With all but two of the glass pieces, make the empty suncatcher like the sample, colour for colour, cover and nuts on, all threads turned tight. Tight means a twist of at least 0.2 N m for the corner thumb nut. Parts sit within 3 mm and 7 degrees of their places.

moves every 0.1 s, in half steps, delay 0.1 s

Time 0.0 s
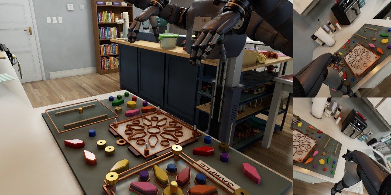C521 R500526484500600500409500458096t515488623i521606624m504606625r487607622l472604602e481477564 L547533408500600500591500542096t515512623i521394624m504394625r487393622l472396602e633531407

hold
R500498500
R500492500e500492500 Le501500504
R501484502e500484500 Le502500506
R501478502e500478500 L501502502e504500509
R501472502e500472500 Le504500511
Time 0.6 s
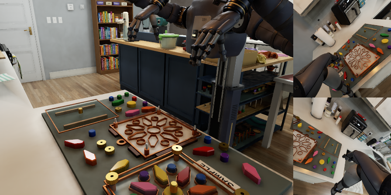C521 R500524484500600500409500458096t515488623i521606624m504606625r487607622l472604602e481475564 L546533408500600500591500542096t515512623i521394624m504394625r487393622l472396602e633531408

R500468500e500466500 Le506496515
R500464500e500464500 Le507494517
R500462500e500462500 Le507492519
R500460500e500462500 L500500500e507490519
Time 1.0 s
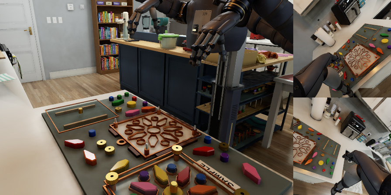C521 R500517484500600500409500458096t515488623i521606624m504606625r487607622l472604602e481468564 L547533408500600500591500542096t515512623i521394624m504394625r487393622l472396602e635530411

R500462500e500462500 Le507490519
R501464502e500462500 Le508488520
R501466502e500464500 Le509486518
R500470500e500470500 Le509488516
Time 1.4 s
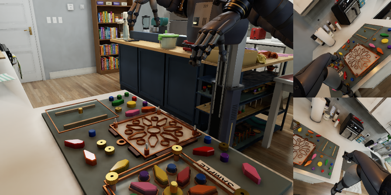C521 R500509484500600500409500458096t515488623i521606624m504606625r487607622l472604602e481460564 L547533408500600500591500542096t515512623i521394624m504394625r487393622l472396602e636527415

R500476500e500476500 L500498500e505490513
R500482500e500482500 Le504492509
R500490500
hold
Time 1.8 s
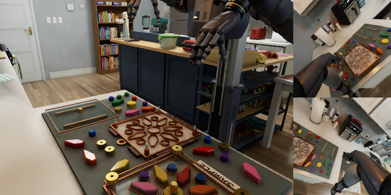C521 R500503484500600500409500458096t515488623i521606624m504606625r487607622l472604602e481454564 L547533408500600500591500542096t515512623i521394624m504394625r487393622l472396602e638525418

hold
hold
B502500497
B508500485
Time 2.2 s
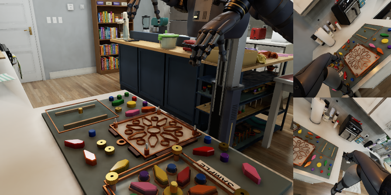C521 R500503484500600500409500458096t515488623i521606624m504606625r487607622l472604602e481454564 L546533408500600500591500542096t515512623i521394624m504394625r487393622l472396602e638525418

B517499466
R490502502 L490502502 B524499450
B527499445
B526499449
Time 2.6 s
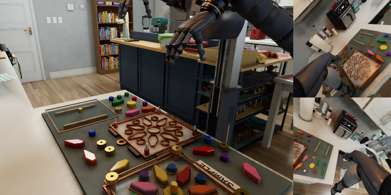C521 R485503493500600500404500470096t515488623i521606624m504606625r487607622l472604602e477454576 L521533412500600500596500529096t515512623i521394624m504394625r487393622l472396602e613525410

B520499459
B511500478
L514496498
R516494496 L516496496
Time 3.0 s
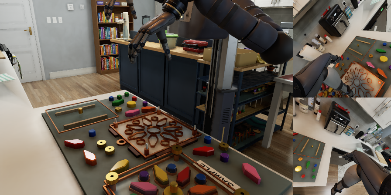C521 R474503501501600500402501478096t515488623i521606624m504606625r487607622l472604602e475454583 L504533417501600500598499522096t515512623i521394624m504394625r487393622l472396602e597525407

hold
hold
hold
hold
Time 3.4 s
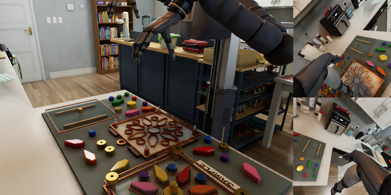C521 R476503500500600500402500478096t515488623i521606624m504606625r487607622l472604602e475454582 L506533416500600500598500522096t515512623i521394624m504394625r487393622l472396602e598525407

R501500502
hold
hold
hold
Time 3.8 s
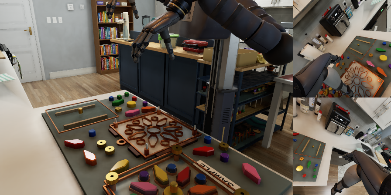C521 R477503500500600500402500478096t515488623i521606624m504606625r487607622l472604602e475454582 L507533416500600500598500522096t515512623i521394624m504394625r487393622l472396602e597525407

Lm500502500
Li498500500m500519499r500511501l500502501
Li496500500m500544485r500542494l502524507
Li495500500m501554462r502563467l506554496
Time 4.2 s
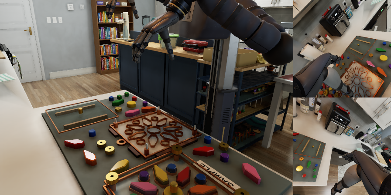C521 R476503500500600500402500478096t515488623i521606624m504606625r487607622l472604602e475454582 L506533416500600500598500522096t515512623i520394624m504407625r487401622l472398604e597525407

Lm502539457r503549448l507560468
Li498500500m502516470l505537455
Lm501504488l501510466
Lm500501494l500500486
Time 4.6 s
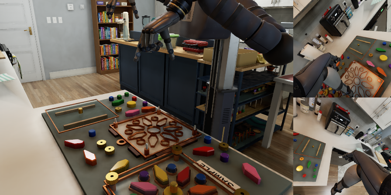C521 R476503500500600500402500478096t515488623i521606624m504606625r487607622l472604602e475454582 L506533416500600500598500522071t515512623i516395624m506456579r490460572l479463570e597525407

Lt500499500i500501500m500500496r500500495l500499494
L499508507t500491501i500509501m500500497
L494518517t500486501i500512501
L483542537t500485501i500515501
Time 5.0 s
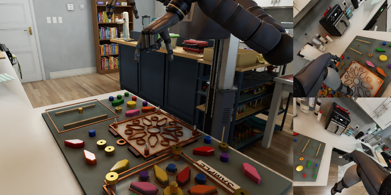C521 R476503500500600500402500478096t515488623i521606624m504606625r487607622l472604602e475454582 L506534417500600500598500522062t515506624i515401625m506456575r490460567l479461560e597525407

L471570557500498500500t500487500i500514500
L463588580t500497500i500503500e473530513
L455596598501498502500t500485499i500514499m500500498r500499498l500499498e452554526
L450600606501498502500t500495500i500504500m500500499r500499500l501500500e440578548
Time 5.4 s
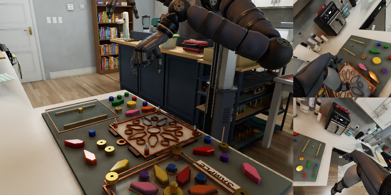C521 R476503500500600500402500478096t515488623i521606624m504606625r487607622l472604602e475454582 L498553434500600500597500523040t515491624i515416625m506456574r490460566l478461559e591532410

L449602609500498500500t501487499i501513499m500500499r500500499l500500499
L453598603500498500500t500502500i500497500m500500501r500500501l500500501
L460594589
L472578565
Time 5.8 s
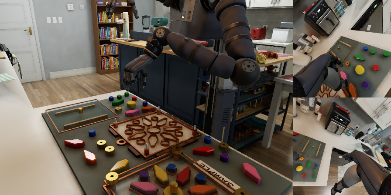C521 R476503500500600500402500478096t515488623i521606624m504606625r487607622l472604602e475454582 L487574456501600500597499525032t515486624i516421625m506456574r490460566l479461559e579549425

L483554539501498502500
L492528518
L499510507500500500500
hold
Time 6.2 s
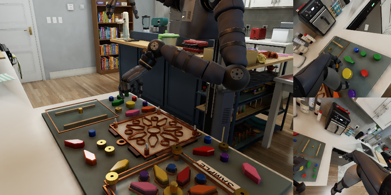C521 R476503500500600500402500478096t515488623i521606624m504606625r487607622l472604602e475454582 L485582462500600500597500525035t515487624i515419625m506456574r490460566l478461560e578553431

hold
L490502496
L479506491
L477508490
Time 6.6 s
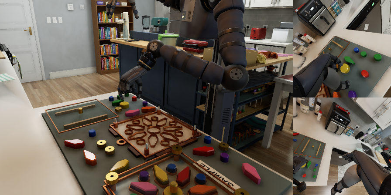C521 R476503500500600500402500478096t515488623i521606624m504606625r487607622l472604602e475454582 L483582461500600500597500525035t515488624i515419625m506456574r490460566l478461560e577553431

L477508492
L485504495
hold
hold
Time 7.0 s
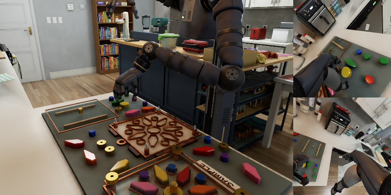C521 R476503500500600500402500478096t515488623i521606624m504606625r487607622l472604602e475454582 L479584459500600500597500525035t515488624i515419625m506456574r490460566l478461560e574554431

hold
hold
L492504497
L488508496
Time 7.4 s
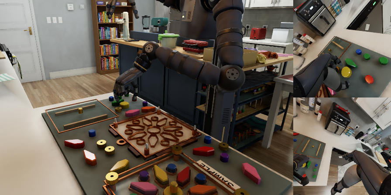C521 R476503500500600500402500478096t515488623i521606624m504606625r487607622l472604602e475454582 L479584459500600500597500525035t515488624i515419625m506456574r490460566l478461560e574554431

L490512497
L496512500
L500514500
L502514499
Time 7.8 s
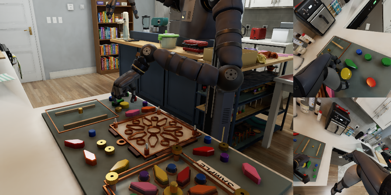C521 R476503500500600500402500478096t515488623i521606624m504606625r487607622l472604602e475454582 L478586459500600500597500525035t515488624i515419625m506456574r490460566l478461560e573554432

L500510500
L500506500
hold
hold
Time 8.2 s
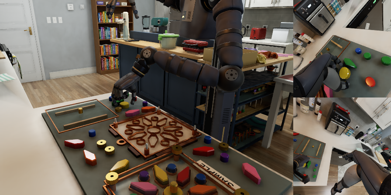C521 R476503500500600500402500478096t515488623i521606624m504606625r487607622l472604602e475454582 L478588459500600500597500525035t515488624i515419625m506456574r490460566l478461560e574554432

L500500500
hold
Lt500495500i500504500
Lt500488500i500512500
Lt500497500i500502500
Lt500493499i500506499m500500498r500500498l500500499
Lt500502500i500504500m500501500r499500500l501500500
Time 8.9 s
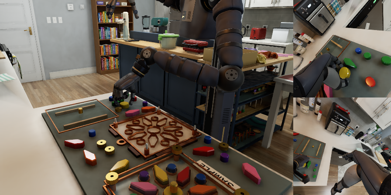C521 R476503500500600500402500478096t515488623i521606624m504606625r487607622l472604602e475454582 L478588459500600500597500525024t515480624i515426625m506456574r490460566l478461560e574554432

Li500503500m500500501
Lt500498500m500500501r500500501
Lt501491499i501505499m500500498r500500498l500500498
Lt501485498i501512498m500500497r500500497
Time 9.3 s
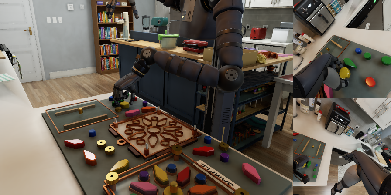C521 R476503500500600500402500478096t515488623i521606624m504606625r487607622l472604602e475454582 L478588459500600500597500525024t515481624i515428625m506457574r490460566l479461560e574554432

Li501513498m500500497r500500497l501500497
L502498499t500487497i501514497m500500497r500500497
L505492491t501486497m500500497r500500497l501499498
L511484478m500500497r500500497l500500498
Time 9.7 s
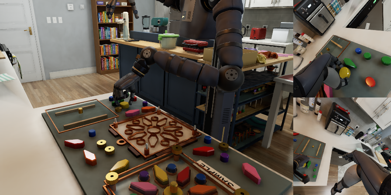C521 R476503500500600500402500478096t515488623i521606624m504606625r487607622l472604602e475454582 L478588459500600500597500525020t515478624i515429625m506457570r490460562l479461556e575554432

L522470459500504500500m500500497r500500497l500500498
L534462439
L545468419500506500500i502514497m500500497r500499497l500499498
L553478406500506500500e572424426
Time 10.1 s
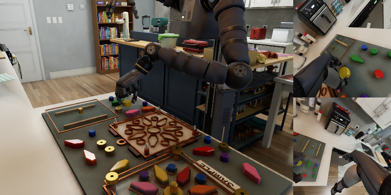C521 R476503500500600500402500478096t515488623i521606624m504606625r487607622l472604602e475454582 L482583450500600500597500524020t515478624i515429625m506457567r490460559l479460554e580549425

L555488400500506500500
L555496400500506500500m500499498r500499499l500499498
L555502400500506500500
L554504403500506500500
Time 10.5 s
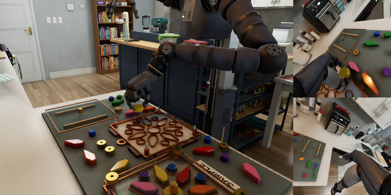C521 R476503500500600500402500478096t515488623i521606624m504606625r487607622l472604602e475454582 L494580429500600500598500519020t515478624i516429625m506456564r490459557l478459552e596531410

L546510415500506500500m500499499r500499499
L536516429500506500500
L526518451
L517516472
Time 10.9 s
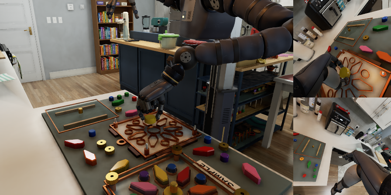C521 R476503500500600500402500478096t515488623i521606624m504606625r487607622l472604602e475454582 L505582409500600500599500514021t515478624i516429625m506455562r490458556l478459551e606512404

L508510488
L503502497
hold
hold
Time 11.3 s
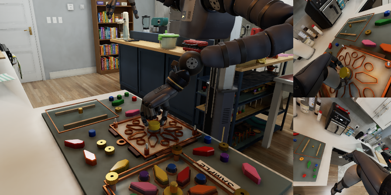C521 R476503500500600500402500478096t515488623i521606624m504606625r487607622l472604602e475454582 L507584406500600500599500514021t515478624i516429625m506455562r490458556l478459551e607512404

L501504502500494500500
L499506503500490500500
L499510503
L500510500
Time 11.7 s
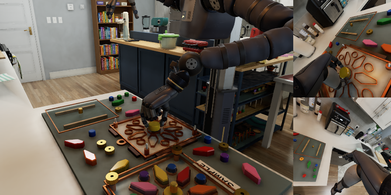C521 R476503500500600500402500478096t515488623i521606624m504606625r487607622l472604602e475454582 L506585406500600500598500518021t515478624i516429625m506455562r490458556l478459551e607514405

L501512502
L500510500500498500500
L500504500
hold
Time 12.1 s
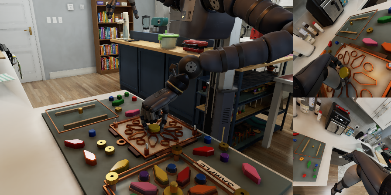C521 R476503500500600500402500478096t515488623i521606624m504606625r487607622l472604602e475454582 L506587406500600500598500519021t515478624i516429625m506455562r490458556l478459551e607516406

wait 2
Lt501493499i501507499
Lt500499500i500501500
L500500500500502500500t500502500i500499500
L500498500t500503500i500497500
L500486500t500504500i500496500
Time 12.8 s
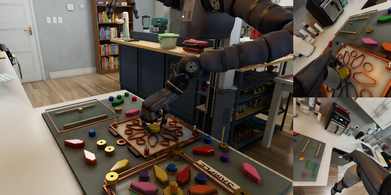C521 R476503500500600500402500478096t515488623i521606624m504606625r487607622l472604602e475454582 L507587407500600500598500518024t515480624i515427625m506455562r490458556l478459551e607516406

L502472499
L508466493i500498500m500501504r500502502l500501501
L519468484i500498500m500501506r500502506l501502505
L537480468t500501500m500500506l500501504
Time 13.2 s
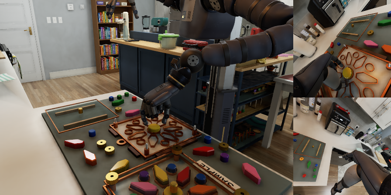C521 R476503500500600500402500478096t515488623i521606624m504606625r487607622l472604602e475454582 L508582405500600500598500518028t515483624i515424625m506456565r490459557l478459551e609513405

L553492450m500500506l501502503e546484518
L570498433m500500505r500500502l500501504e561514540
L585500421m500501504r500500502e566544562
L590500418r500500502l500499503e554562571
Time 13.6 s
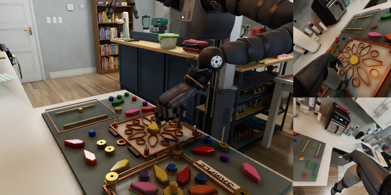C521 R476503500500600500402500478096t515488623i521606624m504606625r487607622l472604602e475454582 L521580393500600500598500519030t515484624i515422625m506456572r490460563l478461557e619511409

L590500418499502498500r500500502l501500502e536558563
L588502419m500500501r500500502e521540546
L588502419499504498500
L587502417
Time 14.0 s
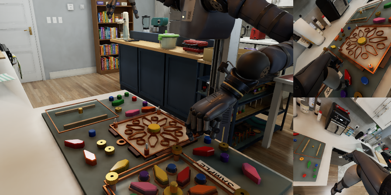C521 R476503500500600500402500478096t515488623i521606624m504606625r487607622l472604602e475454582 L541580376500600501598500518029t515484624i515422625m506457574r490460565l479461560e628522423

L586502420
L576504431
L561508443
L540514460
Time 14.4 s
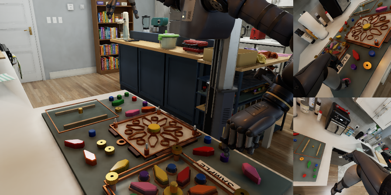C521 R476503500500600500402500478096t515488623i521606624m504606625r487607622l472604602e475454582 L558581359500600501599500517029t515484624i515422625m506457574r490460565l479461560e628522424

L524520475
L511514489
hold
L501500502498502501500
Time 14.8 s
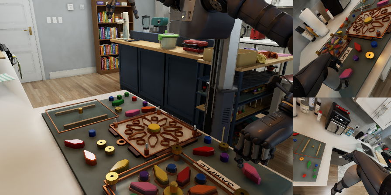C521 R476503500500600500402500478096t515488623i521606624m504606625r487607622l472604602e475454582 L563584355500600501599500517029t515484624i515422625m506457574r490460565l479461560e626523422

hold
L500500500500500500500
Lt500497500i499503500
L498508501t501495500i500504500m500500499l500499499
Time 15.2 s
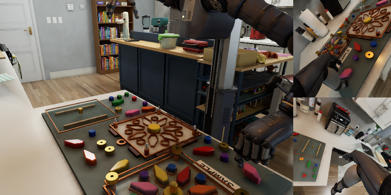C521 R476503500500600500402500478096t515488623i521606624m504606625r487607622l472604602e475454582 L563584355500600500599500516029t515484624i515422625m506457574r490460565l479461560e626523423

L497514503t500498500i500502500m499500500l500499500
L499518503t500495499i500505499m500500499
L500516500t500501500i499500500m500500501
L500512500i500499500
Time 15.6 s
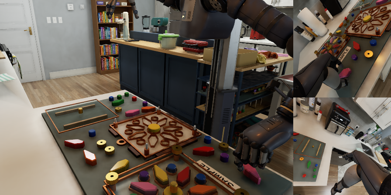C521 R476503500500600500402500478096t515488623i521606624m504606625r487607622l472604602e475454582 L563587355500600500599500516022t515479624i515427625m506457574r490460565l479461560e626524423

L500508500m500500501
L500504500
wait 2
Lt500491500i500508500
Lt500488500i500511500
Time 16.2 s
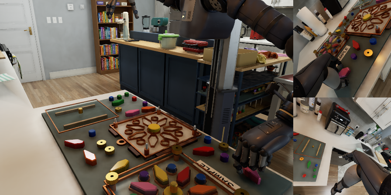C521 R476503500500600500402500478096t515488623i521606624m504606625r487607622l472604602e475454582 L563588355500600500599500516025t515481624i515425625m506457575r490460566l479460560e625525423

Lt500492500i500508500
Lt500496499i500504499m500500499l500500499
Lt501492498i501508498m500500497r500500498l500500498
Lt501487496i502513496r500500497l500500497
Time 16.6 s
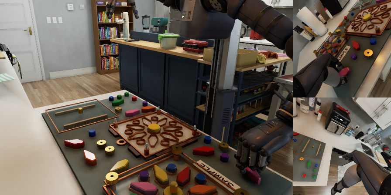C521 R476503500500600500402500478096t515488623i521606624m504606625r487607622l472604602e475454582 L563588355500600500599500516013t515473624i515433625m506457574r490460566l479460559e625525423

L495492504m500500497
L487478512500496500500t501486496i501513496m500500497r500500497l501499498
L474466526500488500500t501489497i501511497m500500497r500500497l501499498
L457458543500480500500t501494499i501506499m500500497l501499498
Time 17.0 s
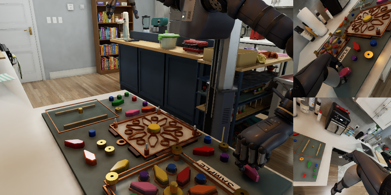C521 R476503500500600500402500478096t515488623i521606624m504606625r487607622l472604602e475454582 L561586356500600500599500517010t515471624i515435625m506457570r491460562l479460556e626524423

L440466559500474500500t500495499i501505499m500500497r500500497l500500498e518508523
L425482571500468500500m500500497r499499498l500500498e506524526
L415494577500464500500t501492498i501508498m500500497r499499498l500500498e496530521
L411500579501464502500t501491498i501509498l500499498e483538516
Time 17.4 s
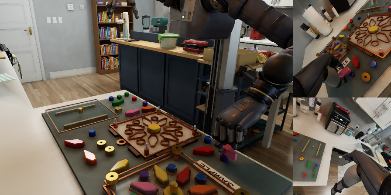C521 R476503500500600500402500478096t515488623i521606624m504606625r487607622l472604602e475454582 L549580368500600500594500535011t515472624i515434625m506456566r490460559l479459554e630526428

L414502580503464501500t501489497i501510497m500499498r500499498e467552515
L415500579502464499500t501488497i501512497e450562516
L421502573500464500500t501487496i502513496m500499499r500499499l500500499e442562517
L432510562498470501500m500499499r500499499e441558519
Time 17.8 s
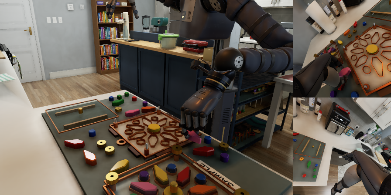C521 R476503500500600500402500478096t515488623i521606624m504606625r487607622l472604602e475454582 L528580387500600501579499562011t515471624i515435625m506456564r490458557l478458552e619540432

L450518546500478500500t501486496e452546519
L466524529500486500500r500499499e466532518
L483520516500492500500t501489497i502511497e481520512
L496510506t500493499i501507499
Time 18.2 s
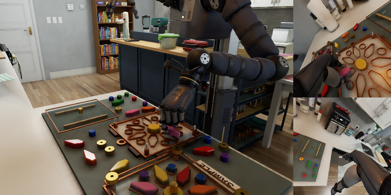C521 R476503500500600500402500478096t515488623i521606624m504606625r487607622l472604602e475454582 L518584396500600500569500572011t515471624i515435625m506455563r490458556l478459551e612546435

Lt500495499i500505499m500501501r500500501
Ll501500501
Lm500501502
L500500500r500500501
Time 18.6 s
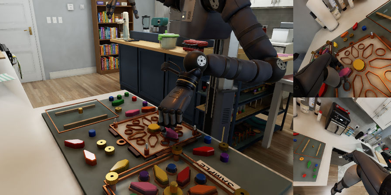C521 R476503500500600500402500478096t515488623i521606624m504606625r487607622l472604602e475454582 L517585396500600500568500573011t515471624i515434625m506456564r490457557l479459552e611548436

L502502499
L502506499
L500510500
L501510502
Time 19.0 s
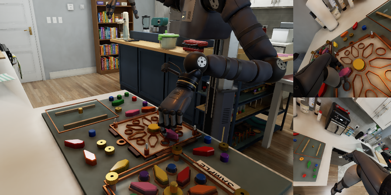C521 R476503500500600500402500478096t515488623i521606624m504606625r487607622l472604602e475454582 L518586396500600500568500573011t515471624i515434625m506456565r490457557l479459552e611548436

L501508502
L500506500
hold
hold
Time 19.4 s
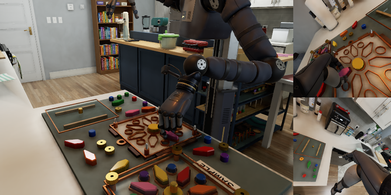C521 R476503500500600500402500478096t515488623i521606624m504606625r487607622l472604602e475454582 L518588396500600500568500573011t515472624i515434625m506456565r490457557l479459552e611548437

Lt500496499i501505499
Lt500499500i500502500
Lt500501500i500499500
L500498500t500502500i500498500
L500486500t500503500i500497500
L498472501t500504500i500496500
L490464496t500505500i500496500m500501503r500502503l500500502
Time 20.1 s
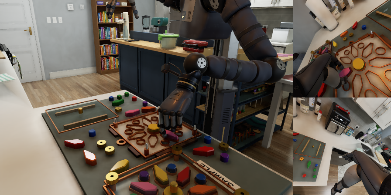C521 R476503500500600500402500478096t515488623i521606624m504606625r487607622l472604602e475454582 L517585396500600500568500573017t515475624i515430625m506456565r490457557l479459552e611547436

L478464489i500497500m500500506r500502504l500501503
L459478478500502500500m500500506r500501503
L437494467500504500500m500500505r500500502l500501502
L416500456500506500500r500500502l501502503
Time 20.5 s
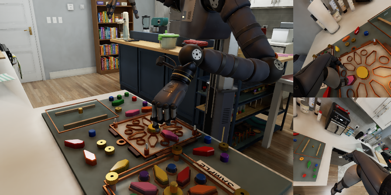C521 R477503500500600500402500478096t515488623i521606624m504606625r487607622l472604602e475454582 L509580392500600500569500572022t514479624i515427625m506457572r490459561l478460555e602547429

L400500450500506500500m500500502l501502503
L395500447500506500500m500500502r500500502
L395498447498506501500r500500502l500500502
L395498447499506503500r500500502
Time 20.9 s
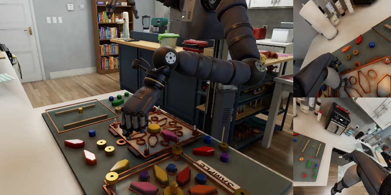C521 R476503500500600500402500478096t515488623i521606624m504606625r487607622l472604602e475454582 L486580380501600500573499569022t514479624i515427625m506457574r490459564l479462558e580545420

L399500448499506503500r500500502
L410504454499506503500
L425508463498506501500
L448516478
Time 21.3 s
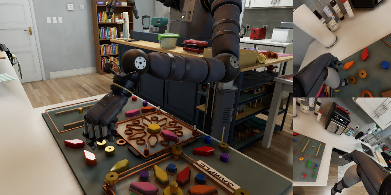C521 R476503500500600500402500478096t515488623i521606624m504606625r487607622l472604602e475454582 L469580371500600501575499566022t514479624i515427625m506457574r490459566l479461559e563542418

L469522487
L487516494
hold
hold
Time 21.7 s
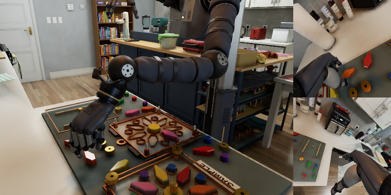C521 R476503500500600500402500478096t515488623i521606624m504606625r487607622l472604602e475454582 L463584368500600500576500565022t514479624i515427625m506457574r490459566l479461559e553539419

hold
L499508503
L500516504500502500500
L501518504
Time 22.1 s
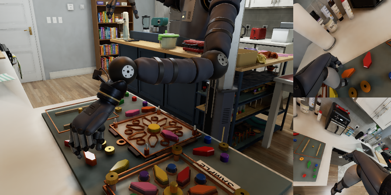C521 R476503500500600500402500478096t515488623i521606624m504606625r487607622l472604602e475454582 L463585368500600500576500565022t514479624i515427625m506457574r490459566l479461559e553540419

L501516502
L500514500
L500510500
hold
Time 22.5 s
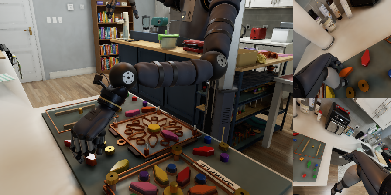C521 R476503500500600500402500478096t515488623i521606624m504606625r487607622l472604602e475454582 L463588368500600500576500565022t514479624i515427625m506457574r490459566l479461559e553540420

hold
hold
Lt500492500i500509500
Lt501498500i501503500
L500500500t501493499i501507499m500500498r500500499l500499499
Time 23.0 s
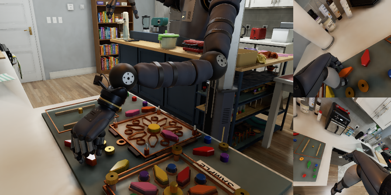C521 R476503500500600500402500478096t515488623i521606624m504606625r487607622l472604602e475454582 L463588368500600500576500565015t515475624i515432626m506457574r490459566l479461559e553540420

Lt500496500i500505500m500499500r499500500l500499500
Lt500497500i499504500l500500501
Lt500499500i500501500m500500501l500500501
Lt501494499i501506498m500500498r500500498l500500499
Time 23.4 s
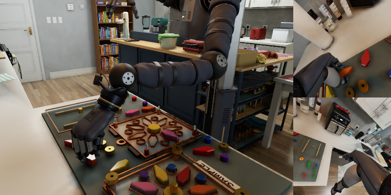C521 R476503500500600500402500478096t515488623i521606624m504606625r487607622l472604602e475454582 L463588368500600500576500565013t515473624i515434626m507456574r490459566l479461560e553540420

Lt501490497i502510496m500500497r500500497l501500497
L506492504500504500500t501489497i502511497m500500497
L515478511500514500500t501487497i502512497m500500497r500500497l501499497
L532464520500532500500t501487497i501512497m500500497r500500497
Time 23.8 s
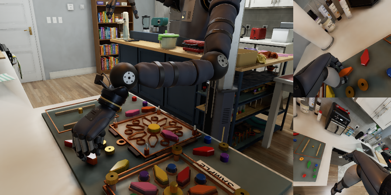C521 R476503500500600500402500478096t515488623i521606624m504606625r487607622l472604602e475454582 L464586370500600500579500561011t515472624i516436625m507456570r490460563l479460556e556541419

L552458533500554500500m500500497l500500498
L573466548503576501500t501487496i501513496m500500497r500499497l500500498
L591482560502594499500m500500497l500500498
L600494567502604499500m500500497r500499497l500499498
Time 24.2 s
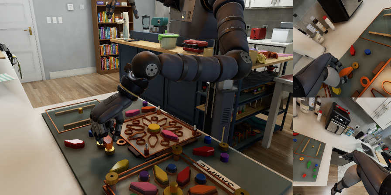C521 R476503500500600500402500478096t515488623i521606624m504606625r487607622l472604602e475454582 L479580379501600499599500512011t515472624i515436625m507456566r490459559l479460554e575537412

L602498571503608501500m500500497r500499497l500499498e575474483
L602498571503608501500e556478490
L601498569502608499500m500499498r500499499l500499499
L600498567502606499500
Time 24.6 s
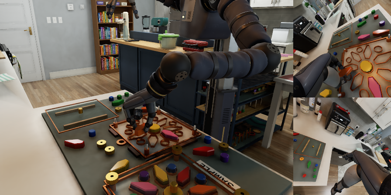C521 R476503500500600500402500478096t515488623i521606624m504606625r487607622l472604602e475454582 L498580393500600499584500445011t515472624i515436625m507456564r490458556l478459552e587533410

L595498565502602499500
L583504555502586499500
L564512541502566499500
L541520527501544497500
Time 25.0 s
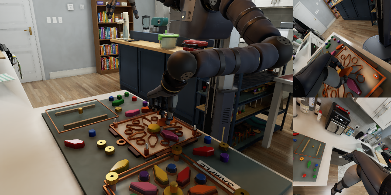C521 R476503500500600500402500478096t515488623i521606624m504606625r487607622l472604602e475454582 L517580406499600499530500405011t515472624i515436625m507455563r490458556l478458551e594528408

L521526515501522497500
L507522506502508499500
L503510501
hold
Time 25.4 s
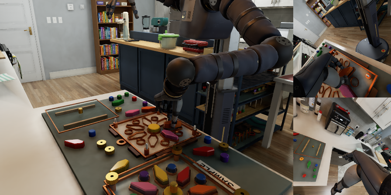C521 R476503500500600500402500478096t515488623i521606624m504606625r487607622l472604602e475454582 L521585409500600500515500401011t515472624i515436625m507455563r490458556l478458551e594528408

hold
hold
L498502501499502498500
L497504499
L497506499500502500500
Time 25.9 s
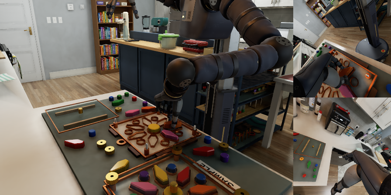C521 R476503500500600500402500478096t515488623i521606624m504606625r487607622l472604602e475454582 L521585409500600500514500401011t515472624i515436625m507455563r490458556l478458551e594528408

L500510500
L501510502
L500508500t499487497i502514496r500499499
hold
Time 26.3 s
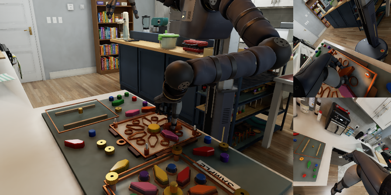C521 R477503500500600500402500478096t515488623i521606624m504606625r487607622l472604602e475454582 L521587409500600500513500401011t515471624i515435625m507455563r490458556l478458551e593529408

hold
hold
hold
hold
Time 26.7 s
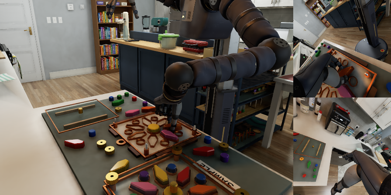C521 R476503500500600500402500478096t515488623i521606624m504606625r487607622l472604602e475454582 L521587408500600500513500401011t515471624i515435625m507455563r490457556l478458551e593529408

hold
Lt500493498i501508498
Lt500499500i500501500
Lt500501500i500499500
L500498500t500503500i500498500
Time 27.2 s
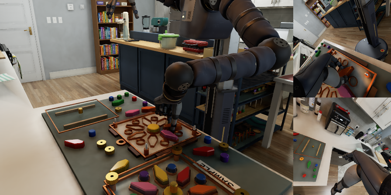C521 R476503500500600500402500478096t515488623i521606624m504606625r487607622l472604602e475454582 L521587408500600500513500401013t515472624i515434625m507455563r490457556l478458551e593529408

L500486500t500504500i500497500
L501472497t500506500i500494500m500501502r500501502l500501501
L507466491i500495500m500501506r500502504l501502503
L515468479500502500500r500503505l501502506
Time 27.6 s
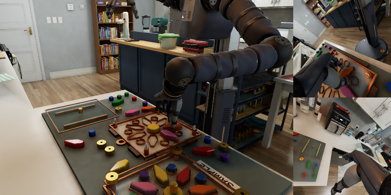C521 R476503500500600500402500478096t515488623i521606624m504606625r487607622l472604602e475454582 L521583408500600500513500401020t514477624i515429625m507456564r490458557l478459552e594528407

L528480456500504500500m499500506r500501506
L540492434500506500500m499500506
L554500414500508500500r500500504l500500502
L560502403500508500500r500500502l500500502
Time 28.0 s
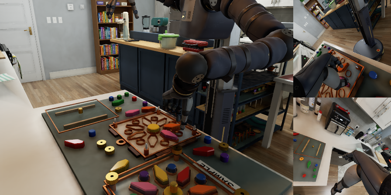C521 R476503500500600500402500478096t515488623i521606624m504606625r487607622l472604602e475454582 L528580397500600500510500400022t514479624i515427625m506456572r490459563l479460557e596523405

L556504409499508498500r500500502
L545508424499506498500m500500501r500500501
L531514449499504498500
L520520470
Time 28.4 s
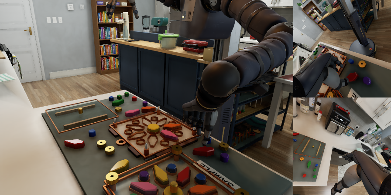C521 R476503500500600500402500478096t515488623i521606624m504606625r487607622l472604602e475454582 L540582377500600501505501400022t514479624i515427625m506457574r490459566l478461559e594518402

L509516485498502501500
L503506497498502501500
hold
hold
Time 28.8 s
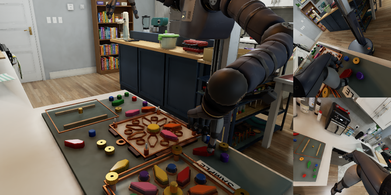C521 R476503500500600500402500478096t515488623i521606624m504606625r487607622l472604602e475454582 L541584376500600500503500400022t514479624i515427625m506457574r490459566l478461559e593518402

L498506501
L497514503
L497518503
L498516501
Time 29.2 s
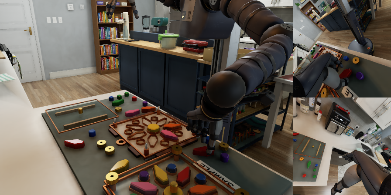C521 R476503500500600500402500478096t515488623i521606624m504606625r487607622l472604602e475454582 L541586376500600500503500400022t514479624i515427625m506457574r490459566l478461559e593519403

L500512500
L501510502
hold
hold
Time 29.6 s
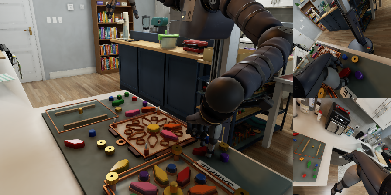C521 R476503500500600500402500478096t515488623i521606624m504606625r487607622l472604602e475454582 L541588376500600500503500400022t514479624i515427625m506457574r490459566l478461559e592521403

hold
Lt500492500i500509500
Lt500498500i500503500
Lt501493499i501507499m500500499r500500499l501500499
Lt500496500i500506500m500500501r500500501l501500500
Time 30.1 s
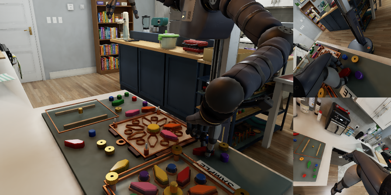C521 R476503500500600500402500478096t515488623i521606624m504606625r487607622l472604602e475454582 L541588376500600500503500400015t515475624i515432625m506457574r490459566l479461559e592521403

L500500500i500504500r500500501
Lt500501500i500500499m500500501
Lt501496499i501505498m500500499r500500499
Lt501491497i501509497m500500497r500500497l500500497
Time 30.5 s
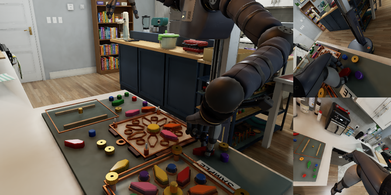C521 R476503500500600500402500478096t515488623i521606624m504606625r487607622l472604602e475454582 L541588376500600500503500400013t515474624i516434625m506457575r490460566l479461559e591521403

Lt501488497i501511497
Lt501488497i501511497m500500497r500500497
L494494502500498500500m500500497r500500497l501500498
L484488509500494500500t501488497i502512497m500500497l501499498
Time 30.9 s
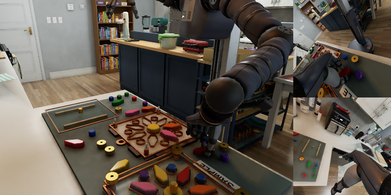C521 R476503500500600500402500478096t515488623i521606624m504606625r487607622l472604602e475454582 L541588376500600500504500400011t515472624i515436625m506457571r490460563l479460556e591521403

L466478518500488500500m500500497r500500497l500499498
L443468529500480500500t501487497m500500497r500500497l500500498
L419466539500472500500m500500497l500500498
L400470547500466500500m500500497r500499497l500499498
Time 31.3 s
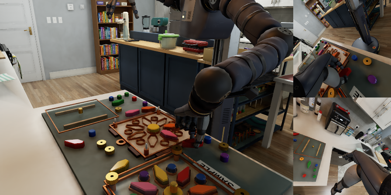C521 R476503500500600500402500478096t515488623i521606624m504606625r487607622l472604602e475454582 L531583381500600500515500401010t515472624i516436625m506456567r491460559l479460553e591521403

L390482553500464500500
L389496556500462500500m500499498r499499498l500499499
L395508551501464502500
L409520543501468502500
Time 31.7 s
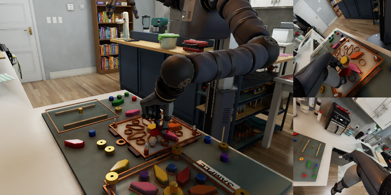C521 R476503500500600500402500478096t515488623i521606624m504606625r487607622l472604602e475454582 L507580392501600500542500409011t515471624i516436625m506456564r490459557l478459552e583527406

L434522533501476502500m500499499r500498499l500500499
L459518521498484501500
L478512511498492501500
hold
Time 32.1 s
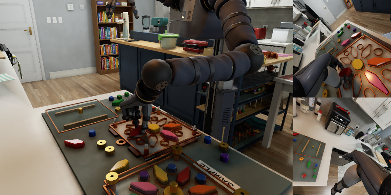C521 R476503500500600500402500478096t515488623i521606624m504606625r487607622l472604602e475454582 L494585398501600500556500417011t515471624i516436625m506455563r490457556l478458551e575534410

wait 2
L500500500
hold
L497502499
L497506497
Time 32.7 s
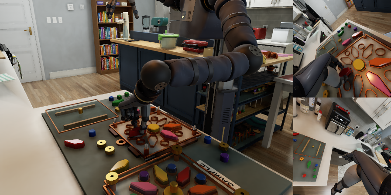C521 R476503500500600500402500478096t515488623i521606624m504606625r487607622l472604602e475454582 L494585398500600500556500417011t515471624i516436625m506455563r490457556l478458551e574534410

L497508499
L500510500
L500510500
L500508500
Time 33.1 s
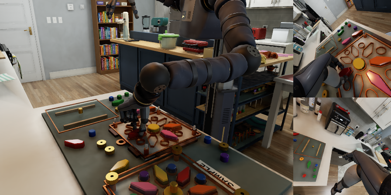C521 R476503500500600500402500478096t515488623i521606624m504606625r487607622l472604602e475454582 L493587398500600500556500417011t515471624i516435625m506455563r490457556l478458551e573534410

hold
L499504498
L499504498
hold
Lt500491498i501510498
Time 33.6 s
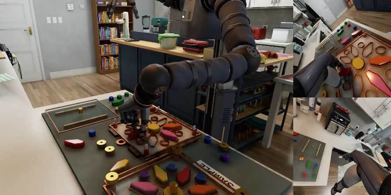C521 R476503500500600500402500478096t515488623i521606624m504606625r487607622l472604602e475454582 L494587398500600500556500417011t515471624i516436625m506455563r490457556l478458551e573535410

Lt500497499i500503499
Lt500501500i500499500
Lt500502500i500498500
L500498500500502500500t500503500i500497500
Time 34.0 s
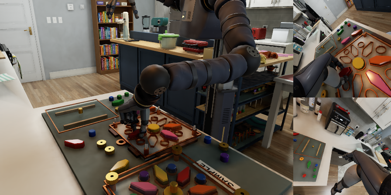C521 R476503500500600500402500478096t515488623i521606624m504606625r487607622l472604602e475454582 L493588398500600500556500417013t515473624i516434625m506455563r490457556l478458551e573535410

L500486500t500504500i500496500
L501472502500500500500t500506500i500495500m500501505r500502504l500501504
L499462513m500502507r500501504l500501503
L495464530m500502507r500502507l501502505
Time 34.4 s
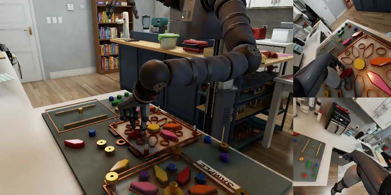C521 R476503500500600500402500478096t515488623i521606624m504606625r487607622l472604602e475454582 L493584398500600500555500417020t515478624i515429625m506456566r490458558l478459553e574534410

L491478558500504500500i500499500m500500506r500501504l500500503e511500500
L486494583500506500500m500500504r500500503l500500503
L482500606502506499500r500500502l500500503
L479500620502506499500m500500502r500500502l500500502
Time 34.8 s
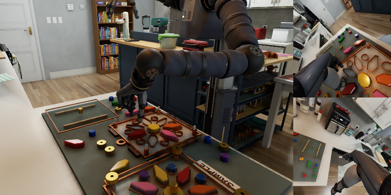C521 R476503500500600500402500478096t515488623i521606624m504606625r487607622l472604602e475454582 L490580416500600500552500415022t515479624i515427625m506457573r490459564l478460557e576535411

L482504615501506502500r500500502l501500501
L483508597501506502500r500500502l501500501
L488516565
L493520537l500501501
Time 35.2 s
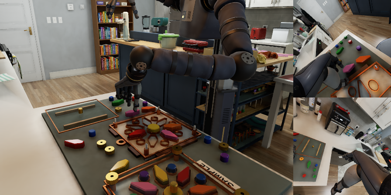C521 R476503500500600500402500478096t515488623i521606624m504606625r487607622l472604602e475454582 L486582436500600500549500413022t515479624i515427625m506457574r490459566l479460559e573541416

L499514518
hold
L500500500500502500500
hold
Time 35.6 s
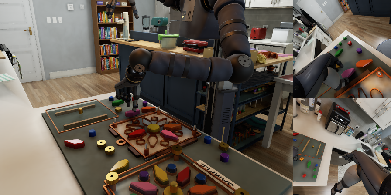C521 R476503500500600500402500478096t515488623i521606624m504606625r487607622l472604602e475454582 L486583439500600500549500413022t515479624i515427625m506457574r490459566l478461560e573542417

hold
L500508500
L500516500t500496500i500504500m500500499r500500499l501500499
L501518502t500498500i500501500m500499500r500501500l501500500
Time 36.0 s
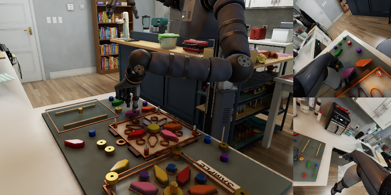C521 R476503500500600500402500478096t515488623i521606624m504606625r487607622l472604602e475454582 L486585439500600500548500412021t515479624i516428625m506457574r490459566l479461560e573542417

L501516502t500496500i500504500m500500499r500500499
L500514500t500501500i500499500m500500501r500500501
L500510500
hold
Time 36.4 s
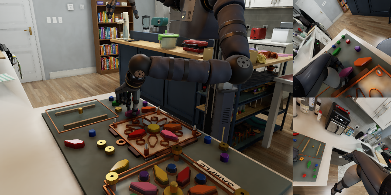C521 R476503500500600500402500478096t515488623i521606624m504606625r487607622l472604602e475454582 L486588439500600500548500412019t515477624i516430625m506457574r490460566l479461560e573543418

hold
Lt500501501
Lr500500499
Lt500498500i500503500
Lt500495500i499504500
Li499504500
Lt500496500i500505500
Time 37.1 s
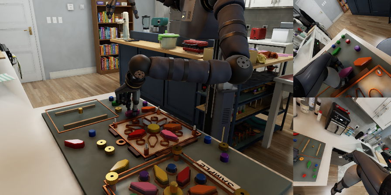C521 R476503500500600500402500478096t515488623i521606624m504606625r487607622l472604602e475454582 L486588439500600500548500412016t515475624i515431625m506457575r490460566l479461560e573543418

Lt500496500i500505500
Lt500499500i500501500
Lt500494498i501506498m500500498r500500499l500500499
Lt501488497i502511497m500500497r500500497l500500497
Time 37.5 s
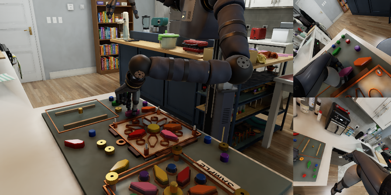C521 R476503500500600500402500478096t515488623i521606624m504606625r487607622l472604602e475454582 L486588439500600500548500412012t515472625i515434625m506456574r490460566l479461559e573543418

L500498500500498500500t501486496i502514496m500500497
L500492496500490500500m500500497r500500497l501500497
L503484490500478500500t501486496m500500497r500500497
L506472483500456500500m500500497r500500497l501499498
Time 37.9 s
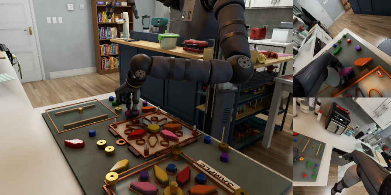C521 R476503500500600500402500478096t515488623i521606624m504606625r487607622l472604602e475454582 L486587438500600500553500415010t515471624i515435625m507456571r490460562l479461556e574543418

L507464474500436500500m500500497r500500497l500500498
L507468465500416500500e559508513
L510476459500402500500m500500497r500499497l500500498e558522533
L510488459500394500500e547536548
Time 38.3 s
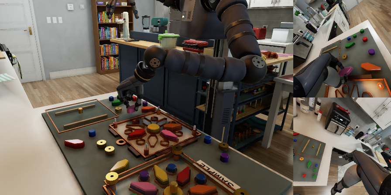C521 R476503500500600500402500478096t515488623i521606624m504606625r487607622l472604602e475454582 L488581431500600500589500454010t515471624i515435625m507456567r491460559l479461554e584543418

L509496458500392500500m500500497l500499498e526548565
L508500456500392500500r499499499e503556578
L508500456499392498500e478556584
L508504456499392498500m500499498r499499499l500499499
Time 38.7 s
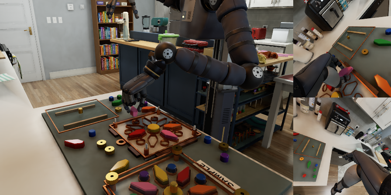C521 R476503500500600500402500478096t515488623i521606624m504606625r487607622l472604602e475454582 L490580422500600501595500532010t515471624i515435625m507456564r490459557l479460552e590552432

L507506458497396499500
L507516465497408499500
L506524472499424498500
L503522481499448498500
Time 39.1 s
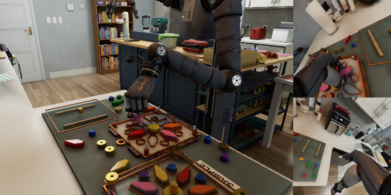C521 R476503500500600500402500478096t515488623i521606624m504606625r487607622l472604602e475454582 L492582413499600500549500587011t515471624i515435625m507455562r490458556l478459551e580562448

L500516489499468498500
L500510496499484498500
hold
hold
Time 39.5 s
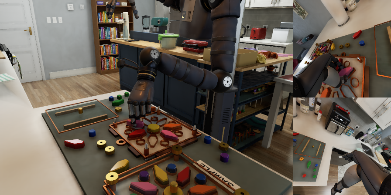C521 R476503500500600500402500478096t515488623i521606624m504606625r487607622l472604602e475454582 L492585411500600500529500596011t515471624i515435625m507455562r490458556l478459551e574563454

hold
L500502504
L500504504500498500500
L501508504
L501510502
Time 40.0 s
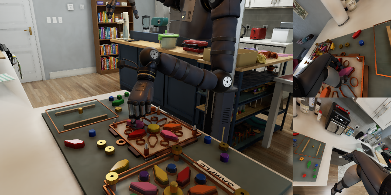C521 R476503500500600500402500478096t515488623i521606624m504606625r487607622l472604602e475454582 L492585411500600500529500596011t515471624i515435625m507455562r490458556l478459551e574563454

L500510500
L500508500
hold
hold
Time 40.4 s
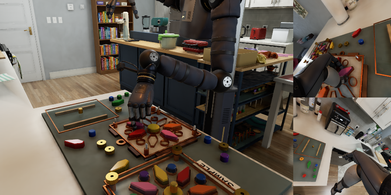C521 R476503500500600500402500478096t515488623i521606624m504606625r487607622l472604602e475454582 L492587411500600500529500596011t515471624i515435625m507455562r490458556l478459551e574564455

Lt501490497i501510497r500499500
Lt500497499i500504499
Lt500501500i500499500r500501500
L500498500t500502500i500498500r500501500
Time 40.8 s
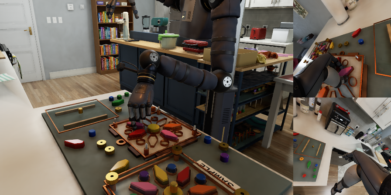C521 R476503500500600500402500478096t515488623i521606624m504606625r487607622l472604602e475454582 L492587411500600500529500596012t515472624i515434625m507455562r490457556l478459551e574564455

L500486500t500503500i500497500
L499472498t500504500i500496500
L491464493500498500500t500505500i500495500m500501505r500500503l500501501
L478466487t500504500i500497500m500501506r500501504l500502505e466492479
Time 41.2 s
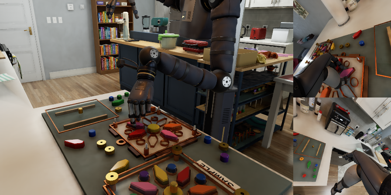C521 R476503500500600500402500478096t515488623i521606624m504606625r487607622l472604602e475454582 L492584411500600500528500596018t515476624i515430625m507455562r490458556l478459551e573564454

L455478475500496500500m500500506r500501507e446486474
L435492462502494499500m500500506
L415500450500492500500m500500506r500500504l501500502
L401500443500490500500t500501500l501500502
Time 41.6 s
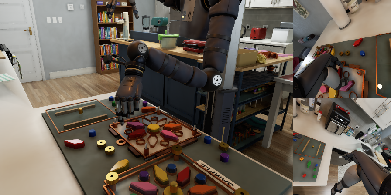C521 R476503500500600500402500478096t515488623i521606624m504606625r487607622l472604602e475454582 L481580404500600501525499597021t515479624i515428625m507456571r490460564l478461556e562561450

L396500439500490500500r500500502
L396500440498490501500l500500502
L410502448498492501500
L426506456499494503500l500500502
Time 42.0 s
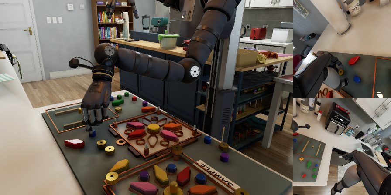C521 R476503500500600500402500478096t515488623i521606624m504606625r487607622l472604602e475454582 L458580391501600501517499598022t515479624i515428625m507456574r490460566l479461558e539551444

L449516469499494503500
L469520482
L486516493
hold
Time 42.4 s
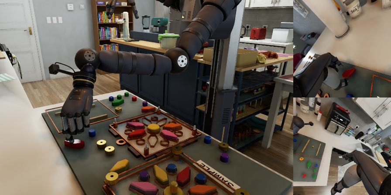C521 R476503500500600500402500478096t515488623i521606624m504606625r487607622l472604602e475454582 L448584385500600501514499599022t515479624i515428625m507456574r490460566l478461560e527540442

hold
hold
L499506503
L500514504
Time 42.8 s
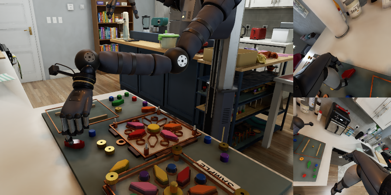C521 R476503500500600500402500478096t515488623i521606624m504606625r487607622l472604602e475454582 L449584385500600500514500599022t515479624i515428625m507456574r490460566l478461560e527541442

L500518504
L501518502
L500514500
L500508500
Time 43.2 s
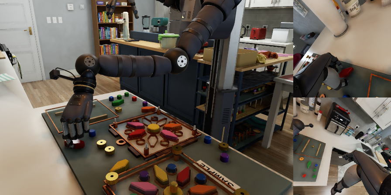C521 R476503500500600500402500478096t515488623i521606624m504606625r487607622l472604602e475454582 L448588386500600500514500599022t515479624i515428625m507456574r490460566l478461560e527541443

L500504500
hold
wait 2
Lt500492500i500508500
Lt500498500i500502500
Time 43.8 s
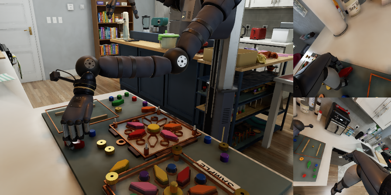C521 R476503500500600500402500478096t515488623i521606624m504606625r487607622l472604602e475454582 L448589386500600500514500599022t515479624i515428625m507456574r490460566l478461560e527541443

Lt501494499i501506499m500500499r500500499l500500499
Lt500497500i500505500m499500500r500501500l501500500
Li500503500r500500501
Lt500501500i500499500r500500501
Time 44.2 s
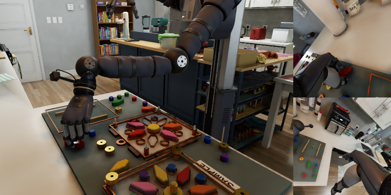C521 R476503500500600500402500478096t515488623i521606624m504606625r487607622l472604602e475454582 L448589386500600500514500599013t515473624i515434625m506456573r490460566l479461559e527541443

Lt501497499i501503499m500500499r500500499l500500499
Lt501496499i501505499m500500497r500500497l500500497
L505492502500504500500t500496499i500504499
L516478509500512500500t500495499i500504499m500500497r500500497l501500497
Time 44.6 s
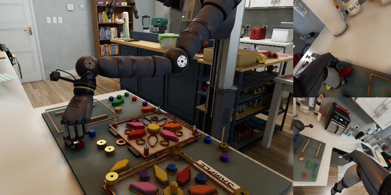C521 R476503500500600500402500478096t515488623i521606624m504606625r487607622l472604602e475454582 L448588386500600500514500599012t515473624i516435625m506456572r490460565l479461558e527541443

L535466516500528500500i500504499m500500497r500500497
L556460527500548500500i500505499m500500497r500500497l500500498e590550483
L580466537500566500500t500493499i500507499m500500497r500500497l500500498e621554473
L599482548500584500500t501491498i501508498m500500497r500500497l500499498e649546468
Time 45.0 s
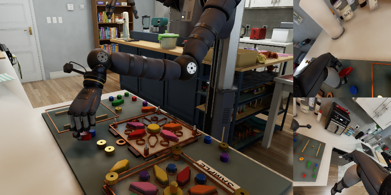C521 R476503500500600500402500478096t515488623i521606624m504606625r487607622l472604602e475454582 L455582389500600500535500594012t515473624i516435625m506456569r490460561l479461555e539549441

L611494557502594499500t501490498i502510497m500500497l501499498e666528461
L615498560502598499500t501489497i502511496m500500497r500499498l500499498
L615500560502600499500t501488497i502511497
L615500560502600499500t501487497i501512497m500499498r500499498l500499499
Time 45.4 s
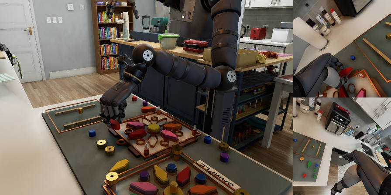C521 R476503500500600500402500478096t515488623i521606624m504606625r487607622l472604602e475454582 L478580401500600500585500552011t515472624i516436625m506456565r490460558l479460553e573555434

L611498557503598501500r500499499l500499499
L605498553503592501500e604442469
L591504545502580499500i502513496r499499499l500499499e574454481
L571512536502562499500
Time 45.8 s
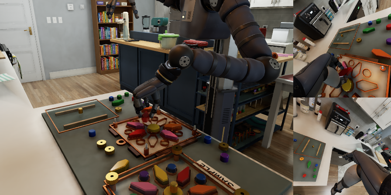C521 R476503500500600500402500478096t515488623i521606624m504606625r487607622l472604602e475454582 L502580414500600499598500482011t515472624i515436625m506455563r490459557l478459551e601544425

L548520522502542499500
L523526510502522499500
L510522503
L503512501502502499500
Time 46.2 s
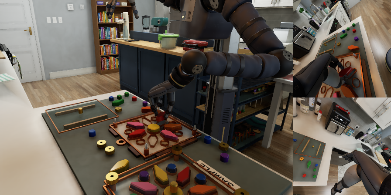C521 R476503500500600500402500478096t515488623i521606624m504606625r487607622l472604602e475454582 L513583419500600499587500450011t515472624i516436625m506455563r490458556l478458551e609540424

hold
hold
L500502500499498498500
L500504500500496500500
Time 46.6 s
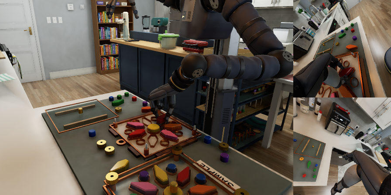C521 R476503500500600500402500478096t515488623i521606624m504606625r487607622l472604602e475454582 L514585419500600500586500449011t515472624i516436625m506455563r490458556l478458551e609540424

L500508500
L500510500
L501510502
L498508501
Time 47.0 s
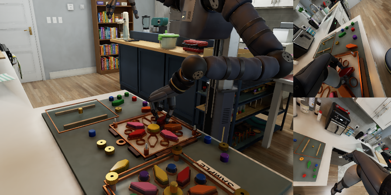C521 R476503500500600500402500478096t515488623i521606624m504606625r487607622l472604602e475454582 L514587419500600500587500451011t515472624i516436625m506455563r490458556l478458551e609540425

L500506500
L500502500
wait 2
Lt501493498i501506498r500499500
Lt501500500i500501500r500500499
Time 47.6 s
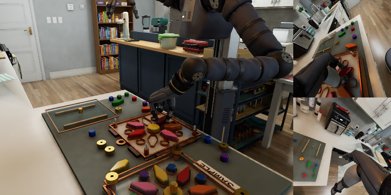C521 R476503500500600500402500478096t515488623i521606624m504606625r487607622l472604602e475454582 L514588420500600500587500451012t515472624i516435625m506455563r490458556l478458551e609541425

Lt500502500i500499500r500501500
L500500500t500503500i500498500r500501500
L500494500t500504500i500496500
L501484502t500505500i500494500m500501503r500500502l500501501
L497470510500508500500m500501507r500501504l501502505
L491464521500516500500i500497500m500502507r500501507l500501504
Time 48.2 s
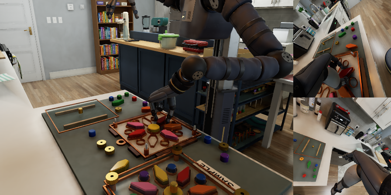C521 R476503500500600500402500478096t515488623i521606624m504606625r487607622l472604602e475454582 L514585420500600500587500450020t515478624i516430625m506456565r490459557l478459551e609540424

L483472537500530500500m500500506l501502504
L475484555500546500500m500500505r500500504l500501504
L468494571499560498500l501501504
L464500581500568500500r500500502l500500502e418508477
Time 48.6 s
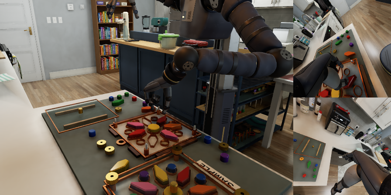C521 R476503500500600500402500478096t515488623i521606624m504606625r487607622l472604602e475454582 L510580428500600500574500432021t515479624i516428625m506457572r490460563l478461557e603538419

L466506576500564500500r500500502l500500502
L472510565502552499500
L482514546502536499500
L490514528501522502500
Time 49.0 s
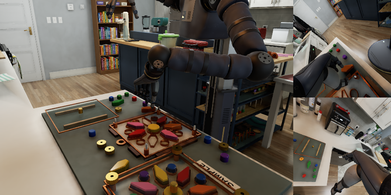C521 R476503500500600500402500478096t515488623i521606624m504606625r487607622l472604602e475454582 L503581443501600500535499407022t515479624i516428625m506457574r490460566l478461560e586540416

L496508512501510502500
hold
hold
hold
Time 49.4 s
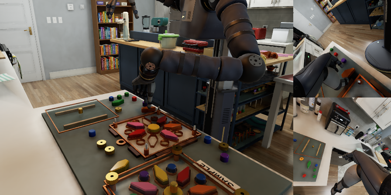C521 R476503500500600500402500478096t515488623i521606624m504606625r487607622l472604602e475454582 L502583447500600500525500403022t515479624i516428625m506457574r490460566l478461560e582542417

L501508502i500499500
L501516502t500496500i500504500r500500499l501500499
L500518500t500499500i499501500r500499500l501500500
L500516500t500496500i500504500r500500499l500500499
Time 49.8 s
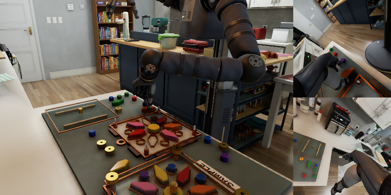C521 R476503500500600500402500478096t515488623i521606624m504606625r487607622l472604602e475454582 L502585447500600500526500403021t515478624i516428625m506457574r490460566l478461560e582542417

L500514500t500501500i500499500r500500501l500500501
L500510500i500499500l500500501
Ll501500500
Lt499502501
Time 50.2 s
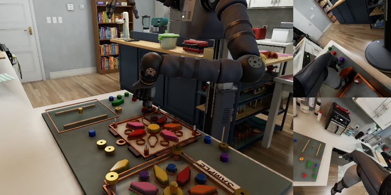C521 R476503500500600500402500478096t515488623i521606624m504606625r487607622l472604602e475454582 L502588447500600500526500403018t516476624i516429625m506457574r490460566l479461560e582543418

Lt499502501
hold
Lt499498500i499503500
Lt500496500i500504500
Li500505500
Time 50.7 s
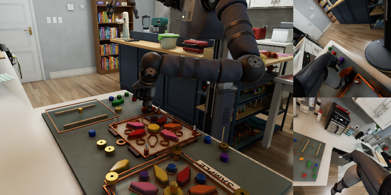C521 R477503500500600500402500478096t515488623i521606624m504606625r487607622l472604602e475454582 L502588447500600500526500403017t515476624i515431625m506457574r490460566l479461560e582543418

Lt500496500i500505500
Lt500496500i500505500
Lt499495500i500504500
Li500501500
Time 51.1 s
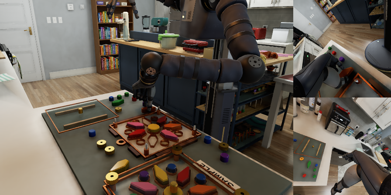C521 R477503500500600500402500478096t515488623i521606624m504606625r487607622l472604602e475454582 L502587447500600499526499403014t516475625i515435626m506457574r490460566l479461560e582543418

Lt500495499i501505499r500500499
Lt500489497i501510497m500500497r500500497l500500498
Lt501484495i502514495l500500497
L501504502502498499500t501485496m500500497r500500497
L500492500502496499500t501485496i502513496m500500497r500500497l501500497
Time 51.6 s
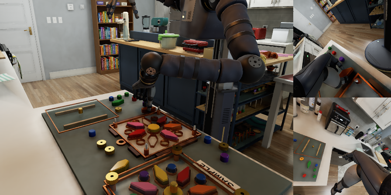C521 R476503500500600500402500478096t515488623i521606624m504606625r487607622l472604602e475454582 L502588447500600499526499403011t516474624i516438625m506457571r490460564l479461557e582543418

L499476498502492499500m500500497r500500497
L501462491500478500500t501488497i501509497m500500497r500500497l501499498
L502460484500460500500t500500501i500499501m500500497r500500497l500500498
L503474471500438500500t499503502m500500497r500499497l500500498e555498508
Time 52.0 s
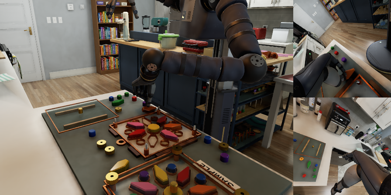C521 R476503500500600500402500478096t515488623i521606624m504606625r487607622l472604602e475454582 L502582446501600500538500407000t516462621i517448622m506457567r490460560l479460554e586541416

L502492462500420500500t499507503i499491503m500500507r500500506l500501506e568508524
L503500460500406500500i498492502m500500505r500500505l500500504e570518541
L502500462498410501500m500500504l500500503e559524550
L502500478498446501500t500501500m500500502r500500502l500500502
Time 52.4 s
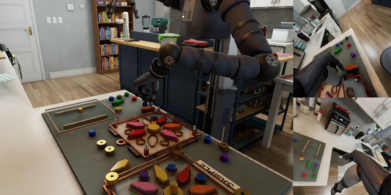C521 R476503500500600500402500478096t515488623i521606624m504606625r487607622l472604602e475454582 L502580439501600501580500440005t515468624i516439625m506457571r490460564l479461558e597543421

hold
L497500499m500500502
hold
hold
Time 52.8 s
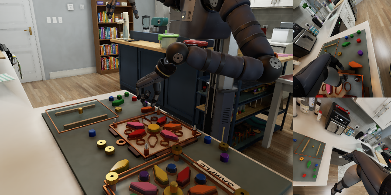C521 R476503500500600500402500478096t515488623i521606624m504606625r487607622l472604602e475454582 L502580436500600500592500460007t515469624i515437625m507457573r490460565l479461559e601545426

hold
L500500506500510500500t500508500i500493500
L499502513500524500500t500511500i500490500
L498508522500546500500
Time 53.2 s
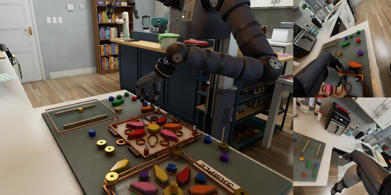C521 R476503500500600500402500478096t515488623i521606624m504606625r487607622l472604602e475454582 L502580436500600500590500457009t515470624i515436625m507457574r490460565l479461560e601544425

L498512533500564500500
L495512536500572500500e448490473
L495512536500572500500e441498483
L499510529502554499500
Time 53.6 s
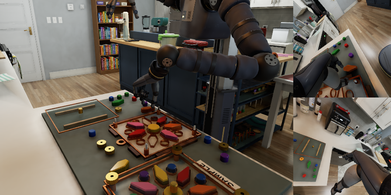C521 R476503500500600500402500478096t515488623i521606624m504606625r487607622l472604602e475454582 L502582443500600499564499423022t515479624i515427625m507457574r490460565l479461560e593541419

L499506518502532499500
L501502508501516502500
L501500502
hold
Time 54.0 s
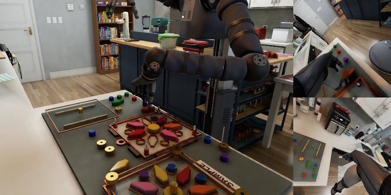C521 R476503500500600500402500478096t515488623i521606624m504606625r487607622l472604602e475454582 L501583447500600500539500408022t515480624i515427625m507457574r490460565l479461560e586541417

hold
L500508500t500499500i500501500
L500516500t500494499i500505499l500499499
L501518502t500499500i500501500l500499500
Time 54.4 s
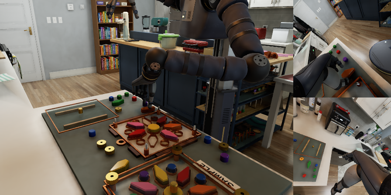C521 R476503500500600500402500478096t515488623i521606624m504606625r487607622l472604602e475454582 L501584447500600500539500408022t515479624i515427625m507457574r490460565l479461560e586542418

L501516502t500495499i500505499
L500514500t500502500i500499500l500500501
L500510500
Lt500503501
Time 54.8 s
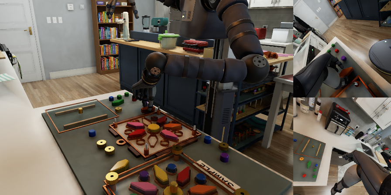C521 R476503500500600500402500478096t515488623i521606624m504606625r487607622l472604602e475454582 L501588447500600500539500408016t515475624i515431625m507457574r490460566l479460560e586543419

Lt499503501
hold
hold
Lt500497501i500507501
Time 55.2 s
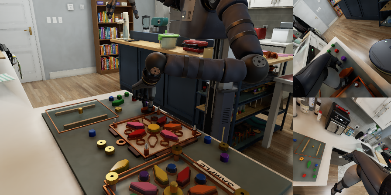C521 R476503500500600500402500478096t515488623i521606624m504606625r487607622l472604602e475454582 L501588447500600500539500408018t515476624i515429625m507457574r490460566l479461560e586543419

Li500508501
Lt500496500i500505500
Lt500495500i500504500
Lt500497499i500505499
L500506500502500499500t500492498i501510497m500500499r500500499l500500498
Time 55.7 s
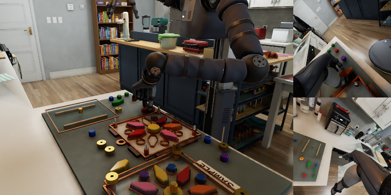C521 R477503500500600500402500478096t515488623i521606624m504606625r487607622l472604602e475454582 L501587447500600499539500408013t515475625i515435626m507457574r490460566l479461560e586543418

Lt500486496i502515495m500500497r500500497
Lt501484496i503515495l501500497
L500498500i502513496m500500497r500500497
L500484500m500500497r500500497l501499498
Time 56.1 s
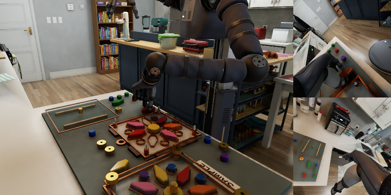C521 R476503500500600500402500478096t515488623i521606624m504606625r487607622l472604602e475454582 L501588447500600500539500408011t515474624i516439625m507457571r491460563l479461558e586543418

L501468497500494500500t501487497i501511497m500500497l501500498
L501460493500486500500t500495499i501504499m500500497r500500497l500500498
L501466487500468500500t499503501i499496501m500500497l500500498
L502482478500448500500t499506503i498489503m499500506r499500505l500501505
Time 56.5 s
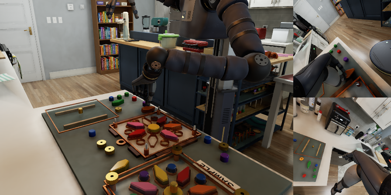C521 R476503500500600500402500478096t515488623i521606624m504606625r487607622l472604602e475454582 L502582446500600500544500410000t516463622i517448623m507457568r491460560l479460555e587541417

L503496469500428500500e558510526
L503500460500410500500r500499504e563524544
L504500455500400500500t500501500i500499500r500500502e558532559
L503500460498410501500m500500501r500500501e539536564
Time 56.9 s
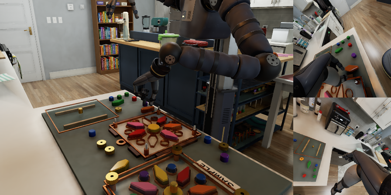C521 R476503500500600500402500478096t515488623i521606624m504606625r487607622l472604602e475454582 L502580440501600500583500444006t515469625i515438626m506457573r490460565l479461559e598543422

L502500478498450501500
L500500494
hold
hold
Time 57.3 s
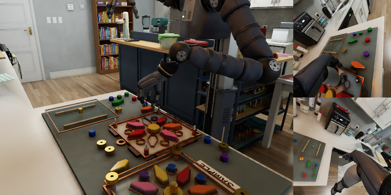C521 R476503500500600500402500478096t515488623i521606624m504606625r487607622l472604602e475454582 L503580434500600500598500482006t515469624i516438625m506457574r490460566l479461560e603547430

L500500500500500500500
hold
L501500502500502500500t500504500i499495500
L500500504500508500500t500510500i499489500
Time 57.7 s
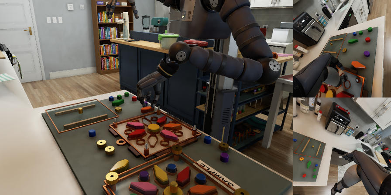C521 R476503500500600500402500478096t515488623i521606624m504606625r487607622l472604602e475454582 L503580434500600500598500482007t515469624i516438625m506457574r490460566l479461560e603547430

L499502509500518500500
L498504516500534500500i500494500
L497508525500550500500
L496510534500566500500t500501500
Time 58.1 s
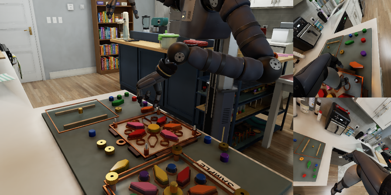C521 R476503500500600500402500478096t515488623i521606624m504606625r487607622l472604602e475454582 L502580436500600500595500468021t515478624i515427625m506457574r490460566l479461560e602545427

L496510538500576500500e454482460
L497510536500570500500e450490473
L497508531500560500500e454496482
L498506522502542499500
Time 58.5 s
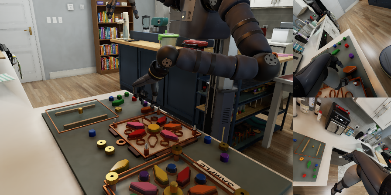C521 R476503500500600500402500478096t515488623i521606624m504606625r487607622l472604602e475454582 L501582444500600499567499425022t515479624i515427625m506457574r490460566l479461560e593541419

L501504513502524499500
L501502504500512500500
hold
L500500500
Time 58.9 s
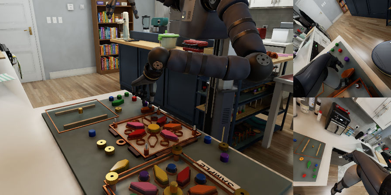C521 R476503500500600500402500478096t515488623i521606624m504606625r487607622l472604602e475454582 L501583447500600500548500412022t515479624i515427625m506457574r490460566l479461560e588541417

hold
L499502503
L498508505
L498514505
L499516503
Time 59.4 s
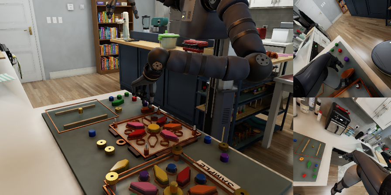C521 R476503500500600500402500478096t515488623i521606624m504606625r487607622l472604602e475454582 L501584447500600500548500412022t515479624i515427625m506457574r490460566l479461560e587541417

L499514503
L501510502
L499506503
L498504505
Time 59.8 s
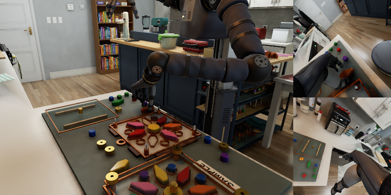C521 R476503500500600500402500478096t515488623i521606624m504606625r487607622l472604602e475454582 L501587448500600500548500412022t515479624i515427625m506457574r490460566l479461560e587542418

L496502506
L497504508
L497506508
Lt500497500
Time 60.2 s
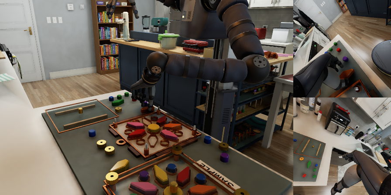C521 R476503500500600500402500478096t515488623i521606624m504606625r487607622l472604602e475454582 L500588449500600499548499412025t515482625i515427625m506457574r490460566l479461560e587543419

L499506503503500501500t500495500
hold
Lt501493499
Lt501492499
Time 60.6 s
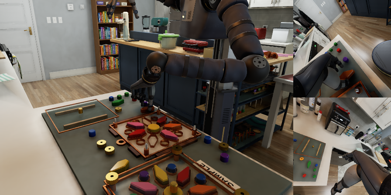C521 R477503500500600500402500478096t515488623i521606624m504606625r487607622l472604602e475454582 L500587449500600500548500412026t515484625i515427625m506457574r490460566l479461560e586543419

Lt501491499
L499504503
L499496503t500499500
L499494503t499503500
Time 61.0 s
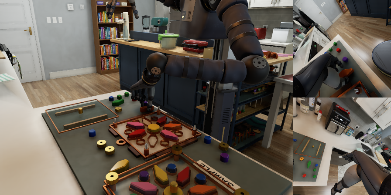C521 R476503500500600500402500478096t515488623i521606624m504606625r487607622l472604602e475454582 L500588449500600500548500412018t516476624i515427625m506457574r490460566l479461560e586543419

L498496505
L496498506
L496500506
L496502506
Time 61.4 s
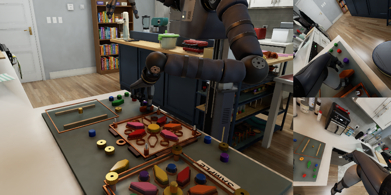C521 R476503500500600500402500478096t515488623i521606624m504606625r487607622l472604602e475454582 L499587450500600500548500412022t515479624i515427625m506457574r490460566l479461560e586544419

hold
L501500502
hold
hold
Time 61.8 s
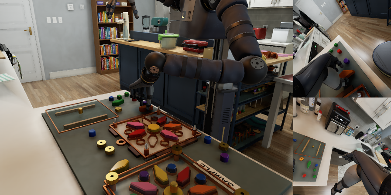C521 R476503500500600500402500478096t515488623i521606624m504606625r487607622l472604602e475454582 L499588451500600500548500412022t515479624i515427625m506457574r490460566l479461560e585544420

L501500497500512500500
L503500492498526501500
L501500493498524501500
L502502495500516500500
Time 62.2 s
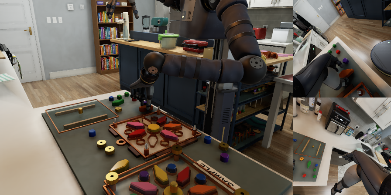C521 R476503500500600500402500478096t515488623i521606624m504606625r487607622l472604602e475454582 L499588450499600499538500407022t515479624i515427625m506457574r490460566l479461560e583543418

L502502499500508500500
L500502500
hold
hold
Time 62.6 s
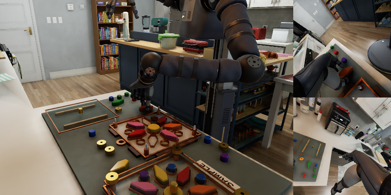C521 R476503500500600500402500478096t515488623i521606624m504606625r487607622l472604602e475454582 L499588450499600500533500406022t515479624i515427625m506457574r490460566l479461560e582543418

hold
Lt500492500i500508500
Lt500498500i500502500
L503500501t501493499i501507499m500500498r500499499l500499498
Lt500497500i500505500m500499500r500499500l500499500
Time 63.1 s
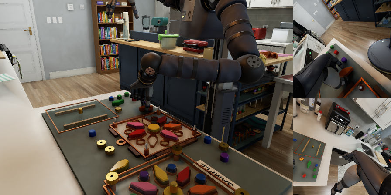C521 R476503500500600500402500478096t515488623i521606624m504606625r487607622l472604602e475454582 L499588450500600500533500406015t515474624i516432625m506457574r490460565l479461559e582543418

Li499504500r500500501
Lt500502501i499500500m500500501l500500501
Lt500497499i500504498m500500499r500500499l500500499
Lm500500497r500500497l500500497
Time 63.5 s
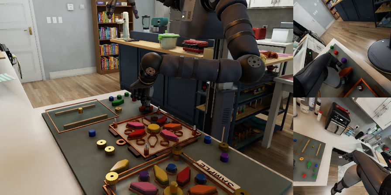C521 R476503500500600500402500478096t515488623i521606624m504606625r487607622l472604602e475454582 L500588450500600500533500406013t515474624i515434625m506456574r490460566l479460560e582543418

L499492498500496500500t501494499i501506499
L500478494500486500500m500500497r500500497l501500497
L502464484500468500500m500500497r500500497
L503458475500448500500t500494499i501506499m500500497r500500497l501499498
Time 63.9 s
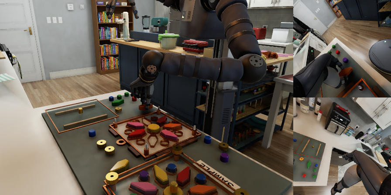C521 R476503500500600500402500478096t515488623i521606624m504606625r487607622l472604602e475454582 L500584448500600500544500410012t515472624i515435625m506456570r490460562l479460556e585541417

L504466466500426500500t500493499m500500497r500500497l500500498e561498512
L505484459500408500500t500491498i501508498m500500497l500500498e569514533
L505496455500398500500t501490497i501509497m500500497r500499498l500500498e566526551
L505498453500396500500t501489497i501511497m500500497r500499498l500499498e552540570
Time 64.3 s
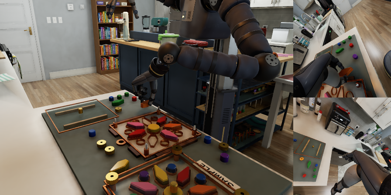C521 R476503500500600500402500478096t515488623i521606624m504606625r487607622l472604602e475454582 L501580441500600500585500447011t515472624i516435625m506456566r490460559l479460554e595542420

L504500451500394500500t501488497i501512497e530552585
L504502451498394501500t502487496i502513496m500499498r499499498l500499499e507560597
L504500451498394501500l500499499e480562601
L502500452500394500500t501486497i502514496r500499499
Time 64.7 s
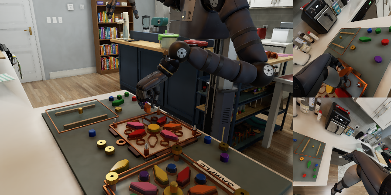C521 R476503500500600500402500478096t515488623i521606624m504606625r487607622l472604602e475454582 L502580430500600500597500523011t515471624i516436625m506455563r490459557l478459552e602552437

L502500452499392498500
L502500452499392498500r500498499
L503500454499394498500e415522541
L503502454499394498500e418506499
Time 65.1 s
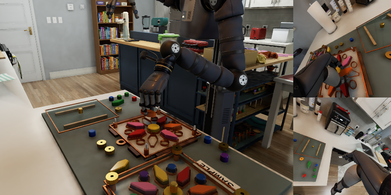C521 R476503500500600500402500478096t515488623i521606624m504606625r487607622l472604602e475454582 L503580419499600501550500586011t515471624i515436625m506455563r490457556l478458551e590563457

L502500452499394498500e407502494
L502500452499394498500e391500507
L502498452499394498500
L500498452499394498500e365482535
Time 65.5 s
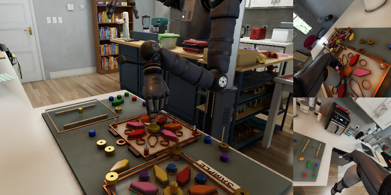C521 R476503500500600500402500478096t515488623i521606624m504606625r487607622l472604602e475454582 L504580408499600500473500596011t515471624i515436625m506455563r490457556l478458551e570564458

L500498452499394498500e345464554
L502500456502394499500e339442545
L500504461502404499500e362432515
L497510467501418497500e394432489
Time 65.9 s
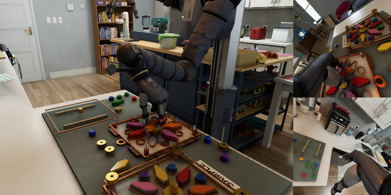C521 R476503500500600500402500478096t515488623i521606624m504606625r487607622l472604602e475454582 L505580396499600499409499541011t515471624i515436625m506455563r490457556l478458551e533553466

L498516475501438497500e430446476
L500522483500460500500e461464479
L501518491500478500500e480480489
L500508500
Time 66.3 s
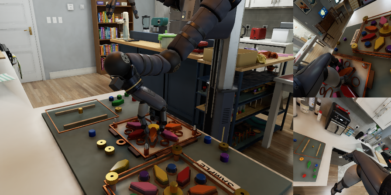C521 R476503500500600500402500478096t515488623i521606624m504606625r487607622l472604602e475454582 L505584392500600500400500509011t515471624i515436625m506455563r490457556l478458551e523545462

hold
hold
hold
L497502499500498500500
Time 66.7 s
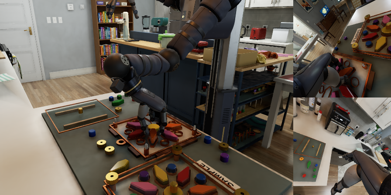C521 R476503500500600500402500478096t515488623i521606624m504606625r487607622l472604602e475454582 L505584392500600500400500507011t515471624i515436625m506455563r490457556l478458551e522544462

L496504500500496500500
L498506501
L500508500
L500508500
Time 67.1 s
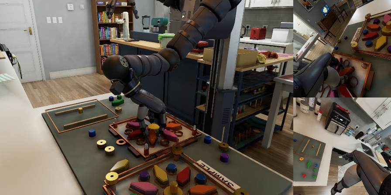C521 R476503500500600500402500478096t515488623i521606624m504606625r487607622l472604602e475454582 L505586392500600500400500505010t515471624i515436625m506455563r490457556l478458551e522544461

L500508500
hold
hold
hold
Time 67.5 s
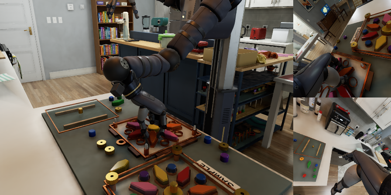C521 R476503500500600500402500478096t515488623i521606624m504606625r487607622l472604602e475454582 L505587391500600500400500505010t515471624i515436625m506455563r490457556l478458551e522544461

hold
L500496504
L498490505
L497486503
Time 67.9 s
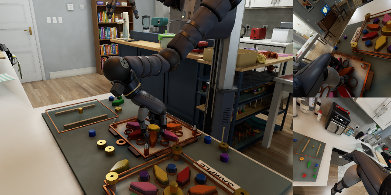C521 R476503500500600500402500478096t515488623i521606624m504606625r487607622l472604602e475454582 L505586392500600500400500505010t515471624i515436625m506455563r490457556l478458551e522544461

L500486500
L502490499
hold
hold
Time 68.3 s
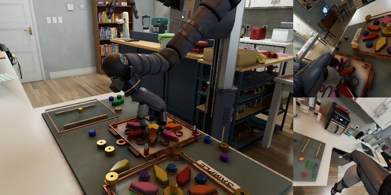C521 R476503500500600500402500478096t515488623i521606624m504606625r487607622l472604602e475454582 L505584392500600500400500505010t515471625i515436625m506455563r490457556l478458551e522544461

hold
L498502501500498500500
L500506500
L500508500
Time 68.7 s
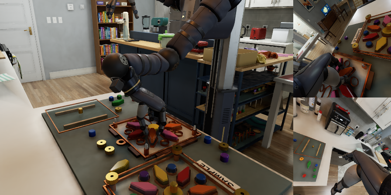C521 R476503500500600500402500478096t515488623i521606624m504606625r487607622l472604602e475454582 L505584392500600500400500505010t515471625i515436625m506455563r490457556l478458551e522543461

L500512500
L500512500
L503510501
hold
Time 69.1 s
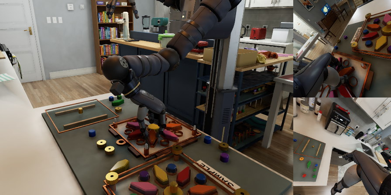C521 R476503500500600500402500478096t515488623i521606624m504606625r487607622l472604602e475454582 L505586392500600500400500504010t515471624i515436625m506455563r490457556l478458551e522544461

hold
hold
L500500500
L500494500
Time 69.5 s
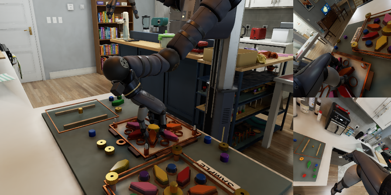C521 R476503500500600500402500478096t515488623i521606624m504606625r487607622l472604602e475454582 L505586392500600500400500504010t515471624i515436625m506455563r490457556l478458551e522544461

L500490500500500500500
L500486500
hold
L501496502
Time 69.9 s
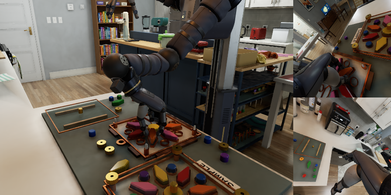C521 R476503500500600500402500478096t515488623i521606624m504606625r487607622l472604602e475454582 L505584392500600500400500504010t515471624i515436625m506455563r490457556l478458551e522544461

hold
hold
L500502500
L500506500500498500500
L500508500
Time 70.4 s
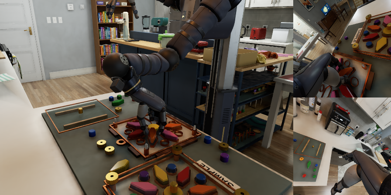C521 R476503500500600500402500478096t515488623i521606624m504606625r487607622l472604602e475454582 L505584392500600500400500504010t515471624i515436625m506455563r490457556l478458551e522544461

L500510500
L500510500
L500508500
L501506502
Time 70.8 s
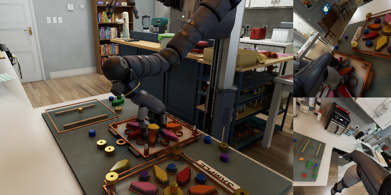C521 R476503500500600500402500478096t515488623i521606624m504606625r487607622l472604602e475454582 L505586392500600500400500503010t515471624i515436625m506455563r490457556l478458551e522544461

hold
L500506500
hold
hold
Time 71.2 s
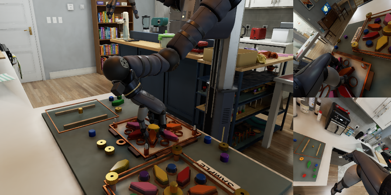C521 R476503500500600500402500478096t515488623i521606624m504606625r487607622l472604602e475454582 L505586392500600500400500503010t515471624i515436625m506455563r490457556l478458551e522544461

L500500500
L500494500
L500490500
L500486500
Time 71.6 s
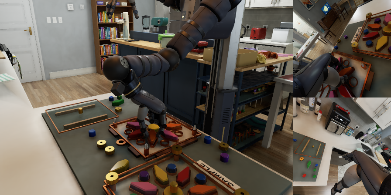C521 R476503500500600500402500478096t515488623i521606624m504606625r487607622l472604602e475454582 L505586392500600500400500504010t515471624i515436625m506455563r490457556l478458551e522544461

L501490502
hold
hold
hold
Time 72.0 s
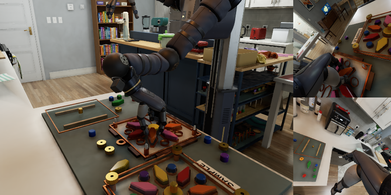C521 R476503500500600500402500478096t515488623i521606624m504606625r487607622l472604602e475454582 L505584392500600500400500504010t515471624i515436625m506455563r490457556l478458551e521543461

L499502498500494500500
L499504498500488500500
L499508498
L500512500e493494503
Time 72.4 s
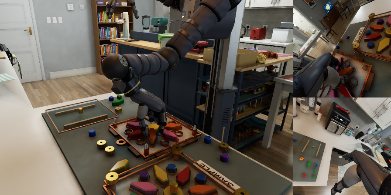C521 R476503500500600500402500478096t515488623i521606624m504606625r487607622l472604602e475454582 L504585392500600500400500498010t515471624i515436625m506455563r490457556l478458551e521542460

L500510500
L500506500
L500506500
hold
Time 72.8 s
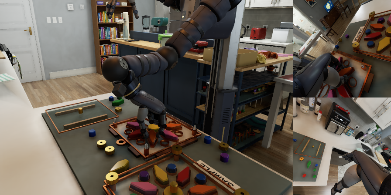C521 R476503500500600500402500478096t515488623i521606624m504606625r487607622l472604602e475454582 L505586391500600500400500498010t515471624i515436625m506455563r490457556l478458551e520542460

hold
L498500501
L499494503
L501488502
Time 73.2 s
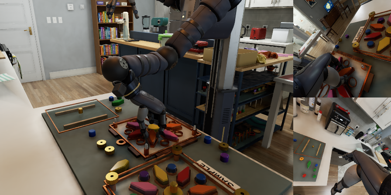C521 R476503500500600500402500478096t515488623i521606624m504606625r487607622l472604602e475454582 L504586391500600500400500498010t515471624i515436625m506455563r490457556l478458551e520542460

L500486500
L500490500
L500496500500498500500
hold
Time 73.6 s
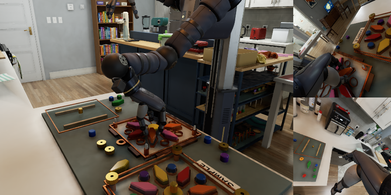C521 R476503500500600500402500478096t515488623i521606624m504606625r487607622l472604602e475454582 L504584392500600500400500498010t515471624i515436625m506455563r490457556l478458551e520541460

hold
L503500501495506498500e513514506
L503500501488512496500e526526511
L503500501488514496500
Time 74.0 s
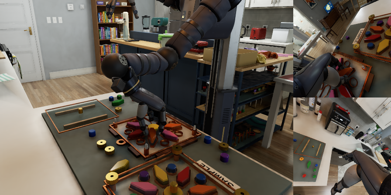C521 R476503500500600500402500478096t515488623i521606624m504606625r487607622l472604602e475454582 L505584391501600497400501501010t515471624i515436625m506455563r490457556l478458551e520542461

L503500501491510499500e520518507
L501506502496506500500
L500512500
L499514498500500500500
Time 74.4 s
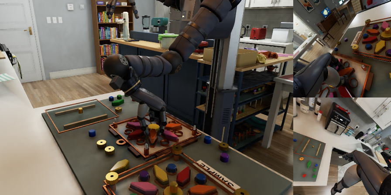C521 R476503500500600500402500478096t515488623i521606624m504606625r487607622l472604602e475454582 L505585391502600491400503507010t515471624i515436625m506455563r490457556l478458551e525547462

L500512500
L500508500
L500504500
L500502500
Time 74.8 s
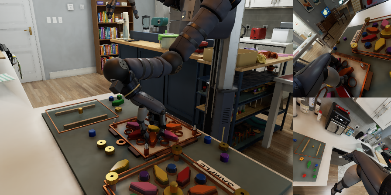C521 R476503500500600500402500478096t515488623i521606624m504606625r487607622l472604602e475454582 L505587391502600491400502507010t515471624i515436625m506455563r490457556l478458551e525547462

hold
hold
Lt501490497i501511497
Lt500497499i500504499
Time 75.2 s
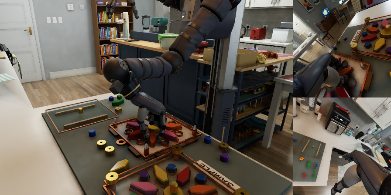C521 R476503500500600500402500478096t515488623i521606624m504606625r487607622l472604602e475454582 L505587391502600491400502507010t515471624i515436625m506455563r490457556l478458551e525547462

Lt500501500i500499500
L500498500t500502500i500498500
L499484496510502503500t500503500i500497500
L496470491517504504500t500504500i500496500
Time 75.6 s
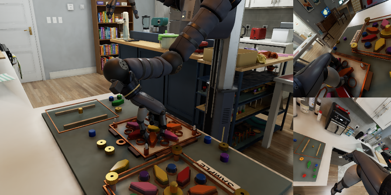C521 R476503500500600500402500478096t515488623i521606624m504606625r487607622l472604602e475454582 L505587391502600492400502507014t515473624i515433625m506455563r490457556l478458551e525547462

L488454477512510504500t500506500i500494500m500501505r500502504l501502502
L479448463504520500500m500501506l500501503
L465464445502532499500m500500506r500502507l500502505
L455484430500542500500m500500506r500500504l500500504
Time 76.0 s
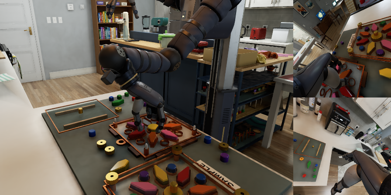C521 R476503500500600500402500478096t515488623i521606624m504606625r487607622l472604602e475454582 L501577385500600500402500518022t515479624i515428625m506456568r490459559l478460554e522543456

L446496418500548500500m500500505r500500502l500500502
L444502415498550501500m500501503r500500502l501500502
L450514423498544501500m500500502l500500502
L458526439498536501500r500500502
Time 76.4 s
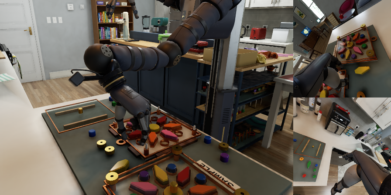C521 R476503500500600500402500478096t515488623i521606624m504606625r487607622l472604602e475454582 L490577368500600500414500551022t515479624i515427625m506457573r490459563l478460557e520535444

L472530457499526503500r500500502l500500501
L483528474499516503500
L491518489r500501501
Ll501501501
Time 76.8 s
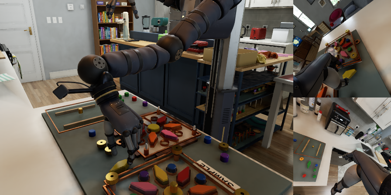C521 R476503500500600500402500478096t515488623i521606624m504606625r487607622l472604602e475454582 L485583359500600500424500565023t515479624i515427625m506456574r490459566l478460559e520529436

hold
hold
L497504503500502500500t500499500i500501500
L495508504t501494499i501506499m500500499r500500499l500500499
L495512504t500499500i500501500m500500501r500499500l500499500
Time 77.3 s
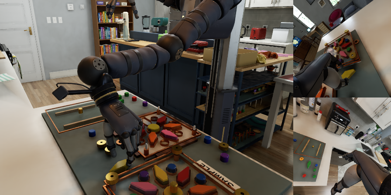C521 R476503500500600500402500478096t515488623i521606624m504606625r487607622l472604602e475454582 L484584360500600500424500565022t515479624i515427625m506456574r490460566l479461560e520529436

L499512503l500499500
L501514502m500500501r500500501l500500501
L500514500
L500510500i500501500
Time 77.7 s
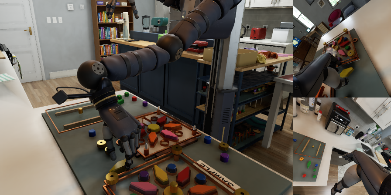C521 R476503500500600500402500478096t515488623i521606624m504606625r487607622l472604602e475454582 L484587360500600500424500565021t515478624i515428625m506456575r490460566l479461560e520528435

L500506500
hold
hold
hold
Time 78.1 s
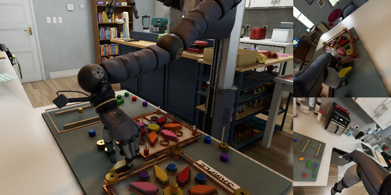C521 R476503500500600500402500478096t515488623i521606624m504606625r487607622l472604602e475454582 L483588360500600500424500565020t515478624i515429625m506456575r490460567l479461560e520528435

Lt500495500i500505500
hold
Lt500495500i500505500
Lt500495500i500506500
Lt500495500
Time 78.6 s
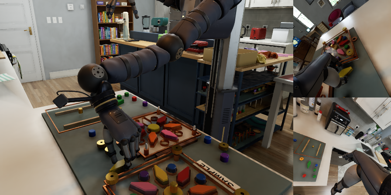C521 R476503500500600500402500478096t515488623i521606624m504606625r487607622l472604602e475454582 L484588360500600500424500565013t515473625i515433626m506456575r490460567l479461560e520528435

Lt500497499i500504499m500500499r500500499l500500499
Lt500492497i501508497m500500497r500500497l500500498
Lt501488496i502512496l501500497
L502492506500506500500t501487496m500500497r500500497
L504478516500516500500t501487497i502512497m500500497r500500497l501499497
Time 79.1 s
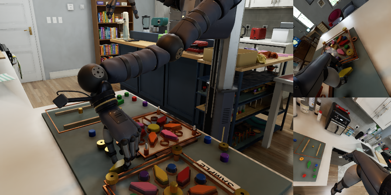C521 R476503500500600500402500478096t515488623i521606624m504606625r487607622l472604602e475454582 L483588360500600500424500565011t515472624i515436625m507456572r490460564l479461558e520528435

L508466531500530500500m500500497r500500497
L513458544500542500500t501487497i501513496m500500497r500500497l500500498e526572576
L516456552500548500500i501514496m500500497r500500497l500500498
L521464558500558500500m500500497l500500498e562572557
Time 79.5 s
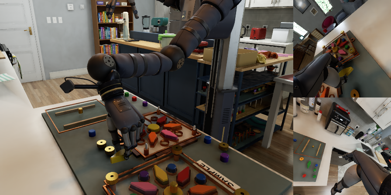C521 R476503500500600500402500478096t515488623i521606624m504606625r487607622l472604602e475454582 L486581368500600500444500583011t515472624i515436625m507456568r490460560l479460555e526544451

L525478572498574501500i502514496m500500497r500499497l500499498e613584530
L528490586498588501500e657580495
L530496600500600500500t501486496m500500497l500499498e685560467
L533500614502610499500m500499498r499499499e677536474
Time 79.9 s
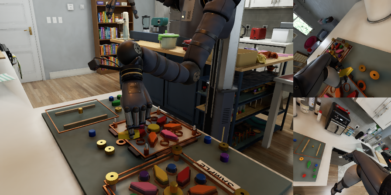C521 R476503500500600500402500478096t515488623i521606624m504606625r487607622l472604602e475454582 L490576382500600499489501599011t515472624i515436625m507456565r491459557l479459552e547557454

L533502618502614499500e657516489
L531504615502612499500
L528518601502598499500r500498499l500499500
L523532579503580501500
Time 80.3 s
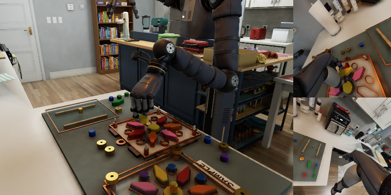C521 R476503500500600500402500478096t515488623i521606624m504606625r487607622l472604602e475454582 L497577407500600499566500575011t515472624i515436625m507455563r490458557l478459551e582562451

L516536552503556501500
L510530530503534501500
L503518514502516499500
L500506504
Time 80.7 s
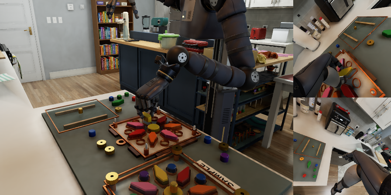C521 R476503500500600500402500478096t515488623i521606624m504606625r487607622l472604602e475454582 L501584420500600500592500539011t515472624i515436625m507455563r490457556l478458551e597559449

hold
L500500500501500502500
hold
hold
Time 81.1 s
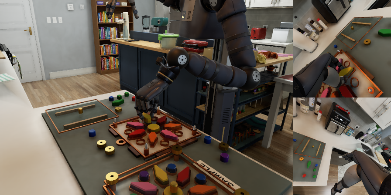C521 R476503500500600500402500478096t515488623i521606624m504606625r487607622l472604602e475454582 L501584420500600500593500537011t515472624i515436625m507455563r490457556l478458551e598559448

L500502500
L499504503500502500500
L501508502
L500510500
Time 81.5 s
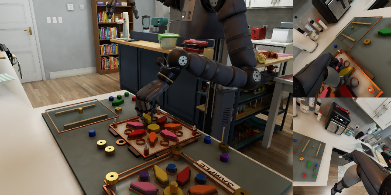C521 R476503500500600500402500478096t515488623i521606624m504606625r487607622l472604602e475454582 L501585421500600500593500536011t515472624i515436625m507455563r490457556l478458551e598558448

L500510500
L500508500
hold
hold
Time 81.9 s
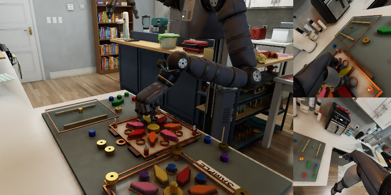C521 R476503500500600500402500478096t515488623i521606624m504606625r487607622l472604602e475454582 L501587420500600500593500536011t515472624i515436625m507455563r490457556l478458551e598559449

hold
Lt501493498i501507498
Lt500501500i500501500
Lt500501500i500498500
L501498502t500502500i500497500
L499486503t500503500i500496500
L497472508t500505500i500495500m500501503r500501502l500501501
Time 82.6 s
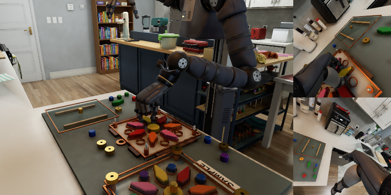C521 R476503500500600500402500478096t515488623i521606624m504606625r487607622l472604602e475454582 L501587421500600500593500536015t515474624i515433625m507455563r490457556l478458551e598559449

L488464524500504500500t500503500m500501506r500504503l501502505
L479466543499506498500m500500506r500501505l500501503
L467480567499508498500m499500506r500501503l501501505
L457492586500512500500m499500505r500500502l501501504
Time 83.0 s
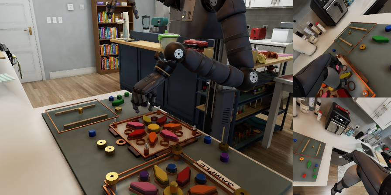C521 R476503500500600500402500478096t515488623i521606624m504606625r487607622l472604602e475454582 L497580427500600500594500533020t515478624i515428626m507456569r490459560l478460555e595559448

L450498600500514500500m500500502r500499504
L448500607500514500500m500500502r500499504l500500502
L447502610500514500500m500500502r500500502
L446500608501514502500r500501501l500500501e445510529
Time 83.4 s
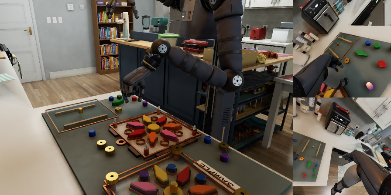C521 R476503500500600500402500478096t515488623i521606624m504606625r487607622l472604602e475454582 L486580449500600499597500523020t515478624i515428626m506456573r490459564l479460559e585563454

L448498607501514502500r500501501e442504512
L449500604500514500500e439498494
L455504591502512499500r500500501e443494493
L464510572502510499500e453492491
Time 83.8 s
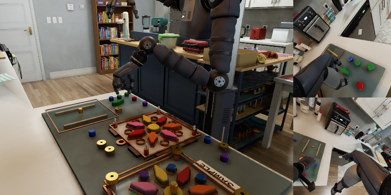C521 R476503500500600500402500478096t515488623i521606624m504606625r487607622l472604602e475454582 L475580472500600499599500513020t515478624i515428626m506457574r490460565l479461559e572564457

L475516551503508501500e473496496
L486520529501504502500e489500504
L495514515
hold
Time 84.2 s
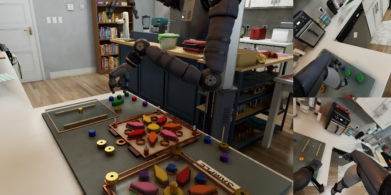C521 R476503500500600500402500478096t515488623i521606624m504606625r487607622l472604602e475454582 L470583482500600499600500508020t515478624i515428626m506457574r490460566l479461560e565563457

hold
hold
L500508500
L501516502
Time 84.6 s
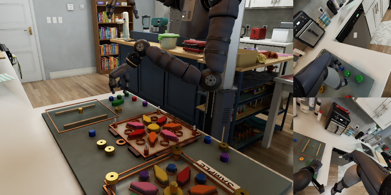C521 R476503500500600500402500478096t515488623i521606624m504606625r487607622l472604602e475454582 L470584482500600500600500508020t515478624i515428626m506457574r490460566l479461560e565563457

L501518502
L500516500
L500514500
L502510499
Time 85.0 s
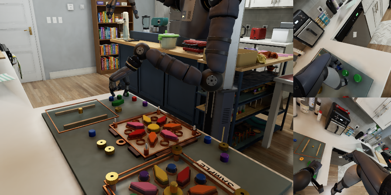C521 R476503500500600500402500478096t515488623i521606624m504606625r487607622l472604602e475454582 L470587483500600500600500509020t515478624i515428626m506457574r490460566l479461560e566563457

hold
L500500500
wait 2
Lt500492500i500509500
Lt500498500i500504500
Lt501494499i501507498m500500499r500500499l500500499
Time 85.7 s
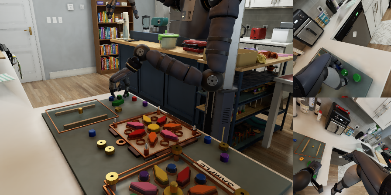C521 R476503500500600500402500478096t515488623i521606624m504606625r487607622l472604602e475454582 L470588483500600500600500509015t515474624i515432626m506457574r490460566l479461560e567563457

Lt500496500i500506500m500500501r500500501l500501500
Lt500497500i500504500m500500501r500500501
Lt500501501i500500501
Lt501497499i501503498m500500499r500500499
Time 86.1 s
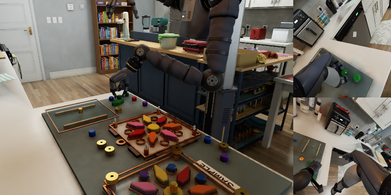C521 R476503500500600500402500478096t515488623i521606624m504606625r487607622l472604602e475454582 L470588483500600500600500509010t515471624i515437626m506457575r490460566l478461559e567563457

Lt501491497i501508497m500500497r500500497l501499498
Lt501487496i501512496
Lm500500497r500500497l501499497
L501492497i502512497m500500497r500500497
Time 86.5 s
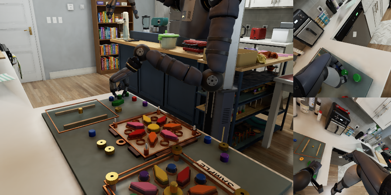C521 R476503500500600500402500478096t515488623i521606624m504606625r487607622l472604602e475454582 L470588483500600500600500509008t515470624i516438625m506456572r490460564l479461558e567563457

L500478496t501488497m500500497r500500497l500500498
L504464483m500500497r500500497l500500498
L508460462m500500497r500500497l500500498
L512466435
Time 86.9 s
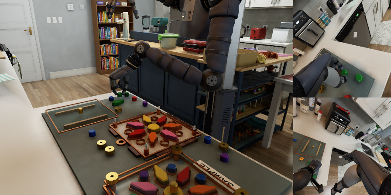C521 R476503500500600500402500478096t515488623i521606624m504606625r487607622l472604602e475454582 L470584481500600500600500509007t515470624i516438625m506456569r490460561l479460555e566563456

L517484409500498500500m500500497r500499497l500499498
L522498390500496500500
L524500378500496500500t502488497m500500497l500499498
L525500374m500499498r499499499
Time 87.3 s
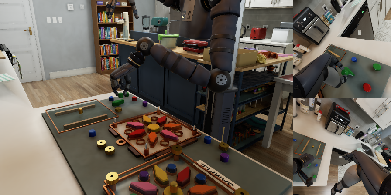C521 R476503500500600500402500478096t515488623i521606624m504606625r487607622l472604602e475454582 L474580463499600500599501510007t515470624i516438625m507456565r490459557l479459553e571560445

L525500374499496498500
L525498374
L525500376500496500500m500500499r500499499l500499499
L522500379
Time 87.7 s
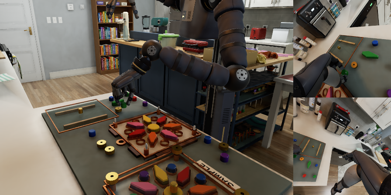C521 R476503500500600500402500478096t515488623i521606624m504606625r487607622l472604602e475454582 L480579431500600500599500513008t515470624i516438625m507455563r490458556l478459551e582551428

L523500385500496500500
L521502401
L515510425
L508518451498498501500
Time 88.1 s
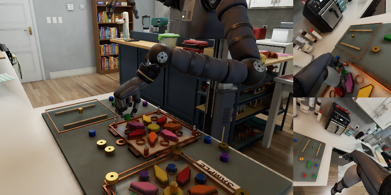C521 R476503500500600500402500478096t515488623i521606624m504606625r487607622l472604602e475454582 L485580410500600500599500515008t515470624i516438625m507455563r490457556l478458551e586546422

L504526477
L501522493
hold
L501502502
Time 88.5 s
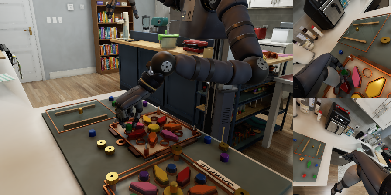C521 R476503500500600500402500478096t515488623i521606624m504606625r487607622l472604602e475454582 L486585403500600500599500516008t515470624i516438625m507455562r490457556l478458551e588545421

hold
hold
L499500503500494500500
L499498503500488500500
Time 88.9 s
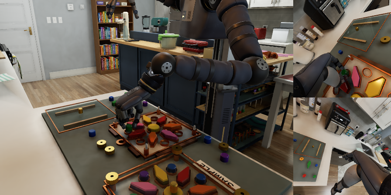C521 R476503500500600500402500478096t515488623i521606624m504606625r487607622l472604602e475454582 L486585403500600500598500517008t515470624i516438625m507455562r490457556l478458551e588545422

L499498503500488500500
L498500501500490500500
L498506501500494500500
L500510500
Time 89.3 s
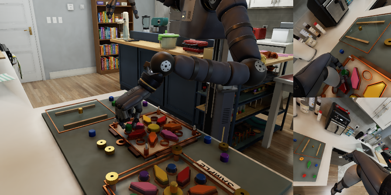C521 R476503500500600500402500478096t515488623i521606624m504606625r487607622l472604602e475454582 L486585403500600500597500524008t515470624i516438625m507455562r490457556l478458551e587547423

L500512500
L501510502
L501506502
hold
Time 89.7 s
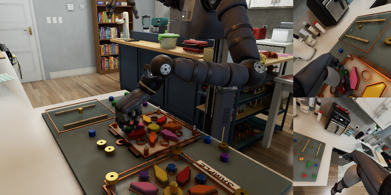C521 R476503500500600500402500478096t515488623i521606624m504606625r487607622l472604602e475454582 L486587404500600500597500525008t515470624i516438625m507455562r490457556l478458551e587547424

L500502500
hold
hold
Lt502491498i501509497
Lt500497499i500503499
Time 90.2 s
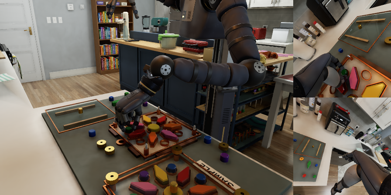C521 R476503500500600500402500478096t515488623i521606624m504606625r487607622l472604602e475454582 L486587404500600500597500525008t515470624i516438625m507455562r490457556l478458551e587547424

Lt500501500i500499500
L500498500t500502500i500498500
L500486500t500503500i500497500
L500472500t500504500i500496500
L491466499i500495500m500501505r500500503l500502504
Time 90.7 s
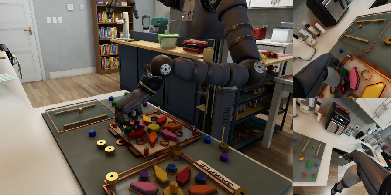C521 R476503500500600500402500478096t515488623i521606624m504606625r487607622l472604602e475454582 L486586404500600500597500525012t515472624i516436625m507455562r490457556l478458551e587547424

L480472497m500501506r500501503l500501503
L460484497m500499507r500502507l501502506
L442494495t500501500m500500506r500501504l500500503
L424500494i499499500m500500505r500500504l500500503
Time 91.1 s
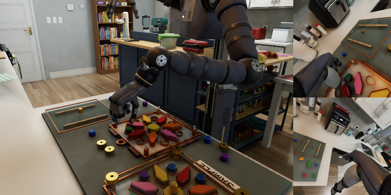C521 R477503500500600500402500478096t515488623i521606624m504606625r487607622l472604602e475454582 L479581403500600500597500525017t515475624i516431625m507456570r490459561l478460556e578546422

L413500494500498500500r500500502l500500502
L420500493r500500502
L433502495m500500501r500500502
L455510496l501500501
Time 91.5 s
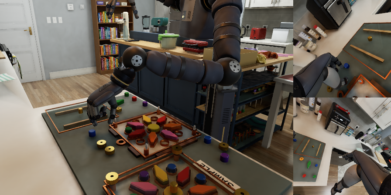C521 R476503500500600500402500478096t515488623i521606624m504606625r487607622l472604602e475454582 L462581401501600500597499525018t515476624i515430625m507456573r490459564l478460558e561545423

L473516498r500501501
L488512498r500501501l501501501
hold
hold
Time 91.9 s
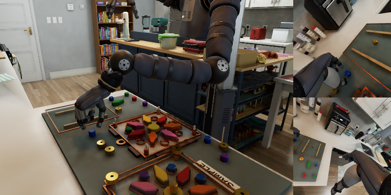C521 R476503500500600500402500478096t515488623i521606624m504606625r487607622l472604602e475454582 L457583401500600500597500525018t515476624i515430625m507456574r490460566l479460559e557545424

hold
L501508502
L501514504
L501518504
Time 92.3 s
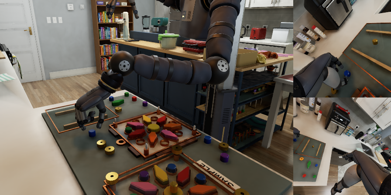C521 R476503500500600500402500478096t515488623i521606624m504606625r487607622l472604602e475454582 L457585401500600500597500525018t515476624i515430625m507456574r490460566l479461560e557546425

L500516500
L500514500
L500508500
L500504500
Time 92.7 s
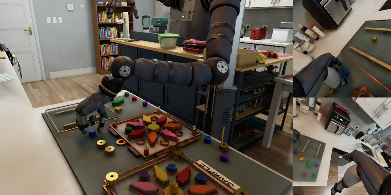C521 R476503500500600500402500478096t515488623i521606624m504606625r487607622l472604602e475454582 L457588401500600500597500525018t515476624i515430625m507456574r490460566l479461560e557546425

hold
hold
Lt500497500i500503500
Lt501490500i501510500
Lt501497500i501504500
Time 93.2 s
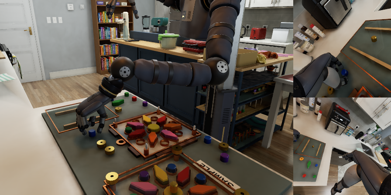C521 R476503500500600500402500478096t515488623i521606624m504606625r487607622l472604602e475454582 L457588401500600500597500525015t515474624i515431625m507456574r490460566l479461560e557546425

Li500502500
Lt500499499i500503499
Lt501492498i501509498m500500498r500499498l500500498
Lt501487497i502513496m500500497r500500497
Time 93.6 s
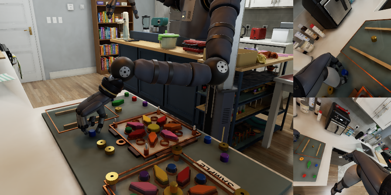C521 R476503500500600500402500478096t515488623i521606624m504606625r487607622l472604602e475454582 L457588401500600500597500525010t515471624i515436625m507456574r490460566l479461559e557546425

Lt501487497i502513496m500500497r500500497l501500497
L502496499m500500497r500500497
L512484497500492500500m500500497r500500497l501499497
L527470491500482500500m500500497r500500497
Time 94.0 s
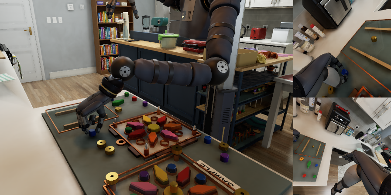C521 R476503500500600500402500478096t515488623i521606624m504606625r487607622l472604602e475454582 L457588401500600500597500526008t515470624i516438625m507456570r490460562l479461556e558546425

L553460483500466500500m500500497r500500497l500500498e542512503
L580456474500450500500m500500497r500500497l500500498e557518507
L604470469500434500500e568524518
L617490464500426500500m500500497r500499498l500499498
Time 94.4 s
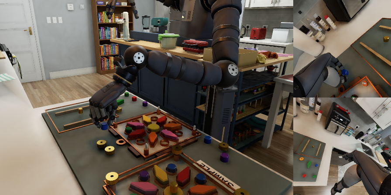C521 R476503500500600500402500478096t515488623i521606624m504606625r487607622l472604602e475454582 L474579396499600500580501560008t515470624i516438625m507456566r491460558l479460553e570550427

L611510464501430497500
L591522470501440497500
L563528481499458498500m500499499r499499499l500499499
L539528489499474498500
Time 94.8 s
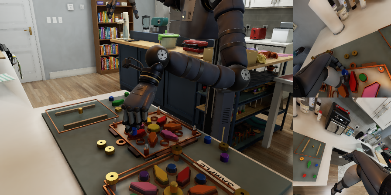C521 R476503500500600500402500478096t515488623i521606624m504606625r487607622l472604602e475454582 L493581390499600500550500587008t515470624i516438625m507456564r491459557l479459552e579554432

L519518494
Lr500498499
hold
hold
L500502500500496500500
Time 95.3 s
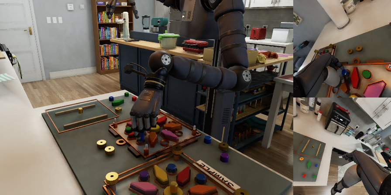C521 R476503500500600500402500478096t515488623i521606624m504606625r487607622l472604602e475454582 L496584389500600500543500590008t515470624i516438625m507455563r490457556l478459551e582555435

L500506500500494500500
L498510501
L498510501
L500510500
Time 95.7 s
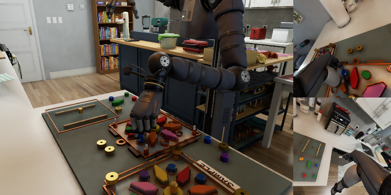C521 R476503500500600500402500478096t515488623i521606624m504606625r487607622l472604602e475454582 L496586388500600500541500591008t515470624i516438625m507455563r490457556l478459551e581556436

L500508500
L501504502
hold
hold
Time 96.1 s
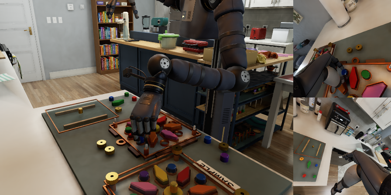C521 R476503500500600500402500478096t515488623i521606624m504606625r487607622l472604602e475454582 L496587389500600500541500591008t515470624i516438625m507455563r490457556l478459551e581556436

L500500500
Lt501491498i501509498
Lt500497499i500503499
Lt500501500i500499500
Lt500502500i500498500
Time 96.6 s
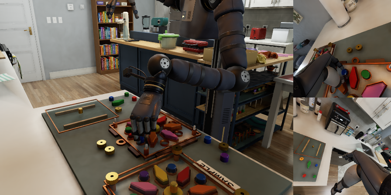C521 R476503500500600500402500478096t515488623i521606624m504606625r487607622l472604602e475454582 L496587389500600500541500591010t515471624i515436625m507455563r490457556l478459551e581556436

L500498500t500503500i500497500
L500486500t500503500i500497500
L502472499t500503500i500497500m500501502r500501501l500501501
L509464496500506500500i500497500m500501505r500501502l501503503
L523466493500514500500t500502500m499502507r500502506l500502505
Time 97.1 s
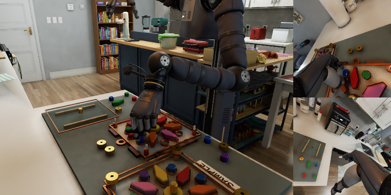C521 R476503500500600500402500478096t515488623i521606624m504606625r487607622l472604602e475454582 L496584388500600500541500591015t515474624i515433625m507455563r490457556l478459551e581556436

L545478484500526500500m499501507r500501504
L568494475500538500500i500499500m500500506l500500502
L589500469502550499500m500499503r500502503l500499503
L602500463502560499500m500499502r500502503
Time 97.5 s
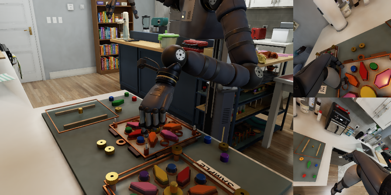C521 R476503500500600500402500478096t515488623i521606624m504606625r487607622l472604602e475454582 L508580384500600500561500579017t515476624i515430625m506457573r490459561l478461556e600549430

L605498462500564500500r500501503
L607500461501564502500l501500501
L608500463500564500500r500499502
L604500463500562500500e553446494
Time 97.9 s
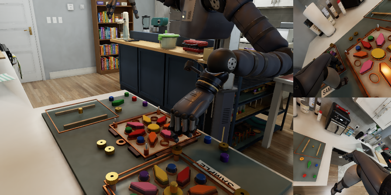C521 R477503500500600500402500478096t515488623i521606624m504606625r487607622l472604602e475454582 L528580377500600500588500547017t515476624i515430625m506456574r490461564l478460558e618536427

L589504469500554500500l500501501
L572508475501546502500
L551516482502534499500
L530520490500520500500
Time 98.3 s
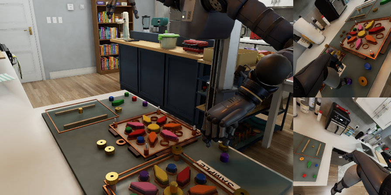C521 R476503500500600500402500478096t515488623i521606624m504606625r487607622l472604602e475454582 L548581370500600500600500509017t515476624i515430625m506456574r490460566l479461559e626528426

L512514497500510500500
L504506500
hold
hold
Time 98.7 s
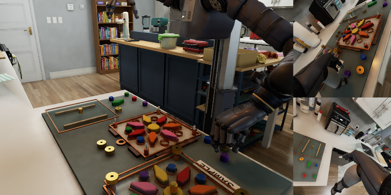C521 R476503500500600500402500478096t515488623i521606624m504606625r487607622l472604602e475454582 L552583368500600500600500499017t515476624i515430625m506456574r490460566l478461559e626528426

L499508503
L497516503
L499518503
L500516500
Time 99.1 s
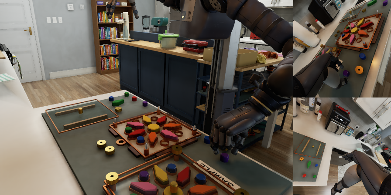C521 R476503500500600500402500478096t515488623i521606624m504606625r487607622l472604602e475454582 L552586369500600500600500499017t515476624i515430625m506456574r490460566l478461559e625529426

L500512500
L500508500
L500504500
hold
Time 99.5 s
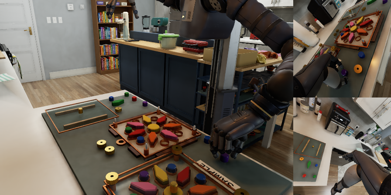C521 R476503500500600500402500478096t515488623i521606624m504606625r487607622l472604602e475454582 L552588369500600500600500499017t515476624i515430625m506456574r490460566l478461559e625530426

hold
Lt500493500i500507500
Lt500499500i500501500
Lt500494499i500505499m500500499r500500499l501500499
Lt500497500i500504500m500500501r500500501l501500500
Lt500498501i500503501
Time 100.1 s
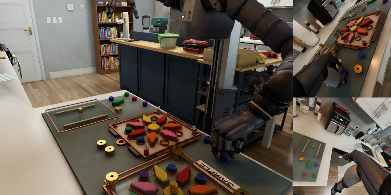C521 R476503500500600500402500478096t515488623i521606624m504606625r487607622l472604602e475454582 L552588369500600500600500499011t515471624i516435625m506456573r490460565l479461559e624530426

Lt500501501i500500501m500500501
Lt500497499i500503499m500500499r500500499
Lt501492497i501509497m500500497r500500497l500500498
Lt501484496i502515495l500500497
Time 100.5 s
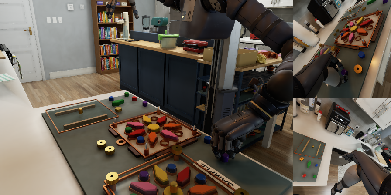C521 R476503500500600500402500478096t515488623i521606624m504606625r487607622l472604602e475454582 L552588369500600500600500499009t515471624i516436626m506456574r490460566l479461559e624530426

Lm500500497r500500497
L496496506m500500497r500500497l501499497
L487486516500502500500t501487496m500500497r500500497
L474474532500508500500m500500497r500500497l501499498
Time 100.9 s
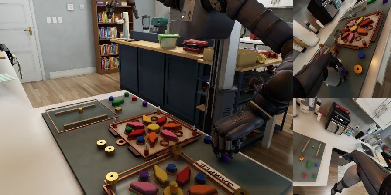C521 R476503500500600500402500478096t515488623i521606624m504606625r487607622l472604602e475454582 L551588370500600500600500499007t515468624i516437625m507456570r490460562l479461556e625529427

L457460554500512500500m500500497r500500497l500500498
L440462576500516500500
L427476592500520500500m500500497r500499497l500500498
L425496593500522500500e485498484
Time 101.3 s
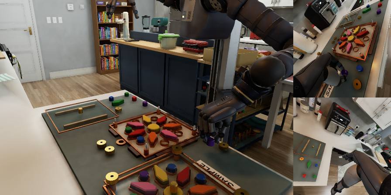C521 R476503500500600500402500478096t515488623i521606624m504606625r487607622l472604602e475454582 L543581380500600500600500491007t515469624i516438625m507456567r491460559l479460553e626528426

L431514581500518500500m500500497l500499499
L449522561502514499500m500499498r499499499l500499499
L468520539503510501500
L483514522
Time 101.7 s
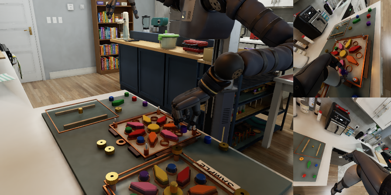C521 R476503500500600500402500478096t515488623i521606624m504606625r487607622l472604602e475454582 L528583397501600500597499477007t515469624i516438625m507456563r490459557l479459552e622529423

Lr500498499l500499499
hold
hold
hold
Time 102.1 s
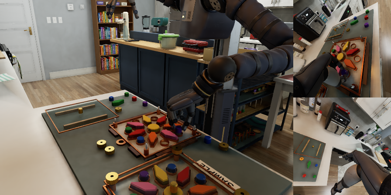C521 R476503500500600500402500478096t515488623i521606624m504606625r487607622l472604602e475454582 L526585400500600500597500475007t515469624i515438625m507455563r490457556l478458551e620530423

L500502500498496501500
L500504500498494501500
L503508501500496500500
L503510501
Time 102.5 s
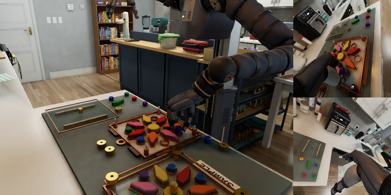C521 R476503500500600500402500478096t515488623i521606624m504606625r487607622l472604602e475454582 L526585400500600500598500478007t515469624i515438625m507455563r490457556l478458550e621531424

L500510500
L497508499
L500504500
hold
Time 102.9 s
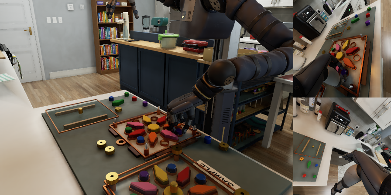C521 R476503500500600500402500478096t515488623i521606624m504606625r487607622l472604602e475454582 L526587400500600500598500478007t515468624i515437625m507455563r490457556l478458550e621531424

hold
hold
Lt501490497i501510497
Lt500497499i500503499
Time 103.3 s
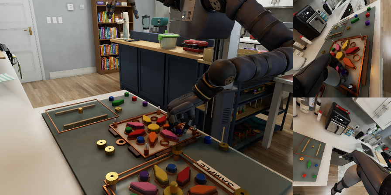C521 R476503500500600500402500478096t515488623i521606624m504606625r487607622l472604602e475454582 L526587400500600500598500478007t515469624i515437625m507455563r490457556l478458550e621531424

Lt500501500i500499500
L500498500t500502500i500498500
L500488500t500503500i500497500
L502476499500498500500t500504500i500496500
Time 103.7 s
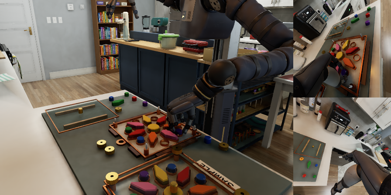C521 R476503500500600500402500478096t515488623i521606624m504606625r487607622l472604602e475454582 L526586400500600500598500478011t515471624i515435625m507455563r490457556l478458550e621531424

L509464496500492500500t500505500i500496500m500501505r500502504l500502504
L522460491500480500500m500500506r500501504l500501503
L544472480500460500500m500500506r500502507l501502505
L564488472500444500500m500500506l500501503
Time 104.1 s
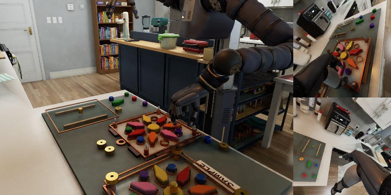C521 R476503500500600500402500478096t515488623i521606624m504606625r487607622l472604602e475454582 L531579398500600500600500495017t514476624i515431625m507456569r490459561l478460554e626530428

L572506469500438500500m500501504r500500503
L567518469500440500500m499501503r500500502l500500502
L550522475500454500500r500500502
L531522485499470498500m500500502l501500502
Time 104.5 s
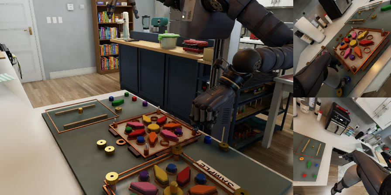C521 R477503500500600500402500478096t515488623i521606624m504606625r487607622l472604602e475454582 L544581392499600500594501533017t514476624i515431625m506457573r490459564l478461557e633532440

L512514493499486498500r500500501
Lr500500501l500500502
L500500500l500500501
hold
hold
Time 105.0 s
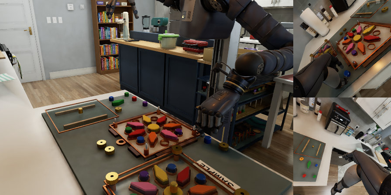C521 R476503500500600500402500478096t515488623i521606624m504606625r487607622l472604602e475454582 L547584391500600500591500542017t514476624i515431625m507457574r490459566l478461559e634535445

L498506501
L498514501
L499518503
L499518503
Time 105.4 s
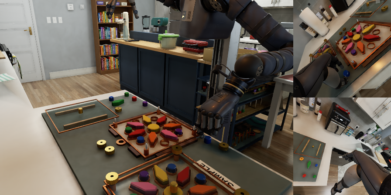C521 R476503500500600500402500478096t515488623i521606624m504606625r487607622l472604602e475454582 L547586391500600500591500542017t514476624i515431625m507457575r490459566l479461559e634535446

L500514500
L500508500
L500504500
hold
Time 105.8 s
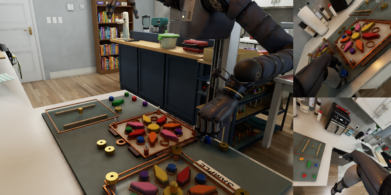C521 R476503500500600500402500478096t515488623i521606624m504606625r487607622l472604602e475454582 L547588391500600500591500542017t514476624i515431625m507457575r490459566l479461559e633536446

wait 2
Lt501492500i500507500
Lt501498500i500501500
Lt501493499i501506499m500500498r500500498l500500499
Lt500497500i500504500m499500500r500501500l501500500
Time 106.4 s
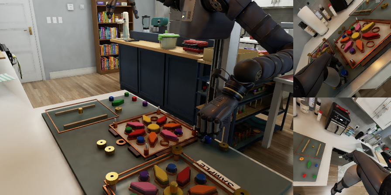C521 R476503500500600500402500478096t515488623i521606624m504606625r487607622l472604602e475454582 L547588391500600500591500542011t515472624i515434625m507457575r490459566l479461559e633536446

Li500503500r500500501
Lt499500500i499500500r500500501
Lt500494498i500505498m500500498r500500498l500500499
Lt501489497i501510497m501500497r500500497l500500497
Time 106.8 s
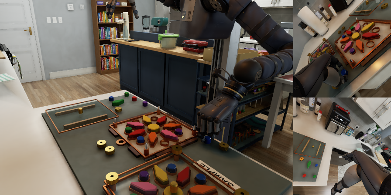C521 R476503500500600500402500478096t515488623i521606624m504606625r487607622l472604602e475454582 L547588391500600500591500542009t515470624i515436625m506457574r490460566l479461559e633536446

L500494500t501488497i502511497m501500497r500500497
L501482502t501488497i502512497m500500497r500500497l501500497
L496464506m500500497r500500497
L490448513t501488496i502513496m500500497r500500497l500500498
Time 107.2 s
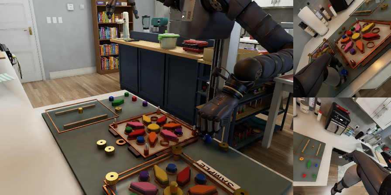C521 R476503500500600500402500478096t515488623i521606624m504606625r487607622l472604602e475454582 L547586391500600500591500542006t515468624i516437625m506457570r490460562l479461556e634535446

L477444529500498500500m500500497r500500497l500500498
L462456545
L446478563500496500500m500500497r500499497l500499498
L433500579
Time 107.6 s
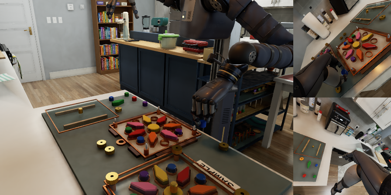C521 R476503500500600500402500478096t515488623i521606624m504606625r487607622l472604602e475454582 L540576398500600499590500543006t515468624i516437625m507456567r491460559l479461553e632537445

L431520581500496500500m500500497
L440538571m500499498r499499499l500499499
L454542553502498499500
L471534535
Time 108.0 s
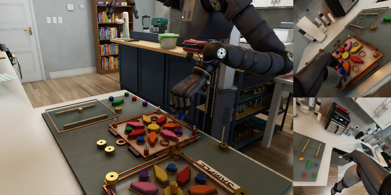C521 R476503500500600500402500478096t515488623i521606624m504606625r487607622l472604602e475454582 L528580413500600499589500545007t515468624i516437625m507456564r490459557l479459552e625545447

L484520519501498502500m500499499r500498499l500499499
hold
hold
hold
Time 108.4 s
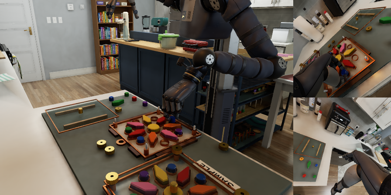C521 R476503500500600500402500478096t515488623i521606624m504606625r487607622l472604602e475454582 L523585418500600500589500547007t515468624i516437625m507455562r490457556l478458551e621549451

L500500500
L500500500500502500500
L500502500500506500500
L503504501500510500500
L502508499500508500500
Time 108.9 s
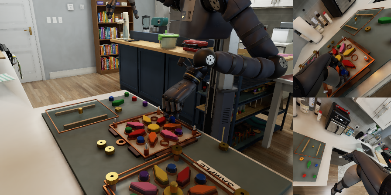C521 R476503500500600500402500478096t515488623i521606624m504606625r487607622l472604602e475454582 L523585418500600500590500544007t515468624i516437625m507455562r490457556l478458551e621548450

L502510499
L500510500
L500508500
hold
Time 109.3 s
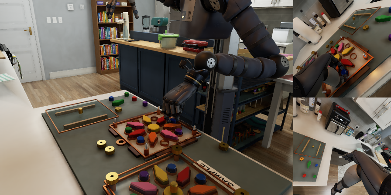C521 R476503500500600500402500478096t515488623i521606624m504606625r487607622l472604602e475454582 L524587418500600500591500542007t515468624i516437625m507455562r490457556l478458551e622547449

L501502502
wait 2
Lt501491497i501509497
Lt500497499i500503499
L500500500t500501500i500499500
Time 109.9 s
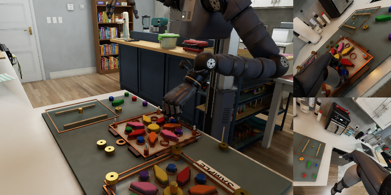C521 R476503500500600500402500478096t515488623i521606624m504606625r487607622l472604602e475454582 L524587418500600500591500542008t515469624i516437625m507455562r490457556l478458551e622547450

L500498500t500502500i500498500
L500486500t500503500i500497500
L498472501500502500500t500503500i500497500
L490464508500508500500t500503500m500501502r500501501l500501501
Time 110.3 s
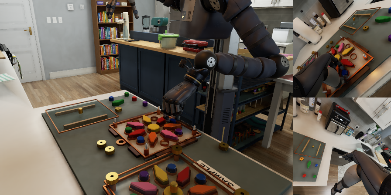C521 R476503500500600500402500478096t515488623i521606624m504606625r487607622l472604602e475454582 L524585418500600500591500541012t515472624i516434625m507455562r490457556l478458551e622547449

L480466519500518500500t500503500i500498500m500501505r500501502
L459478538500534500500i500498500m500501506r500502506l501502505
L439492557500550500500t500502501m500500506r500501504l501501503e455498443
L420500575500566500500m500500506r500501507l501501506e430498429
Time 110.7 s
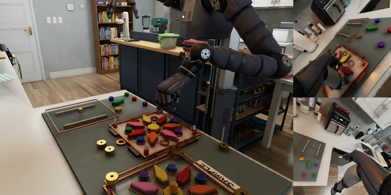C521 R477503500500600500402500478096t515488623i521606624m504606625r487607622l472604602e475454582 L515580426500600500598500518017t515475624i516431625m507456569r490459561l479460555e617546438

L408500589500578500500m500500505e405496420
L402500593500582500500m500500502r500501503l500501504e383498424
L402500593500582500500m499500502r500500502e365502444
L403500595503584501500r500500501e352508471
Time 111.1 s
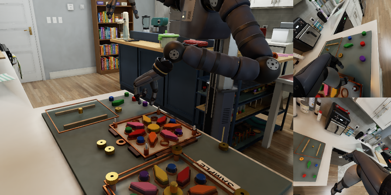C521 R476503500500600500402500478096t515488623i521606624m504606625r487607622l472604602e475454582 L494580446501600499591499459017t515476625i516431625m506456573r490460565l479461559e592546423

L401498596503584501500m500500501e342512499
L401498596503584501500e334510522
L403498595503582501500e335500540
L413502584501572502500
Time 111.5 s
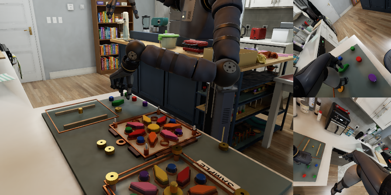C521 R476503500500600500402500478096t515488623i521606624m504606625r487607622l472604602e475454582 L476580463501600499556499417017t515476625i516431625m506456574r490460566l478461560e566547424

L429506570501560502500
L455514548501542502500
L474518528501524502500
L489514511500510500500
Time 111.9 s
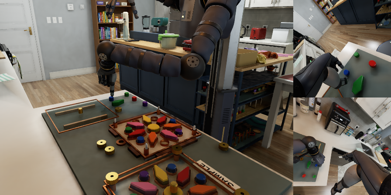C521 R476503500500600500402500478096t515488623i521606624m504606625r487607622l472604602e475454582 L462582476500600499519499402017t515476625i516431625m506456574r490460566l478461560e540544433

hold
hold
hold
L501508502
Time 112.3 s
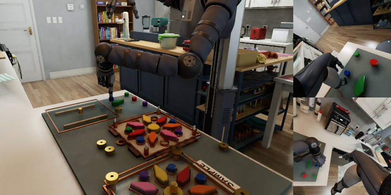C521 R476503500500600500402500478096t515488623i521606624m504606625r487607622l472604602e475454582 L461584477500600499517499401017t515476625i516431625m506456574r490460566l478461560e537544435

L501516504
L501518502
L500516500501500502500
L500514500
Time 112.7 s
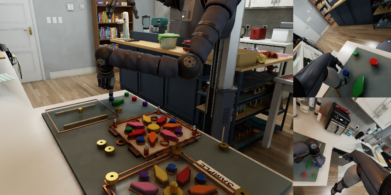C521 R476503500500600500402500478096t515488623i521606624m504606625r487607622l472604602e475454582 L461587477500600500517500401017t515476625i516431625m506456574r490460566l478461560e538545436

L500510500
hold
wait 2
Lt500494500i499506501
Li500509501
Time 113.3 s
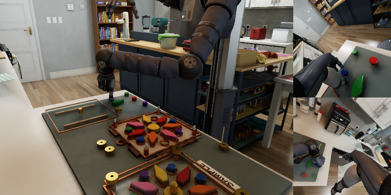C521 R476503500500600500402500478096t515488623i521606624m504606625r487607622l472604602e475454582 L461588478500600500517500401017t515476625i516431625m506456574r490460566l478461560e538545436

Lt500494500i500505500
Lt500495500i500505500
Lt501497499i501506499
Lt501492497i502512496m500500498r500500498l501500498
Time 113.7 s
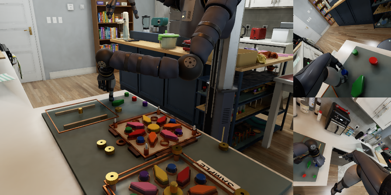C521 R476503500500600500402500478096t515488623i521606624m504606625r487607622l472604602e475454582 L461588477500600500517500401009t515470625i515436626m506456574r490460566l478461560e538545436

Lt501487495i502516494m500500497r500500497
Lt501486496i502514495m500500497l501500497
L505492496t501485496m500500497r500500497
L512478487500502500500t501485496m500500497r500500497l501500497
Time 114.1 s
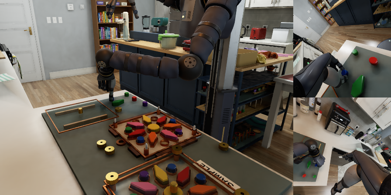C521 R476503500500600500402500478096t515488623i521606624m504606625r487607622l472604602e475454582 L461588477500600500517500401008t515471624i516440625m507456572r490460564l479461557e538545436

L527466470500504500500m500500497r500500497
L545458452502506499500
L565466431502508499500m500500497r500500497l500500498
L578484415500510500500
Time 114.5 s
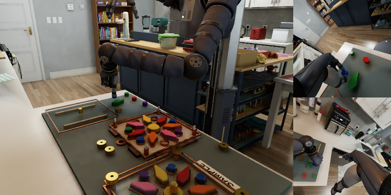C521 R476503500500600500402500478096t515488623i521606624m504606625r487607622l472604602e475454582 L469581469499600500513500401008t515471624i516440625m507456568r491460560l480461554e547543427

L587498407499512498500m500500497l500499498
L589500404499514498500m500500497r499499498
L587500405499514498500
L587500405499512498500
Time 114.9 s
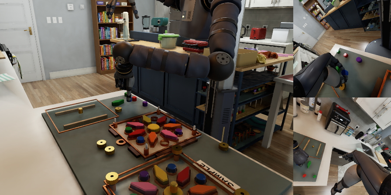C521 R476503500500600500402500478096t515488623i521606624m504606625r487607622l472604602e475454582 L488580449499600500504500400008t515471624i516440625m507456564r490460557l479460552e565538414

L581504411502510499500m500499499r500498499l500499499
L569512425502510499500
L550520443499508498500
L533526463
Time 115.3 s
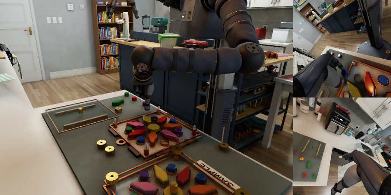C521 R476503500500600500402500478096t515488623i521606624m504606625r487607622l472604602e475454582 L503581433499600501497501400008t515471624i516440625m507455563r490458556l479459551e576532408

L517522483499502498500
L506510493
hold
hold
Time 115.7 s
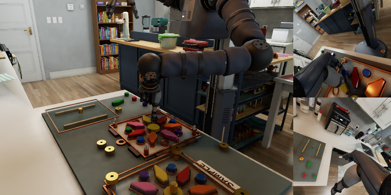C521 R476503500500600500402500478096t515488623i521606624m504606625r487607622l472604602e475454582 L508585427500600500495500400008t515471624i516440625m507455563r490458556l479459551e580530407

hold
L501502502500504500500
L499504503500506500500
L499508503
L501510502
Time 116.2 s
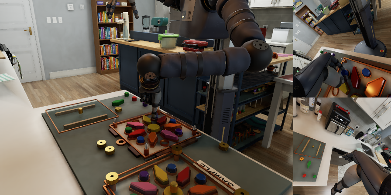C521 R476503500500600500402500478096t515488623i521606624m504606625r487607622l472604602e475454582 L508586427500600500492500400008t515471624i516440625m507455563r490458556l479459551e579531408

L503510501
L503508501
L500504500
hold
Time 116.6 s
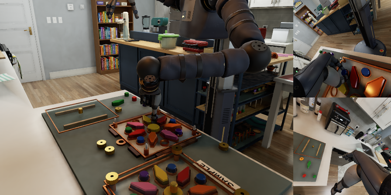C521 R476503500500600500402500478096t515488623i521606624m504606625r487607622l472604602e475454582 L508587428500600500492500400008t515471624i516440625m507455563r490458556l479459551e579531408

hold
L500502500
Lt500491498i501508498
Lt500498500i500501500
Lt500501500i500499500
L500502500500502500500t500502500i500498500
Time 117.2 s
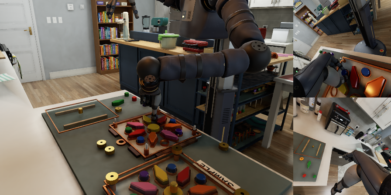C521 R476503500500600500402500478096t515488623i521606624m504606625r487607622l472604602e475454582 L508587427500600500492500400010t515472625i515439626m507455563r490458556l479459551e579531408

L500498500t500503500i500497500
L500490500t500505500i499493500m500500502r500501501l500501501
L500478504498496501500i499492500m500499504r500503503l501502503
L497466514500490500500t500501500i500495500m500501505r500501506l500501505
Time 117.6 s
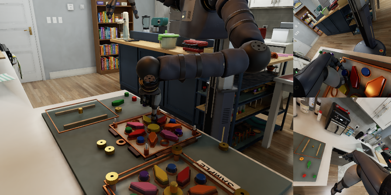C521 R476503500500600500402500478096t515488623i521606624m504606625r487607622l472604602e475454582 L508586428500600500492500400017t515476625i515433626m507455564r490459557l478460552e579530407

L493464531500482500500m499502507r500501505l500501504
L487476555500470500500
L484490578500458500500m500501504r500500502l500500502e522522517
L479496597500446500500m500500502r500500502l501500502e524534527
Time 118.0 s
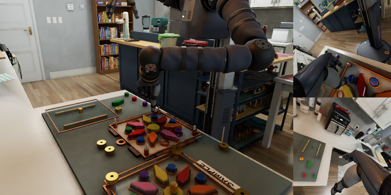C521 R476503500500600500402500478096t515488623i521606624m504606625r487607622l472604602e475454582 L506580436500600500510500400018t515476625i515430626m506457571r490460562l478461556e583532409

L476500602500442500500m500500502r500500502
L479508593501446502500r500500502l501500502
L482516574501458502500
L488518550501472502500r500500501l500500501
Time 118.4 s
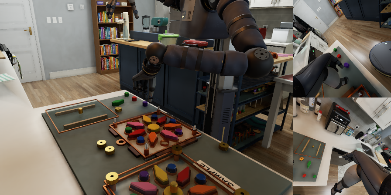C521 R476503500500600500402500478096t515488623i521606624m504606625r487607622l472604602e475454582 L501581455500600499544499410018t515476625i515430626m506457573r490460565l479461558e585538414

L494514528500484500500
L498506512502492499500
hold
hold
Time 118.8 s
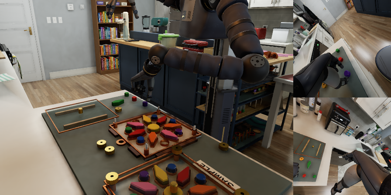C521 R476503500500600500402500478096t515488623i521606624m504606625r487607622l472604602e475454582 L500584462500600500557500418018t515476625i515430626m506457574r490460566l479461559e586542418

L500508500
L501516502
L501518502
L501518502
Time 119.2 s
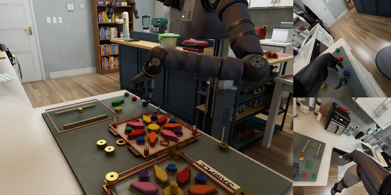C521 R476503500500600500402500478096t515488623i521606624m504606625r487607622l472604602e475454582 L500586462500600501557500418018t515476625i515430626m506457574r490460566l479461559e586543419

L500514500
L500508500
L500504500
hold
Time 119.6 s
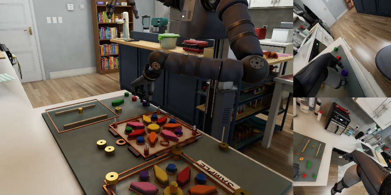C521 R476503500500600500402500478096t515488623i521606624m504606625r487607622l472604602e475454582 L500588462500600500557500418018t515476625i515430626m506457574r490460566l479461559e586543419

hold
hold
Lt500494500i500506500
hold
Lt500495500i500506500
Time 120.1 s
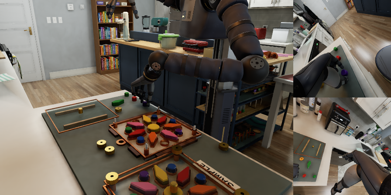C521 R476503500500600500402500478096t515488623i521606624m504606625r487607622l472604602e475454582 L500589462500600500557500418013t515473625i515432626m506457574r490460566l479461559e587543420

Lt500495500i500506500
Lt500500499i500502499
Lt501495498i501507498
Lt501489496i502511496m500500497r500500497l500500498
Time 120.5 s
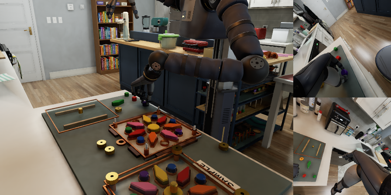C521 R476503500500600500402500478096t515488623i521606624m504606625r487607622l472604602e475454582 L500588462500600500557500418009t515471624i515436626m506457574r490460566l479461559e587543419

Lt501485496i502514496l501500497
L498494494m500500497r500500497
L495484483m500500497r500500497l501499497
L492472458498498501500m500500497r500500497
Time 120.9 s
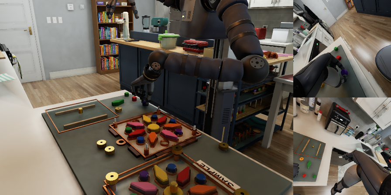C521 R476503500500600500402500478096t515488623i521606624m504606625r487607622l472604602e475454582 L499588461500600500557500418007t515469624i516438625m506457570r490460562l479461556e586543419

L487462430500496500500t502487496m500500497r500500497l500500498
L480466402500494500500m500500497r500500497l500500498e497470471
L476480380500494500500e492472475
L475496379500494500500m500500497r499499498l500499498e485478480
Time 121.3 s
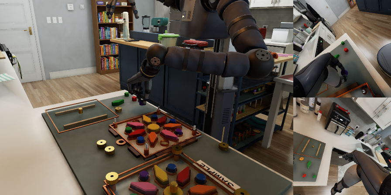C521 R476503500500600500402500478096t515488623i521606624m504606625r487607622l472604602e475454582 L496581444500600500560500420007t515469624i516438625m506456567r491460559l479460553e586538414

L476514393500494500500
L482524419
L490522448498498501500m500499498r500499499l500499499
L496514474498498501500
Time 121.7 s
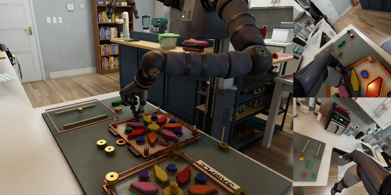C521 R476503500500600500402500478096t515488623i521606624m504606625r487607622l472604602e475454582 L491584423500600501562501422007t515469624i516438625m507456564r490459557l479459552e582535411

L498506490
Lm500499500r500498499
hold
hold
L503502501500490500500
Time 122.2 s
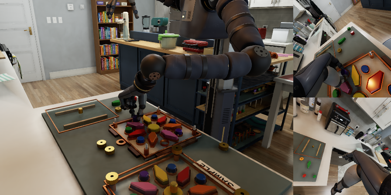C521 R476503500500600500402500478096t515488623i521606624m504606625r487607622l472604602e475454582 L491585421500600500563500422008t515469624i516438625m507455563r490457556l478459551e581535411

L503504501500482500500
L503508501
L500510500
L500510500
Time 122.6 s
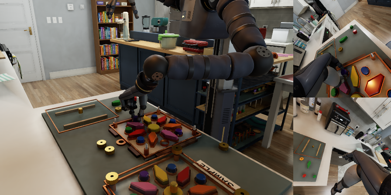C521 R476503500500600500402500478096t515488623i521606624m504606625r487607622l472604602e475454582 L491586421500600500569500428008t515469624i516438625m507455563r490457556l478459551e584535411

L500508500
hold
hold
hold
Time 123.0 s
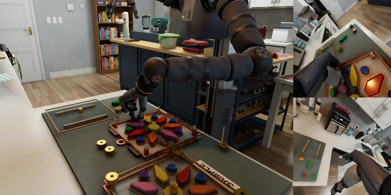C521 R476503500500600500402500478096t515488623i521606624m504606625r487607622l472604602e475454582 L491587421499600500569500428008t515469624i516438625m507455563r490457556l478459551e583536412

Lt501493498i501507498
Lt500499500i500501500
Lt500501500i500499500
L500500500t500502500i500497500
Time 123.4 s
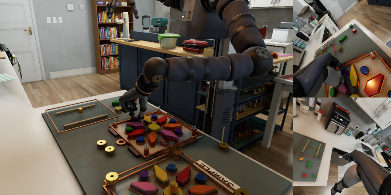C521 R476503500500600500402500478096t515488623i521606624m504606625r487607622l472604602e475454582 L491588421499600500569500428009t515470624i515437626m507455563r490457556l478459551e583536412

L500486500t500503500i500496500
L499472503t500505500i500494500m500500502r500501502l500501501
L497464514m500502506r500502504l500501503
L495464530m500502507r500501503
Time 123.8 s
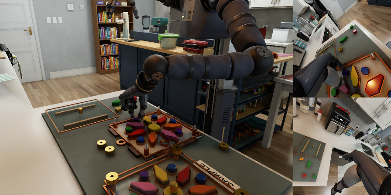C521 R476503500500600500402500478096t515488623i521606624m504606625r487607622l472604602e475454582 L491585421500600500569500428015t515473624i515433626m507455563r490457556l478459551e584535411

L490476556m500501507r500501506l501501505
L484492584500502500500m500500505
L479498610500504500500m500500502r500501505l500500503
L475500626502504499500m500500502r500500502l500500502
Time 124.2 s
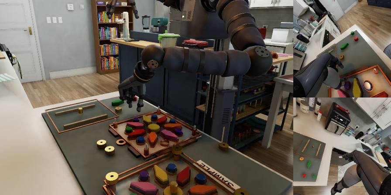C521 R476503500500600500402500478096t515488623i521606624m504606625r487607622l472604602e475454582 L489580435500600500568500427018t515476624i515430626m507457572r490459563l479461557e580537413

L475500635500504500500r500500502l500500502
L475498637500504500500e448550553
L475498635500504500500
L476500633
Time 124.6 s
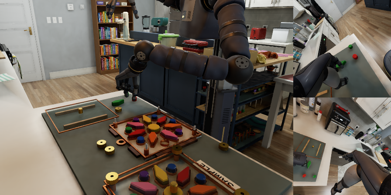C521 R476503500500600500402500478096t515488623i521606624m504606625r487607622l472604602e475454582 L484580461500600500566500425018t515476624i515430626m507457574r490460566l478461559e572545420

L478502617501504502500
L482508595
L489516565
L493520537
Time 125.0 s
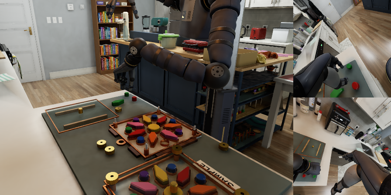C521 R476503500500600500402500478096t515488623i521606624m504606625r487607622l472604602e475454582 L479581487500600500564500423018t515476624i515430626m507457574r490460566l478460559e561553433

L498516516
L500506504
hold
hold
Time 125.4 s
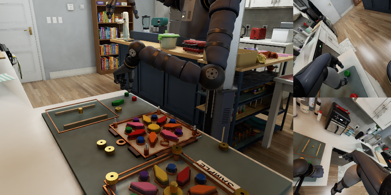C521 R476503500500600500402500478096t515488623i521606624m504606625r487607622l472604602e475454582 L478584492500600500564500423018t515476624i515430626m507457574r490460566l478460559e559554437

L500508500500502500500
L503514501
L503518501
L500518500
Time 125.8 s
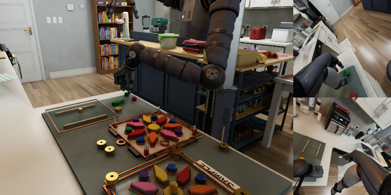C521 R476503500500600500402500478096t515488623i521606624m504606625r487607622l472604602e475454582 L478586492500600500564500423018t515476624i515430626m507457574r490460566l478460559e560554437

L500514500
L500508500
hold
hold
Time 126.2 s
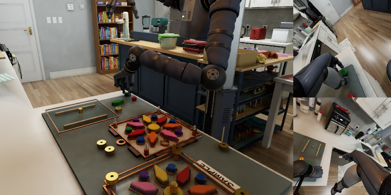C521 R476503500500600500402500478096t515488623i521606624m504606625r487607622l472604602e475454582 L478588492500600500564500423018t515476624i515430626m507457574r490460566l478460559e560555437

hold
L500500500t501492500i500509500
Lt501498500i500503500
Lt501493499i501508498m500500499r500500499l501500499
Lt500497500i500505500m500500501r499500500l501500500
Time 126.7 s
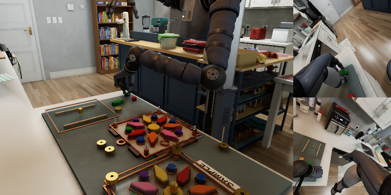C521 R476503500500600500402500478096t515488623i521606624m504606625r487607622l472604602e475454582 L478588492500600500564500423011t515472624i516435626m507457574r490460566l478460559e560555437

Li500503500
Li500501499m499500500
Lt500493498i501507497m500500497r500500498l500500498
Lt501488496i502512496r501500497
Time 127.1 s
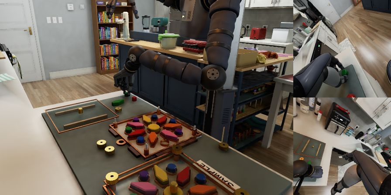C521 R476503500500600500402500478096t515488623i521606624m504606625r487607622l472604602e475454582 L478588492500600500564500423009t515471624i516437625m506457574r490460566l479460559e560555437

L502492495t501488496m500500497l501500497
L506478483t501487496i502512496m500500497r500500497
L514466460500502500500m500500497r500500497l501500498
L523460433m500500497r500500497l500500498e525478455
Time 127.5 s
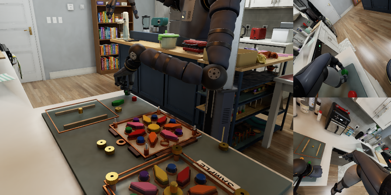C521 R476503500500600500402500478096t515488623i521606624m504606625r487607622l472604602e475454582 L479585489500600500563500423007t516469624i516438625m506457570r490460562l479460556e561554435

L533466405500504500500m500500497r500500497l500500498e543468442
L540484385502508499500e559456431
L544496373502508499500m500500497r500499497l500499498e565448431
L544500368499506498500e565444437
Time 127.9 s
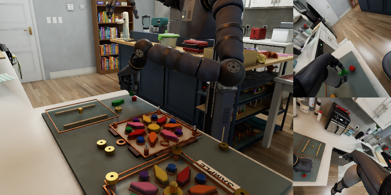C521 R476503500500600500402500478096t515488623i521606624m504606625r487607622l472604602e475454582 L486580467500600500560501420007t516469624i516438625m507457566r490460559l479460554e570547423

L544500368499506498500e562442445
L544500368500508500500m500499498r499499499l500499499e555444454
L544502368500508500500
L545502370499506498500
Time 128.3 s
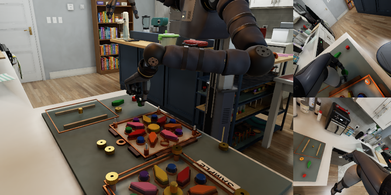C521 R476503500500600500402500478096t515488623i521606624m504606625r487607622l472604602e475454582 L497580435500600501555501417007t516469624i516438625m507456563r490458557l478459552e587532409

L545500370499506498500m500499499r500499499
L544500368497508499500
L542500373498508501500
L540500380500506500500
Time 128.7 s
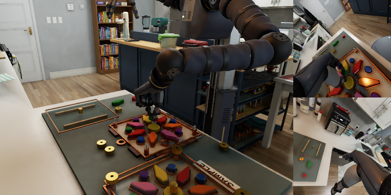C521 R476503500500600500402500478096t515488623i521606624m504606625r487607622l472604602e475454582 L506580409500600500552500414008t516469624i516438625m507455562r490458556l478459551e591525405

L534504398499506498500
L527512422
L517520450
L507524475497502499500
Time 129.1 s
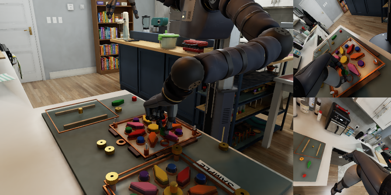C521 R476503500500600500402500478096t515488623i521606624m504606625r487607622l472604602e475454582 L513582389500600501549501413008t516469624i516438625m507455562r490458556l478459551e589522403

L503520492
hold
L498502501500500500500
hold
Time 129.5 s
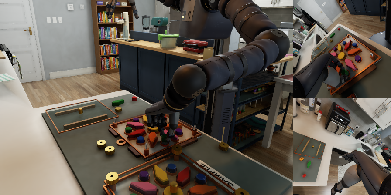C521 R476503500500600500402500478096t515488623i521606624m504606625r487607622l472604602e475454582 L514585387500600500548500412008t516469624i516438625m507455562r490458556l478459551e588523404

L501500502
L501502502500502500500
L500502500500508500500
L500504500500508500500
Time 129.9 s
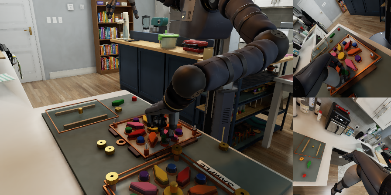C521 R476503500500600500402500478096t515488623i521606624m504606625r487607622l472604602e475454582 L514585387500600500546500411008t516469624i516438625m507455562r490458556l478459551e587523404

L498508501500504500500
L500510500
L500510500
L500506500
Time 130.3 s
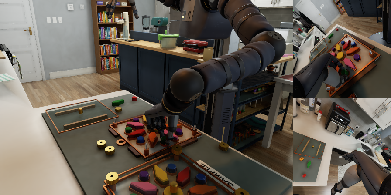C521 R476503500500600500402500478096t515488623i521606624m504606625r487607622l472604602e475454582 L513587387500600500544500410008t516469624i516438625m507455562r490458556l478459551e585524404

hold
hold
Lt502490497i501510497
Lt500496499i500504499
Lt500501500i500499500
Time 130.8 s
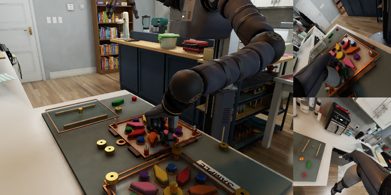C521 R476503500500600500402500478096t515488623i521606624m504606625r487607622l472604602e475454582 L513588387500600500544500410008t516469624i516438625m507455562r490458556l478459551e585524404

L500498500t499502500i500498500
L501486502t500503500i501497500
L499470503i500498500
L491460506t500502500m500501502r500501501l500501501
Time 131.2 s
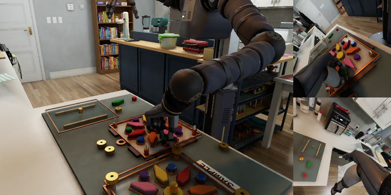C521 R476503500500600500402500478096t515488623i521606624m504606625r487607622l472604602e475454582 L513586387500600500544500410012t515472624i516435625m507455562r490458556l478459551e586524404

L480460515t500502500i499498500m500501506r500503503l500501504
L457474528500498500500t499502500i499497500r500501506l500501503
L438492540500496500500m500500506r500501505l501502504
L418500554500494500500t500501501m500500502l501502503
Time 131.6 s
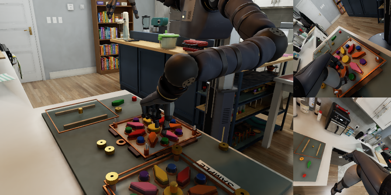C521 R477503500500600500402500478096t515488623i521606624m504606625r487607622l472604602e475454582 L507579391500600500545500411015t515474624i515432625m507456568r490460561l478460555e582524403

L404500562500492500500m500500502r500500502l501501503
L399498566500492500500t500501500m500500502r500500502
L399498566501494502500r500500502l500500502
L400500568501494502500m500500502r500500502
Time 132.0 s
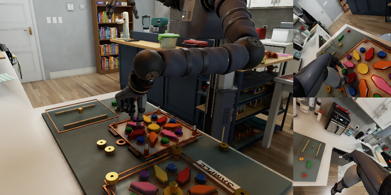C521 R476503500500600500402500478096t515488623i521606624m504606625r487607622l472604602e475454582 L489579403501600500549500413017t515475625i515431625m507456571r490460564l479461558e571529406

L400500568500492500500m500500502
L399500566498492501500r500500501
L399498566499494503500m500500502
L399498566501494502500
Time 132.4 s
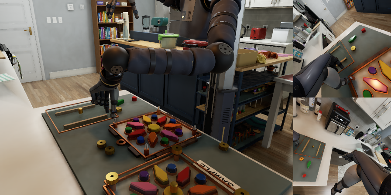C521 R476503500500600500402500478096t515488623i521606624m504606625r487607622l472604602e475454582 L467579417501600500554500416017t515476624i515431625m507456573r490460565l478462559e552533414

L403498565500492500500
L415500558
L431502547499496503500
L453506532499496503500
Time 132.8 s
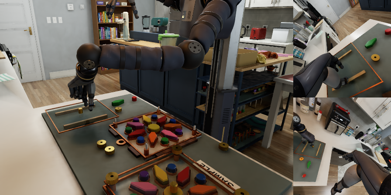C521 R476503500500600500402500478096t515488623i521606624m504606625r487607622l472604602e475454582 L446579431501600500557500418017t515476624i515431625m507456574r490460566l478462559e533532424

L473512518
L490510506
hold
hold
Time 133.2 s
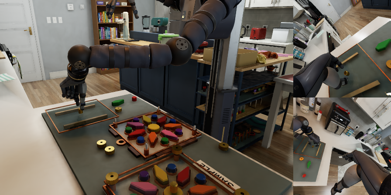C521 R476503500500600500402500478096t515488623i521606624m504606625r487607622l472604602e475454582 L438581436500600500559500419017t515476624i515431625m507456574r490460566l478462559e526530429

hold
L501506502
L501514502
L501518502
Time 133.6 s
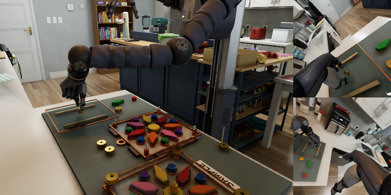C521 R476503500500600500402500478096t515488623i521606624m504606625r487607622l472604602e475454582 L438581436500600500559500419017t515476624i515431625m507456574r490460566l478462559e527531429

L500518500
L500514500
L501508502
L501504502
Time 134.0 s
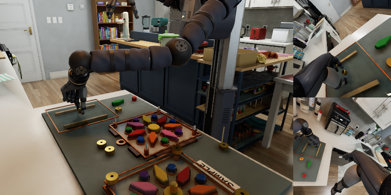C521 R476503500500600500402500478096t515488623i521606624m504606625r487607622l472604602e475454582 L438585436500600500559500419017t515476624i515431625m507456574r490460566l478462559e526531430

hold
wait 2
Lt500492500i500506500
Lt500489500i500510500
Lt500489500i501510500
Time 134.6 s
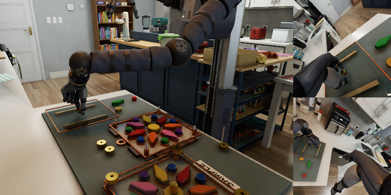C521 R476503500500600500402500478096t515488623i521606624m504606625r487607622l472604602e475454582 L438586436500600500559500419015t515474624i515432625m507456574r490460566l478462559e526531430

Lt500497499i500503499
Lt501487495i502512495m500500498r500499498l500499499
Lt503475489i504524489m500500497r500500497l501500497
Lt504470486i506529486m500500497r500500497l501499497
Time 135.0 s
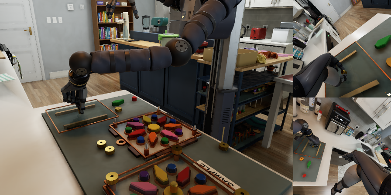C521 R476503500500600500402500478096t515488623i521606624m504606625r487607622l472604602e475454582 L438586436500600500559500419002t516465623i518440624m507456572r490460564l479461558e526531430

Lm500500497r500500497
L506492498t502471486i501528485m500500497r500500497l501499498
L513480495t506471486m500500497r500500497l500500498
L530466488t506478491i504522491m500500497r500500497l500500498
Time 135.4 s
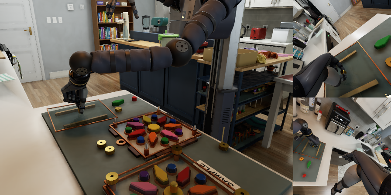C521 R476503500500600500402500478096t515488623i521606624m504606625r487607622l472604602e475454582 L440584436500600500559500419001t513464623i516441624m507456569r490460560l479460555e528532429

L547456479t505486495i502514495m500500497r500499497l500500498
L566460471t504487496i502513496m500500497l500499498
L581476465t503484494i503517493m500500497r500499498l500499498
L588492462t502480492i504521491m500500497
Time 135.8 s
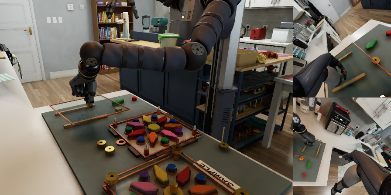C521 R476503500500600500402500478096t515488623i521606624m504606625r487607622l472604602e475454582 L451577431500600500559500419002t517465623i516440625m507456565r490459558l479460552e537534423

L589496460t502477490i505524489m500499498r499499499l500499499
L589498460t502474488i505526487e589494458
L592498461t503471486i506529485r499499499
L592498461r500498499
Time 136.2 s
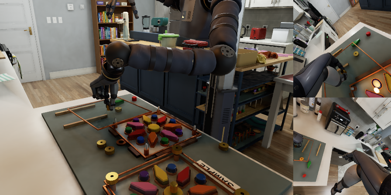C521 R476503500500600500402500478096t515488623i521606624m504606625r487607622l472604602e475454582 L473577421500600500559500419002t516464623i516440624m507455563r490458556l478458551e562534411

L592500461
L589500460
L589498460
L583498465
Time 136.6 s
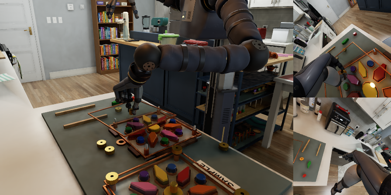C521 R476503500500600500402500478096t515488623i521606624m504606625r487607622l472604602e475454582 L491577413499600500559500419001t517464623i516440624m507455563r490457556l478458551e577530407

L571498472
L554498478
L535500486
L516500491
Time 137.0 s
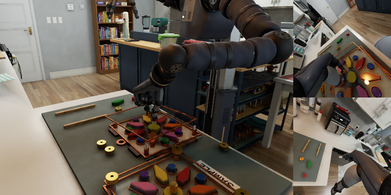C521 R476503500500600500402500478096t515488623i521606624m504606625r487607622l472604602e475454582 L505577407499600500559500419001t517464623i516440624m507455563r490457556l478458551e593523405

L506498498
Lt502472487
hold
hold
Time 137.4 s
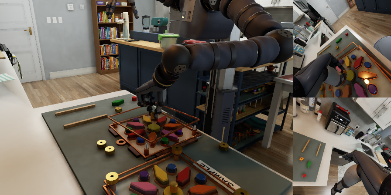C521 R476503500500600500402500478096t515488623i521606624m504606625r487607622l472604602e475454582 L506577407500600500559500419002t516464623i516440624m507455563r490457556l478458551e593523405

L502500499503508501500
L501500497504514500500
L501498497506516500500
L501498497504512500500
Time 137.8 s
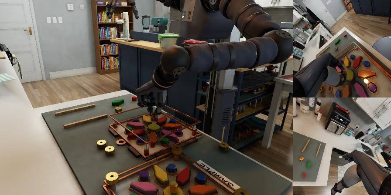C521 R476503500500600500402500478096t515488623i521606624m504606625r487607622l472604602e475454582 L506577406500600503552503415001t516464623i516440624m507455563r490457556l478458551e591524404

L502506499503506501500
L501512502
L501516502
L500516500
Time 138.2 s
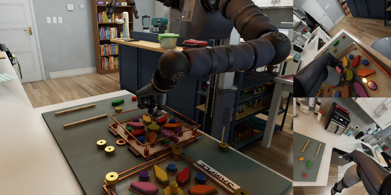C521 R476503500500600500402500478096t515488623i521606624m504606625r487607622l472604602e475454582 L506579406499600504549504413001t516464623i516440624m507455563r490457556l478458551e590525405

L500518500
L503524501
L503528501
L502530499
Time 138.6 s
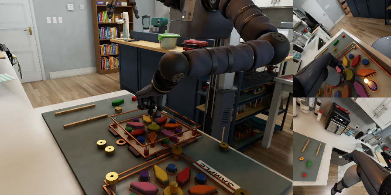C521 R477503501500600500402500478096t515488623i521606624m504606625r487607622l472604602e475454582 L506579406498600503550504413001t516464623i516440624m507455563r490457556l478458551e589525405

L502532499
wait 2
L502524499
L503514501
L503504501
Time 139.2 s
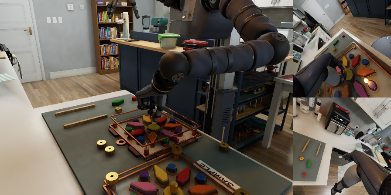C521 R477503501500600500402500478096t515488623i521606624m504606625r487607622l472604602e475454582 L506579406499600503550504413001t516464623i516440624m507455563r490457556l478458551e589525405

L502492499
L503486501
L501482502t504471486
hold
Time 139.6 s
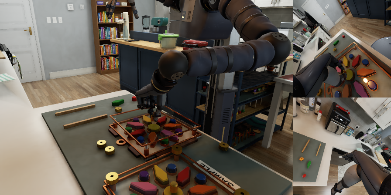C521 R476503500500600500402500478096t515488623i521606624m504606625r487607622l472604602e475454582 L506578406499600504550504413001t516464623i516440624m507455563r490457556l478458551e590525405

hold
hold
L500498500
hold
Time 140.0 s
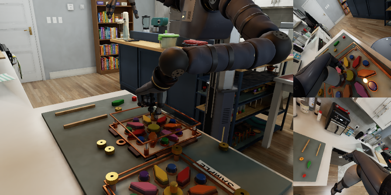C521 R476503500500600500402500478096t515488623i521606624m504606625r487607622l472604602e475454582 L506577406499600504550504413001t516464623i516440624m507455563r490457556l478458551e590524404

L501498502500498500500
L501502502500494500500
L500506500500494500500
L500510500
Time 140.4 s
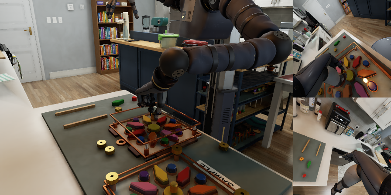C521 R476503500500600500402500478096t515488623i521606624m504606625r487607622l472604602e475454582 L506577406499600504551504414001t516464623i516440624m507455563r490457556l478458551e590524405

L500514500
L501516502
L501516502
L500516500
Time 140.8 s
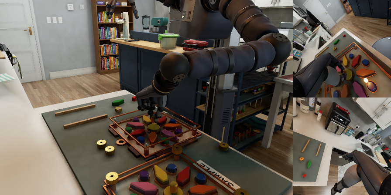C521 R476503500500600500402500478096t515488623i521606624m504606625r487607622l472604602e475454582 L506581406499600504552504415001t516464623i516440624m507455563r490457556l478458551e590526406

L500510500
L500506500
hold
L501500502
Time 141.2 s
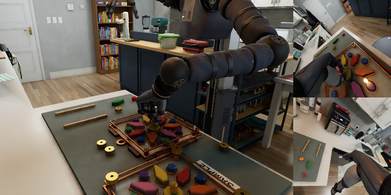C521 R476503500500600500402500478096t515488623i521606624m504606625r487607622l472604602e475454582 L506583406499600504552504415001t516464623i516440624m507455563r490457556l478458551e590527406

hold
hold
L500502500t502478490i504522490
Lt500492498i501508498
Lt500501500i499499500
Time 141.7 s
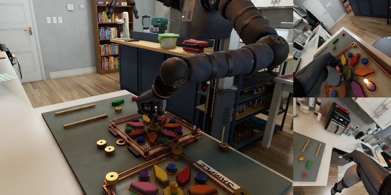C521 R476503500500600500402500478096t515488623i521606624m504606625r487607622l472604602e475454582 L506583406499600504552504415002t517465623i519440625m507455563r490457556l478458551e590527406

L501500502t499502500i497498500
L500488500496500500500t499503500i499497500
L500472500491498499500t499503500i499497500
L504460499493492499500t499508501i499493500m500502503r500502504l500501501
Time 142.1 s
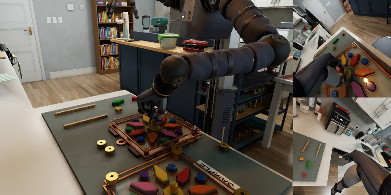C521 R476503500500600500402500478096t515488623i521606624m504606625r487607622l472604602e475454582 L506581406499600502553502415007t516468623i516437625m507455563r490457556l478458551e590526406

L512460497497484499500i500495500m500502505r500501503l501502505
L524474490500466500500i500497500m499501509r500502507l500501504
L533492485502452499500m499500506r500501504l500501503
L537500481502446499500t500501500m500500503r500500504l500500502
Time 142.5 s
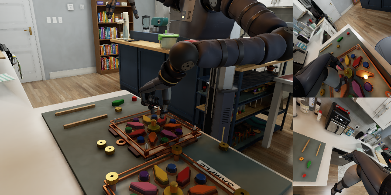C521 R476503500500600500402500478096t515488623i521606624m504606625r487607622l472604602e475454582 L510575405500600500568500426015t515475624i515431625m506457570r490459561l478460555e597521405

L534500482500446500500m500500502r500500502
L525500488498460501500m500500502r500500502l501500502
L515500494498476501500r500500502
L506500498500490500500m500499502r500500502l500500502
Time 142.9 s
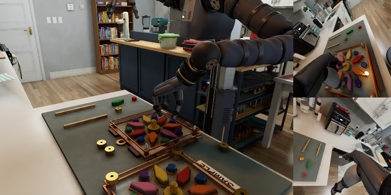C521 R477503500500600500402500478096t515488623i521606624m504606625r487607622l472604602e475454582 L516575401500600500588500453016t515475624i515431625m506457573r490459564l479460557e610523411

Lr500501501
Ll500500501
hold
hold
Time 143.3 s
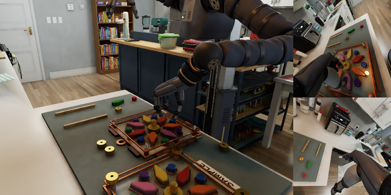C521 R476503500500600500402500478096t515488623i521606624m504606625r487607622l472604602e475454582 L517575401500600500590500456016t515475624i515431625m506456574r490460566l478461559e612523412

Lt500504501i500494502m500500504
Lt500515502i500483502m499499519
L500500500t500527501i503475501m498478541
Lt500530498i506475498m497449544
Lt500522497i506482497m500448528
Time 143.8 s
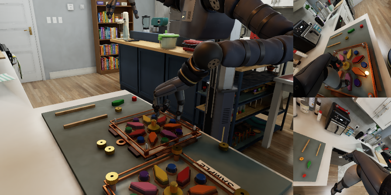C521 R476503500500600500402500478096t515488623i521606624m504606625r487607622l472604602e475454582 L517575401500600500590500456053t515496626i517409627m505446608r490460566l478461559e612523412

Li506489498m502461508
Li503495499m502481500
hold
hold
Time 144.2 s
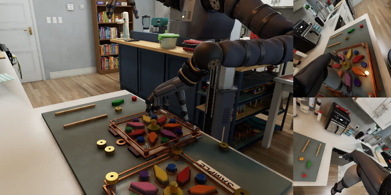C521 R476503500500600500402500478096t515488623i521606624m504606625r487607622l472604602e475454582 L517575401500600500590500456096t515512623i523394624m506397626r490460566l478461559e612523412

L506500498500490500500t500489501i500508501m501508500
L514500492500478500500t500484501i500512501m501512500
L527504487500460500500t500486501i500513500m500511500
L538506482500442500500t500488500i500511500m500512500
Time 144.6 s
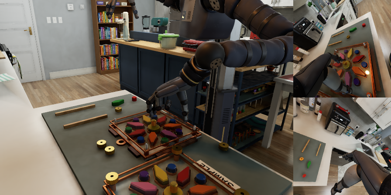C521 R476503500500600500402500478096t515488623i521606624m504606625r487607622l472604602e475454582 L519575400500600500594500466080t515499624i523405626m507404625r490460566l478461559e616525416

L551510477500424500500t500487500i500511500m500512500
L558512472499412498500t500487500i500512500m500512500
L561512469499406498500t500489500i500511500m500512500
L561512469500404500500t500499500i500501500m500502500e519560596
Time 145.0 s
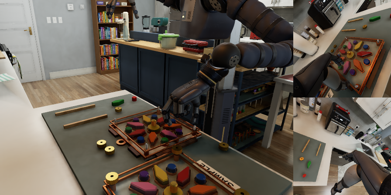C521 R476503500500600500402500478096t515488623i521606624m504606625r487607622l472604602e475454582 L529577395500600500599500516053t515486624i523418626m506417626r490460566l478461559e626529427

L561512469500402500500t501488498i500506499m500507498r500500498l501500499
L561512469499402498500t500497500i500505500m500505500r500500501l501500501
L559514470499404498500t501490498i500507499m500507499r500500499l500500499
L557514471499406498500t500503501i500501501m500501501r500500501l500500501
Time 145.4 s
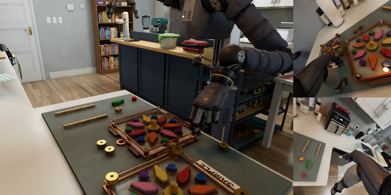C521 R476503500500600500402500478096t515488623i521606624m504606625r487607622l472604602e475454582 L542579388500600501562500578035t515476624i523426625m506425625r490460565l479461559e627543447

L552514473499416498500
L542512477499432498500i500499500
L528510484499454498500
L516506491501472497500
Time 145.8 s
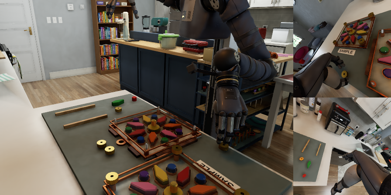C521 R476503500500600500402500478096t515488623i521606624m504606625r487607622l472604602e475454582 L554582382499600500505500600036t515478625i523427626m506427626r490460566l479461560e616554458

L507504497502486499500
hold
hold
hold
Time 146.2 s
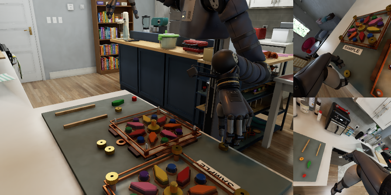C521 R476503500500600500402500478096t515488623i521606624m504606625r487607622l472604602e475454582 L556583381500600500491500600037t515479625i523427625m506427626r490460566l479461560e613556458

Le488508507
Le461524526
L500498500e439532542
Le431532543
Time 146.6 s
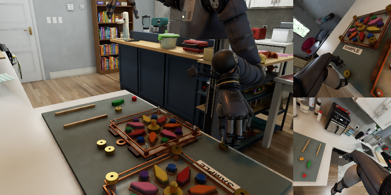C521 R476503500500600500402500478096t515488623i521606624m504606625r487607622l472604602e475454582 L556583381500600500492499600037t515479625i523427625m506427626r490460566l479461560e605560463

Le427528542
Le429522537
hold
L500502500
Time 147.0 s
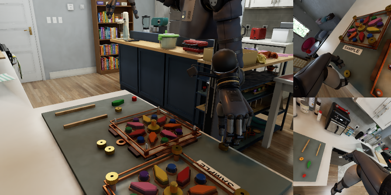C521 R476503500500600500402500478096t515488623i521606624m504606625r487607622l472604602e475454582 L556583381499600501492499600037t515479625i523427625m506427626r490460566l479461560e593564470

hold
hold
hold
L498508501
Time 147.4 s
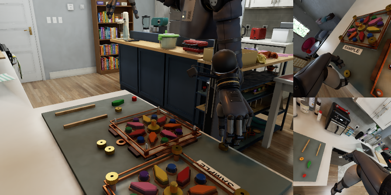C521 R476503500500600500402500478096t515488623i521606624m504606625r487607622l472604602e475454582 L556583381500600500492500600037t515479625i523427625m506427626r490460566l479461560e592564470

L499518503e512498504
L499524503e520496503
L500522500e522494500
L500518500e520494496
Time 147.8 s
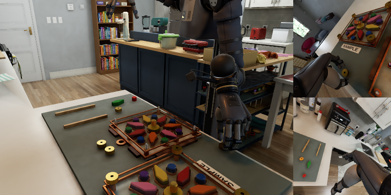C521 R476503500500600500402500478096t515488623i521606624m504606625r487607622l472604602e475454582 L556587382500600500492500600037t515479625i523427625m506427626r490460566l479461560e595564471

L500512500e519496494
Le512498497
hold
hold
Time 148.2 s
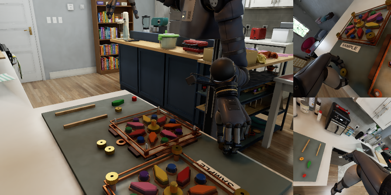C521 R476503500500600500402500478096t515488623i521606624m504606625r487607622l472604602e475454582 L556589381500600500492500600037t515479625i523427625m506427626r490460566l479461560e598563470

hold
Lt500490500i500507501m500509500
Lt500488500i500511501m500513500
Lt500494500i500511500
Lt500500499m500503499
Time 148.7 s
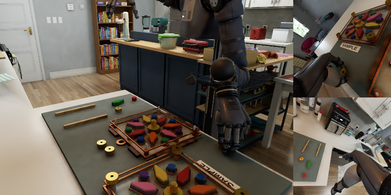C521 R476503500500600500402500478096t515488623i521606624m504606625r487607622l472604602e475454582 L556589381500600500492500600021t515471625i524435626m507435626r490460566l479461560e598563470

Lt500491497i500504498m500503498r500500499l500500499
Lt502481494i499505498m499506497r500500497l500500497
Lt502478494i499507498m499507497
Lt501484496i499506498r500500497l501500497
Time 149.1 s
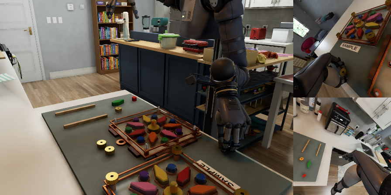C521 R476503500500600500402500478096t515488623i521606624m504606625r487607622l472604602e475454582 L556589381500600500492500600019t515470624i524437626m506436625r490460564l479460558e598563470

L496496506499494498500t501486496i499507498r500500497e501500497
L488486513499486498500r500500497l501499498e499500492
L471472531500470500500t501485495i498508497r500500497l500499498e487502484
L453458549501452502500e467506472
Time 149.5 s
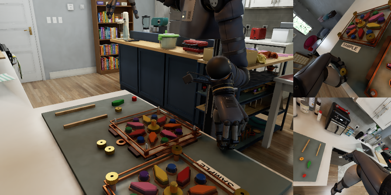C521 R476503500500600500402500478096t515488623i521606624m504606625r487607622l472604602e475454582 L553586385500600500480500598018t515470624i524437626m506436625r490460560l479460554e597563468

L443452562500438500500t501483494i498509497m500509496r500499497l500500498e437510472
L440448565500432500500t502481494m500510496l500499498e400512482
L447456556500442500500t502480493i499510497l500499498e386510507
L464470538502460499500m500510496r499499499e392506533
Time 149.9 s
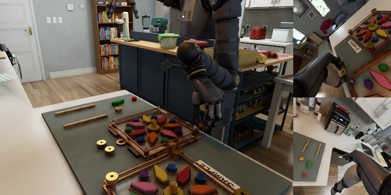C521 R476503500500600500402500478096t515488623i521606624m504606625r487607622l472604602e475454582 L542577396499600499443500582018t515469624i523437625m506436625r490459558l479459552e585565465

L481484523502478499500r499499499l500499499e423502533
L493494509e464500517
hold
Lr500498499
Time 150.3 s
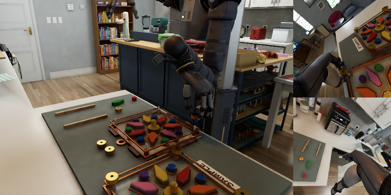C521 R476503500500600500402500478096t515488623i521606624m504606625r487607622l472604602e475454582 L538574400500600500431500573018t515469624i524437625m506436625r490458557l478458551e569566470

hold
L500504500
L500510500
L501516502
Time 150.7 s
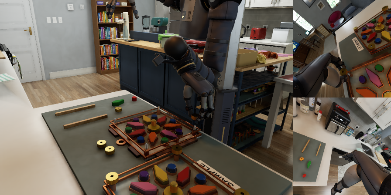C521 R476503500500600500402500478096t515488623i521606624m504606625r487607622l472604602e475454582 L538575400500600500432500573018t515469624i524437625m506436625r490457556l478458551e569566471

L501520502
L500520500
L500516500
L500512500
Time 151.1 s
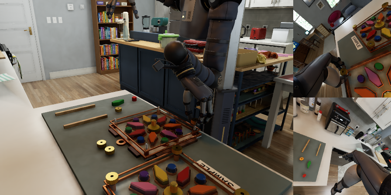C521 R476503500500600500402500478096t515488623i521606624m504606625r487607622l472604602e475454582 L538579400500600500432500573018t515469624i524437625m506436625r490457556l478458551e570566473

L500510500
L500510500
L500508500
L500504500500504500500
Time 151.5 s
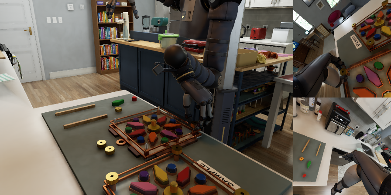C521 R476503500500600500402500478096t515488623i521606624m504606625r487607622l472604602e475454582 L538582400500600500432500573018t515469624i524437625m506436625r490457556l478458551e571566474

L500500500500512500500
L500500500500538500500
L502500499500576500500e596498498
L504500499500602500500e643486479
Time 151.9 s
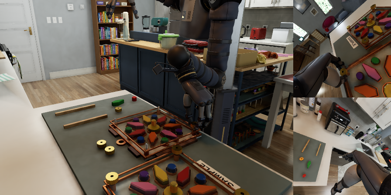C521 R476503500500600500402500478096t515488623i521606624m504606625r487607622l472604602e475454582 L538582400500600500449500586018t515469624i524437625m506436625r490457556l478458551e575566474

L504500500500610500500e654470466
L503500501501612502500
L502500499501612502500
L502500499501612502500
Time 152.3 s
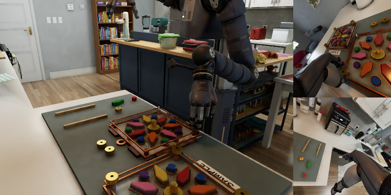C521 R476503500500600500402500478096t515488623i521606624m504606625r487607622l472604602e475454582 L539582400501600500538500592018t517469624i524437625m506436625r490457556l478458551e613557465

L502500499500612500500t499480494i498510497
L504500499500610500500
L504500499503608501500
L504502499503606501500e529396389
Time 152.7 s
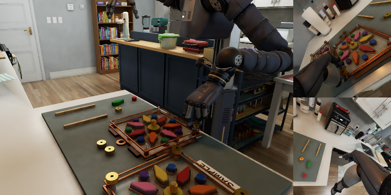C521 R476503500500600500402500478096t515488623i521606624m504606625r487607622l472604602e475454582 L539582400501600499590500543017t516469624i524436625m506436625r490457556l478458551e630541449

L503502497502606499500i498511496m500512495e493426403
L503502497500606500500
L501502497500610500500
L501502497502612499500
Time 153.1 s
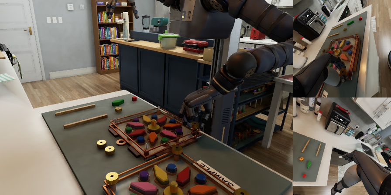C521 R476503500500600500402500478096t515488623i521606624m504606625r487607622l472604602e475454582 L539582400500600499594499465017t515469624i524437625m506436625r490457556l478458551e631523427

L501502497502612499500
L501500497502612499500
L499500498500612500500
L499500498500610500500e406444432
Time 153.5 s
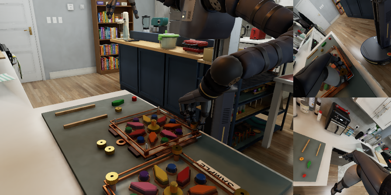C521 R476503500500600500402500478096t515488623i521606624m504606625r487607622l472604602e475454582 L539582400500600500526500403018t515469624i524437625m506436625r490457556l478458551e610515407

L499500498500606500500
L499500498500602500500
L499500498500604500500
L499500498500598500500
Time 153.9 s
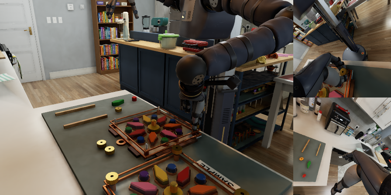C521 R476503500500600500402500478096t515488623i521606624m504606625r487607622l472604602e475454582 L539582400500600500458500409018t515469624i524437625m506436625r490457556l478458551e597508399

L499500498500560500500
L499500498499520498500
hold
L500500500500500500500t502480492i498509497
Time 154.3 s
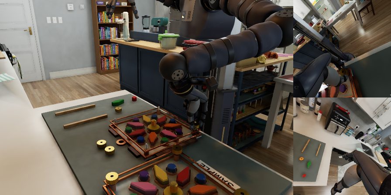C521 R476503500500600500402500478096t515488623i521606624m504606625r487607622l472604602e475454582 L539582400501600500428500431018t514469624i524437625m506436625r490457556l478458551e590511399

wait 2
Lt502486496i499507498m500508497
L501500502498494501500t500496499i500502499m500503499
L501500502498476501500t500501500i500499500m500499500e509484496
L501500502500454500500t500502500i500498500m500498500
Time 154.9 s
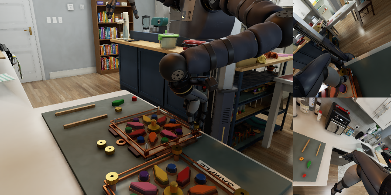C521 R476503500500600500402500478096t515488623i521606624m504606625r487607622l472604602e475454582 L539582400501600500429500430019t514470624i523437625m506435625r490457556l478458551e590511399

L500500500501436502500t501503500i500496500m500497500
L500502500501426502500t501504500i500495500m500496500
L501500502500424500500t501504500i500495500m500497500r500500503l500500503
L499500503500426500500i500498500r500501504l501502505
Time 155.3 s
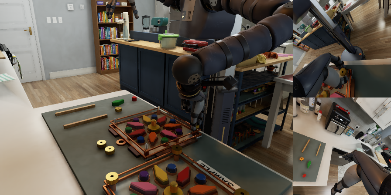C521 R476503500500600500402500478096t515488623i521606624m504606625r487607622l472604602e475454582 L539582400500600500472500404028t514475624i524432625m506431625r490457556l478458551e597503398

L499500503500428500500r500503507l501503506
L503500501500424500500r500502504l500501503
L504500499500412500500r500500503l500500502
L504500499498400501500r500500502l500500502e594554568
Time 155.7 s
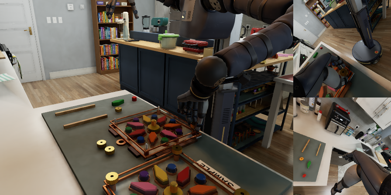C521 R476503500500600500402500478096t515488623i521606624m504606625r487607622l472604602e475454582 L539582400501600500530500405031t515476624i524430625m506430625r490459563l478460557e612508405

L503500501498394501500r500500502e593568587
L501498502498392501500e580578602
L499498503500392500500r500500501l501501501e566564599
L499500503500392500500r500501501e549562601
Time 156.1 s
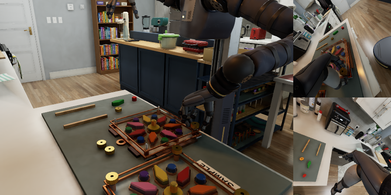C521 R476503500500600500402500478096t515488623i521606624m504606625r487607622l472604602e475454582 L539582400501600500584499446031t515476624i524431625m506430625r490459565l478460559e626519419

L499502503500392500500e530568602
L497500503500392500500e509576602
L497500503498394501500
L497500503498394501500e450600606
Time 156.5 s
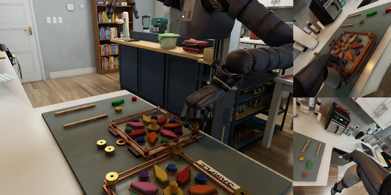C521 R476503500500600500402500478096t515488623i521606624m504606625r487607622l472604602e475454582 L539582400500600500594499534031t515476624i524431625m506430625r490460566l479461560e631538447

L497500503500392500500e426598594
L494500502501392497500e409584573
L496500501501392497500e408562535
L496502501501392497500e413544503
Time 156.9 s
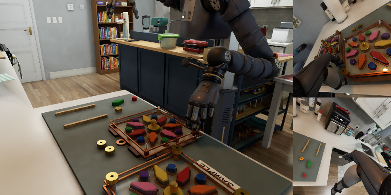C521 R476503500500600500402500478096t515488623i521606624m504606625r487607622l472604602e475454582 L539582400500600500549500587031t515476624i524431625m506430625r490460566l479461560e619553461

L497502499499392498500e402538488
L497500499499394498500
L496500501501396497500e374534503
L494500502501406497500e369524516
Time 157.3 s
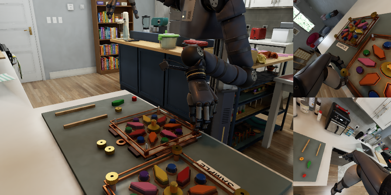C521 R477503500500600500402500478096t515488623i521606624m504606625r487607622l472604602e475454582 L539582400499600499461500592031t515476624i524431625m506430625r490460566l479461560e591564463

L494500502501444497500e407512520
L497502503503482497500
hold
hold
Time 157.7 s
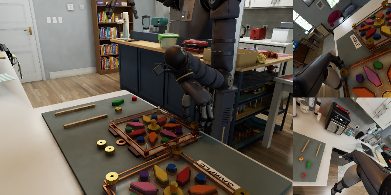C521 R476503500500600500402500478096t515488623i521606624m504606625r487607622l472604602e475454582 L538582400500600500432500573031t515476624i524431625m506430625r490460566l479461560e579565466

Lt500497500i500503500m500504500
L498498501500502500500t500490500i500509500m500505500
L498498501500504500500m500505500
L498500501500506500500t500499500i500504500m500505500
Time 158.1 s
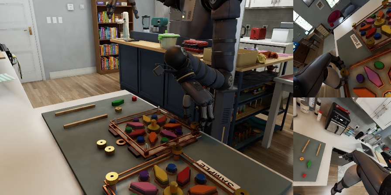C521 R476503500500600500402500478096t515488623i521606624m504606625r487607622l472604602e475454582 L539582400500600500432500573024t515473624i524434625m506433625r490460566l479461560e579565466

L500500500500512500500t501497499i500502499m500502499
L500500500500524500500t501489497i499505499m500505498r500500498l500499498
L500500500500558500500t501484495i499507498m500506497r500500497l501500497
L502500499500592500500r500500497l501500497e626476475
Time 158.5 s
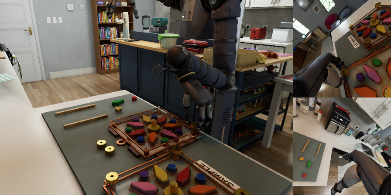C521 R476503500500600500402500478096t515488623i521606624m504606625r487607622l472604602e475454582 L539582400500600500440500580020t515471624i524436625m506436625r490460565l479461559e582565466

L502500499500606500500t501484495i499508497m500507497r500500497l501500497e651454458
L504500499501610502500t501482495i498509497m500508497r500500497
L504500499501612502500t501480494i498510497m500509497r500500497l500500498
L502500499501612502500t501479493r500500497l500500498
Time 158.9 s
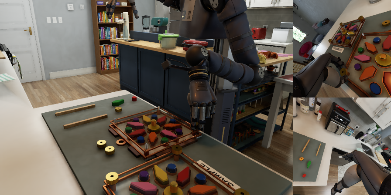C521 R477503500500600500402500478096t515488623i521606624m504606625r487607622l472604602e475454582 L539582400501600500521500598018t516470624i524437625m506436625r490460561l479461555e618552457

L502500499500610500500l500500498
L502500499501610502500t500480493m500510496r500499498l500499498
L502500499501604502500e553372397
L502500499503596501500
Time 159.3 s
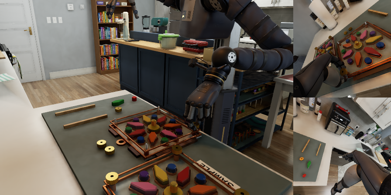C521 R476503500500600500402500478096t515488623i521606624m504606625r487607622l472604602e475454582 L539582400501600500581499559018t516469624i524437625m506436625r490460558l479460553e633534443

L502500499502588499500r499499499l500499499e494396405
L501500497500584500500e477458442
L501500497500584500500e467522477
L501500497501592502500r500498499l500499499e448556484
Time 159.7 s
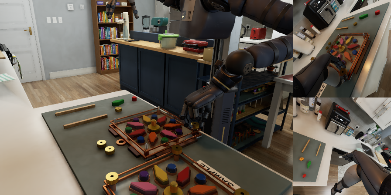C521 R476503500500600500402500478096t515488623i521606624m504606625r487607622l472604602e475454582 L539582400501600500599499487018t515469624i524437625m506436625r490459557l478459552e632517424

L499500498501604502500e432534460
L499500498500610500500t501483494m499509496
L497500499500612500500t500487496i499507498m499507497
L498500501500612500500t500486496i499508498m500508497
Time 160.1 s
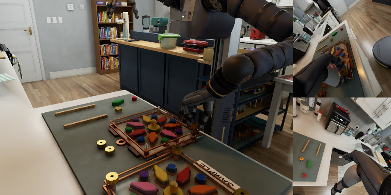C521 R476503500500600500402500478096t515488623i521606624m504606625r487607622l472604602e475454582 L539582400500600500561500421018t515469624i524437625m506436625r490457556l478458551e616518412

L498500501500610500500t500483494e409446429
L498500501499608498500t501480494i498509497m500509497
L500500500499606498500t501479493i498509497
L500500500500608500500
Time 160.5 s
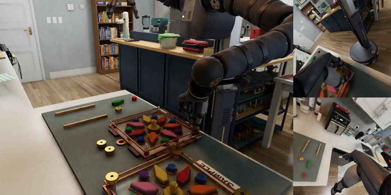C521 R476503500500600500402500478096t515488623i521606624m504606625r487607622l472604602e475454582 L539582400500600500483500401018t515470624i524438625m506436625r490457556l478458551e598509400

L498500501500606500500
L498500501500572500500
L500500500500530500500e488496496
hold
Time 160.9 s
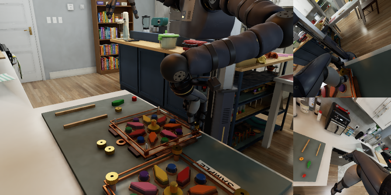C521 R476503500500600500402500478096t515488623i521606624m504606625r487607622l472604602e475454582 L539582400501600500428501430018t515470624i524437625m506436625r490457556l478458551e590511398

hold
Lt501483494i499508497m500509496
L501500502500494500500t500493498i499504499m500504499
L501500502500476500500t500501500i500499500m500499500e507486497
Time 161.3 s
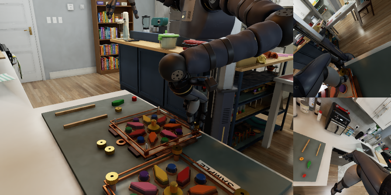C521 R476503500500600500402500478096t515488623i521606624m504606625r487607622l472604602e475454582 L539582400501600500428501431018t515470624i524437625m506436625r490457556l478458551e590510398

L500500500500456500500t500501500i500498500m500498500
L500500500498440501500t500502500i500496500m500497500
L500500500498432501500t501503500i500496500m500496500
L500498500501432502500t501504500i500495500m500496500r500501504l500501503e533462497
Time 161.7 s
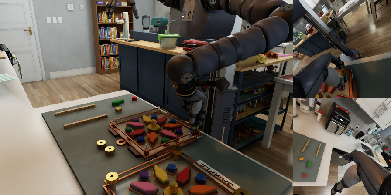C521 R476503500500600500402500478096t515488623i521606624m504606625r487607622l472604602e475454582 L539582400501600499457500410024t514473624i524434625m506433625r490457556l478458551e594504397

L498500501501430502500m500498500e548500513
L501500502500430500500r500502506l501502506
L504500500500428500500r500500504l500501503
L502500499500416500500r500499503l500500503
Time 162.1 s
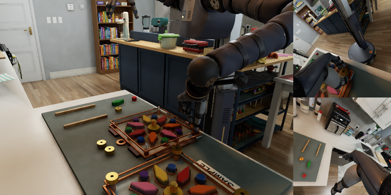C521 R476503500500600500402500478096t515488623i521606624m504606625r487607622l472604602e475454582 L538582400501600500509500400031t515476624i524430625m506430625r490459561l478460556e606506401

L503500501500400500500r500500502l500500502
L503498501498394501500e592560579
L503498501498394501500r500501501e583570594
L501500502500392500500r500501501l501500501e569564597
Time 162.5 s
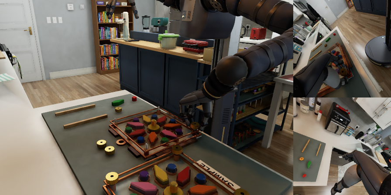C521 R476503500500600500402500478096t515488623i521606624m504606625r487607622l472604602e475454582 L539582400501600500567500426031t515476624i524430625m506430625r490459564l478460558e620514413

L499500503500392500500r500501501e556550592
L497500503500392500500r500500501e536564600
L497500503500392500500r500500501l500501501e515578606
L497500503500392500500e489588606
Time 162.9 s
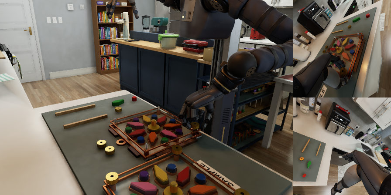C521 R476503500500600500402500478096t515488623i521606624m504606625r487607622l472604602e475454582 L539582400501600500600499498031t515476624i524430625m506430625r490460565l479460559e632528434

L497500503500394500500
L496500501499392498500
L496500501499392498500e410590586
L496502501499392498500e409568552
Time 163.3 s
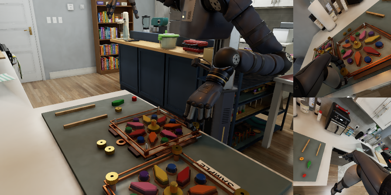C521 R477503500500600500402500478096t515488623i521606624m504606625r487607622l472604602e475454582 L539582400500600500562500578031t515476624i524430625m506430625r490460566l478461560e620552461

L496502501501392497500e413546509
L496500501501392497500e410538485
L497500499499392498500e397536481
L497502499499392498500
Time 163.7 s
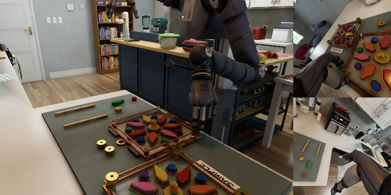C521 R476503500500600500402500478096t515488623i521606624m504606625r487607622l472604602e475454582 L539582400499600500496500600031t515476624i524430625m506430625r490460566l478461560e606559462

L496500500501398497500e353530525
L495500504503434497500e387518530
L495500504503476497500
L499500503501496497500
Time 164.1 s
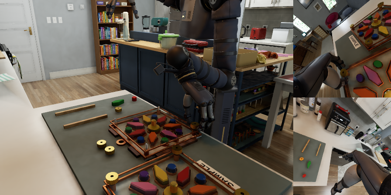C521 R476503500500600500402500478096t515488623i521606624m504606625r487607622l472604602e475454582 L539582400499600499433500574031t515476624i524430625m506430625r490460566l478461560e580565466

hold
Lt500497500i500503500m500504500
Lt500490500i500510500m500505500
L497500499500502500500i500505500m500505500
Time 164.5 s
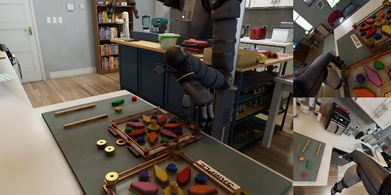C521 R477503500500600500402500478096t515488623i521606624m504606625r487607622l472604602e475454582 L539582400500600500432500573030t515476624i524431625m506431625r490460566l478461560e579566466

L500500500500504500500t500501500i500505500m500505500
L502500499500506500500t501498499i499503499m500502499
L502500499500512500500t501489497i499507498m500505498r500500498l501500498
L500500500500522500500t502479494i498509497m500507496r500500497
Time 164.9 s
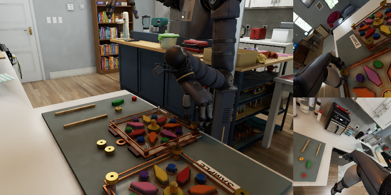C521 R476503500500600500402500478096t515488623i521606624m504606625r487607622l472604602e475454582 L539582400500600500434500576021t515472624i524437625m506436625r490460566l478461560e581565466

L500500500500554500500t502477493i498510497m500508497r500500497l501500497
L502500499500588500500i498510497m499508497r500500497e617478481
L504500499500606500500m499509497r500500497l501500497e646458465
L504500499501610502500i499511497r500500497
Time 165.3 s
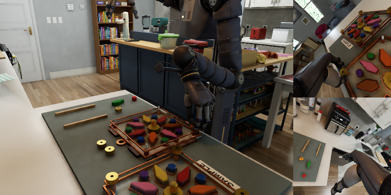C521 R476503500500600500402500478096t515488623i521606624m504606625r487607622l472604602e475454582 L538582400501600500468500595018t515470624i523437625m506437625r490460562l479461557e594563464

L504500499501610502500t501479493r500500497l500500498e637426454
L502500499500612500500t500479493r500499497l500500498
L502500499500612500500
L502500499501610502500r500499498l500499498
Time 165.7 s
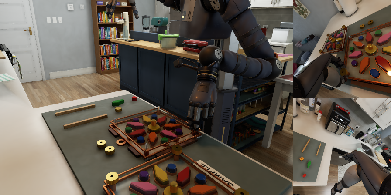C521 R476503500500600500402500478096t515488623i521606624m504606625r487607622l472604602e475454582 L539582400501600500558500582018t516470624i524437626m506437625r490459558l479461553e629542449

L504500499501602502500
L504500499503596501500
L502502499502590499500r499499499l500499499e495388401
L501502497500582500500e477448438
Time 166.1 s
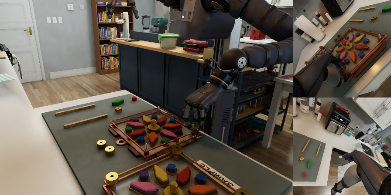C521 R476503500500600500402500478096t515488623i521606624m504606625r487607622l472604602e475454582 L539582400500600500596500527018t515469624i524437626m506436625r491459557l479460552e636520431

L501500497500580500500e470512473
L501500497500588500500e454556486
L501502497502602499500e435544468
L499502498502610499500
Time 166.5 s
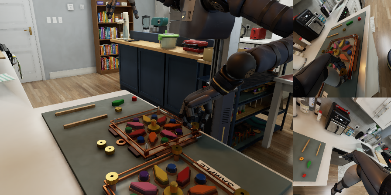C521 R476503500500600500402500478096t515488623i521606624m504606625r487607622l472604602e475454582 L539582400501600499594499465018t515470624i524437626m506436625r490458556l478459551e629519423

L499500498502612499500
L499500498500610500500
L498500501500610500500e409450429
L498500501500610500500
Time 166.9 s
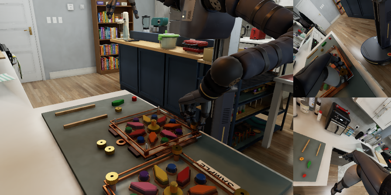C521 R476503500500600500402500478096t515488623i521606624m504606625r487607622l472604602e475454582 L539582400500600500537500407017t515470624i524438626m506436625r490458556l478459551e612516409

L498500501500606500500
L500500500500606500500
L498500501500608500500
L498500501500582500500e460512497
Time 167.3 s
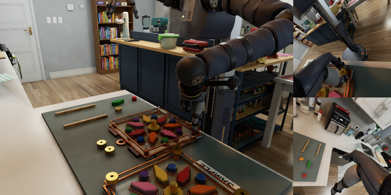C521 R476503500500600500402500478096t515488623i521606624m504606625r487607622l472604602e475454582 L539582400500600500458500409017t515470624i524438626m506437625r490458556l478459551e595509399

L498500501500536500500
hold
hold
Lt500481493r500499500l500499500
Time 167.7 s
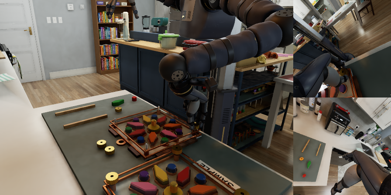C521 R476503500500600500402500478096t515488623i521606624m504606625r487607622l472604602e475454582 L539582400500600500428500431018t515470624i524438626m506436625r490458556l478459551e590511398

Lt500491497i499505498m500504498
L500500500500496500500t500501500i500499500m500499500r500501500l500501500
L500500500500478500500t500501500i500498500m500498500r500501500l500501500
L500500500500456500500t500502500i500497500m500497500
L500500500500438500500t500503500i500497500m500497500
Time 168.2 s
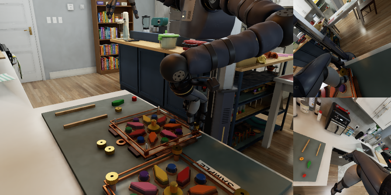C521 R476503500500600500402500478096t515488623i521606624m504606625r487607622l472604602e475454582 L538582400500600500437500423022t515472624i525436626m506434626r490459556l478459551e591509398

L502500499500428500500t500505500i500494500m500496500r500501502l501500501e532456494
L503500501500426500500t500503500i499496500r500501506l501501503
L501500502500430500500e543474504
L499500503501432502500l501501505
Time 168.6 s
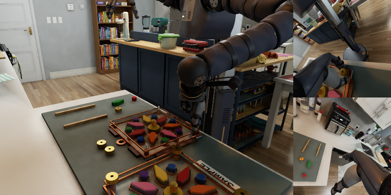C521 R476503500500600500402500478096t515488623i521606624m504606625r487607622l472604602e475454582 L539583400501600500478500402030t514476624i524431626m506430626r490460559l478460553e596502397

L501500502500428500500m501500500r500500502
L502500499498414501500r500500502l500500504
L504500499498402501500r500500502l500500502
L504498500500394500500r500500502l500500502e591564582
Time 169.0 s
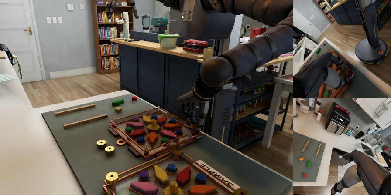C521 R476503500500600500402500478096t515488623i521606624m504606625r487607622l472604602e475454582 L538583400500600500544500410031t514476624i524430626m507430626r490460564l479461558e616510408

L503498501500392500500r500500502e581572595
L499500503500392500500e568576604
L499500503500392500500e553562599
L499500503498394501500e532572606
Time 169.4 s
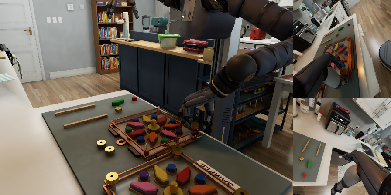C521 R476503500500600500402500478096t515488623i521606624m504606625r487607622l472604602e475454582 L539583400501600500596500470031t514476624i524430626m507430626r490460566l478461560e631525429

L499500503498394501500e510584610
L497500503500392500500e481592609
L497500503500392500500
L496500501500392500500
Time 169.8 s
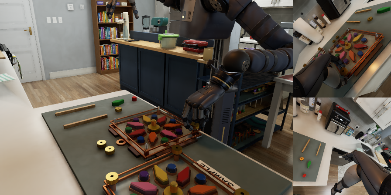C521 R477503500500600500402500478096t515488623i521606624m504606625r487607622l472604602e475454582 L539582400500600500587500549031t514476624i524430626m507430626r490460566l478461560e628544453

L494502502501392497500e412582576
L495502504501392497500e415558534
L496502501501392497500e420542500
L497502499499392498500e413536481
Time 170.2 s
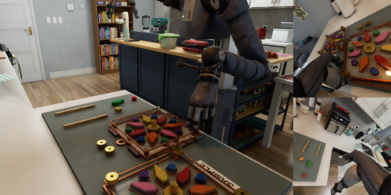C521 R476503500500600500402500478096t515488623i521606624m504606625r487607622l472604602e475454582 L539582400499600500534500594031t514476624i524430626m507430626r490460566l478461560e615556463

L497500499499392498500e390538488
L497500499501392497500
L494500502501400497500e357528521
L495500504501438497500e401514521
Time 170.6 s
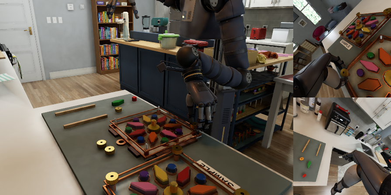C521 R477503500500600500402500478096t515488623i521606624m504606625r487607622l472604602e475454582 L539583400499600499454500589031t514476624i524430626m507430626r490460566l478461560e592564463

L495500504503478497500t501500500
hold
hold
L502500499500502500500t500496500i500505500m500505500
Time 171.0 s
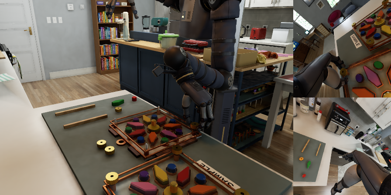C521 R476503500500600500402500478096t515488623i521606624m504606625r487607622l472604602e475454582 L539582400500600500431500573031t515476624i524430626m507430626r490460566l478461560e579566465

L498500501500504500500t500491500i500506500
L498500501500504500500t500496500i500506500m500506500
L500500500500506500500t500502500i500506500m500506500
L502500499500512500500t500496499i500503499m500502499
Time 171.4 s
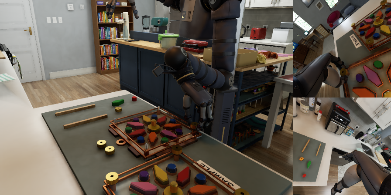C521 R476503500500600500402500478096t515488623i521606624m504606625r487607622l472604602e475454582 L538582400500600500433500574022t515472625i524436626m507435626r490460566l478461560e581566465

L500500500500524500500t501486497i499506498m499504498r500500498l500500498
L500500500500558500500t502478493i498508496m499507496r500500497l501500497
L502498499500592500500t501481494i499508497r500500497e624474480
L503498501500608500500t501484495i499507498m500505498r500500497l501499497e649454464
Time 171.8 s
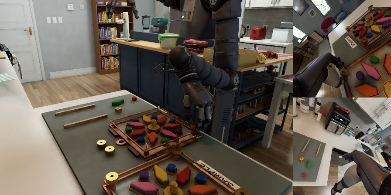C521 R476503500500600500402500478096t515488623i521606624m504606625r487607622l472604602e475454582 L538583400500600500461500592019t515470624i523437625m506437625r490460563l479461557e596563464

L504500499500610500500t501483495i499509498m500506498r500500497
L504500499501610502500t501481494i498510497m500508497r500500497l500500498
L502498499501612502500i498511497r500500497l500500498e625402435
L502500499501612502500l500500498
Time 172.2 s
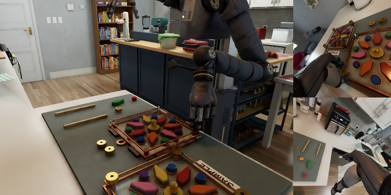C521 R477503500500600500402500478096t515488623i521606624m504606625r487607622l472604602e475454582 L539583400501600500531500595018t516470624i524436625m506437625r490460560l479460555e618553457

L502500499501610502500t500481493r500499497l500499498
L502498499501602502500
L502500499501594502500
L502500499500586500500t500482494i499512496r500499499l500499499e492392406
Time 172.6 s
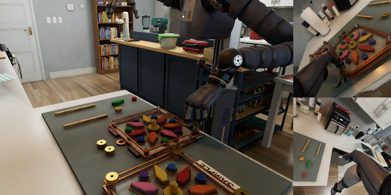C521 R476503500500600500402500478096t515488623i521606624m504606625r487607622l472604602e475454582 L539583400501600500594500534018t515469624i523436626m506436625r490459557l478459552e636519431

L501500497500580500500e477448438
L501500497500580500500e467512472
L499498498500590500500t501481494r499498499e454558488
L500500500502602499500t501482494e435546468
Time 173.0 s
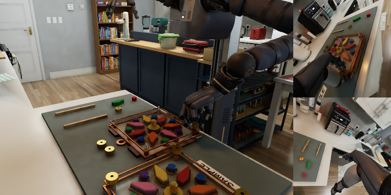C521 R476503500500600500402500478096t515488623i521606624m504606625r487607622l472604602e475454582 L539583400501600499598499482018t515470624i524436625m506436625r490458556l478458551e632514423

L500500500502610499500i498510497
L499500498500612500500t501486496i498508498m500506498
L498498501500610500500t501487497i498507498
L498500501500610500500t501485495i498509497
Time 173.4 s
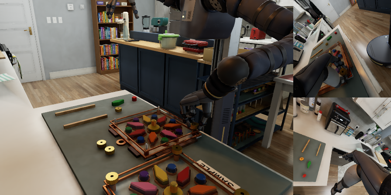C521 R476503500500600500402500478096t515488623i521606624m504606625r487607622l472604602e475454582 L539583400500600500546500411019t515470624i524436626m506436625r490457556l478458551e612515408

L498500501500610500500t501482494m500507497
L500498500500610500500t501480493i499510497m500507497
L500498500500608500500
L500498500500606500500m500508497
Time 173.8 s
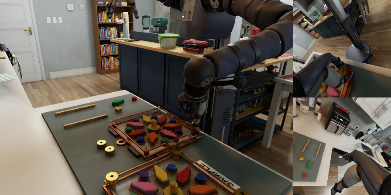C521 R476503500500600500402500478096t515488623i521606624m504606625r487607622l472604602e475454582 L539583400500600500475500403019t515470624i524437625m506437625r490457556l478458551e598510400

L501498502500578500500
L501498502500534500500t501484495i498509497m500507497
L501498502500508500500t501486496i498508497
Lt501487497m499506498
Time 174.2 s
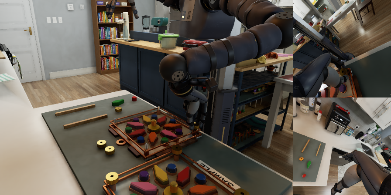C521 R476503500500600500402500478096t515488623i521606624m504606625r487607622l472604602e475454582 L538583400500600500428500431019t514470624i524437625m507436625r490457556l478458551e590512399

Li499508498
L500498500t502486496
Lt501490498i499505499m500504499e499492496
Lt500497499i500502499m500501499
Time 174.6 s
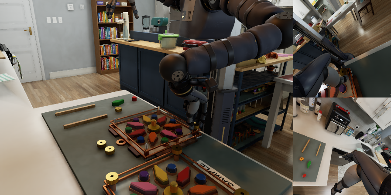C521 R476503500500600500402500478096t515488623i521606624m504606625r487607622l472604602e475454582 L538583400500600500428500431019t514470624i524437625m506436625r490457556l478458551e590512399

L500498500500494500500t500501500i500499500m500499500e500486496
L500500500500474500500t500502500i500498500m500498500e507482495
L500500500500452500500t500503500i499497500m500497500
L503500501500436500500t500504500i500496500m500497500
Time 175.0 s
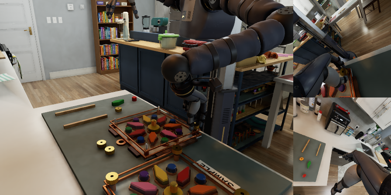C521 R476503500500600500402500478096t515488623i521606624m504606625r487607622l472604602e475454582 L538583400500600500442500419024t514473624i523434626m506433625r490457556l478458551e591508398

L502498499500428500500
L500500500500426500500m500498500r500501502l500500502e537466500
L501500502500426500500t501501500r500502506l501502505e549488510
L501500502501428502500r500501504l500501503
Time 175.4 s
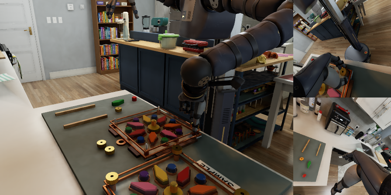C521 R476503500500600500402500478096t515488623i521606624m504606625r487607622l472604602e475454582 L538583400501600500487500401030t514476624i524431626m506431625r490458557l478458552e597502397

L503500501501424502500i500499500r501503504l501502505
L502500499500410500500r500502504
L502500499499398498500e593556570
L503498501498392501500r500500502l500500502e589568587
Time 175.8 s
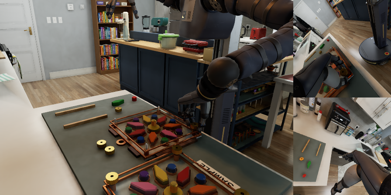C521 R476503500500600500402500478096t515488623i521606624m504606625r487607622l472604602e475454582 L539583400501600500557500418031t515476624i524430626m506430625r490461564l479461558e617512409

L503498501498392501500r500500502e580568597
L501500502500392500500e563568602
L499500503500392500500r500499501e547562600
L497500503500394500500e526576608
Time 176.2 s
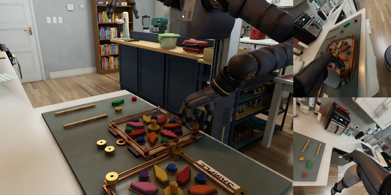C521 R476503500500600500402500478096t515488623i521606624m504606625r487607622l472604602e475454582 L539583400501600500599499486031t515476624i524430626m506430625r490460566l478461560e631526431

L497500503500394500500e502588611
L497500503500392500500
L497500503500392500500e446598608
L497500503499392498500e422594596
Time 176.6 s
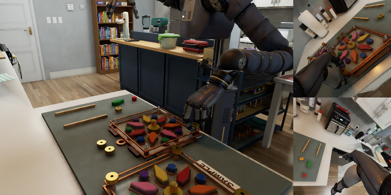C521 R476503500500600500402500478096t515488623i521606624m504606625r487607622l472604602e475454582 L539583400500600500584500554031t515476624i524430626m506430625r490460566l478461560e630540449

L495502504499392498500e413574563
L494502502499392498500e419552524
L496502501501392497500e418538490
L496500500501392497500e403536483
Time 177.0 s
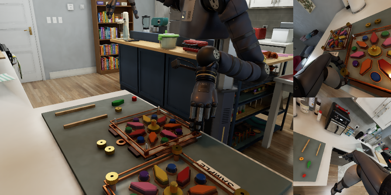C521 R476503500500600500402500478096t515488623i521606624m504606625r487607622l472604602e475454582 L539583400499600500518500598031t515476624i524430626m506430625r490460566l478461560e614556463

L497500497499392498500
L496500500501392497500e365534507
L493500505501410497500e371524517
L495498504501452497500e422512514
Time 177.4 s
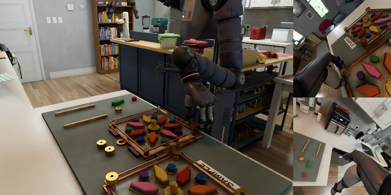C521 R476503500500600500402500478096t515488623i521606624m504606625r487607622l472604602e475454582 L539583400499600499442500581031t515476624i524430626m506430625r490460566l478461560e590564463

hold
hold
L500500500
Lt500495500i500506500m500505500
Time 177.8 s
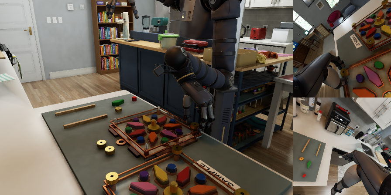C521 R476503500500600500402500478096t515488623i521606624m504606625r487607622l472604602e475454582 L539582400500600500432500573031t515476624i524430626m506430625r490460566l478461560e580565465

hold
Lt500495500i500506500m500505500
L500500500500504500500t500501500i500505500m500505500
L502500499500508500500t501495499i499504499m500502499
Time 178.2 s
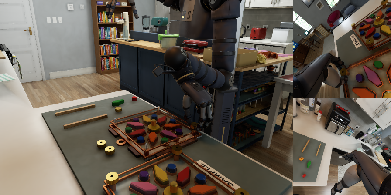C521 R476503500500600500402500478096t515488623i521606624m504606625r487607622l472604602e475454582 L538583400500600500433500574022t515473625i524436626m506436626r490460566l478461560e580565465

L500500500500514500500t502486496i499507497m500505497r500500498l501500498
L499500503500532500500t502478493i498509496m500507496r500500497
L500500500500568500500i499510497m500508497r500500497l501500497
L502498499500598500500t501482494r500500497e633468472
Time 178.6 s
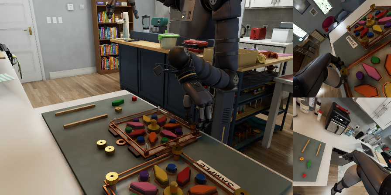C521 R476503500500600500402500478096t515488623i521606624m504606625r487607622l472604602e475454582 L538583400500600500449500586018t515470624i523436625m506437624r490460564l479461558e585565465

L502498499500610500500t501486496i499509498m500506498r500500497l501500497
L502500499501612502500t502484495i498510497r500500497e642432456
L502500499501610502500t502482494i498511496m500508497r500500497l500500498
L500500500501610502500t501480494r500499497l500500498
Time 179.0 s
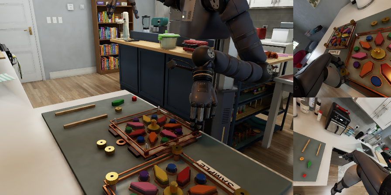C521 R477503500500600500402500478096t515488623i521606624m504606625r487607622l472604602e475454582 L539583400501600500528500596018t516470624i524436626m506438625r490460560l479461555e614555458

L500500500501610502500l500499498
L502498499501606502500l500499498
L502498499501598502500r499499498
L500500500502592499500
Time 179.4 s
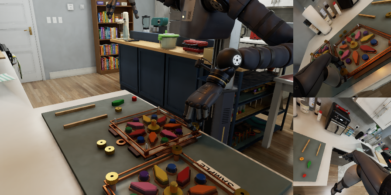C521 R476503500500600500402500478096t515488623i521606624m504606625r487607622l472604602e475454582 L539583400500600500589500546018t515469624i524436625m506437625r490459557l479460552e634531441

L500500500502584499500e488400410
L502500499500578500500i498512496r500498499l500499499e476466451
L502498499500578500500e470528484
L500498500501590502500e452560489
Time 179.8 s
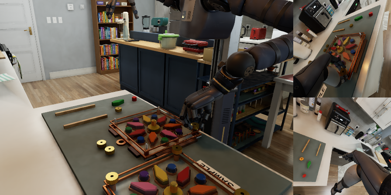C521 R476503500500600500402500478096t515488623i521606624m504606625r487607622l472604602e475454582 L539583400501600500597499478018t515469624i524436625m506437625r490457556l478459551e631514422

L500500500501602502500e436538465
L500498500500610500500t502483495i499511497m500507497l500499500
L500498500500612500500t502485495i499510497
L499500503500612500500t501488496i499509498m500506498
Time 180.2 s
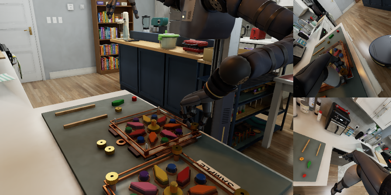C521 R476503500500600500402500478096t515488623i521606624m504606625r487607622l472604602e475454582 L539583400500600500560500420018t515470624i524436625m506437625r490457556l478458551e621518415

L499500503500610500500
L501498502500610500500t501485496
L502498499500610500500t501482495i498509497
L502498499499608498500t501485495i498508497
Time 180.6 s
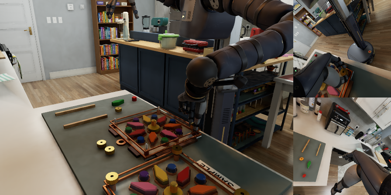C521 R476503500500600500402500478096t515488623i521606624m504606625r487607622l472604602e475454582 L538583400499600500481500402018t515471624i524437626m506438625r490457556l478458551e602510401

L500498500499602498500t502482494i498510497m499507497
L500498500500570500500t502480493i498511496m499508496
Lt502482495m500507497
L500498500500504500500t501486496i499510497m500505498
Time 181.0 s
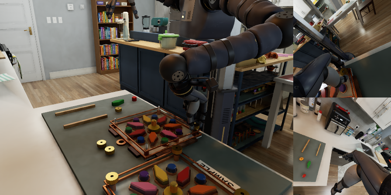C521 R476503500500600500402500478096t515488623i521606624m504606625r487607622l472604602e475454582 L538583400500600500428500431018t515470624i524436625m506437625r490457556l478458551e590512399

L500498500t501484495i499510497m500506497
Lt501485495i499509497
Lt501494498i499504499m500503499e500488496
Lt500501500i499500500m500499500
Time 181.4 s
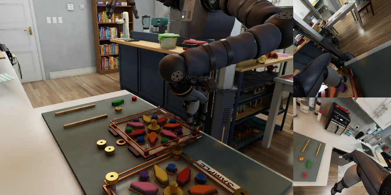C521 R476503500500600500402500478096t515488623i521606624m504606625r487607622l472604602e475454582 L538583400500600500428500431018t515470624i524436625m506437625r490457556l478458551e590512399

L500498500500480500500t500502500i500498500m500498500
L500498500500456500500t500503500i500497500m500497500e516478496
L503500501500440500500t501504500i500496500m500497500
L503500501500430500500m500496500r500502504l501502503
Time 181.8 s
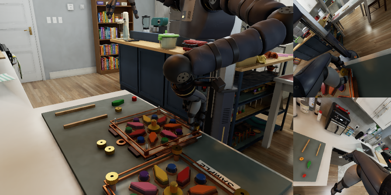C521 R476503500500600500402500478096t515488623i521606624m504606625r487607622l472604602e475454582 L539583400501600500449500414026t515474624i524433626m506434625r490457556l478458551e592507398

L501500502501426502500l500501503
L498500501499428503500i500499500r500502507l500501503e540472503
L498500501500430500500l501503503
L501500502500430500500r500500504l501502504
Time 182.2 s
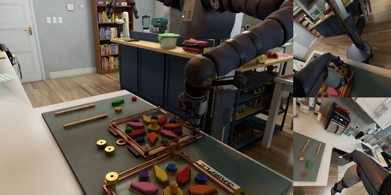C521 R476503500500600500402500478096t515488623i521606624m504606625r487607622l472604602e475454582 L538583400500600500495500400030t515476624i524431626m506431625r490459562l478459554e598501397

L503500501500418500500r500500502
L504500500500404500500r500500502
L504500499498396501500l500500502e596572582
L501498502498392501500r500500501e586580597
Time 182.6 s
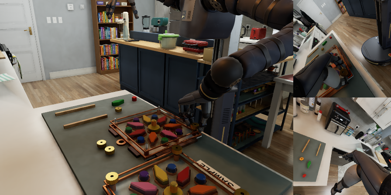C521 R476503500500600500402500478096t515488623i521606624m504606625r487607622l472604602e475454582 L539583400501600500557500418030t515476624i524430626m506431625r490459565l479461558e614508406

L499498503500392500500e572578605
L499500503500392500500e557560598
L499500503500392500500e538568605
L499500503500394500500e515578608
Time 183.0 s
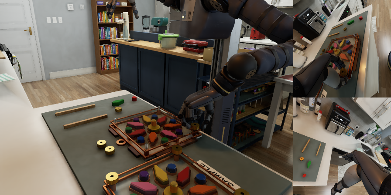C521 R476503500500600500402500478096t515488623i521606624m504606625r487607622l472604602e475454582 L539583400501600500599499486030t515476624i524430626m506431625r490459566l478461559e630524428

L497500503500392500500
L497500503500392500500e461594606
L496500501497392499500
L494500502499392498500e414588582
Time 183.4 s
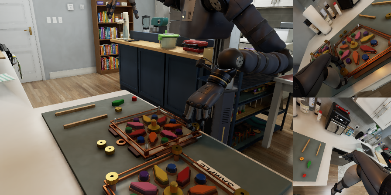C521 R477503500500600500402500478096t515488623i521606624m504606625r487607622l472604602e475454582 L539583400500600500571500570030t515476624i524430626m506431625r490459566l478461559e625548457

L494500502501392497500e416562543
L496502501501392497500e418546509
L496502501499392498500e413538488
L497502499499394498500e397538485
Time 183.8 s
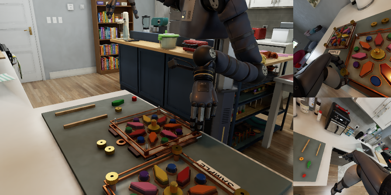C521 R476503500500600500402500478096t515488623i521606624m504606625r487607622l472604602e475454582 L539583400499600500508500600030t515476624i524430626m506431625r490459566l478461559e611557463

L497500499501396497500
L496500501501400497500
L494500502501428497500e390516521
L496500501501468497500
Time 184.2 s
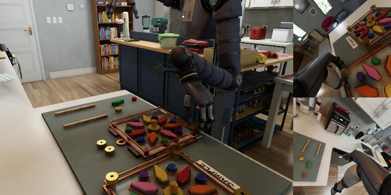C521 R476503500500600500402500478096t515488623i521606624m504606625r487607622l472604602e475454582 L539583400499600499438500578030t515476624i524430626m506431625r490459566l478461559e587565463

L499500503
hold
Li500502499
Lt500492500i500506499m501504500
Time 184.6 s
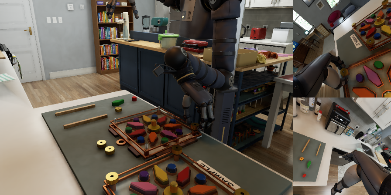C521 R477503500500600500402500478096t515488623i521606624m504606625r487607622l472604602e475454582 L539583400500600499432500573030t515476624i524431626m506431625r490459566l478461559e580565466

L498500501502502499500t500491500i500505500
Lt500496500m500504500
L502498499500504500500t500502500i500499500m500505500
L502500499500510500500t500500499i500501500m499500500
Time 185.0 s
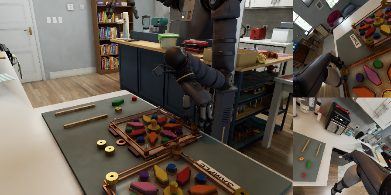C521 R476503500500600500402500478096t515488623i521606624m504606625r487607622l472604602e475454582 L538582400500600500433500574022t515471624i524434626m506434625r490459566l478461559e580565465

L500500500500516500500t501484496i499508498m500505498r500500499l501499499
L500500500500542500500t502473491i498514496m499510495r500500497l501499497
L502498499500580500500t502478493i498512496e601484489
L502498499498604501500t503476491i498514496m500511496r500500497l501500497e640464472
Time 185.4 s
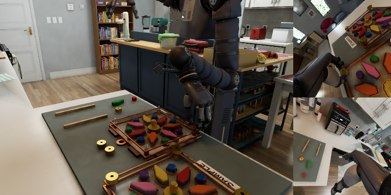C521 R476503500500600500402500478096t515488623i521606624m504606625r487607622l472604602e475454582 L538583400500600500453500588018t515469624i524435625m506436624r490459564l479460557e586565465

L502500499500610500500t504472489i498516495m500512495r500500497
L502498499501610502500t504469486i498517494m500513494l500500498e637430456
L500498500501610502500t504466484i497519493m499515493r500500497l500500498
L500498500501610502500l500500498
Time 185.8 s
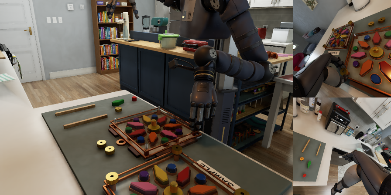C521 R477503500500600500402500478096t515488623i521606624m504606625r487607622l472604602e475454582 L539583400501600500542500591017t515468624i524435625m506437624r490460560l479460554e622550455

L500498500501610502500m500514493r500499497l500499498
L500498500501604502500t504468485
L500498500501598502500t504469486i498519493m500513494l500499499
L500498500501592502500t504471487i498517493r499499498l500499499
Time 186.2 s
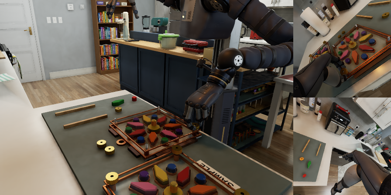C521 R477503500500600500402500478096t515488623i521606624m504606625r487607622l472604602e475454582 L539583400501600500591499542017t515468624i523435625m506437624r490459558l479459552e635530440

L499500498500584500500t503472488i498517494m500512495e483418421
L499498498500578500500i497517494r500499499l500499499e472490462
L500498500500584500500r500499499e461546488
L498498501501598502500t499472488m500510495e444552477
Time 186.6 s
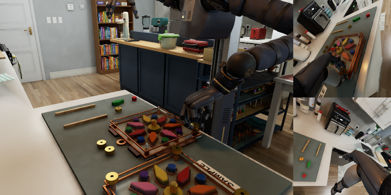C521 R476503500500600500402500478096t515488623i521606624m504606625r487607622l472604602e475454582 L539583400501600500598499481016t518468624i524435625m506438624r490458556l478458551e633513423

L498498501503598501500
L498498501500584500500
L500498500500558500500
L501496502500528500500
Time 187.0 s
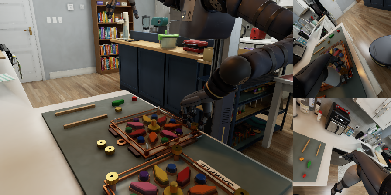C521 R476503500500600500402500478096t515488623i521606624m504606625r487607622l472604602e475454582 L539583400500600500566500425016t518468624i524435625m506438624r490457556l478458551e621518415

Lt498471487i497519493m500511495
hold
hold
L501498502500522500500t497470487
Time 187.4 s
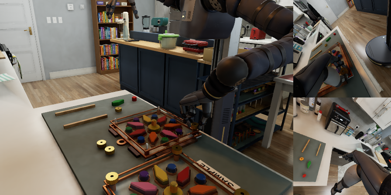C521 R476503500500600500402500478096t515488623i521606624m504606625r487607622l472604602e475454582 L539583400500600500560500420016t519467624i524435625m505438624r490457556l478458551e618518413

L500498500500544500500
L500498500500552500500
L500498500500548500500t496471487
L501496502500530500500
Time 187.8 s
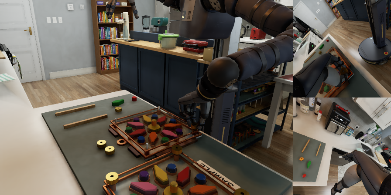C521 R476503500500600500402500478096t515488623i521606624m504606625r487607622l472604602e475454582 L539583400500600500530500405015t519467624i524435625m505438624r490457556l478458551e611514407

Lt494472487
hold
hold
L501498502500528500500t493472487
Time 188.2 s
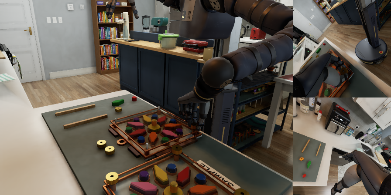C521 R476503500500600500402500478096t515488623i521606624m504606625r487607622l472604602e475454582 L539583400500600500526500404015t519467624i524435625m505438624r490457556l478458551e610514406

L501498502500552500500
L503496501500538500500
L503496501500514500500t492472487
hold
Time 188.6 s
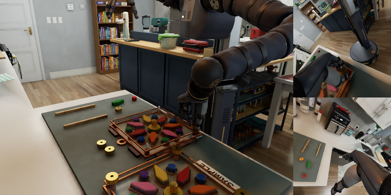C521 R476503500500600500402500478096t515488623i521606624m504606625r487607622l472604602e475454582 L538583400500600500503500400015t519467624i524434625m505439624r490457556l478458551e604512403

hold
L503498501500530500500t490472487m501510496
L501498502500552500500e459478478
L503496501499540498500
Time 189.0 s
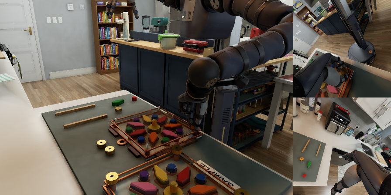C521 R476503500500600500402500478096t515488623i521606624m504606625r487607622l472604602e475454582 L538583399500600500489500401015t519467624i524434625m505439624r490457556l478458551e602511402

hold
Lt489473488m501508496
hold
Lt488474488
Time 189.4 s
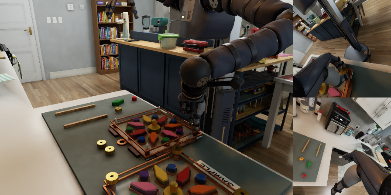C521 R476503500500600500402500478096t515488623i521606624m504606625r487607622l472604602e475454582 L538583399500600500478500402016t519467624i524434625m505439624r490457556l478458551e598509400

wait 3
L503498503t494486495i499511497m501504498
Lt499499500i500501500m500501500
Lt500501500i500499500m500498500
L503496501t499502500i500497500m500497500
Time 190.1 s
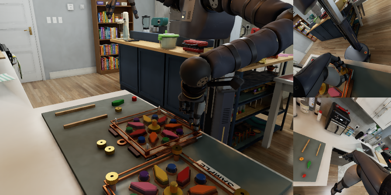C521 R476503500500600500402500478096t515488623i521606624m504606625r487607622l472604602e475454582 L538583400500600500478500402017t520468624i524434626m504439624r490457556l478458551e598509400

L502484499500500500500t498503500i500496500m500495500
L497472499500494500500t498507500i500493500m500492500r500501502l500501501
L485472495500476500500t497508500i500496500m501491500r500501504l500502504
L470480490500458500500m502494501r500502507l501503504
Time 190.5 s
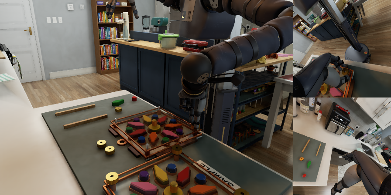C521 R476503500500600500402500478096t515488623i521606624m504606625r487607622l472604602e475454582 L538579400500600500480500402027t518473624i524428626m504433625r490458556l478458551e599507399

L455490486500436500500t498503500l501501505
L442498480500416500500r500500504
L435500477500404500500r500500502l500500503e519520514
L432500476498398501500r500500502
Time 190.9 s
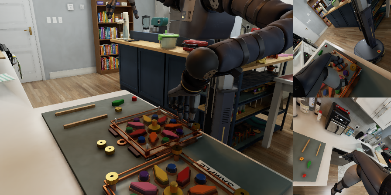C521 R476503500500600500402500478096t515488623i521606624m504606625r487607622l472604602e475454582 L529577396501600500525500403037t516479624i524427626m506427626r490459563l479461557e601511401

L430500476498396501500r500500502l500500502
L430500476499396503500r500500502
L433498477499404503500e510496503
L440498479498414501500e497484493
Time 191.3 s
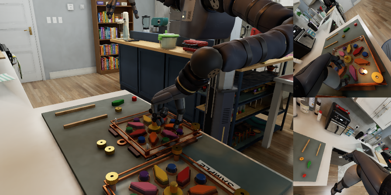C521 R476503500500600500402500478096t515488623i521606624m504606625r487607622l472604602e475454582 L512577390501600501590499457037t516479624i524427626m506427626r490459566l478461559e605513404

L443500482498420501500e490514502
L444502484498420501500e482568525
L443500482498418501500e464598540
L438498480496410501500e438598540
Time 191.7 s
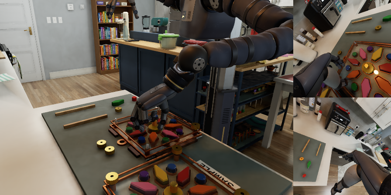C521 R476503500500600500402500478096t515488623i521606624m504606625r487607622l472604602e475454582 L502577386501600501600499509037t516479624i524427626m506427626r490460566l478461559e602519405

L431500478496400501500e410588538
L426500476498396501500e381580541
L425500474497396499500
L433512479497406499500
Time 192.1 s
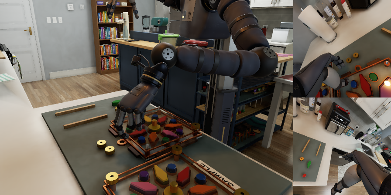C521 R476503500500600500402500478096t515488623i521606624m504606625r487607622l472604602e475454582 L486577381500600502562499579037t516479624i524427626m506427626r490460566l478461559e576541416

L444526484496422500500
L461532490497444499500
L476528494497466499500
L490518497497482499500
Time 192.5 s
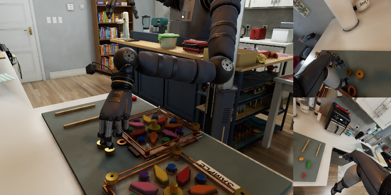C521 R476503500500600500402500478096t515488623i521606624m504606625r487607622l472604602e475454582 L476582377500600501517499598037t516479624i524427626m506427626r490460566l478461559e558545423

hold
L500500500
hold
hold
L500500500e494508513
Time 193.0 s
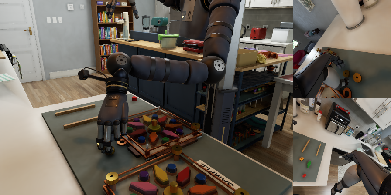C521 R476503500500600500402500478096t515488623i521606624m504606625r487607622l472604602e475454582 L474585377500600500509500600037t516479624i524427626m506427626r490460566l478461559e554545425

Le487520533
Le479526545
Le476524548
Le474520549
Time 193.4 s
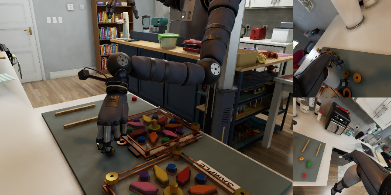C521 R476503500500600500402500478096t515488623i521606624m504606625r487607622l472604602e475454582 L474585377500600500510500600037t516479624i524427626m506427626r490460566l478461559e552548431

Le477514544
hold
hold
hold
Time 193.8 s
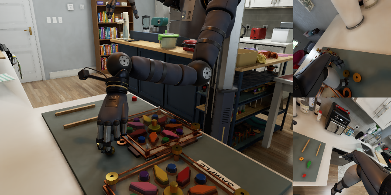C521 R476503500500600500402500478096t515488623i521606624m504606625r487607622l472604602e475454582 L474585377500600500510500600037t516479624i524427626m506427626r490460566l478461559e547551439

L500508500
L501514502
L500518504
L499516503
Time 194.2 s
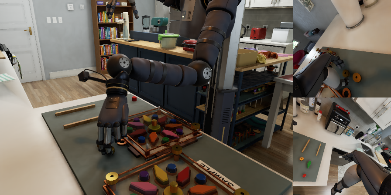C521 R476503500500600500402500478096t515488623i521606624m504606625r487607622l472604602e475454582 L474587377500600500510500600037t516479624i524427626m506427626r490460566l478461559e548552439

L500512500
L502508499
L500506500
L500502500
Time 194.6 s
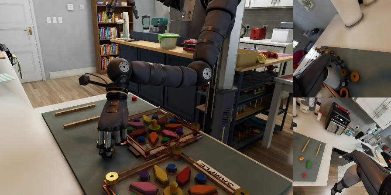C521 R476503500500600500402500478096t515488623i521606624m504606625r487607622l472604602e475454582 L474589377500600500510500600037t516479624i524427626m506427626r490460566l478461559e548552440

hold
hold
Lt499496500i500506500m500505500
Lt499488500i500513500m500512500
hold
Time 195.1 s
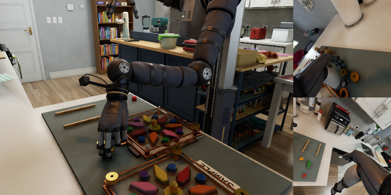C521 R476503500500600500402500478096t515488623i521606624m504606625r487607622l472604602e475454582 L474589377500600500510500600035t515478624i524428626m506428626r490460566l478461559e548552440

Lt501495499i499504499m500503499r500500499
Lt501489497i499504498m500505497r500500497l501500498
Lt502481494i498508497m500509496
L500498500500498500500t502481494i498509497m500510496r500500497l501500497
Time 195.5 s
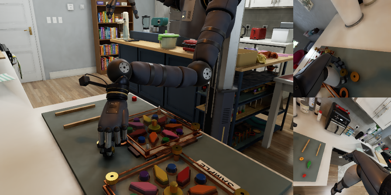C521 R476503500500600500402500478096t515488623i521606624m504606625r487607622l472604602e475454582 L474589377500600500510500600019t515471624i524437625m506436625r490459564l479461558e548552440

L504492500500490500500t501480494i498511497m499511496r500500497
L511486500500478500500r500500497l500500498
L521474498500458500500r500500497l500500498
L529464497500438500500t502480493r500500497l500499498
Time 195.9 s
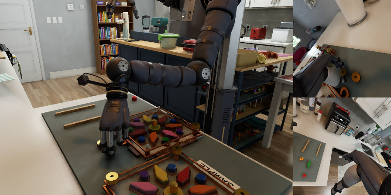C521 R476503500500600500402500478096t515488623i521606624m504606625r487607622l472604602e475454582 L475588377500600500501500600018t515470624i523437625m506436625r490460561l479460556e547552440

L537462496500418500500
L545462495500402500500r500499497l500499498
L549462493500396500500
L549464493499394498500
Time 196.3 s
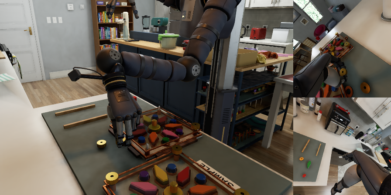C521 R476503500500600500402500478096t515488623i521606624m504606625r487607622l472604602e475454582 L485579376499600500438499578018t515470624i523437625m506436625r490459558l479459553e533545442

L551472492501394497500t501480493r499499499l500499499e426436498
L551484492502396499500e423428503
L540494499502410499500e438428495
L532498500501426497500r500498499e457434485
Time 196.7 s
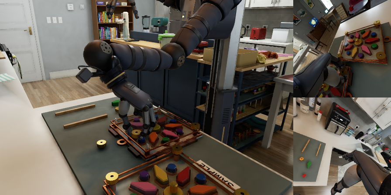C521 R476503500500600500402500478096t515488623i521606624m504606625r487607622l472604602e475454582 L494575374499600500402499521018t515469624i523437625m506436625r490458556l478458551e521535441

L522500502499448498500e476454484
L515500500499470498500e488472487
L508500499500486500500
L502498499500496500500
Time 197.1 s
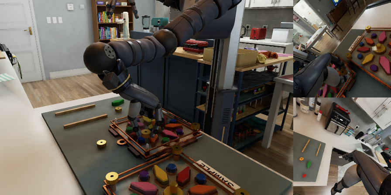C521 R476503500500600500402500478096t515488623i521606624m504606625r487607622l472604602e475453582 L500575374500600500402500480018t515469624i523437625m506436625r490457556l478458551e515524438

hold
hold
L503506501
L504514500
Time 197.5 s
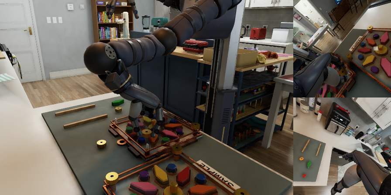C521 R476503500500600500402500478096t515488623i521606624m504606625r487607622l472604602e475454582 L500574374500600500402500478018t515469624i523437625m506436625r490457556l478458551e515524438

L502520499e497498499
L502520499e496494500
L498516501t500481493e497496499
L499514503
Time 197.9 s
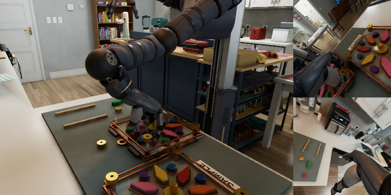C521 R476503500500600500402500478096t515488623i521606624m504606625r487607622l472604602e475454582 L500578374500600500402500478018t515469624i523437625m506436625r490457556l478458551e515524438

L500512500
L502510499
L501510502
L500508500
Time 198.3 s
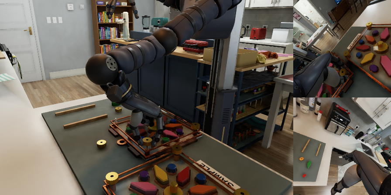C521 R476503500500600500402500478096t515488623i521606624m504606625r487607622l472604602e475454582 L500581374500600500402500478018t513470624i523438625m506436625r490457556l478458551e515524437

L498504501500508500500
L499500503500522500500
L499500503500556500500
L499502503500592500500
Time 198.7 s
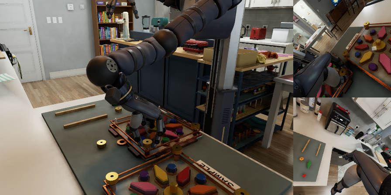C521 R476503500500600500402500478096t515488623i521606624m504606625r487607622l472604602e475454582 L500582374500600500400500491018t514470624i523438625m506436625r490457556l478458551e515529443

L499500503500608500500
L500500504500612500500e553586582
L500502504500612500500
L501500502500612500500e593580538
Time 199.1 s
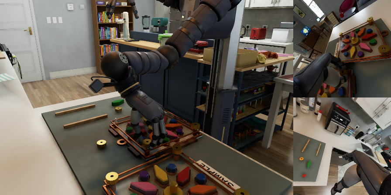C521 R476503500500600500402500478096t515488623i521606624m504606625r487607622l472604602e475454582 L500582374500600500417500556018t514470624i523438625m506436625r490457556l478458551e522542457

L503500501498612501500e639584487
L501500504498614501500e654570460
L501502504500614500500
L501502504502614499500e610520458
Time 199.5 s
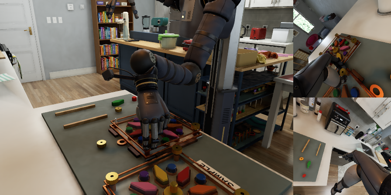C521 R476503500500600500402500478096t515488623i521606624m504606625r487607622l472604602e475454582 L500582374500600500487500599018t514470624i523438625m506436625r490457556l478458551e547559458

L503500503503612501500
L503502503501612502500
L503502503501612502500
L503500501503612501500
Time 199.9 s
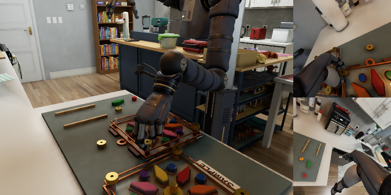C521 R476503500500600500402500478096t515488623i521606624m504606625r487607622l472604602e475454582 L500582375501600499573500568017t513469624i523438625m505436625r490457556l478458551e573559442

L504502500503614501500e536454412
L504502500503614501500
L502500499502612499500
L502500499502612499500t503481494i499508497m500512495e459436424
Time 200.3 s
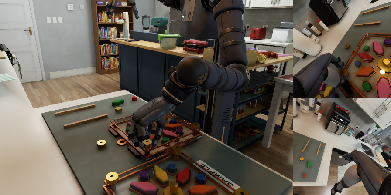C521 R476503500500600500402500478096t515488623i521606624m504606625r487607622l472604602e475454582 L501582375501600499600499490017t513470624i523438625m505436625r490457556l478458551e577547423

L502500499503612501500
L501500497503612501500
L499502498500610500500
L501500497500602500500
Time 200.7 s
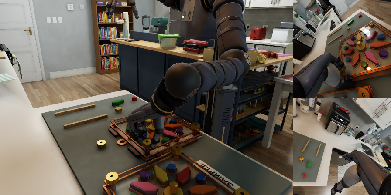C521 R476503500500600500402500478096t515488623i521606624m504606625r487607622l472604602e475454582 L501582374500600500567500426017t514470624i523438625m505437625r490457556l478458551e565535412

L502498499500564500500
L502500499500524500500
hold
hold
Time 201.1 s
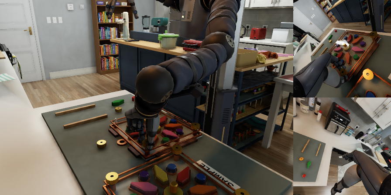C521 R476503500500600500402500478096t515488623i521606624m504606625r487607622l472604602e475454582 L501582374500600500523500403018t515470624i524438625m506437625r490457556l478458551e552525408

L500500500500498500500t500485495i499506498m500508497
L498498501500494500500t500495499i500502500m500503499
L498498501500476500500t500501500i500499500m500499500
L498500501500452500500t500502500i500498500m500498500
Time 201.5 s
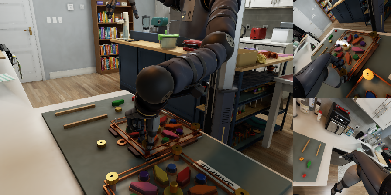C521 R476503500500600500402500478096t515488623i521606624m504606625r487607622l472604602e475454582 L501582374500600500527500404019t515471624i524437625m506436625r490457556l478458551e554526408

L500500500498424501500t500503500i500497500m500497500
L501500502498404501500t501504500i500496500m500496500e590572535
L503500501500394500500
L503500501501392502500i500497500r500502502l500501502
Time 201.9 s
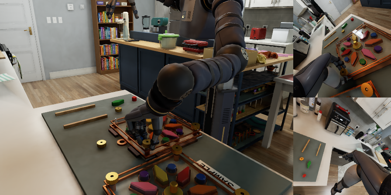C521 R476503500500600500402500478096t515488623i521606624m504606625r487607622l472604602e475454582 L501582374500600499570499429026t515474624i524434625m506433625r490457556l478458551e566536412

L501498502501392502500r500501504l501502503e555564568
L499498503500392500500r500502507l501503504
L499500503500392500500i500499500m501499500l501501504e514554576
L497500503500392500500r500500503l500500503
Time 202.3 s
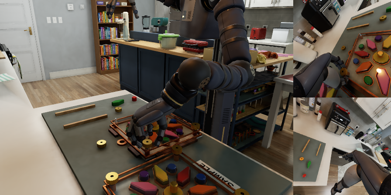C521 R476503500500600500402500478096t515488623i521606624m504606625r487607622l472604602e475454582 L501582374500600500600500503030t515476624i524431625m506431625r490458560l479460554e579550426

L497500503500392500500r500500502l500500503e463544580
L496500501499392498500r500500502
L494500502499392498500
L493500505499392498500r500500502l501500501
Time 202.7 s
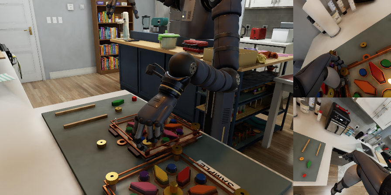C521 R476503500500600500402500478096t515488623i521606624m504606625r487607622l472604602e475454582 L501582374500600501566500575031t515476624i524430625m507430625r490459564l478461558e573559443

L493500505501394497500r500501501e422496527
L493498503501394497500r500501501e434484492
L497498497499392498500e418474490
L497500499499390498500
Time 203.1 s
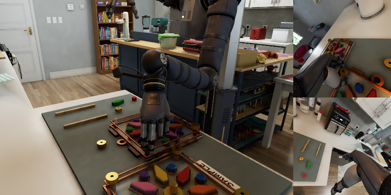C521 R476503500500600500402500478096t515488623i521606624m504606625r487607622l472604602e475454582 L501582374499600500482500598031t515476624i524430625m507430625r490460566l479461559e552558450

L494498502501392497500
L493496503501392497500
L494496502501392497500
L496498501502392499500
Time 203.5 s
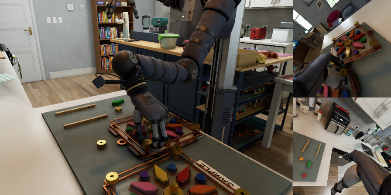C521 R476503500500600500402500478096t515488623i521606624m504606625r487607622l472604602e475454582 L501582374499600500421500562031t515476624i524430625m507430625r490460566l479461559e535550449

L499498498500392500500e423400447
L499498498500400500500e435394444
L497496503502440499500
L498498505502480499500
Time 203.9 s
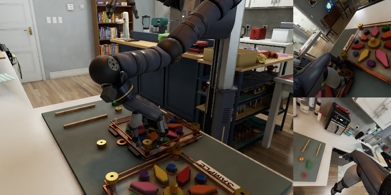C521 R476503500500600500402500478096t515488623i521606624m504606625r487607622l472604602e475454582 L501582374500600500401500487031t515476624i524430625m507430625r490460566l479461559e519529438

L501500502
hold
Lt500497500i500504500m500505500
Lt500491500i500505500
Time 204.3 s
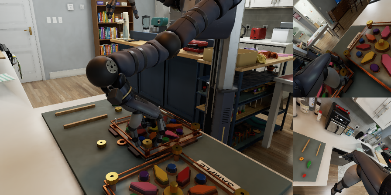C521 R476503500500600500402500478096t515488623i521606624m504606625r487607622l472604602e475454582 L500582375500600501402500478031t515476624i524430625m507430625r490460566l479461559e518526436

L499498498i500505500m500506500
L499498498498502501500t500497500i500505500m500506500
L502498499498506501500t500498499i499502499m500502499
L502500499500512500500t501490497i499505498m499506497r500500498l500500499
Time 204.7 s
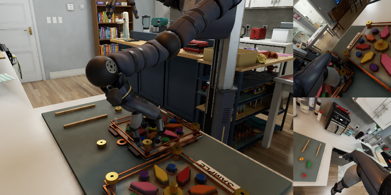C521 R476503500500600500402500478096t515488623i521606624m504606625r487607622l472604602e475454582 L500582374500600500402500479021t515471625i524435626m507435626r490460566l479461559e518526436

L500500500500524500500t502481494i498508497m499508496r500500497l500500497e493512526
L500500500500558500500t502478493i499509497m499509496r500500497
L501500502500592500500m500510496r500500497l501499497e515570585
L501498502499608498500r500500497
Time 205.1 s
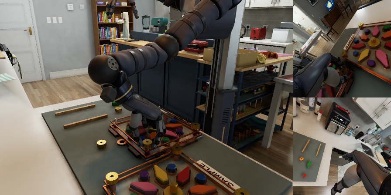C521 R476503500500600500402500478096t515488623i521606624m504606625r487607622l472604602e475453582 L500582374499600501400499502018t515470624i523437625m506436625r490460563l479461557e518531443

L501500502497610499500r500500497l501499498e561586570
L501500502500610500500t501480493i498509498r500500497l500500498
L502498499500610500500e593574532
L504498499498610501500r500499497l500500498e630570486
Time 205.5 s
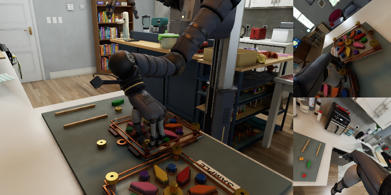C521 R476503500500600500402500478096t515488623i521606624m504606625r487607622l472604602e475454582 L500582374500600500433500575018t516470624i524437625m506436625r490460560l479460554e529549459

L503498497498612501500e665556438
L504500499500612500500e667528416
L504500499502612499500m500509496r499499499l500499499
L502500499503610501500e611486432
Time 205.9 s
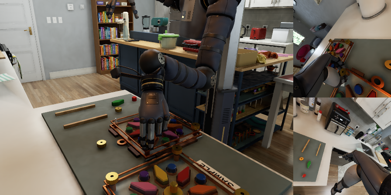C521 R476503500500600500402500478096t515488623i521606624m504606625r487607622l472604602e475454582 L501582375501600499521501598018t516470624i523437625m506436625r490459557l479460552e567560446

L502500499503610501500
L502500499503610501500t500480493r500499499l500499499
L501500497503610501500e550452422
L501500497503610501500
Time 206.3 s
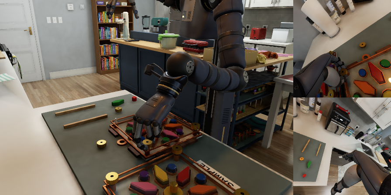C521 R476503500500600500402500478096t515488623i521606624m504606625r487607622l472604602e475454582 L501582375501600499581500559018t515469624i523437625m506436625r490458556l478459551e581555434

L501500497503610501500e494444427
L501500497500610500500
L499500498500610500500
L499500498503610501500
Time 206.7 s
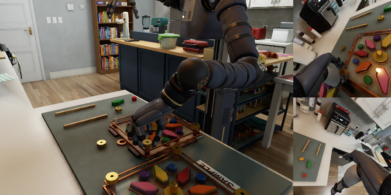C521 R476503500500600500402500478096t515488623i521606624m504606625r487607622l472604602e475454582 L501582374501600499598499479018t515470624i523437625m506436625r490458556l478458551e581543418

L497500499503612501500
L497500499500612500500
L497500499500602500500
L498498501500564500500
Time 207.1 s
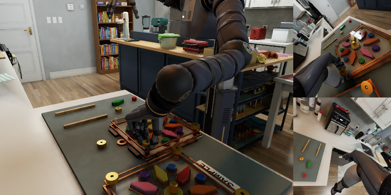C521 R477503500500600500402500478096t515488623i521606624m504606625r487607622l472604602e475454582 L501582374500600500542500409018t515470624i523437625m506436625r490458556l478458551e556525407

L498498501
L498500501498504501500
hold
Lt501485496i499507498m500508497r500499500
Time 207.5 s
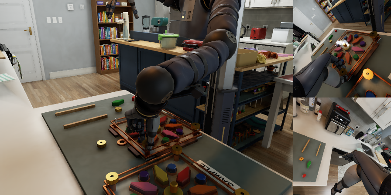C521 R476503500500600500402500478096t515488623i521606624m504606625r487607622l472604602e475454582 L501582374500600500524500403018t515470624i523437625m506436625r490458556l478458551e553523407

Lt500495499i500502499m500503499r500499500
L498500501500496500500t500501500i500499500m500499500r500501500
L500500500500478500500t500502500i500498500m500498500r500501500
L500500500500454500500t500502500i500497500m500497500
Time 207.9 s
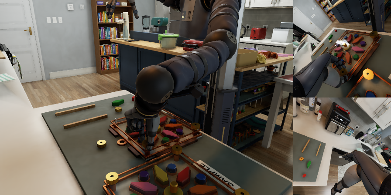C521 R476503500500600500402500478096t515488623i521606624m504606625r487607622l472604602e475454582 L501582374500600500527500404021t515472624i524436625m507435625r490458556l478458551e555524407

L500500500500424500500t500503500i500496500m500496500
L503500501500402500500e603562525
L504498500500394500500i500497500r500500501l500501501
L503498501500392500500t500501500r500502503
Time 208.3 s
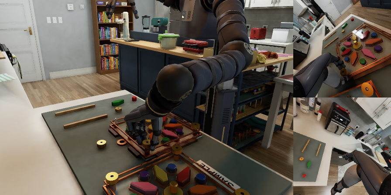C521 R476503500500600500402500478096t515488623i521606624m504606625r487607622l472604602e475454582 L500582374501600500570499429028t515474624i524432625m507431625r490458556l478458551e569533410

L501500502500392500500t500501500r500501506l500501504e574558556
L500500504498392501500t500501500r500501504l501503505
L499500503498392501500r500500503l501501506e529554566
L497500503500392500500r500500502
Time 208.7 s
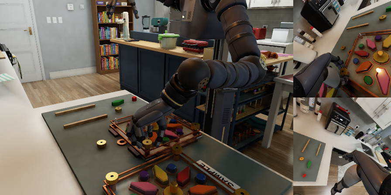C521 R476503500500600500402500478096t515488623i521606624m504606625r487607622l472604602e475454582 L501582374501600500600499502030t515475624i524430625m507431625r490460561l478460555e585545421

L497500503500392500500r500500502l500499503e469552573
L496500501500392500500r500500502l500500502
L496500501500392500500r500500502
L494500502499392498500r500500502
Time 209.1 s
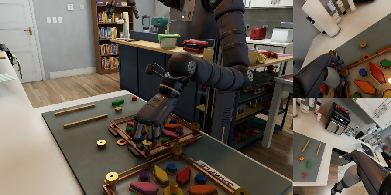C521 R476503500500600500402500478096t515488623i521606624m504606625r487607622l472604602e475454582 L501582374500600501567500574030t515476624i524430625m507431625r490460564l478460559e581556436

L494500502499392498500r500500502
L494500502501390497500
L495500504501392497500
L493500503501392497500e388466506
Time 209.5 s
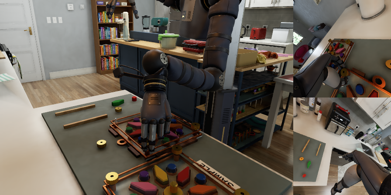C521 R476503500500600500402500478096t515488623i521606624m504606625r487607622l472604602e475454582 L501582374499600500491500600030t515476624i524430625m507431625r490460566l478461560e559559447

L494500502501392497500e393452491
L494498502501392497500
L496498501501392497500
L498496501501392497500
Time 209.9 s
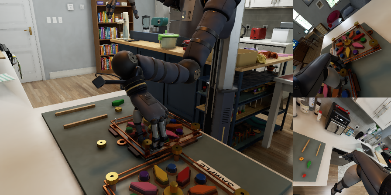C521 R476503500500600500402500478096t515488623i521606624m504606625r487607622l472604602e475454582 L501583374499600500421499562030t515476624i524430625m507431625r490460566l478461560e537550447

L499496498502392499500e411396456
L498498501500400500500e429394451
L494498507500440500500
L499496503500478500500
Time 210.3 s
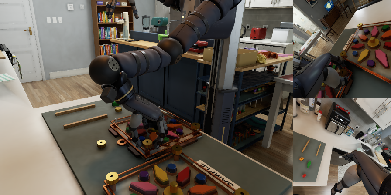C521 R476503500500600500402500478096t515488623i521606624m504606625r487607622l472604602e475454582 L500583374500600500401500487030t515476624i524430625m507431625r490460566l478461560e519530438

hold
hold
L500500500500502500500t500496500i500504500m500504500
L499500498500504500500i500505500m500505500
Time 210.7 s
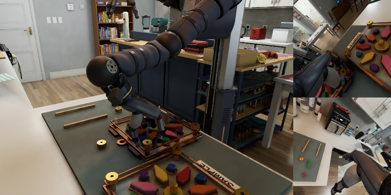C521 R476503500500600500402500478096t515488623i521606624m504606625r487607622l472604602e475454582 L500582374500600500403500477030t515476624i524430625m507431625r490460566l478461560e518527436

L499500498500504500500t500496500i500505500m500505500
L502500499500506500500t500496500i500505500m500505500
L501500502500512500500t500496500i500505500m499500500e493506516
L500500500500524500500t500496499i499501499m500502499
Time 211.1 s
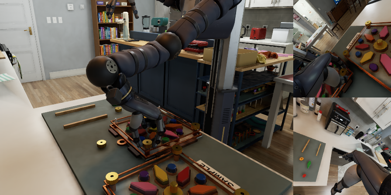C521 R476503500500600500402500478096t515488623i521606624m504606625r487607622l472604602e475454582 L500582374500600500402500482021t515472625i524436626m507436626r490460566l478461560e518528437

L500500500500558500500t501487496i499504498m500505497r500500497l501500498e502544558
L500500500500592500500t501482494i498508497m500509496
L501500502497606499500t501482494r500500497l501500497e547590580
L501500504497610499500t501481493i499509497m499510496r500500497
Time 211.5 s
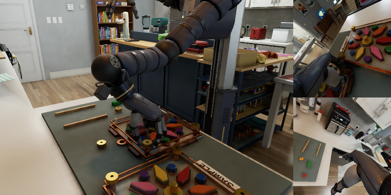C521 R476503500500600500402500478096t515488623i521606624m504606625r487607622l472604602e475454582 L500582374500600501405499532019t516470624i523436625m506436625r490460564l479461558e523541451

L503500503500612500500r500500497l500500498
L504500500500610500500t500481494r500500497l500500498e598570525
L504498499500610500500m500509497r500500497l500500498e637566475
L504498499500612500500e662548437
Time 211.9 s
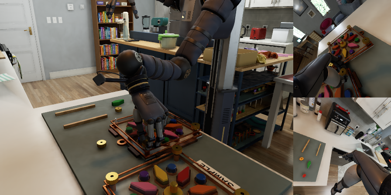C521 R476503500500600500402500478096t515488623i521606624m504606625r487607622l472604602e475454582 L500582374500600500450500587018t516470624i524436625m505437625r490460561l479461555e536554459

L504500499500612500500r500499497l500499498e648526434
L504500499503610501500
L502500499503610501500
L502500499501610502500t499481493r499499499l500499498
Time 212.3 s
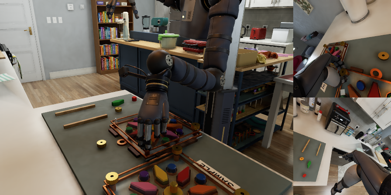C521 R477503500500600500402500478096t515488623i521606624m504606625r487607622l472604602e475454582 L501582375501600500541500591018t516470624i524436625m506437625r490459557l479460553e571560444

L504500499501612502500
L503500497503610501500
L502500495503610501500t500482494m500510496r500498499
L500500496503610501500e495442422
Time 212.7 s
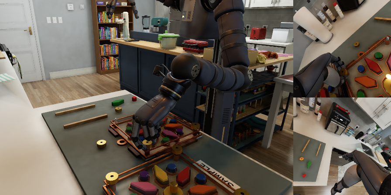C521 R477503500500600500402500478096t515488623i521606624m504606625r487607622l472604602e475454582 L501582375501600499595499531018t515470624i524437625m506436625r490458556l478459551e584550426

L500500496503610501500
L500500496503610501500
L499500496502610499500
L499500496502610499500
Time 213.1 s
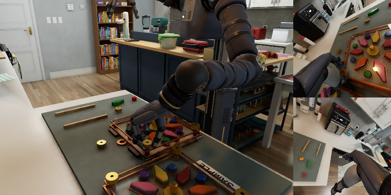C521 R477503500500600500402500478096t515488623i521606624m504606625r487607622l472604602e475454582 L501583374500600499591499459018t515470624i524437624m506436625r490457556l478459551e578540415

L499500496502610499500
L499500496502604499500
L499498498502564499500
L499498498502522499500
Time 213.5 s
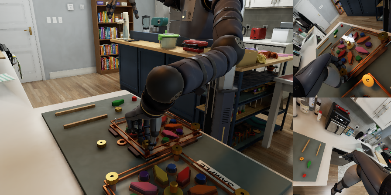C521 R477503500500600500402500478096t515488623i521606624m504606625r487607622l472604602e475454582 L501583374500600500533500406018t515470624i524437624m506437625r490457556l478459551e556525407

hold
hold
Lt500485496i499506499m500507498
L500500500500496500500t500495499i500502500m500503499
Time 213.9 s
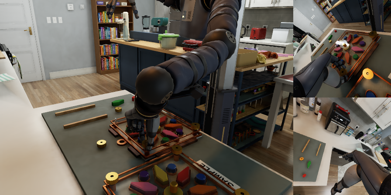C521 R477503500500600500402500478096t515488623i521606624m504606625r487607622l472604602e475454582 L501582374500600500523500403018t515470624i524437625m506436625r490457556l478459551e552523407

L500500500500476500500t500501500i500499500m500499500
L500500500500452500500t500502500i500498500m500498500
L500500500500424500500t500503500i500497500m500497500
L502500499500404500500t500503500i500497500m500497500e599564527
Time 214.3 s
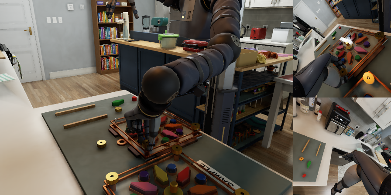C521 R476503500500600500402500478096t515488623i521606624m504606625r487607622l472604602e475454582 L500583374500600500547500412023t514473624i524435625m506434625r490457556l478459551e563530408

L503498501500394500500
L503500503500392500500
L501498502500392500500i500499500m500499500r500502504l500500503e573556557
L499500503500392500500t501501500i500498500m500499500r500501503l500501503
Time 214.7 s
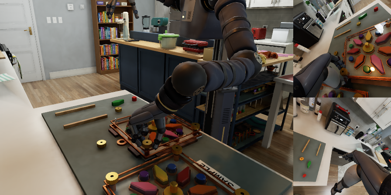C521 R476503500500600500402500478096t515488623i521606624m504606625r487607622l472604602e475454582 L501583374501600500596499472028t514475624i524432625m506432625r490457556l478459551e582543418

L499500503500392500500m500499500r500503504e527552567
L499500503500392500500r500502504l501502503
L497500503500392500500r500502504l501501503
L496500501499392498500r500500502e443548573
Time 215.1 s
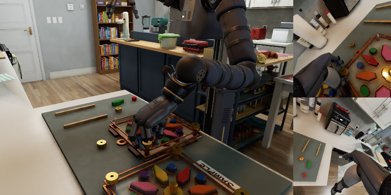C521 R476503500500600500402500478096t515488623i521606624m504606625r487607622l472604602e475454582 L501582374500600501591500542030t515476624i524431625m506431625r490460561l478460554e585551429

L494500502499392498500r500500502l500500502
L495500504499392498500r500500502
L495500504499392498500r500500502l500500502
L494500502501392497500
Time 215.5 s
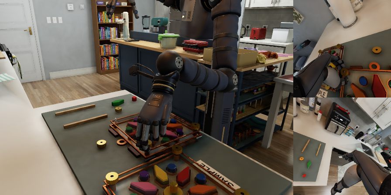C521 R476503500500600500402500478096t515488623i521606624m504606625r487607622l472604602e475454582 L501582374499600500532500595030t515476624i524431625m506431625r490460564l478461557e571560444

L494500502501392497500r500499501l501500502
L494500502501392497500e390464505
L494500502501392497500
L496498501501392497500
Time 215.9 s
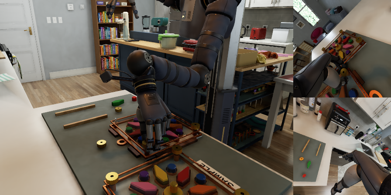C521 R476503500500600500402500478096t515488623i521606624m504606625r487607622l472604602e475454582 L501583374499600500453499588030t515476624i524431625m506431625r490460566l479461560e547556449

L494498502501392497500
L496496500501390497500
L499496498502390499500e414396453
L500496500500400500500e432394450
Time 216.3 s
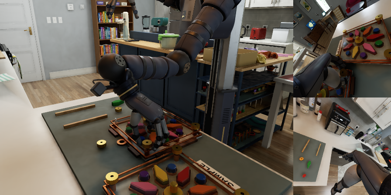C521 R476503500500600500402500478096t515488623i521606624m504606625r487607622l472604602e475454582 L501583374500600500403500525030t515476624i524431625m506431625r490460566l479461560e527541443

L494498507500440500500
hold
hold
L502498499500500500500
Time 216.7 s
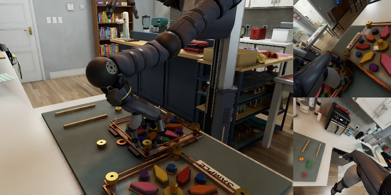C521 R476503500500600500402500478096t515488623i521606624m504606625r487607622l472604602e475454582 L500583374500600500402500478030t515476624i524431625m506431625r490460566l479461560e518527436

hold
hold
hold
hold
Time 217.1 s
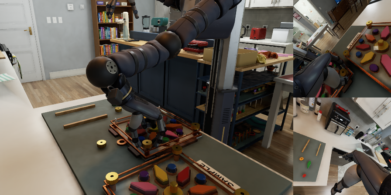C521 R476503500500600500402500478096t515488623i521606624m504606625r487607622l472604602e475454582 L500582374500600500402500478030t515476624i524431625m506431625r490460566l479461560e518526436

Lt500493500i499507500m500505500
L500500500500502500500t500491500i499509500
L498500501500504500500t500496500i500504500m500505500
L500500500500506500500t500502500i500499500m500505500
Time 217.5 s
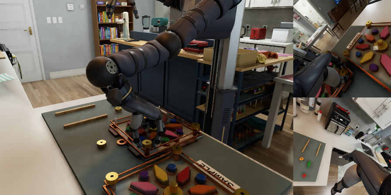C521 R476503500500600500402500478096t515488623i521606624m504606625r487607622l472604602e475454582 L500582374500600500402500479021t515472625i524436626m506435626r490460566l479461560e518527436

L500500500500510500500t500493498i499504499m500503499l500500499
L498500501500522500500t501484496i499508498m500506497r500500497l500500497e493514526
L498500501500558500500t501487497i499506499m500504498
L501500502500592500500t501487496i499507498m500505497r500500497l501500497e517574586
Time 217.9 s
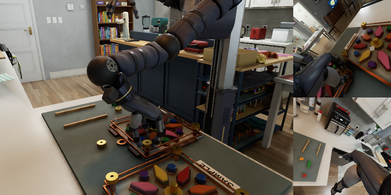C521 R476503500500600500402500478096t515488623i521606624m504606625r487607622l472604602e475454582 L500582374500600500400500494019t515470624i524436625m506436625r490460564l479461558e518528439

L503500501500608500500t501485496i499508498m500507497r500500497l501499498
L503500501500612500500t501483495i499509497l501499498e564586569
L501500502498612501500t501481494i499510497m500508497r500500497l500500498
L502500499498610501500t501480493i498511496l500500498e596572528
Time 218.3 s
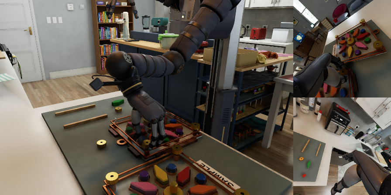C521 R476503500500600500402500478096t515488623i521606624m504606625r487607622l472604602e475454582 L500582374500600501426499568019t516470624i524436625m506436625r490460561l479460555e526545455

L503500497497610499500r500499497l500500498e631566482
L501500497499610498500t501482494i498509497l500499498e659552440
L502500499502610499500t501480493i499510497r500499498e646528435
L502500499503612501500l500499499
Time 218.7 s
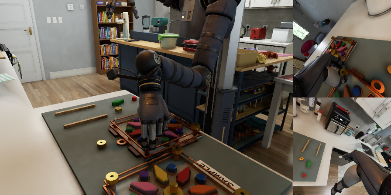C521 R476503500500600500402500478096t515488623i521606624m504606625r487607622l472604602e475454582 L500583374501600500511500599018t516470624i524436625m506437625r490459558l479459552e560560450

L502500499501612502500r499499499l500499499
L502500499501610502500r499499499
L501500497503610501500
L501500497503610501500
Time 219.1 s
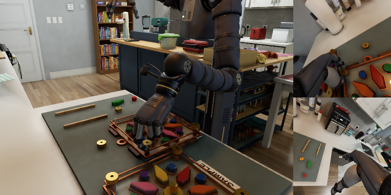C521 R476503500500600500402500478096t515488623i521606624m504606625r487607622l472604602e475454582 L501583375501600499575500567018t515469624i524436625m506436625r490458557l478458551e575558441

L501500497503610501500
L501500497502610499500e495444424
L499500498500610500500
L499500498501610502500
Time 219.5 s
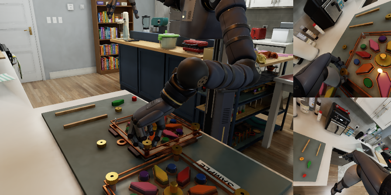C521 R477503500500600500402500478096t515488623i521606624m504606625r487607622l472604602e475454582 L501583374501600499599499490018t515470624i524436625m506436625r490458556l478458551e582547423

L499500498503610501500
L497500499502612499500t503481494r500499499
L498500501500612500500
L500500500501602502500
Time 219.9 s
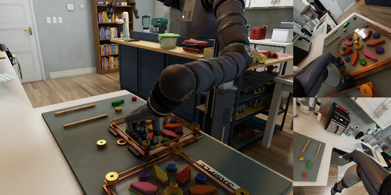C521 R477503500500600500402500478096t515488623i521606624m504606625r487607622l472604602e475454582 L500583374501600500559500419018t516470624i524436625m506437625r490458556l478458551e567533410

L500498500500564500500
hold
L502498499500504500500
Lt500487496i498508497m500504498
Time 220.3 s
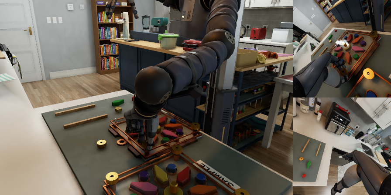C521 R476503500500600500402500478096t515488623i521606624m504606625r487607622l472604602e475454582 L500583374500600500524500403018t517470624i524436625m506437625r490457556l478458551e552523407

hold
Lt500490497i499507498m500504498
Lt500497500i500503500m500502500
L501500502500496500500t500501500i501500500m500499500
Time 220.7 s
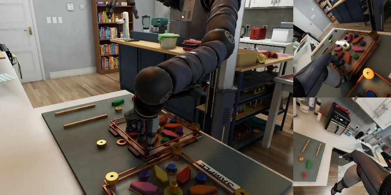C521 R476503500500600500402500478096t515488623i521606624m504606625r487607622l472604602e475454582 L500583374500600500524500403020t516470624i524435625m507436625r490457556l478458551e551523407

L501500502500476500500t500502500i500498500m500498500
L502500499498452501500t500503500i500497500m500497500
L502500499498424501500t500503500i500496500m500496500
L501500502500404500500i500497500e597564528
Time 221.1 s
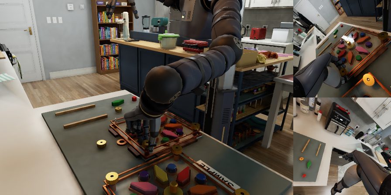C521 R476503500500600500402500478096t515488623i521606624m504606625r487607622l472604602e475454582 L500583374501600499555499417026t516474624i524432625m507433625r490457556l478458551e563530408

L501500504501394502500m500498500r500501502l500501501
L501500504501392502500t500501500r500502506l500501503
L501498502500392500500i499500500r500500505l500501503e569558559
L499498503500392500500t499501500r500501503l501502505
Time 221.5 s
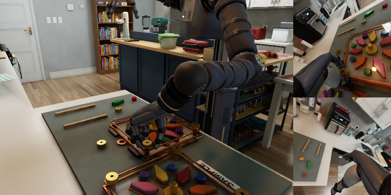C521 R476503500500600500402500478096t515488623i521606624m504606625r487607622l472604602e475454582 L501583374501600500596499472029t516475624i524431625m507431625r490459560l478459553e578540415

L499500503500392500500r500500502l500501503
L499500503500392500500r500500502l500500503e499554572
L497500503500392500500r500500502l500500502
L495500504500392500500r500500502
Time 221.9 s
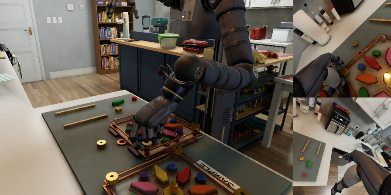C521 R476503500500600500402500478096t515488623i521606624m504606625r487607622l472604602e475454582 L501582374500600500586500551030t515476624i523431625m507431625r490459563l478460557e584552430

L494500502499392498500r500500502l501500501
L494502502499392498500r500500502l501500501
L494502502499392498500
L494500502501392497500r500501501
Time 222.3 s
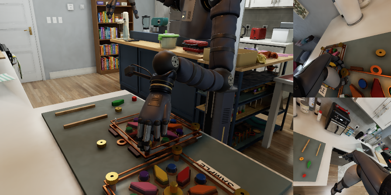C521 R476503500500600500402500478096t515488623i521606624m504606625r487607622l472604602e475454582 L501583374499600500522500598030t515476624i523431625m507431625r490459565l479461559e570560444

L494498502501392497500
L494500502501392497500
L494500502501392497500
L494498502501392497500
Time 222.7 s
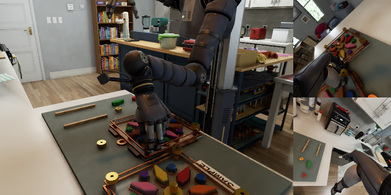C521 R476503500500600500402500478096t515488623i521606624m504606625r487607622l472604602e475454582 L501583374499600500444499583030t515476624i523431625m507431625r490460566l479461559e546556450

L494496502501392497500
L496496501501392497500
L500496500501392497500e424398444
L498498501500400500500
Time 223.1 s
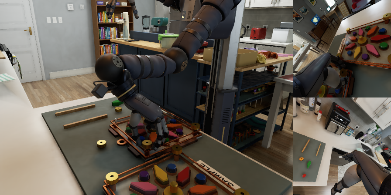C521 R476503500500600500402500478096t515488623i521606624m504606625r487607622l472604602e475454582 L501583374500600500400500505030t515476624i523431625m507431625r490460566l479461559e522535441

L495498504500438500500
hold
L501498502
hold
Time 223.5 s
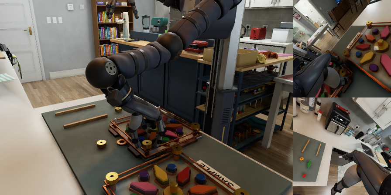C521 R476503500500600500402500478096t515488623i521606624m504606625r487607622l472604602e475454582 L500583374500600500403500478030t515476624i523431625m507431625r490460566l479461559e519527435

Lt500496500i500504500m500504500
Lt500495500i500505500m500505500
L500500500500502500500i500505500m500505500
L500500500500504500500t500496500i500505500m500505500
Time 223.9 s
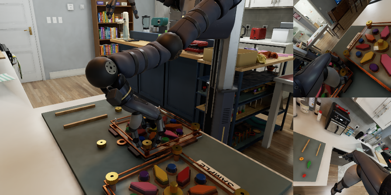C521 R476503500500600500402500478096t515488623i521606624m504606625r487607622l472604602e475454582 L500582374500600500402500478023t515472624i524434626m507435625r490460566l479461559e519527435

L500500500500506500500t500496500i500501500m499500500
L500500500500512500500t501493499i500504499m500503499r500500499e495506515
L498500501500524500500t501486496i499508498m500507497r500500497l500500498
L500500500500556500500t502480493i498512496m500510496e500544558
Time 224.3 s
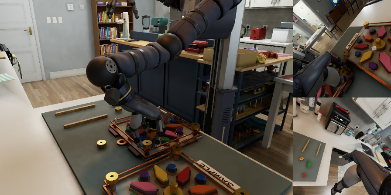C521 R476503500500600500402500478096t515488623i521606624m504606625r487607622l472604602e475454582 L500582374500600500401500489019t515470624i524435626m506436625r490460565l479461559e519529438

L500500500500592500500r500500497l501500497
L503500501500608500500t502480493i498513496m499512496r500500497
L501500502498610501500r500500497l501499498e570586562
L500500500500610500500m500510496r500500497l500500498
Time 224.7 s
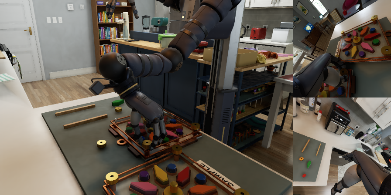C521 R476503500500600500402500478096t515488623i521606624m504606625r487607622l472604602e475454582 L500582374500600500414500551018t516470624i524436626m506438625r490460561l479461556e523542451

L502500499500612500500t500483495i498511497m500508497l500500498e600570522
L502498499498610501500t500484495i499510497m500507497r500499497l500500498e634564479
L500498500500610500500l500499498e654544444
L502500499502612499500t500482494i498511497m500508497l500499498e646520435
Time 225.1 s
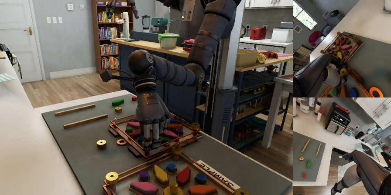C521 R476503500500600500402500478096t515488623i521606624m504606625r487607622l472604602e475454582 L500582374500600500479501598018t516470624i524436626m506438625r490459558l479460553e546558455

L502500499503612501500t500480493i498511496m500510496r500499498
L502500499501610502500t500479493l500499499e607486440
L502500499501610502500i498512496r499499499
L502500499503610501500r499498499
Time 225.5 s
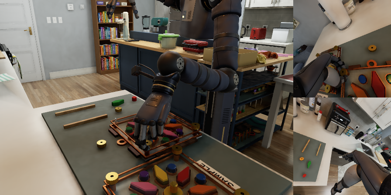C521 R476503500500600500402500478096t515488623i521606624m504606625r487607622l472604602e475454582 L500583375501600499560500580017t515469624i525437625m505437625r490458556l478459551e574559442

L502498499503608501500
L501498497503608501500e521446425
L501500497503610501500
L501498497500610500500
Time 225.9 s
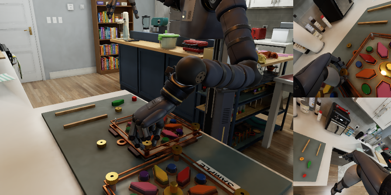C521 R477503500500600500402500478096t515488623i521606624m504606625r487607622l472604602e475454582 L501583374501600500599499510017t514469624i525438625m505437625r490457556l478458551e585548425

L499498498500610500500e439444438
L499498498503610501500
L499500498503612501500
L497500499500612500500
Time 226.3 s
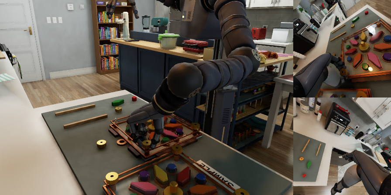C521 R476503500500600500402500478096t515488623i521606624m504606625r487607622l472604602e475454582 L501583374501600500575500433017t514470624i525438625m505438625r490457556l478458551e574536411

L497498499500602500500
L499498498500564500500
hold
L500498500498504501500
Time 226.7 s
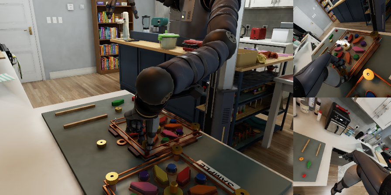C521 R476503500500600500402500478096t515488623i521606624m504606625r487607622l472604602e475454582 L500583374500600501524500403017t515470624i525438625m505438625r490457556l478458551e552523407

hold
Lt501485496i497508498m501507497
Lt501489497i498506498m501506498
Lt500496499i499503499m500502499
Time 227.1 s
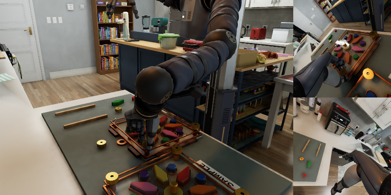C521 R476503500500600500402500478096t515488623i521606624m504606625r487607622l472604602e475454582 L500583374500600500524500403018t515470624i524437626m506437625r490457556l478458551e552523407

L500498500500496500500t500501500i501500500m499500500
L500500500500476500500t500502500i500499500m499498500
L500500500500452500500t500503500i500497500m500497500
L500500500500424500500t500504500i500496500m500496500
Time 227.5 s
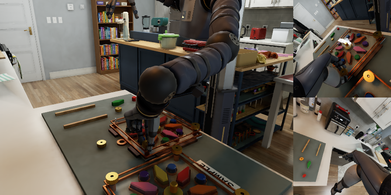C521 R476503500500600500402500478096t515488623i521606624m504606625r487607622l472604602e475454582 L500583374500600500536500407022t515472625i525435626m505435626r490457556l478458551e555524407

L503500501500404500500t500504500i500495500m500495500r500502504l501502502
L503498501500394500500i499497500m501497500l501502506e605560535
L503498503500392500500t500501500r500502507l500501504
L501500504501392502500r500500504l500501502
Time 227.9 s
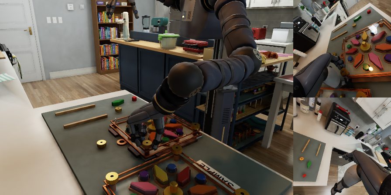C521 R476503500500600500402500478096t515488623i521606624m504606625r487607622l472604602e475454582 L501582374501600500593499462031t515476624i524430626m506431626r490459561l478460555e579539414

L499500503498392501500r500500503l500500502e554554560
L499500503500392500500r500500502
L499500503500392500500r500500502e502554568
L496500501500392500500r500500502l501500502
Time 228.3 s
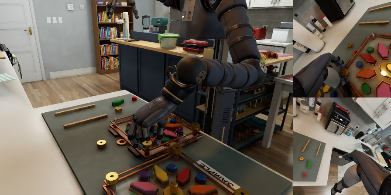C521 R476503500500600500402500478096t515488623i521606624m504606625r487607622l472604602e475454582 L501582374500600500591500542031t515476625i524430626m506431626r490459564l478460557e587550427

L496500501500392500500
L496502501499392498500r500501501
L495502504499392498500l500500501
L495500504499390498500
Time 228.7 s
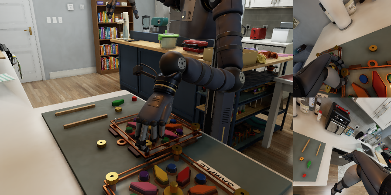C521 R476503500500600500402500478096t515488623i521606624m504606625r487607622l472604602e475454582 L501582374499600500542500591031t515476625i524430626m506431626r490460566l479461559e578557438

L494500502501390497500
L494500502501392497500
L494500502501392497500
L494500502501392497500
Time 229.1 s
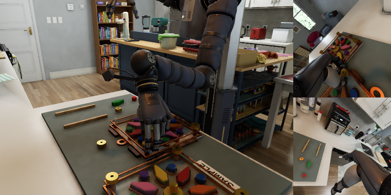C521 R476503500500600500402500478096t515488623i521606624m504606625r487607622l472604602e475454582 L501583374498600500452499588031t515476625i524430626m506431626r490460566l478461560e548556448

L494498502501392497500
L496498501501392497500
L498496501501392497500e406412465
L500496500502392499500e410394459
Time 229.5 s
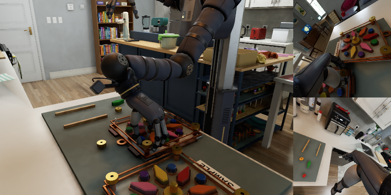C521 R476503500500600500402500478096t515488623i521606624m504606625r487607622l472604602e475454582 L501583374500600499406500535031t515476625i524430626m506430626r490460566l478461560e532546445

L497498503502400499500
L495498504502440499500
L500498500500480500500
L501500502
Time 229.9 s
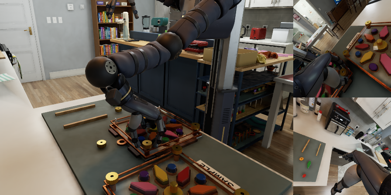C521 R476503500500600500402500478096t515488623i521606624m504606625r487607622l472604602e475454582 L500582374500600500402500478031t515476625i524430626m506430626r490460566l478461560e519527435

L499500503500500500500
L499500503
Lt500495500i500506500m500505500
Lt500494500i500507500m500506500
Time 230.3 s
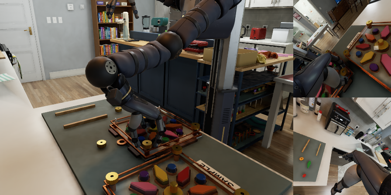C521 R476503500500600500402500478096t515488623i521606624m504606625r487607622l472604602e475454582 L500582374500600500402500478030t515476625i524430626m506431626r490460566l478461560e519527435

L502500499500502500500i500507500m500506500
Lt500495500i500501499m500503499
L498500501500506500500t501494498i499506498m500504498
L498500501500512500500t502480493i498512496m499510496r500499498l501500498e494508517
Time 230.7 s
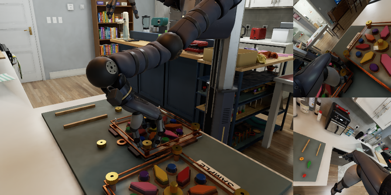C521 R476503500500600500402500478096t515488623i521606624m504606625r487607622l472604602e475454582 L500582374500600500402500480020t515471625i524435626m506436626r490460566l478461560e519527435

L500500500500524500500t503469487i497519494m499516493r500500497
L500500500500558500500t504465484i497521493m499518492r500500497l501500497e500544558
L500498500498590501500r500500497
L501498502498606501500r500500497l501500498
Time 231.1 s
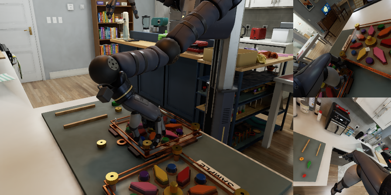C521 R476503500500600500402500478096t515488623i521606624m504606625r487607622l472604602e475454582 L500583374500600501401500511015t515468624i526438626m505438625r490460563l479461557e519532442

L501498502500610500500t504469487i495516494m500516493r500500497l500500498e569586565
L501500502500610500500t503473489i495514495m501514494r500500497l500500498
L502498499500610500500t502477491i496513495m501512495l500500498e598570525
L502498499498610501500t501480493i497512496m501510496r500499497l500499498e634564479
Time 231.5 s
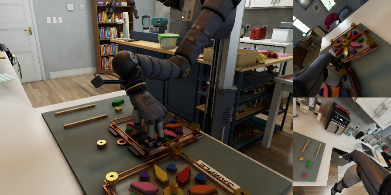C521 R476503500500600500402500478096t515488623i521606624m504606625r487607622l472604602e475454582 L500583374500600501449499586016t515469624i524438626m506438625r490460559l479460554e537554457

L502498499498610501500t501482494i498511496m500509496l500499498e660546438
L502500499500610500500t501483495i498510497m500508497e646522435
L502500499502610499500r500499499l500499499
L502498499503608501500t501482494m501509496l500499499
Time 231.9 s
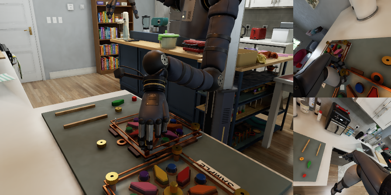C521 R477503500500600500402500478096t515488623i521606624m504606625r487607622l472604602e475454582 L500583374501600500530500595017t515470624i525438626m505437625r490459557l478459552e567560446

L502498499503608501500t501480493i497511496r500499499
L500500500501610502500r499499499
L502498499501606502500t501480493i497512496m500511495r499498499
L502498499503590501500t502477492i498513496m500512495
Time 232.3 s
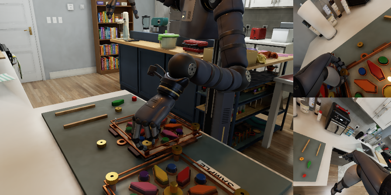C521 R476503500500600500402500478096t515488623i521606624m504606625r487607622l472604602e475454582 L500583374501600499585500552017t515469624i524438626m506437625r490458556l478458551e581555435

L502498499503568501500t502476491i497514495
L500498500501538502500m500512495
L501498502500514500500t500476491
Lt499476491
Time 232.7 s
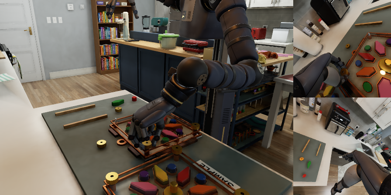C521 R476503500500600500402500478096t515488623i521606624m504606625r487607622l472604602e475454582 L500583374500600500599500512017t517469624i524438626m506438625r490457556l478458551e585548424

L501498502
L501498502500506500500
L501498502500534500500t498477491i498513495m500510495
L501498502500560500500
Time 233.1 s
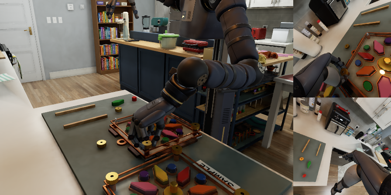C521 R476503500500600500402500478096t515488623i521606624m504606625r487607622l472604602e475454582 L501583374500600499600500501017t517469624i524437626m506438625r490457556l478458551e585546422

L500498500502546499500
Lt498476491i497515495m500512495
L501496504500504500500t497473489i497516494m500512495
Lt496472489
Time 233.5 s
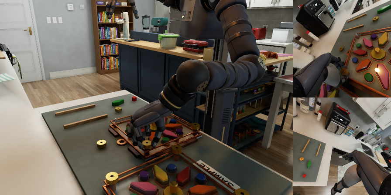C521 R476503500500600500402500478096t515488623i521606624m504606625r487607622l472604602e475454582 L500583374500600500598500481016t518469624i525437626m505438625r490457556l478458551e582542418

L501498502500504500500t496473489
L501498502500528500500
L501498502500548500500t495474490i496516495
L501498502500536500500
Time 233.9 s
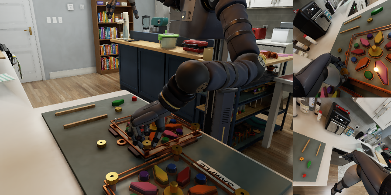C521 R476503500500600500402500478096t515488623i521606624m504606625r487607622l472604602e475454582 L500583374500600500593500464016t518469624i524437626m505438625r490457556l478458551e579540415

Lt494475490i497515495m501511495
L501496502500504500500t493476491
Lt492477491i498514495m501510496
L502498499500506500500t492478492
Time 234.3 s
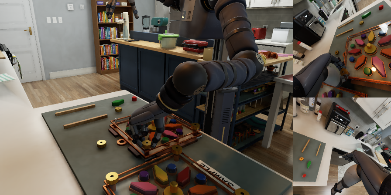C521 R476503500500600500402500478096t515488623i521606624m504606625r487607622l472604602e475454582 L500583374500600500591500458017t518469624i524438626m507437625r490457556l478458551e578539414

L502498499500528500500i498512496m499510496
L500498500500548500500
L501498497500536500500t491479492
L501498497500516500500t491478492i499512496
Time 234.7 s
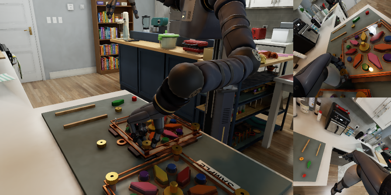C521 R476503500500600500402500478096t515488623i521606624m504606625r487607622l472604602e475454582 L500583374500600500579500439017t519469624i523437626m506437625r490457556l478458551e573535411

Lt490478491i499513496m501511496
Lt490477490m501511495
L502498499500506500500
L499498498500528500500t489478491
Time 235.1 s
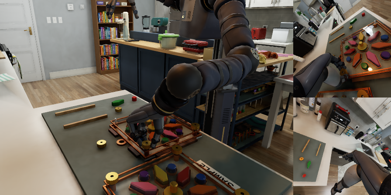C521 R476503500500600500402500478096t515488623i521606624m504606625r487607622l472604602e475454582 L501583374500600500578500437016t518469624i525438626m506437626r490457556l478458551e573535411

L499498498500548500500i498511496
L499498498498536501500
L499498498497516499500i498509497m500512495
hold
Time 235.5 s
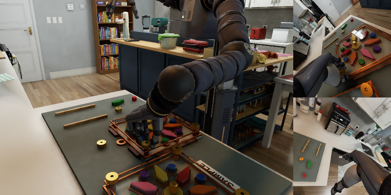C521 R476503500500600500402500478096t515488623i521606624m504606625r487607622l472604602e475454582 L501583374500600500561500421015t519468624i525440625m506436626r490457556l478458551e566531409

L499498498500502500500
hold
L499498498t494485495i498506498m500510497
Lt497495498i499502499m500503499
Lt500501500i500499500m500499500
Lt499502500i500498500m500498500
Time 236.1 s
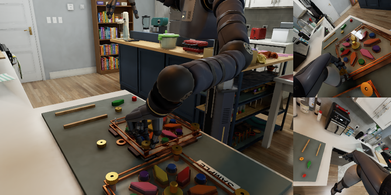C521 R476503500500600500402500478096t515488623i521606624m504606625r487607622l472604602e475454582 L501583374500600500561500421017t520469624i525439625m506435626r490457556l478458551e566531408

L499496498t498503500i500498500m500497500
L498484501500500500500t498504500i500497500m500496500
L496474501500494500500t497510500i500489499m500492499r500502504l501502502
L489474504500476500500t497507500i499489499m500495499l501502506
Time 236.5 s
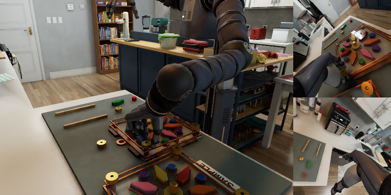C521 R476503500500600500402500478096t515488623i521606624m504606625r487607622l472604602e475454582 L500580374500600500561500421025t518473624i525435626m506430626r490457556l478459551e567530408

L481480507500458500500i499494500r500502507l500501504
L472488511500436500500m500501500r500500504l500500502
L463496515500416500500r500500503l500500502e536548537
L455502518500404500500r500500502e529554546
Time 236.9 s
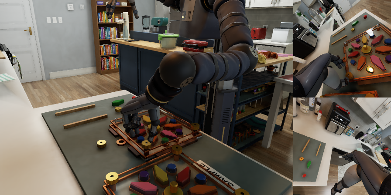C521 R476503500500600500402500478096t515488623i521606624m504606625r487607622l472604602e475454582 L496577375500600500582500442037t516479624i524426625m506427625r490459562l478460556e572534410

L453500517500398500500r500500502e516554550
L451500518500394500500r500500502l501500502e498552553
L451500518500394500500e472548559
L451500518498394501500r500501501e444544565
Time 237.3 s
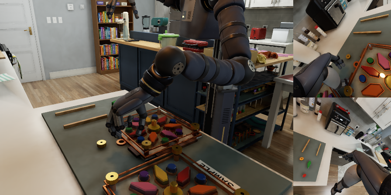C521 R476503500500600500402500478096t515488623i521606624m504606625r487607622l472604602e475454582 L486577379501600500599499514037t516479624i524427625m506427625r490459565l478461558e575546421

L449500518498394501500
L449500518500394500500
L449504518499398498500t499500500
L455518516499410496500
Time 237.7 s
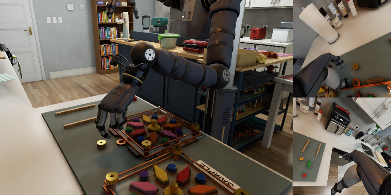C521 R476503500500600500402500478096t515488623i521606624m504606625r487607622l472604602e475454582 L475577383499600501551500586037t516479624i524427625m506427625r490460566l479461559e553554439

L465530514499426498500
L476534510499448498500
L487530505499468498500
L494516502499486498500
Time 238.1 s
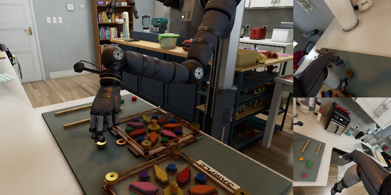C521 R476503500500600500402500478096t515488623i521606624m504606625r487607622l472604602e475454582 L468583385500600500505500600037t515479624i524427625m506427625r490460566l479461559e540551446

hold
hold
L501500502500500500500
L501502502
L501508502
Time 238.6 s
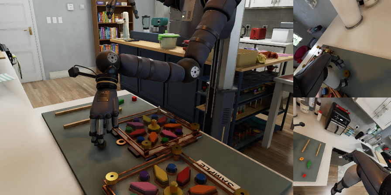C521 R476503500500600500402500478096t515488623i521606624m504606625r487607622l472604602e475454582 L467584385500600500501500600037t515479624i524427625m506427625r490460566l479461559e539551446

L500514500
L498518501
L501518502
L501514502
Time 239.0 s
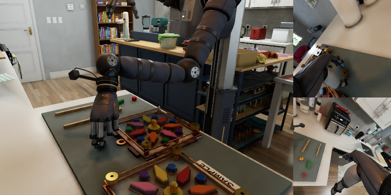C521 R476503500500600500402500478096t515488623i521606624m504606625r487607622l472604602e475454582 L467587385500600500501500600037t515479624i524427625m506427625r490460566l479461559e539551446

L500508500
hold
L500500500
hold
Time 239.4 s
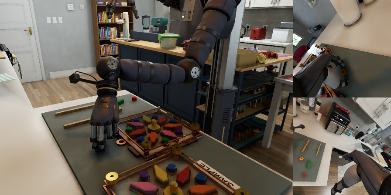C521 R476503500500600500402500478096t515488623i521606624m504606625r487607622l472604602e475454582 L467589385500600500501500600037t515479624i524427625m506427625r490460566l479461559e539551447

hold
Lt500493500i500508500m500508500
Lt500489500i500512500m500512500
Lt500490501i500511500
Lt500498501
Lt500497499i499501499m500502499
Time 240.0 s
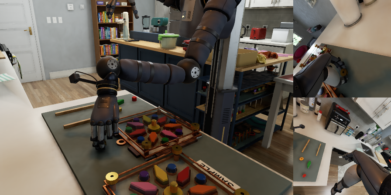C521 R476503500500600500402500478096t515488623i521606624m504606625r487607622l472604602e475454582 L467589385500600500501500600020t515473625i525437626m506437626r490460566l479461559e539551447

Lt501488496i498504498m500505497r500499498l500500498
Lt502480493i498508497m500508496r500500497
Lt502480493i499509497m500509496r500500497l501500497
L502496506500494500500t502480494i499512497m500511496r500500497
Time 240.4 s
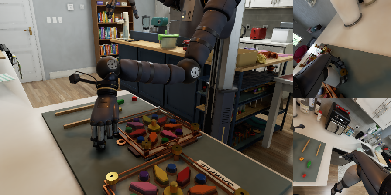C521 R476503500500600500402500478096t515488623i521606624m504606625r487607622l472604602e475454582 L467589385500600500501500600018t515470624i524437625m506437625r490460563l479460557e539551447

L503490514498482501500r500500497l501499498
L505478528500464500500m499512496r500500497l500500498e483494507
L512468547500440500500t502480493i497510496r500500497l500500498e468486511
L519462563500416500500e448478532
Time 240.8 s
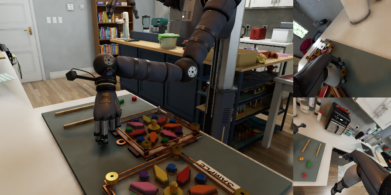C521 R476503500500600500402500478096t515488623i521606624m504606625r487607622l472604602e475454582 L468586390500600500481500598017t515471624i525438626m506438625r490460560l479460554e537551448

L521460580500396500500m500510496r500499497l500499498e427466555
L519460581500396500500e416456575
L515462569500410500500e411444596
L514470557501428497500r500499499l500499499e420438590
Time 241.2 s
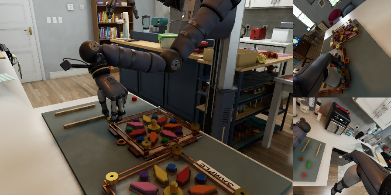C521 R476503500500600500402500478096t515488623i521606624m504606625r487607622l472604602e475453582 L472578405498600499421499561017t515470624i524438625m506438626r490459557l478459552e524545459

L513482542503452497500e445448561
L508490525501472497500e470466532
Lt501480493m500510495r499499499e486482512
L503500501499496498500
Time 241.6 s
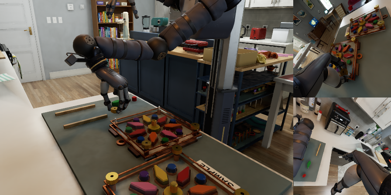C521 R476503500500600500402500478096t515488623i521606624m504606625r487607622l472604602e475454582 L474574413500600500405500533017t515470624i524438625m506438626r490458556l478458551e511534474

hold
hold
L498506501
L498512501e505506491
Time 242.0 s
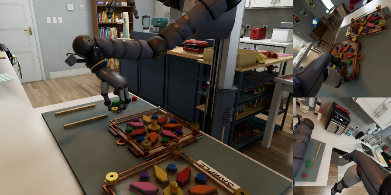C521 R476503500500600500402500478096t515488623i521606624m504606625r487607622l472604602e475454582 L474575413500600500405500532018t515470624i524438625m506438625r489458556l478458551e511534474

L499518498e508510488
L501520497e507510491
L500516500e508510493
L501514502e508508493
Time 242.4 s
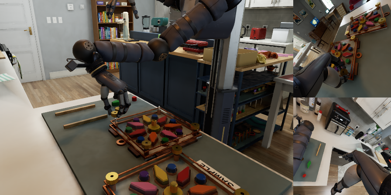C521 R476503500500600500402500478096t515488623i521606624m504606625r487607622l472604602e475454582 L474579413500600500405500532018t515470624i524438625m506438625r489458556l478458551e513536471

L501512502e506506493
L500510500e504506494
L500508500e504504494
L502508499501502502500e503506497
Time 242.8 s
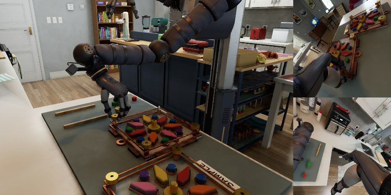C521 R476503500500600500402500478096t515488623i521606624m504606625r487607622l472604602e475454582 L474581413500600500405500532018t515470624i524438625m506438625r489458556l478458551e514537470

L502504499501508502500e508510499
L500500500500520500500e519520499
L501498497500556500500e554554489
L501498497500592500500e593582469
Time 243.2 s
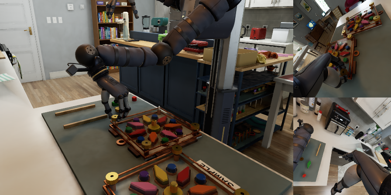C521 R476503500500600500402500478096t515488623i521606624m504606625r487607622l472604602e475454582 L474582413500600500410500543018t515470624i524438625m506438625r489458556l478458551e516539470

L502500499500610500500e608580463
L502500499500612500500e610564462
L502500499500612500500
L500500500500612500500e610536441
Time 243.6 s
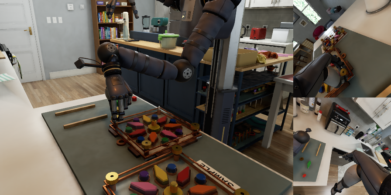C521 R476503500500600500402500478096t515488623i521606624m504606625r487607622l472604602e475454582 L474582413500600500479500598018t515471624i524438625m506438625r489458556l478458551e543558461

L500500500500612500500e613518416
L502500499501614502500
L502500499503614501500
L502500499500612500500
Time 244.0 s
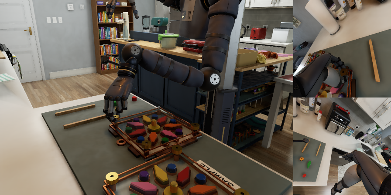C521 R476503500500600500402500478096t515488623i521606624m504606625r487607622l472604602e475454582 L474582413500600500551500586017t516470624i524437625m506438625r489458556l478458551e560560448

L500500500501612502500
L500500500503612501500
L502500499503612501500
L502500499501612502500
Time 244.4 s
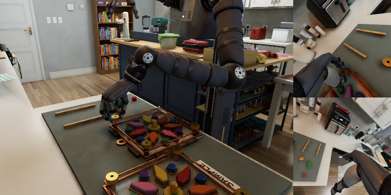C521 R476503500500600500402500478096t515488623i521606624m504606625r487607622l472604602e475454582 L474582413501600500600499509017t515470624i524437625m506437625r489458556l478458551e575548424

L502500499501612502500e474446441
L502500499502612499500
L500500500502612499500
L500500500503612501500
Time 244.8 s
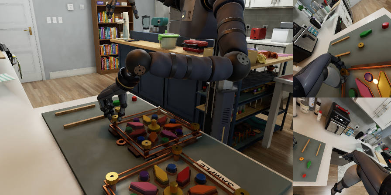C521 R476503500500600500402500478096t515488623i521606624m504606625r487607622l472604602e475453582 L474582413501600499580499440017t515470624i524437625m506437625r489458556l478458551e569540416

L500500500503612501500
L500500500500612500500
L500500500500612500500
L500500500500604500500
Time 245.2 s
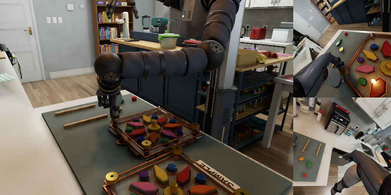C521 R476503500500600500402500478096t515488623i521606624m504606625r487607622l472604602e475453582 L474582413500600500508500400017t515470624i524437625m506438625r489458556l478458551e548531415

L500500500500564500500
L502498499500522500500
hold
L502500499
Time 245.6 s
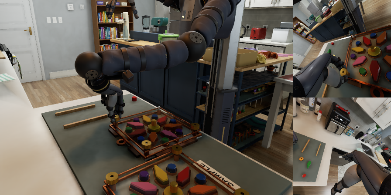C521 R476503500500600500402500478096t515488623i521606624m504606625r487607622l472604602e475454582 L474582413500600501469500405017t515470624i524437625m506438625r489458556l478458551e535525418

Lt501485495i499507498m500508497r500499500
Lt500495499i500502500m500503499
L502500499500496500500t500501500i500499500m500499500r500501500
L501500497500476500500t500502500i500498500m500498500r500501500
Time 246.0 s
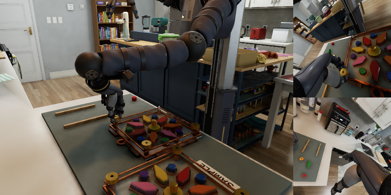C521 R476503500500600500402500478096t515488623i521606624m504606625r487607622l472604602e475453582 L474582413500600500470500405019t515471624i524437625m506437625r490457556l478458551e534525418

L501500497500452500500t500503500i500497500m500497500
L502500499498424501500t500504500i500496500m500496500
L502500499498404501500t500503500
L503500501500394500500m500497500r500501502l500501501
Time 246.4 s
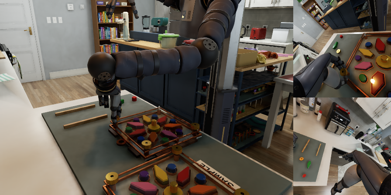C521 R476503500500600500402500478096t515488623i521606624m504606625r487607622l472604602e475454582 L474582413501600499523499403028t514475624i524432625m506432625r490458556l478458551e549532415

L501498502501390502500i499499500r500502503l500500503
L501498502501390502500i499499500r500501506l500501504
L501498502501392502500r500500504e587532512
L501500502501394502500i500499500r500500503l501503504
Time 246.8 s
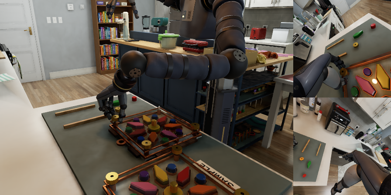C521 R476503500500600500402500478096t515488623i521606624m504606625r487607622l472604602e475454582 L475582413501600500587499450030t514476624i524431625m506431625r490460562l478459555e570539415

L499500503501396502500r500500502l501502503e546540535
L499498503500396500500r500500502l501501503
L497500503500394500500r500500502e496558571
L497500503498392501500r500500502
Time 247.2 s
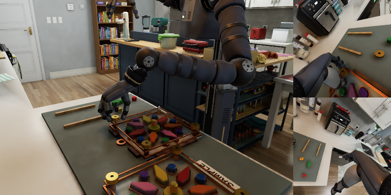C521 R476503500500600500402500478096t515488623i521606624m504606625r487607622l472604602e475454582 L475582413500600501597500526030t514476624i524430625m506431625r490460564l479461559e576549425

L499500503497390499500r500500502
L498500501499390498500t501500501l500500501
L497502503499392498500
L497502503499392498500
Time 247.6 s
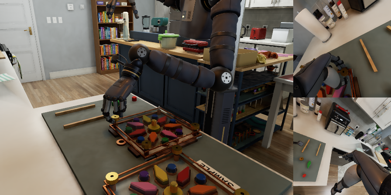C521 R476503500500600500402500478096t515488623i521606624m504606625r487607622l472604602e475454582 L475582413499600501555500583030t515476624i524430625m506431625r490460566l479461560e568558440

L497500503499390498500
L497500503501390497500e395482555
L497500503501392497500
L498498501501392497500
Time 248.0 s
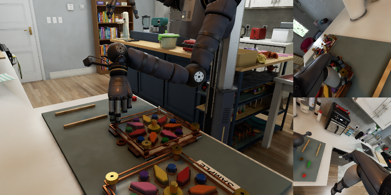C521 R476503500500600500402500478096t515488623i521606624m504606625r487607622l472604602e475454582 L474582413498600500467499594030t515476625i524430625m506431625r490460566l478461560e542556457

L498498501501392497500e385442562
L498498501501394497500e378424571
L499500507501400497500e386408550
L497500510501434497500e427432523
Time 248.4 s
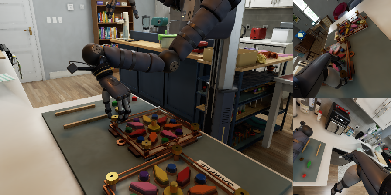C521 R476503500500600500402500478096t515488623i521606624m504606625r487607622l472604602e475454582 L475582412499600500409499542031t515476625i524430625m506431625r490460566l478461560e518541469

L497500508501474497500
hold
hold
hold
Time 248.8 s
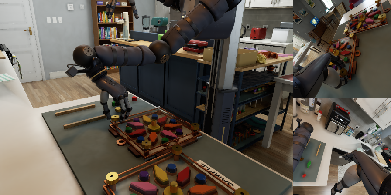C521 R476503500500600500402500478096t515488623i521606624m504606625r487607622l472604602e475454582 L474582413500600500405500531031t515476625i524430625m506431625r490460566l478461560e514537469

hold
hold
L498498501
hold
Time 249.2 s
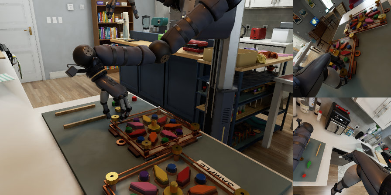C521 R476503500500600500402500478096t515488623i521606624m504606625r487607622l472604602e475454582 L474582413500600500405500532031t515476625i524430625m506431625r490460566l478461560e514537469

hold
hold
hold
L501500502500502500500t500493500i500505500m500505500
hold
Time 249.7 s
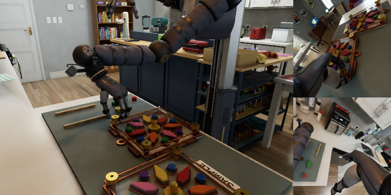C521 R476503500500600500402500478096t515488623i521606624m504606625r487607622l472604602e475454582 L474582413500600500405500532028t515474625i524431625m506432625r490460566l478461560e514537469

L500500500500504500500t500494500i500505500m500505500
L500500500500506500500t500499500i500501500m500506500
L500500500500512500500t501492497i499504499m500504498r500500499l501500499e513512499
L500500500500524500500t501483495i499507498m500507497r500500497l501500497e525526497
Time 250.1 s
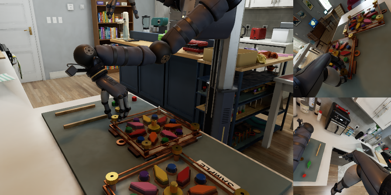C521 R476503500500600500402500478096t515488623i521606624m504606625r487607622l472604602e475454582 L474582413500600500407500536021t515471625i524434626m506435626r490460566l478461560e514538470

L499500498498556501500e558554489
L501498497498590501500i499507498r500500497l501500497e592578472
L502500499500608500500t501484495i499507498m500508497r500500497l501499497e607576470
L502500499502612499500t502482494i499508498m500509496r500500497
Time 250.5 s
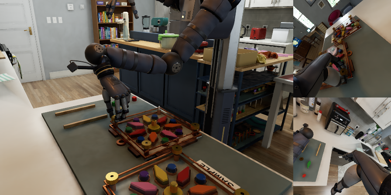C521 R476503500500600500402500478096t515488623i521606624m504606625r487607622l472604602e475454582 L474582413500600500443501582018t515469624i524436625m506435626r490460562l479461556e532552465

L502500499503612501500t502480493i499509497m500510495r500500497l500500498
L499500498501612502500r500499497l500500498e609536443
L500500500498612501500t502479493l500500498e612520414
L500500500500610500500r500499498l500499498
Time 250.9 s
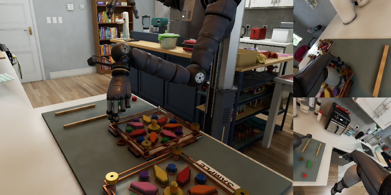C521 R476503500500600500402500478096t515488623i521606624m504606625r487607622l472604602e475454582 L474582413501600500514500599018t515469624i524436625m506436625r490460559l479461553e549560459

L499500498503610501500
L499500498501610502500e581476411
L500500500501610502500r500499499l500499499
L498500501503610501500
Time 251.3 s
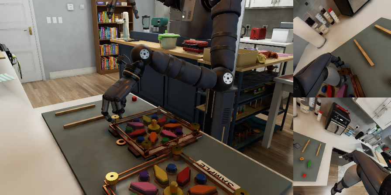C521 R477503500500600500402500478096t515488623i521606624m504606625r487607622l472604602e475454582 L475582413501600499583500556018t515469624i524436625m506435625r490459557l479460552e569558441

L498500501503610501500
L498500501503610501500r499499499l500499500e500442425
L498500501503610501500
L499500503503612501500e445458460
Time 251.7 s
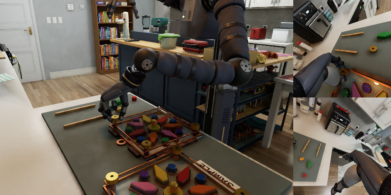C521 R477503500500600500402500478096t515488623i521606624m504606625r487607622l472604602e475454582 L475582413501600499594499467018t516469624i524436625m506436625r490458556l478458551e572543418

L499500503503612501500
L499500503501612502500
L499500503500612500500
L499500503500610500500
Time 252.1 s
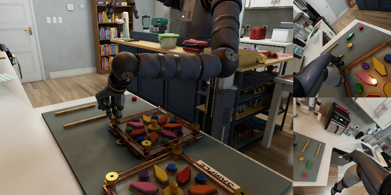C521 R476503500500600500402500478096t515488623i521606624m504606625r487607622l472604602e475454582 L474582412500600500538500408018t516469624i524436625m506436625r490458556l478458551e553534414

L499500503500610500500
L499500503500604500500
L499498503500566500500
hold
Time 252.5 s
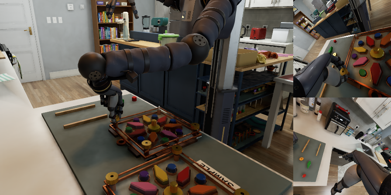C521 R476503500500600500402500478096t515488623i521606624m504606625r487607622l472604602e475454582 L474582413500600500471500404018t516469624i524436625m506436625r490458556l478458551e534526418

hold
L503498501500500500500
Lt500484495i498507498m500507498
L501500502t500495498i499502499m500503499
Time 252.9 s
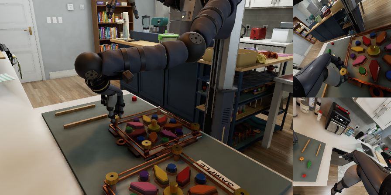C521 R476503500500600500402500478096t515488623i521606624m504606625r487607622l472604602e475454582 L474582413500600500469500405018t516469624i524436625m506436625r490458556l478458551e534526418

L501500502500496500500t500501500i500499500m500499500
L501500502500476500500t500502500i500498500m500498500
L501500502500452500500t500502500i500497500m500497500
L503502501500424500500t501503500i500496500m500496500
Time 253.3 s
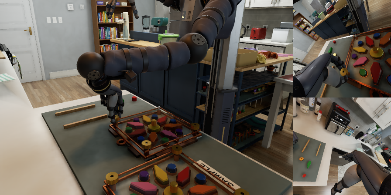C521 R476503500500600500402500478096t515488623i521606624m504606625r487607622l472604602e475454582 L474582413500600500481500402023t516472625i524434625m506434625r490458556l478458551e536527418

L504500499500404500500i500498500m500498500
L504498499500394500500t501502500
L503498501500392500500t500502500r500501501l500501501
L503500501498392501500t499502500r501503503l500500503
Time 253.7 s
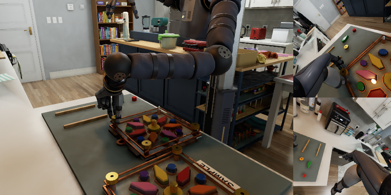C521 R476503500500600500402500478096t515488623i521606624m504606625r487607622l472604602e475454582 L474582413501600500551500414028t516475625i524431625m506431625r490458556l478458551e554535415

L500500500498390501500i500499500m500499500r500501506l500501504e590534515
L499500503501390502500r500501505l501503504
L499500503501392502500l501502504e549542541
L499500503500394500500r500500502l501501503
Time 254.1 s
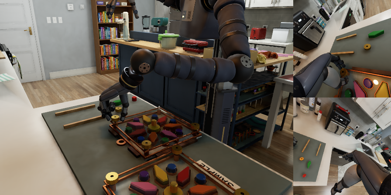C521 R476503500500600500402500478096t515488623i521606624m504606625r487607622l472604602e475454582 L475582413500600500599500488031t516476625i524430625m507430625r490460562l478461556e575545420

L499500503498392501500r500500502e496558575
L498500501497390499500r500500502l500500502
L499502503499390498500r500500502
L498502501499392498500r500500502
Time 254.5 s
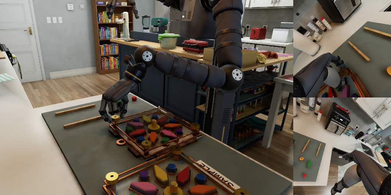C521 R476503500500600500402500478096t515488623i521606624m504606625r487607622l472604602e475454582 L474582413500600501577500564031t516476625i524430625m507430625r490460565l478461559e570556437

L498500501499392498500
L499500503499390498500
L498500505499390496500
L497500503499392496500e394480553
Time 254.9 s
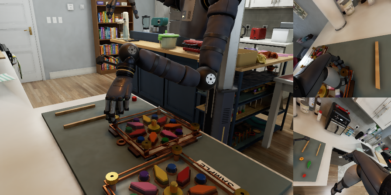C521 R476503500500600500402500478096t515488623i521606624m504606625r487607622l472604602e475454582 L475582413499600501516499599031t516476625i524430625m507430625r490460566l478461559e557560451

L497500503499392498500
L496500501501392497500
L498498501501392497500e386438550
L498498501501394497500e382420560
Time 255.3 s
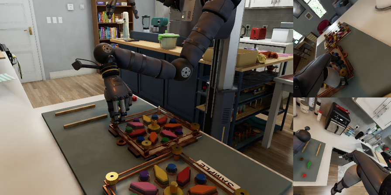C521 R476503500500600500402500478096t515488623i521606624m504606625r487607622l472604602e475454582 L474582412499600500431499572031t516476625i524430625m507430625r490460566l478461559e529550464

L499500507501402497500e392410543
L497500510501438497500
L498498505499478498500e474474506
hold
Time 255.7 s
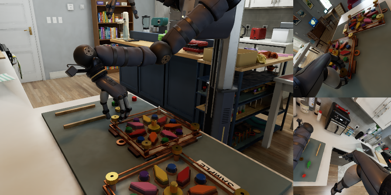C521 R476503500500600500402500478096t515488623i521606624m504606625r487607622l472604602e475453582 L474582413500600500405500532031t516476625i524430625m507430625r490460566l478461559e515538469

hold
hold
L499500503
Lt499494500i500506501m500504501
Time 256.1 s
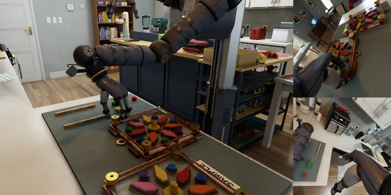C521 R476503500500600500402500478096t515488623i521606624m504606625r487607622l472604602e475454582 L474582413500600500405500532031t516476625i524430625m507430625r490460566l478461559e514537470

Li500509501
L500498500500502500500t500494500i499505500m500505500
L500498500500504500500t500495499i499501499m500506499
L500500500500508500500i499505499m500503499e507508497
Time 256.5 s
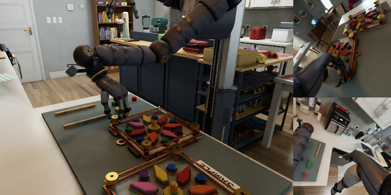C521 R476503500500600500402500478096t515488623i521606624m504606625r487607622l472604602e475454582 L474582413500600500406500533021t515471625i524435626m507434626r490460566l478461559e514537470

L500500500500514500500t501489497i499510498m500505498r500499498l501500498e516516496
L500500500500536500500t501485495i499512497m499507496r500500497e535536495
L499498498500572500500i499510497m499507497r500500497l501499497e571566482
L500498500500600500500i498510497m500508497r500500497e599578469
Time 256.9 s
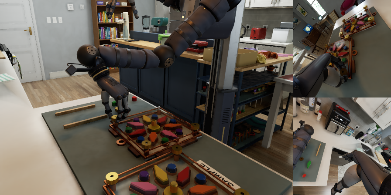C521 R476503500500600500402500478096t515488623i521606624m504606625r487607622l472604602e475454582 L474582413500600500415500553018t515469624i524437626m506435625r490460564l479461558e518542469

L501498502500610500500t502484495r500500497l501500498e608570463
L501500502501612502500t502482495i498510497m500509497r500500497l500500498
L501500502501610502500t501485496i499509498m500507498r500500497l500500498e604542458
L500498500500610500500t501484495i498509497m500508497l500500498e609524424
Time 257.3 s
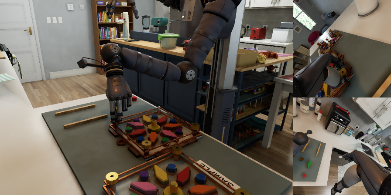C521 R476503500500600500402500478096t515488623i521606624m504606625r487607622l472604602e475454582 L474582413500600500481500598018t515469624i524438626m506436625r490460560l479460555e540557462

L502500499500610500500r500499497l500499498
L502500499502610499500l500499498e596496418
L502500499502610499500t502482495i498511497m499509497
L502500499503610501500t502480493i498512496m499510496r500499499l500499499
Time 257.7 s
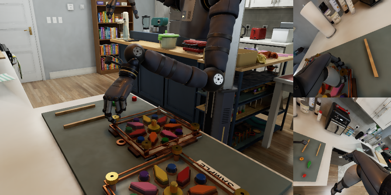C521 R476503500500600500402500478096t515488623i521606624m504606625r487607622l472604602e475454582 L474582413501600499568500573018t515470624i524437626m506436625r490459557l478459552e567558441

L500500500503610501500t502479493l500499499
L499500498503610501500m500511496r499499499
L499500498503608501500r499499499
L499500498503608501500
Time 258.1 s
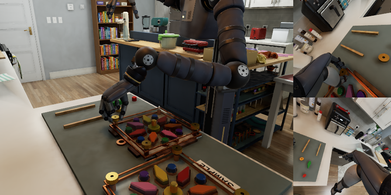C521 R477503500500600500402500478096t515488623i521606624m504606625r487607622l472604602e475454582 L475582413501600499600499509017t515469624i524438626m506436625r490458556l478458551e575550426

L499500498502610499500e459452452
L499500498502610499500
L497500499503610501500
L497500499503612501500
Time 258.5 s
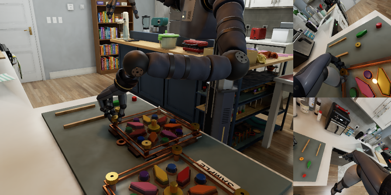C521 R476503500500600500402500478096t515488623i521606624m504606625r487607622l472604602e475454582 L474583413501600500567499426017t515470624i524438626m506436625r490458556l478458551e563537414

L497500499501612502500
L498500501500610500500
L496500501499610498500
L496500501499592498500
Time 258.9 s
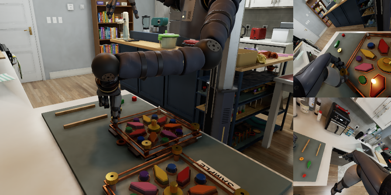C521 R476503500500600500402500478096t515488623i521606624m504606625r487607622l472604602e475454582 L474583413500600500501500400017t516470624i524438626m506436625r490458556l478458551e546531415

L498498501500548500500t500479493m500509496r500499500
hold
hold
Lt499486496i499508498m500507498
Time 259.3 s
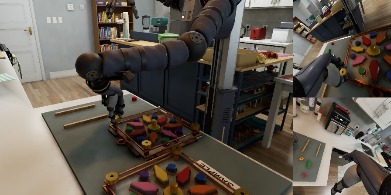C521 R476503500500600500402500478096t515488623i521606624m504606625r487607622l472604602e475454582 L474582413500600500470500405017t515469624i524438626m506436625r490457556l478458551e535525418

L498500501499496498500t500495499i500503499m500503499
L498500501499478498500t501501500i500499500m500499500
L498500501500452500500t501502500i499498500m500498500
L501500502501424502500t500503500i499497500m500497500
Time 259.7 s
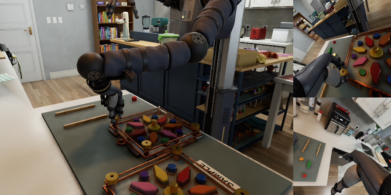C521 R476503500500600500402500478096t515488623i521606624m504606625r487607622l472604602e475454582 L474582413500600500487500401022t515472625i524435626m506434626r490457556l478458551e539527417

L502502499500404500500t500503500i499497500m500496500
L504500499500394500500t500504500i500495500r500500503l500500502
L503498501500392500500r500502506l501502505
L503498503500392500500r500501503l500501503
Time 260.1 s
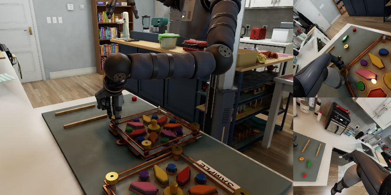C521 R476503500500600500402500478096t515488623i521606624m504606625r487607622l472604602e475454582 L474583413501600500551500414029t515475625i524431626m506431626r490457558l478458552e554534414

L501500502498392501500r500502505l501502505
L501500502499394503500i500500499r500501505e572532523
L501500502501396502500
L499502503500394500500l500500502e524550553
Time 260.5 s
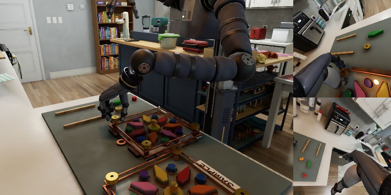C521 R476503500500600500402500478096t515488623i521606624m504606625r487607622l472604602e475454582 L475582413500600500597500477031t515477625i524430625m506431626r490460565l479461558e574541416

L499502503500392500500
L499500503500392500500
L499502503499392498500
L498502501499390498500
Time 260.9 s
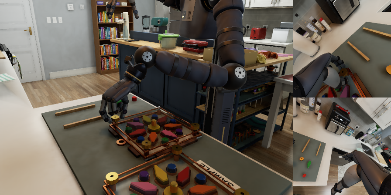C521 R476503500500600500402500478096t515488623i521606624m504606625r487607622l472604602e475454582 L474582413499600501584500554031t515477625i524430625m506431626r490459566l478461559e575552429

L499502503499390498500
L499500503499392496500
L497500503499392496500
L497502503501390497500
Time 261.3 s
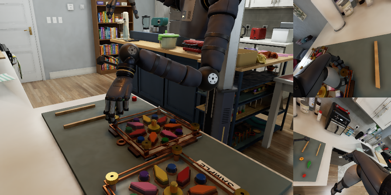C521 R476503500500600500402500478096t515488623i521606624m504606625r487607622l472604602e475454582 L474582413499600500518500598031t515477625i524430625m506431626r490459566l478461559e558559448

L498500505501390497500e394470547
L497498503500392496500
L497498499501392497500e384444560
L498498501501394497500e379426575
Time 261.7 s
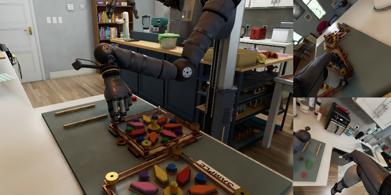C521 R476503500500600500402500478096t515488623i521606624m504606625r487607622l472604602e475454582 L474582412499600500440500580031t515477625i524430625m506431626r490459566l478461559e536554458

L499502509501400497500e388410554
L498500512501434497500e429432522
L497500510501474497500e472470505
L501498502
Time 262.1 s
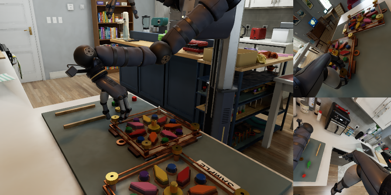C521 R476503500500600500402500478096t515488623i521606624m504606625r487607622l472604602e475454582 L474583413500600500405500532031t515477625i524430625m506431626r490459566l478461559e515538469

hold
hold
hold
L498500501500502500500t500494500i500506501m500506500
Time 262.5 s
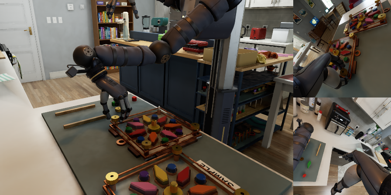C521 R476503500500600500402500478096t515488623i521606624m504606625r487607622l472604602e475454582 L474582413500600500405500532031t515477625i524430625m506431626r490459566l478461559e514537469

L500500500500504500500i500510501
L502500499500504500500t500495500i500505500m500506500
L500498500500504500500t500495500i500503499m500500499
L498500501500512500500t500496499i499505499m500503499e510512498
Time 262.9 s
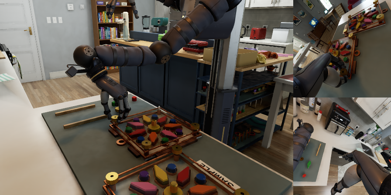C521 R476503500500600500402500478096t515488623i521606624m504606625r487607622l472604602e475454582 L474582413500600500406500534021t515472625i524436626m506435626r490459566l478461559e514538469

L500500500500524500500t501488496i499509498m500507497r500500498l501500498e525526497
L501500497498556501500t501481493i498513496m500512495r500500497e558554489
L499500498498592501500t501479493i498513496l501500497e594576471
L501500502500608500500t502479493m499511496r500500497e606576468
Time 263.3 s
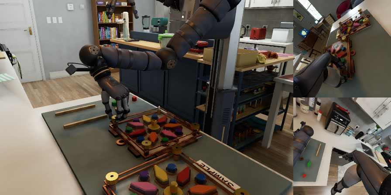C521 R476503500500600500402500478096t515488623i521606624m504606625r487607622l472604602e475454582 L474582413500600499428501569018t515470624i524438626m507436625r490459563l479461557e527549466

L501500502502612499500r500500497l501500498
L501500502502612499500l500500498
L500498500501610502500r500500497l500500498e609534443
L502500499501610502500e613518416
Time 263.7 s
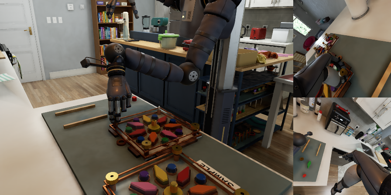C521 R476503500500600500402500478096t515488623i521606624m504606625r487607622l472604602e475454582 L474582413500600500503500600017t515470624i524438626m506437625r490460560l479461554e549560458

L502500499500610500500r500499497l500499498
L502500499500610500500
L502500499503610501500e581474411
L502500499503610501500r500499498l500499499
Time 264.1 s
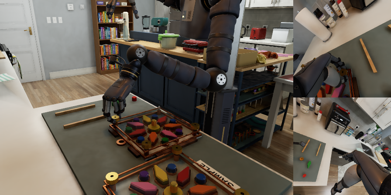C521 R476503500500600500402500478096t515488623i521606624m504606625r487607622l472604602e475454582 L474583413501600499570500572017t515470624i524438626m506437625r490459558l479460553e565559445

L502500499503610501500
L501500497503610501500
L501500497502610499500r499499499l500499499e497442423
L500500496502608499500
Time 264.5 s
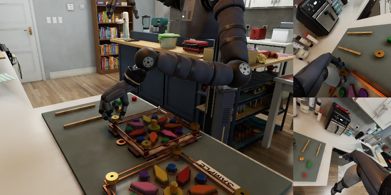C521 R476503500500600500402500478096t515488623i521606624m504606625r487607622l472604602e475454582 L474583413501600500600499496017t515470624i524438626m506437625r490458556l478459552e575548424

L499500496503608501500
L499500496503610501500
L499500496503610501500
L497500497500610500500
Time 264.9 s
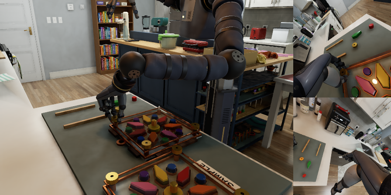C521 R477503500500600500402500478096t515488623i521606624m504606625r487607622l472604602e475454582 L475583413500600500565500424017t515470624i524439626m506437625r489457556l478458551e565538415

L497500499500612500500
L497500499500612500500
L496498500500604500500
L497498499499564498500
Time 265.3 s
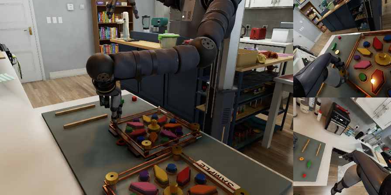C521 R476503500500600500402500478096t515488623i521606624m504606625r487607622l472604602e475454582 L474583413499600500488500401017t516470624i524438626m506437625r489457556l478458551e542529416

L497498499499522498500
hold
hold
Lt500484495i498509497m500507497
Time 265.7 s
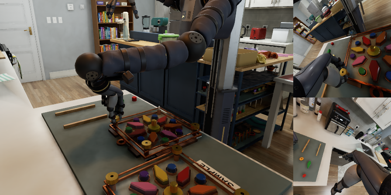C521 R476503500500600500402500478096t515488623i521606624m504606625r487607622l472604602e475454582 L474583413500600501469501405017t516470624i524438626m506437625r489457556l478458551e534525418

L498500501498496501500t500495499i499503499m500503499
L498498501498478501500t500501500i500499500m500499500
L497498499500452500500t500502500i500498500m500498500
L499500498500424500500t500503500i500497500m500497500
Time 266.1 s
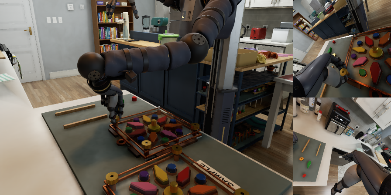C521 R476503500500600500402500478096t515488623i521606624m504606625r487607622l472604602e475454582 L474582413500600500487500401022t516472624i525436626m506435626r489457556l478458551e538528417

L502502499500402500500t500504500i500497500m500496500
L503500501500394500500i499494499m500496500r500500503l501502503
L503498501500392500500t499502500r500501503l500501503
L503500501501392502500i499497500r501502507l501502505e602536506
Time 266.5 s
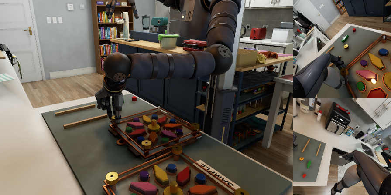C521 R476503500500600500402500478096t515488623i521606624m504606625r487607622l472604602e475454582 L474583413501600500551499414030t516476624i524431626m506431626r489458557l478459552e554534414

L501500502501392502500i500501500r500501504l500501503
L501500502500392500500i500501500e572534523
L501500502500392500500r500500502l500500502
L499502503500392500500e525552557
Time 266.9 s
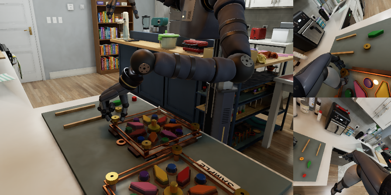C521 R476503500500600500402500478096t515488623i521606624m504606625r487607622l472604602e475454582 L475582413501600500597499478031t515476624i524430625m506430626r490459562l478460556e573542417

L499500503498392501500r500500502
L499502503497390499500r500500502l501500502
L499502503499390498500r500500502
L497500503499392498500
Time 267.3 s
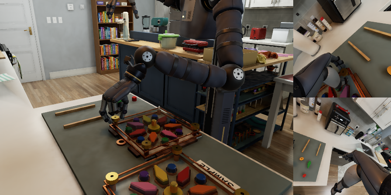C521 R476503500500600500402500478096t515488623i521606624m504606625r487607622l472604602e475454582 L474582413500600500583500556031t515476624i524430625m506430626r490459565l478461559e574553431

L496502501499392498500
L498502501499390498500
L499500503499390498500
L498500505500392496500
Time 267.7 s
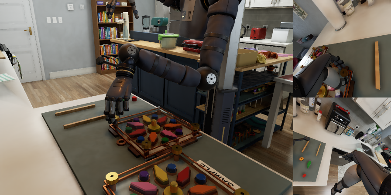C521 R476503500500600500402500478096t515488623i521606624m504606625r487607622l472604602e475454582 L474582412498600500516500599031t515476624i524430625m506430626r490459566l479460559e558560450

L498500505500392496500e392466543
L497500503501392497500
L497498499501392497500e387440552
L498498501501392497500e379422564
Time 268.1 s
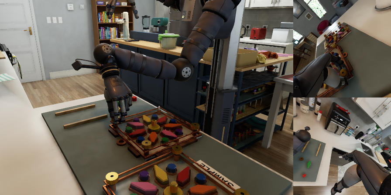C521 R476503500500600500402500478096t515488623i521606624m504606625r487607622l472604602e475454582 L474582412499600500431499572031t515476624i524430625m506430626r490459566l479460559e529550463

L499500507501402497500e391412546
L497500510499438498500
L497500508499478498500
hold
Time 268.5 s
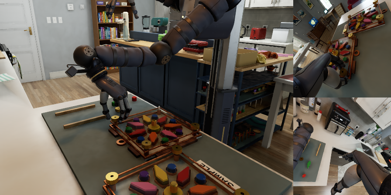C521 R476503500500600500402500478096t515488623i521606624m504606625r487607622l472604602e475454582 L474583413500600500405500532031t515476624i524430625m506430626r490459566l479460559e515538469

hold
L500498500
hold
Lt500495500i500505500m501506500
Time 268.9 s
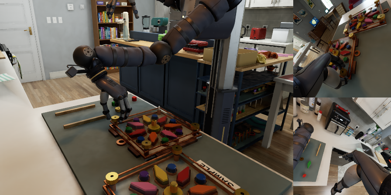C521 R476503500500600500402500478096t515488623i521606624m504606625r487607622l472604602e475454582 L474583413500600500405500532031t515476624i524430625m506430626r490459566l479460559e515538468

hold
L502498499500502500500t500495500i500505500m500506500
L502498499500504500500t500496500i500505500m500501499
L501500502500508500500t500498500i500501500m500503499
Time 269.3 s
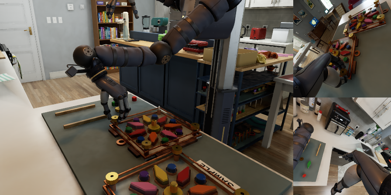C521 R476503500500600500402500478096t515488623i521606624m504606625r487607622l472604602e475454582 L474582413500600500406500533022t515472625i524435626m506435626r490459566l479460559e515538468

L499500503500514500500t501489497i499504499m500506498r500500499l500500499
L500500500500536500500t501484495i499506498m499509497r500500497l500500497e532532500
L501498497501572502500i499507497m499508497l501500497e574564481
L502500499500600500500t500485495i499509497m500509496r500500497e601578466
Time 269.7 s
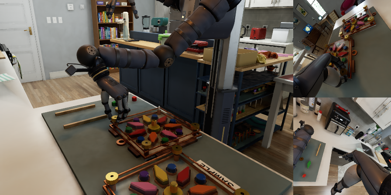C521 R476503500500600500402500478096t515488623i521606624m504606625r487607622l472604602e475454582 L474582413500600500420500560019t516470624i524436625m506436626r490459563l479460557e523546468

L501500502500610500500t500482494i499509497m500510496r500500497l501499498e609570460
L500500500500612500500t501480493i499510497m500510496l500500498
L500500500500612500500t501478493m499511496r500500497l500500498e606542457
L502498499500610500500l500500498e606528438
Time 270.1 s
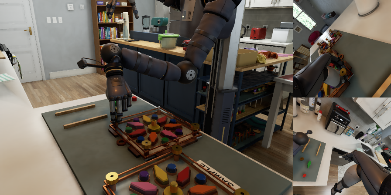C521 R476503500500600500402500478096t515488623i521606624m504606625r487607622l472604602e475454582 L474583413500600500481500598018t516470624i524437625m506437625r490459560l479460555e540556462

L502498499501610502500i498510497m500511496r500499497l500499498
L501500497503610501500l500499498e596500423
L501500497503610501500
L501500497501610502500r500499498l500499499
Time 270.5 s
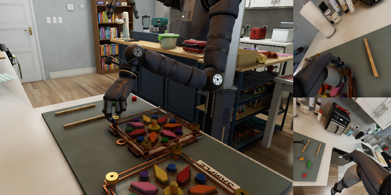C521 R476503500500600500402500478096t515488623i521606624m504606625r487607622l472604602e475454582 L474583413501600500560499580018t516470624i524437625m506437626r490459557l478459552e562560447

L499500498501610502500
L499500498500610500500
L499500498502610499500
L499500498503610501500e487442430
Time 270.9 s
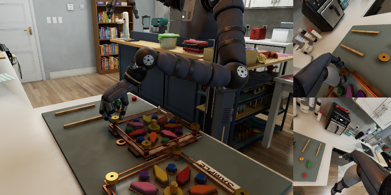C521 R477503500500600500402500478096t515488623i521606624m504606625r487607622l472604602e475454582 L475583413501600499600499498018t516470624i524437625m506437626r490458556l478458551e575547423

L499498498503608501500
L499498498503610501500
L497500499502610499500
L497498499502610499500
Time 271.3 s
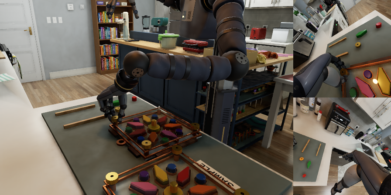C521 R476503500500600500402500478096t515488623i521606624m504606625r487607622l472604602e475454582 L475583413500600500574499433018t516470624i524437625m506437626r490458556l478458551e568539415

L498498501500612500500
L498500501500612500500
L498498501502612499500
L498498501502590499500t500479493r499499500l500500499
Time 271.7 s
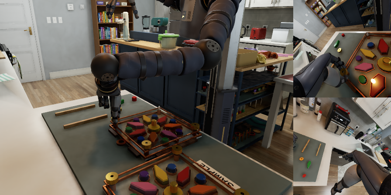C521 R476503500500600500402500478096t515488623i521606624m504606625r487607622l472604602e475454582 L474583413500600500489500401018t516470624i524437625m506437626r490458556l478458551e540528416

L498498501500546500500
hold
L500498500497502499500
hold
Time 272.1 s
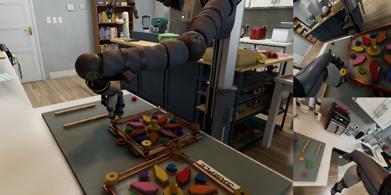C521 R476503500500600500402500478096t515488623i521606624m504606625r487607622l472604602e475454582 L474583413500600500469500405018t516470624i524436625m507437626r490457556l478458551e534525418

hold
L498498501500500500500t500488497i499506499m500506498
L500498500500496500500t500499500i500501500m500501500
L500498500500476500500t500501500i500499500m500499500
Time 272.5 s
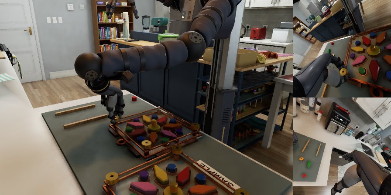C521 R476503500500600500402500478096t515488623i521606624m504606625r487607622l472604602e475454582 L474582413500600500470500405019t516470624i524436626m507436626r490457556l478458551e534525418

L500500500500452500500t500502500i500497500m500498500
L501500502500426500500t500503499i500496499m500497499
L503500501500404500500t500504499i500495499m500494499r500501502l500501501
L504500499500394500500t500503500i500497500m500496500r500503503l500501503
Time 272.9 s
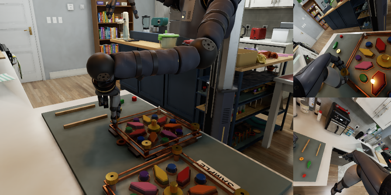C521 R476503500500600500402500478096t515488623i521606624m504606625r487607622l472604602e475454582 L474582413501600500512500401026t515474624i524432625m507433626r490457556l478458551e543530416

L504500499500392500500m500498500r500502506l501502506
L503500501499390503500r500500504l501500504
L501500504499392503500r500500503l501500502
L501500504500394500500r500500502l500500502
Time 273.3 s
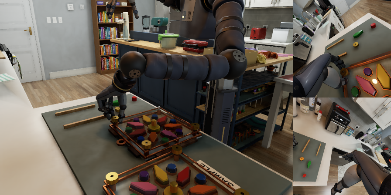C521 R476503500500600500402500478096t515488623i521606624m504606625r487607622l472604602e475454582 L474583413501600499581499441031t515476624i524430625m507430625r490459562l478460556e565538414

L499500503500396500500r500500502
L499500503501396502500r500500502
L499500503501394502500r500500502l501500502e502558568
L499502503500390500500
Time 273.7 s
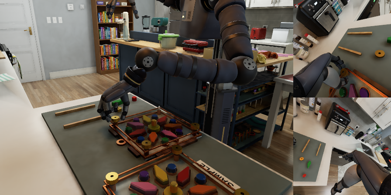C521 R476503500500600500402500478096t515488623i521606624m504606625r487607622l472604602e475454582 L474582413500600500599500516031t515476624i524430625m507430625r490459564l478460558e577544419

L499502503499390498500r500500502
L499500503499390498500l500501501
L499502503499392498500
L497502503499392496500
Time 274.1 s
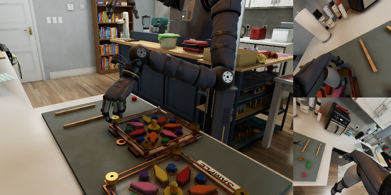C521 R476503500500600500402500478096t515488623i521606624m504606625r487607622l472604602e475454582 L474582413499600501556500583031t515476624i524430625m507430625r490459566l478461560e568557438

L497502503500390496500e398500567
L497500503501390497500
L499500503501392497500
L499500503501392497500
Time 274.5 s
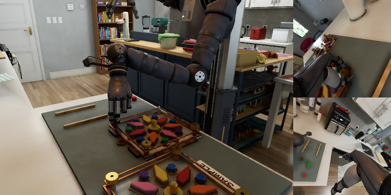C521 R476503500500600500402500478096t515488623i521606624m504606625r487607622l472604602e475454582 L474582413498600500477499597031t515476624i524430625m507430625r490459566l478461560e548558453

L498498501501392497500e381444569
L498498501501394497500e374424579
L497502510500400496500e386410554
L496500512500434496500e428432520
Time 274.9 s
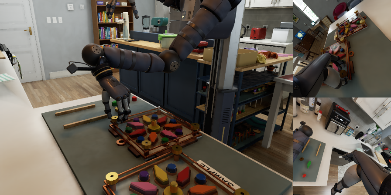C521 R476503500500600500402500478096t515488623i521606624m504606625r487607622l472604602e475454582 L474582412499600500410499543031t515476624i524430625m507430625r490459566l478461560e518541468

L497500508501474497500e472470505
hold
hold
hold
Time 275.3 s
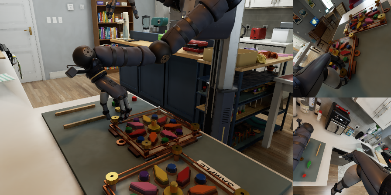C521 R476503500500600500402500478096t515488623i521606624m504606625r487607622l472604602e475454582 L474583413500600500405500532031t515476624i524430625m507430625r490459566l478461560e514537469

L499498503
Lt500495500i500505500m500505500
L501500502500502500500
Lt500495500i500505500m500505500
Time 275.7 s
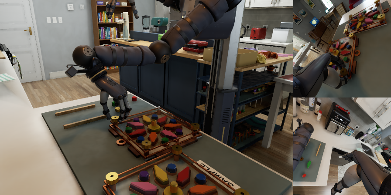C521 R476503500500600500402500478096t515488623i521606624m504606625r487607622l472604602e475454582 L474582413500600500405500532026t515474624i524433625m507433625r490459566l478461560e514537469

L500498500500504500500t500495500i500505500m500506500
L500498500500508500500t500498499i499502499m500502499
L500500500500514500500t501483494i498508497m499508496r500500498l501500498e514514498
L500500500500532500500t503470488i497514495m499514493r500500497e534532493
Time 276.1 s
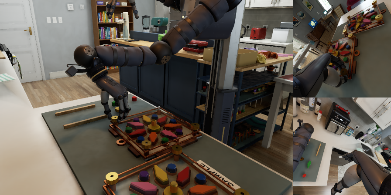C521 R476503500500600500402500478096t515488623i521606624m504606625r487607622l472604602e475454582 L474582413500600500407500537021t515471624i524435625m507436626r490459566l478461560e515538470

L501498497501568502500t504465484i497518493m499517492l501499497e569562483
L501498497501596502500i498519493r500500497e598578469
L500498500500608500500i498520493r500500497l501500497e607572461
L500498500500612500500r500500497l500500498
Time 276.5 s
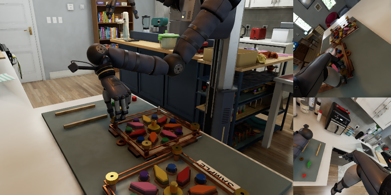C521 R476503500500600500402500478096t515488623i521606624m504606625r487607622l472604602e475454582 L474582413500600500448500586017t515468624i524436625m506437625r490459562l479460556e534554464

L500498500501612502500i497519493r500500497l500500498e605544460
L500498500501610502500t504468485r500499497l500500498e609526428
L498498501500608500500t503469486i497518494m499515493l500499498e608510414
L498498501500608500500t503470487i497517494r500499497l500499498
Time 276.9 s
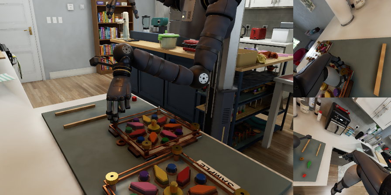C521 R476503500500600500402500478096t515488623i521606624m504606625r487607622l472604602e475454582 L475582413501600500529500596017t515468624i524436625m506437625r490459559l479460553e557560450

L498498501501610502500t503471487l500499498
L499498503501610502500t504472488i497516494m499514494r500499498
L499498503503610501500l500499499
L499498503502610499500m500513494r500499499
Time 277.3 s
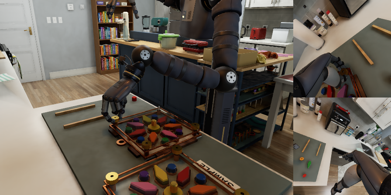C521 R476503500500600500402500478096t515488623i521606624m504606625r487607622l472604602e475454582 L475583413501600499585500552017t515469624i523436625m505437625r490458556l478459551e571557438

L500498500503608501500
L500498500503602501500
L499498503503584501500
L500498504503560501500t500471488i499518494
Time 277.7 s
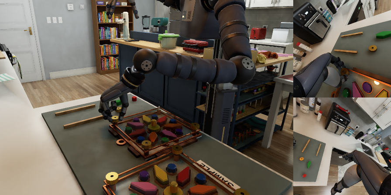C521 R476503500500600500402500478096t515488623i521606624m504606625r487607622l472604602e475454583 L474583412500600500596499471017t518469624i523435625m506439624r490458556l478458551e574542417

L500496504501532502500
hold
hold
Lt497472488i496515494m500511495
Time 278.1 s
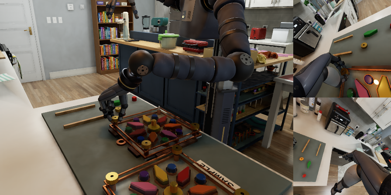C521 R476503500500600500402500478096t515488623i521606624m504606625r487607622l472604602e475454582 L474583413500600500591500458016t518469624i526436625m505439625r490458556l478458551e572540416

L499496503500510500500t497473489i496515495m500510495
L499498503500532500500t497474489
L501498502500552500500i497515495
L501498502500560500500
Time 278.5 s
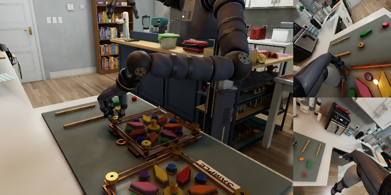C521 R476503500500600500402500478096t515488623i521606624m504606625r487607622l472604602e475454582 L474583413500600500580500440016t518468624i524436625m505439625r490458556l478458551e568538414

L501496502500552500500
L501496502500528500500t496473489i497517494m501511495
hold
L501496504500502500500t494473489
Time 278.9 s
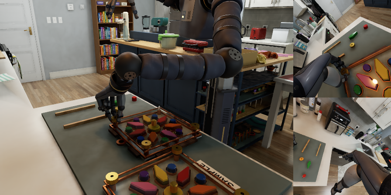C521 R476503500500600500402500478096t515488623i521606624m504606625r487607622l472604602e475454582 L474583413500600500564500423016t519468624i524435625m505439624r490458556l478458551e562537414

hold
L501496504500512500500t493474489m501510495
L501498504500536500500
L501496504500546500500
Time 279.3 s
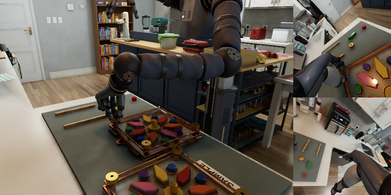C521 R476503500500600500402500478096t515488623i521606624m504606625r487607622l472604602e475454582 L474583413500600500554500416016t519468624i524435625m506439625r490458556l478458551e559536414

L503496503500530500500t491474489i497516494m500509496
L503496503
hold
hold
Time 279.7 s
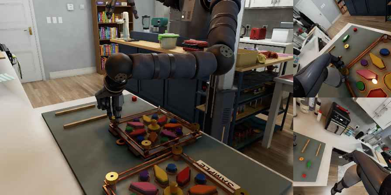C521 R476503500500600500402500478096t515488623i521606624m504606625r487607622l472604602e475454582 L474583412499600500543500410016t518468624i523435625m505439625r490458556l478458551e556534414

L501498504499530498500t491474489i498518494
L501498504499552498500
L503496503499538498500
L503496503500516500500
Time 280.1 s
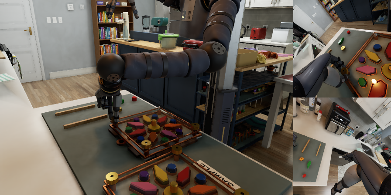C521 R476503500500600500402500478096t515488623i521606624m504606625r487607622l472604602e475454582 L474583413500600500523500403016t518468624i524435625m505440625r490458556l478458551e550532414

Lt490474489
Lt499476491i497520494m501509496
Lt505487496i498514496m500505498
Lt505506503i500502499m500499500
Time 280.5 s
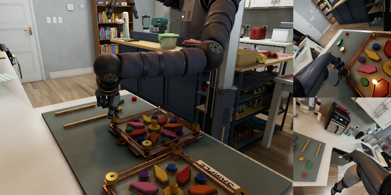C521 R476503500500600500402500478096t515488623i521606624m504606625r487607622l472604602e475454583 L473582414499600501519501402000t504452617i524442624m507443624r490458556l478458551e548532415

L508502493499498498500t503514505i501492501m499497501
L507504491499490498500t503515504i501491501m499496500
L507506491499476498500t503515504i500491501m499495500
L508506493499444496500t503516504i500494500m500495500
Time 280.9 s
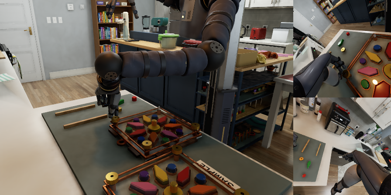C521 R476503500500600500402500478096t515488623i521606624m504606625r487607622l472604602e475454582 L473581414499600501527501404005t504456618i524433625m505439624r490458556l478458551e550532414

L509506494499414496500t508524506i500493500m500490501r500500503l501502504
L509508496499400498500t511524505i500496500m501491501r500501504l500501503
L507510497500404500500t514524505r500502507l501502506e585530509
L502502499501440502500t508509501r500501504l500500503
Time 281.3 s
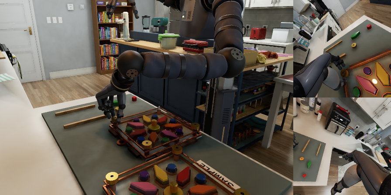C521 R477503500500600500402500478096t515488623i521606624m504606625r487607622l472604602e475454582 L475582413501600500576499435037t512480624i524427625m506429625r490458559l478460554e564537413

Lt501497500r500500503l500500503
L496500501t498493500r500500502l500500502
Lr500501503
L502500499500500500500t499496500i499504500m500504500l501501502
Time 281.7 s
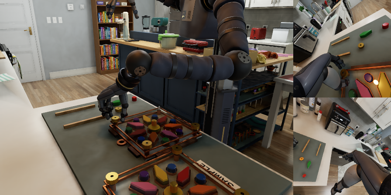C521 R476503500500600500402500478096t515488623i521606624m504606625r487607622l472604602e475454582 L474582413500600500586500448037t516480625i524427625m506428625r490460564l478461558e570539415

L504500499t499489500i499512500m500511500
Lt500488500m500511500
L500502500t500495499i500502500m500502500
Lt501484495i499505498m500506497r500499498l500499498
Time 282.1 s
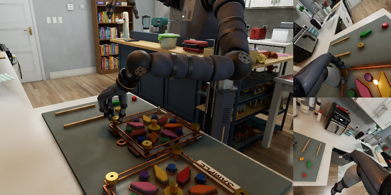C521 R476503500500600500402500478096t515488623i521606624m504606625r487607622l472604602e475454582 L474582413500600500586500449021t515473625i524437626m506436626r490460566l479461560e570539415

L500502500500502500500t503471488i498512495m499513493r500500497l500500497
Lt504464484i498516494m499516492l501500497
L498498501500506500500t503466485r500500497l501499497
L498498501500510500500t502469488m500515494r500500497l501499498
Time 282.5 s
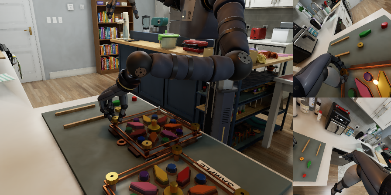C521 R477503500500600500402500478096t515488623i521606624m504606625r487607622l472604602e475454582 L475583413500600500585500447017t516469624i524438625m506437624r490460562l479461556e570539415

L498498501500514500500t502466485i497516494m499517493r500500497l500500498
L498498501500522500500r500500497l500500498
L498500501500532500500t501467485i498516494l500500498
L498500501500538500500m501515493r500499497l500499498
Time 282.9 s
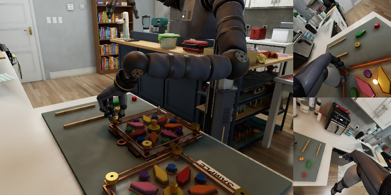C521 R476503500500600500402500478096t515488623i521606624m504606625r487607622l472604602e475454582 L475583413500600500577500436017t518470624i522437625m504438624r491460559l479460554e568538414

L498500501500542500500t498468486i499516494m501513493
L499498503500542500500
L501498502500540500500t493469487m500512495r499499499l500499499
L501498504500536500500t492470487i497516494m500511495
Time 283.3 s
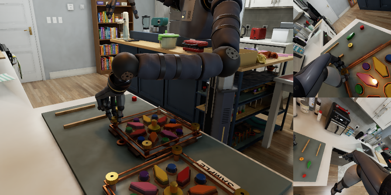C521 R476503500500600500402500478096t515488623i521606624m504606625r487607622l472604602e475454582 L474583412500600500552500414016t520469624i524436625m505440624r490459557l479459552e558535414

L501498504500522500500
Lt494472488m501509495r500498499
Lt493472488
Li498517494
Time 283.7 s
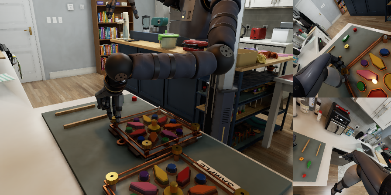C521 R476503500500600500402500478096t515488623i521606624m504606625r487607622l472604602e475453582 L474583413499600500543500410016t519469624i523435625m505441624r490457556l478458551e555534414

L503498501499506498500t493472488
L503498501499528498500
L503498503500548500500
L503498503500538500500t493473489m501509496
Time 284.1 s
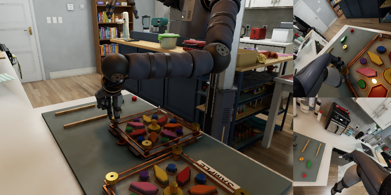C521 R476503500500600500402500478096t515488623i521606624m504606625r487607622l472604602e475454582 L474583412499600500531500405016t518469624i524435625m505441624r490457556l478458551e553533414

Lt492472488i497519494m501508496
Lt500473489i497521493m500508496
Lt505476491m500508497
L509498496499500498500t513486496i498514496
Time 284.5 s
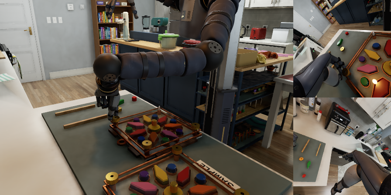C521 R476503500500600500402500478096t515488623i521606624m504606625r487607622l472604602e475454582 L473582413499600500519501402000t503455618i524439625m506445622r490457556l478458551e548532415

L504494494t513494499i498510497m499506498
L499490492t511499502i498506499m499505499
R502500495 L501482491t510502502i499505499m499504499
L501478493t508505503i499503499m500502499
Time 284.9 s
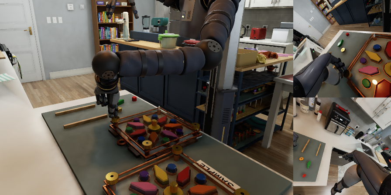C521 R476503500500600500402500478096t515488623i521606624m504606625r487607622l472604602e475454582 L472580414499600501519501402000t508454620i523443625m506443624r490457556l478458551e547531415

R502500499 L501480497t504512504i501495501m500496501r500503510l501502509
L500484500
hold
R499500503 L499496503
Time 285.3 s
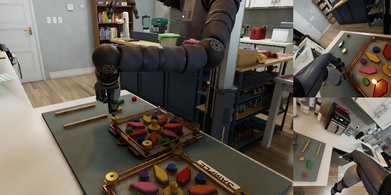C521 R476503500500600500402500478096t515488623i521606624m504606625r487607622l472604602e475454582 L473577413500600500520500402010t515466624i524440625m506440625r490460565l479461560e547530414

L499500503r500500501
hold
L502500499
hold
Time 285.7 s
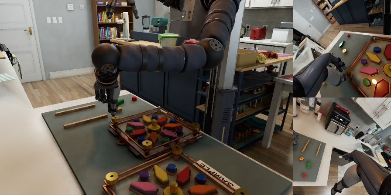C521 R476503500500600500402500478096t515488623i521606624m504606625r487607622l472604602e475454582 L473576413500600500520500402011t515466624i524439625m506440625r490460566l479460560e547530414

L500500504500496500500t500509500i500492500m500491500
L500500511499488498500t500513500i500488500m500487500
L502500525499472498500
L502500542500454500500
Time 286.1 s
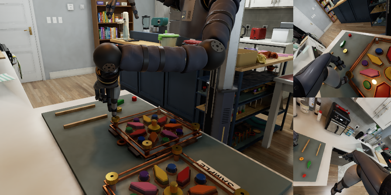C521 R476503500500600500402500478096t515488623i521606624m504606625r487607622l472604602e475454582 L473577416501600500530500405034t515477624i524429625m506429625r490460566l479460560e551532414

L502502558500436500500
L501504571498422501500
L501512582500414500500
L502520585501412502500e563552539
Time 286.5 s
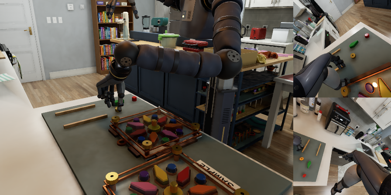C521 R476503500500600500402500478096t515488623i521606624m504606625r487607622l472604602e475454582 L473578428501600499570498429037t515479624i524427625m506427625r490460566l479460560e562538415

L500524580501418502500e545556553
L499524567501428502500e527554562
L499520550500446500500
L499516530500464500500
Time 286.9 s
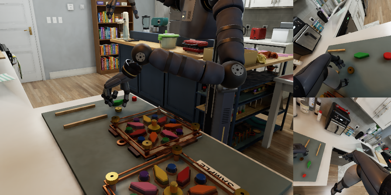C521 R476503500500600500402500478096t515488623i521606624m504606625r487607622l472604602e475454582 L473583445500600500598500482037t515479624i524427625m506427625r490460566l479460560e573552429

L500510515500480500500
hold
hold
L500500500500500500500
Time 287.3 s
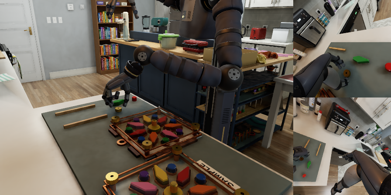C521 R476503500500600500402500478096t515488623i521606624m504606625r487607622l472604602e475454582 L473584447500600500600500491037t515479624i524427625m506427625r490460566l479460560e573554432

hold
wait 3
L502500499
hold
L502500499
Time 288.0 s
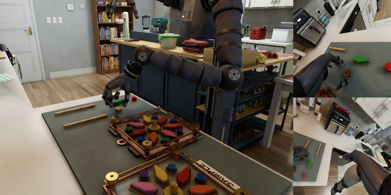C521 R476503500500600500402500478096t515488623i521606624m504606625r487607622l472604602e475454582 L473584447500600500600500491037t515479624i524427625m506427625r490460566l479460560e573554432

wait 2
L501508502
L501516504
L501518504
L501516502
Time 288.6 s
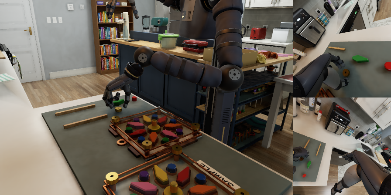C521 R476503500500600500402500478096t515488623i521606624m504606625r487607622l472604602e475454582 L473586447500600500600500491037t515479624i524427625m506427625r490460566l479460560e574554433

L500514500
L500510500
hold
hold
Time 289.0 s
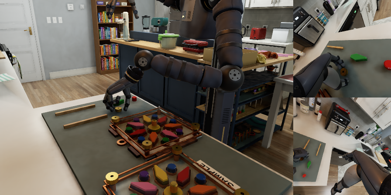C521 R476503500500600500402500478096t515488623i521606624m504606625r487607622l472604602e475454582 L473589447500600500600500491037t515479624i524427625m506427625r490460566l479460560e575554433

hold
Lt500491500i500509500m500508500
Lt500488500i500512500m500512500
Lt500494500i500506500m500505500
Lt500495499i499502499m500502499r500500499l500500499
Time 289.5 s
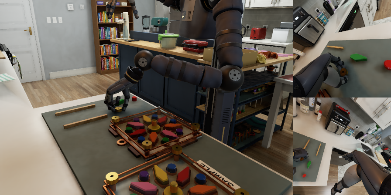C521 R476503500500600500402500478096t515488623i521606624m504606625r487607622l472604602e475454582 L473589447500600500600500491021t515472625i524436626m506436626r490460566l479460560e575555433

Lt501487496i498505498m500504498r500500497l500500497
Lt502480493i498509496m500508496
Li499510497r500500497l501500497e500490483
Lt502482494i499512496m500509496r500500497e498470453
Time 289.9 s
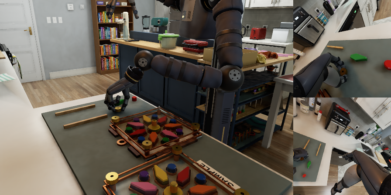C521 R476503500500600500402500478096t515488623i521606624m504606625r487607622l472604602e475454582 L473589447500600500600500491018t515469623i523435625m506436624r490460563l479460557e575555433

Lr500500497l501500498e493454434
Li498512497m499509497r500500497l500500498e490446433
Lr500500497l500500498e486446439
Le485446446
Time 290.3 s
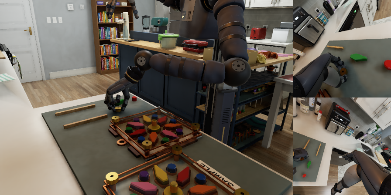C521 R476503500500600500402500478096t515488623i521606624m504606625r487607622l472604602e475454582 L473589447500600500600500491018t515469624i524435625m506436624r490460560l479460555e573546421

Lr500499498l500499498e482446451
Le480446456
Le478448461
Lr499499499l500499499e478448466
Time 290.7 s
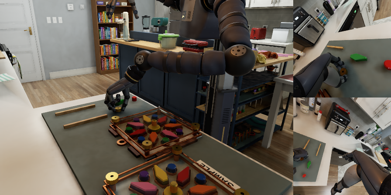C521 R476503500500600500402500478096t515488623i521606624m504606625r487607622l472604602e475454582 L473589447500600500600500491018t515469624i524436625m505437624r491459558l479459552e569534410

Le478450472
Le478454477
Lr500499499l500500499e477456479
Le475458482
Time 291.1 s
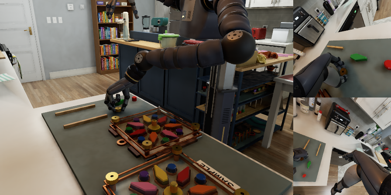C521 R476503500500600500402500478096t515488623i521606624m504606625r487607622l472604602e475454582 L473589447500600500600500491018t515469624i524436625m505437624r490459557l478458552e565523404

Le477460486
Le476460488
Le476458488
Le475460491
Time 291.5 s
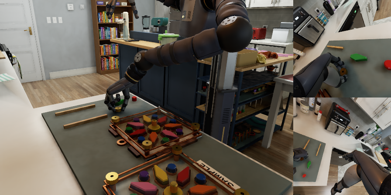C521 R476503500500600500402500478096t515488623i521606624m504606625r487607622l472604602e475454582 L473589447500600500600500491018t515469624i524436625m505437624r490458556l478459551e559515401

Le476466494
Le476462494
Le473464498
Le475462497
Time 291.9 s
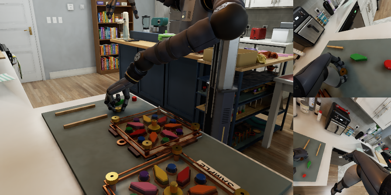C521 R476503500500600500402500478096t515488623i521606624m504606625r487607622l472604602e475454582 L473589447500600500600500491018t515469624i524436625m505437624r490458556l478459551e554506399

Le474464500
Le469464504
Le471460503
L502498499500498500500e475464503
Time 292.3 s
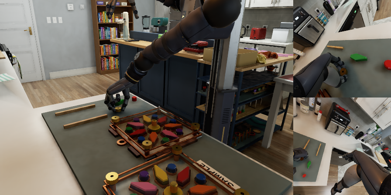C521 R476503500500600500402500478096t515488623i521606624m504606625r487607622l472604602e475454582 L473589447500600500600500491018t515469624i524436625m505437624r490458556l478459551e548498399

L508492499500488500500e492484501
L518484497500476500500e511498496
L534474493500454500500e523508493
L548466491500432500500e521510494
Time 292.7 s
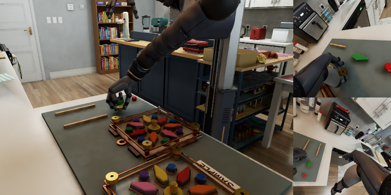C521 R476503500500600500402500478096t515488623i521606624m504606625r487607622l472604602e475454582 L477586446500600500599500511018t515469624i524436625m505437624r490458556l478459551e548494399

L564462487499410498500t501482494m500508497r500499500e510514498
L572460486499396498500e493516505
L576462485499388498500e480518510
L578468484499388498500e474524517
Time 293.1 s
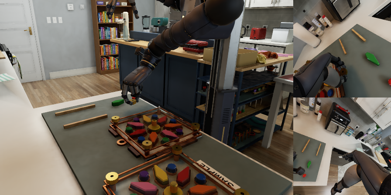C521 R476503500500600500402500478096t515488623i521606624m504606625r487607622l472604602e475454582 L492578443500600501565499576018t514469624i524436625m506436625r490457556l478459551e548498399

L578478484497388499500e474528517
L576486485499392498500e481518512
L566494488499406498500e490516508
L554498489499424496500e501516504
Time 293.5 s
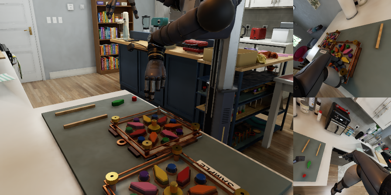C521 R476503500500600500402500478096t515488623i521606624m504606625r487607622l472604602e475454582 L508574440499600500493500600018t514469624i524436625m506436625r490457556l478459551e545502401

L536502494500448496500e504512500
L522502495501468497500
L510500498500484500500
hold
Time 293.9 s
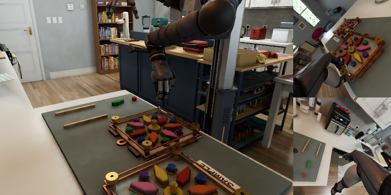C521 R476503500500600500402500478096t515488623i521606624m504606625r487607622l472604602e475454582 L513574439500600500466500594018t514469624i524436625m506436625r490457556l478459551e547504401

hold
L499508503
L496516501
L496520501
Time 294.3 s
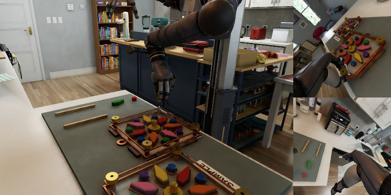C521 R476503500500600500402500478096t515488623i521606624m504606625r487607622l472604602e475454582 L513576439500600500465500594018t514469624i524436625m506436625r490457556l478459551e546504401

L498520501
L500516500
L500514500
L501512502
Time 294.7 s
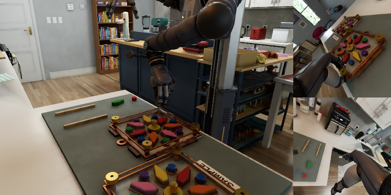C521 R476503500500600500402500478096t515488623i521606624m504606625r487607622l472604602e475454582 L513579439500600500466500594018t514469624i524436625m506436625r490457556l478459551e546506402

L503510501
L500508500
L500508500500502500500
L501504502500508500500
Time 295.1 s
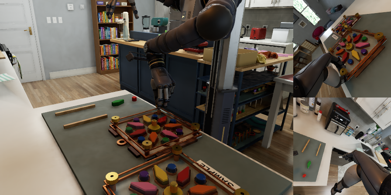C521 R476503500500600500402500478096t515488623i521606624m504606625r487607622l472604602e475454582 L513582439500600500466500594018t514469624i524436625m506436625r490457556l478459551e546507402

L501500502500522500500
L503500501500560500500
L503500501500596500500e534468478
L503500501502614499500
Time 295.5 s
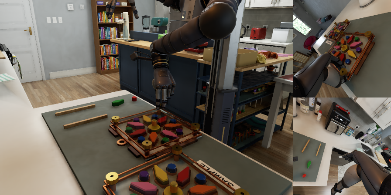C521 R476503500500600500402500478096t515488623i521606624m504606625r487607622l472604602e475454582 L513582439500600500508500600018t515469624i524436625m506436625r490457556l478459551e549504400

L503500501502618499500
L503500501500616500500e605454466
L503502501501616502500
L504502499502618499500
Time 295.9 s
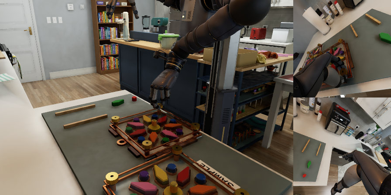C521 R476503500500600500402500478096t515488623i521606624m504606625r487607622l472604602e475454582 L513582439501600500575500566018t515469624i524436625m506436625r490457556l478459551e564497395

L504500499500614500500
L504500499501588502500
L504502499503564501500
L502502499502552499500
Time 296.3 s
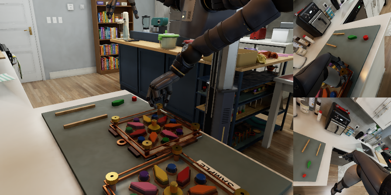C521 R476503500500600500402500478096t515488623i521606624m504606625r487607622l472604602e475454582 L514582439500600499600500498018t515469624i524435625m505436625r490457556l478459551e586489393

L502500499502548499500
L502502499502546499500
L502502499502542499500
L502500499501538497500
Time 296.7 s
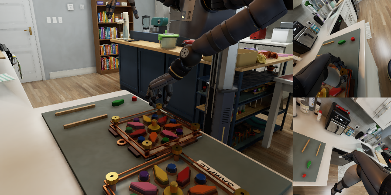C521 R476503500500600500402500478096t515488623i521606624m504606625r487607622l472604602e475454582 L514582439500600499592500462018t514469624i524436625m505436625r490457556l478459551e590487394

L502502499501538497500
L502502499502538499500t503482494i498513495
L501500497500536500500
L501502497499540498500
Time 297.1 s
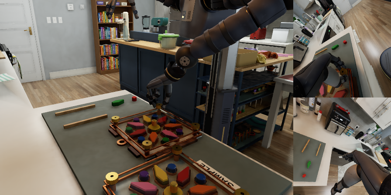C521 R476503500500600500402500478096t515488623i521606624m504606625r487607622l472604602e475454582 L513582438500600500578500437018t515469624i524436625m505436625r490457556l478459551e589487394

L502502499501552497500
L502500499501560497500
L502500499502564499500
L501500497502580499500
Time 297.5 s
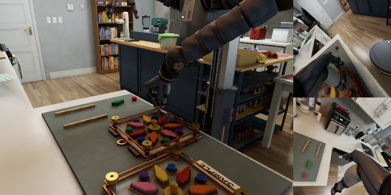C521 R476503500500600500402500478096t515488623i521606624m504606625r487607622l472604602e475454582 L513582438500600499547499412018t515469624i524436625m505436625r490457556l478459551e583488393

L499500498499600498500
L500502500499612498500
L500500500501616497500e394510515
L499500498501588497500
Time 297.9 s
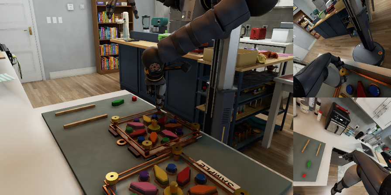C521 R476503500500600500402500478096t515488623i521606624m504606625r487607622l472604602e475454582 L513582438500600500463500407018t515469624i524436625m505437624r490457556l478459551e562491394

L499500498499540498500
hold
hold
Lt501483495i498511497m501507498
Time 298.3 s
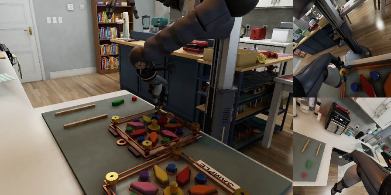C521 R476503500500600500402500478096t515488623i521606624m504606625r487607622l472604602e475454582 L513582438500600500447500415018t515469624i524436625m505437624r490457556l478459551e557492395

L501500502t501492498i499505499m500503499
L501500502500496500500t501500500i501500500m500501500
L503500501500476500500t500501500i500498500m499499500
L503500501500452500500t500502500i500497500m500497500
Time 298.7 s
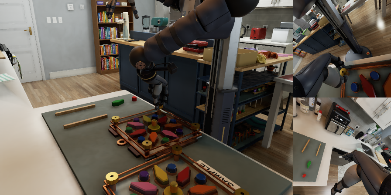C521 R476503500500600500402500478096t515488623i521606624m504606625r487607622l472604602e475454582 L513582438501600500450500413020t515471624i524435625m506436625r490457556l478459551e558492395

L503500501500422500500t501503500i500496500m500496500
L503500501498398501500i500499500
L502498499499388503500t501502500
L501498502501390502500i500499500m500499500r500502504l501502503
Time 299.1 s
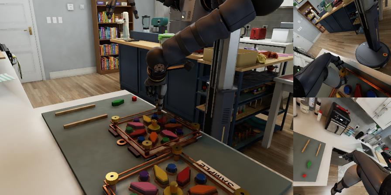C521 R476503500500600500402500478096t515488623i521606624m504606625r487607622l472604602e475454582 L513582438501600499510499401027t515474624i524432625m505432625r490457556l478459551e571491393

L501498502501414502500t500502500m501499500r500501504l501502505
L499498503501440502500m501499500r500501507l500501504
R498500501 L498500501500452500500r500501505l500500502
L500500500500456500500m500499500r500501505l500500502
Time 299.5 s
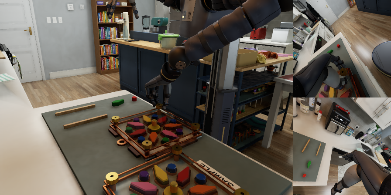C521 R476503500500600500402500478096t515488623i521606624m504606625r487607622l472604602e475454582 L513582438501600500567499426030t515476624i524431625m506431625r490459563l478460556e586488393

L501500502500456500500r500500502
L501500502500458500500r500500502l500500502
L501498502500460500500
L500498500500460500500l500500502
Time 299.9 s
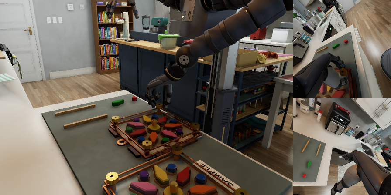C521 R476503500500600500402500478096t515488623i521606624m504606625r487607622l472604602e475454582 L514582439501600500585499447030t515476624i524431625m506430625r490459566l478461558e589487394

L500500500500460500500
L500500500498460501500l501500501
L500500500498456501500
L498500501500446500500
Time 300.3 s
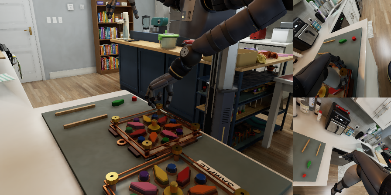C521 R476503500500600500402500478096t515488623i521606624m504606625r487607622l472604602e475454582 L514582439501600499597499475030t515476624i524431625m506430625r490460566l479461559e590487394

L498498501501434502500
L498498501499426503500
L498500501500412500500e429532501
L496500501500396500500
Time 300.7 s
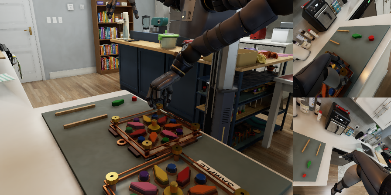C521 R476503500500600500402500478096t515488623i521606624m504606625r487607622l472604602e475454582 L514582439500600500597500526030t515476624i524431625m506430625r490460566l479461559e585490393

L496500501500388500500e384552512
L501502502499386498500
L500500500497386497500
L501502502499386496500e413550535
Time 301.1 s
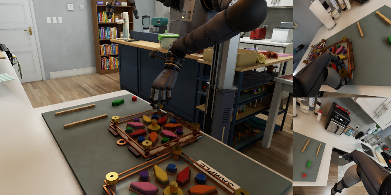C521 R476503500500600500402500478096t515488623i521606624m504606625r487607622l472604602e475454582 L513582439499600501546500589030t515476624i524431625m506430625r490460566l479461559e563501395

L501502502499386498500
L501500502499394498500
L501500502501434497500
hold
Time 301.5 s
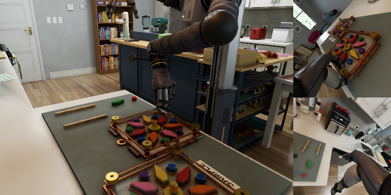C521 R476503500500600500402500478096t515488623i521606624m504606625r487607622l472604602e475454582 L513582439500600500470500595030t515476624i524431625m506430625r490460566l479461559e550511402

hold
L500500500500500500500
Lt500497500i500503500m500504500
Lt500491500i500504500m500510500
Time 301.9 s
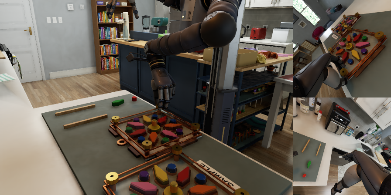C521 R476503500500600500402500478096t515488623i521606624m504606625r487607622l472604602e475454582 L513582439500600500466500594029t515475624i524431625m506431625r490460566l479461559e549512403

L500498500500502500500t500494500i500504500m500504500
L500498500500504500500i500504500m500505500
L500500500500506500500t500502500i500504500m500499500
L500500500500512500500t500497499i499501500m500502499e500492496
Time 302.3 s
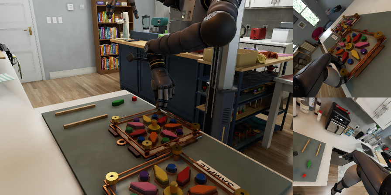C521 R476503500500600500402500478096t515488623i521606624m504606625r487607622l472604602e475454582 L513582439500600500468500595021t515472625i524435625m506436626r490460566l479461559e549511403

L500500500500524500500t501487497i499504499m500505498r500500498l500500499
L500500500500560500500t502480494i499507497m500509496r500500497l500500497
L500500500500596500500t501485496i499506498m500507498e538466476
L500500500500612500500t501485496i499507498m500507498r500500497l501500498
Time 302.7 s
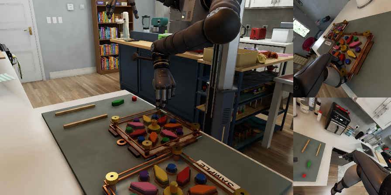C521 R476503500500600500402500478096t515488623i521606624m504606625r487607622l472604602e475454582 L513582439501600500501500600018t515470624i524436625m506437625r490460564l479460557e551509401

L500500500501614502500t501483495i499508498m499508497r500500497l501499498
L500500500501616502500t501481494i499510497m499509496r500500497l501499498
L500500500500616500500t501480493m500510496r500500497l500500498
L500500500500616500500r500500497l500500498
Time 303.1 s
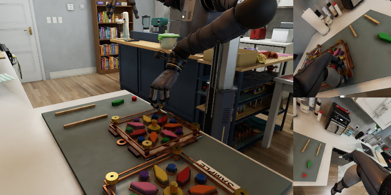C521 R476503500500600500402500478096t515488623i521606624m504606625r487607622l472604602e475454582 L513582439501600500577500564018t515469624i524436625m506437625r490460561l479460555e568499395

L500500500502612499500l500500498
L500500500503588501500i498510497r500499498l500499498
L501500502503562501500
L501500502502550499500
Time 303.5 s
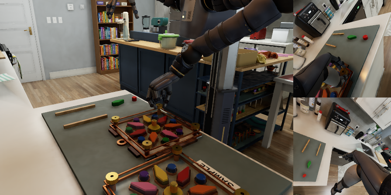C521 R476503500500600500402500478096t515488623i521606624m504606625r487607622l472604602e475454582 L513582438501600500600499496018t515469624i524436625m507437625r491459558l479459552e587489394

L501500502502548499500m499510496r499499499l500499499
L501500502500548500500
L501500502500544500500
L500500500500540500500r500499499
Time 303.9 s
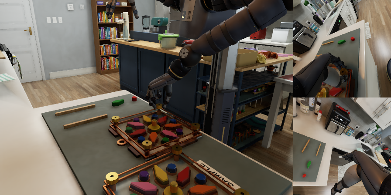C521 R476503500500600500402500478096t515488623i521606624m504606625r487607622l472604602e475454582 L513582438501600500592499461018t515469624i523435625m506437625r490458557l478458551e590487394

L500500500500538500500
L500500500500538500500
L501500502500540500500
L501500502500544500500
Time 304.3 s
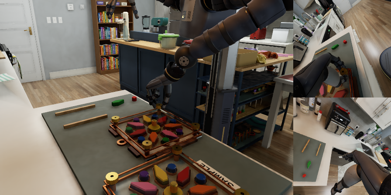C521 R476503500500600500402500478096t515488623i521606624m504606625r487607622l472604602e475454582 L513582438500600500575499434018t515469624i523436625m506437625r490458556l478458551e588488394

L500500500500554500500
L500500500500564500500e459504495
L501500502502570499500
L501500502500586500500
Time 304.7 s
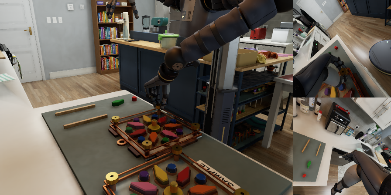C521 R476503500500600500402500478096t515488623i521606624m504606625r487607622l472604602e475454582 L513582438500600500545499411018t515469624i523435625m506437625r490458556l478458551e583489393

L501500502500604500500
L501500502500614500500
L501500502499612498500
L501500502499576498500
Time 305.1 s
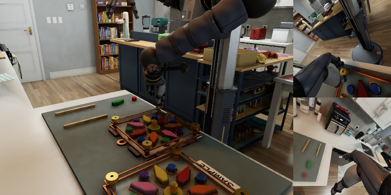C521 R476503500500600500402500478096t515488623i521606624m504606625r487607622l472604602e475454582 L513582438500600500469500405018t515469624i523436625m506437625r490458556l478458551e567492394

L500498500499532498500
L502498499
hold
Lt500483494i499509497m500508497
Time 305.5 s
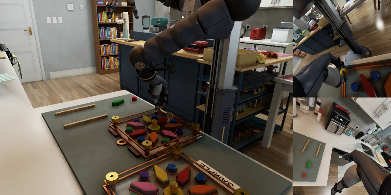C521 R476503500500600500402500478096t515488623i521606624m504606625r487607622l472604602e475454582 L513582438500600500447500415018t515469624i523436625m506438625r490458556l478458551e558494395

Lt500493498i500504499m500503499
L503500501500498500500t500501500i500499500m500499500
L502500499500480500500t500502500i500498500m500498500
L502500499500458500500t500502500i500497500m500497500
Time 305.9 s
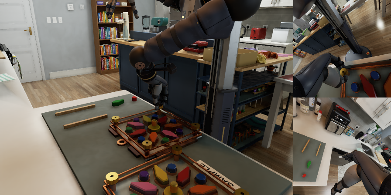C521 R476503500500600500402500478096t515488623i521606624m504606625r487607622l472604602e475454582 L513582439501600500449500414021t515471624i524435625m506436625r490458556l478458551e559494395

L502500499498428501500t500503500i500496500m500496500
L502500499498402501500t501503500i500498500e579480488
L503498501501390502500m500497500r500501501l500501501
L503498501501388502500t500502500r500503503
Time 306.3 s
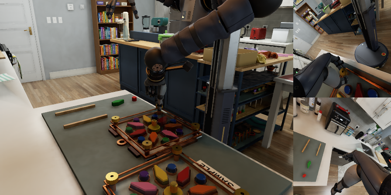C521 R476503500500600500402500478096t515488623i521606624m504606625r487607622l472604602e475454582 L513582438501600500517499401028t516475624i524431625m506432625r490458556l478458551e575491393

L503498501501410502500i500499500r500501506l501502505
L501498502501436502500r500501505l500501503
L498500501498452501500m500499500l501501505
L498500501500456500500r500500502l500501504
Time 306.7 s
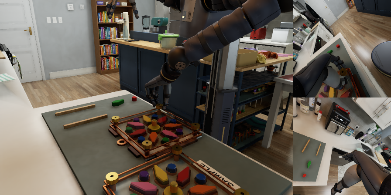C521 R477503500500600500402500478096t515488623i521606624m504606625r487607622l472604602e475454582 L514582438501600500563499422030t516476624i524430625m506431625r490460562l478460555e585489393

L500500500500456500500r500500502l500501504
L503500501500456500500r500500502l500500502
L503500501500458500500r500500502
L501500502500460500500r500500502
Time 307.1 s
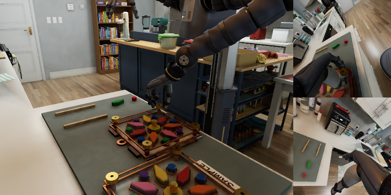C521 R476503500500600500402500478096t515488623i521606624m504606625r487607622l472604602e475454582 L514582439501600500584499446031t516476624i524430625m506430625r490460564l478461559e589488394

L498500501500462500500
L497498499500462500500
L499500498498458501500
L500500500498446501500
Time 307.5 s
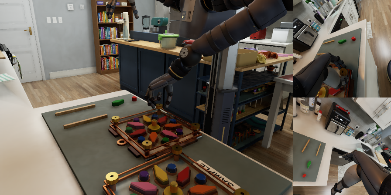C521 R476503500500600500402500478096t515488623i521606624m504606625r487607622l472604602e475454582 L514582439501600500596499472031t515476624i524430625m506430625r490460566l479461559e590488394

L499498503501436502500
L496498501501428502500
L496500501500414500500
L498500501500398500500
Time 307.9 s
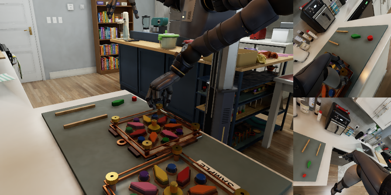C521 R477503500500600500402500478096t515488623i521606624m504606625r487607622l472604602e475454582 L513582439500600500597500522031t515476624i524430625m506430625r490460566l479461559e586490393

L498500501498390501500
L501502502499386498500e390562521
L501502502499386498500
L498500501499386498500e406548534
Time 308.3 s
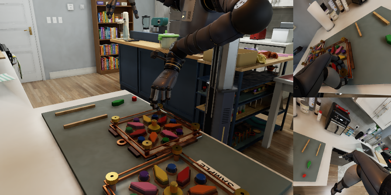C521 R476503500500600500402500478096t515488623i521606624m504606625r487607622l472604602e475454582 L513582439499600501550500587031t515476624i524430625m506430625r490460566l479461559e567502395

L501502502499388496500
L499500503499390496500e445540531
L501500502501424497500
L501500502501470497500
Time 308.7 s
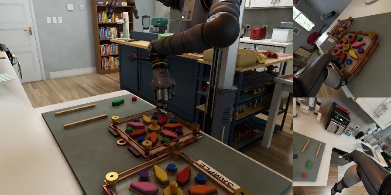C521 R476503500500600500402500478096t515488623i521606624m504606625r487607622l472604602e475454582 L513582439500600500472500596031t515476624i524430625m506430625r490460566l479461559e551512402

hold
L503500501500500500500
hold
L500500500t500498500i500502500m500503500
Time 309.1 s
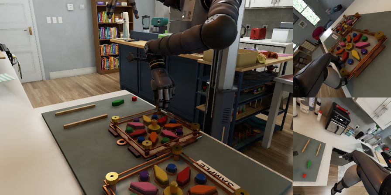C521 R476503500500600500402500478096t515488623i521606624m504606625r487607622l472604602e475454582 L513582439500600500466500594031t515476624i524430625m506430625r490460566l479461559e550513403

Lt500491500i500510500m500505500
L499500498500502500500t499496500i500504500m500505500
L499500498500504500500t499496500i500505500m501505500
L500500500500504500500t500501500i500499500m501505500
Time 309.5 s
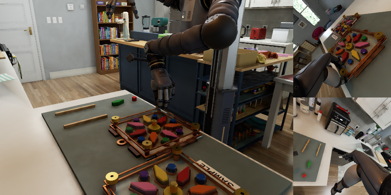C521 R476503500500600500402500478096t515488623i521606624m504606625r487607622l472604602e475454582 L513582439500600500467500594022t515472625i524435626m506435625r490460566l479461559e550513403

L501500502500510500500t501493498i499504499m500502499r500500499
L500500500500520500500t502485496i499508498m499505497r500500497l500500498
L500500500500552500500t502483495i499509497m499506496l501500497
L500500500500590500500t501486496i499508498m500505498r500500497e533464476
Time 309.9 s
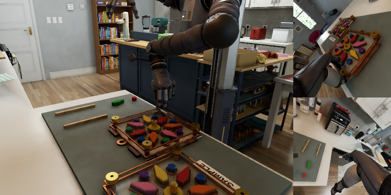C521 R476503500500600500402500478096t515488623i521606624m504606625r487607622l472604602e475454582 L513582439500600500479500598019t515471624i524436625m506437625r490460564l478461558e551513402

L500498500500610500500t501485496i499509498m500505498r500500497l501499497
L500498500500616500500t501484495i499509497m500506498r500500497
L500500500502616499500t502482494i498510496m500507497r500500497l500500498
L500500500503616501500t502480493i498511496m500508497r500500497l500500498
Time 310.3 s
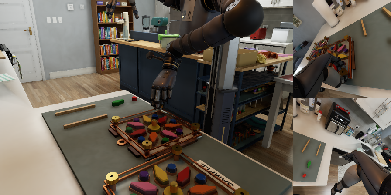C521 R476503500500600500402500478096t515488623i521606624m504606625r487607622l472604602e475454582 L513582439501600500566499575018t515470624i524437625m506437625r490460560l479460555e568501395

L500498500501616502500l500500498
L500498500501614502500r500499498l500499498
L500498500501594502500i498512497l500499498
L500498500503566501500
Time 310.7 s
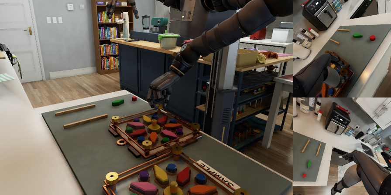C521 R476503500500600500402500478096t515488623i521606624m504606625r487607622l472604602e475454582 L513582438501600499599499511018t515469624i524436625m506437625r490460558l479459552e584491393

L500500500502552499500t502481494r499499499l500499499
L500500500500548500500
L500500500500546500500
L500500500500544500500r500498499
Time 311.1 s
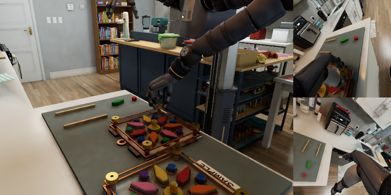C521 R476503500500600500402500478096t515488623i521606624m504606625r487607622l472604602e475454582 L513582438501600500594499467018t515470624i524436626m506437625r490459557l478458551e590487394

L500500500500542500500
L500500500500540500500
L500500500500538500500
L500500500500538500500
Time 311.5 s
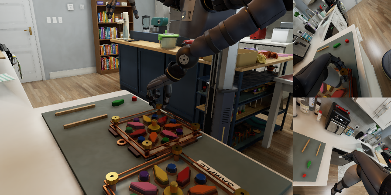C521 R476503500500600500402500478096t515488623i521606624m504606625r487607622l472604602e475454582 L513582438500600500583500444018t515470624i524436626m506437625r490457556l478458551e589488394

L502500499500542500500
L502500499500552500500
L500500500500562500500
L500500500500568500500e453506495
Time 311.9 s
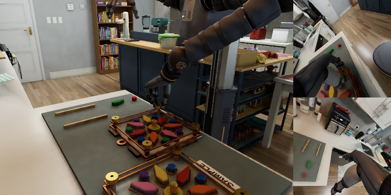C521 R476503500500600500402500478096t515488623i521606624m504606625r487607622l472604602e475454582 L513582438500600500558500419018t516469624i524436626m506437625r490457556l478458551e586489393

L500500500500582500500
L500500500499602498500
L501500502499612498500
L501500502500616500500
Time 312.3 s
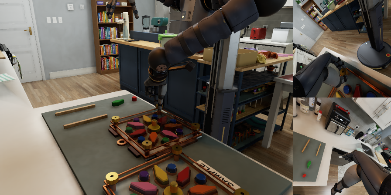C521 R476503500500600500402500478096t515488623i521606624m504606625r487607622l472604602e475454582 L513582438500600500494500400018t515469624i524436626m506437625r490457556l478458551e573491393

L500500500500586500500e430510513
L502500499500538500500
hold
L502500499
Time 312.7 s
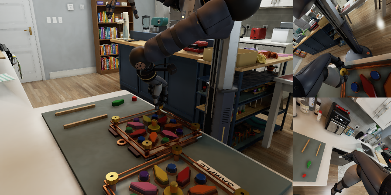C521 R476503500500600500402500478096t515488623i521606624m504606625r487607622l472604602e475454582 L513582439500600500447500415018t516470624i524436626m506437625r490457556l478458551e559494395

L502500499499500498500t501481494
Lt500491498i499506499m500504499
Lt501500500i500499500m500499500
L502500499500486500500t501502500i500498500m500498500
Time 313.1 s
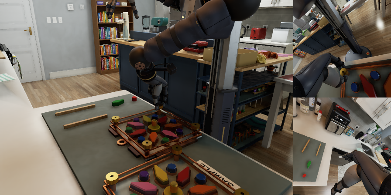C521 R476503500500600500402500478096t515488623i521606624m504606625r487607622l472604602e475454582 L513582439501600500447501415019t515470624i524436626m506437625r490457556l478458551e558494395

L502500499500462500500t500502500i500497500m500497500
L502500499498434501500t500503500i500496500m500497500
L502500499499408503500t500504500i500495500m500496500r500502502l500501502
L503500501501392502500i500497499r500501504l500501503
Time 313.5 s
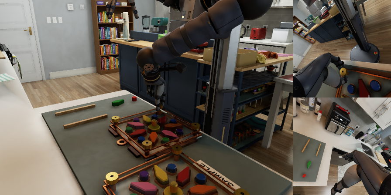C521 R476503500500600500402500478096t515488623i521606624m504606625r487607622l472604602e475454582 L513583438501600499481499402026t515474624i524432626m506433625r490457556l478458551e565493394

L503498501500386500500t500502500m500498500r500503505l501502506
L501496502501404502500r500501506
L499498503501432502500l500500503
L498500501500450500500i500501500r500499503l500500502
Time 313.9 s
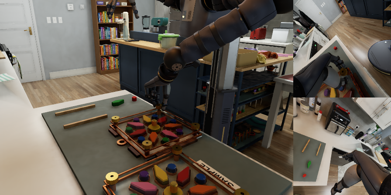C521 R477503500500600500402500478096t515488623i521606624m504606625r487607622l472604602e475454582 L513582438501600500553500415031t515476624i524430625m506431625r490460563l479460557e583489393

L500500500500454500500r500500502l500500502
L502500499498456501500r500500502
L501500502500458500500
L501500502500458500500l501501501
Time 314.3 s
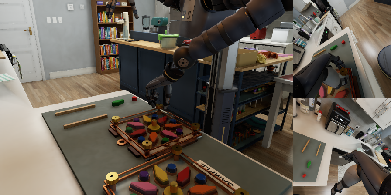C521 R476503500500600500402500478096t515488623i521606624m504606625r487607622l472604602e475454582 L513582438501600500581499441031t515476624i524431625m506431625r490460566l478460559e589488394

L501500502500460500500
L498498501500462500500
L500500500500460500500
L500500500498458501500
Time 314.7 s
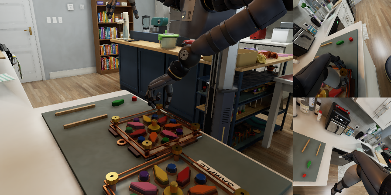C521 R476503500500600500402500478096t515488623i521606624m504606625r487607622l472604602e475454582 L513582439501600500593499464031t515476624i524431625m506431625r490460566l479461560e590488394

L500500500498450501500
L498498501501438502500
L498498501501430502500
L498500501500418500500
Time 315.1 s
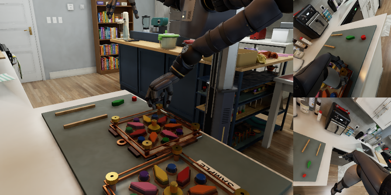C521 R476503500500600500402500478096t515488623i521606624m504606625r487607622l472604602e475454582 L514582439501600500600499504031t515476624i524431625m506431625r490460566l479461560e588489394

L496500501500402500500e419546502
L496500501500390500500
L498500501497386499500
L501502502499386498500e395560527
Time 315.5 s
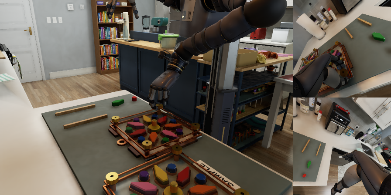C521 R476503500500600500402500478096t515488623i521606624m504606625r487607622l472604602e475454582 L513582439499600501562500578031t515476624i524431625m506431625r490460566l479461560e568502395

L501500502499388498500
L498500501499388496500e421544534
L500502500499386496500
L501500502499416498500
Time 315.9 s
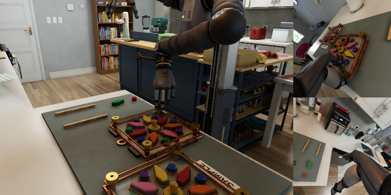C521 R476503500500600500402500478096t515488623i521606624m504606625r487607622l472604602e475454582 L513582439499600500493500600031t515476624i524431625m506431625r490460566l479461560e554510400

L501500502501462497500
hold
hold
Lt500499500m500501500
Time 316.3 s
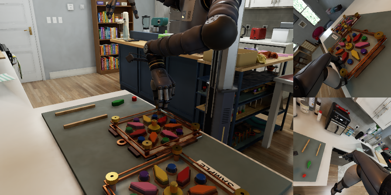C521 R476503500500600500402500478096t515488623i521606624m504606625r487607622l472604602e475454582 L513582439500600500466500594031t515476624i524431625m506431625r490460566l479461560e550514403

Lt500495500i500508500m500505500
L501500502500502500500i500509500
L501500502500504500500t500495500i500505500m500505500
L500500500500506500500t500496500i499500500m500505500
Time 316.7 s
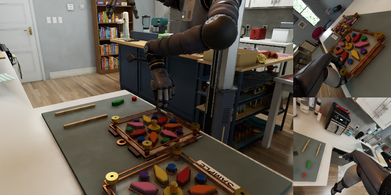C521 R476503500500600500402500478096t515488623i521606624m504606625r487607622l472604602e475454582 L513582439500600500467500594022t515472624i524436626m506435625r490460566l479461560e550514403

L500500500500512500500t500496499i499504499m500502499l500500499
L501500502500524500500t501488497i499508498m500504498r500500497l500500498e502488495
L501500502500560500500t501485495i499509497m500505497l501500497
L500500500500596500500r500500497
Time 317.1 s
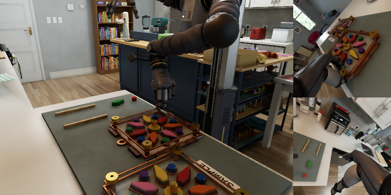C521 R476503500500600500402500478096t515488623i521606624m504606625r487607622l472604602e475453582 L513582439501600500491500600019t515470624i524436626m506437625r490460564l479461558e552511401

L502500499501612502500t501486496i499510497m500507498r500500497l501499497
L502500499501614502500t502485496r500500497e583444465
L500498500500616500500t502483495i498511497m499508497r500500497l500500498
L500500500500616500500t502480494i498512497r500500497l500500498
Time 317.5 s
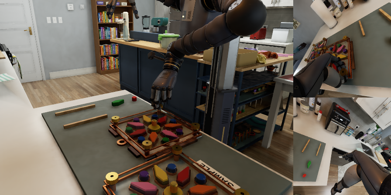C521 R477503500500600500402500478096t515488623i521606624m504606625r487607622l472604602e475454582 L513583439500600500561500579018t515470624i524437625m506437625r490460561l479460555e563503396

L501500502502616499500t502479493i498513496m500508496l500500498
L503500501502612499500m500508497r500499497l500499498
L502500499501588502500l500499498
L502500499503562501500
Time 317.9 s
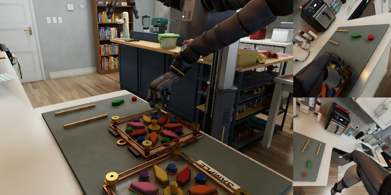C521 R476503500500600500402500478096t515488623i521606624m504606625r487607622l472604602e475454582 L513582439501600499600499507018t515470624i524437626m506437625r490459557l479460552e585491393

L500500500502550499500r499499499l500499499
L502500499502546499500
L502500499502546499500t502481494r499498499l500499499
L500500500500542500500
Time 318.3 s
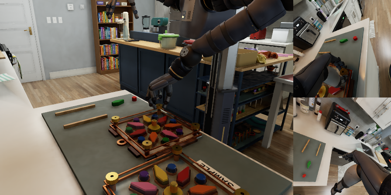C521 R476503500500600500402500478096t515488623i521606624m504606625r487607622l472604602e475454582 L513583439500600500594500465018t514470624i524437626m506437625r490458556l478459551e590487394

L500500500500538500500t503480494
L502500499500538500500t503481494
L502500499500540500500t502486496i498510497m500506498
L502500499499540498500t502485495i498511496
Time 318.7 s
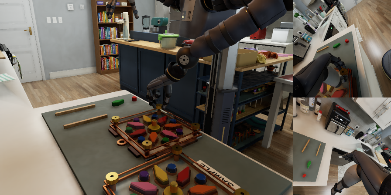C521 R476503500500600500402500478096t515488623i521606624m504606625r487607622l472604602e475454582 L513582438500600500580500440018t515470624i524437626m506437625r490457556l478458551e589488394

L502500499499544498500t502482494i498512496m500507497
L502500499500554500500t502480493i498513495m500509496
L500500500500564500500e459506495
L500500500500570500500i498514496
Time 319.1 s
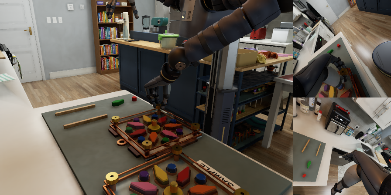C521 R476503500500600500402500478096t515488623i521606624m504606625r487607622l472604602e475454582 L513583438500600500556500417018t515470624i524437625m506437625r490457556l478458551e585489393

L500500500500586500500t502482494i498512496m500508497
L500500500500604500500t502486496i498511497m500506498
L500500500499614498500t502487496i498510497
L500500500499612498500e405514515
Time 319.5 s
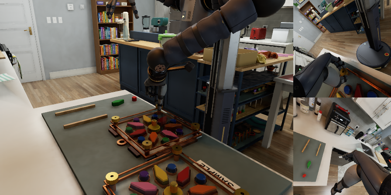C521 R476503500500600500402500478096t515488623i521606624m504606625r487607622l472604602e475454582 L513583439500600500479500402018t515470624i524437626m506437625r490457556l478458551e567493394

L502500499500576500500
L502500499500532500500t501486496m500505498
Lt501484495i498511496m500506497
Lt501486496i498510497m500505498
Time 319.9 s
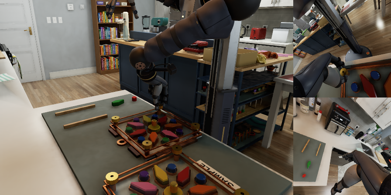C521 R476503500500600500402500478096t515488623i521606624m504606625r487607622l472604602e475453582 L513583439500600500447500415018t515470624i524437625m507437625r490457556l478458551e558494395

Lt501488497i498509498
Lt501495499i499503499m500502499
L500500500500496500500t501500500i500499500m500499500
L502500499500480500500t501502500i500498500m500498500
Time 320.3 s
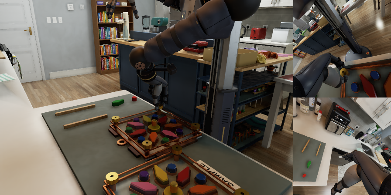C521 R476503500500600500402500478096t515488623i521606624m504606625r487607622l472604602e475453582 L513583439500600500448500415020t515471624i524436626m507436625r490457556l478458551e558494395

L502500499500458500500t500503500i500497500m500497500
L502500499500428500500t500504500i500496500m500497500
L502500499500402500500t500504500i500496500m500496500r500501504l500501503
L503498501500390500500t500502500
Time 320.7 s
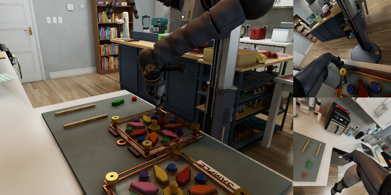C521 R476503500500600500402500478096t515488623i521606624m504606625r487607622l472604602e475454582 L513583438501600500496500400029t515476624i524431626m507432625r490457557l478459551e571492393

L503498501498388501500r500502507l501502506
L501498502501410502500r500500504l501501503
L501498502501436502500r500499503
L500500500500450500500r500500502l500500502
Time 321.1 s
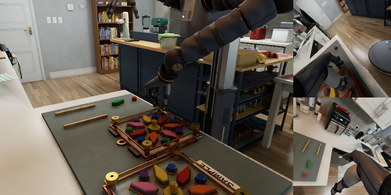C521 R477503500500600500402500478096t515488623i521606624m504606625r487607622l472604602e475454582 L513583438501600500555500416031t515476624i524430626m507431625r490459563l478460556e583489393

L498500501500454500500
L501500502500456500500
L501500502500458500500r500501501l501500502
L503500501500460500500
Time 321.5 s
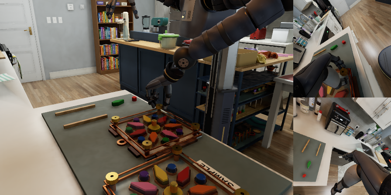C521 R476503500500600500402500478096t515488623i521606624m504606625r487607622l472604602e475454582 L513583438501600500580499440031t515476624i524430626m507431625r490459564l478460558e588488394

L501498502500462500500r500501501
L498498501500462500500r500500501
L499500498498460501500
L500500500498460501500
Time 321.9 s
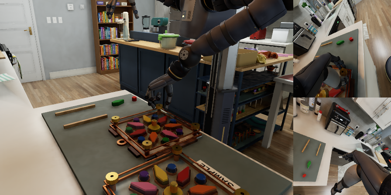C521 R476503500500600500402500478096t515488623i521606624m504606625r487607622l472604602e475453582 L514583439501600500594499465031t515476624i524430626m507431625r490460566l479461560e590487394

L498500501500450500500
L498500501500436500500
L498498501499430503500
L498498501499416503500
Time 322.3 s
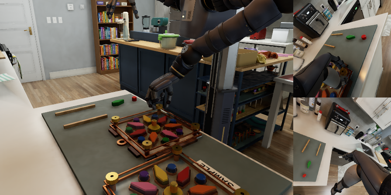C521 R476503500500600500402500478096t515488623i521606624m504606625r487607622l472604602e475453582 L514583439501600500599499512031t515476624i524430626m507431625r490460566l479461560e586490394

L498500501500398500500e418546501
L499502503500390500500
L496500501499388498500
L501502502499386498500e397560528
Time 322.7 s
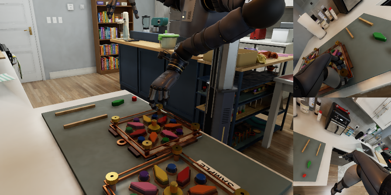C521 R476503500500600500402500478096t515488623i521606624m504606625r487607622l472604602e475454582 L513582439499600501561500579031t515476624i524430626m507431625r490460566l479461560e567502395

L501502502499386498500e406550534
L500500500499386498500
L500500500499388496500e445540531
L501500502500420496500
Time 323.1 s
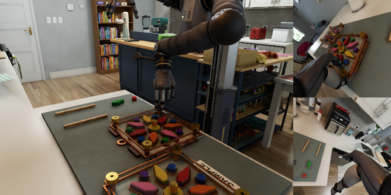C521 R476503500500600500402500478096t515488623i521606624m504606625r487607622l472604602e475454582 L513582439499600500490500600031t515476624i524430626m507431625r490460566l479461560e554510400

L499500503501466497500
hold
hold
L503500501500502500500t500498500i500503500m500501500
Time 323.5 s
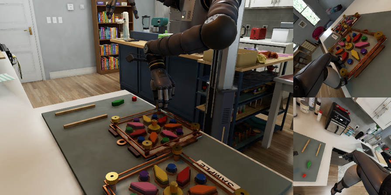C521 R476503500500600500402500478096t515488623i521606624m504606625r487607622l472604602e475453582 L513582439500600500466500594031t515476624i524430626m507431625r490460566l479461560e550513403

Lt500495500i500506500m500505500
L500500500500504500500i500506500
L500500500500506500500t500496500i500506500m500505500
L500498500500512500500t500496500i499502499m500505500
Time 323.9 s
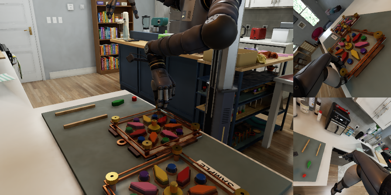C521 R476503500500600500402500478096t515488623i521606624m504606625r487607622l472604602e475454582 L513583439500600500468500595022t515472624i524435626m507435625r490460566l479461560e550513403

L500498500500524500500t500496499i499504499m500502499
L500500500500560500500t501487496i499508497m499504497r500500498l500500498
L500500500500596500500t502482494i499511497m499507497r500500497e539462474
L500500500500612500500t501486496i499509497m500505498r500500497l501500497
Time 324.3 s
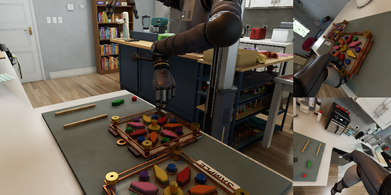C521 R476503500500600500402500478096t515488623i521606624m504606625r487607622l472604602e475454582 L513583439501600500501500600019t515471624i524437626m506437624r490460565l479460559e552511401

L502500499500614500500t501485495i498510497m500506498r500500497
L502498499503616501500t502483495i498511497m500507498r500500497l501500498
L500498500502616499500t502481494i498512496m500508497r500500497l500500498
L501498502500616500500t502480493r500500497l500500498
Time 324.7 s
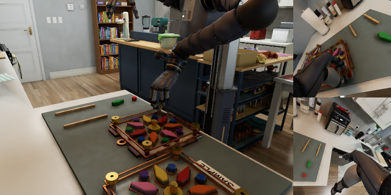C521 R476503500500600500402500478096t515488623i521606624m504606625r487607622l472604602e475453582 L513583439501600500577499564018t515470624i524437626m506437625r490460561l479460556e569500395

L503500501501612502500l500500498
L503498501503588501500r500499497l500499498
L503498501502562499500
L501500502502550499500
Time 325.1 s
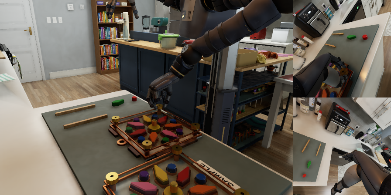C521 R476503500500600500402500478096t515488623i521606624m504606625r487607622l472604602e475454582 L513583438501600499600499491018t515469624i524436626m507437625r490459557l478459553e588488394

L501500502502548499500t502481494i497513496r500499499l500499498
L501498502502546499500
L500498500502542499500
L500500500500538500500r499499499
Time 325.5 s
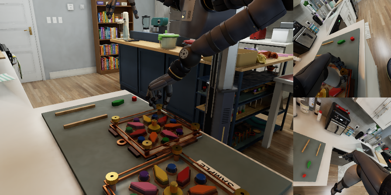C521 R476503500500600500402500478096t515488623i521606624m504606625r487607622l472604602e475453582 L513583438501600500590499457018t515469624i523436626m507437625r490458556l478459551e590487394

L500500500500538500500
L502498499500538500500t502485495i499511496m499507497r500499499
L502498499500540500500t501486496i499511497
L502500499500544500500t502484495i498512496
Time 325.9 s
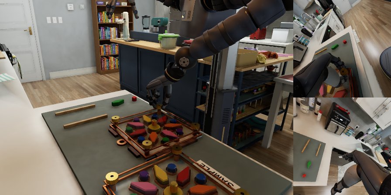C521 R476503500500600500402500478096t515488623i521606624m504606625r487607622l472604602e475453582 L513583438500600500575500434018t515470624i524436626m506437625r490457556l478458551e588488394

L502500499499554498500t501483495i498513496
L500498500499564498500
L500498500502570499500t501481494i498514496m500508497e451508496
L500500500502586499500
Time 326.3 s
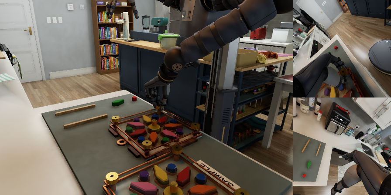C521 R476503500500600500402500478096t515488623i521606624m504606625r487607622l472604602e475453582 L513583438500600500545499410018t515470624i524436626m506437625r490457556l478459551e583489393

L500498500500604500500t502486496i498511497m500506498
L500498500500614500500t502485495
L500500500500612500500t502487496i499510497e406512514
L500498500500576500500t502486496i499511497
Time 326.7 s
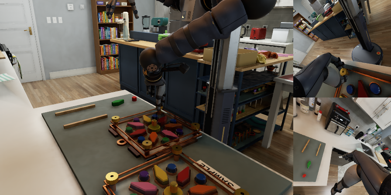C521 R476503500500600500402500478096t515488623i521606624m504606625r487607622l472604602e475454582 L513583438500600500469500405018t515470624i524436626m506437625r490457556l478458551e567493394

L500498500499532498500
Lt501487496i498510497m500505498
L502498499498500501500
Lt501486496i498511497m500506498
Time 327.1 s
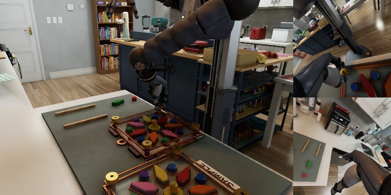C521 R476503500500600500402500478096t515488623i521606624m504606625r487607622l472604602e475454582 L513583439501600500447501415018t515470624i524436626m506437625r490457556l478458551e558494395

Lt501487496i498510497m500505498
Lt501494499i499504499m500502499
L502498499500498500500t500501500i500499500m500499500
L502498499500480500500t500502500i500498500m500498500
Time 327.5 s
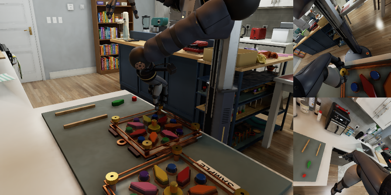C521 R476503500500600500402500478096t515488623i521606624m504606625r487607622l472604602e475454582 L513583439501600500447500415019t514471624i524436626m506437625r490457556l478459551e558493395

L502500499500456500500t500503500i500497500m500497500
L502500499500428500500t500504500i500496500m500496500
L503500501501404502500t501504500i500495500m500496500r500501504l500501503
L503500501499390503500t501502500i500497499r500501503
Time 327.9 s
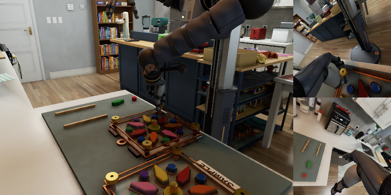C521 R476503500500600500402500478096t515488623i521606624m504606625r487607622l472604602e475454582 L513583438501600500485500401027t514475624i524432626m506432625r490457556l478459551e566493394

L502500499498388501500r500502506l501502506
L503498501501410502500r500501504l500501504
L501498502501436502500l500500503
L501500502500452500500r500500502l500500502
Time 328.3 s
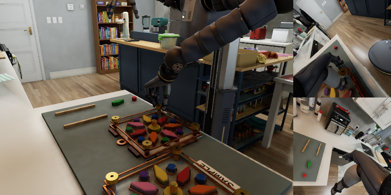C521 R477503500500600500402500478096t515488623i521606624m504606625r487607622l472604602e475454582 L514583438500600499555499416031t515476624i524430625m506431625r490459562l478461557e583489393

L498500501500456500500r500500502
L500500500500456500500i500501500r500500502
L503500501500456500500r500500502l501500501
L503500503500460500500l501500501
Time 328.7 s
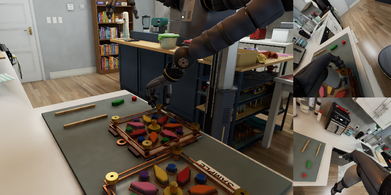C521 R476503500500600500402500478096t515488623i521606624m504606625r487607622l472604602e475454582 L513583438501600499580499439031t515476624i524430625m506430625r490459564l478461558e588488394

L501498502501462502500
L498500501500462500500r500500501
L498500501500460500500
L498500501500458500500
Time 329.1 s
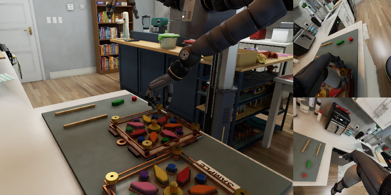C521 R476503500500600500402500478096t515488623i521606624m504606625r487607622l472604602e475454582 L514583439501600500594499465030t515476624i524431625m506430625r490459566l479461559e590488394

L500500500500450500500
L500498500500438500500
L498498501499430503500
L496500501498416501500
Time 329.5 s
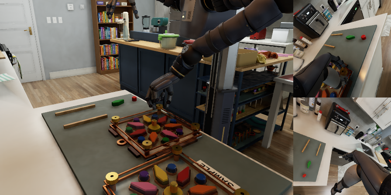C521 R476503500500600500402500478096t515488623i521606624m504606625r487607622l472604602e475454582 L514583439501600500600499505030t515476624i524431625m506430625r490459566l479461559e588489394

L496500501500398500500e416544499
L498500501500388500500
L498500501497388499500
L501502502499388498500
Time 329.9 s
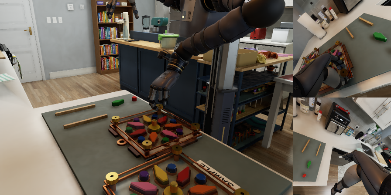C521 R476503500500600500402500478096t515488623i521606624m504606625r487607622l472604602e475454582 L513582439499600501569500573030t515476624i524431625m506430625r490459566l479461559e572498394

L501500502499386498500e409552532
L501500502499386498500
L498500501499388498500e444538531
L501502502500420496500
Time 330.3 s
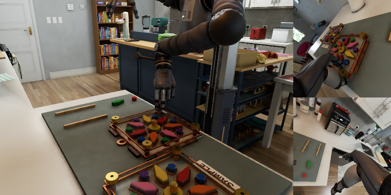C521 R476503500500600500402500478096t515488623i521606624m504606625r487607622l472604602e475454582 L513582439499600500491500600030t515476624i524431625m506430625r490459566l479461559e554510400

L501500502501466497500
hold
hold
Lt500499500i500501500m500502500
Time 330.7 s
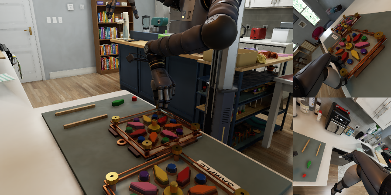C521 R476503500500600500402500478096t515488623i521606624m504606625r487607622l472604602e475454582 L513582439500600500466500594030t515476624i524431625m506430625r490459566l479461559e550513403

Lt500495500i500504500m500505500
L500502500500504500500i500504500
L500500500500506500500t500496500i500505500m500505500
L500500500500512500500t500501500i500505500m500505500
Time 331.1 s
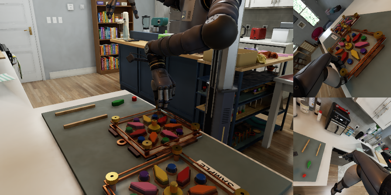C521 R476503500500600500402500478096t515488623i521606624m504606625r487607622l472604602e475454582 L513583439500600500468500595023t515472624i524434625m506435625r490459566l479461559e550513403

L500500500500524500500i500505500m501500500
L500500500500560500500t500492498i499502499m500503498r500500499
L501500502500596500500t501484496i498506498m500506497r500500497l500500498e537462474
L501498502500612500500t502478493i498510496m499510496
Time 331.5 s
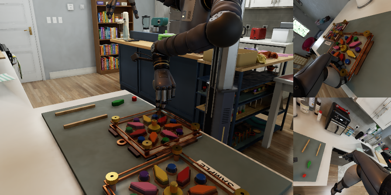C521 R476503500500600500402500478096t515488623i521606624m504606625r487607622l472604602e475453582 L513583439500600500511500599019t516471624i524436625m506437625r490459565l479461559e555509400

L502498499500616500500r500500497l501500497
L502498499500616500500i499511496r500500497
L502498499500616500500t500481494l501499498
L500498500503616501500r500500497l500500498
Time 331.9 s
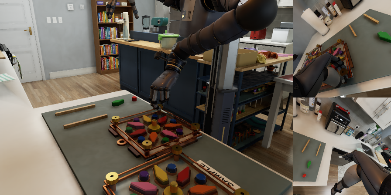C521 R476503500500600500402500478096t515488623i521606624m504606625r487607622l472604602e475454582 L513583439501600500577499564017t517470624i524437625m505438625r490460562l479461556e569500395

L502498499503612501500
L502498499501588502500i498510497m501509496r500500497l500500498
L500498500501562502500
L500498500502550499500
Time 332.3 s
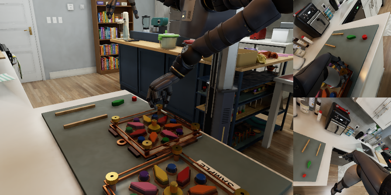C521 R476503500500600500402500478096t515488623i521606624m504606625r487607622l472604602e475454582 L514583439500600499600500495017t516469624i525436625m506437625r491460559l479460553e587489394

L502498499502546499500t499482494r499499498l500499498
L502498499500546500500
L500498500500542500500
L500498500500538500500m500511496r500498499l500499499
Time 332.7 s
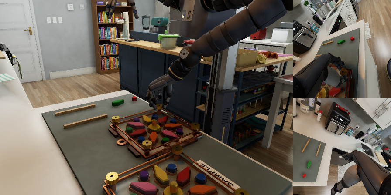C521 R476503500500600500402500478096t515488623i521606624m504606625r487607622l472604602e475453582 L513583439501600500591499458017t515469624i525436625m506437625r490459556l478459551e590487394

L500498500500538500500
L500498500500540500500
L500498500500540500500
L500498500500542500500
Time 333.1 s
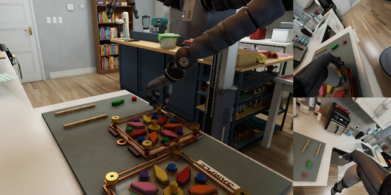C521 R476503500500600500402500478096t515488623i521606624m504606625r487607622l472604602e475453582 L513583438500600500575499434017t516469624i525436625m506437625r490457556l478458551e588488394

L502498499500552500500
L500498500500562500500
L500498500500568500500e454510497
L500498500500584500500
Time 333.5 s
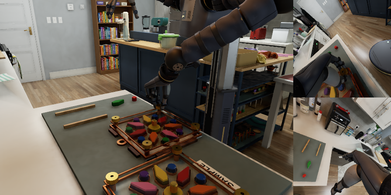C521 R476503500500600500402500478096t515488623i521606624m504606625r487607622l472604602e475453582 L513583438500600500546500411017t515469624i525437625m506437625r490457556l478458551e584489393

L500498500500604500500
L500498500499614498500e406514508
L500498500499614498500
L500498500499582498500
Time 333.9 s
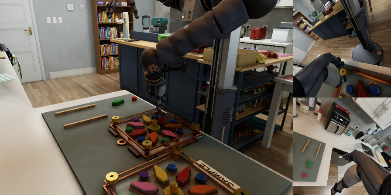C521 R476503500500600500402500478096t515488623i521606624m504606625r487607622l472604602e475454582 L513583438500600500471500404017t515469624i525437625m506437625r490457556l478458551e567492394

L500498500500534500500
hold
L502498499500500500500
hold
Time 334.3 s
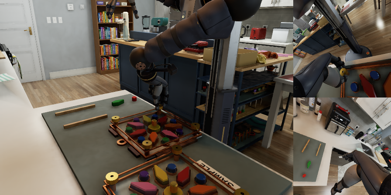C521 R476503500500600500402500478096t515488623i521606624m504606625r487607622l472604602e475454582 L513583438500600500447500415017t515469624i525437625m506437625r490457556l478458551e559494395

Lt500483495i498509497m500510496
Lt500492498i499504499m500505498
Lt500501500i500499500m500499500
L500498500500482500500t500502500i500498500m500498500
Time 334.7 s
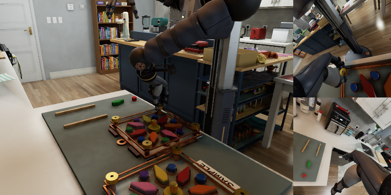C521 R476503500500600500402500478096t515488623i521606624m504606625r487607622l472604602e475454582 L513583438500600500447500415019t515470624i525436625m506436626r490457556l478458551e558494395

L500498500500460500500t500503500i500497500m500497500
L502500499500432500500t500503500i500497500m500497500
L504500500498404501500t500504500i500496500m500495500r500501502l500501501
L504500500498390501500i499498500m500497500r500502506l501502505
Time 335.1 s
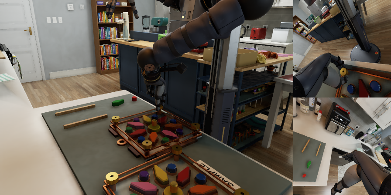C521 R476503500500600500402500478096t515488623i521606624m504606625r487607622l472604602e475454582 L513583438501600499494499400027t515474624i525432625m506432626r490458556l478459551e570492393

L503498501500388500500i499499500r500501505l500501504
L501498502501408502500r500501503l500500504
L501500502501434502500r500500502l500501504
L501500502501450502500r500500502l501501504
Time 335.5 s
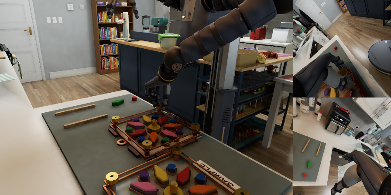C521 R477503500500600500402500478096t515488623i521606624m504606625r487607622l472604602e475454582 L513582438501600500554499416030t515476624i524431625m506430626r490459561l478460556e583490393

L500500500500454500500r500500502
L502500499500456500500r500500502
L503500501500458500500r500500502
L501500502500460500500r500500502
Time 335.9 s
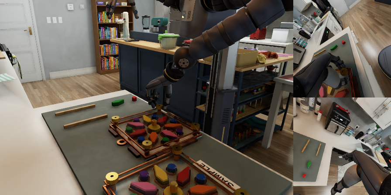C521 R476503500500600500402500478096t515488623i521606624m504606625r487607622l472604602e475454582 L514583438501600500581499442030t515476624i524431625m506430626r490459564l479461559e589488394

L499500503500462500500
L498500501500462500500r500501501
L500500500500460500500
L500498500500460500500
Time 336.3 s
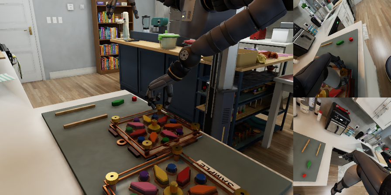C521 R476503500500600500402500478096t515488623i521606624m504606625r487607622l472604602e475454582 L514583439501600500595499468030t515476624i524431625m506430626r490460566l479461559e590488394

L500498500500450500500
L500500500498438501500
L496498501499430503500
L496498501500418500500
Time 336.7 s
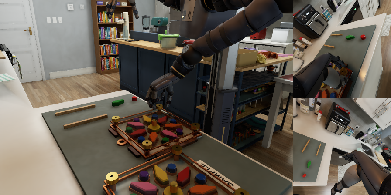C521 R476503500500600500402500478096t515488623i521606624m504606625r487607622l472604602e475454582 L514583439501600500600499504030t515476624i524431625m506430626r490460566l479461559e588489394

L498500501500400500500e421546502
L498502501500390500500
L498500501498388501500
L501502502499386498500e395562527
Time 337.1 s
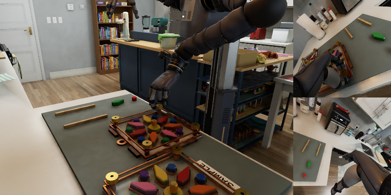C521 R476503500500600500402500478096t515488623i521606624m504606625r487607622l472604602e475453582 L513582439499600501570500571030t515476624i524431625m506430626r490460566l479461559e574498394

L501502502499386496500e401550531
L498500501499386496500
L498500501499388498500e444540531
L501500502501416497500
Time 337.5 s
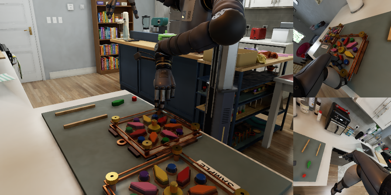C521 R476503500500600500402500478096t515488623i521606624m504606625r487607622l472604602e475454582 L513583439499600500482500598030t515476624i524431625m506430626r490460566l479461559e552512402

L501500502501462497500
hold
hold
Li500501500m500502500
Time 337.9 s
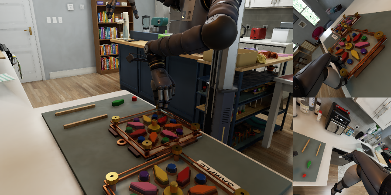C521 R476503500500600500402500478096t515488623i521606624m504606625r487607622l472604602e475454582 L513583439500600500466500594030t515476624i524431625m506430626r490460566l479461559e550513403

Lt500496500i500505500m500506500
L500500500500502500500
Lt500496500i500505500m500506500
L500498500500504500500t500496500i500505500m500505499
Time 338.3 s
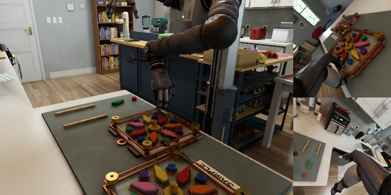C521 R476503500500600500402500478096t515488623i521606624m504606625r487607622l472604602e475454582 L513583439500600500467500594022t515473624i524435626m506436626r490460566l479461559e550513403

L501498502500512500500t500501500i500501500m500501499
L501500502500526500500t501487497i499506498m500507497r500500499l500500499
L501500502500560500500t503473490i498513495m499513494r500500497l500500497
L500500500500596500500t503469488i497516494m499515493e539462474
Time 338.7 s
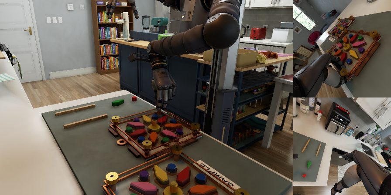C521 R476503500500600500402500478096t515488623i521606624m504606625r487607622l472604602e475454582 L513583439501600500482500598019t515471624i524436625m506438625r490460565l479461559e551513402

L500498500501614502500t502476491i498513495m500512494r500500497l501499497
L500498500501616502500t502475490i497514495r500500497
L500498500500616500500t503472488i497515494m500514494r500500497l501499498
L501498502500616500500t503469486i497517494m499515493r500500497l500500498
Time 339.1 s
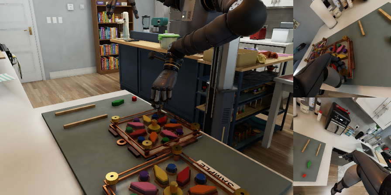C521 R476503500500600500402500478096t515488623i521606624m504606625r487607622l472604602e475454582 L513583439500600500561500579017t516470624i524437625m506438625r490460561l479460555e564503396

L501498502500616500500t503467485i497518493m499516492r500500497l500500498
L501498502500612500500l500500498
L500498500503588501500t502469486r500499498l500499498
L502498499503562501500t502470487m500515493
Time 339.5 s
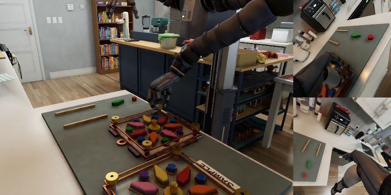C521 R476503500500600500402500478096t515488623i521606624m504606625r487607622l472604602e475454582 L513583439501600499600499507016t516469623i524436625m506438625r491460558l479460552e585491393

L501498502502550499500t502471488i498518494
L501498502502546499500t502472488i498517494m500514493r499499499l500499499
L503498501502546499500t501473489m499514494
L503498501502542499500t501474489i497515494m499513494r499499499
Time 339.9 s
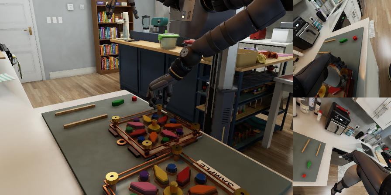C521 R476503500500600500402500478096t515488623i521606624m504606625r487607622l472604602e475454582 L513583438501600500595499469017t516469624i525437625m506438625r490459557l478458551e590488394

L501498502500538500500t501475490i497515495r500498499
L500498500500536500500t501476491i497514495
L500498500502526499500
L501498502500512500500t500483494i497511496m500510496
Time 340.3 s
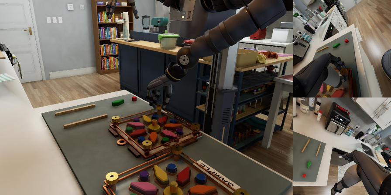C521 R476503500500600500402500478096t515488623i521606624m504606625r487607622l472604602e475454582 L513583438500600500582500442016t515469624i525437625m505438625r490457556l478458551e589488394

Lt500484495i497510497m500509497
Lt500482494i498511496m500509496
Lt500480493i498512496m501510496
L502498499500514500500
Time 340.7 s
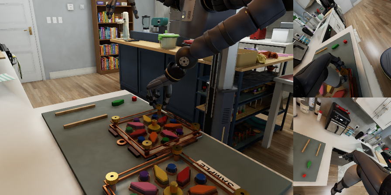C521 R476503500500600500402500478096t515488623i521606624m504606625r487607622l472604602e475454582 L513583439500600500581500441017t515469624i524436625m505438625r490457556l478458551e589488394

L502498499499532498500t501476491i497514496m500512495
L502498499499542498500t502472488i497517494m499515493
L502498499500552500500t502468486i497519493m499516492
L502498499500562500500t502469486e464506495
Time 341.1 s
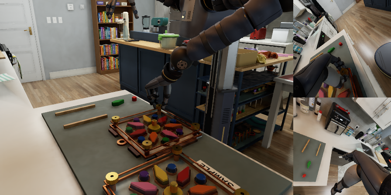C521 R476503500500600500402500478096t515488623i521606624m504606625r487607622l472604602e475454582 L513583438501600499565499424016t516469623i524436625m505438625r490457556l478458551e587488393

L501498502502550499500t501470487
L501496502502524499500t500471487i496517493m501515493
Lt498472488m501513494
Lt497474489i497516494m501512495
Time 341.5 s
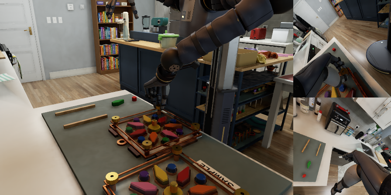C521 R476503500500600500402500478096t515488623i521606624m504606625r487607622l472604602e475454582 L513583438501600501541500409016t518469624i524437625m505439625r490457556l478458551e581490393

L503498501498502501500t497475490i498516494
L503498501498524501500t497476490m501511495
L503498501500556500500t496476491i497515495
L503498501500554500500t496477491i497514495
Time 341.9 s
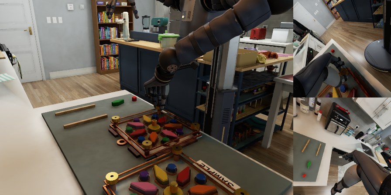C521 R476503500500600500402500478096t515488623i521606624m504606625r487607622l472604602e475454582 L513583438500600500529500404016t518469624i525437625m506439625r490457556l478458551e580490393

L503498501500528500500t495478491
Lm500510496
Lt493477491
L504498500499502498500t493475490i497516494m500511495
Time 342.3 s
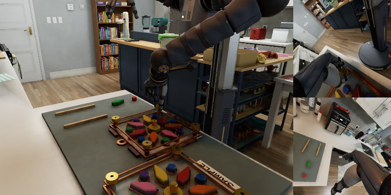C521 R476503500500600500402500478096t515488623i521606624m504606625r487607622l472604602e475454582 L513583438500600500511500401016t519469624i524436625m505439625r490457556l478458551e575491393

L504498500499518498500
L504498500500544500500
L504498500500544500500
L504498500499524498500t492475490
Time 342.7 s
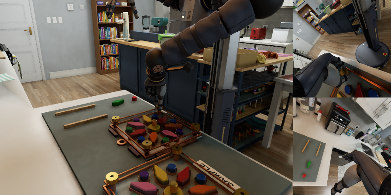C521 R476503500500600500402500478096t515488623i521606624m504606625r487607622l472604602e475454582 L513583438500600500490500401016t519469624i524436625m505440625r490457556l478458551e570493393

hold
Lt490475489m501510495
Lt493476490i498516494
Lt495488496i499508498m501505498
Lt500501500i499500500m499500500
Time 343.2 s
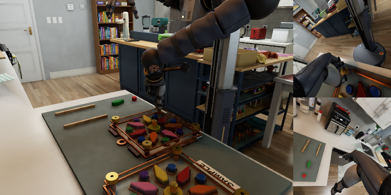C521 R476503500500600500402500478096t515488623i521606624m504606625r487607622l472604602e475454582 L513583438500600500487500401016t520469624i524436625m505440625r490457556l478458551e569493394

Lt500502500i500498500m500498500
Lt499503500i500497500m500497500
L506492500500496500500t499503500i500497500m500496500
L504480499500484500500t498508500i500492500m501490500r500502502l500501502
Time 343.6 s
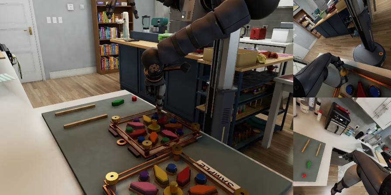C521 R476503500500600500402500478096t515488623i521606624m504606625r487607622l472604602e475454582 L513582439501600500487500401023t520472624i524433626m504436626r490457556l478458551e569493394

L499464498498462501500t497510500i500491499m501485499r500501504l500501503
L498446501498438501500i500493500m502488500r500503505l501502506
L499438503500422500500t497505501i500497500m501495500r500501506l500501504
L501442502500416500500m501500500l500500503
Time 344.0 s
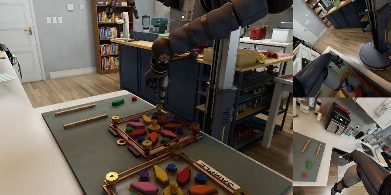C521 R476503500500600500402500478096t515488623i521606624m504606625r487607622l472604602e475454582 L513572438501600500529499404045t516482624i524423625m506422625r490460562l478460556e584488393

L502446499500414500500r500499503l500500502
L500444500501420502500r500500502
Re500500500 L499444503501426502500r500500502e567488516
L499454503502444499500l500500501
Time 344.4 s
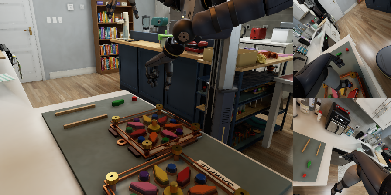C521 R476503500500600500402500478096t515488623i521606624m504606625r487607622l472604602e475454582 L513559438500600499578500438045t515484625i524423625m506423625r490460565l478460558e600483396

L498470501502462499500
L500486500500480500500
Ll501501501
hold
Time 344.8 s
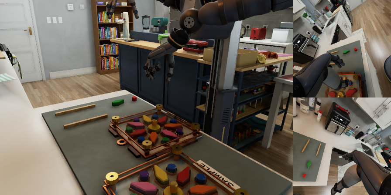C521 R476503500500600500402500478096t515488623i521606624m504606625r487607622l472604602e475454582 L513555439500600500588500453045t515484625i524423625m506423625r490459566l478460559e604483397

hold
L500500500
hold
hold
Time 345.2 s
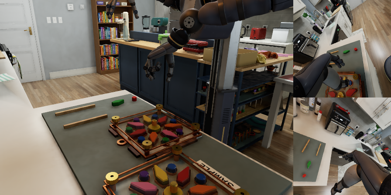C521 R476503500500600500402500478096t515488623i521606624m504606625r487607622l472604602e475454582 L513555438500600500588500453045t515484625i524423625m506423625r490460566l479461559e604483397

hold
hold
hold
hold
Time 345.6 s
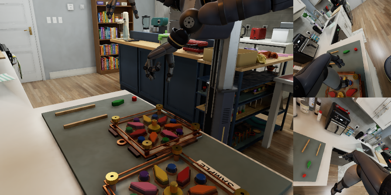C521 R476503500500600500402500478096t515488623i521606624m504606625r487607622l472604602e475454582 L513555438500600500588500453045t515484625i524423625m506423625r490460566l479461559e604483397

done
